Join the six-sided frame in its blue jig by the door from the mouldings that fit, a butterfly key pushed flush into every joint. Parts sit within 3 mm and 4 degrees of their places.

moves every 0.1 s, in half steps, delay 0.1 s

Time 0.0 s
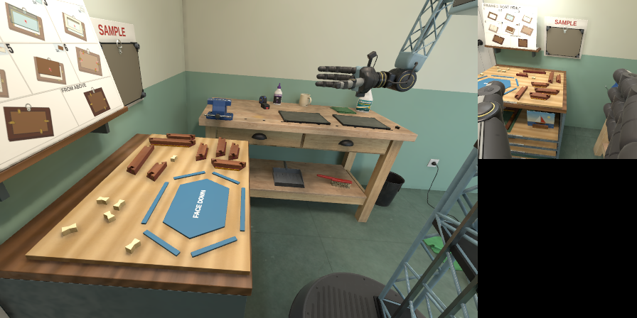C529 R591528473400507497497497600152t500408676i530590678m500590678r470590678e676408467

hold
B505500500
B518500500
B533500500
B539500500
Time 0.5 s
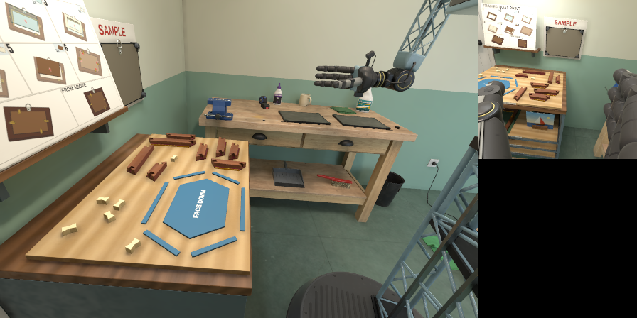C529 R588528474400507497497497600152t500408676i530590678m500590678r470590678e673408467

B533500500
B518500500
hold
hold
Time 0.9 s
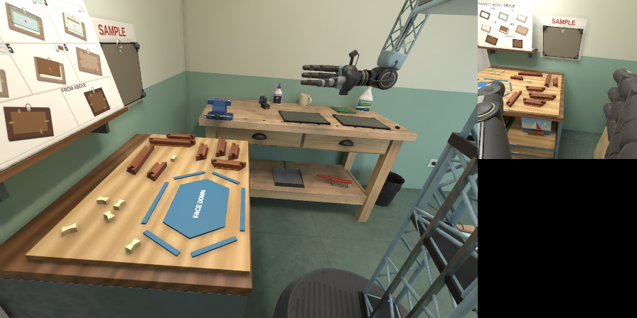C529 R577528478400507497497497600152t500408676i530590678m500590678r470590678e661408471

hold
hold
hold
hold
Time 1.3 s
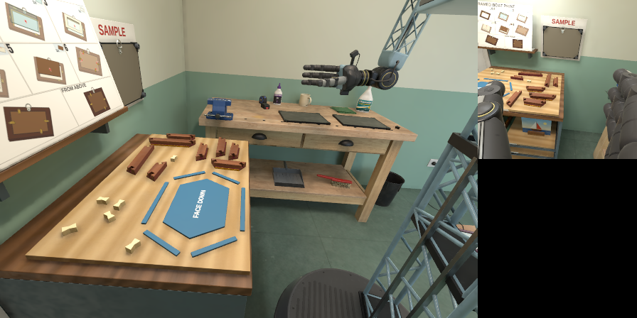C529 R577528478400507497497497600152t500408676i530590678m500590678r470590678e661408471

R491502492504502488500t500501500i500499500m500499500r500499500
R480504486507504477500t500505500i500495500m500495500r500495500
R469504477512504466500t500508500i500492500m500492500r500492500
R466506474514506459500t500510500i500490500m500490500r500490500
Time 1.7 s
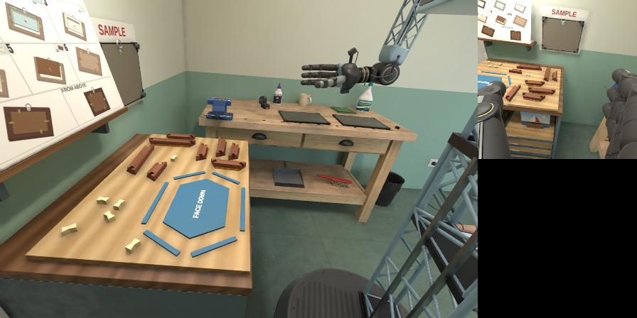C529 R575529477401517499498494600152t500411676i530587679m500587679r470587679e659404471

R461506471514508453500t500510499i500490499m500490499r500490499
R459508467514510449500t500509499i500490499m500490499r500490499
R459508467514510453500t500507500i500489500m500489500r500489500e449420481
R464508470511510458500t500506500i500489500m500489500r500489500e451436485
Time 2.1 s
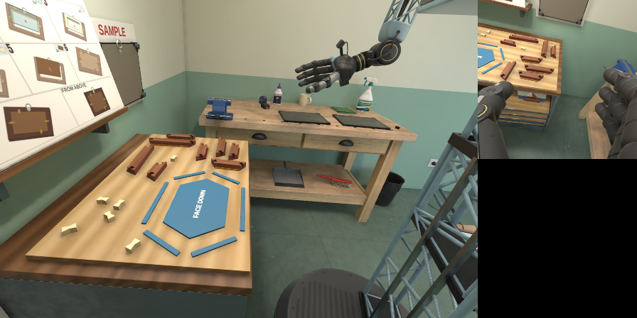C529 R567531471412547508500484599128t500422676i530574678m500574678r470574678e650387469

R468508473511510463500t500506500i500489500m500489500r500489500e435446490
R468508475509510465500t500507500i500489500m500489500r500489500e412450496
R466510475508510468500t500508499i500488500m500488500r500488500e396458497
R469510477506510468500t500509499i500488500m500488500r500488500e378462495
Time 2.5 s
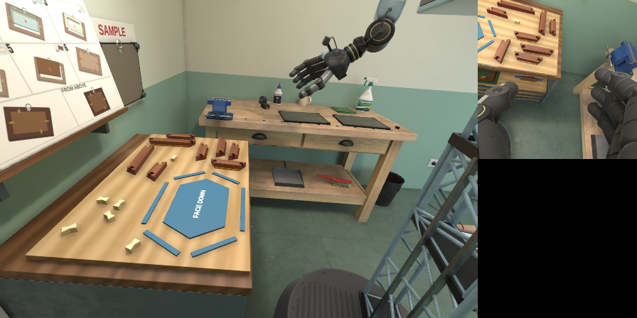C529 R561533466427566518503477597109t500429676i530561678m500561678r470561678e637376467

R470512479507510470500t500509499i500488500m500488500r500488500e369468494
R468512479508510474500t500510500i500488500m500488500r500488500
R470514479506510475500t500510500i500488500m500488500r500488500
R470514479506510475500t500511500i500488500m500488500r500488500
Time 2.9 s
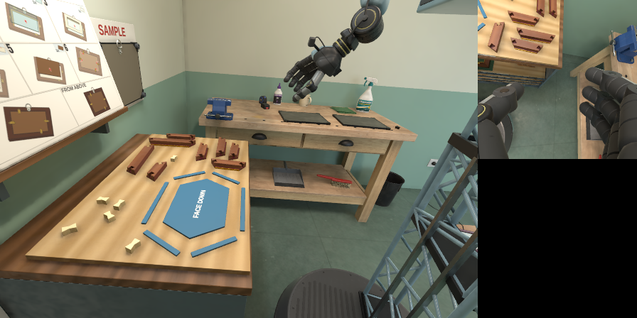C529 R555536462441577525504472596085t500439676i530547678m500547678r470547678e614370466

R471512482505510477500t500511500i500488500m500488500r500488500
R476510485505508484500t500511500i500489500m500489500r500489500
R484510491503506490500t500511500i500495500m500495500r500495500
R489508493502504493500t500512500i500496500m500496500r500496500
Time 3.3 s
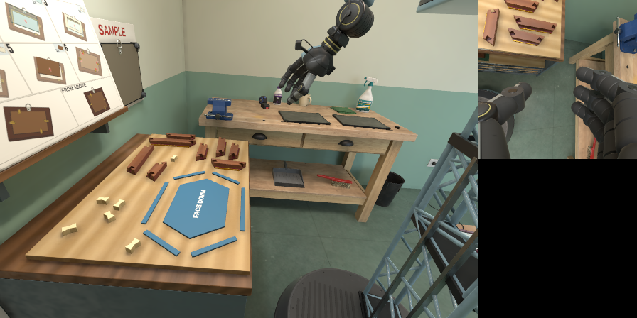C529 R550538458454583530505469595060t500451676i530534678m500534678r470534678e589367461

R489508493502502493500t500512500e446500483
R488510489502502493500t500512500e416498471
R487510487502504493500t500505499i500496499m500496499r500496499e392500456
R487506492502504493500t500501500i500499500m500499500r500499500e382498445
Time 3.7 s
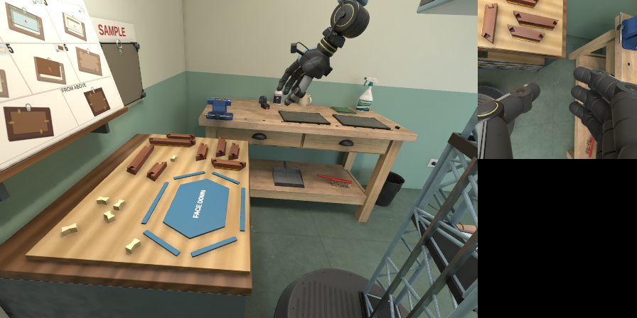C529 R549540457457585531505468594046t500462676i530531678m500531678r470531678e578368458

R487506494502504493500t500502500e384498438
R489506493502504493500t500504500i500499500m500499500r500499500e385504433
R488510489502504493500t500511498i500496499m500496499r500496499e385510429
R487506492502504493500t500502500i500501500m500501500r500501500e390510423
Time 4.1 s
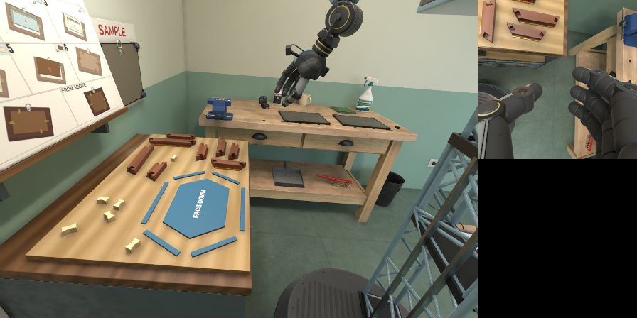C529 R546542455462586533506467594040t500466676i530530678m500530678r470530678e556368447

R484508491502504493500e394514418
R481510487502504493500e395522413
R477518482e394532411
R475520481501504496500e398538406
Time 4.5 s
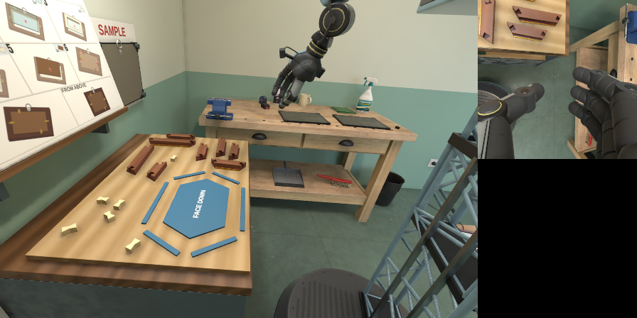C529 R543543453466587534507466594039t500468675i530530678m500530678r470530678e535371431

R475520481500504494500e407540400
R472520480e416540402
R459530472497502499500e426546411
R446544459494504500500e439550426
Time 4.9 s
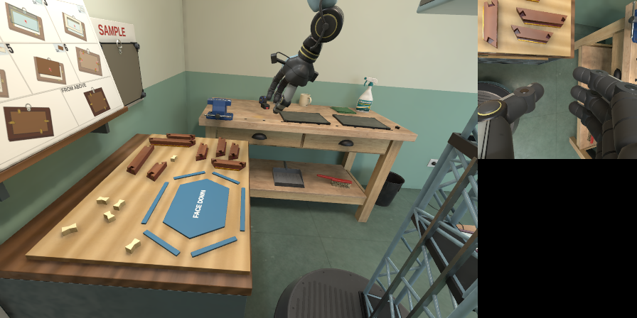C529 R538547449469589535508466594040t500467675i530531678m500531678r470531678e517378413

R435548452490504501500e445544424
R430546450487502500500e445540411
R430542450484502495500e453534404
R428540450482502491500e462526407
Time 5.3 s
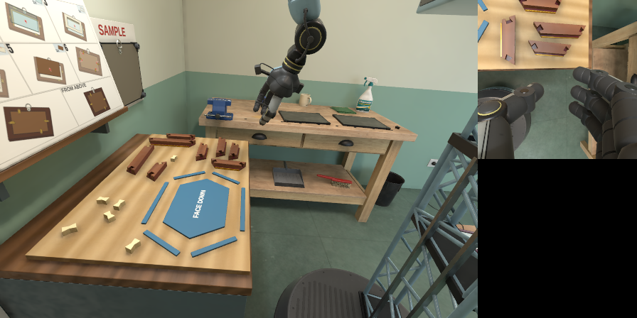C529 R524557439469591528510474596040t500467675i530531678m500531678r470531678e505388397

R429538452482504489500e475516426
R429540452480504486500e493500473
R437542456481504481500
R444542466483502480500
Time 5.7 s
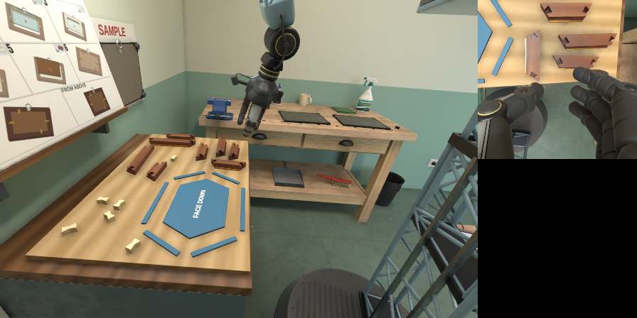C529 R510566429478596516511486598040t500467675i530531678m500531678r470531678e500391384

R455540473485502482500
R463538477485500482500
R471538482488500483500
R477536489491500486500
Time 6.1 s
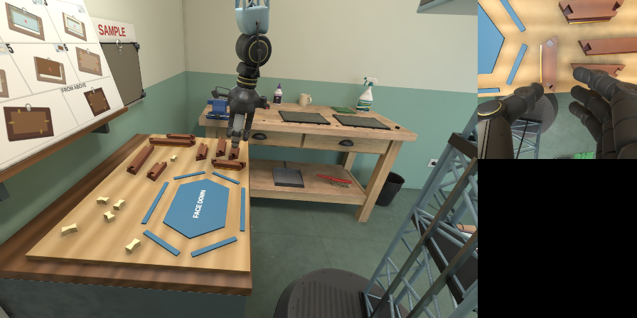C529 R501574423491599507511494599040t500467675i530531678m500531678r470531678e503391395

R482536491494500487500
R487532492494500489500
R492520496
R497508499
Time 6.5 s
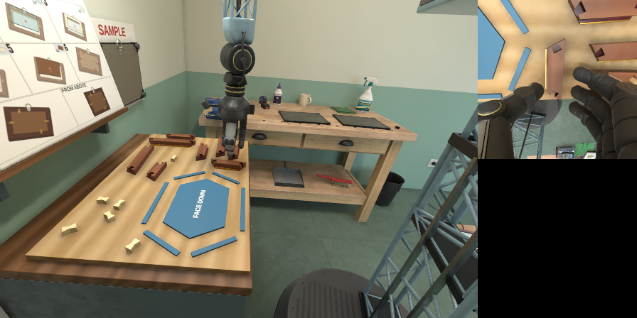C529 R498580421499600504510497599040t500467675i530531678m500531678r470531678e507396409

R499500498500500500500
R499498498
hold
R502510499
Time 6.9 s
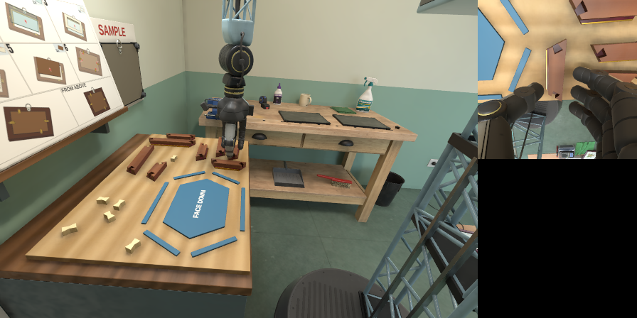C529 R498581421500600503511497599040t500467675i530531678m500531678r470531678e507397411

R505526496
R505540496
R506544498501500502500
R504544501
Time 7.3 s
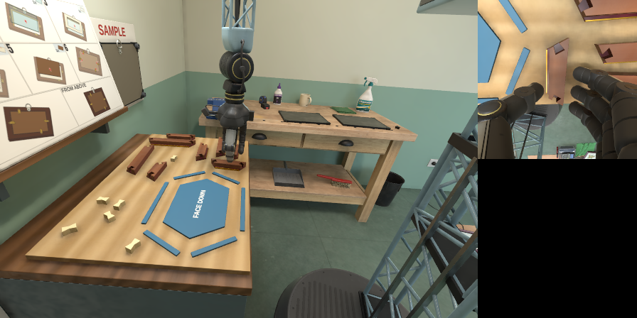C529 R499587421500600503510497599040t500467675i530531678m500531678r470531678e506401410

R504542499
R500530500
R500516500
hold
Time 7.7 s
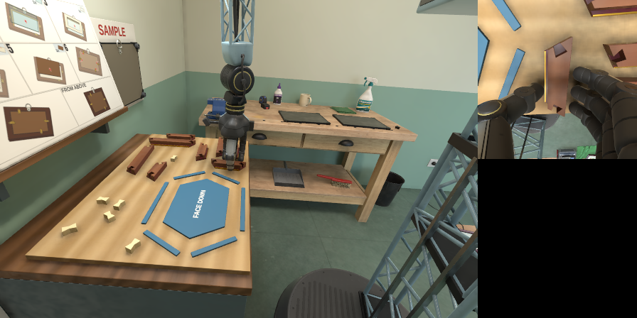C529 R499594421500600503511497599040t500467675i530531678m500531678r470531678e502409408

hold
Rt500503500i500497500m500497500r500497500
Rt500506500i500494500m500494500r500494500
Rt500509500i500490500m500490500r500490500
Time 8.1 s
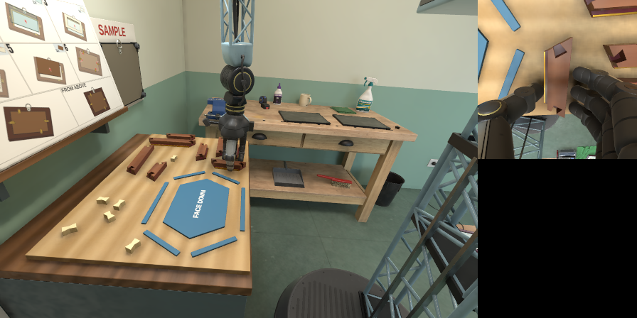C529 R499594421499600503511497599038t500468675i530530678m500530678r470530678e502410407

Rt500501500i500499500m500499500r500499500
Rt500507498i500497499m500497499r500497499
Rt500514495i500495498m500495498r500495498
Rt500519493i500490497m500490497r500490497
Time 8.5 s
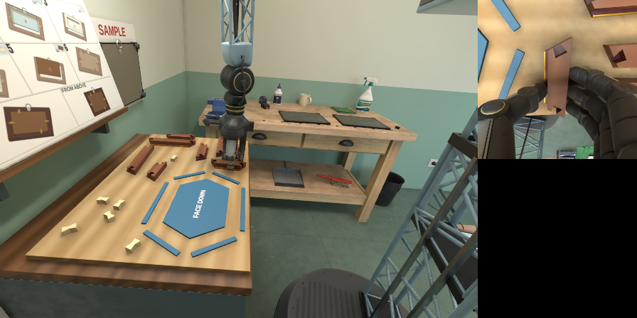C529 R499594421499600503511497599028t500474675i530525678m500525678r470525678e502410407

hold
Ri500490497m500490497r500490497
Rt500515495
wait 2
R500494500
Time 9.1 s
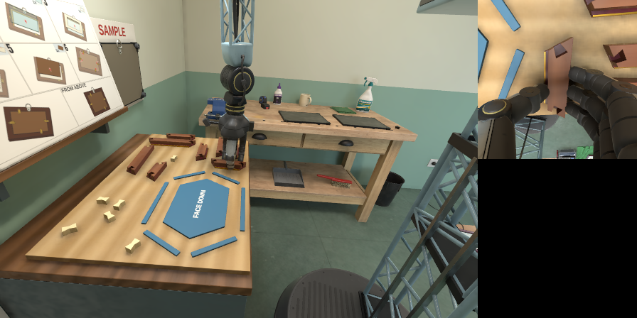C529 R499594421499600503511497599025t500476675i530524677m500524677r470524677e502410407

R500486500
R500472500
R501462496500502500500
R497452480500510500500
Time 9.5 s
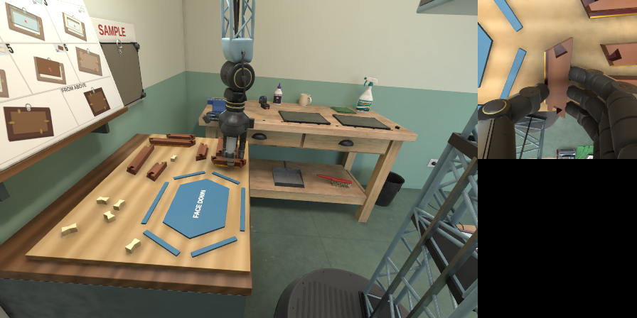C529 R499591421499600503511497599025t500476675i530524677m500524677r470524677e503407407

R494448456499522498500
R486462422499540498500
R483482400499552498500
R483504398499550498500
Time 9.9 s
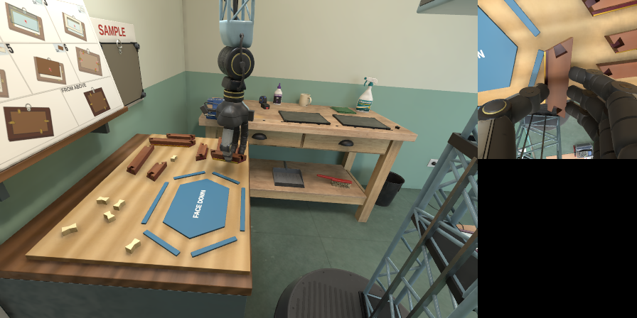C529 R497582410500600503530497595025t500476675i530524677m500524677r470524677e503398401

R487516418499540498500
R493524454500526500500
R498524482
R501518497
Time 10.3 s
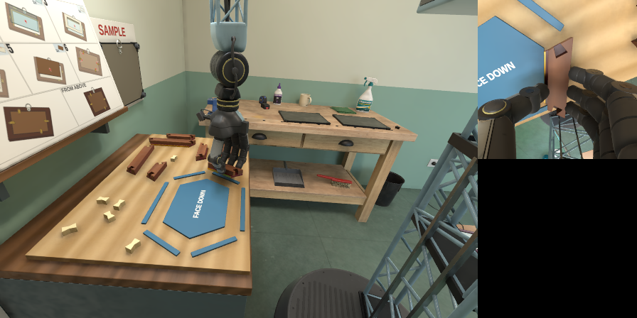C529 R495586396501600503553497585025t500476675i530524677m500524677r470524677e498400387

R500510500
Re498502494
hold
hold
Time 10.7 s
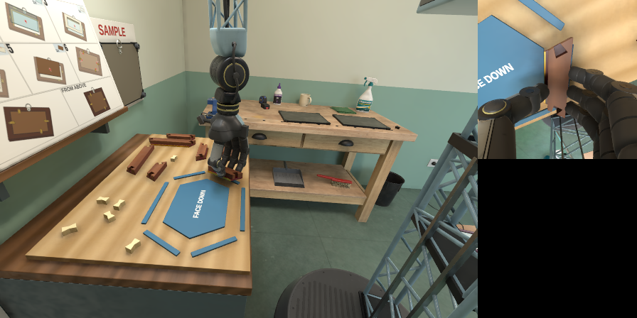C529 R495588396501600502553497585025t500476675i530524677m500524677r470524677e497403386

hold
R497504499502502499500
R497508497504502499500
R497514497
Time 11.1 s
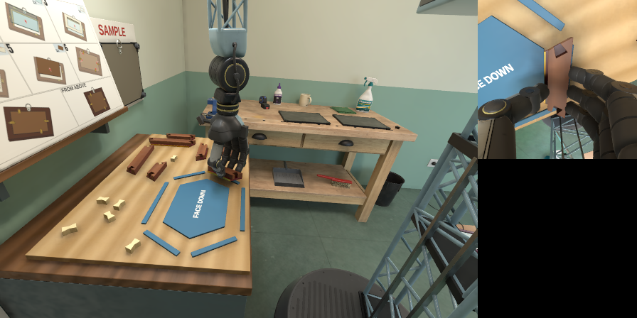C529 R495588395502600503553497585025t500476675i530524677m500524677r470524677e496403385

R499518498
R502518499
R500516500
R500514500
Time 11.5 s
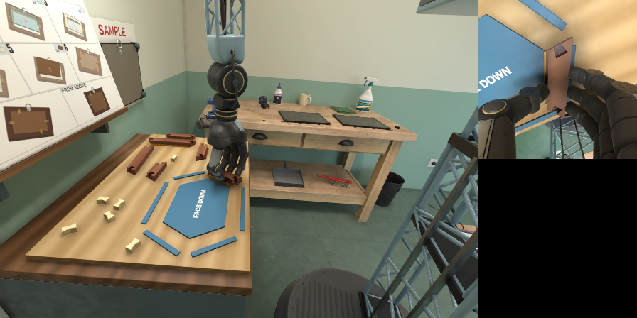C529 R494591395502600504553496585025t500476675i530524677m500524677r470524677e495406382

R500514500
R500512500
R500510500t500512496i500493498m500493498r500493498
Rt500504499i500498500m500498500r500498500
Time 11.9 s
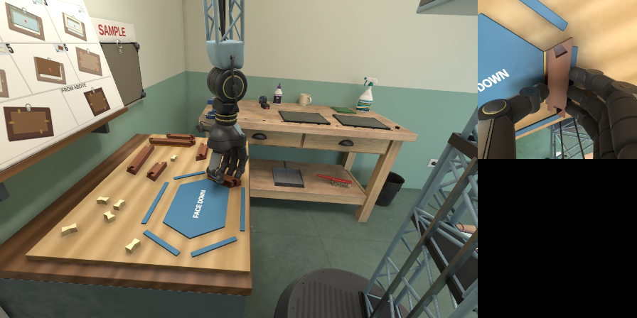C529 R494594395502600504553496585025t500476675i530524677m500524677r470524677e494409382

Rt500499500i500501500m500501500r500501500
R500502500
Rt500499500i500501500m500501500r500501500
Rt500499500i500501500
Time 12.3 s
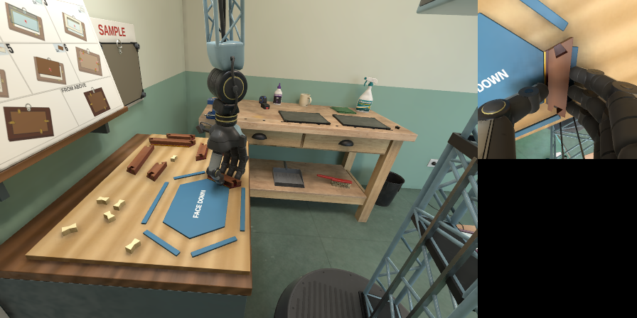C529 R494594395502600504553496585027t500475675i530525678m500525678r470526678e494410382

Rt500496500i500503500m500503500r500502500
Rr500503499
Rt500495500
Ri500500499m500500499r500501500
Rt500496501
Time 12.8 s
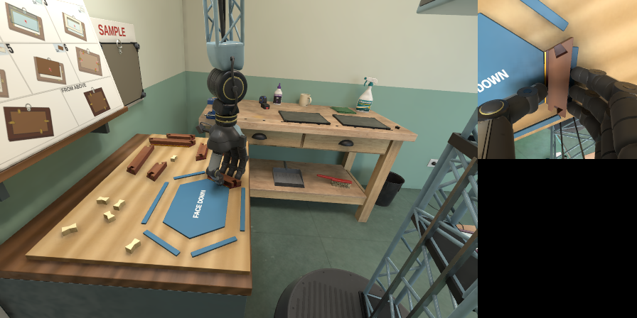C529 R494595395502600504553496585031t500473674i530528678m500528678r470528677e494410382

hold
Rr500499500
Ri500500501
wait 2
R500494500t500498501
R500486500
R499474498i500501500m500501501
R501464502t500499501r500501501
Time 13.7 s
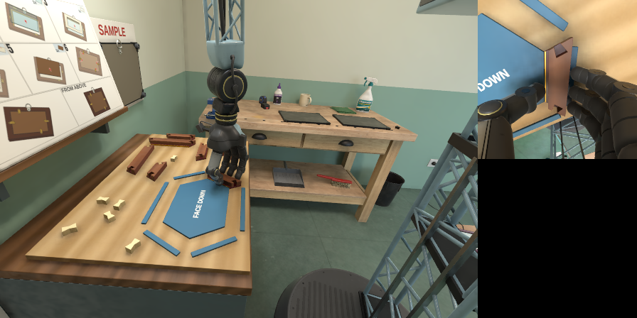C529 R494593395502600504553496585034t500470675i530528678m500527677r470528678e494409382

R504454518503510508500
R507452540503522516500e505462471
R515466569503540528500t500501500e496486463
R516480598504554537500t500501500e489518468
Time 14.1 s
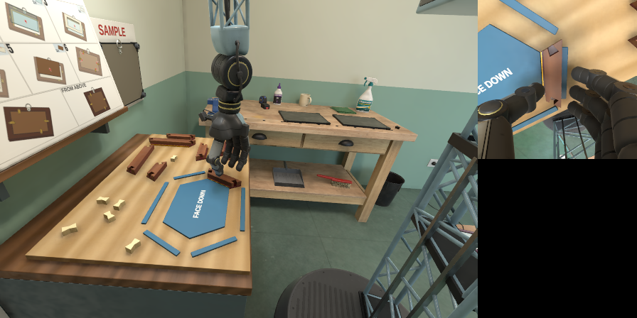C529 R495585398497600505559497581037t500469676i530528678m500528678r470529678e496401379

R519492620505564539500e488540489
R517496625503568535500e492544515
R516500617499564522500e503526554
R512500606492556509500e521500594
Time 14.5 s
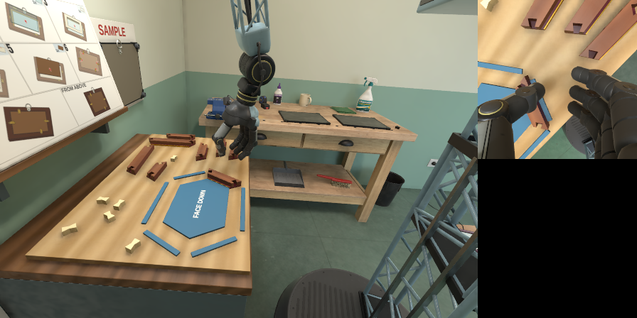C529 R498582420477596513585514551036t500469676i530528678m500528678r470529678e494406378

R509502590489546498500e535482617
R507504565489534491500e543474616
R502502544489524487500
R501502535489520487500
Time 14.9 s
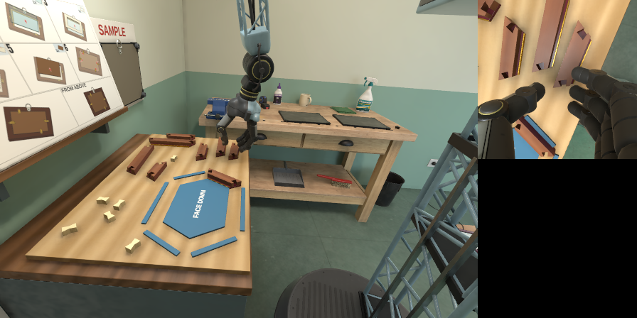C529 R500583437479597514596518521036t500469676i530528678m500528678r470529678e500404399

R500502538489518487500
R500502538489518487500
R501504534487516487500
R501506529487516487500
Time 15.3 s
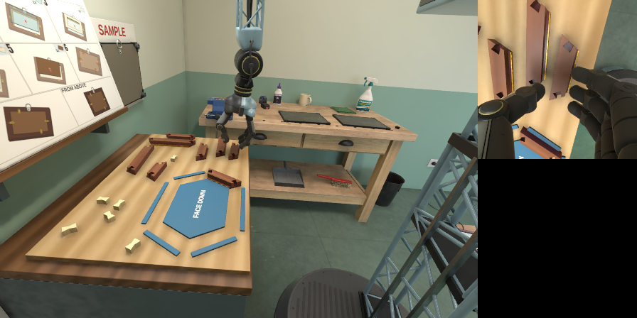C529 R500583445491599509600509505036t500469676i530528678m500528678r470529678e511400420

R502508531489516487500
R498510526490514489500
R499516515491510492500
R501518508494504496500
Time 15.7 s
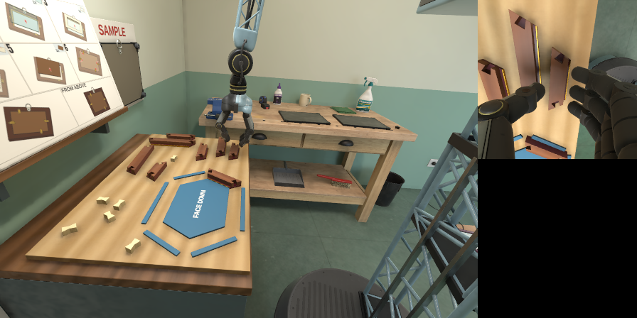C529 R501585451500600502600500493036t500469676i530528678m500528678r470529678e526403440

R501514502
R498504501500500500500
hold
hold
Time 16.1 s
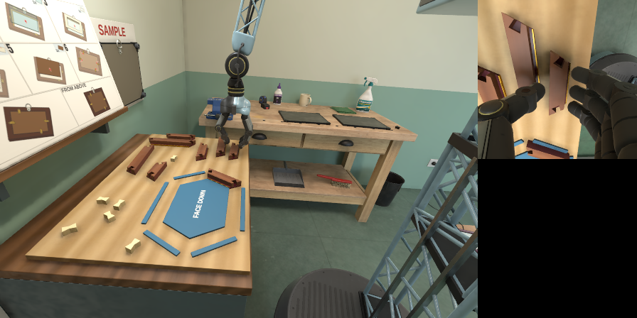C529 R501587452503600500600497492036t500469676i530528678m500528678r470529678e529406445

R504516501
R504530501503500501500
R504538499
R502532499
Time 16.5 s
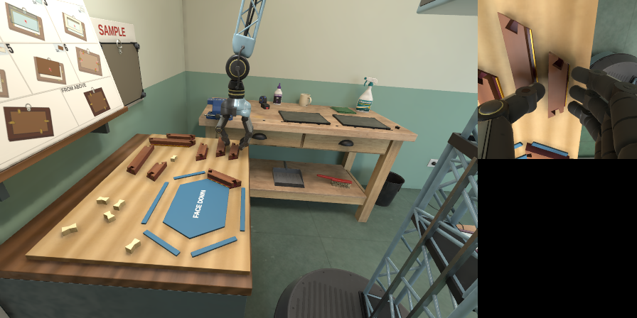C529 R501589452502600500600498491036t500469676i530528678m500528678r470529678e528409445

R502520499
hold
hold
Rt500502500i500499500m500499500r500497500
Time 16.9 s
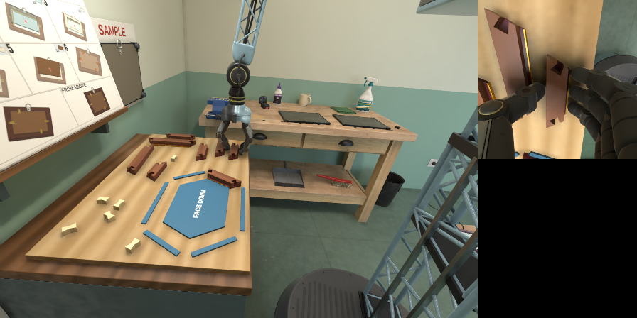C529 R502595452502600501600498491036t500469676i530528678m500528678r470529678e526413444

R500500500t500505500i500496500m500496500r500494500
Rt500505500
Rt500505500i500496500m500496500r500494499
R500500500t500505500i500496500m500496500r500495499
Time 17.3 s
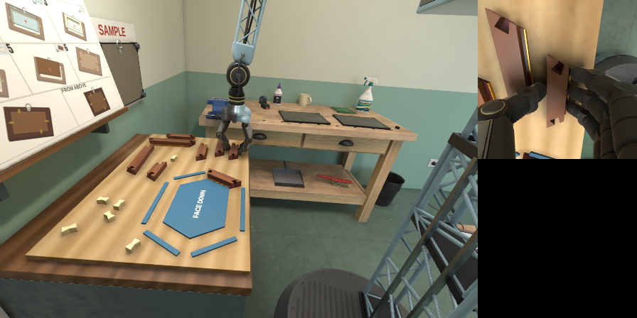C529 R502595452502600501600498491030t500473676i530526678m500526678r470525678e526413444

Rt500500499i500496500m500496500r500499499
Rt500502499i500499500m500501500
Rt500509497i500497499m500497499r500495499
Rt500517495i500494498m500494498r500492498
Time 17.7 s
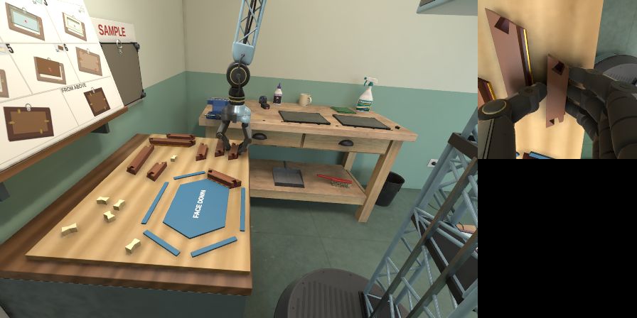C529 R502595452502600501600498491027t500473676i530524678m500524678r470523678e526413444

Rt500521492i500491497m500491497r500489497
Rt500519493m500491497
Ri500490497m500490497r500488497
hold
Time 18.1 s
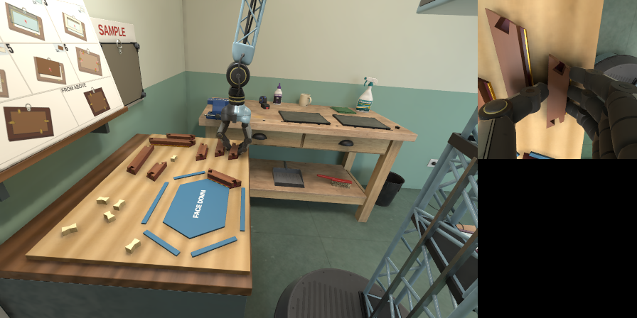C529 R502595452502600501600498491024t500476675i530524678m500524678r470523678e526413444

hold
R500494500
R500484500
R500472500
R499462496
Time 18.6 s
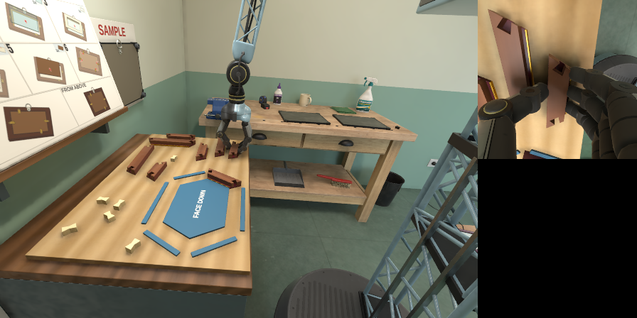C529 R501593452502600501600498491024t500476675i530524678m500524678r470523678e527412444

R492456477500494500500
R482456453500486500500
R472466419499478498500
R465480396499472498500
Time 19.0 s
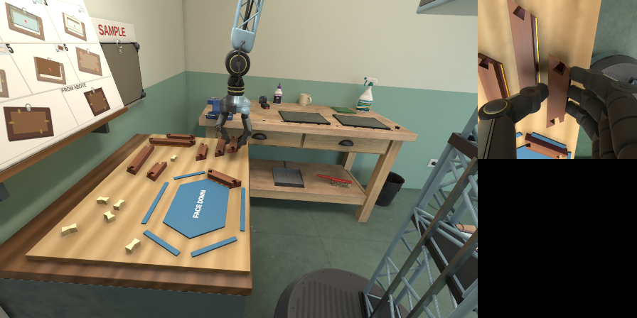C529 R499584446502600501600498497024t500476675i530524678m500524678r470523678e526404441

R461490378499466498500
R457494373500464500500
R455496367500464500500
R456500365500464500500
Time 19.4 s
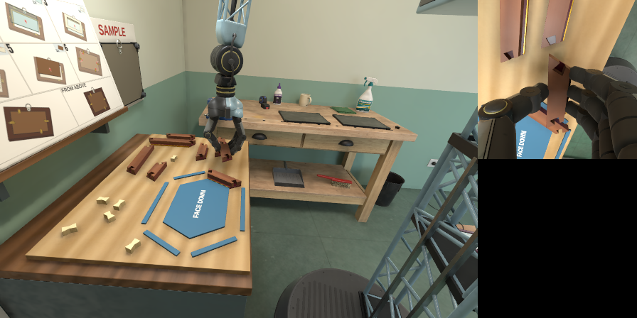C529 R491582422502600501598498520024t500476675i530524678m500524678r470523678e514399423

R457500367497462499500e446500390
R456500369497462499500e454502395
R456498369500462500500e462502401
R455500367500464500500e469506407
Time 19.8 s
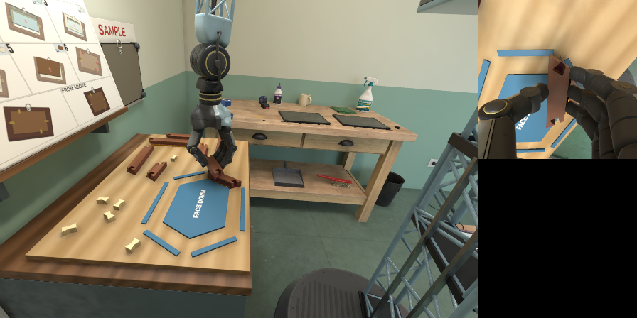C529 R483582399502600501591498542024t500476675i530524678m500524678r470523678e502399400

R455500367500464500500e474506412
R455500367500464500500
R458502369498462501500
R458502375498464501500
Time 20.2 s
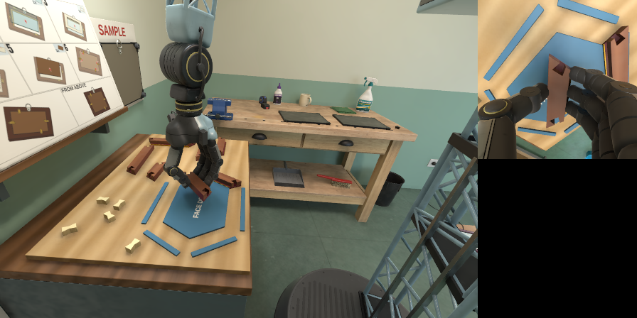C529 R474582372502600502577497564024t500476675i530524678m500524678r470523678e497400382

R463504392500470500500e487518443
R467506408500474500500e489518449
R476510422498478501500e490522459
R480514435498482501500e492522471
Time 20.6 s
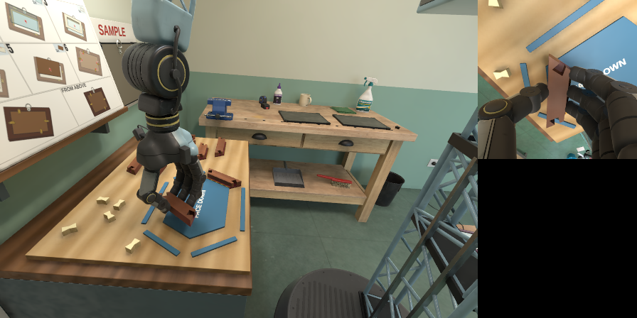C529 R466584347502600502559497580024t500476675i530524678m500524678r470523678e494404371

R487516460501488502500e493524479
R493520479e494522489
R498516494498498501500e496516495
R500508500e499506496
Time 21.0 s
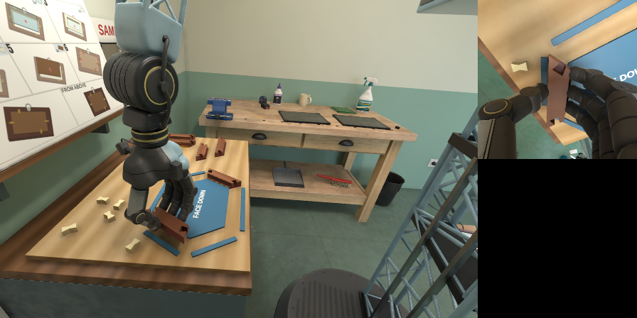C529 R463587340501600503553497585024t500476675i530524678m500524678r470523678e492409366

Re499502498
hold
hold
R500500500
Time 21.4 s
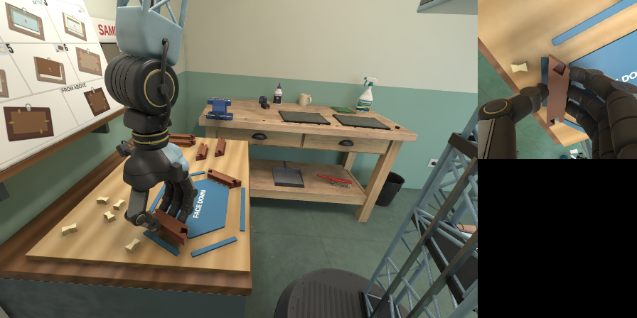C529 R463588340501600502553498585024t500476675i530524678m500524678r470523678e492410366

hold
R499502498502498499500
R499506496504496499500
R499510496
R499516498502498499500i500489496r500488496
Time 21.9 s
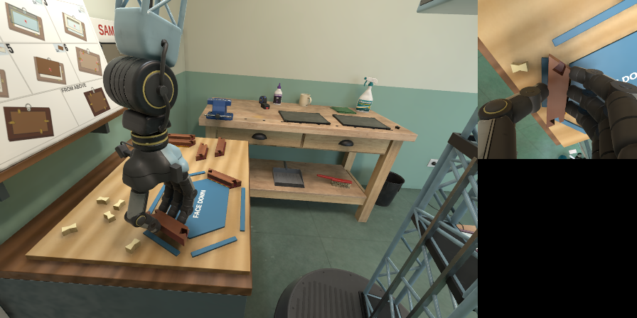C529 R463588339502600503552497585024t500476675i530524678m500524678r470523678e492411365

R501518502
R501516502
R500514500
R502514499
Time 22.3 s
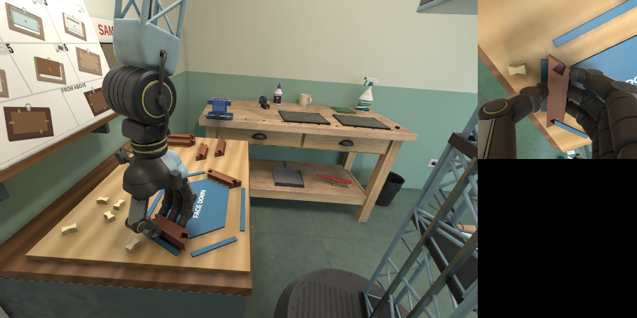C529 R463592339502600504551496586024t500476675i530524678m500523678r470523678e491414364

R502514499
R500510500
R498508501t500509497i500495498m500495498r500494498
Rt500501500i500499500m500499500r500500501
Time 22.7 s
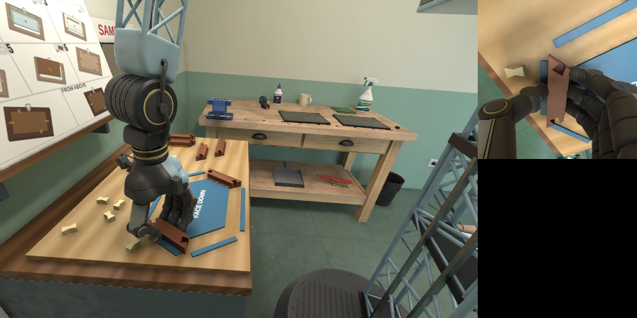C529 R463595339502600504551496586024t500476675i530524678m500523678r470523678e491416364

Rt500499500i500501500m500501500r500501500
hold
Rt500499500i500501500m500501500r500502500
Ri500501500m500502500r500502500
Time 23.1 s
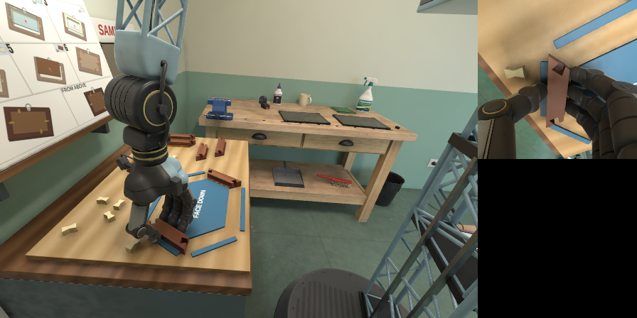C529 R463595339502600504551496586028t500473676i530525678m500525678r470523678e491417364

Rt500495500i500505500m500506500r500507500
Rt500494500i500507500m500507500r500508500
Rt500494500i500507500m500505500r500509500
Rt500497500i500504500m500502500r500507500
Rt500499500
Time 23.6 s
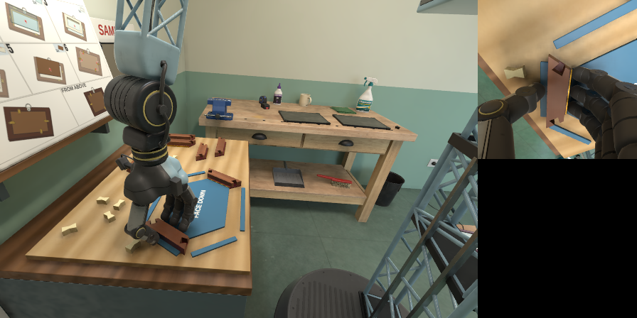C529 R463595339502600504551496586038t500469676i530531678m500530678r470529678e491417364

Rt500501500
hold
Ri500500501r500499501
Rm500500501
Rr500498501
R500494500m500499500r500497500
R499486498
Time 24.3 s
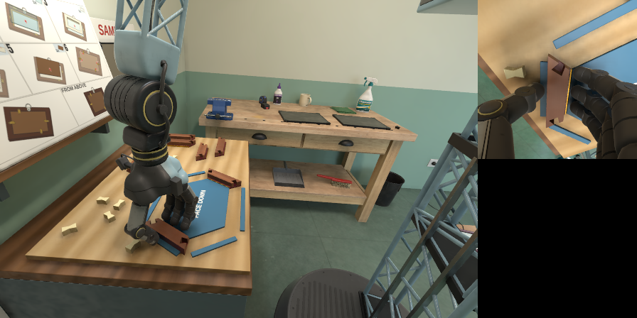C529 R463595339502600504551496586039t500468676i530531678m500531678r470533679e491417364

R499472498i500499500
R499462503500502500500t500498500m500501500r500500499
R494454521499512504500
R489454542497526509500r500501500
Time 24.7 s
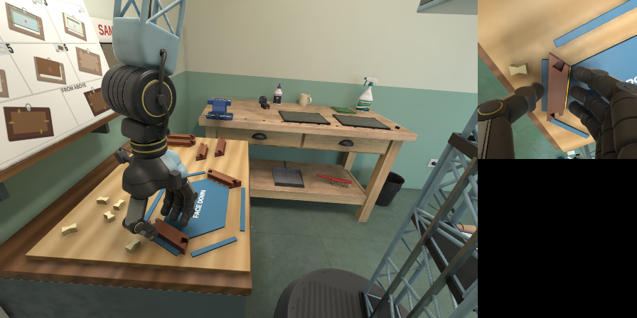C529 R463590339502600504552496586038t500468676i530531679m500530678r470530678e492412364

R481466570496540518500
R479482587495550523500
R478492592494554527500
R476496591493554530500e505500389
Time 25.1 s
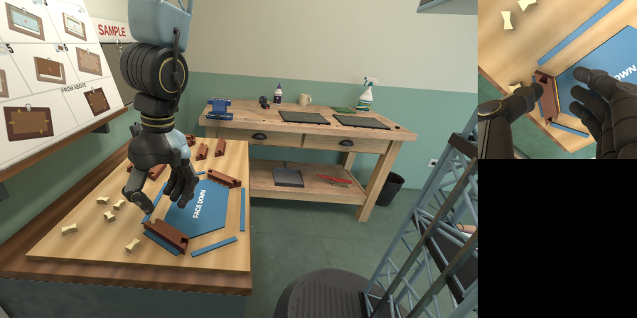C529 R459583351492600502571505570041t500467676i530531679m500531678r470531678e494402360

R474494591492554532500e503518402
R469498610489564535500
R466500623486572541500e494550456
R466504630484578539500e490558478
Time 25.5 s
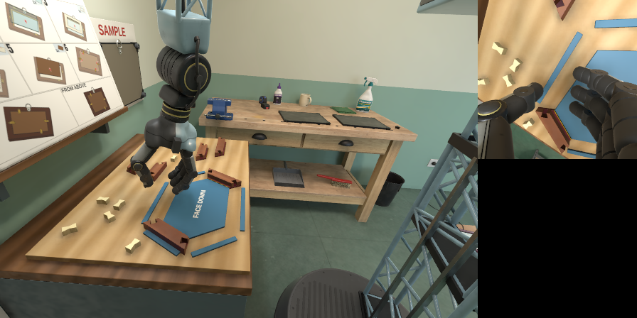C529 R455582367475597502587522543041t500466676i530531679m500531678r470531678e494404345

R463502629482576535500e488554515
R461502629479576526500e488540546
R462504631477574518500e490532565
R463502616476564510500e494520570
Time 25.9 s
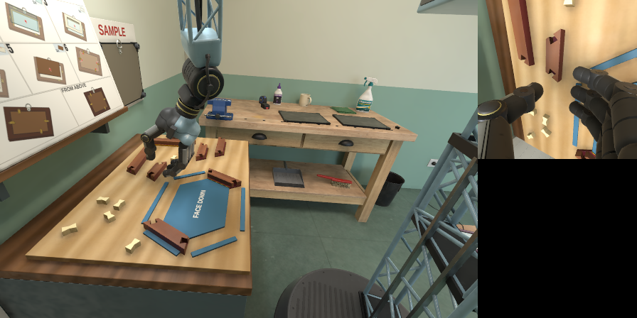C529 R446582396453588510586548484041t500466676i530531679m500531678r470531678e492413348

R469502597478554503500e498508575
R471500584478548499500e504492594
R476500573482544496500e512482616
R477498565484536495500e519478626
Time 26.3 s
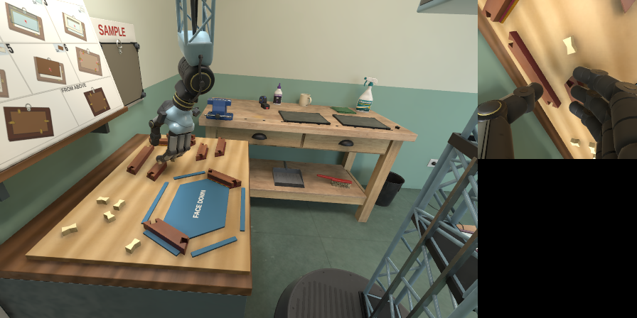C529 R440583416455588515570545445041t500466676i530531679m500531678r470531678e491415365

R482498554485532492500
R481498551484530491500
R479496549484530491500
R482498553484528491500
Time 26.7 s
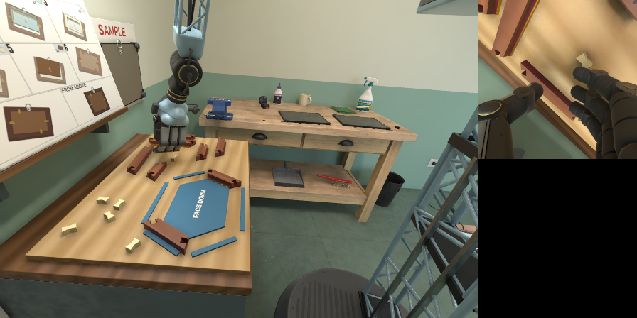C529 R436583428463592515556535425041t500466676i530531679m500531678r470531678e496412389

R483500550484528491500
R481498549484528489500
R479498549485528488500
R481498551485528488500e545546590
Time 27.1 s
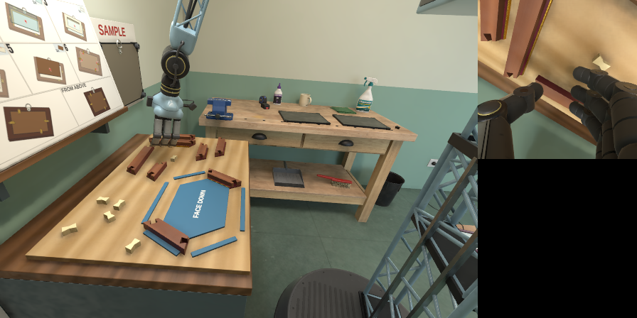C529 R432583438473595512541523412041t500466676i530531679m500531678r470531678e505415415

R481502551485528486500
R479502556483530482500
R476506559482532479500e529596547
R476508554483532480500
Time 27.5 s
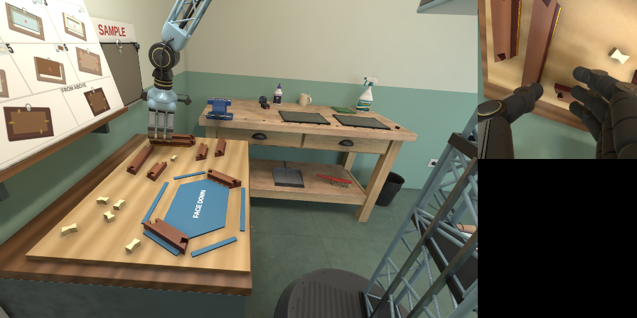C529 R429583449485599506524510403041t500466676i530531679m500531678r470531678e513426430

R482510553488528483500e514608516
R483512544491524486500e507600496
R489520531495518491500e502586489
R494524513498510494500
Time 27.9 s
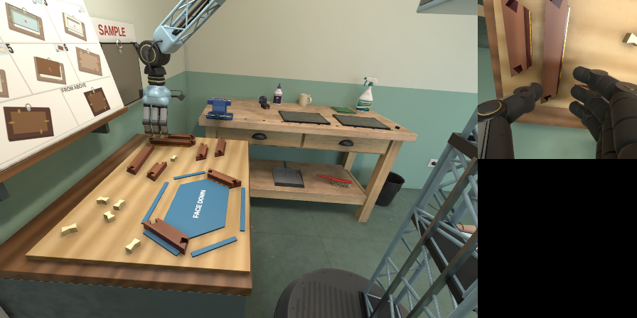C529 R425584460498600498504498400041t500466676i530531679m500531678r470531678e516447434

R497514505
hold
R499500503
hold
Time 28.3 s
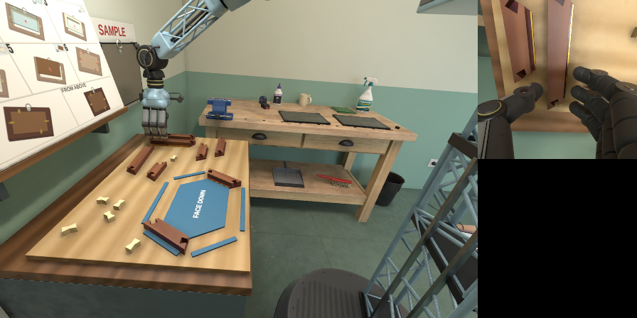C529 R424587462501600497499497400041t500466676i530531679m500531678r470531678e516455431

hold
R502508499
R502522499501498502500
R502534499
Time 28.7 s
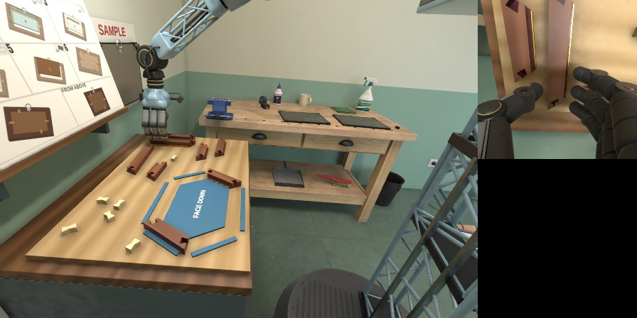C529 R424588462500600498500498400041t500466676i530531679m500531678r470531678e516456431

R499536498503500501500
R500526500
hold
hold
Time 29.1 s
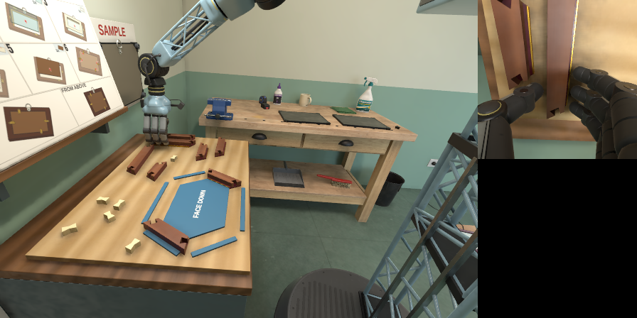C529 R424594461500600498500498400041t500466676i530531679m500531678r470531678e516462429

Rt500501500i500499500r500499500
Rt500504500i500495500m500496500r500496500
Rt500508500i500492500m500493500r500492500
R500500500t500510500i500494500m500489500r500490500
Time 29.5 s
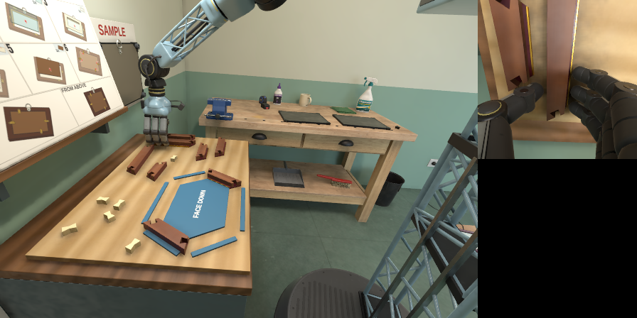C529 R424595462500600499500499400040t500467676i530530679m500530678r470530678e516462429

Rt500505500i500494500m500495500r500495500
Rt500505500i500495500m500495500r500494500
Rt500505498i500497499m500498499r500498499
Rt500512496i500494498m500494498r500494498
Rt500519492i500491496m500491496r500491496
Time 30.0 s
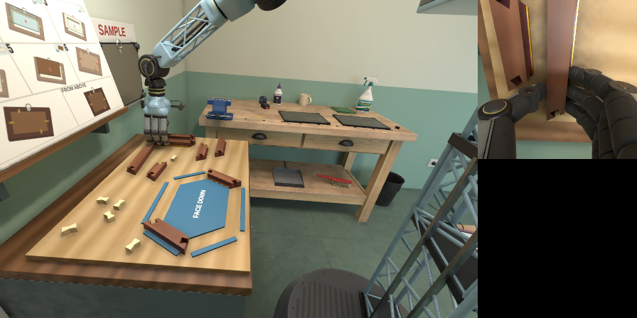C529 R424595462500600499500499400026t500474676i530523679m500523678r470523678e516462429

Rm500491497
Rt500520493i500490497m500490497r500490497
Ri500489497r500489497
hold
Rm500489497
R500498500
R500492500
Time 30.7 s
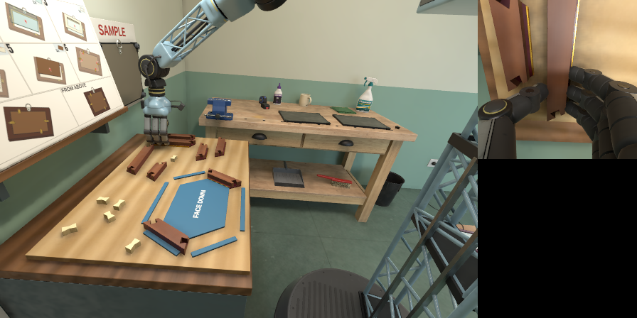C529 R424595462500600499500499400024t500475676i530523678m500523678r470523678e516462429

R500484500
R500470500
R503462495500498500500
R508454480500490500500
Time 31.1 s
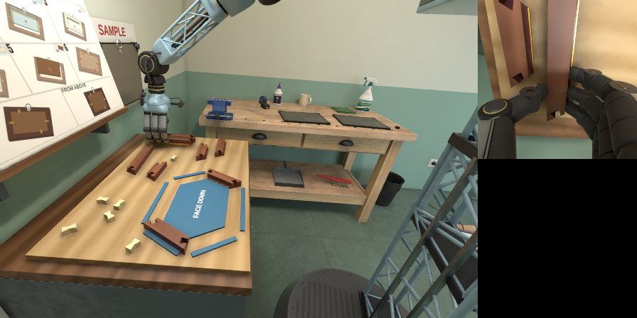C529 R424591461499600499500499400024t500475676i530523678m500523678r470523678e516458430

R515456457497480499500
R522466427497470499500
R527480404499460498500
R531490386500452500500
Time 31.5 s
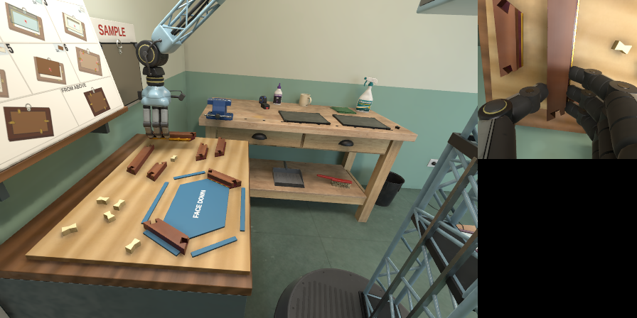C529 R427584451500600498515498401024t500475676i530523678m500523678r470523678e516444435

R535492378499448498500
R537496373497446499500
R536498374497446499500e480454471
R536500374497448499500e477456463
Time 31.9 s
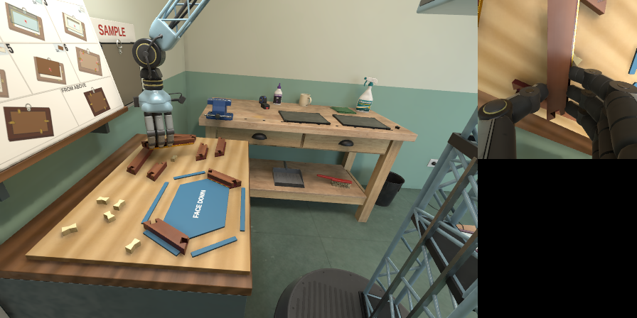C529 R433582430500600499546499411024t500475676i530523678m500523678r470523678e515431433

R536498374499448498500e476464462
R538498375499448498500
R536498376499446498500
R534498377499446498500
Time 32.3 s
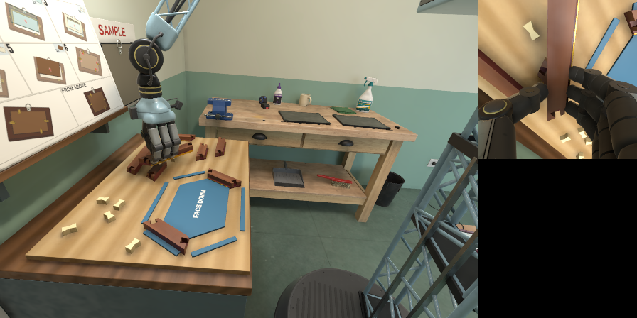C529 R442582402501600499578498437024t500475676i530523678m500523678r470523678e510423425

R536502374499448498500
R536504380499450498500
R532504390497454499500
R527504406497460499500
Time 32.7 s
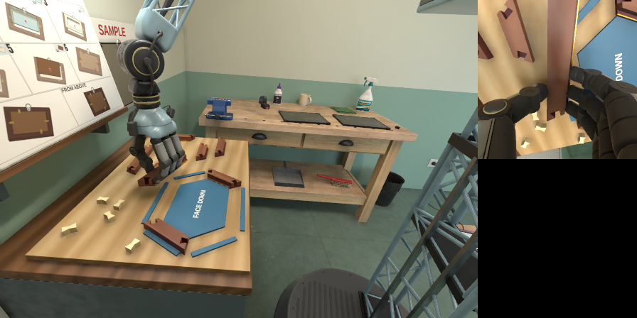C529 R448583378503600499595497469024t500475676i530523678m500523678r470523678e504419415

R522506421500466500500
R519510432500472500500
R517514444500476500500
R511516465500484500500
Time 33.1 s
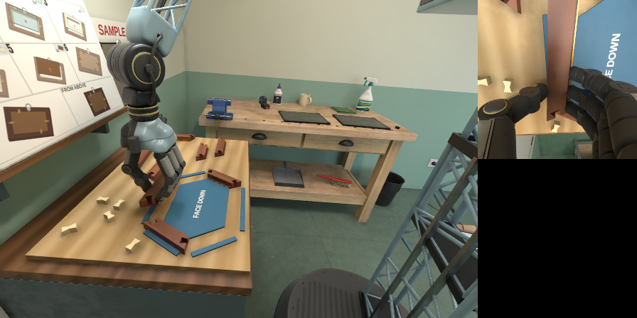C529 R453585362503600500600497491024t500475676i530523678m500523678r470523678e500419406

R506516485
R503514495e494510487
hold
R500502500
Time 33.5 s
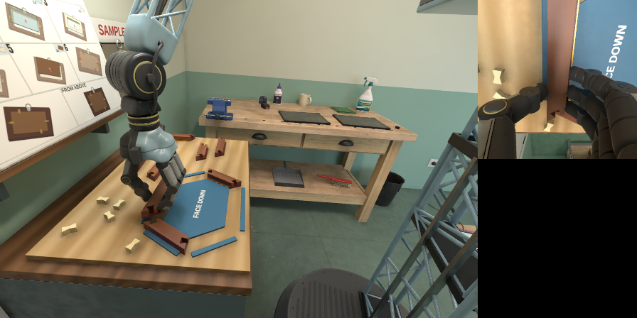C529 R454588358503600500600497496024t500475676i530523678m500523678r470523678e498421402

hold
hold
hold
R500500500
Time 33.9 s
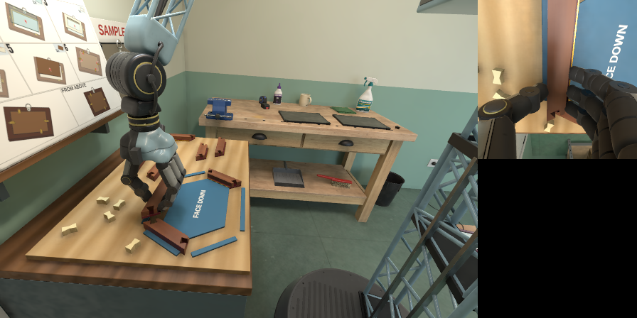C529 R454588358503600500600497496024t500475676i530523678m500523678r470523678e498421402

R497504499
R496510499
R497516499
R499518498
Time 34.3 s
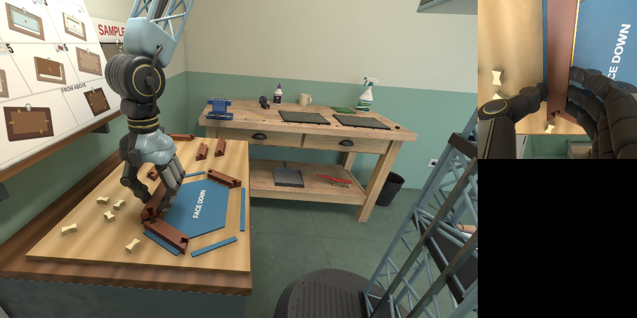C529 R453589358503600500600497496024t500475676i530523678m500523678r470523678e498423401

R504516499
R506516500
R504514501500498500500
R502514499
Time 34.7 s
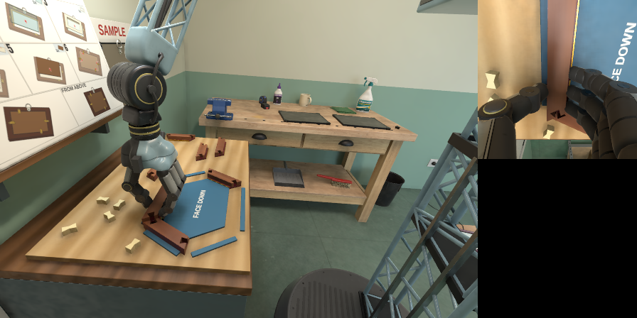C529 R454592358503600500600497496024t500475676i530523678m500523678r470523678e497425401

R500512500
R500510500t500514495i500492497m500492497r500492497
Rt500505498i500497499m500497499r500497499
R500504500t500499500i500501500m500501500r500501500
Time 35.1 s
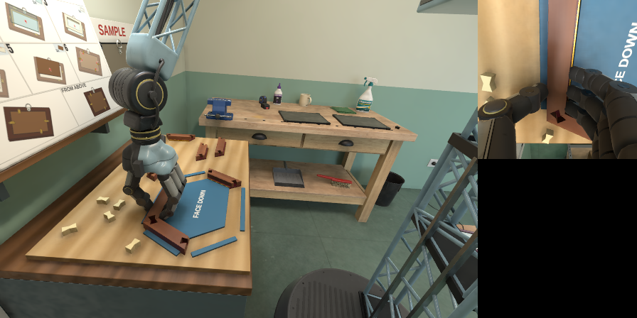C529 R454595358503600500600497497024t500475676i530523678m500523678r470523678e497428400

hold
Rt500499500i500501500m500501500r500501500
Rt500499500i500502500m500501500r500501500
Rt500497500i500504500m500504500r500504500
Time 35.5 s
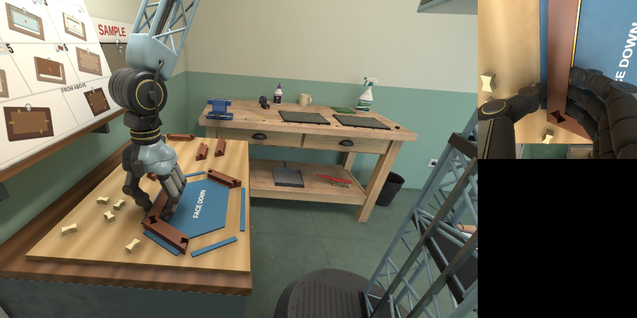C529 R454595358503600500600497497027t500473676i530524678m500524678r470524678e497428400

Rt500494500i500508500m500507500r500507500
Rt500494500i500508500m500508500r500508500
Rt500497500i500508501m500508501r500508501
Ri500507501
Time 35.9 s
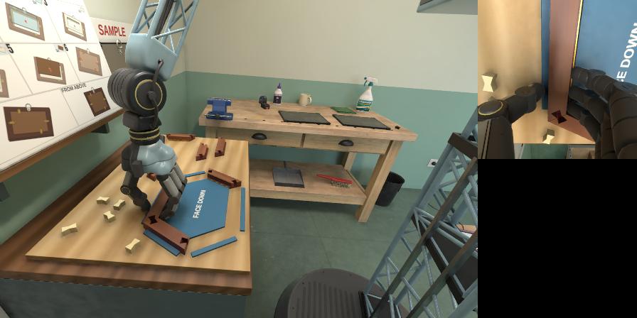C529 R453595358503600500600497497037t500468676i530528677m500528677r470528677e497428400

Ri500505501r500504501
hold
hold
R502496499i500502501
R502488499i500501501m500502501r500501501
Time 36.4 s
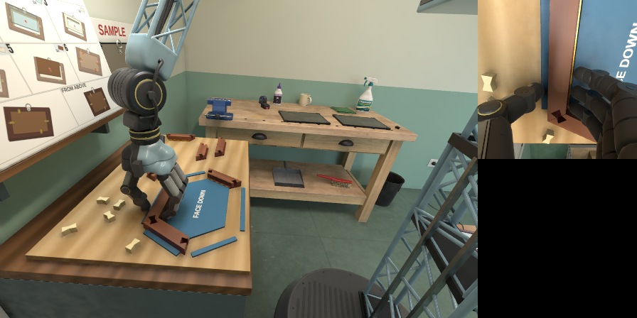C529 R454595358503600500600497497040t500468676i530532678m500531678r470531678e497428400

R500472500i500499500m500499500r500499500
R499460504498502501500t500499500m500499500
R498452520499508504500
R499456540501514508500i500499500m500499500
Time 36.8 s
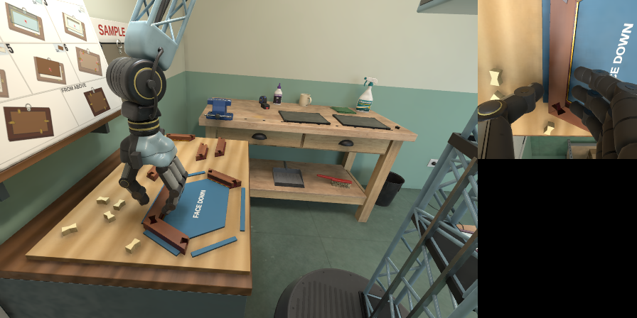C529 R454589358502600499600498496041t500467676i530532678m500532678r470532678e498424401

R494466557501520515500i500499500
R495482565500524519500
R497492566499526522500
R497496554500522519500e489454442
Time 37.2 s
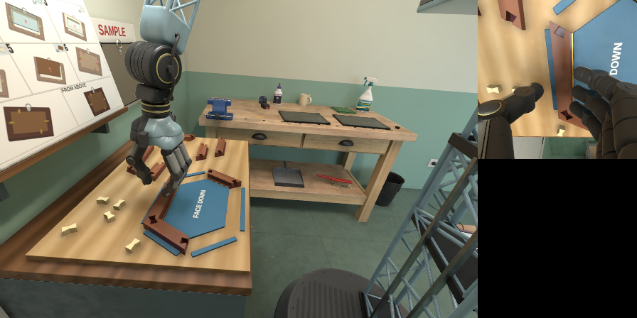C529 R452583368493600500599507484041t500467676i530531678m500531678r470532678e500412403

R497496541501516515500e489470449
R498498530501512510500e496484476
R500500532501512508500e509500527
R500500532501512510500e519514563
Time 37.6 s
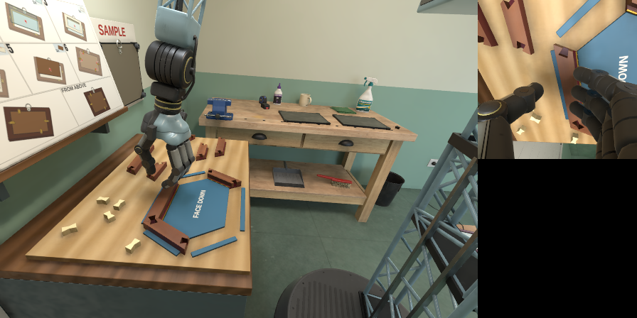C529 R452583378482598501594518471041t500467676i530531678m500531678r470532678e499405395

R499498534500512513500e529520585
R496498531500512513500e531526587
R496498533500512513500
R496500544501516515500
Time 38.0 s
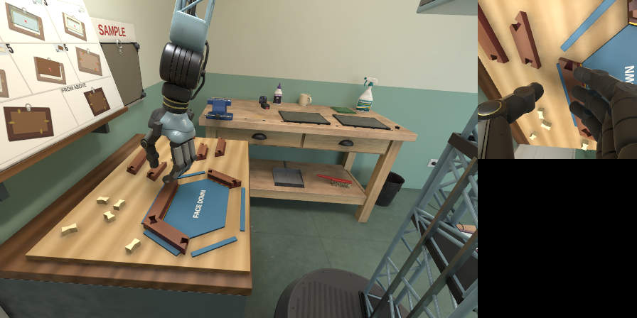C529 R451583384476597503590524464041t500467676i530531678m500531678r470532678e503408409

R495500559500520519500
R495500567499524523500
R493500574498526526500
R492502589498532526500
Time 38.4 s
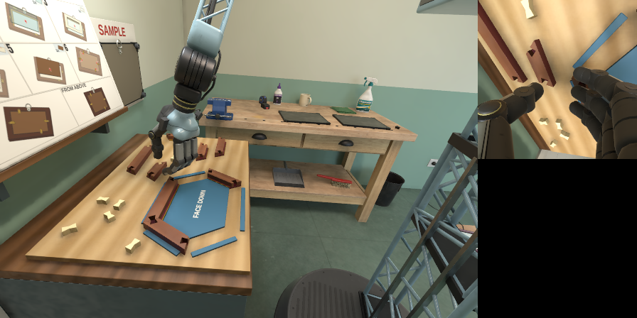C529 R450582396463593508580536451041t500467676i530531678m500531678r470532678e513416429

R487502610498538524500
R485502623494540519500e576548582
R484500628490542514500e563526561
R484500628487544504500e543506538
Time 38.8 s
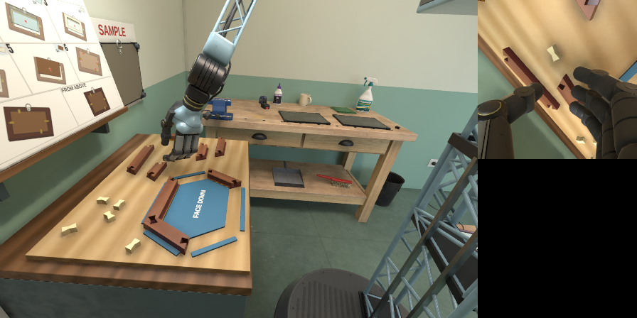C529 R447583418454587517559544432041t500467676i530531678m500531678r470532678e529427449

R485500619484542497500e523492520
R486500597485534492500e505480503
R490500571487526492500e484474484
R489498556489520491500e472472474
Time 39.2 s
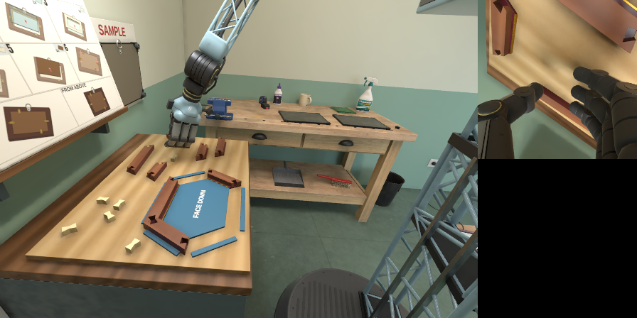C529 R445583440460590519539535415041t500467676i530531678m500531678r470532678e534427454

R489498554488520489500e475476475
R491498554488520489500e485492486
R491496549488518489500e501506502
R494500544490514489500e511524513
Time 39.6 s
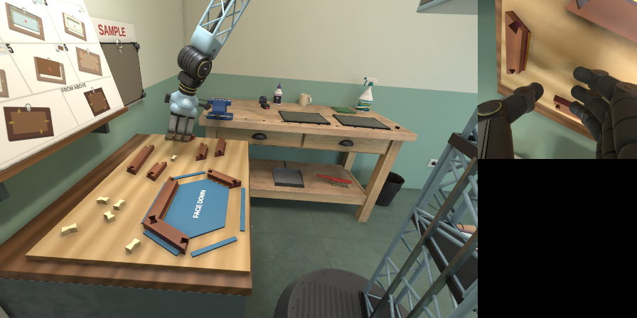C529 R443583451469594516528525408041t500467676i530531678m500531678r470532678e531423450

R491500541490514489500e526542527
R490502539489514487500e530548528
R493502542489516487500e528550526
R491502549486516484500e518560515
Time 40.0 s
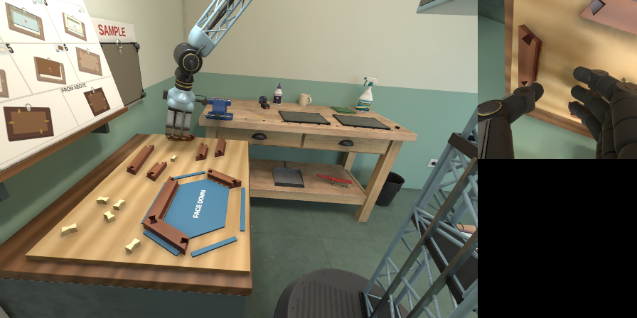C529 R442583460478597511521516404041t500467676i530531678m500531678r470532678e535430454

R488502559482518479500e508578506
R488506563482520477500
R489512561484518478500
R491516547488516483500
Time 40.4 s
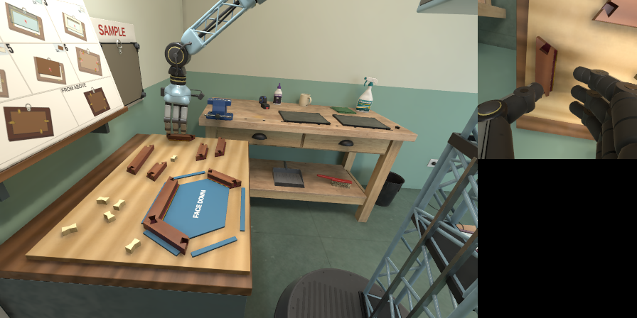C529 R440584471493600501509502400041t500467676i530531678m500531678r470532678e537444455

R493520528
R496520514499504496500
R499512504
hold
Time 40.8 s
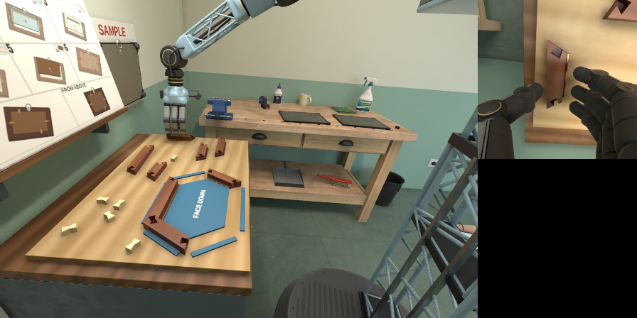C529 R439587476500600497504497400041t500467676i530531678m500531678r470532678e533456450

hold
hold
R505514503
R508530504
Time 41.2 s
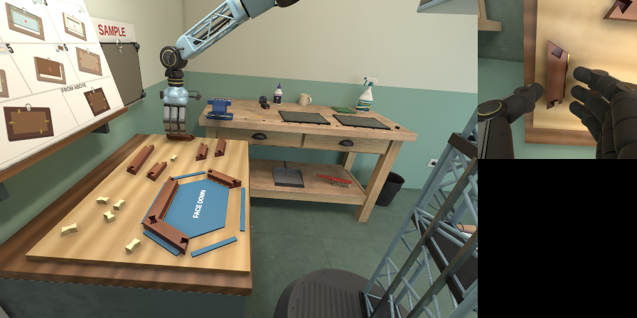C529 R439588476500600497504497400041t500467676i530531678m500531678r470532678e533456450

R507538502
R503532501
R502520499
hold
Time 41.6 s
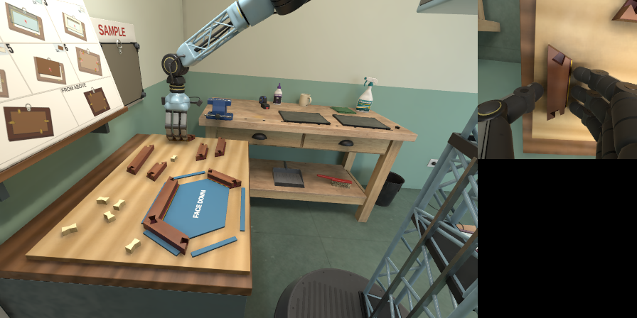C529 R440594477500600497504497400041t500467676i530531678m500531678r470532678e533462448

hold
Rt500502500i500498500m500498500r500498500
R499500498t500505500i500495500m500494500r500494500
Rt500509500i500491500m500491500r500491500
Rt500510500i500494500m500494500r500494500
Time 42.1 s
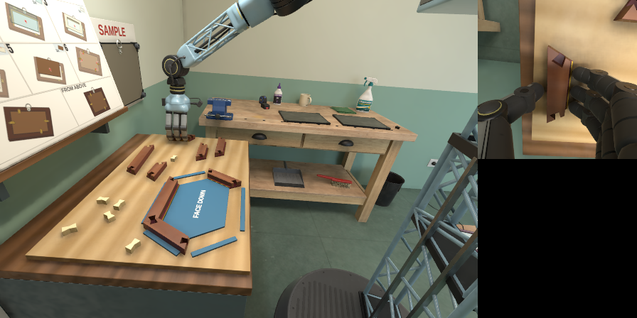C529 R440595477500600497504497400038t500468676i530530678m500529678r470530678e532462448

R500500500t500505500i500495500m500494500r500494500
Rt500501500i500499500m500499500r500499500
Rt500506497i500495498m500495498r500495498
Rt500514494i500492497m500492497r500492497
Rt500520492i500490496m500489496r500490496
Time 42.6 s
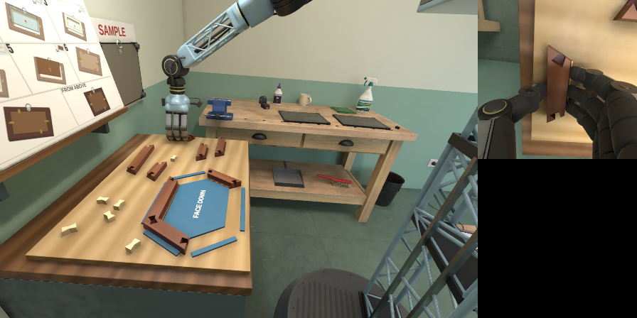C529 R440595476500600497504497400027t500474676i530524678m500524679r470524678e532462448

Rt500519493i500491497r500491497
Ri500490497
hold
Rr500491497
hold
R500496500
R500488500
R501478502
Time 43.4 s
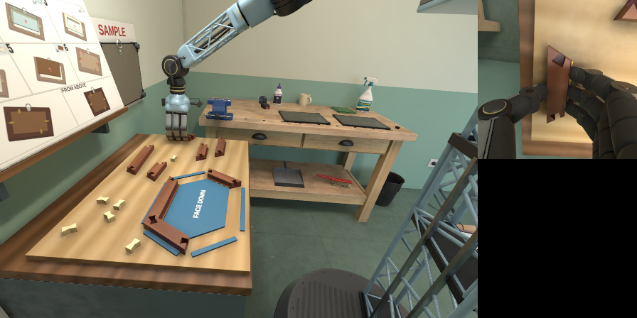C529 R440595476500600497504497400024t500475675i530523677m500523678r470523678e532462448

R501466502
R504458492
R511452471499496498500
R521460442499490498500
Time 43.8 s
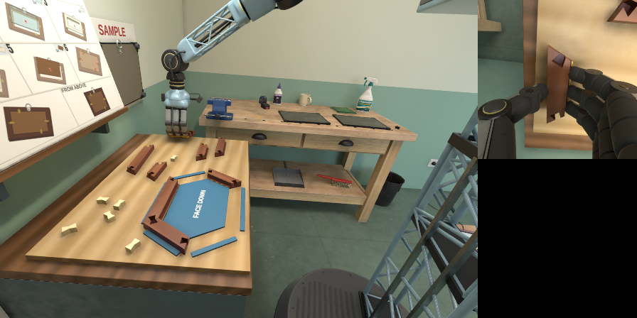C529 R440589476500600498504498400024t500475675i530523677m500523678r470523678e534456450

R529472416500486500500
R537486397498482501500
R543492384497480499500
R545494377497480499500
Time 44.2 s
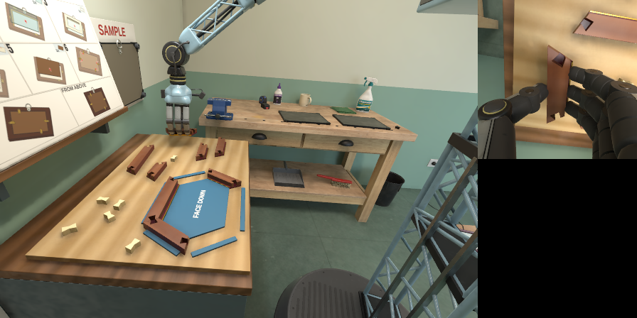C529 R446583461500600498512498401024t500475675i530523677m500523678r470523678e537443455

R544496375499480498500
R544498373499478498500
R544500373499478498500
R545502377497480499500
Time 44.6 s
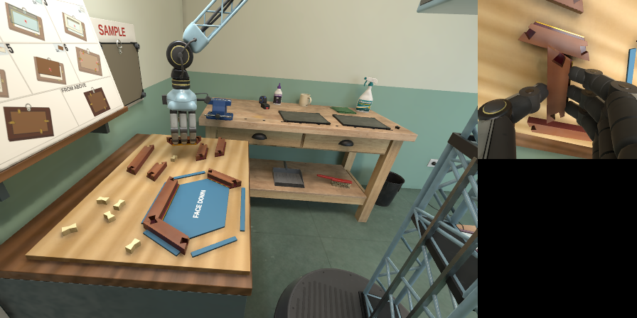C529 R453582440500600498525498403024t500475675i530523677m500523678r470523678e535432454

R543502382497480499500
R538504394498482501500
R531506409500484500500
R528508427499488498500
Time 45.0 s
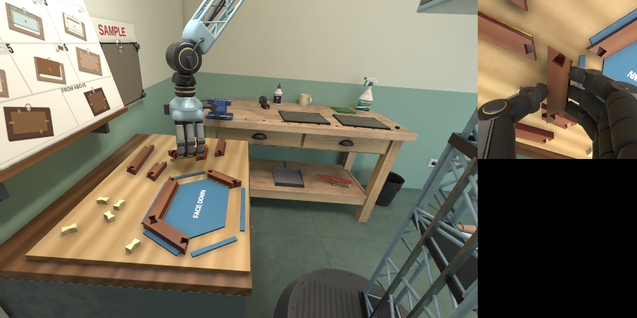C529 R463583413501600498540498408024t500475675i530523677m500523678r470523678e529425449

R523512435499490498500
R518516452497492499500
R509518472
R506516492
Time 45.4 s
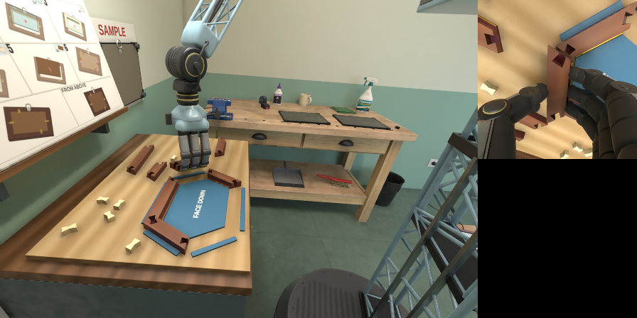C529 R467585400501600498547497412024t500475675i530523677m500523678r470523678e524425443

R502512499500500500500
hold
hold
hold
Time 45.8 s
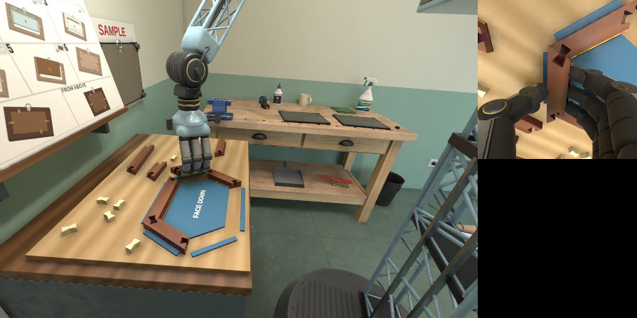C529 R468588399501600497547497412024t500475675i530523677m500523678r470523678e523427443

hold
R496504499
R493508498498500501500
R495514497
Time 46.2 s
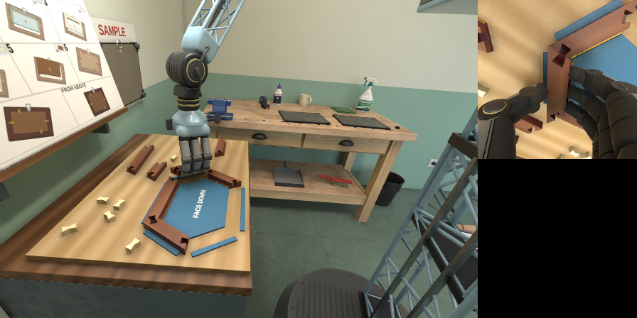C529 R468588399501600497547497412024t500475675i530523677m500523678r470523678e523427443

R497518499
R501518496
R503516495
R503514497
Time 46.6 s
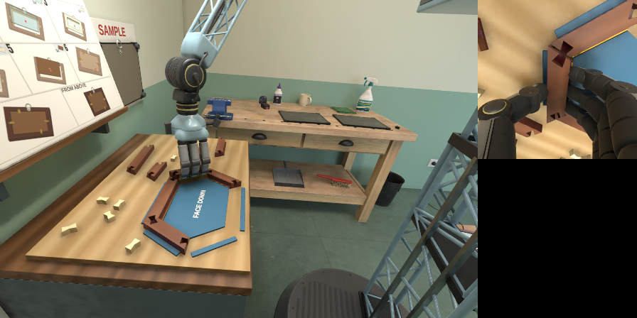C529 R467592398501600496547496412024t500475675i530523677m500523678r470523678e522430442

R502514499
R500512500
R500510500t500514495i500493498m500492497r500493498
R500506500t500505498i500498499m500497499r500498499
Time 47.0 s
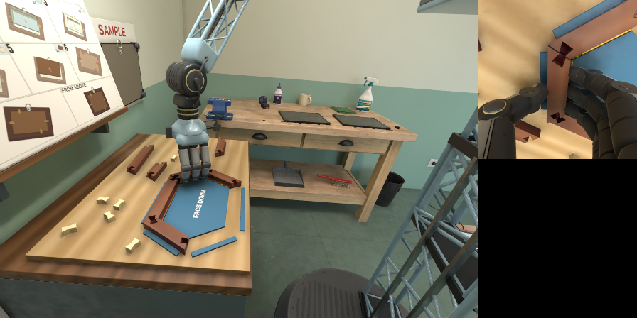C529 R467594398501600497547496412024t500475675i530523677m500523678r470523678e522432442

Rt500499500i500501500m500501500r500501500
R500502500
Rt500499500i500501500m500501500r500501500
Rt500499500i500501500m500501500r500501500
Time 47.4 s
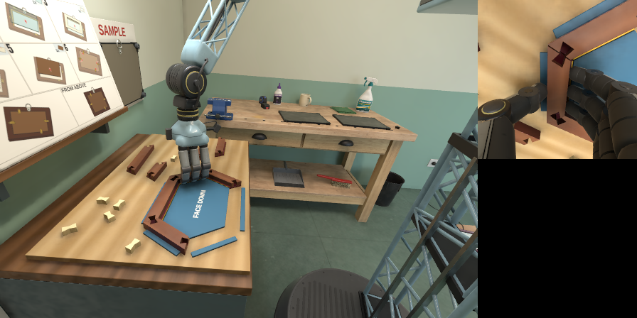C529 R467595398501600497547496412027t500473675i530524678m500524678r470524678e522433442

Rt500497500i500503500m500504500r500503500
Rt500496500i500505500m500505500r500505500
Rt500496500i500506500m500506500r500505500
Rt500498500r500505500
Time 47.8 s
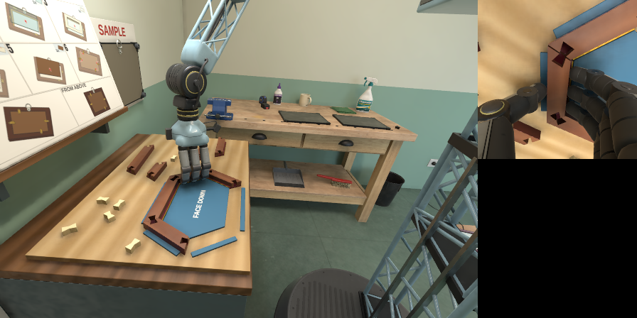C529 R467595398501600497547496412031t500471675i530525677m500525677r470526678e522433442

Rm500504501r500501500
Rt500501500
Rr500499500
Ri500500501r500499500
Ri500498500
hold
R500498500i500498500m500501501
R500490500
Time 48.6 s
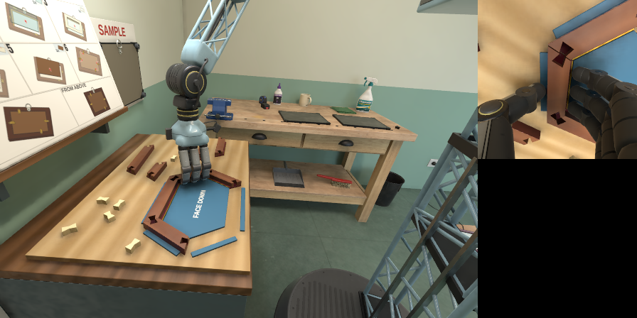C529 R467595398501600496547496412036t500470675i530529678m500529678r470529678e522433442

R500478500
R500466500t500499500i500501500m500499499
R500456513502492506500t500497500i500502500m500500499r500502500
R502450531506480513500i500503500
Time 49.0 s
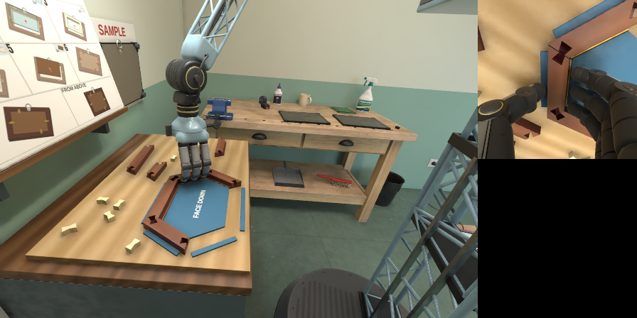C529 R467591398501600497547496412037t500470675i530528678m500530679r470528678e522430442

R506456549510470518500m500501500
R506474555513464519500e497428484
R507490557515462518500e479434463
R506494555517460518500e483450470
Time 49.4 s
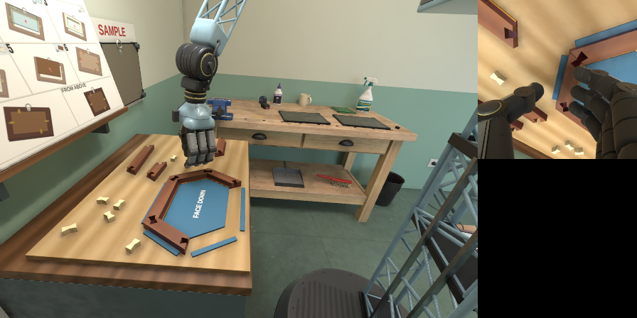C529 R468583404492600501560505420040t500467676i530531678m500530678r470530678e524417443

R507496565518452515500e503470495
R508498592522440509500e510480505
R507502590520442502500e504482499
R503502560511460496500e486480477
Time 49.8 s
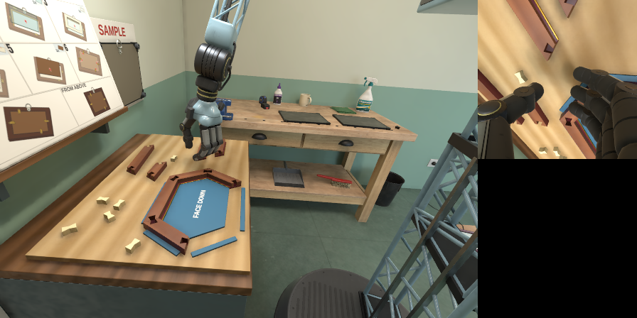C529 R469582420479597509583523449040t500467676i530531678m500530678r470530678e523409439

R500500530504478494500e471480459
R500500519502486493500e463480447
R500502519501488491500e458482438
R501502521499488492500e447484419
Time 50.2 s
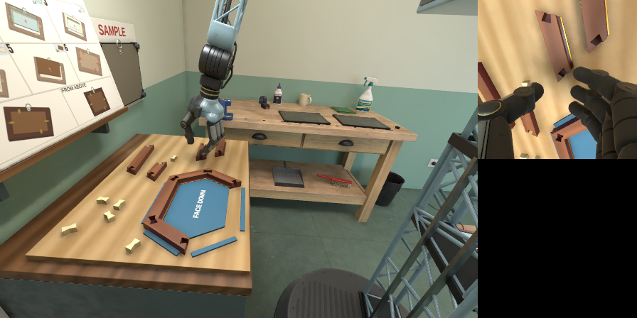C529 R469583429480598509593522469040t500467676i530531678m500530678r470530678e519405433

R501504521499488492500
R498500520502486493500
R496500520502486493500
R499500523501488491500
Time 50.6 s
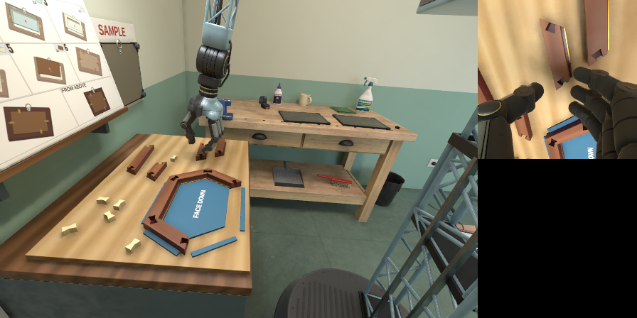C529 R469583433484598507596517478040t500467676i530531678m500530678r470530678e508403416

R500504525498484488500
R496504531497478484500e455546403
R499508540495474479500e466556431
R501514540494476477500
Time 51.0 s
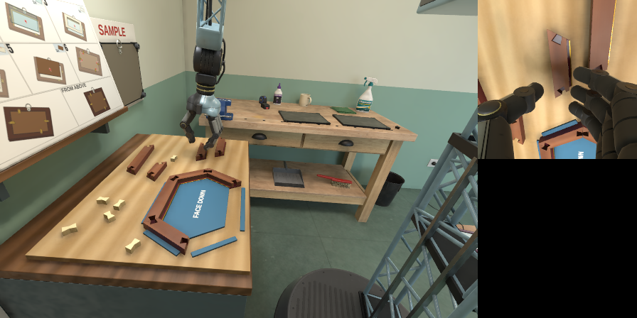C529 R469583438491599504599510489040t500467676i530531678m500530678r470530678e498408395

R501522529494484483500
R502522512
R502514506499498498500
hold
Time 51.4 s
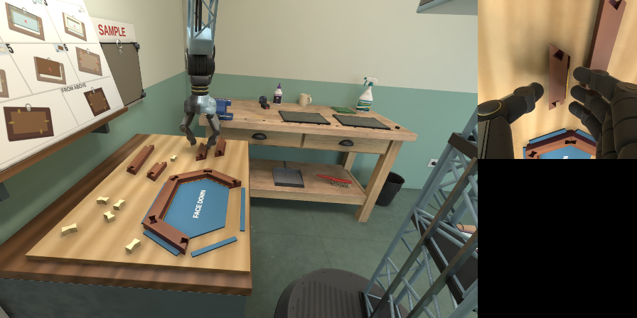C529 R469587444502600500600498501040t500467676i530531678m500530678r470530678e494419389

hold
hold
R499514498
R499528498
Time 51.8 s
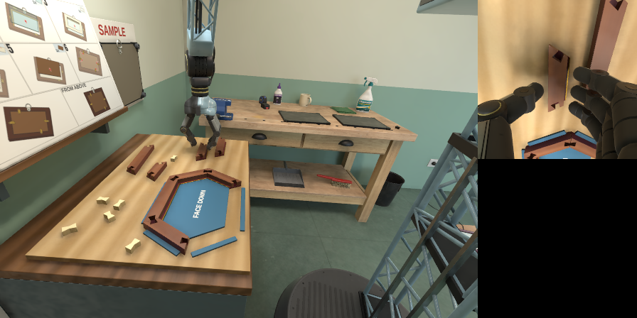C529 R469588444502600500600498502040t500467676i530531678m500530678r470530678e494420389

R501538497
R500532500
R502520499
hold
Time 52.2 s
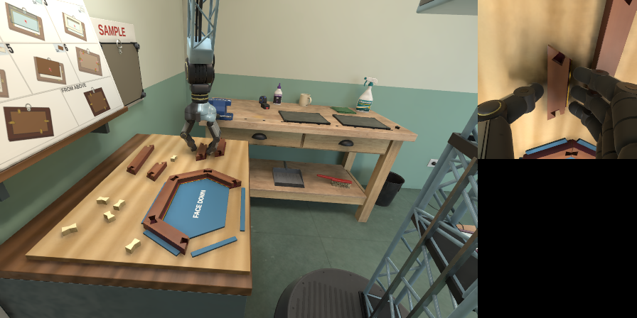C529 R469593444503600500600497502040t500467676i530531678m500530678r470530678e494425390

hold
Rt500501500i500499500m500499500r500499500
Rt500505500i500496500m500495500r500496500
R500500500t500508500i500492500m500492500r500492500
Rt500510500i500490500m500490500r500490500
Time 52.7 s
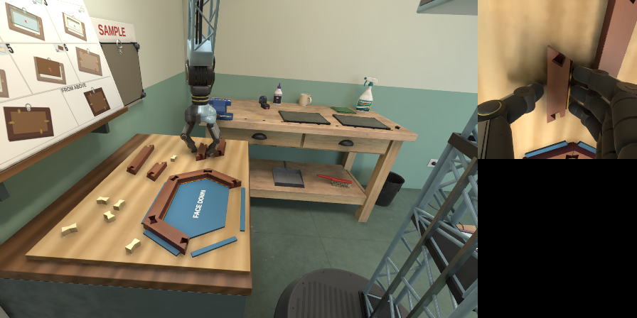C529 R469595444502600500600498502038t500468676i530530678m500529678r470530678e494426391

Rt500502500i500499500m500499500r500499500
Rt500508498i500497499m500497499r500497499
Rt500514494i500495498m500493497r500495498
Rt500518493i500492497m500490497r500491497
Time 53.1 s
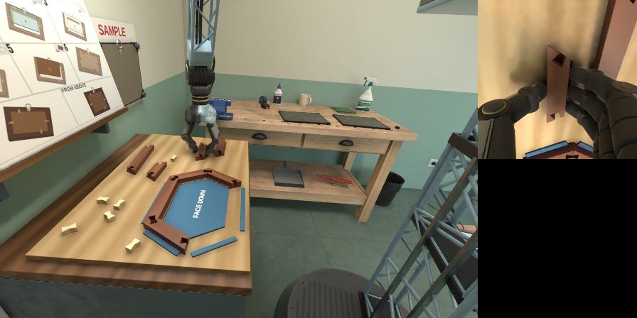C529 R469595444502600500600498502028t500473676i530525678m500524678r470524678e494426391

Rt500516494i500492498
Rt500516494i500490497m500489497r500490497
hold
hold
R500492500
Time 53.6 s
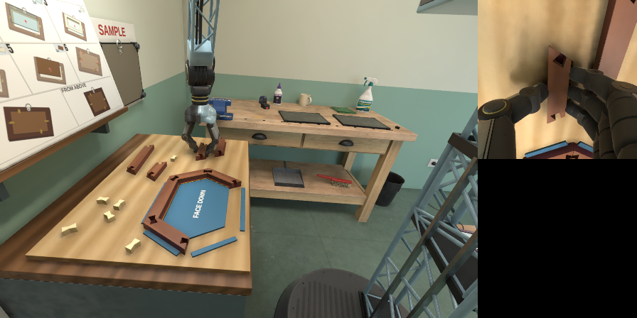C529 R469595444502600500600498502024t500476675i530524677m500523678r470524677e494426391

R500484500
R500472500
R501464496500498500500
R504456480500488500500
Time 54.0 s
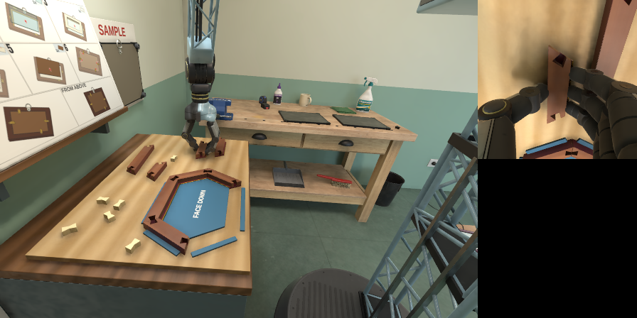C529 R469592444502600500600498502024t500476675i530524677m500523678r470523677e494423390

R508456455500476500500
R513466426500460500500
R520480403500448500500
R525490386500438500500
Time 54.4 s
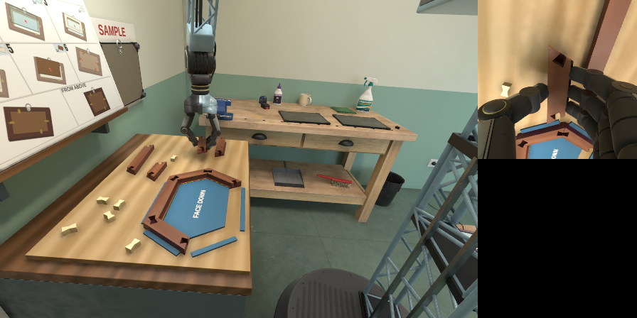C529 R470585438502600500599498512024t500476675i530524677m500523678r470523677e495412387

R525492375499432498500
R526496371499430498500
R527498368499428498500
R529500372500430500500
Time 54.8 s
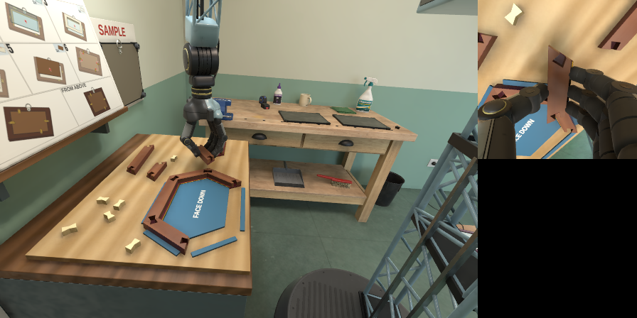C529 R475582412502600502581498559024t500476675i530524677m500523678r470523677e496403382

R527498373497430499500
R526498371497430499500
R525500369497430499500
R527500368498430501500
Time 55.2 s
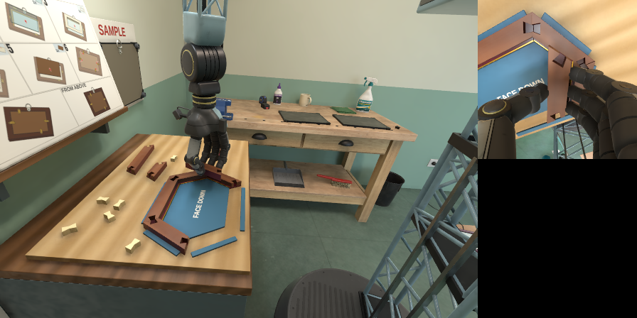C529 R481582386501600502543498590024t500476675i530524677m500523678r470523677e496399373

R527500373500430500500
R526502377500432500500
R525504382500436500500
R520506398500446500500
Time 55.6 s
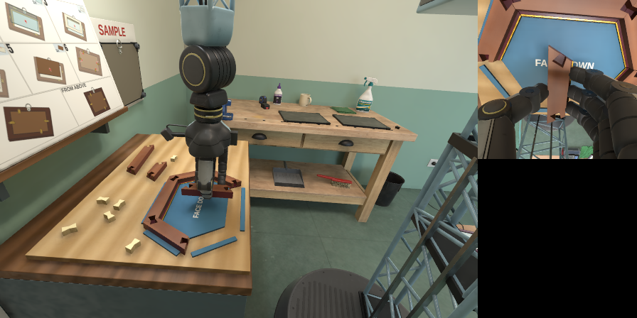C529 R486583360500600502496498600024t500476675i530524677m500523678r470523677e495398357

R518506416500454500500
R514510430498462501500
R514514440498466501500
R509518463500478500500
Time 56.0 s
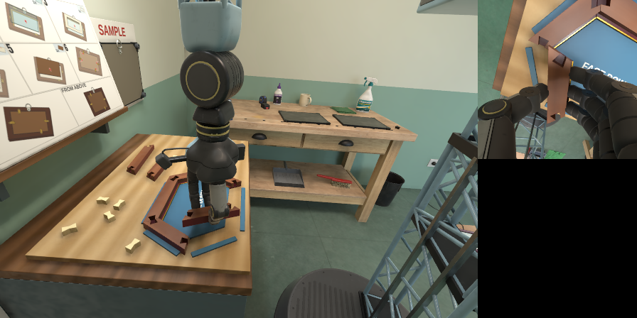C529 R489584342499600502462497593024t500476675i530524677m500523678r470523677e496399341

R504518482
R501514496500498500500
R500508500
hold
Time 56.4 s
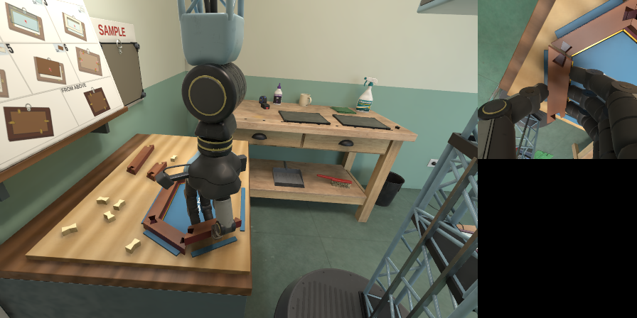C529 R490588336499600502453497588024t500476675i530524677m500523678r470523677e496402336

hold
hold
hold
R500502500503500501500
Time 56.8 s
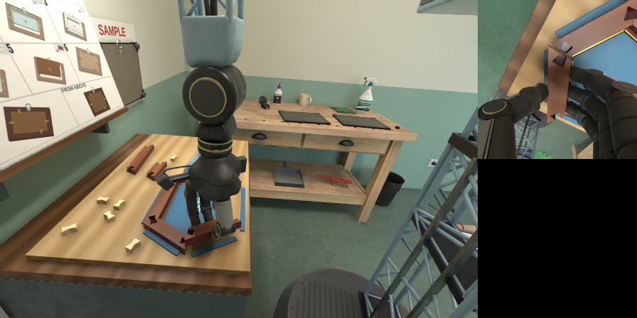C529 R490588336499600502453497588024t500476675i530524677m500523678r470523677e495403336

R499508498
R499514498503500501500
R499518503
R499518504
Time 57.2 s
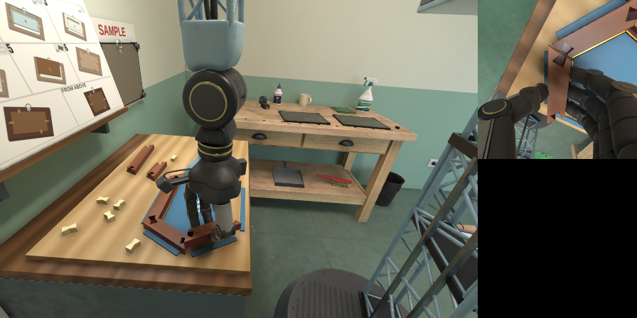C529 R490590336498600504453496588024t500476675i530524677m500523678r470523677e495404334

R499516504
R499514504
R499514503
R499512503
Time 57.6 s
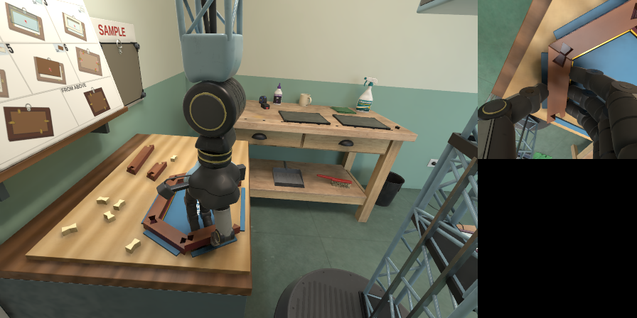C529 R490593337498600504453496588024t500476675i530524677m500523678r470523677e495408334

R500510500t500512496i500493498m500492497r500493498
Rt500504499i500498499m500497499r500497499
Rt500499500i500501500m500501500r500501500
R500502500
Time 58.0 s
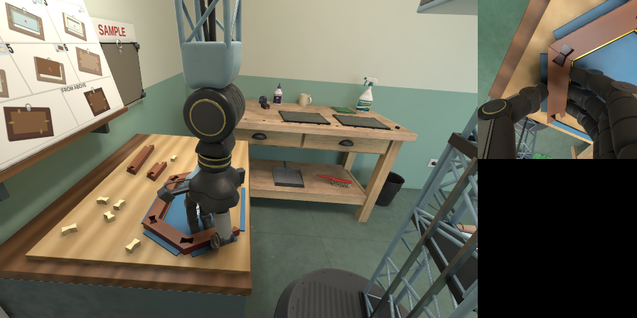C529 R490595337498600504453496588025t500475675i530524677m500523678r470524677e494410335

Ri500501500m500501500r500501500
Rt500500499i500501500m500502500r500501500
Rt500497500i500504500m500504500r500504500
Rm500505500
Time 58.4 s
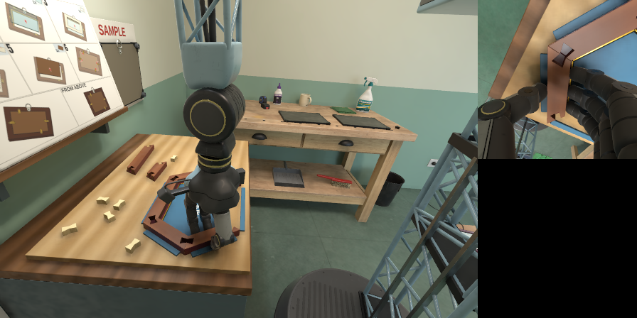C529 R490595337498600504453496588028t500473675i530525677m500524678r470525677e494410334

Rt500497500i500505500r500505500
Rt500499500m500504501
Ri500501500m500503501
Ri500499500r500501500
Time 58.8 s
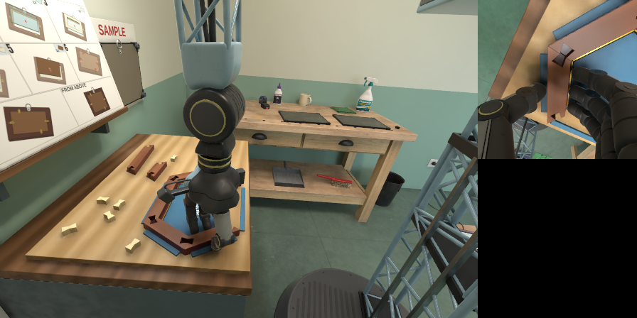C529 R490595337498600504453496588034t500471675i530530677m500528677r470529677e494410334

Ri500498500m500503501r500499500
Rr500498500
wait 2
R501494502
R500484500
R500472500
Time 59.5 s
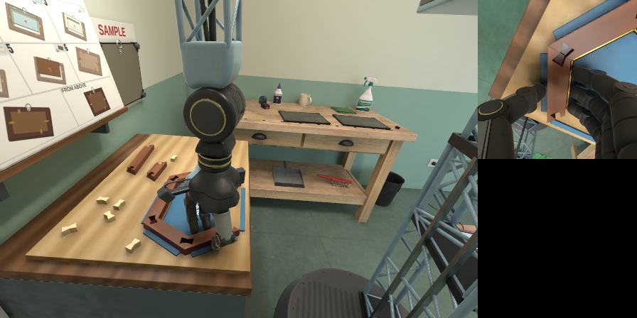C529 R490594337498600504453495588036t500471675i530528677m500530678r470528677e494410334

R498460501501498502500t500497501i500502501m500501500r500502501
R490452514499494504500i500503501r500503501
R477450531499488511500t500497501
R459462558500480519500t500498500
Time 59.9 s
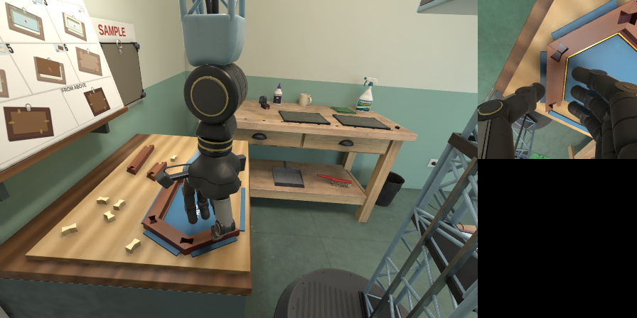C529 R489586338495600504451494587039t500469676i530529678m500531678r470530678e496402335

R444478578503472527500
R430490593505468534500e491504598
R424496600506464538500t500499500e491516598
R421498605513462538500e491524581
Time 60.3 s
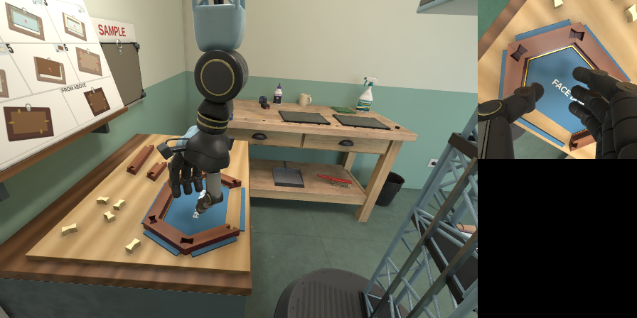C529 R476582354476597504437481575040t500467676i530530678m500531678r470530678e495398351

R419500605516462535500e493530559
R419502603520464527500e493530536
R417504604523466518500e494526521
R415502605526468508500e496522518
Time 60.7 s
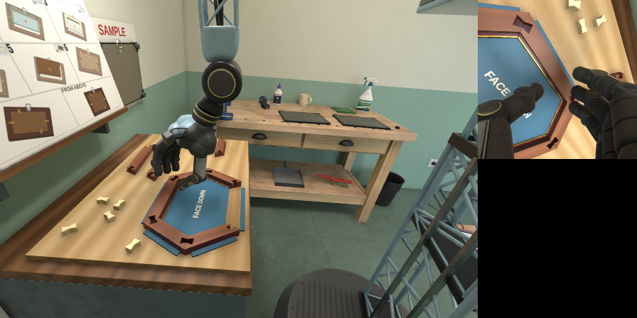C529 R460581375455589505426460554040t500467676i530530678m500531678r470531678e493403364

R413502605525468498500e498518524
R411498606523466488500
R412500602520466483500
R422500594514470480500
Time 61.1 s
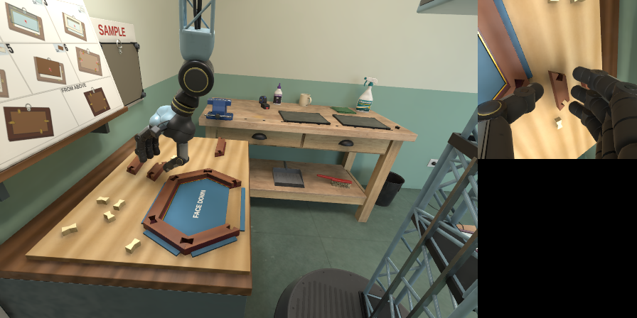C529 R443582396457590509414456528040t500467676i530530678m500531678r470531678e493407370

R431502583508472480500
R440500571502476482500
R448500560499480485500
R456502551497482486500
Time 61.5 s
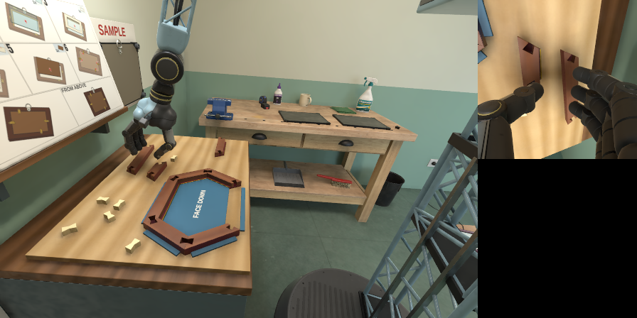C529 R429582412468594507406468509040t500467676i530530678m500531678r470531678e497410392

R458506546494482489500e537552610
R457510546493484492500e538564599
R466516537494488494500
R480522522497492497500
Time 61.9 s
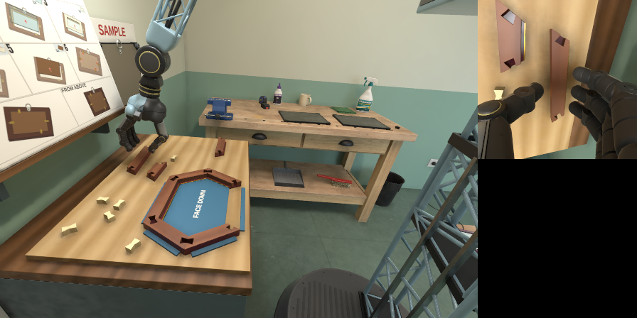C529 R421584421475597501403475499041t500467676i530530678m500531678r470531678e504420414

R491516505
R497508499
hold
hold
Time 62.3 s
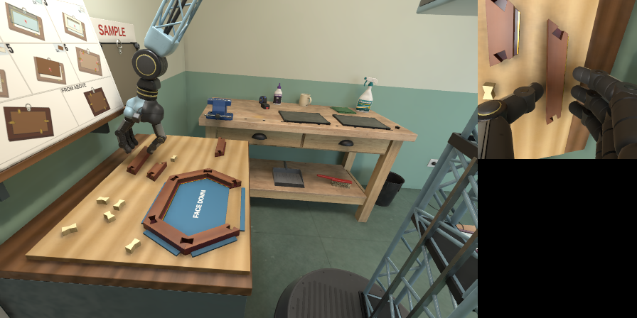C529 R419587423476597500403476496041t500467676i530530678m500531678r470531678e506427419

R496518501
R494532502
R497540503499500498500
R501528502501500496500
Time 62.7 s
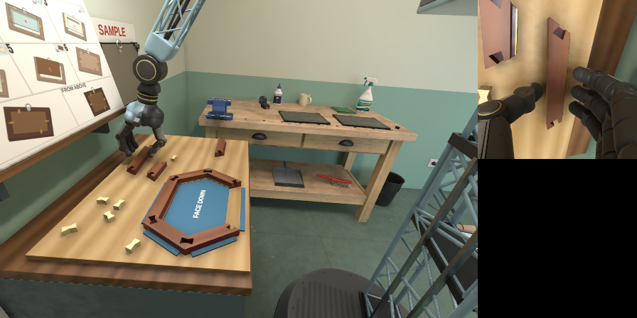C529 R419591424476597500403476497041t500467676i530530678m500531678r470531678e506431419

R511518501501500489500
R516506499501500485500
R520502502501500485500
R519500500501500485500
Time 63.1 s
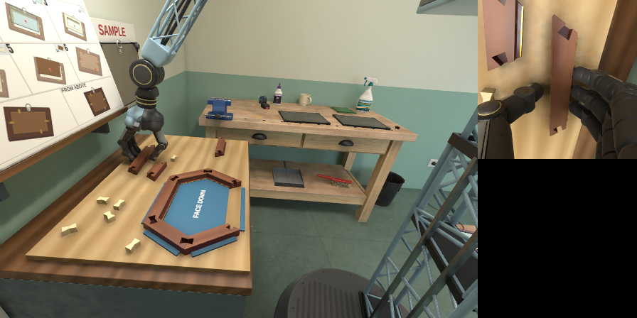C529 R421594424484599500401484497040t500467676i530531678m500531678r470531678e505436418

R513500500
hold
hold
Rt500501500i500498500m500498500r500498500
Rt500505500i500495500m500494500r500495500
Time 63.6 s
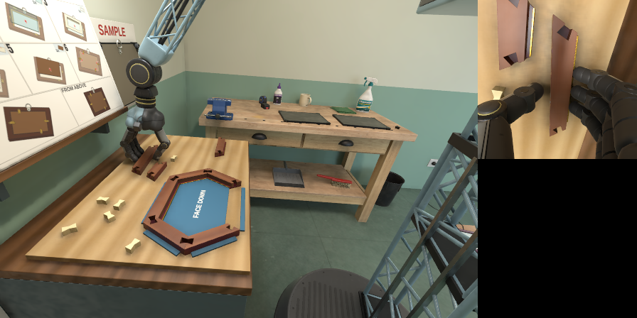C529 R423594424489599500401489496040t500467676i530531678m500531678r470531678e504436417

R500500500t500508500i500491500m500491500r500491500
Rt500510500i500495500m500495500r500495500
Rt500504500i500495500m500494500r500495500
Rt500499500i500499500m500499500r500499500
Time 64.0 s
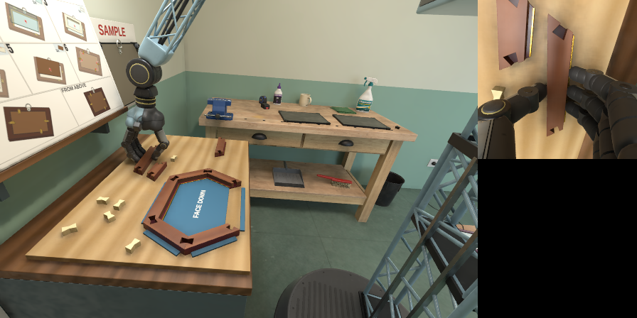C529 R423594424489599500401489496027t500474676i530524678m500525678r470525678e504436417

Rt500506498i500495499m500495499r500495499
Rt500514495i500492497m500492497r500492497
Rt500519493i500490497m500490497r500490497
Ri500491497m500491497r500491497
Rt500519493i500490497m500490497r500490497
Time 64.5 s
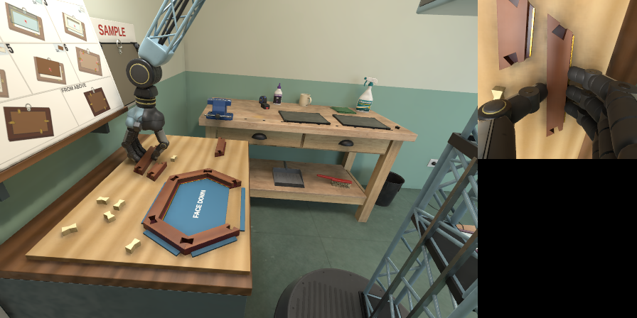C529 R423594424489599500401489496025t500474675i530523678m500523678r470523678e504436417

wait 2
R500494500
R503486501
R503474501
R506464500
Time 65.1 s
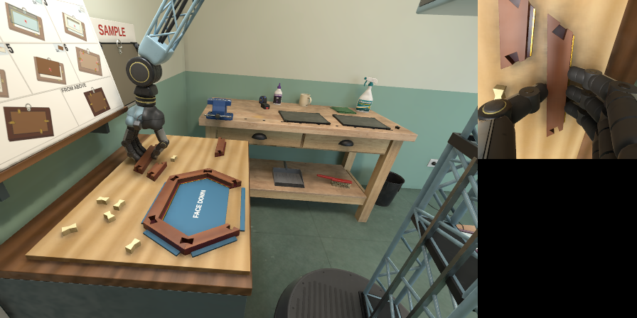C529 R424593424489599500401489496024t500475675i530523678m500523678r470523678e504435417

R521456489
R540454476499502498500
R566464457
R584478442499502498500
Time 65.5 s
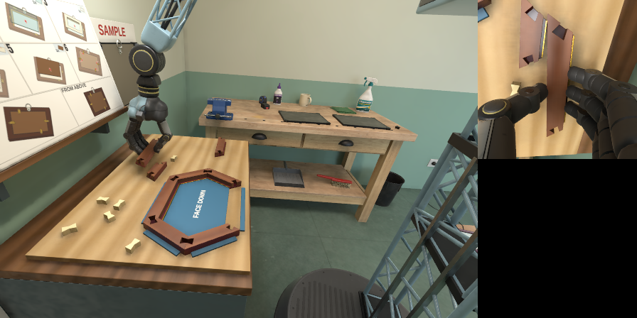C529 R429584421489599500401489497024t500475675i530523678m500523678r470523678e505424417

R598490429
R605492424500502500500
R611496422499504498500
R611498422
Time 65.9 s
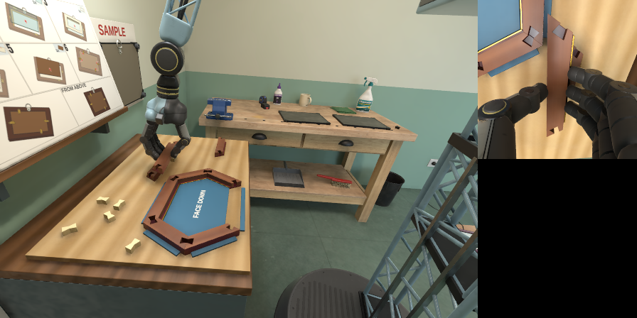C529 R448582407489599500401489498024t500475675i530523678m500523678r470523678e503409408

R611500422499502498500
R609500423499502498500
R611500422
R609500423499502498500
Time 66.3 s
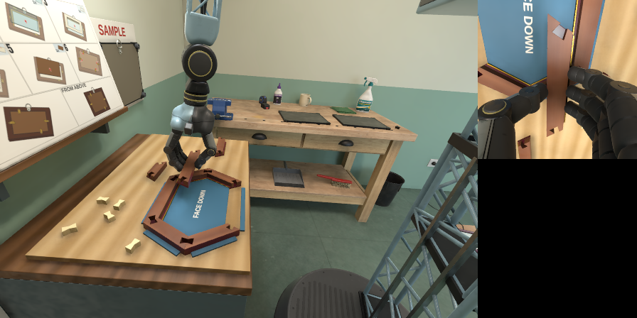C529 R470582391489599500401489501024t500475675i530523678m500523678r470523678e499400390

R607502424499504498500
R600502428e485502387
R589506438501502497500e487510399
R575506447
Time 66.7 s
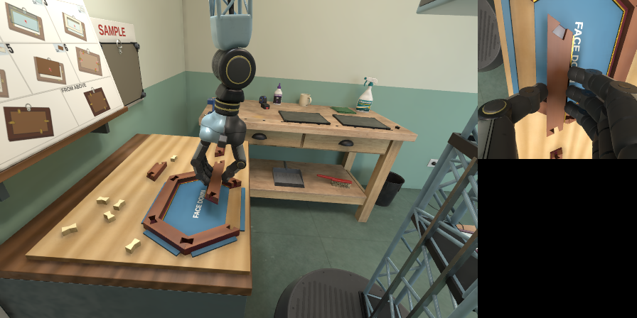C529 R491582377489599500401489502024t500475675i530523678m500523678r470523678e495398369

R564510457
R553514463
R532518476500502500500
R515520489
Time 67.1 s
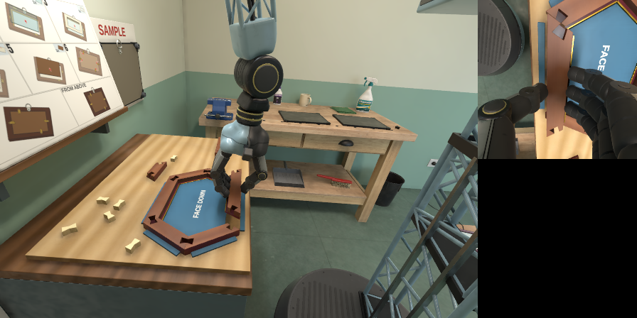C529 R503585368490599500401490503024t500475675i530523678m500523678r470523678e494401355

R503516497
hold
R499502498
R500500500
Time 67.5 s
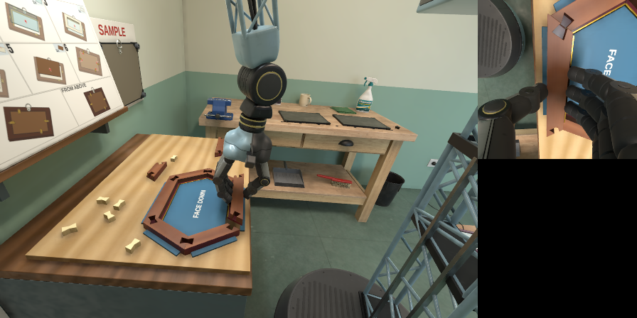C529 R504587367489599500401489503024t500475675i530523678m500523678r470523678e493405352

hold
hold
hold
R499504498503500501500
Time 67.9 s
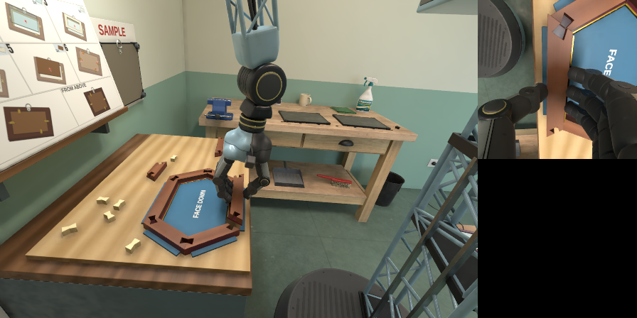C529 R504588367489599500401489503024t500475675i530523678m500523678r470523678e493405352

R497510497
R497516497503500501500
R498518501502500499500
R498518501
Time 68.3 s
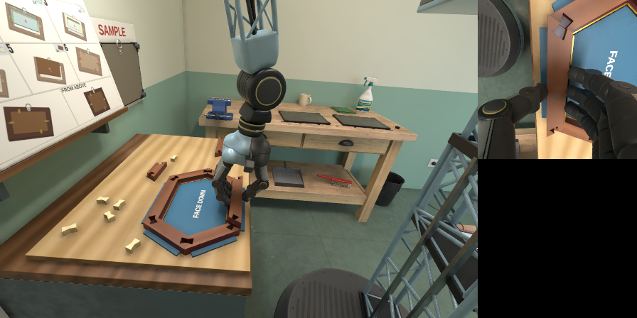C529 R503589366489599502401489503024t500475675i530523678m500523678r470523678e493407350

R496516499
R496514499
R498514501
R501512502
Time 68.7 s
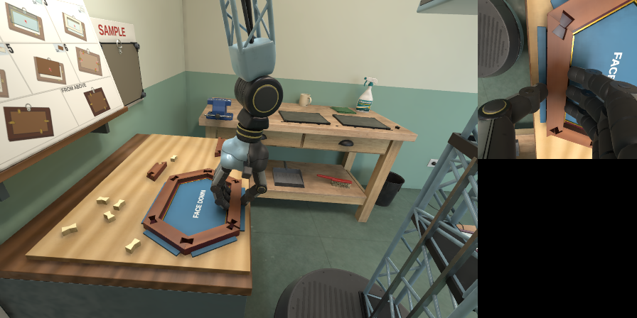C529 R503593367489599502401489503024t500475675i530523678m500523678r470523678e492411349

R500510500t500514495i500493498m500492498r500493498
Rt500505498i500498499m500497499r500497499
R500508500t500499500i500501500m500501500r500501500
hold
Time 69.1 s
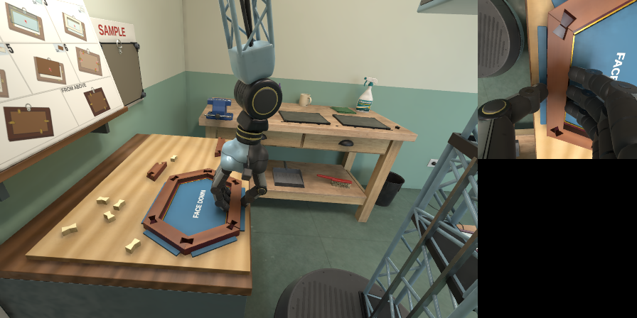C529 R503594367490599502401490503025t500475675i530524678m500523678r470524678e492412349

Rt500498501
Rt500497501i500500499m500500499r500500499
Rt500495501i500502499m500502499r500502499
Rt500492501i500504499m500504499r500503499
Rt500491502r500503500
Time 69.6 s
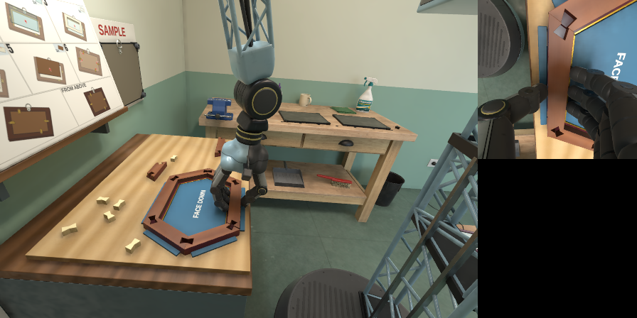C529 R503594367490599502401490503028t500475674i530526678m500526678r470526678e492412350

Rt500490502i500502500m500502500
Rt500490503
hold
Rt500499500
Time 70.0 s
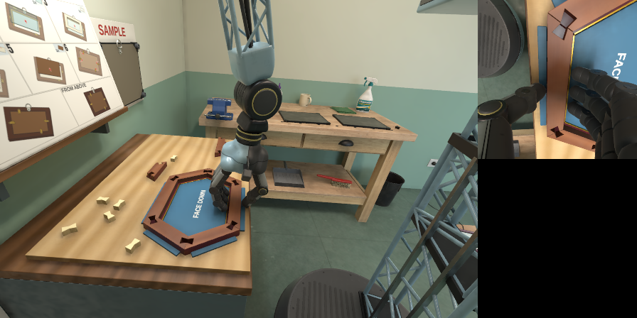C529 R503595367490599502401490503037t500468675i530529677m500529678r470528678e492413349

hold
Rt500501500
R498500501
R498496501
R500490500t500501500
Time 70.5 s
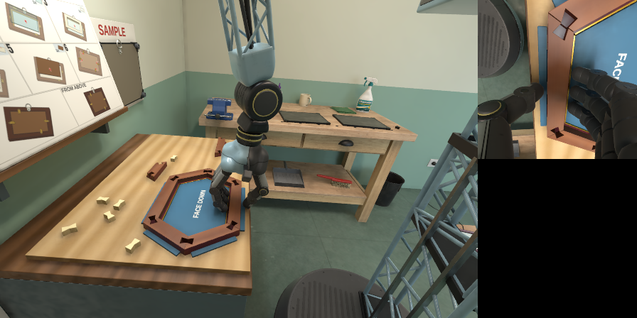C529 R503595367489599502401489503038t500467676i530529677m500529678r470529678e492413349

R502478499t500502500
R504466499
R500460500t500501500
R489460499r500501500
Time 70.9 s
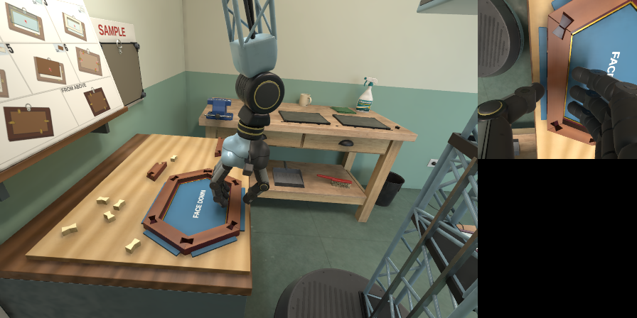C529 R503591366489599502401489503037t500468676i530529677m500529678r470529678e492409349

R470468498500502500500
R450478496500504500500
R446488495
R453492497498502501500
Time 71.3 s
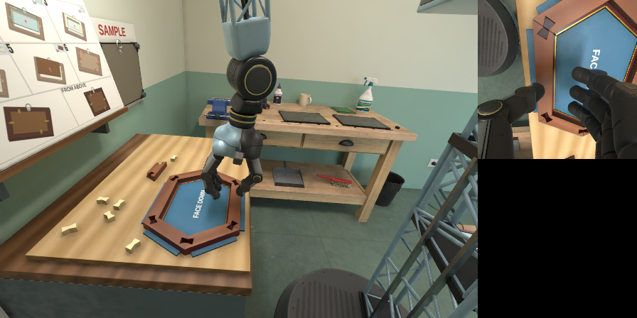C529 R496584366489599503401489505037t500469676i530529677m500529678r470529678e494401350

R472496497
R487498500
hold
R500500500
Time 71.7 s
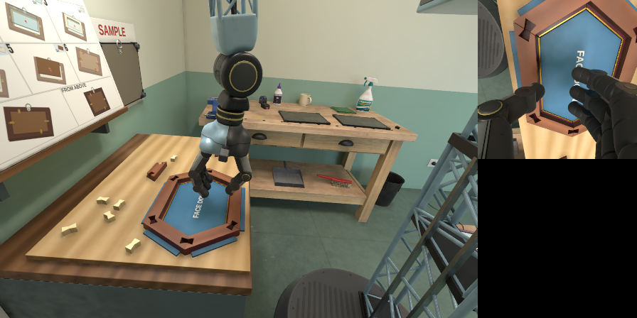C529 R491583365489599502401489505037t500469676i530529677m500529678r470529678e494399353

hold
Rt500499501i500501501m500501501r500501501
Rt500491503i500515504m500509503r500515504
Rt500471507i500544504m500529506r500544504
Rt500451503i500568495m500546503r500568495
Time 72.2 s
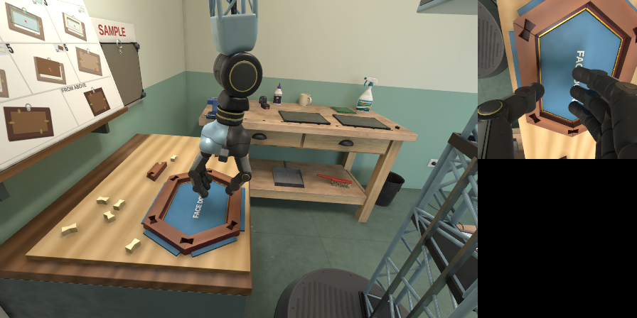C529 R491583365489599502401489505040t500467676i530532679m500531679r470532679e494399353

Rt500447498i500572483m500547499r500571483
Rt500463495i500550481m500537494r500548481
Rt500481495r500524486
Rt500489496i500515488r500515489
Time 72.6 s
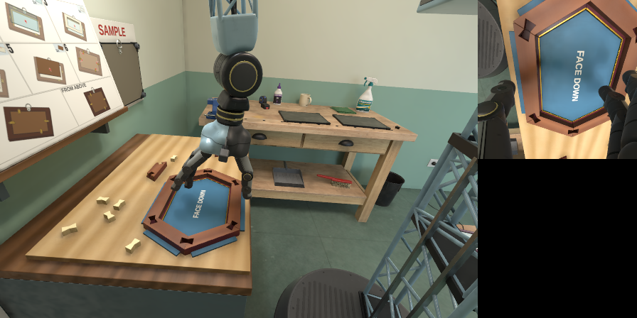C529 R491583365489599502401489505141t500417680i530608670m500581681r470607670e494399353

Ri500511491r500512491
R500498500t500498498m500498500
R494494500501502502500t500504499m500494500
R487488498501502504500t500509500m500491500r500501499
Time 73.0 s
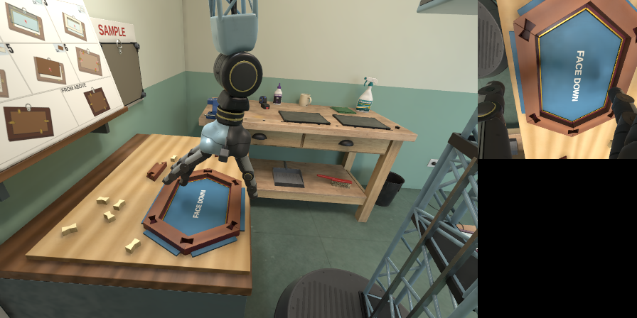C529 R491583365489599502401489505152t500407676i530624658m500590678r470624658e494399353

R482484498500502506500t500510500m500490500
R480482498499500509500t500511500m500490500
R477486499499502511500t500509500m500490500
R472488499500502513500t500507500m500489500
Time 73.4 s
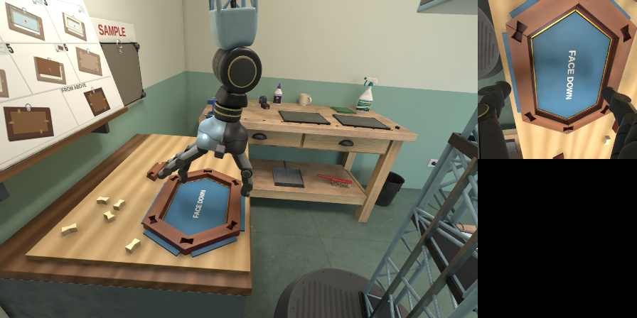C529 R488581365486599502401486507139t500417676i530625657m500579678r470623658e495397352

R465492495499502515500t500506500m500489500e501502478
R458494495498502513500t500506499m500489500
R454496496498502511500t500507499m500489500
R453496497499502511500t500508499m500489500
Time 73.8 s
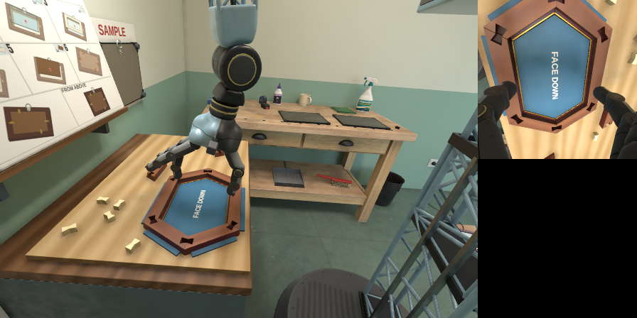C529 R481579364476597501403476508115t500427677i530625657m500565678r470623659e496396349

R450498496498502507500t500508500m500488500
R447498495499504504500t500509500m500488500
R446498497499504503500t500509500m500488495
R446500495t500509500m500488490
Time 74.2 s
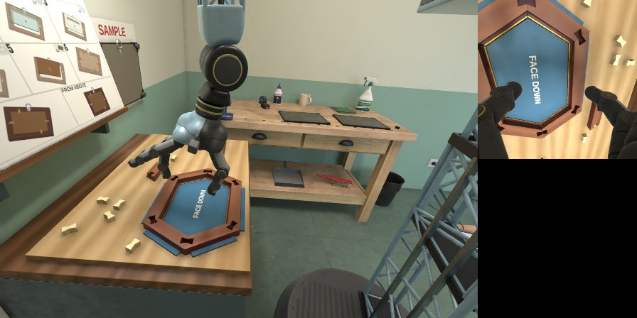C529 R471578364471596501405472510093t500435676i530625657m500551678r470623659e495397350

R446500495499502503500t500509500m500489486
R446500495499504503500t500510500m500490486
R446500497t500510500m500490491
R446502497498504501500t500510495m500490495
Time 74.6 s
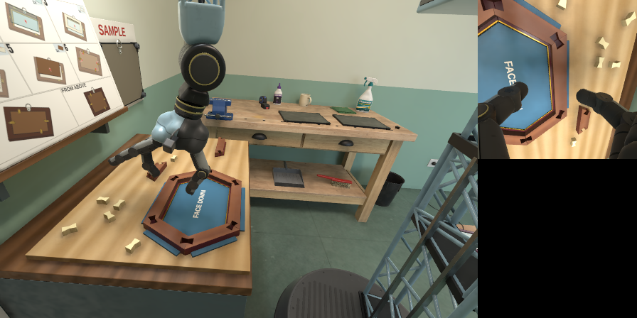C529 R460578363470595501405470512068t500445676i530625657m500536665r470623659e495397352

R446502495t500511490m500490499
R447502495499504503500t500511485m500490499
R453504497t500511485m500489500
R461506496499502503500t500510490m500495500
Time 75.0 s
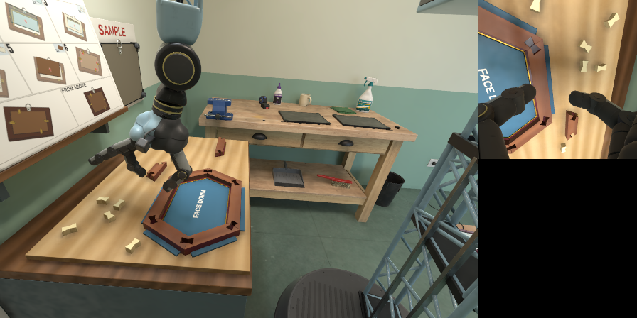C529 R449578362470595501406470515043t500458668i530625657m500525660r470623659e494399354

R461506498498502501500t500508495m500495500
R461506498498502501500t500506499m500498500
R463508498t500506501
R467510496499502503500t500506501
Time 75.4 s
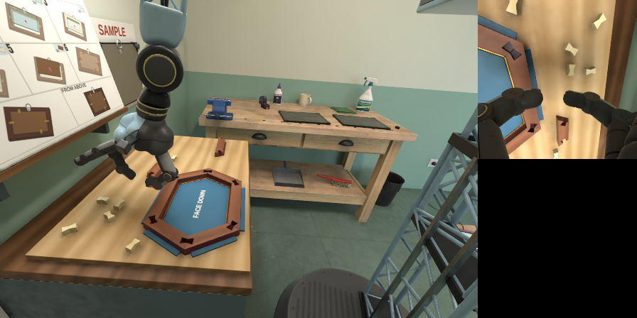C529 R441580361470595501406470517026t500469657i530625657m500518660r470623659e494402356

R472510499t500507500
R475510500t500506500
R475510500499502498500t500505500
R476512498501502496500t500505500
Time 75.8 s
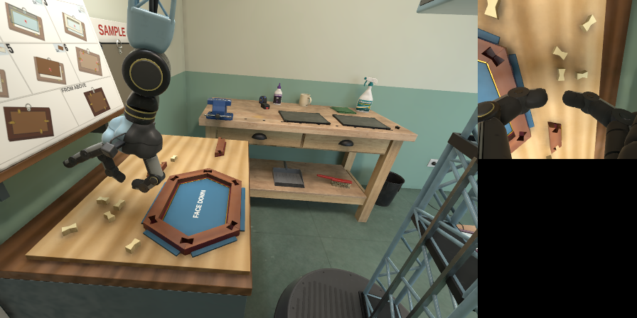C529 R435582361469595500407469518018t500475658i530625657m500517660r470623659e493406357

R480516498500502494500t500501499i500499501m500498499
R484520497501500491500t500503498i500496504m500494497r500499500
R485522501500500487500t500502500i500500501m500500501r500502498
R485522499501500485500t500502499i500499501m500498499r500501499
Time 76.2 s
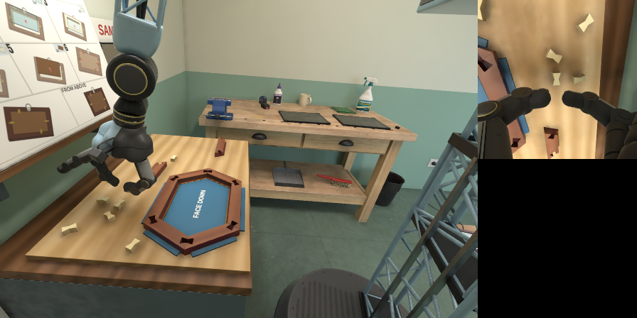C529 R431585361473596501405473519013t500479658i530624657m500516659r470622659e492410359

R487522500501502485500t500501501i500501498m500503502r500505496
R489518499502500487500i500502498r500505496
R496516501501500489500
R496512501501500491500i500503497m500501500r500501499
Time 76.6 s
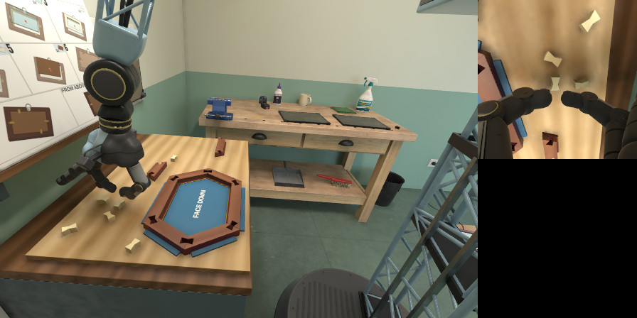C529 R428590360483599502403483519012t500480658i530621660m500516660r470624658e491417362

R498512501500500494500i500504496r500501499
R497512499
Ri500503497
hold
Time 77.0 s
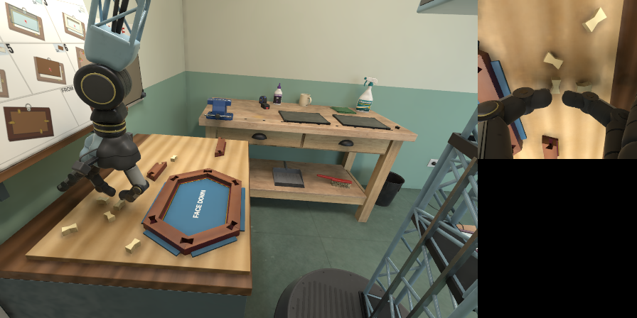C529 R428592360488599502403488519013t500480658i530621660m500517660r470623658e490421363

hold
hold
R500500500i500503497
R500506500
R498518501502502499500
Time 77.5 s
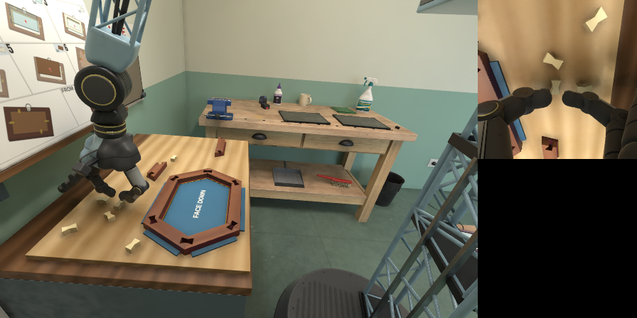C529 R428593361488599502403488519013t500480658i530620661m500517660r470623658e490421363

R498528501i500503497
R498528501i500503497
R498520501i500503497
Ri500503497
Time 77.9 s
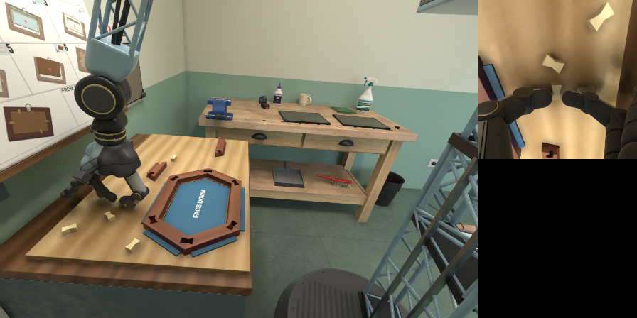C529 R427597361488599503403488520013t500480658i530618663m500517660r470623658e490426362

hold
hold
R500500500t500504500i500509492m500497500
Rt500505500i500509492m500495500
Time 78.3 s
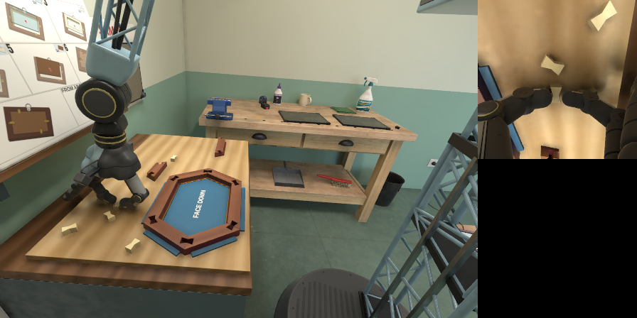C529 R427598361488599503403488520013t500480658i530616665m500517660r470623658e490427362

Rt500505500
R500500500t500505500m500495500
Rt500499500m500499500
Rt500501499i500504496m500496498r500500499
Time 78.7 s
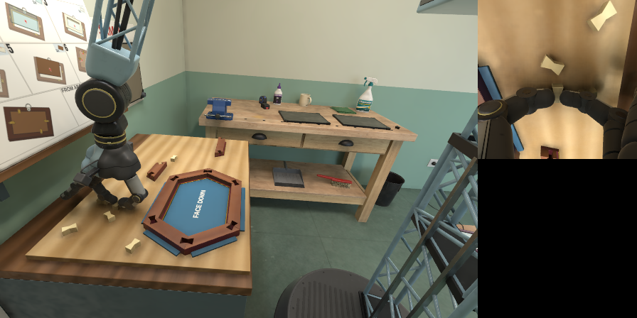C529 R427598361488599503403488520005t500485659i530620661m500513661r470623658e490427362

Rt500502497i500500499m500493495r500497503
Rt500503497i500496504r500492506
Rt500505497i500494505m500493496r500492507
Ri500494504m500493497r500492506
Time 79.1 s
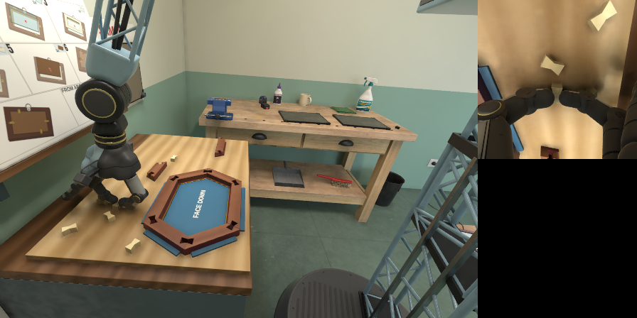C529 R427598361488599503403488520005t500484658i530616664m500512660r470619662e490427362

Ri500494504r500492505
Ri500495503r500492505
Ri500493504r500492505
Ri500493504r500492505
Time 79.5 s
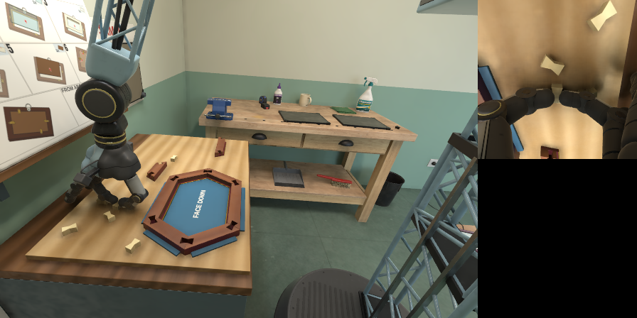C529 R427598361488599503403488520005t500484658i530610669m500512660r470608669e490427362

R502492499i500493504r500492504
R502484499i500493503r500495503
R504470499
R508460499500498500500i500495502r500496501
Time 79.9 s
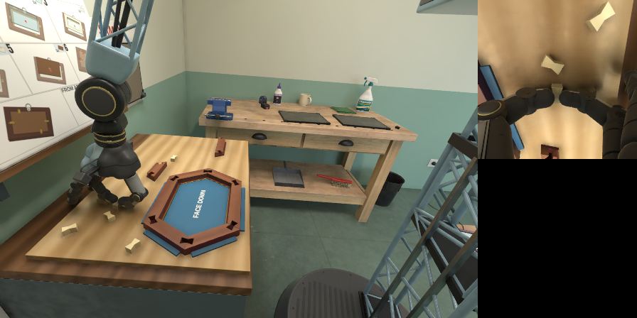C529 R427597361488599503403488520005t500484658i530603673m500512660r470600674e490426361

R518448492500490500500i500495502r500498501
R537446483500478500500
R563458468500458500500r500498501
R585476457499440498500
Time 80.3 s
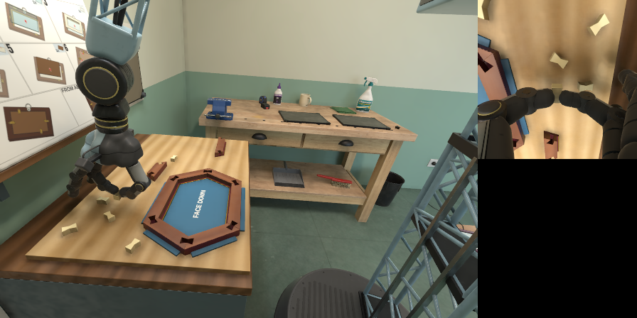C529 R431588359487599502402487513005t500484658i530595676m500512660r470598675e491415361

R592494452499432498500r500498500
R582504455499436498500r500499500
R568518462499448498500
R551528470499460498500
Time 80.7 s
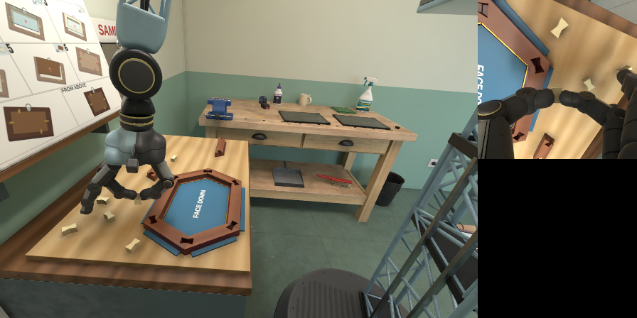C529 R447585350488599497405487471005t500484658i530594676m500512660r470595676e493407361

R528530482499476498500
R510526492
R499516498
R498508501
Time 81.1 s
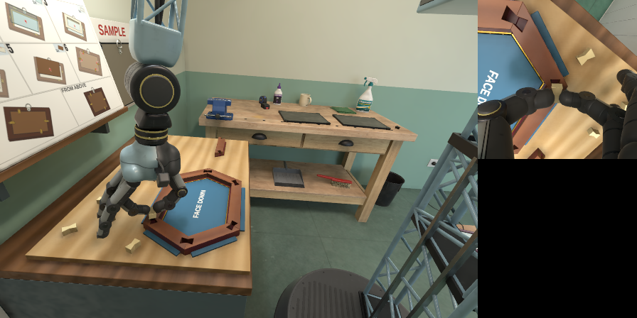C529 R454590346489599495413488453005t500484658i530594676m500512660r470595676e492410359

hold
hold
hold
R502504499501500496500
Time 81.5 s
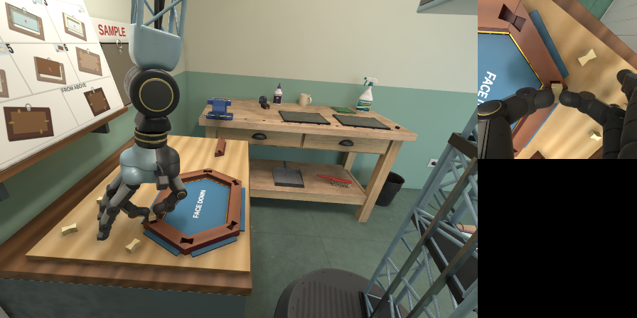C529 R454592346489599495413488453005t500484658i530594676m500512660r470595676e492411360

R502506499502500493500
R500508500504500492500
R497506499504500492500
R497506499
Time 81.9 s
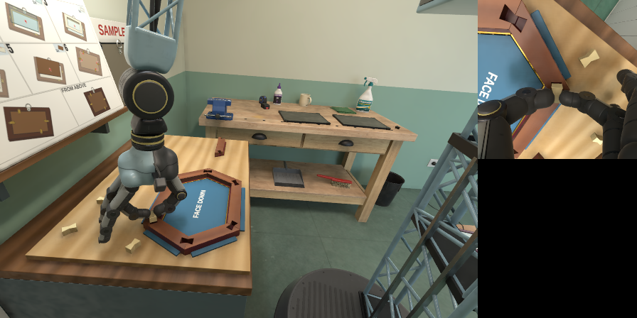C529 R454593346494600496412493453005t500484658i530594676m500512660r470595676e491413361

R497508503
R499510503
R502510499
R502508499
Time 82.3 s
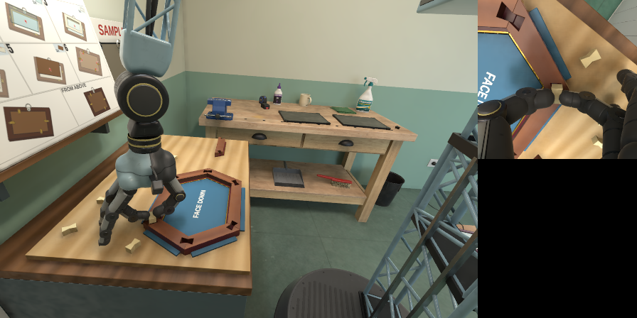C529 R454594346495600497412494453005t500484658i530594676m500512660r470595676e491415362

hold
hold
hold
R500498500
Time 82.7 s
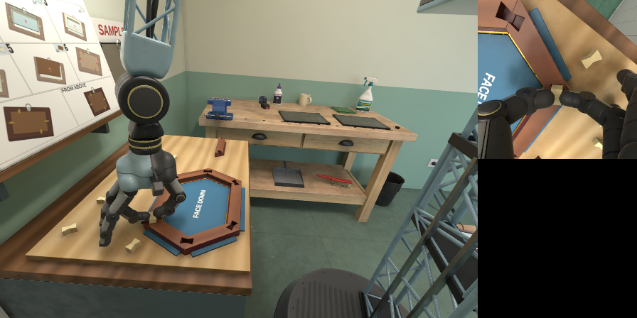C529 R454595346495600497412494453005t500484658i530594676m500513660r470595676e491415361

R500496500502500499500
R502496499505500496500e500500500
R501498497508500491500e499506498
R499498498508500487500
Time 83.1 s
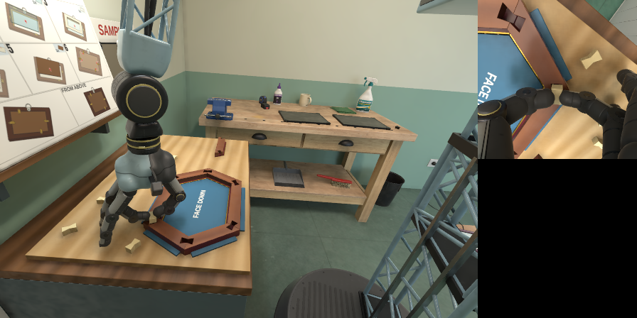C529 R454594346497600499412497453005t500484658i530594676m500513660r470595676e491415361

R499498496510498486500
R499500498509498489500
R499502498506500494500
R499506503
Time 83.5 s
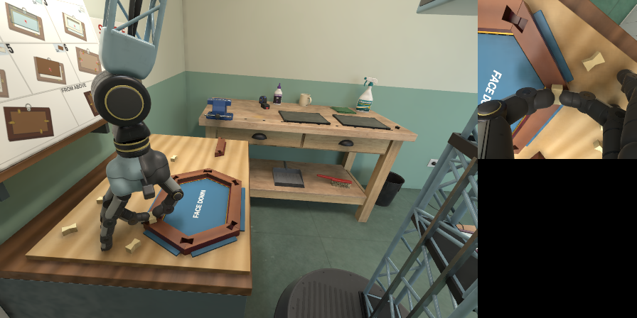C529 R454594345505600505412507452005t500484658i530594676m500513660r470595676e491417360

R499508503
hold
hold
hold
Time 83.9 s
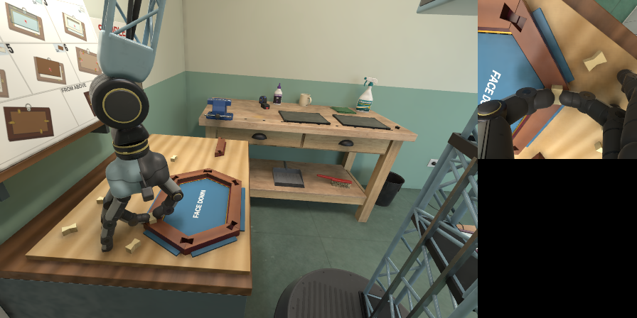C529 R454595346506600505412508453005t500484658i530595676m500513660r470595676e490419359

R500502500t500502499m500496498
Rt500499500m500499500
Rm500501500
R500502500t500499500
Rt500499500m500502500
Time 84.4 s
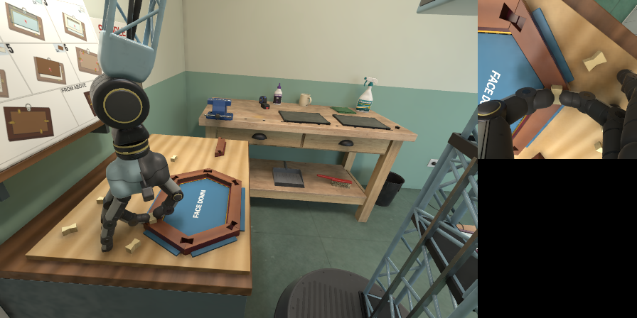C529 R454595346505600505412507453006t500483658i530594676m500513661r470595676e490419359

Rt500498500m500502500
Rt500497500m500503500
Rm500503500
hold
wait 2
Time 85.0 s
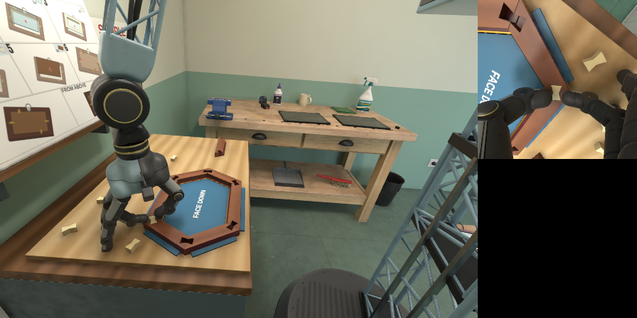C529 R454595346505600505412507453013t500480658i530594676m500517661r470595676e490419359

Ri500501500
R500498500
R500488500
R497484499498500501500
R491486497492500509500i500506497r500507497
R488494496490500514500i500517491r500516491
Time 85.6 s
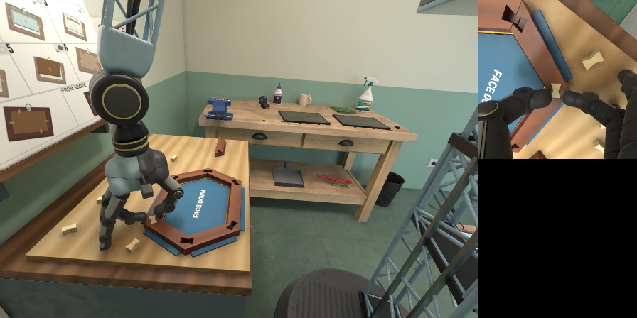C529 R454593345505600504412506453013t500480658i530596676m500517661r470595676e491417359

R485500494489500516500t500501500i500520489r500517491
R489506493492500513500i500518488r500516490
R493512498494500508500i500512491r500515489
R497516499i500509493r500511491
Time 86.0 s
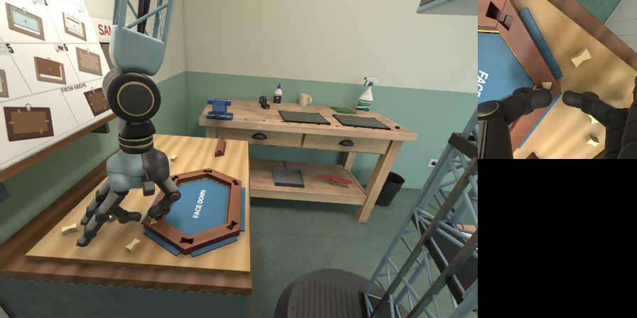C529 R451593344495600498412495453013t500481658i530614666m500517661r470612667e491415361

R501518502498500501500i500507494r500508493
R500514500r500505496
Ri500502498
R500508500t500498502i500504496
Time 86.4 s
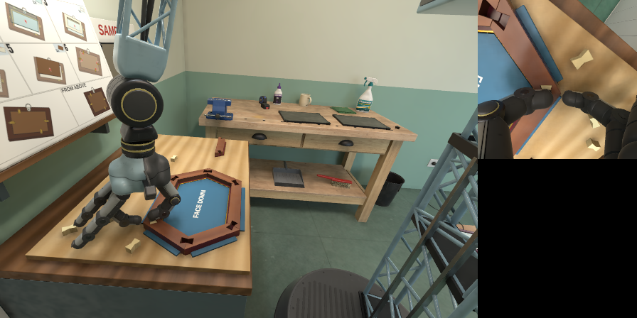C529 R451596344494600497412493453011t500482656i530621660m500517661r470624657e491418362

hold
hold
R500500500t500497503i500503497
R500492500
R501478502t500497503
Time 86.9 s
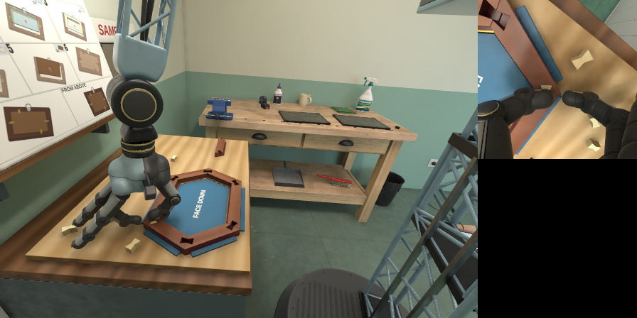C529 R451596344494600497412494453012t500482657i530621660m500517661r470625657e491418362

R499464503499498503500
R480454509497488505500t500500499i500503497
R455454515496476506500t500501499
R422470524494462506500
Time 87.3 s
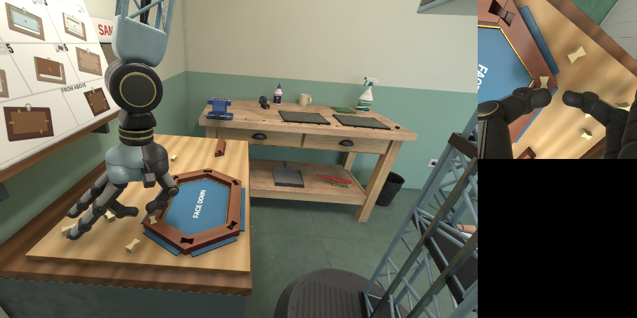C529 R448589345492600496415491448014t500480659i530620661m500517661r470625657e492412363

R404490528492454509500i500503497
R408514527492456509500
R426524519492466507500
R458532508495482504500i500503497
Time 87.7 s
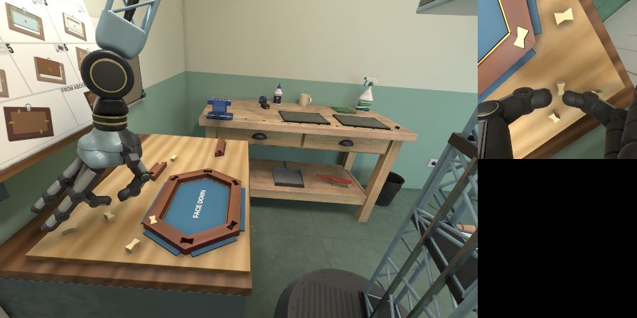C529 R431588350490599489434485426013t500480658i530619662m500517661r470625657e493419384

R481530500497494503500i500503497
R496520495i500506494
Ri500507494
hold
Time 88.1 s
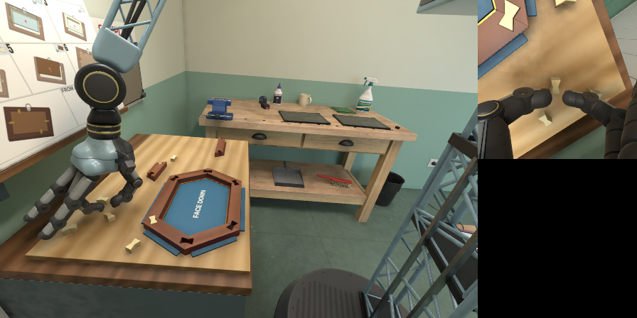C529 R427592350489598486438483423013t500480658i530618663m500517661r470625657e494429390

hold
hold
R499514498
R497526499500498500500
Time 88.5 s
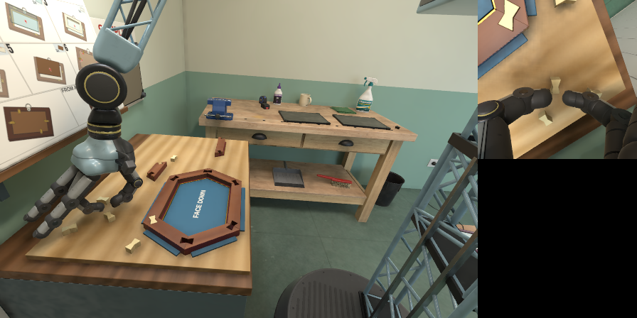C529 R427592350489598486438482423013t500480658i530624658m500517661r470625657e494429389

R499532496
R497524497
R499514496
R500506500
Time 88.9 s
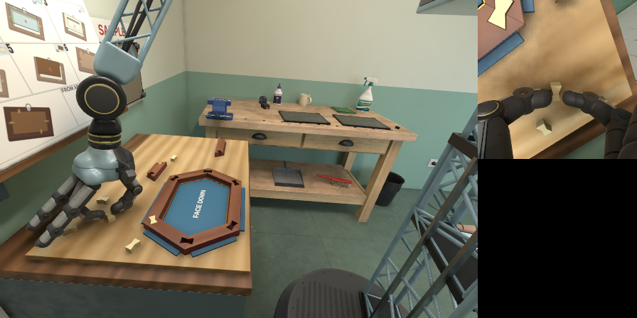C529 R426598350489598486439483423013t500480658i530624658m500517661r470625657e493434389

hold
Rt500502500m500498500
Rt500505500m500494500
R500500500
Rt500505500m500494500
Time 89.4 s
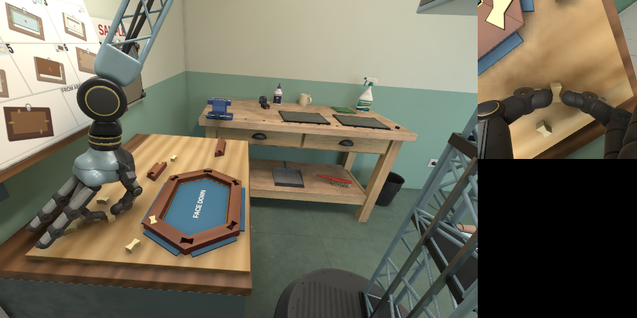C529 R426598350489598486439482423010t500482658i530624658m500515661r470625657e493435388

Rt500504500m500494500
Rt500500498m500496497r500499501
Rt500502497i500497503m500493495r500496503
Rt500503497i500492507m500492494r500491507
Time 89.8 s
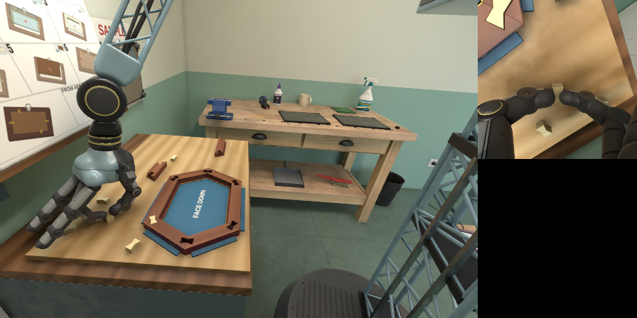C529 R426598349489598486439482423005t500484659i530624658m500513662r470625657e493435388

Rt500504497i500490508r500492507
Rt500506497i500491507r500492506
Ri500492506r500492506
Ri500492505r500492506
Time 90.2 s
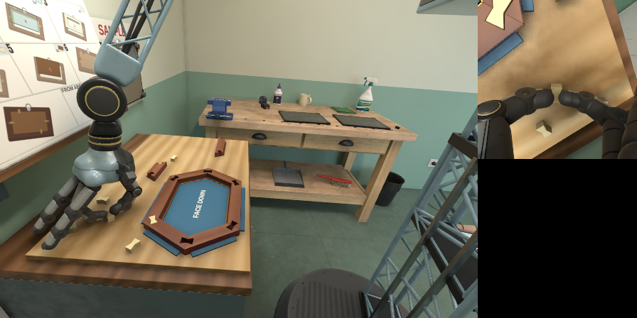C529 R426598349489598486439482423005t500483658i530615665m500512660r470617664e493435388

Rt500505497i500492505r500497502
hold
R500496500i500493504
R501488502i500494503r500499501
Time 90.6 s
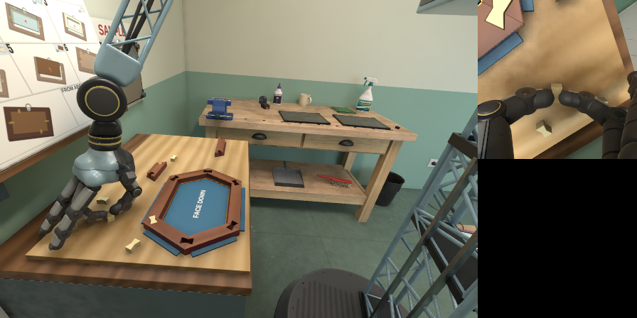C529 R426598349489598486439482423005t500483658i530606671m500512661r470608670e493435388

R503476503i500494503r500497502
R504466505
R514456504500496500500i500496502r500499500
R529448499502492499500
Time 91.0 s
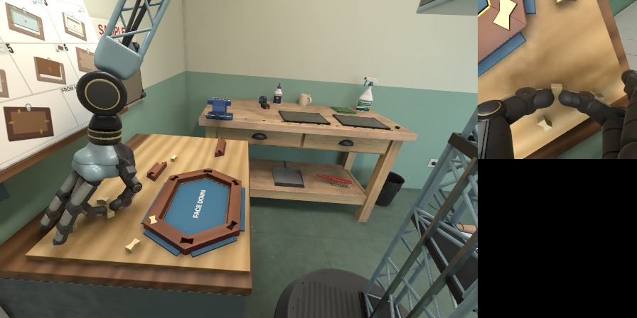C529 R427594350489598486439482423005t500483658i530600674m500512661r470606671e494431389

R553454488502482499500i500496502r500499500
R578468476500472500500r500496502
R602484465499464498500r500494503
R613492460499460498500
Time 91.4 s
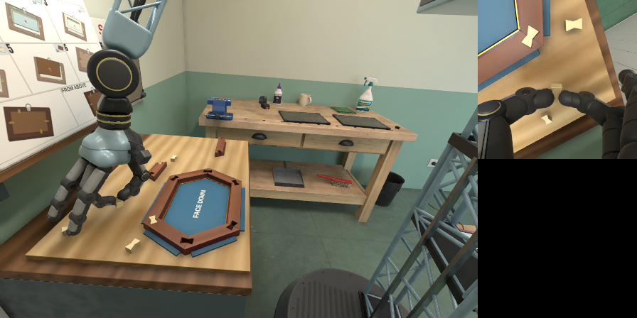C529 R434586349490598486446483418005t500483658i530597676m500512661r470605671e494418389

R616496457499456498500i500499500r500495502
R614502457499458498500r500495502
R603504461499462498500
R590508466499468498500r500497501
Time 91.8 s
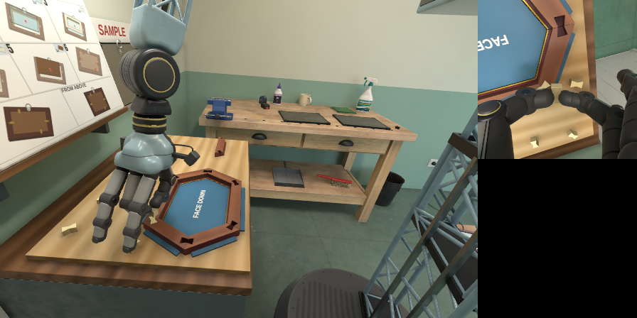C529 R459585340495598483474482405005t500483658i530595676m500512661r470598675e494410383

R572512469499472498500
R559520474500478500500
R540526482500484500500
R521524487
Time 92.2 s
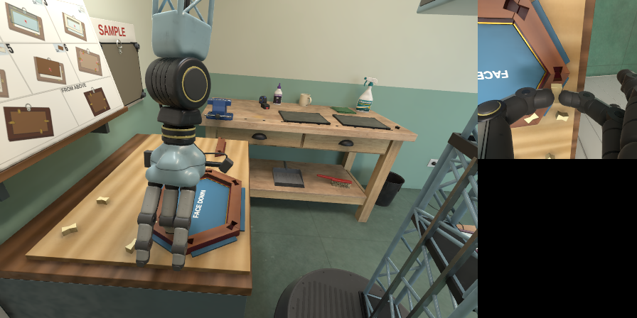C529 R473587334498598482492482402005t500483658i530595676m500512661r470595676e493407371

R504520494
hold
R500506500
hold
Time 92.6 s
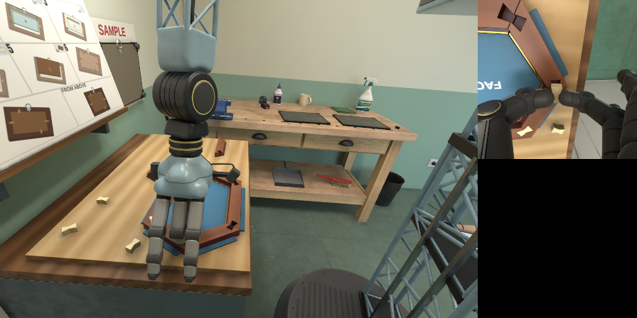C529 R477591332499598482497482402005t500483658i530595676m500512661r470595676e492410367

hold
hold
hold
R502502499506500498500
R502506499512500498500
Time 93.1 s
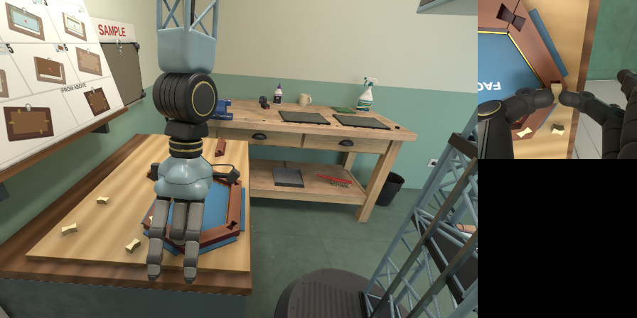C529 R477592331499598482497482402005t500483658i530595676m500512661r470595676e492411367

R501508497516500499500
R499506496516500499500
R497506497512500498500
R496508499
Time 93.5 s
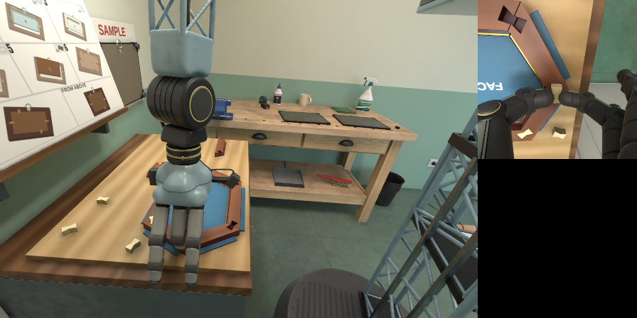C529 R478593331501600491497491400005t500483658i530595676m500512661r470595676e492410355

R499510503
R500510500
R500508500
R500504500
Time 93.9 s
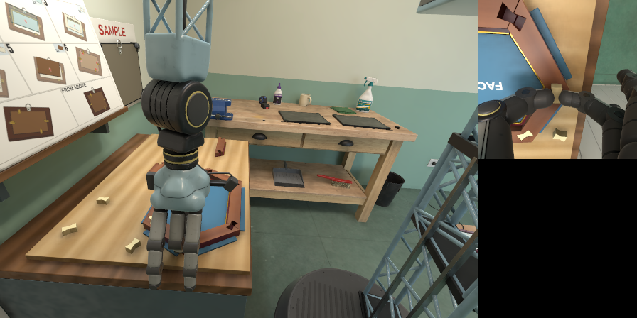C529 R477595331501600494497494400005t500483658i530595676m500512661r470595676e492412353

hold
hold
Rt500503498m500496498
R500500500t500501500m500499500
Rt500499500m500501500
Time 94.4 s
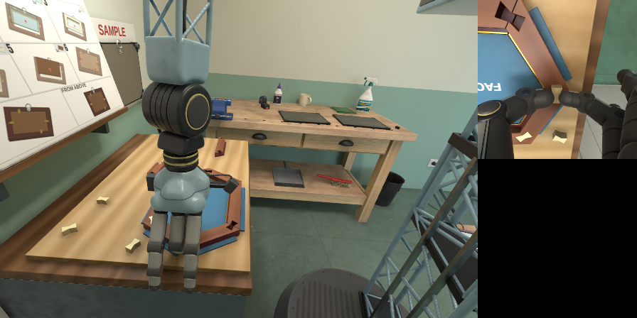C529 R477595331501600494497494400005t500483658i530595676m500512661r470595676e492412353

hold
Rt500498500m500502500
Rt500496500i500510495m500505500r500510495
Rt500497500i500517491r500517491
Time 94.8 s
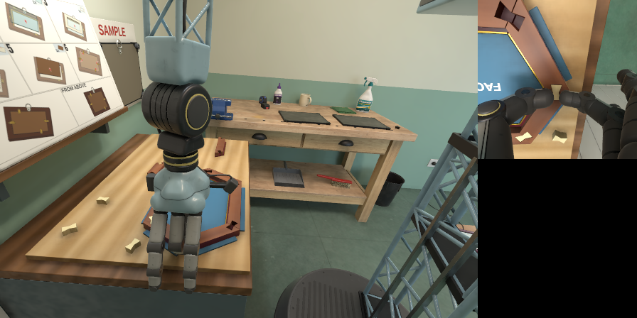C529 R477595331501600494497494400006t500483658i530595676m500512661r470595676e491412353

Rt500499500i500520488r500517491
Ri500516489r500516489
Ri500514489r500514490
Ri500510492r500512491
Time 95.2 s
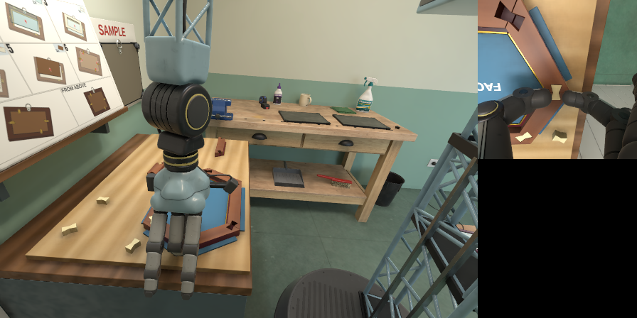C529 R477595331501600494497494400013t500480658i530612667m500517661r470611668e491412353

hold
R500496500i500504497
R500486500r500501499
R499482492
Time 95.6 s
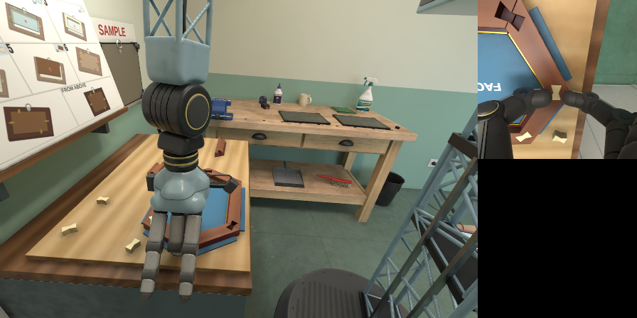C529 R477595331501600494497494400013t500481658i530624658m500517661r470624658e492412353

R500490481499500503500
R501502478
R499512485r500502498
R500516494
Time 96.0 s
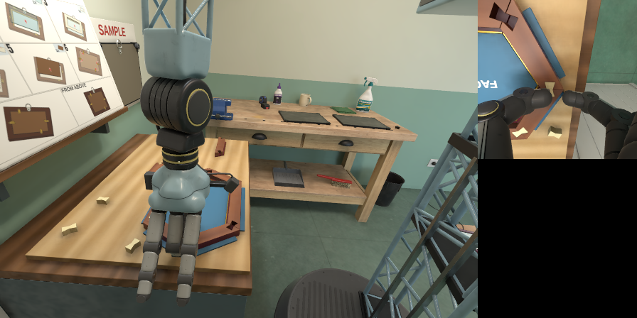C529 R477593328500600493497493400013t500481658i530625657m500517661r470623658e492410349

R500520500
R500516500
hold
hold
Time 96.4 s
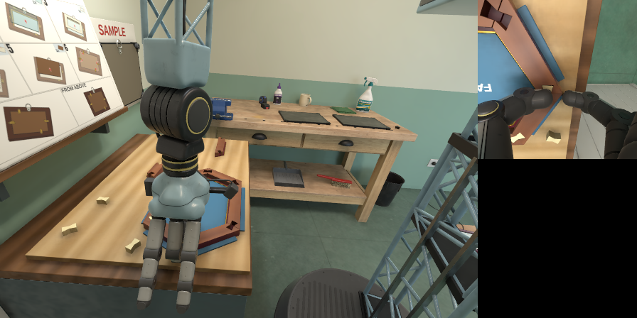C529 R477596328500600493497493400012t500482657i530625657m500517661r470623659e492413348

hold
R499500496t500498502
R499492498
R500478500t500498502
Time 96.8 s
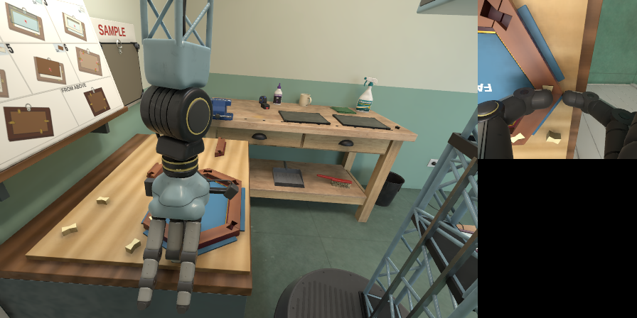C529 R477596328500600494497494400012t500481657i530625657m500517661r470623659e492413347

R497466505t500499501
R482458517499500509500
R465462529499502515500t500501500
R450474534499502522500
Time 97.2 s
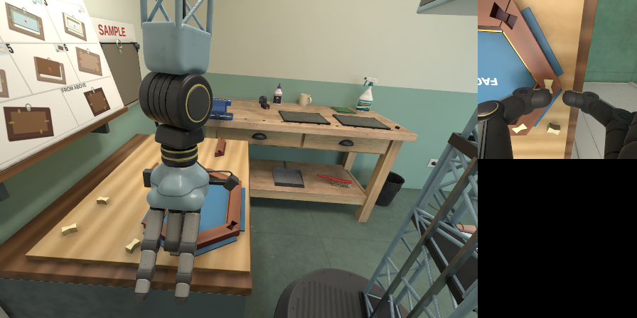C529 R476591328500600493497493400014t500480658i530625657m500517661r470623659e493407348

R443488538500504525500e518494397
R434494543501502529500e517512395
R419496553506502532500e515526406
R402498565508504531500
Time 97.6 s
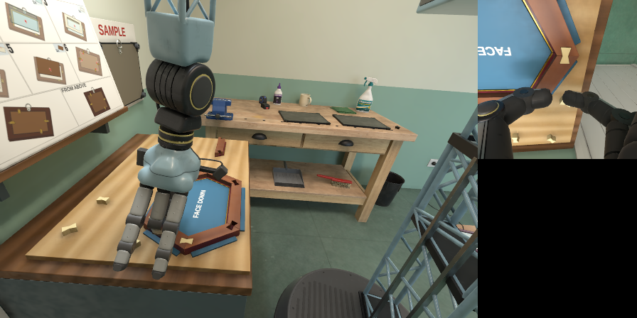C529 R464586336482598492496491400013t500481658i530625657m500517661r470623659e496404332

R388498569508504525500
R390502569507504515500
R411502555504502505500
R436504541500502500500
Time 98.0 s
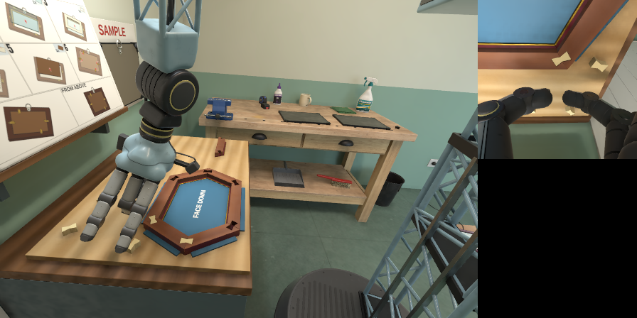C529 R446586348467594497495495400013t500481658i530625657m500517661r470623659e495410329

R451502531499500496500
R453502529496500495500
R458504527496500493500
R465504522494500494500
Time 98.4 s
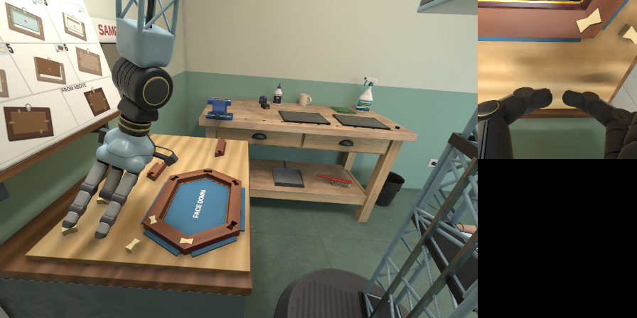C529 R433587355468595498494496400013t500481658i530625657m500517661r470623659e492412350

R472502516492500494500
R471498514492500494500
R472500518492500494500
R465506520490500495500e520552616
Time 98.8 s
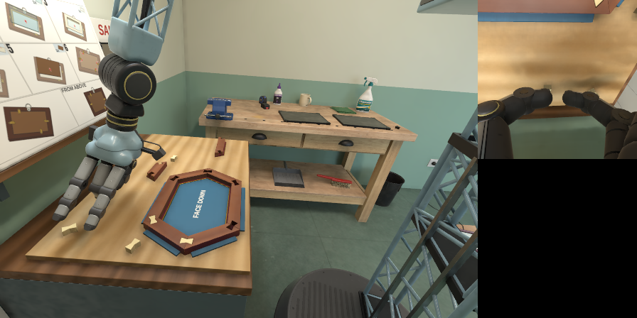C529 R426587360473596494494492401013t500481658i530625657m500517661r470623659e492416378

R457514523485500494500e525578618
R458522519485500494500e524586597
R473526513490500495500
R488520502
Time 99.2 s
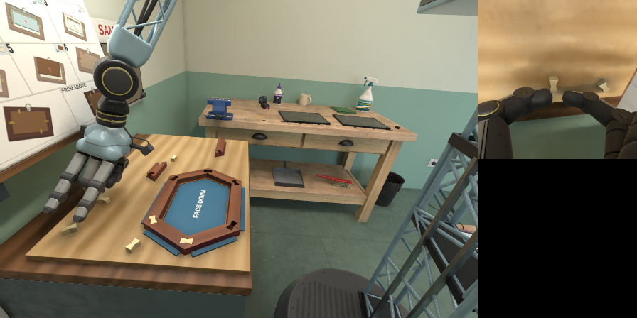C529 R419589364477597488493486401013t500481658i530625657m500517661r470623659e497429399

R497510497498500501500
hold
hold
hold
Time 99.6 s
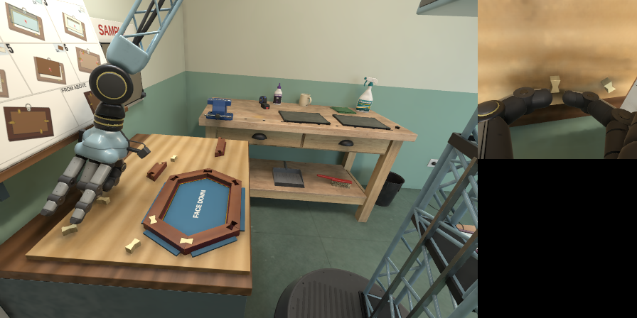C529 R416593364479596485493483402013t500481658i530625657m500517661r470623659e498435402

R499512496
R499524496
R497530497
R496524499501500502500
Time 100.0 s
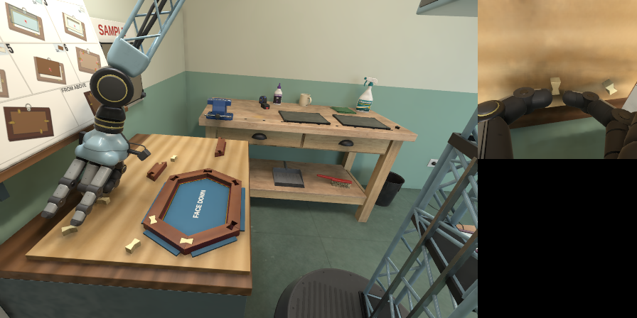C529 R416595364478596485493483402013t500481658i530625657m500517661r470623659e498437402

R499514498
R499504498
hold
R500500500t500502499m500497499r500502498
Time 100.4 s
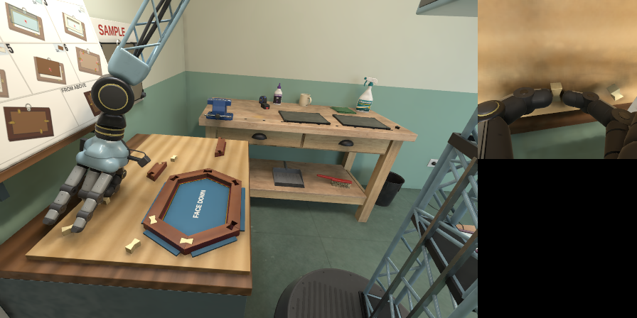C529 R416598364478596485493483402013t500481658i530625657m500517661r470623659e497440401

Rt500505499m500494499
Rt500505500
R500500500m500495500
Rt500499500m500499500
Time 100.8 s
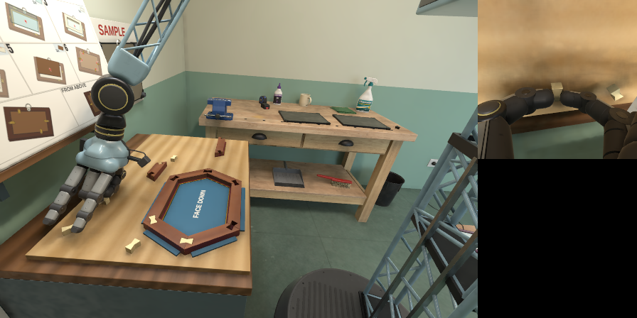C529 R416598364478596485493483402006t500484658i530625657m500513660r470622659e497440401

Rt500500499i500498502m500497498r500502498
Rt500502497i500494505m500494496r500498502
Rt500503497i500493506m500494496r500493505
Rt500504498i500492506m500493497r500491507
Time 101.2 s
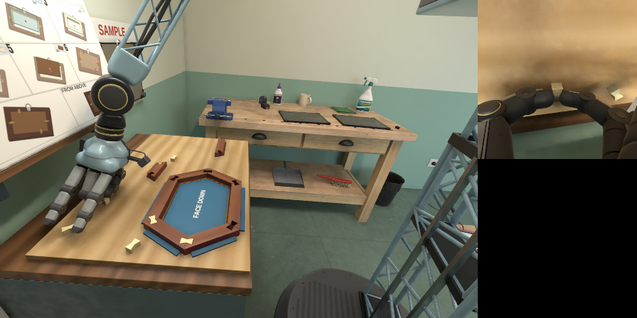C529 R416598364478596485493483402005t500484658i530622660m500512660r470620661e497440401

Ri500492506r500492506
Ri500492506r500496503
Ri500492505r500499501
Ri500492505
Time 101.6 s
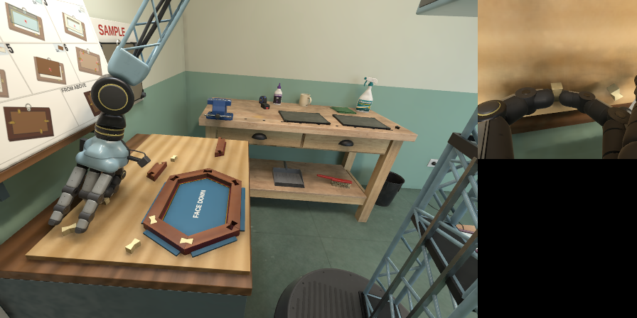C529 R416598364478596485493483402005t500484658i530613667m500512660r470608670e497440401

Ri500492505r500499500
R501496502i500492505
R503490501i500492505
R506478504i500493504r500495503
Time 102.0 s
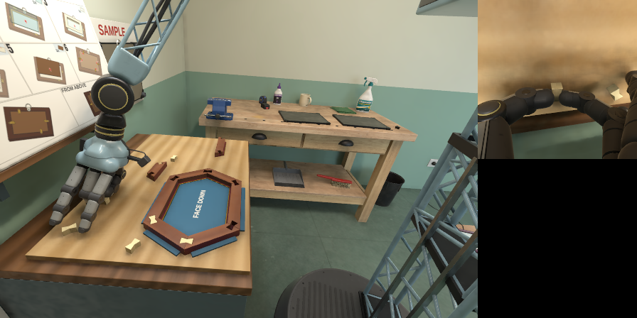C529 R416598364478596485493483402005t500483658i530603672m500512660r470607670e497440401

R508466506r500493504
R519456513
R535452522
R556456536r500497501
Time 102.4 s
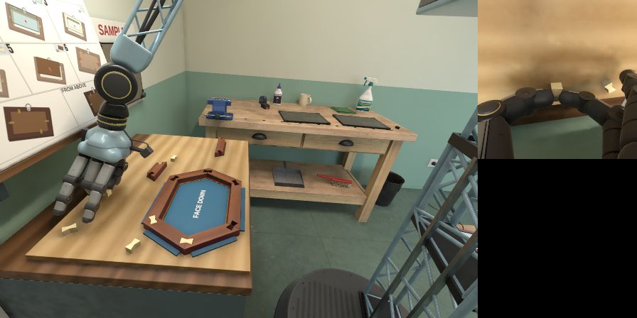C529 R418591366477596485493483402005t500483658i530598675m500512660r470601674e498433402

R578470550499498498500
R598484560r500497501
R612492568499498498500r500496501
R615494571
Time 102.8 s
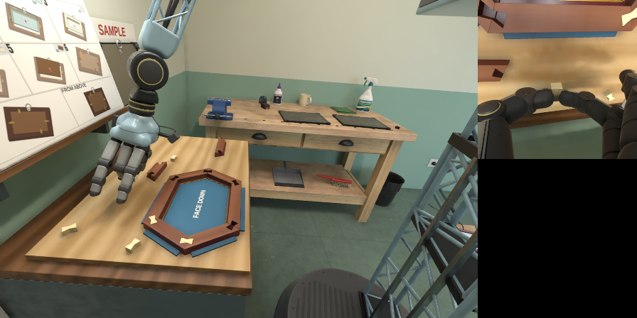C529 R435585376478596485494483402005t500483658i530598675m500512660r470598675e501419408

R617498572499498498500
R617502572499498498500
R617504570
R606506564
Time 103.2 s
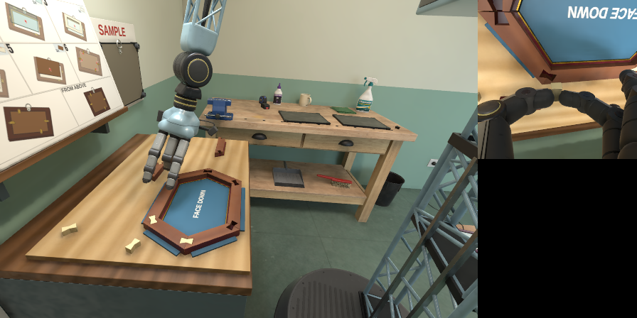C529 R458585390478596484495482402005t500483658i530598675m500512660r470595676e505409413

R590508554501498497500
R572512545
R561516538
R546522524
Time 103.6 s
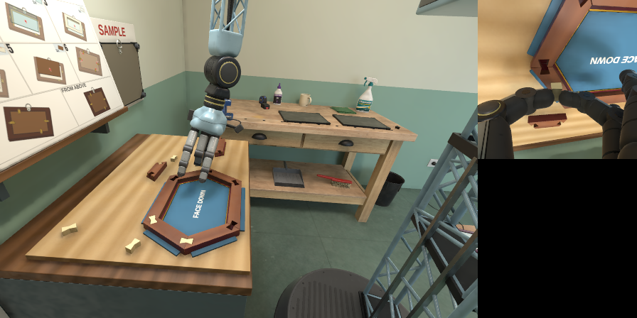C529 R475587401478596484496483402005t500483658i530598675m500512660r470595676e508405416

R521524512
R503522503500498500500
R497514499
R499506498
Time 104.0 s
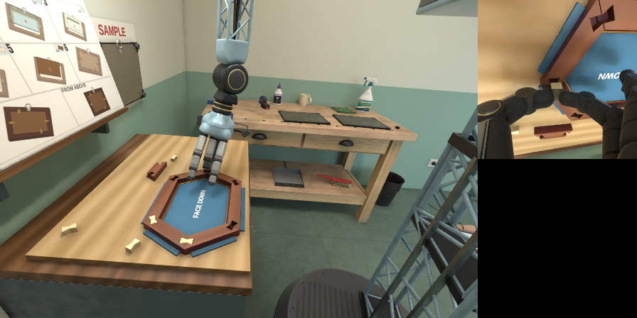C529 R480591403479596484497483402005t500483658i530598675m500512660r470595676e507409417

hold
hold
R498500501
hold
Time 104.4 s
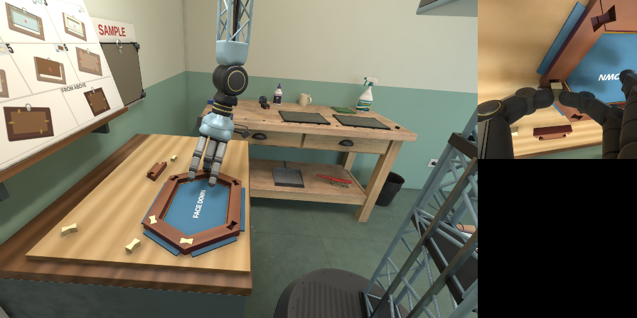C529 R480592403479596484497483402005t500483658i530598675m500512660r470595676e507410417

R500500500
R504502499503500501500
R506504500505500503500
R503504501505498503500
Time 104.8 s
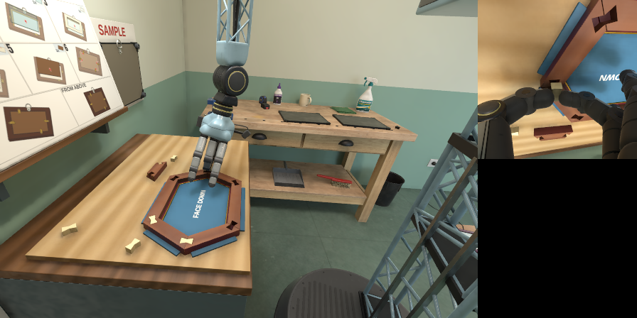C529 R480592403478596484497483401005t500483658i530598675m500512660r470595676e506410415

R498506501503498503500
R497506503
R497508499
R497508499
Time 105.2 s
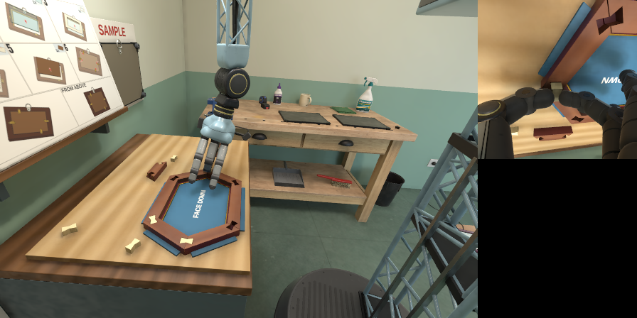C529 R480593403477596486498485401005t500483658i530598675m500512660r470595676e503411409

R502508499
R503506501
Rt500505498m500495498r500500501
Rt500504498i500501499m500497499r500503499
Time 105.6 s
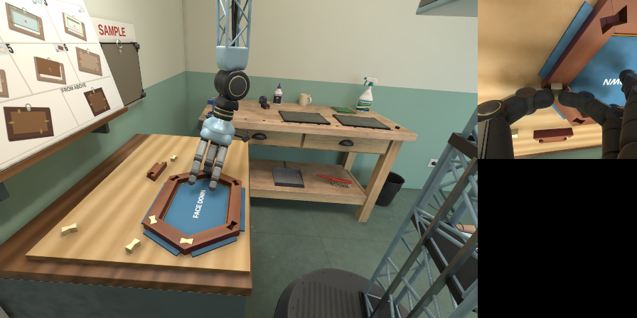C529 R480595403477596486498485401004t500484658i530598675m500511660r470595676e503412409

Rt500503499i500504497m500498499r500507497
R500500500i500508495m500497498r500510495
Ri500509495r500510495
Rt500501499i500502499m500498499r500502499
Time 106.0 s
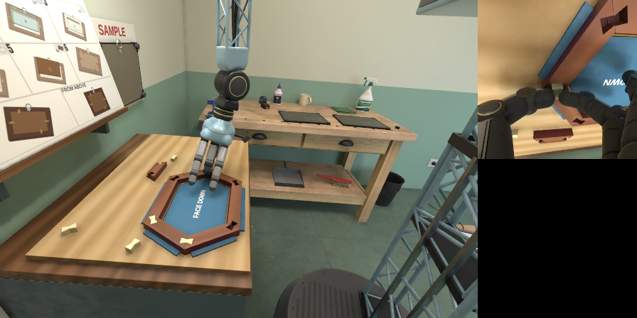C529 R480595403477596486498485401004t500484658i530602672m500512661r470602673e503412409

Rt500499500i500495503m500500501r500493503
Ri500493504m500501500r500492504
hold
Rt500497500i500504498m500504500r500504498
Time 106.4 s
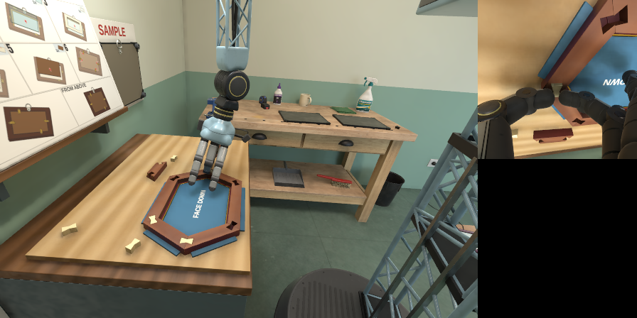C529 R480595403477596486498485401005t500484658i530600674m500512661r470599674e503412409

Rt500496500i500515491m500505500r500515491
Rt500497500i500516490r500519488
Ri500516489m500502499r500518488
Ri500512490r500512491
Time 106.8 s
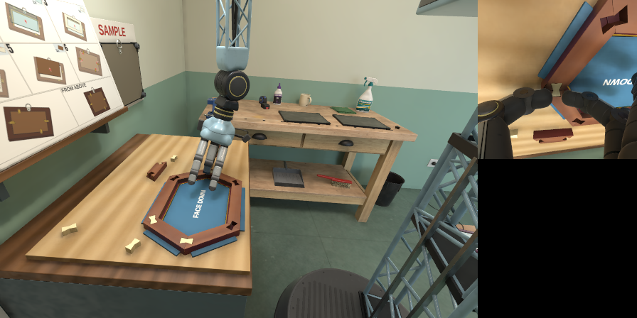C529 R480595403477596486498485401012t500481658i530613666m500517661r470613666e503412409

Ri500509493r500509493
R500502500i500506495
hold
R500496500
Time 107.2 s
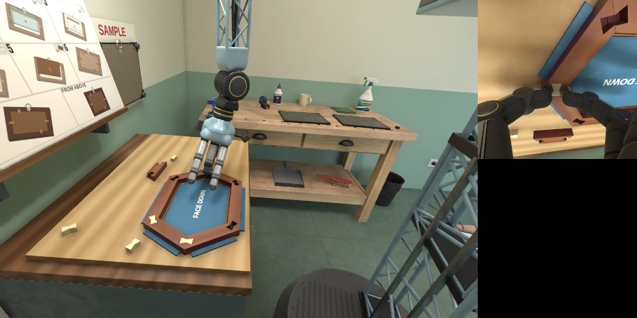C529 R480595403477596486498485401013t500481658i530624657m500517660r470624658e503412409

R501488497501500497500
R500486494503500491500
R500492487506498481500i500502498
R497496484508496474500
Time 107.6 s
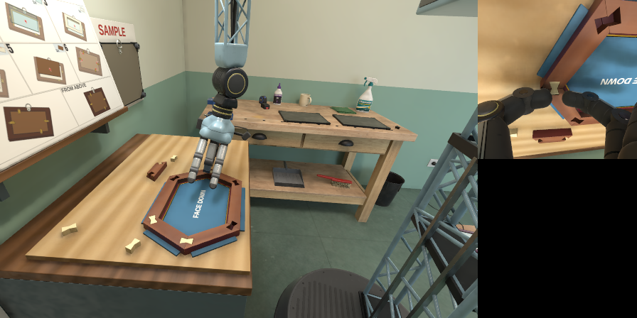C529 R480593402481597487498487401013t500480658i530623658m500517660r470624657e503410409

R497500484507496472500
R496502487507498477500
R499508492505500484500
R500514494
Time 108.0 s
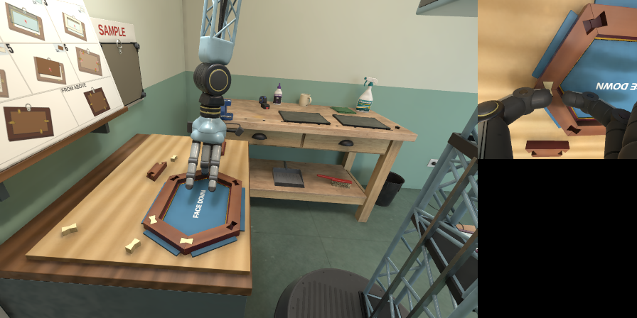C529 R480593400498600492498492400013t500480658i530623659m500517660r470624657e506411415

R501520496
R500516500
hold
hold
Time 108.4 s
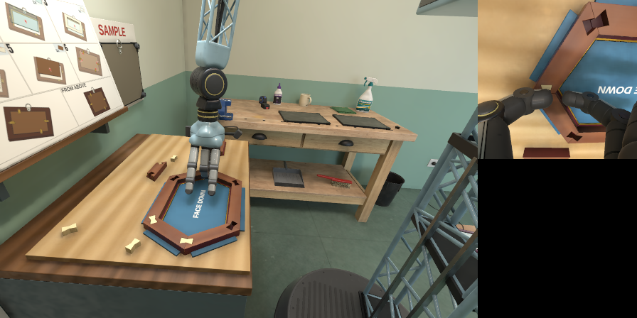C529 R480596399500600493498493400012t500481657i530623659m500517660r470624657e506414416

R499506498
Rt500499502
Rt500498503
R502498499
R502490499
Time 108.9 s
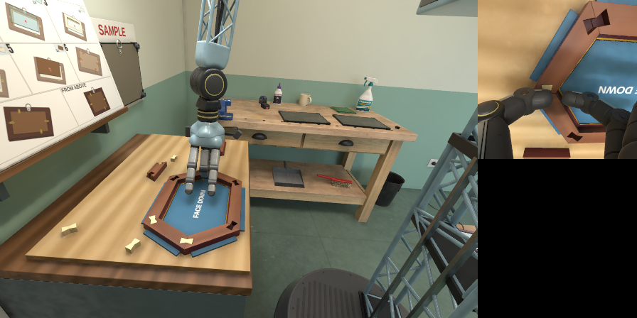C529 R480596399500600494498494400011t500482656i530623659m500517660r470624657e505414415

R501478502t500498503
R497466503500502500500t500499501
R489458512502518506500t500500499
R481462519504536511500
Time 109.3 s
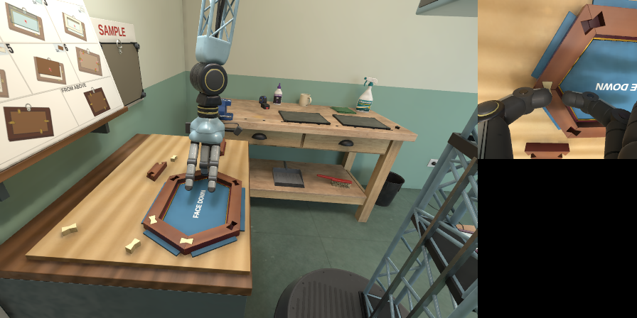C529 R480592400499600493497493400013t500480659i530623659m500517660r470624657e506411416

R474472523506546517500
R472486524507546521500
R472494524507546521500e456498382
R465496529506552525500e464506394
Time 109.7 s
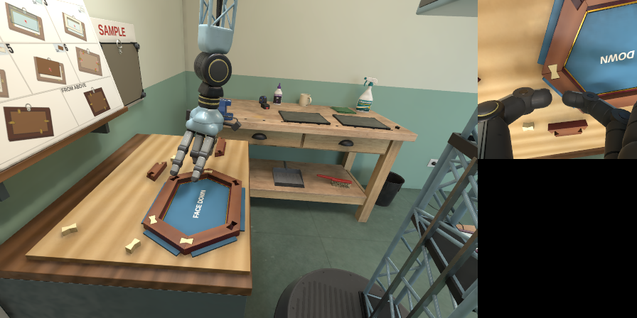C529 R475586404488599498471494405013t500480658i530623659m500517660r470624657e501403400

R458498537506564530500e470518411
R453500543499574530500e481522445
R448500545491576524500e496516499
R446502546484576514500e511510551
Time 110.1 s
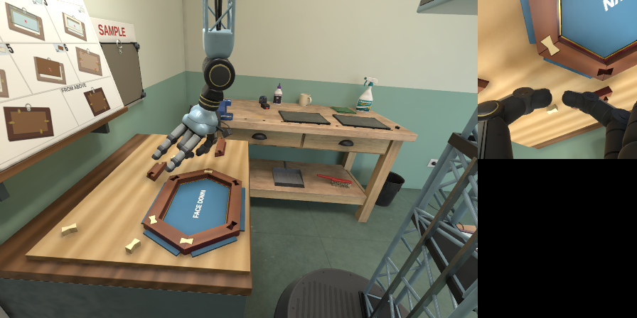C529 R466585411471595509435487425013t500480658i530623659m500517660r470624657e496405386

R445502548477576501500
R442504547472574491500
R441506545470572481500
R446510541473566477500
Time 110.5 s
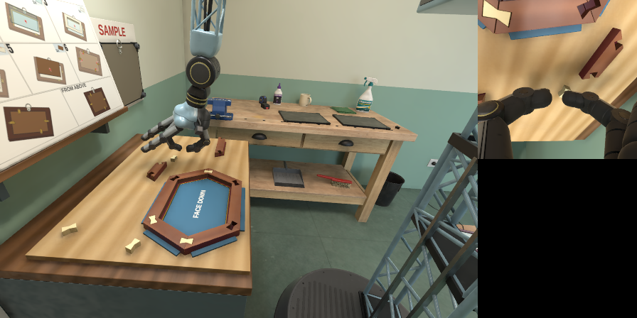C529 R455586420474596510407478471013t500480658i530623659m500517660r470624657e500407399

R453516537478558478500
R466522524486542484500
R481526513492522490500
R494524502
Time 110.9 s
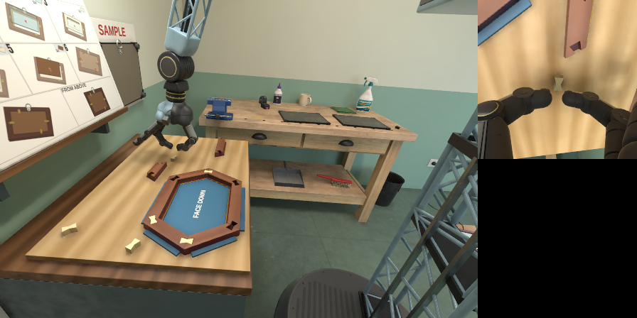C529 R447589427490599503401490511013t500480658i530623659m500517660r470624657e501417408

hold
hold
R498498501500500500500
hold
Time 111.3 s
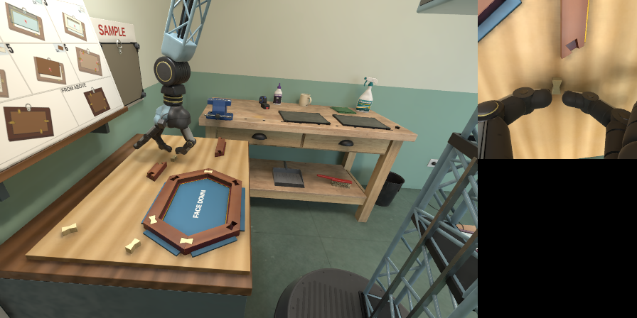C529 R446592428493600501402493516013t500480658i530623659m500517660r470624657e501421408

hold
R498512501
R498524501501498502500
R498530501
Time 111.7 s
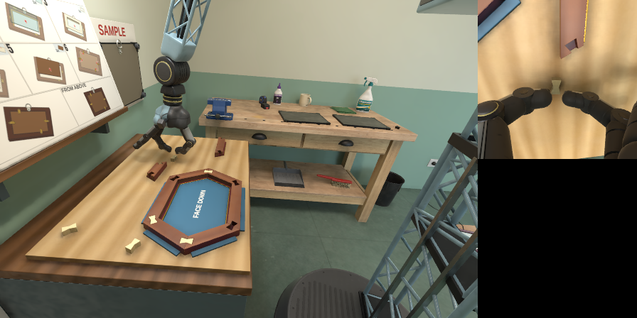C529 R445593428493600501402493517013t500480658i530623659m500517660r470624657e501421408

R500526500
R500514500
hold
R500500500
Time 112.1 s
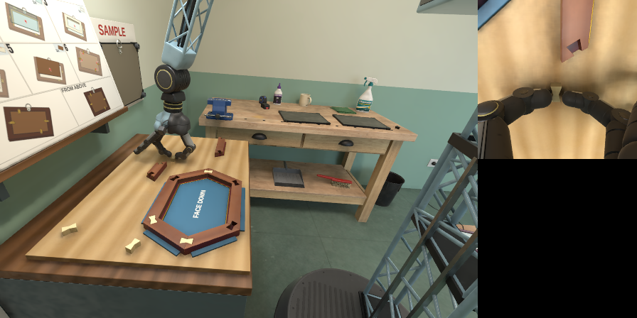C529 R445598428493600501402493516013t500480658i530623659m500517660r470624657e500426408

Rt500502500i500502498m500499500
R500502500t500505500m500495500
hold
Rt500505500m500495500
Rt500504500m500495500
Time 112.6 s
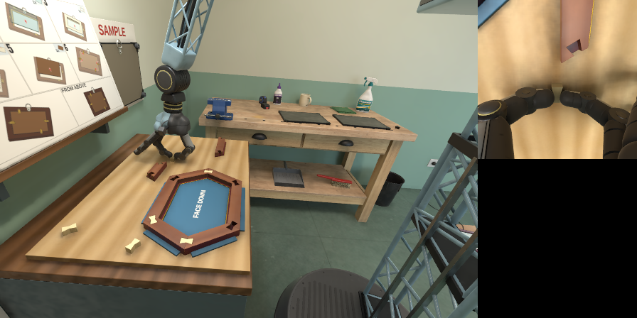C529 R445598428493600501402493516006t500484658i530622659m500513660r470624657e500426408

Rt500500499m500498499
Rt500501498i500499500m500495497r500496504
Rt500503497i500495504m500493495r500493506
Ri500492506r500493506
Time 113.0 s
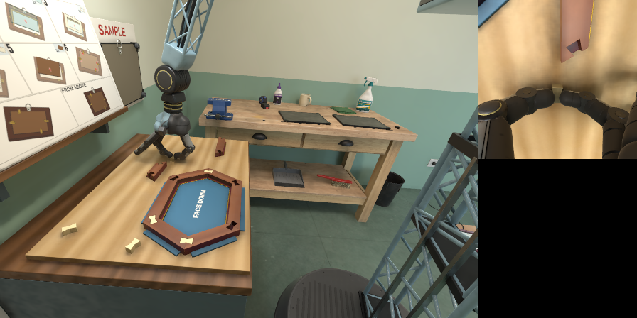C529 R445598428493600501402493516005t500484658i530621660m500513661r470624658e500426408

Rt500505497i500493505m500493496r500492506
Ri500495503r500492506
Ri500499501r500492506
Rr500492505
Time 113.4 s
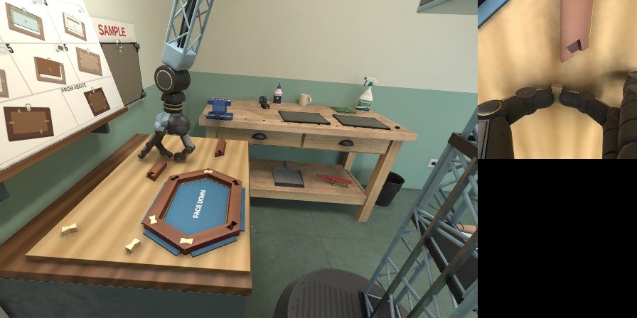C529 R445598428493600501402493516005t500484658i530606672m500512660r470613666e500426408

Ri500503498r500492505
R500496500
R502488499r500493504
R502476499
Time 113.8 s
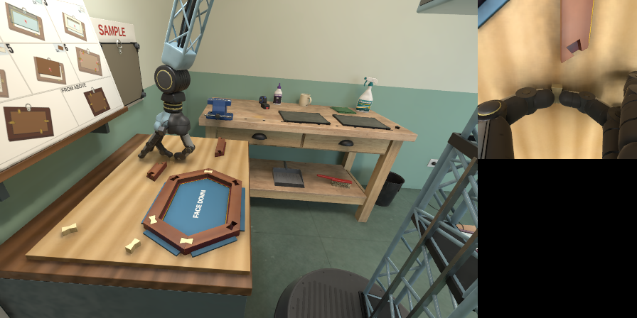C529 R445598428493600501402493516005t500484658i530606671m500512660r470605672e500426408

R502464499
R511454494502498499500r500496502
R528450484500492500500
R549454469500484500500
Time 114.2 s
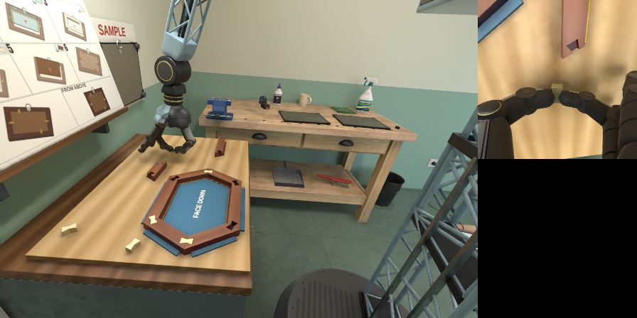C529 R447591427493600502401492515005t500484658i530606672m500512660r470600674e501420408

R573468454499478498500r500498501
R591484438499472498500
R603492429499466498500
R608496427499464498500
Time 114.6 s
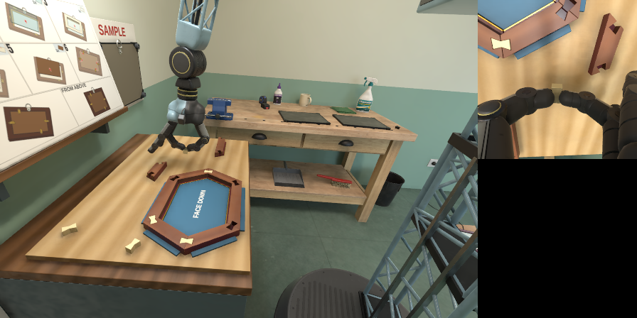C529 R461585417492600500400492498005t500484658i530606672m500512660r470598675e503407407

R611498429499464498500
R609502429499464498500
R603502431499466498500
R593506437499470498500
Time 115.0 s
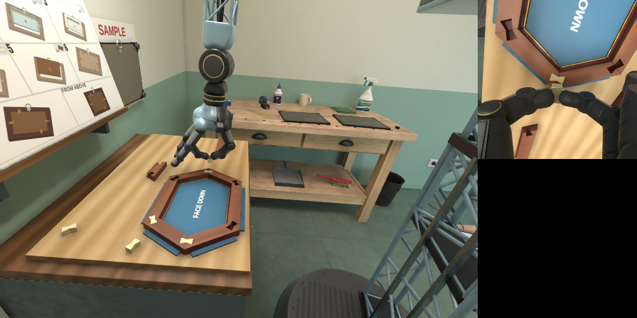C529 R483585403493600499404493473005t500484658i530606672m500512660r470597676e503401403

R579508446499474498500
R565514455499478498500
R555518462499482498500
R540522474499486498500
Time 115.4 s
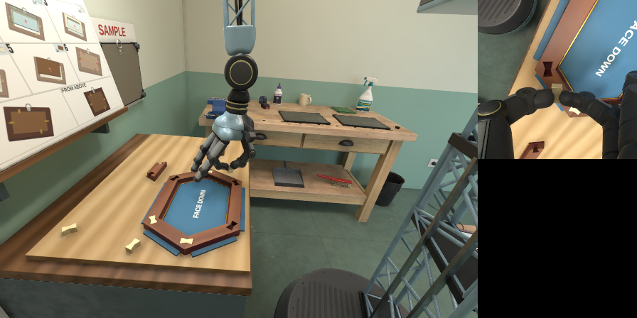C529 R498587392493600497410493456005t500484658i530606672m500512660r470597676e500401395

R521524487
R505520496
R499514498
hold
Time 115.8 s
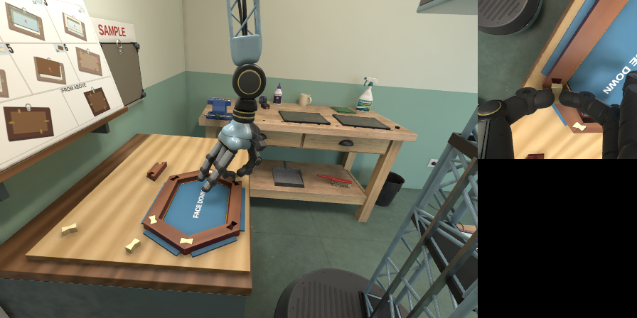C529 R502591389494600497412493452005t500484658i530606672m500512660r470597676e497406392

hold
hold
R502504499501500497500
R503506497502500493500
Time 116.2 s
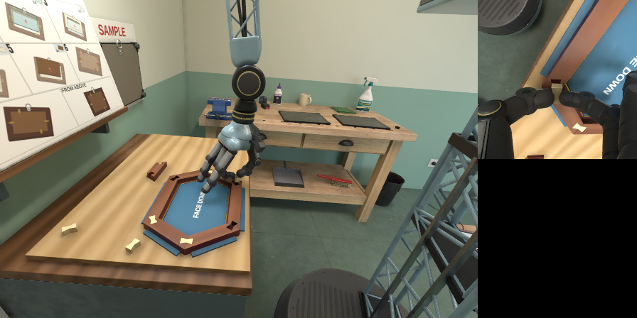C529 R502591389494600497412494452005t500484658i530606672m500512660r470597676e497407392

R503508495503500491500
R499508498503500490500
R498508501
R499508503
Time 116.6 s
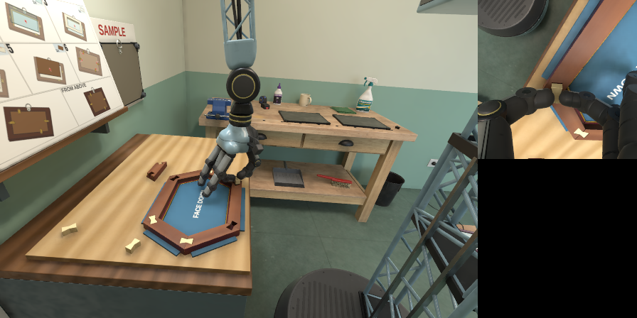C529 R503593389500600499412500452005t500484658i530606672m500512660r470597676e496408388

R499510503
R500510500
R500506500
R500502500
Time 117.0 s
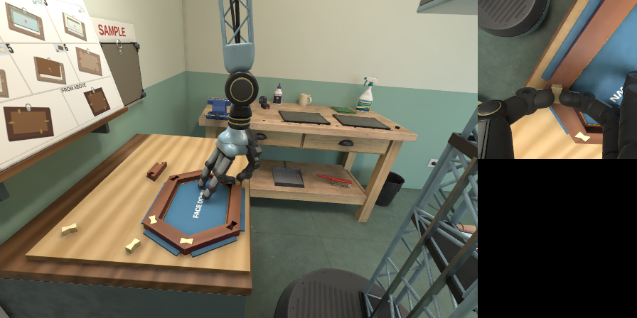C529 R503595389501600499412500452005t500484658i530606672m500512660r470597676e496410388

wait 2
Rt500503498i500501499m500496498
Rt500501500i500501500m500499500
R500502500t500499500m500501500
Ri500502499
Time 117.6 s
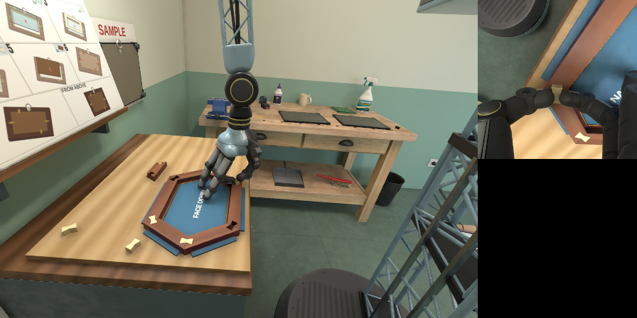C529 R503595389500600499412500452005t500484658i530604673m500512660r470597676e496410388

Rt500498500m500502500
Rt500498500m500503500r500502499
Rt500497500i500509493m500504500r500514492
Ri500514490r500517490
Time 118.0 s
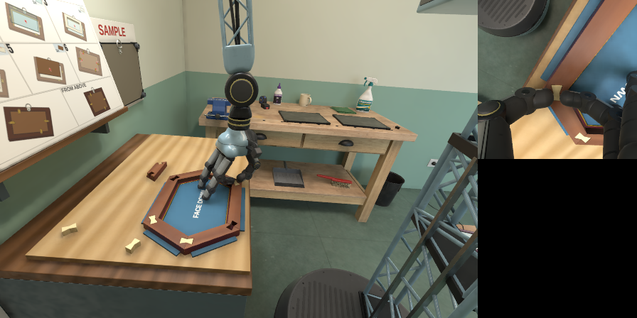C529 R503595389500600499412500452008t500482658i530606672m500514660r470597676e495410388

Rr500516490
Ri500511491r500513490
Ri500507494r500511491
Rt500500499r500509493
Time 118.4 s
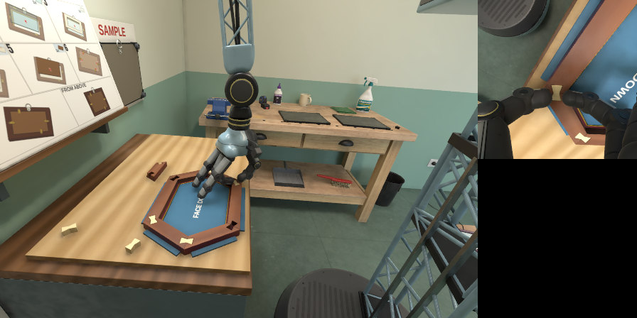C529 R503595389500600499412500452013t500480658i530619662m500517660r470615665e495410388

R500494500i500503497r500506495
R497486499
R492484496497500505500
R485490492497500509500r500502498
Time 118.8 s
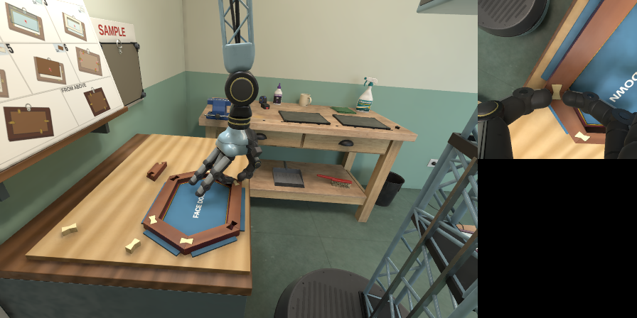C529 R503595389500600499412500452013t500480658i530624658m500517660r470624658e496409388

R483502493498500511500
R487512494498500507500
R494518496
R498518501499500503500
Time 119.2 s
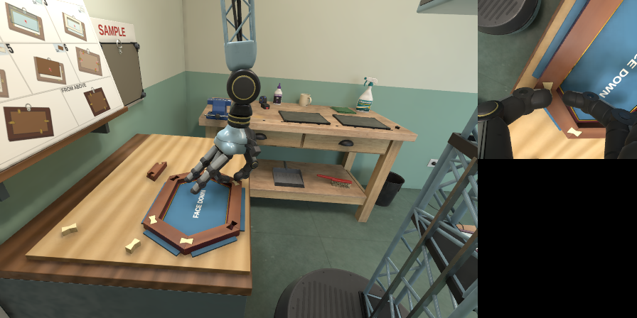C529 R499594387495600497412494452013t500481657i530624657m500517660r470623659e496409390

R500516500
Rt500500501
Rt500499503
hold
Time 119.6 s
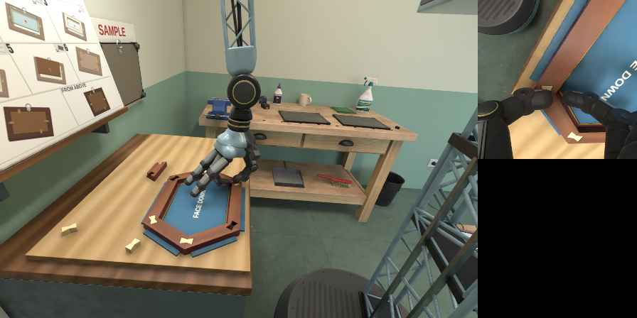C529 R499596387494600497412493452012t500482655i530624657m500517660r470623659e496412390

Rt500498504
R498506501t500498505
R498500501t500497505
R500492500
R500482500t500496504
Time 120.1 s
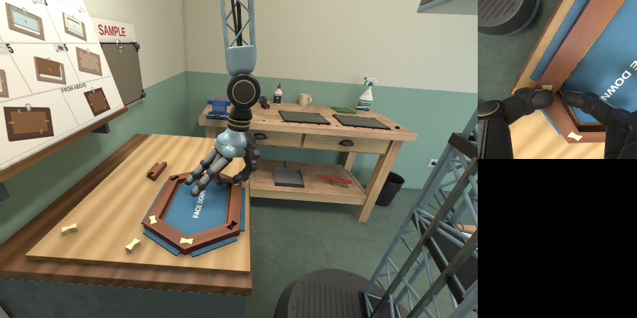C529 R499596387494600497412493452011t500482657i530624657m500517660r470623659e496411390

R502470499501502502500
R490460484502508506500t500500499
R476460466503516509500t500501498
R457472443502524518500
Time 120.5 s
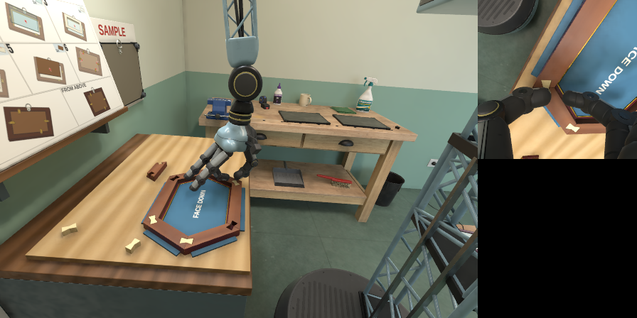C529 R499591387492600497411492454015t500479660i530624657m500517660r470623659e497406388

R444484428503532527500t500501498
R433492415498538532500
R427496409493540534500
R424500405487542530500
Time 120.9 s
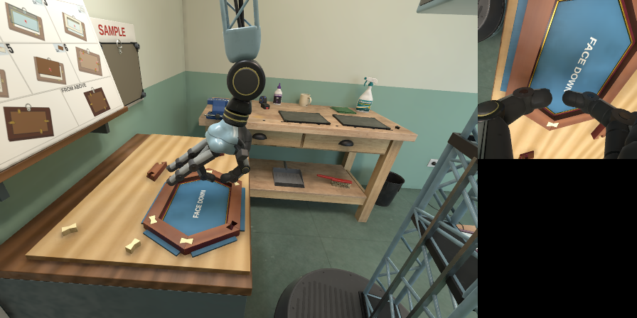C529 R488586373476597501406477473013t500481658i530624657m500517660r470623659e494403373

R422502406480540523500
R419500405479540511500
R418502407478538499500
R420504413480536486500
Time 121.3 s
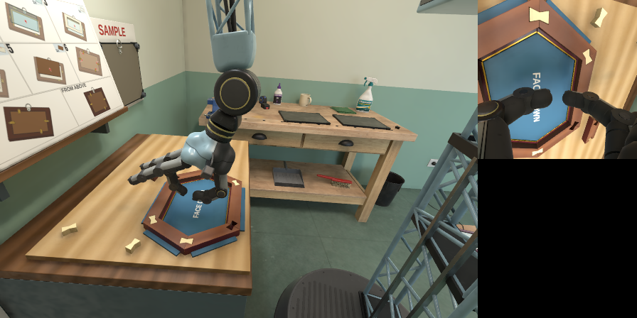C529 R472586355462592500408462504013t500481658i530624657m500517660r470623659e493407367

R427506421486534477500
R443504439494526475500e503492398
R459504453498520475500
R468504467501516477500
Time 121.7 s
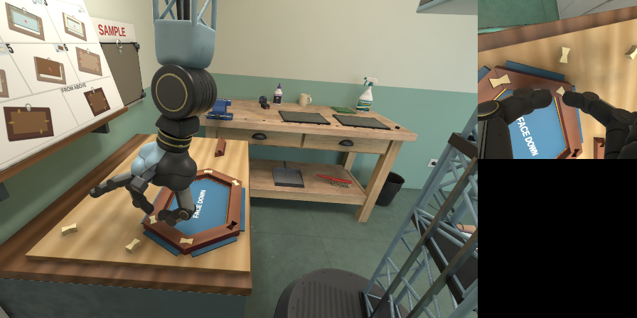C529 R458587339474596498408475529013t500481658i530624657m500517660r470623659e493406352

R466510467503514478500
R465516465506514479500
R473520471505510484500e518546397
R485522486
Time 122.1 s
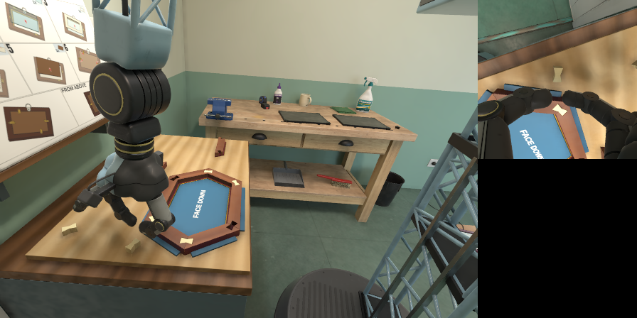C529 R452589333488599500408488538013t500481658i530624657m500517660r470623659e496411326

R494518502503502497500
hold
hold
R502500499
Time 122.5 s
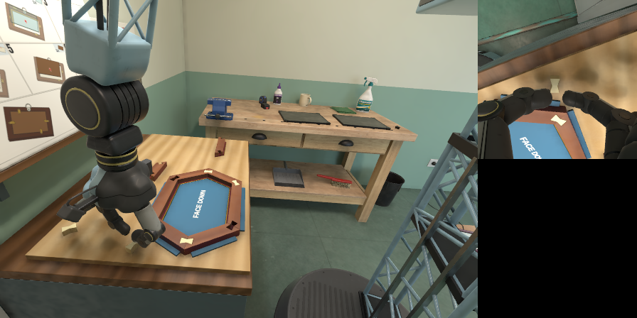C529 R449593330494600503409493541013t500481658i530624657m500517660r470623659e497417319

hold
hold
R500502500
R499512498500498500500
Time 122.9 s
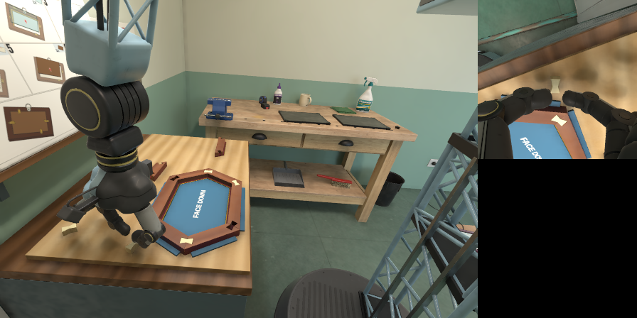C529 R449593330494600503409493541013t500481658i530624657m500517660r470623659e497417319

R499522498
R499526498
R499524498
R498514501
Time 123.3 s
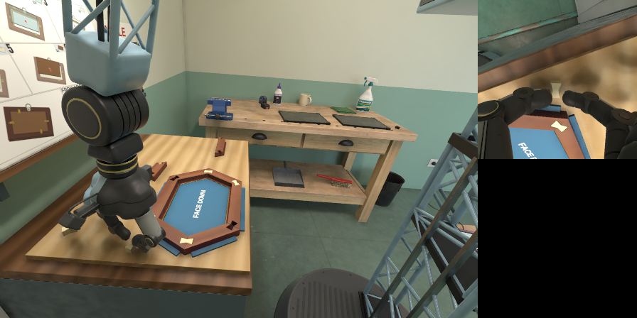C529 R449596330494600503409493541013t500481658i530624657m500517660r470623659e497420319

hold
hold
R502500499t500501500m500498500r500502498
Rt500505500m500495500
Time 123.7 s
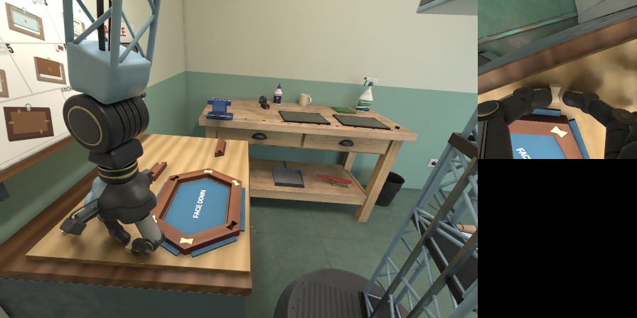C529 R449598330494600503409493541013t500481658i530624657m500517660r470623659e496422319

Rm500495500
Rm500495500
Rt500504500m500495500
Rt500500499i500500501m500497498
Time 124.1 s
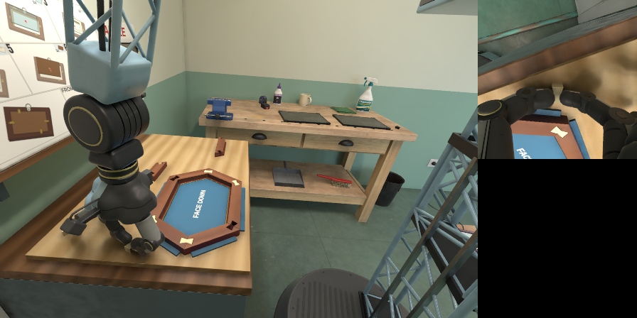C529 R449598329494600503409493541006t500484658i530624657m500513660r470622660e496422319

Rt500501498i500496504m500495496r500500499
Rt500503497i500493506m500493494r500495504
Ri500493506m500494496r500492506
Rt500505498i500492506m500493497r500493505
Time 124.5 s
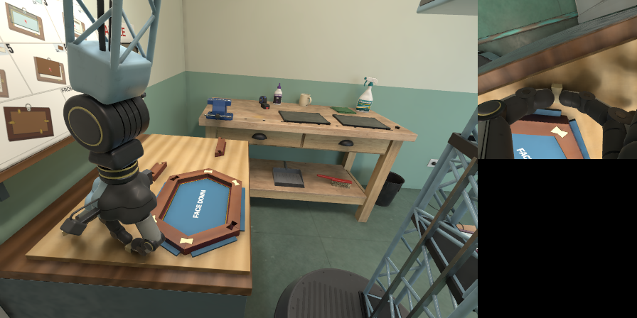C529 R449598329494600503409493541005t500483658i530622660m500512660r470618662e496422319

Ri500492506r500495503
Rt500505497i500492506r500499501
Ri500492505r500501499
Ri500492505
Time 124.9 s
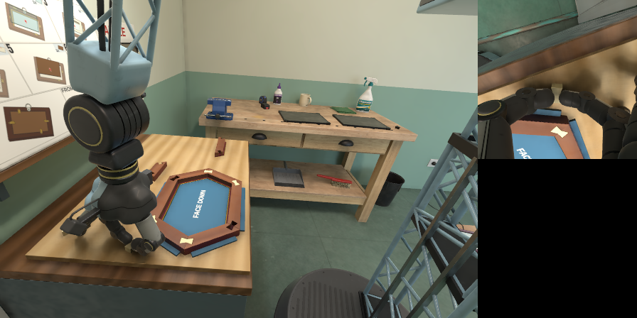C529 R449598329494600503409493541005t500484658i530613667m500512660r470606672e496422319

R500496500i500492505
R500490500i500492505r500503498
R502478499i500492504
R504464499
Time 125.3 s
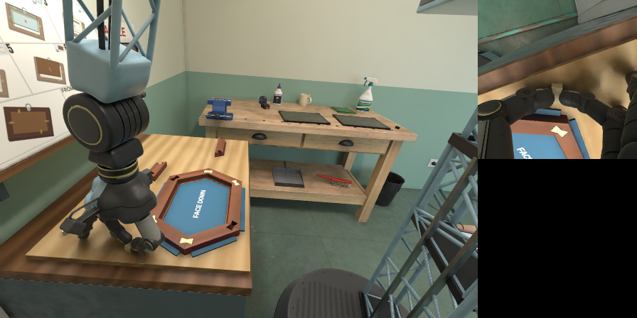C529 R449598329494600503409493541005t500484658i530603672m500512660r470603673e496421319

R511454502
R527448506i500497501
R551454514500504500500
R579468522500506500500
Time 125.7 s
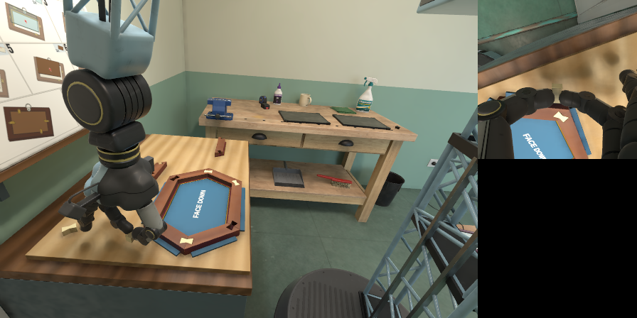C529 R450591330494600503409493541005t500484658i530597675m500512660r470604673e498412319

R604484532500508500500
R616492537499508498500
R618496538499510498500
R617500534499508498500
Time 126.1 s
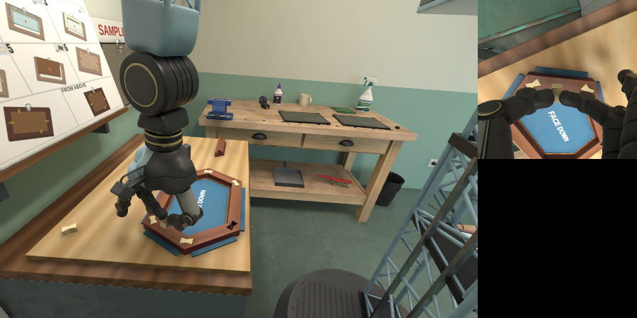C529 R470585335493600504411492545005t500484658i530596676m500512660r470604673e497402329

R608504531499508498500
R592508528499508498500
R576514525
R561520519500504500500
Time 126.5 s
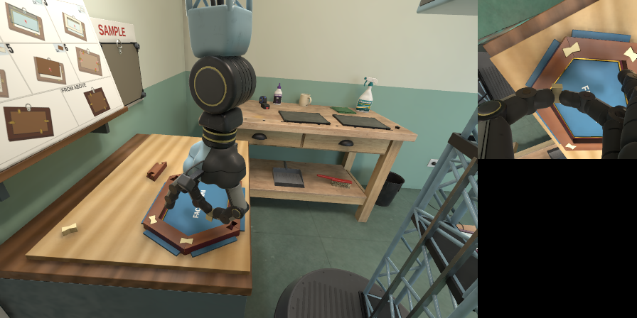C529 R491585342493600504414492550005t500484658i530596676m500512660r470604673e495400346

R542524513
R520526508499502498500
R506520504
R498512501
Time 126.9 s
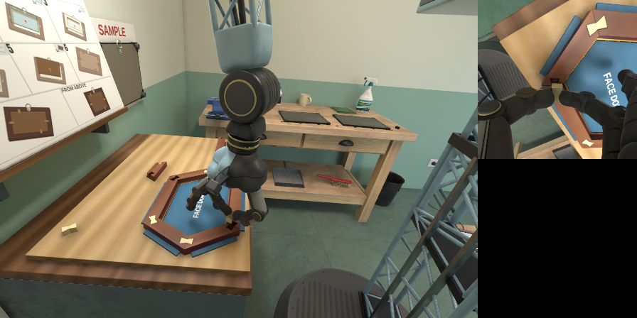C529 R501590345494600504415493552005t500484658i530596676m500512661r470604673e493406354

hold
R500502500
hold
hold
hold
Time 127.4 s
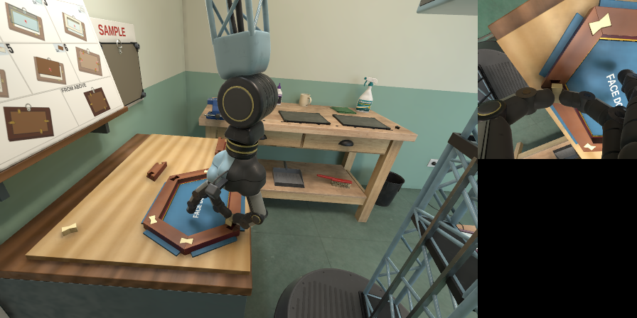C529 R500592345494600504415493552005t500484658i530596676m500512661r470604673e492408354

R501504497497500499500
R501506497494502496500
R499508498494502496500
R498508501
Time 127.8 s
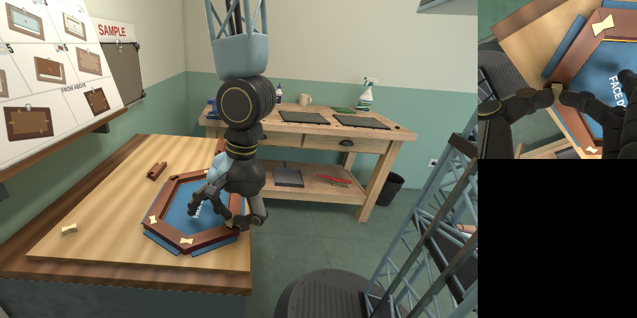C529 R501592344496600502415496553005t500484658i530596676m500512661r470604673e492408355

R503508501497500499500
R503508503
R501508502
R500510500
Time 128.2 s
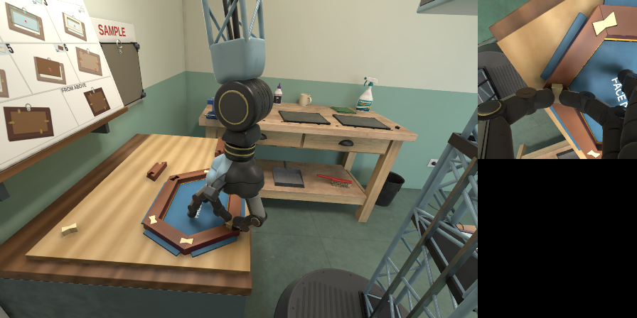C529 R501594345497600500415497553005t500484658i530596676m500512660r470604673e492410358

hold
hold
hold
Rt500503498i500499500m500495497r500503498
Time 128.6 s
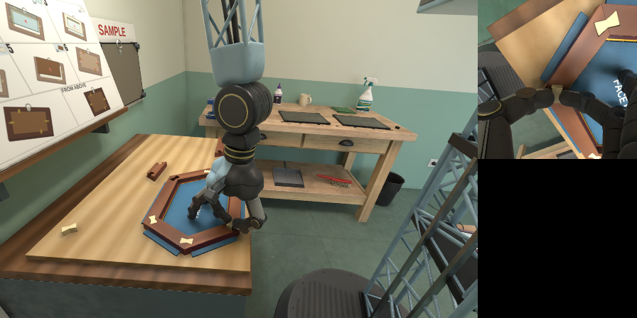C529 R501595344497600500415497553005t500484658i530596676m500512661r470604673e492411358

Rt500501499m500498499r500501499
Rt500499500i500501500m500501500r500501500
R500500500i500501500
Rt500498500m500502500r500502499
Rt500497500i500509495m500504500r500508495
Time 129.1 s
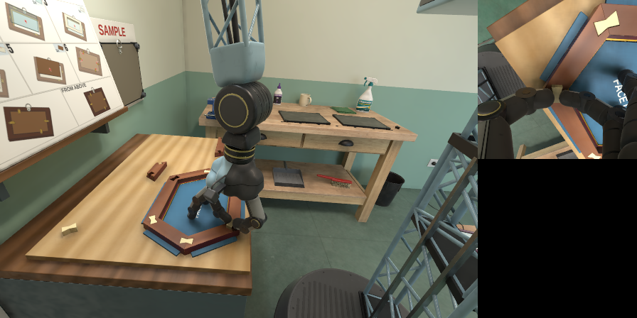C529 R501595344497600500415497553006t500483658i530596676m500513661r470603673e492411358

Ri500517491m500504500r500513491
Ri500520488r500514490
Ri500518488r500511491
Ri500512490r500509492
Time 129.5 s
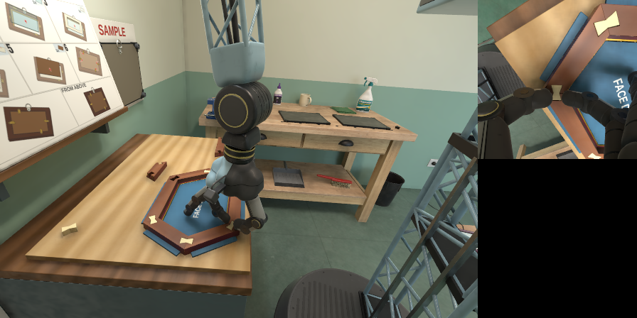C529 R501595344497600500415497553012t500481658i530610668m500517661r470615666e492411358

Ri500509493r500505496
Ri500505495r500509492
Ri500503497
R500492500r500505496
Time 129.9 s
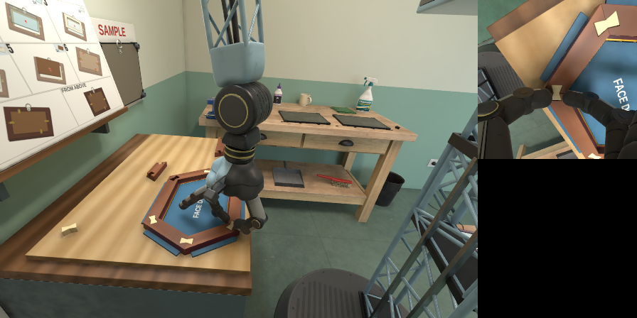C529 R501595344497600500415497553013t500481658i530624658m500517661r470620661e492411358

R499482503r500503497
R490484508503500503500i500503497
R483494512506500504500i500503497r500501499
R482508510506500504500i500503497
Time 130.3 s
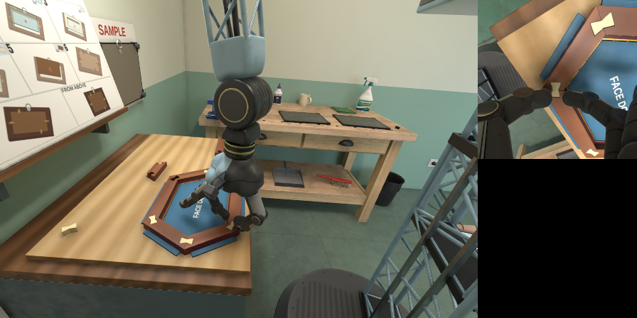C529 R500593345496600501415496553013t500481658i530619662m500517661r470624657e492409358

R489514506i500506494
R497518503
R499518503501500502500
hold
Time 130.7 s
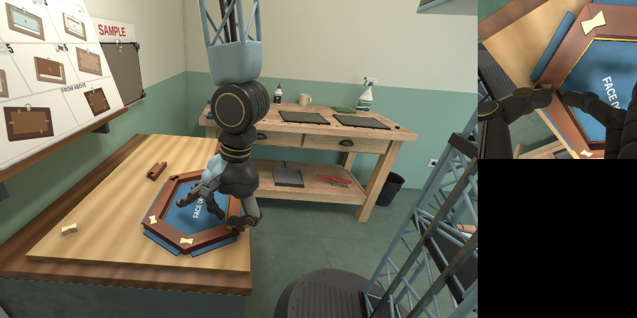C529 R497595346494600503415493553013t500481658i530618663m500517661r470625657e492411355

hold
Rt500499502
hold
Rt500499503
R500502500t500498503
R500496500
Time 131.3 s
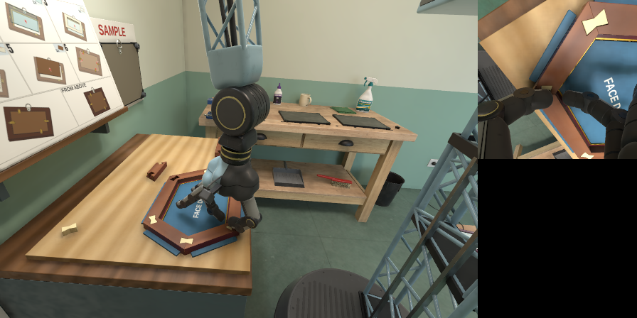C529 R498596346494600503415493553012t500482656i530619662m500517661r470625657e491412356

R500486500t500498503
R502472499
R491462499499502504500t500499500m500501499
R468458498494506513500
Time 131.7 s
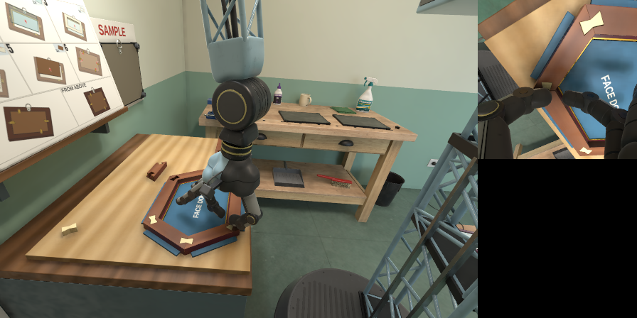C529 R498592346493600503415493553014t500480659i530619662m500517661r470625657e492409355

R440466497491508522500t500500499
R410480497487512532500t500500499
R390492493486514534500e505530616
R375498492486516534500e505540595
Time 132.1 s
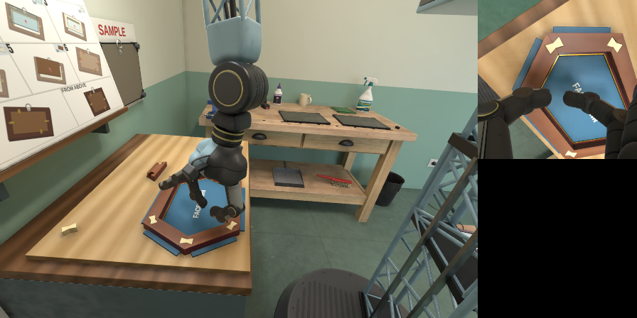C529 R484587345477597498421483559015t500480658i530619662m500518660r470625657e493405368

R368500492491516529500e502536554
R366502490492518520500
R363502487493518511500
R363504489493518504500
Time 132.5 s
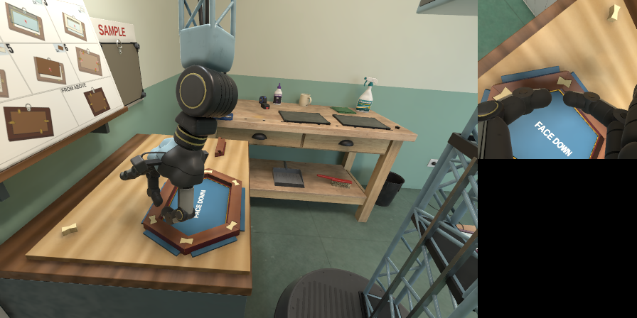C529 R461586344463593496431475568015t500480658i530619662m500518660r470625657e493411379

R370504491491514503500
R379506490487510506500
R395508495487506511500
R415510497486504515500
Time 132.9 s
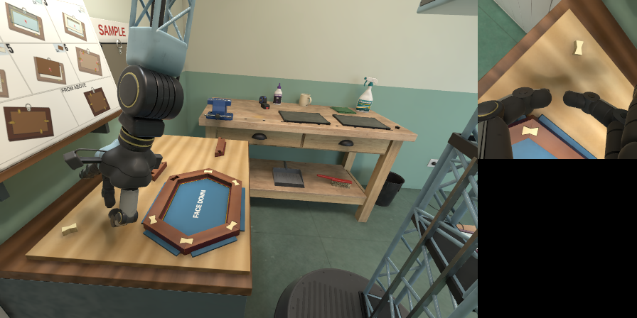C529 R432588342459591493439478576015t500480658i530619662m500518660r470625657e492415374

R429512497487502517500
R439518495489500518500
R450522496491498518500
R466526494
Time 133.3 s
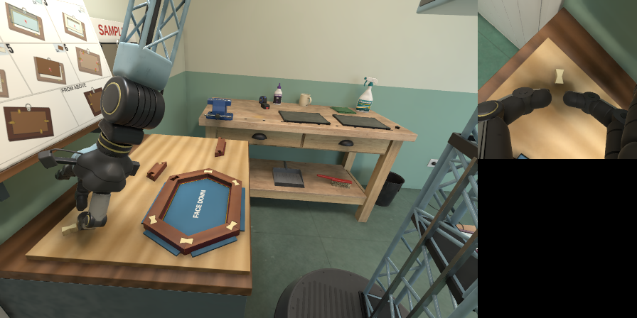C529 R417590341450586487442478579015t500480658i530619662m500518660r470625657e492426383

R484520497
R495510497499500503500
hold
R501500502
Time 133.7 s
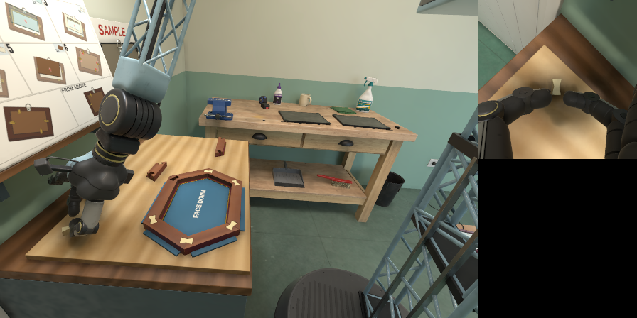C529 R414594340447584486443477579015t500480658i530619662m500518660r470625657e493434387

hold
hold
hold
R496510499
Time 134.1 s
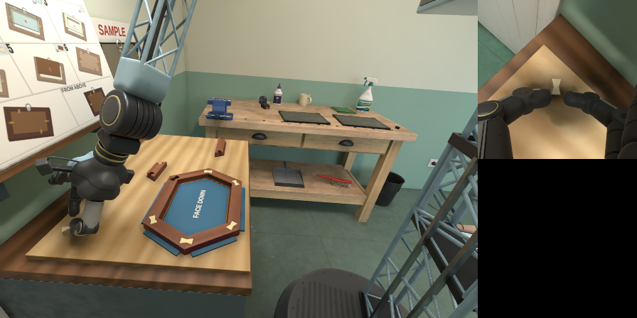C529 R414594340447583486443477579015t500480658i530619662m500518660r470625657e493435388

R489522498
R485528494
R486522496
R493512498
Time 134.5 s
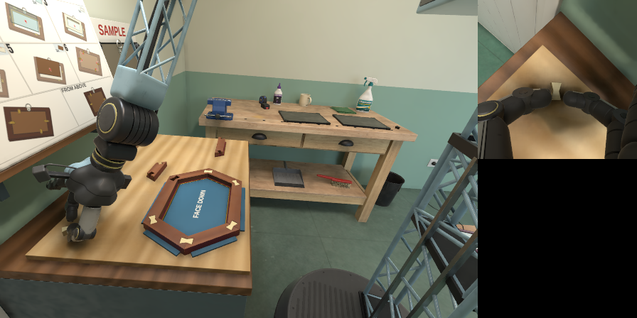C529 R412598339447584486443477579015t500480658i530619662m500518660r470625657e493438386

R497504499
hold
Rt500502500m500499501
Rt500505500m500495501
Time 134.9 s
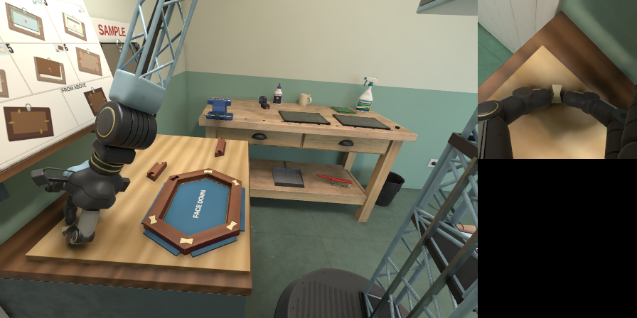C529 R411599339447583486443477579015t500480658i530619662m500518660r470625657e493440385

R500500500m500495500
Rt500505500m500494500
Rt500504500m500494500
Rt500500499i500505495m500497499r500499501
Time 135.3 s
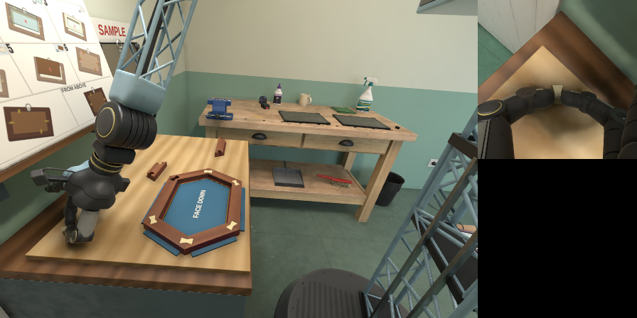C529 R411599339447583486443477579007t500484658i530619662m500514661r470625657e493440385

Rt500501497i500503498m500495496r500495504
Rt500503497i500498502m500493495r500493506
Ri500494504m500494496r500493506
Rt500505498i500491507m500494498r500492506
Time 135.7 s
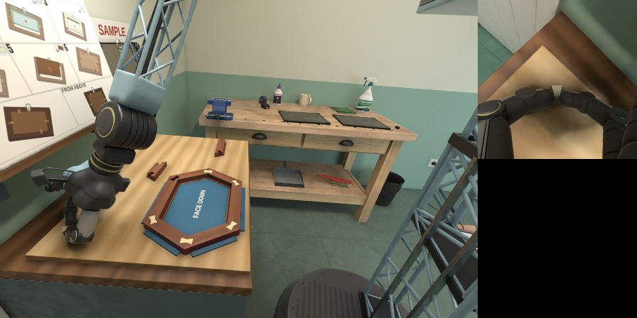C529 R411599339447583486443477579005t500483658i530619662m500512659r470620661e493440385

Ri500492506r500492506
Ri500492505r500492506
Ri500496503m500494497r500492505
Ri500497502r500492505
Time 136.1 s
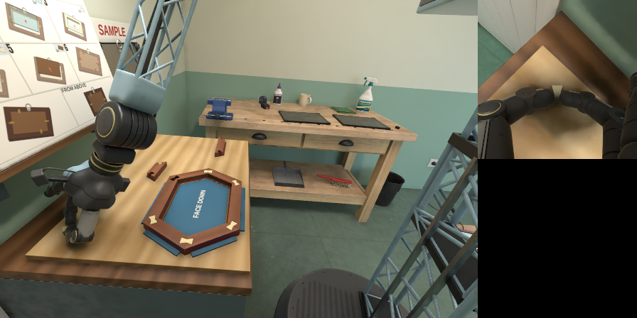C529 R411599339447583486443477579005t500484658i530608670m500512660r470612667e493440385

R501498502i500496502r500492505
R505492503i500498501r500492505
R512480504i500498501r500493504
R519470506t500503498i500496502m500495498r500496502
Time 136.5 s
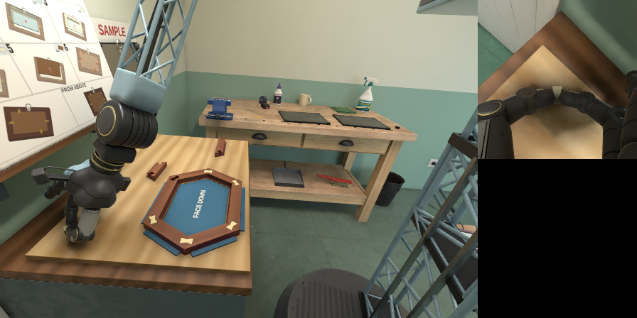C529 R412598339447583486443477579004t500485658i530605672m500512660r470602673e493440385

R527468504500508500500t500501499i500498501m500498499r500500499
R536474500500522500500i500501499r500503498
R544482492500540500500r500506496
R553492488500554500500t500501499i500502498
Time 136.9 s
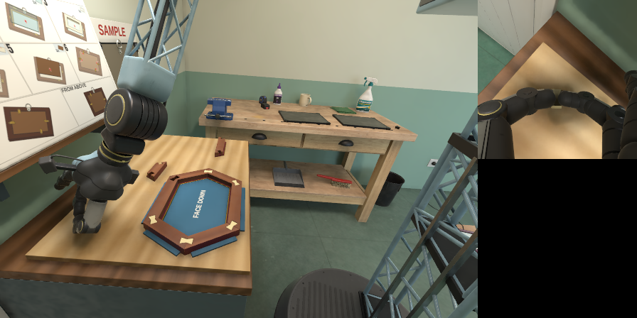C529 R418592340445583491451477584002t500485657i530604672m500511659r470601673e493433387

R554496486500560500500t500502499i500499500m500497499r500502499
R551500487502558499500i500497502r500498501
R540502488502552499500t500503499i500494503m500496498r500494503e490510459
R533506491501544497500t500503498i500493503r500493504
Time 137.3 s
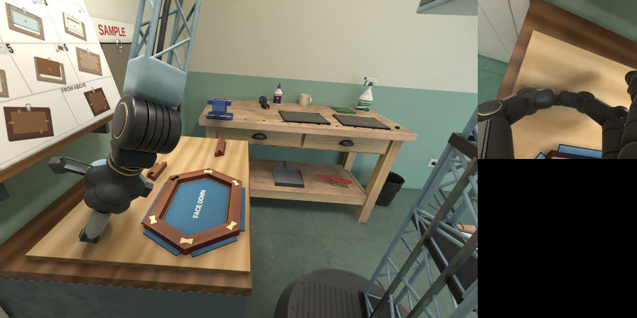C529 R427591338445583509482478596002t500485657i530604672m500511660r470604672e491431379

R520508495502532499500m500495497r500494503
R506510498502520499500t500504498i500496502m500494497r500496502
R498514501r500497501
R492516503t500503499m500496499
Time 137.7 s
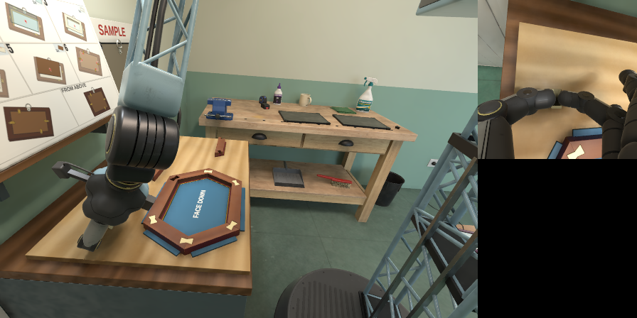C529 R431593337449583522505477597002t500485657i530597675m500511660r470597675e491434374

R491518505500500500500t500502499i500504498m500498499r500504498
R489518506i500508496r500509496
R489518506i500510495r500511495
R489518506i500509495r500509495
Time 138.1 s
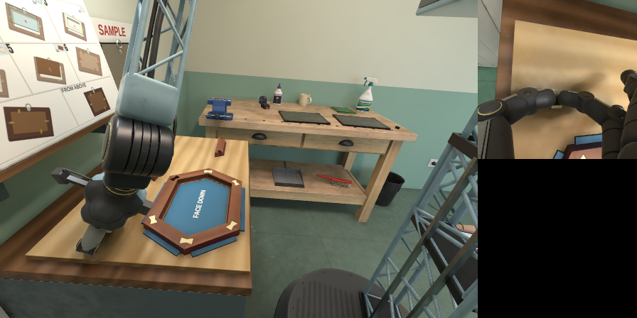C529 R429596338450583523506477597002t500486657i530601673m500511660r470601673e491438373

R493516504t500501500i500501499m500498499r500501499
Rt500500501i500494503m500499500r500494503
Rt500499501m500499500
Rt500498501
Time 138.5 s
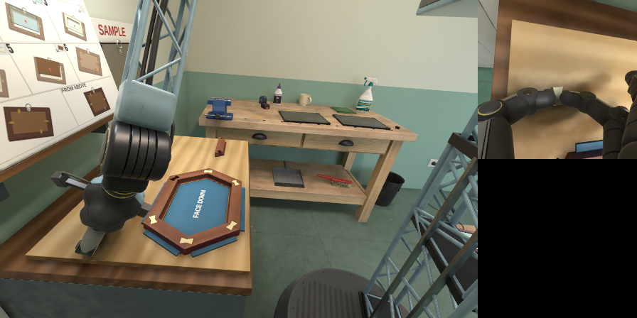C529 R428598339450583523506477597004t500486657i530602672m500513661r470603672e491440373

Rt500498500i500498501m500500499
Rt500498500
Rt500494500i500501499m500505500r500501499
Rt500494500i500513493m500506500r500513493
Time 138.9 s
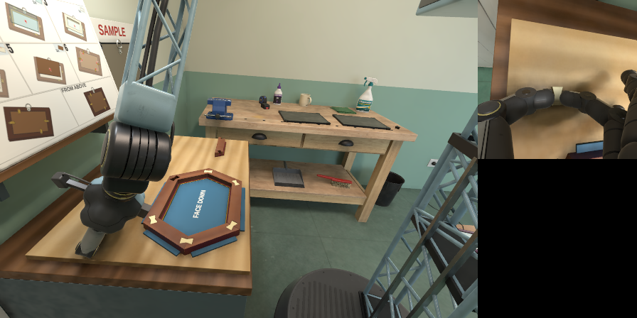C529 R428599339450583523506477597007t500483658i530599674m500513660r470600674e491440373

Ri500516490m500506500r500516490
Rt500498500i500516490m500502500r500516489
Ri500514490
Ri500510492m500499500r500507494
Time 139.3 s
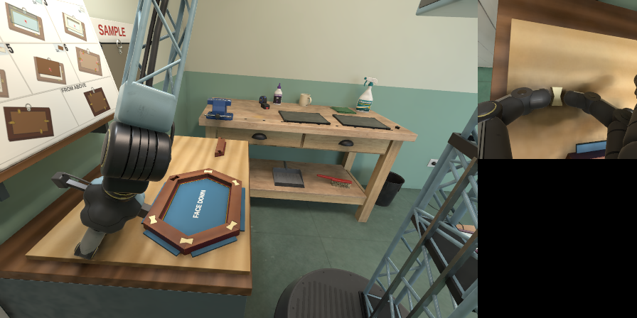C529 R428599339450583523506477597017t500479657i530615665m500519660r470613667e491440373

Ri500507494r500508494
Rt500501501
Ri500503497r500506495
Ri500503497r500505496
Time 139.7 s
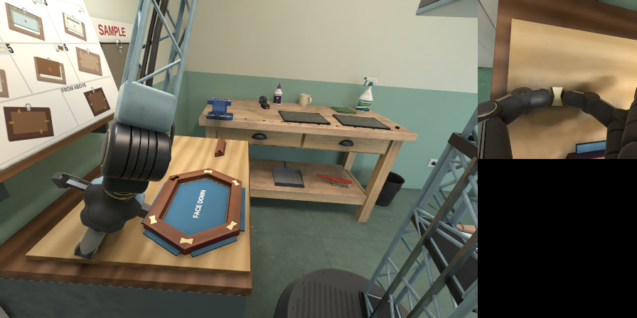C529 R428599339450583523506477597016t500479658i530620661m500518660r470618663e491440373

R498500501499502492500r500505496
R499500503497502484500i500503497
R499498503494504477500i500503497r500505495
R503498501494504470500i500503497r500503497
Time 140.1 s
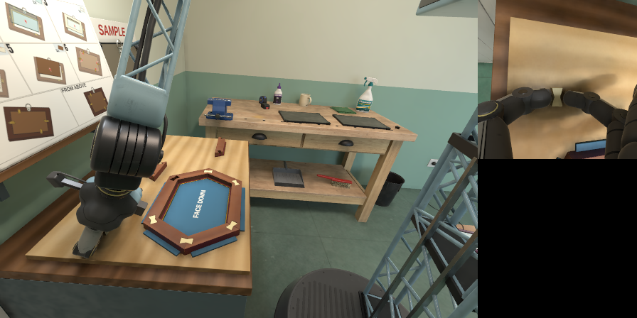C529 R428599339456587522506478597015t500480658i530618662m500518660r470622659e490439373

R500496500494502470500i500503497
R500496500495502472500i500503497
R499496503494502477500i500504496
R501498502496502482500
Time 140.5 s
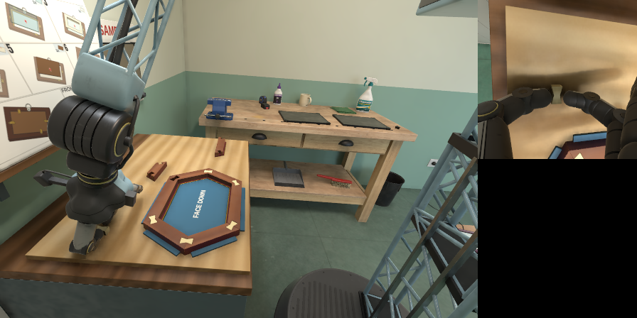C529 R428599339474594519504481598015t500480658i530616665m500518660r470624657e490437373

R500500500497500491500i500506495
hold
R500500500
Rt500502500i500508493m500498500
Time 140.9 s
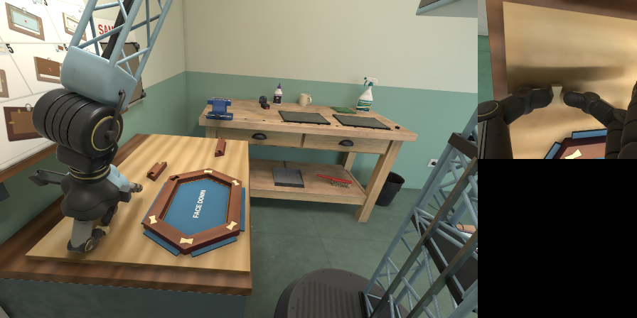C529 R428599339479596518503483598015t500480658i530617663m500518660r470624657e491438375

Rt500505500m500495500
hold
Rt500505500m500495500
Rt500504500m500495500
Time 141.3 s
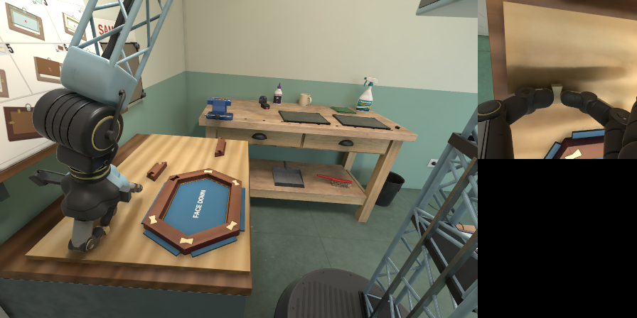C529 R428599339479596518503483598009t500483658i530622659m500515660r470624657e491438375

Rt500504500m500495500
Rt500500498i500502498m500497498r500499501
Rt500501497i500499501m500495496r500495504
Rt500503497i500494505m500493495r500493506
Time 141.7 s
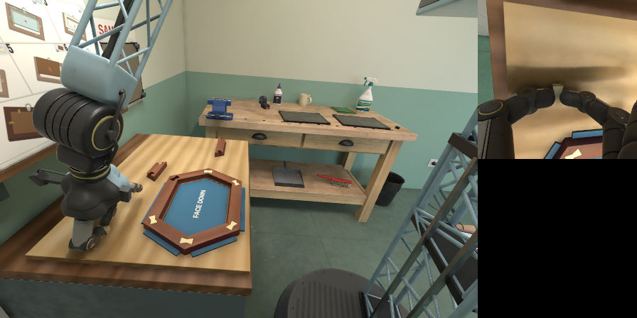C529 R428598339479596518503483598005t500484659i530622659m500513661r470624657e491438375

Ri500491507r500492506
Rt500505498i500490507r500492506
Ri500492506r500492506
Ri500492505r500492505
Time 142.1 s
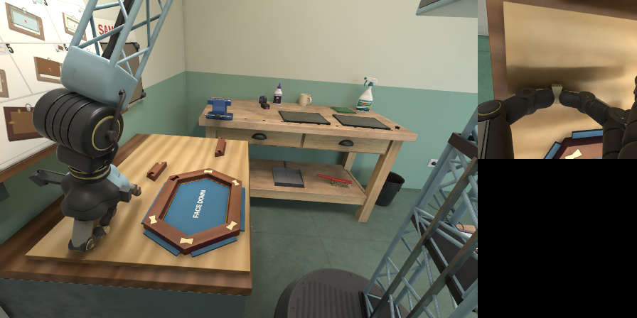C529 R428599339479596518503483598005t500484658i530613667m500512660r470615664e491438375

Ri500492505m500493497r500492505
R502498499r500492505
R502490499i500493504r500492505
R505478496i500494503r500492505
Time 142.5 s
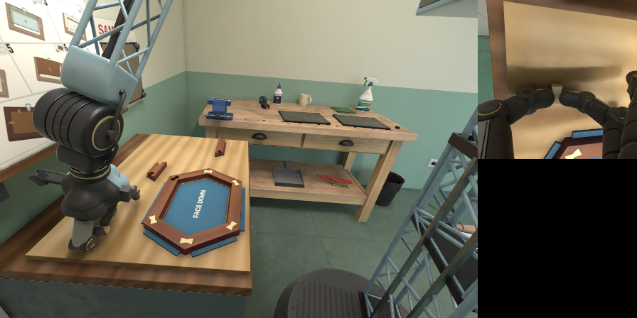C529 R429598339479596518503483598005t500484658i530605672m500512660r470606670e491438375

R507466496i500495503r500491504
R512456498500508500500i500496502r500493503
R518450509501522497500
R525456525501540497500
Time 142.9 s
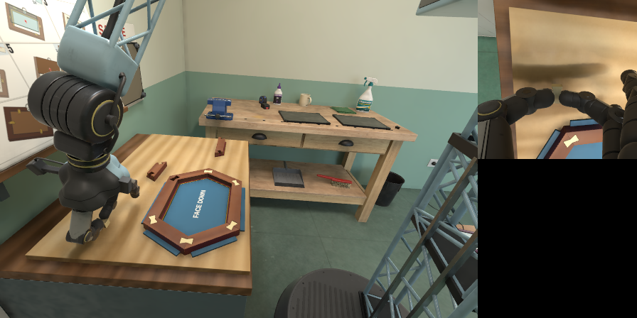C529 R430591339480596518507483598005t500484658i530599675m500512660r470596675e491432376

R528470545499558498500
R529484560500570500500t500505497i500498501r500499501
R529492566500576500500
R530496564501576497500
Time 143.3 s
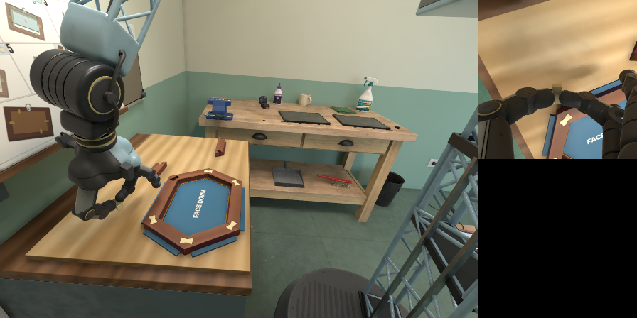C529 R436586348489596525545483587005t500484658i530597676m500512660r470595676e492426380

R528496564501576497500
R529498566501576497500
R527500567500574500500
R527500567500574500500
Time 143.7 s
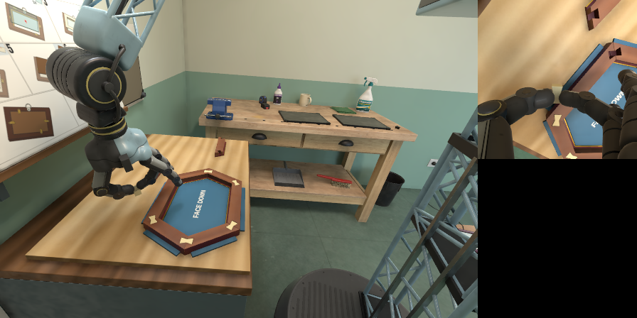C529 R441585359501596527580483558005t500484658i530596676m500512660r470595676e493426387

R527500567500574500500
R527502567501574497500
R527504569501574497500
R527506567499574498500
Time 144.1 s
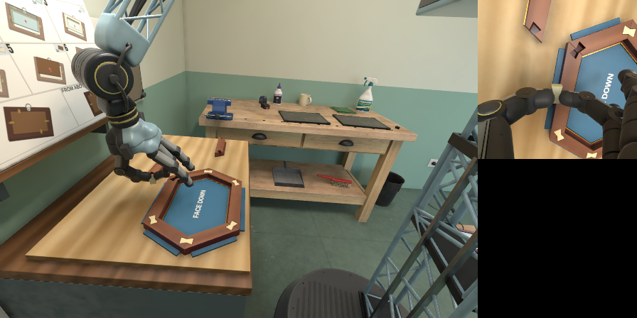C529 R448585374516596522598483504005t500484658i530596676m500512660r470595676e496427398

R529508566500570500500
R527512561500562500500e521506550
R525516549500552500500e518508540
R520520533499536498500e511516526
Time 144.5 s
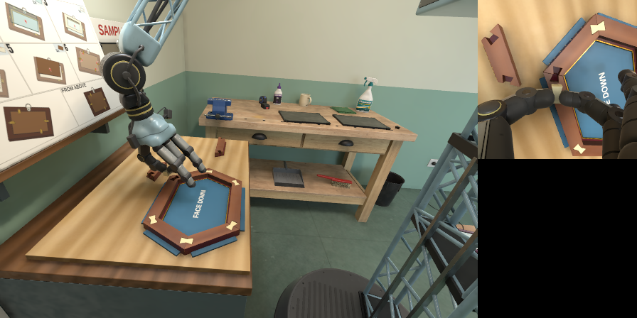C529 R454587387524596512589483459005t500484658i530596676m500512660r470595676e500429409

R514524516499518498500e506518517
R506518506e500514506
R503510501
R501506502
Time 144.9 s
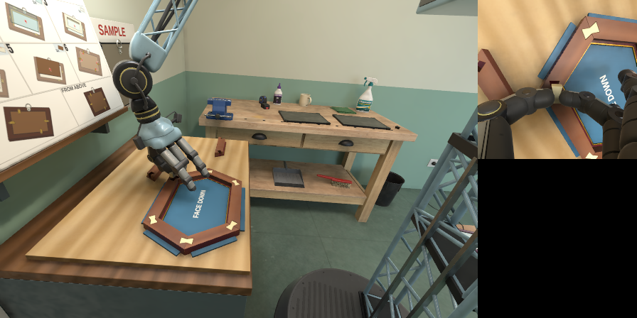C529 R456591390526596509583482448005t500484658i530596676m500512660r470595676e502432413

hold
hold
hold
R500502500504500505500
R502504499506500511500
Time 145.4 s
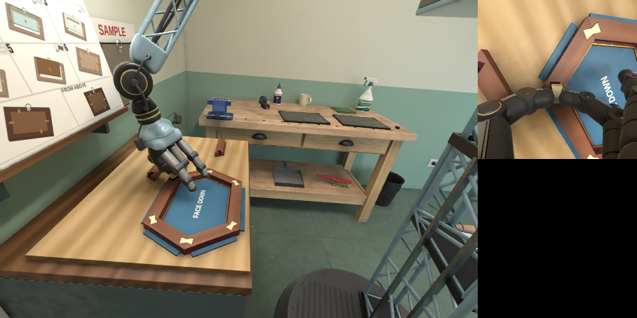C529 R456592390526596509584482448005t500484658i530596676m500512660r470595676e502433413

R502506499508498512500
R502506499508498512500
R502508499
R501508497
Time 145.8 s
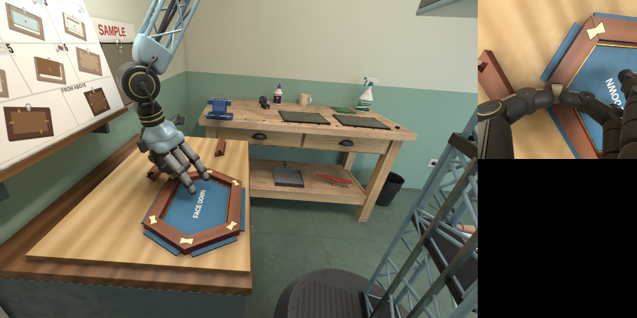C529 R456593390519597514585491448005t500484658i530596676m500512660r470595676e501429409

R500508500501500502500
R500510500
hold
hold
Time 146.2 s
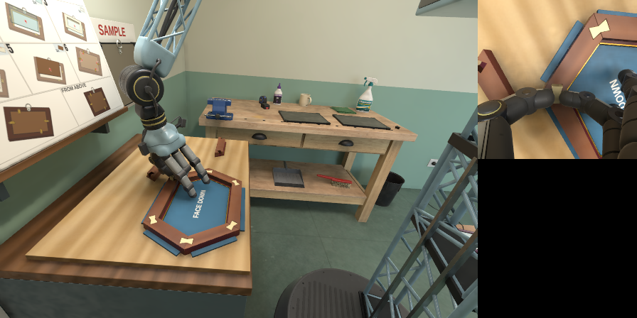C529 R456595390517597515585493448005t500484658i530596676m500512660r470595676e500429408

hold
Rt500502499m500496498
Rt500500499m500499500
R500502500t500499500m500501500
hold
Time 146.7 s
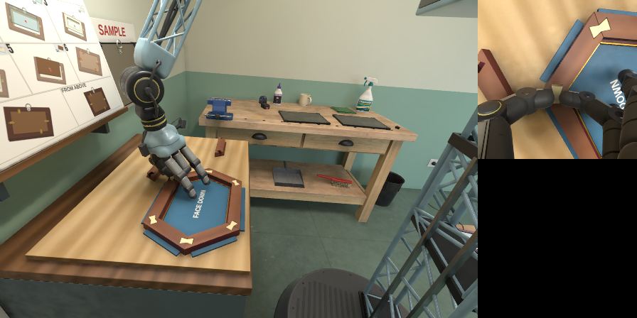C529 R456595390517597515585493448005t500484658i530596676m500512660r470595676e500430408

Rt500498500m500502500
Rm500502500
Rt500495501m500504500
Rt500495501m500503500
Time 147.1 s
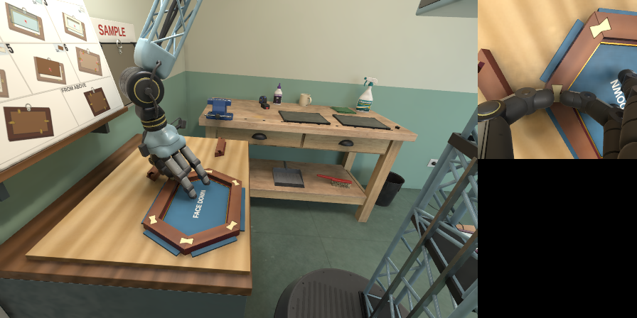C529 R456595390517597515585493448007t500483658i530596676m500514660r470595676e500430408

Rt500495501
R500500500t500496501
Rt500496501
hold
R500496500
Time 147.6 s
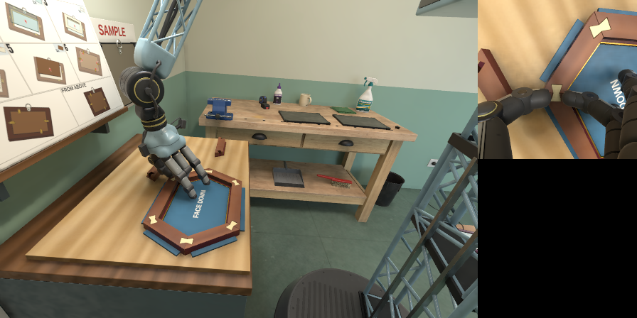C529 R456595390517597515585493448015t500478658i530596676m500517660r470595676e500430408

R502486499498500501500
R504484499492500503500t500500501i500504498r500504498
R509488497485500507500t500503500i500516491r500516491
R514496497481502513500i500517490r500519489
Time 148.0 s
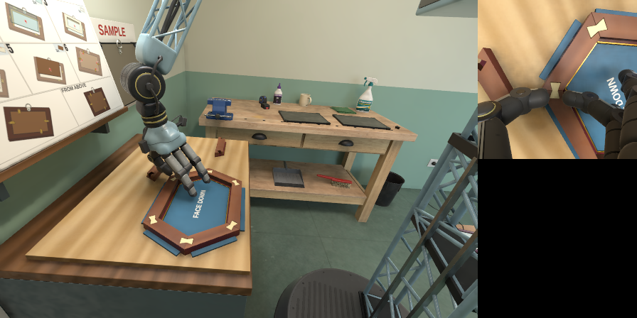C529 R457593390516598513585493448017t500477659i530597676m500517660r470595676e501428409

R515498495477502514500t500503499i500516490r500519488
R513504496481502513500t500502499i500513491r500515489
R508510497486502509500i500511491r500512491
R506516498i500508493
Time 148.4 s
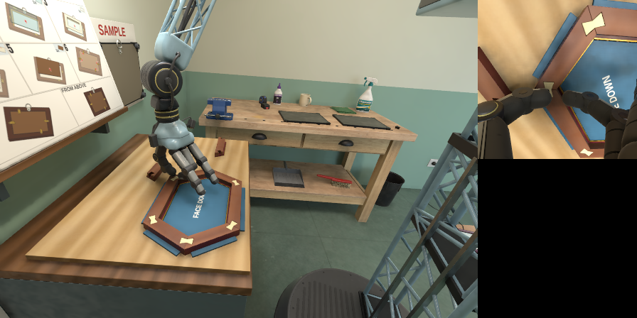C529 R459593389508600500585493448014t500480658i530616664m500517660r470616664e506425419

R502520499496500501500
R502518499r500501499
Ri500505496
hold
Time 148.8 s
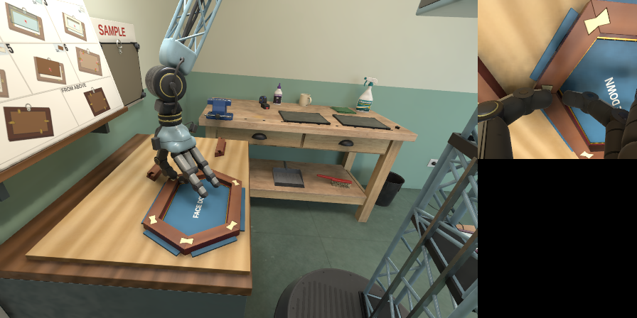C529 R459596388506600497585493448012t500481656i530620661m500517660r470624657e507428422

R502506499t500499502i500504496r500502498
Rt500499503
R502504499i500501499
R502498499
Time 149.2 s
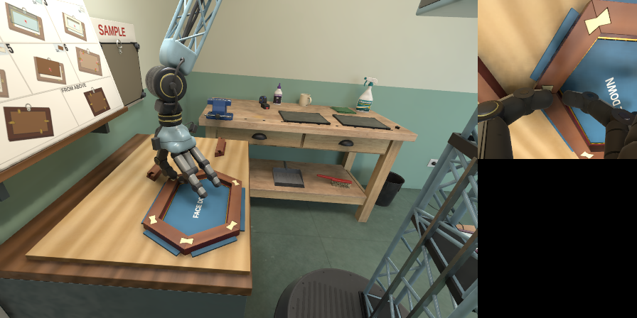C529 R459596388505600497585494448012t500482656i530624657m500517660r470623659e507428422

R502490499t500496504m500502500
R500476500t500492503m500506500
R499462503t500497501m500501500
R497442505t500497499m500503500
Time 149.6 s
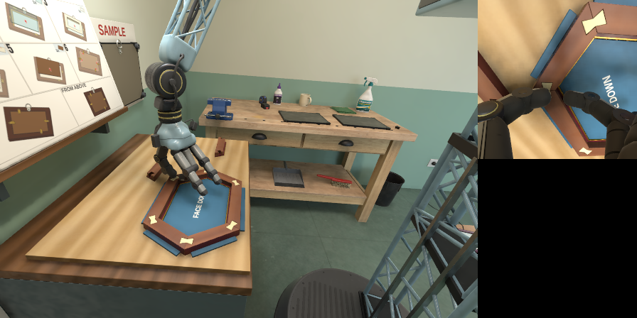C529 R459593388506600497585493448019t500478660i530625657m500520660r470623659e508426422

R501428508502498499500t500496498m500505499
R512422523506496504500t500492499m500509499
R528426539510492509500t500489499m500511500
R545436559515488514500t500488501m500512502
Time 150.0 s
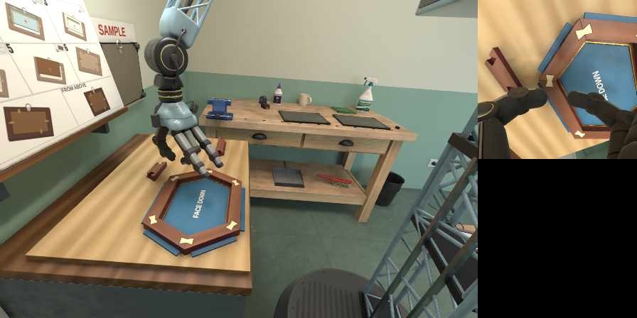C529 R461579392503600499586497450029t500473658i530625657m500525660r470623659e510414423

R553448571518486517500t500488507m500512508e496388432
R550464561516488516500t500489511m500509510e488410420
R536476545512490511500t500489515m500510514e487440430
R531488534509494508500t500489512m500507510e492468458
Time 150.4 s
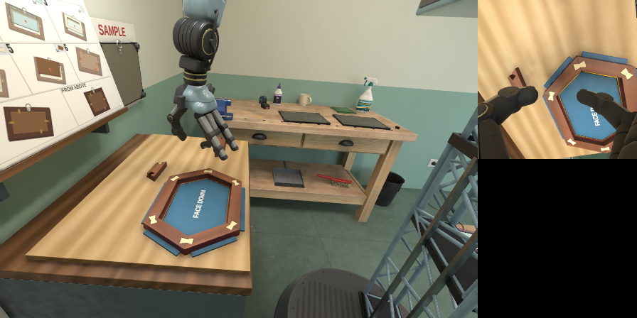C529 R470569404492599509590512458057t500459666i530625657m500539668r470623659e511392413

R529490535509494508500t500489508m500513508e509482501
R530490532509494508500t500489503m500513503
R529488537510494509500t500489501m500514502
R534486545511492513500t500488499m500512500
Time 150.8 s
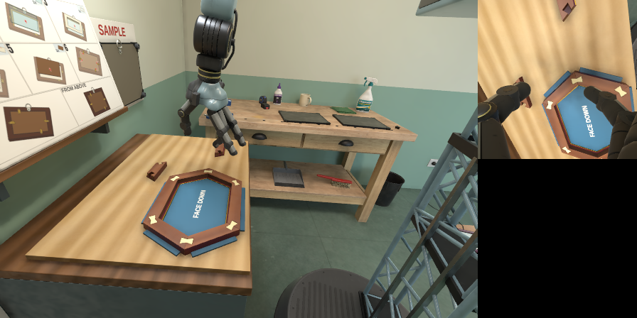C529 R475567411486598515591519463085t500445676i530625657m500553678r470623659e512388412

R540486550511490515500t500487499m500512500
R544484555512490517500t500487500m500512500
R547484558513490519500t500488500m500512500
R551482563511490521500t500489500m500512500
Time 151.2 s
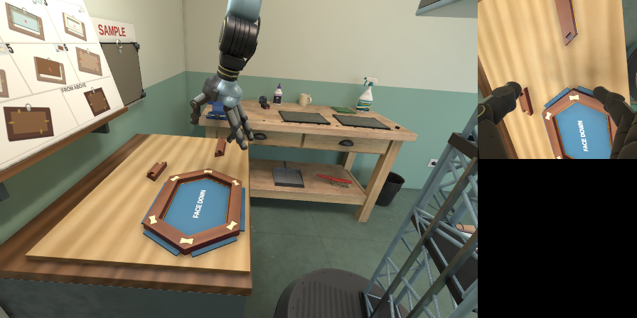C529 R482564420477595521591529470110t500433676i530625657m500566678r470623659e524389431

R552482567511490521500t500489500m500512500
R548482562511490520500t500489500m500512499
R537488547510492516500t500486500m500511500e570514563
R521494525506496511500t500488500m500510500e539510535
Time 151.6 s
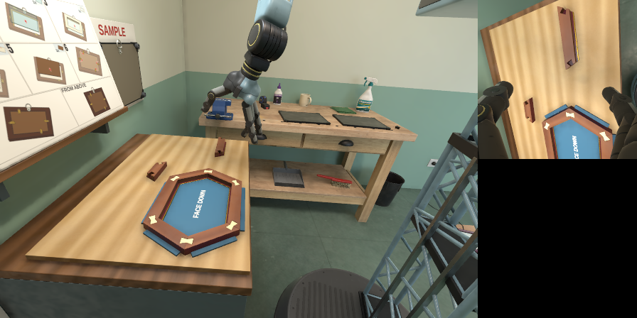C529 R493560434461588527587545480140t500419676i530625657m500582678r470623659e542392450

hold
hold
Rt500498500
hold
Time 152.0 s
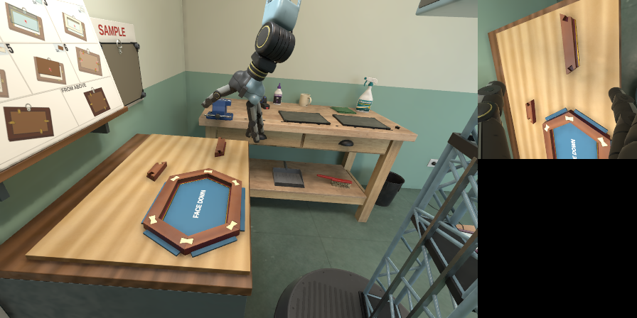C529 R494560435458586527586548482152t500408676i530625657m500591678r470623659e547393455

hold
hold
hold
hold
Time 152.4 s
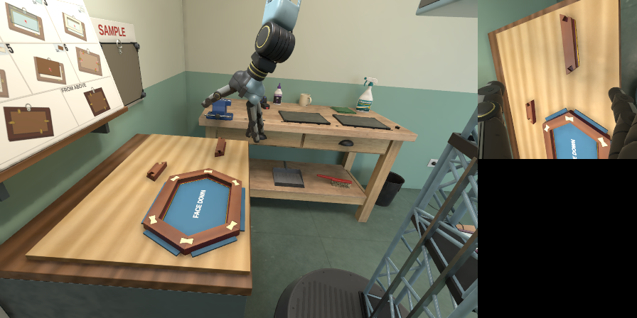C529 R494560436458586528586548481152t500407676i530625657m500591678r470623659e547393455

hold
hold
hold
hold
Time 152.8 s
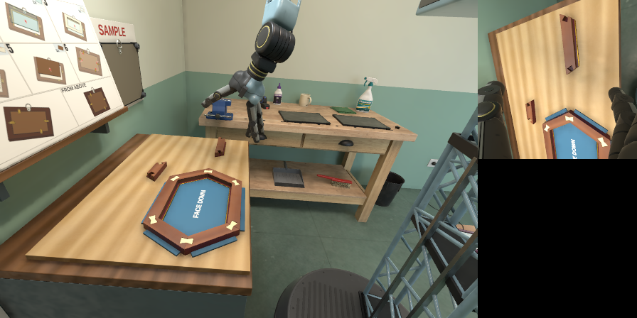C529 R494560436458586528586548481152t500407676i530625657m500591678r470623659e547393455

done
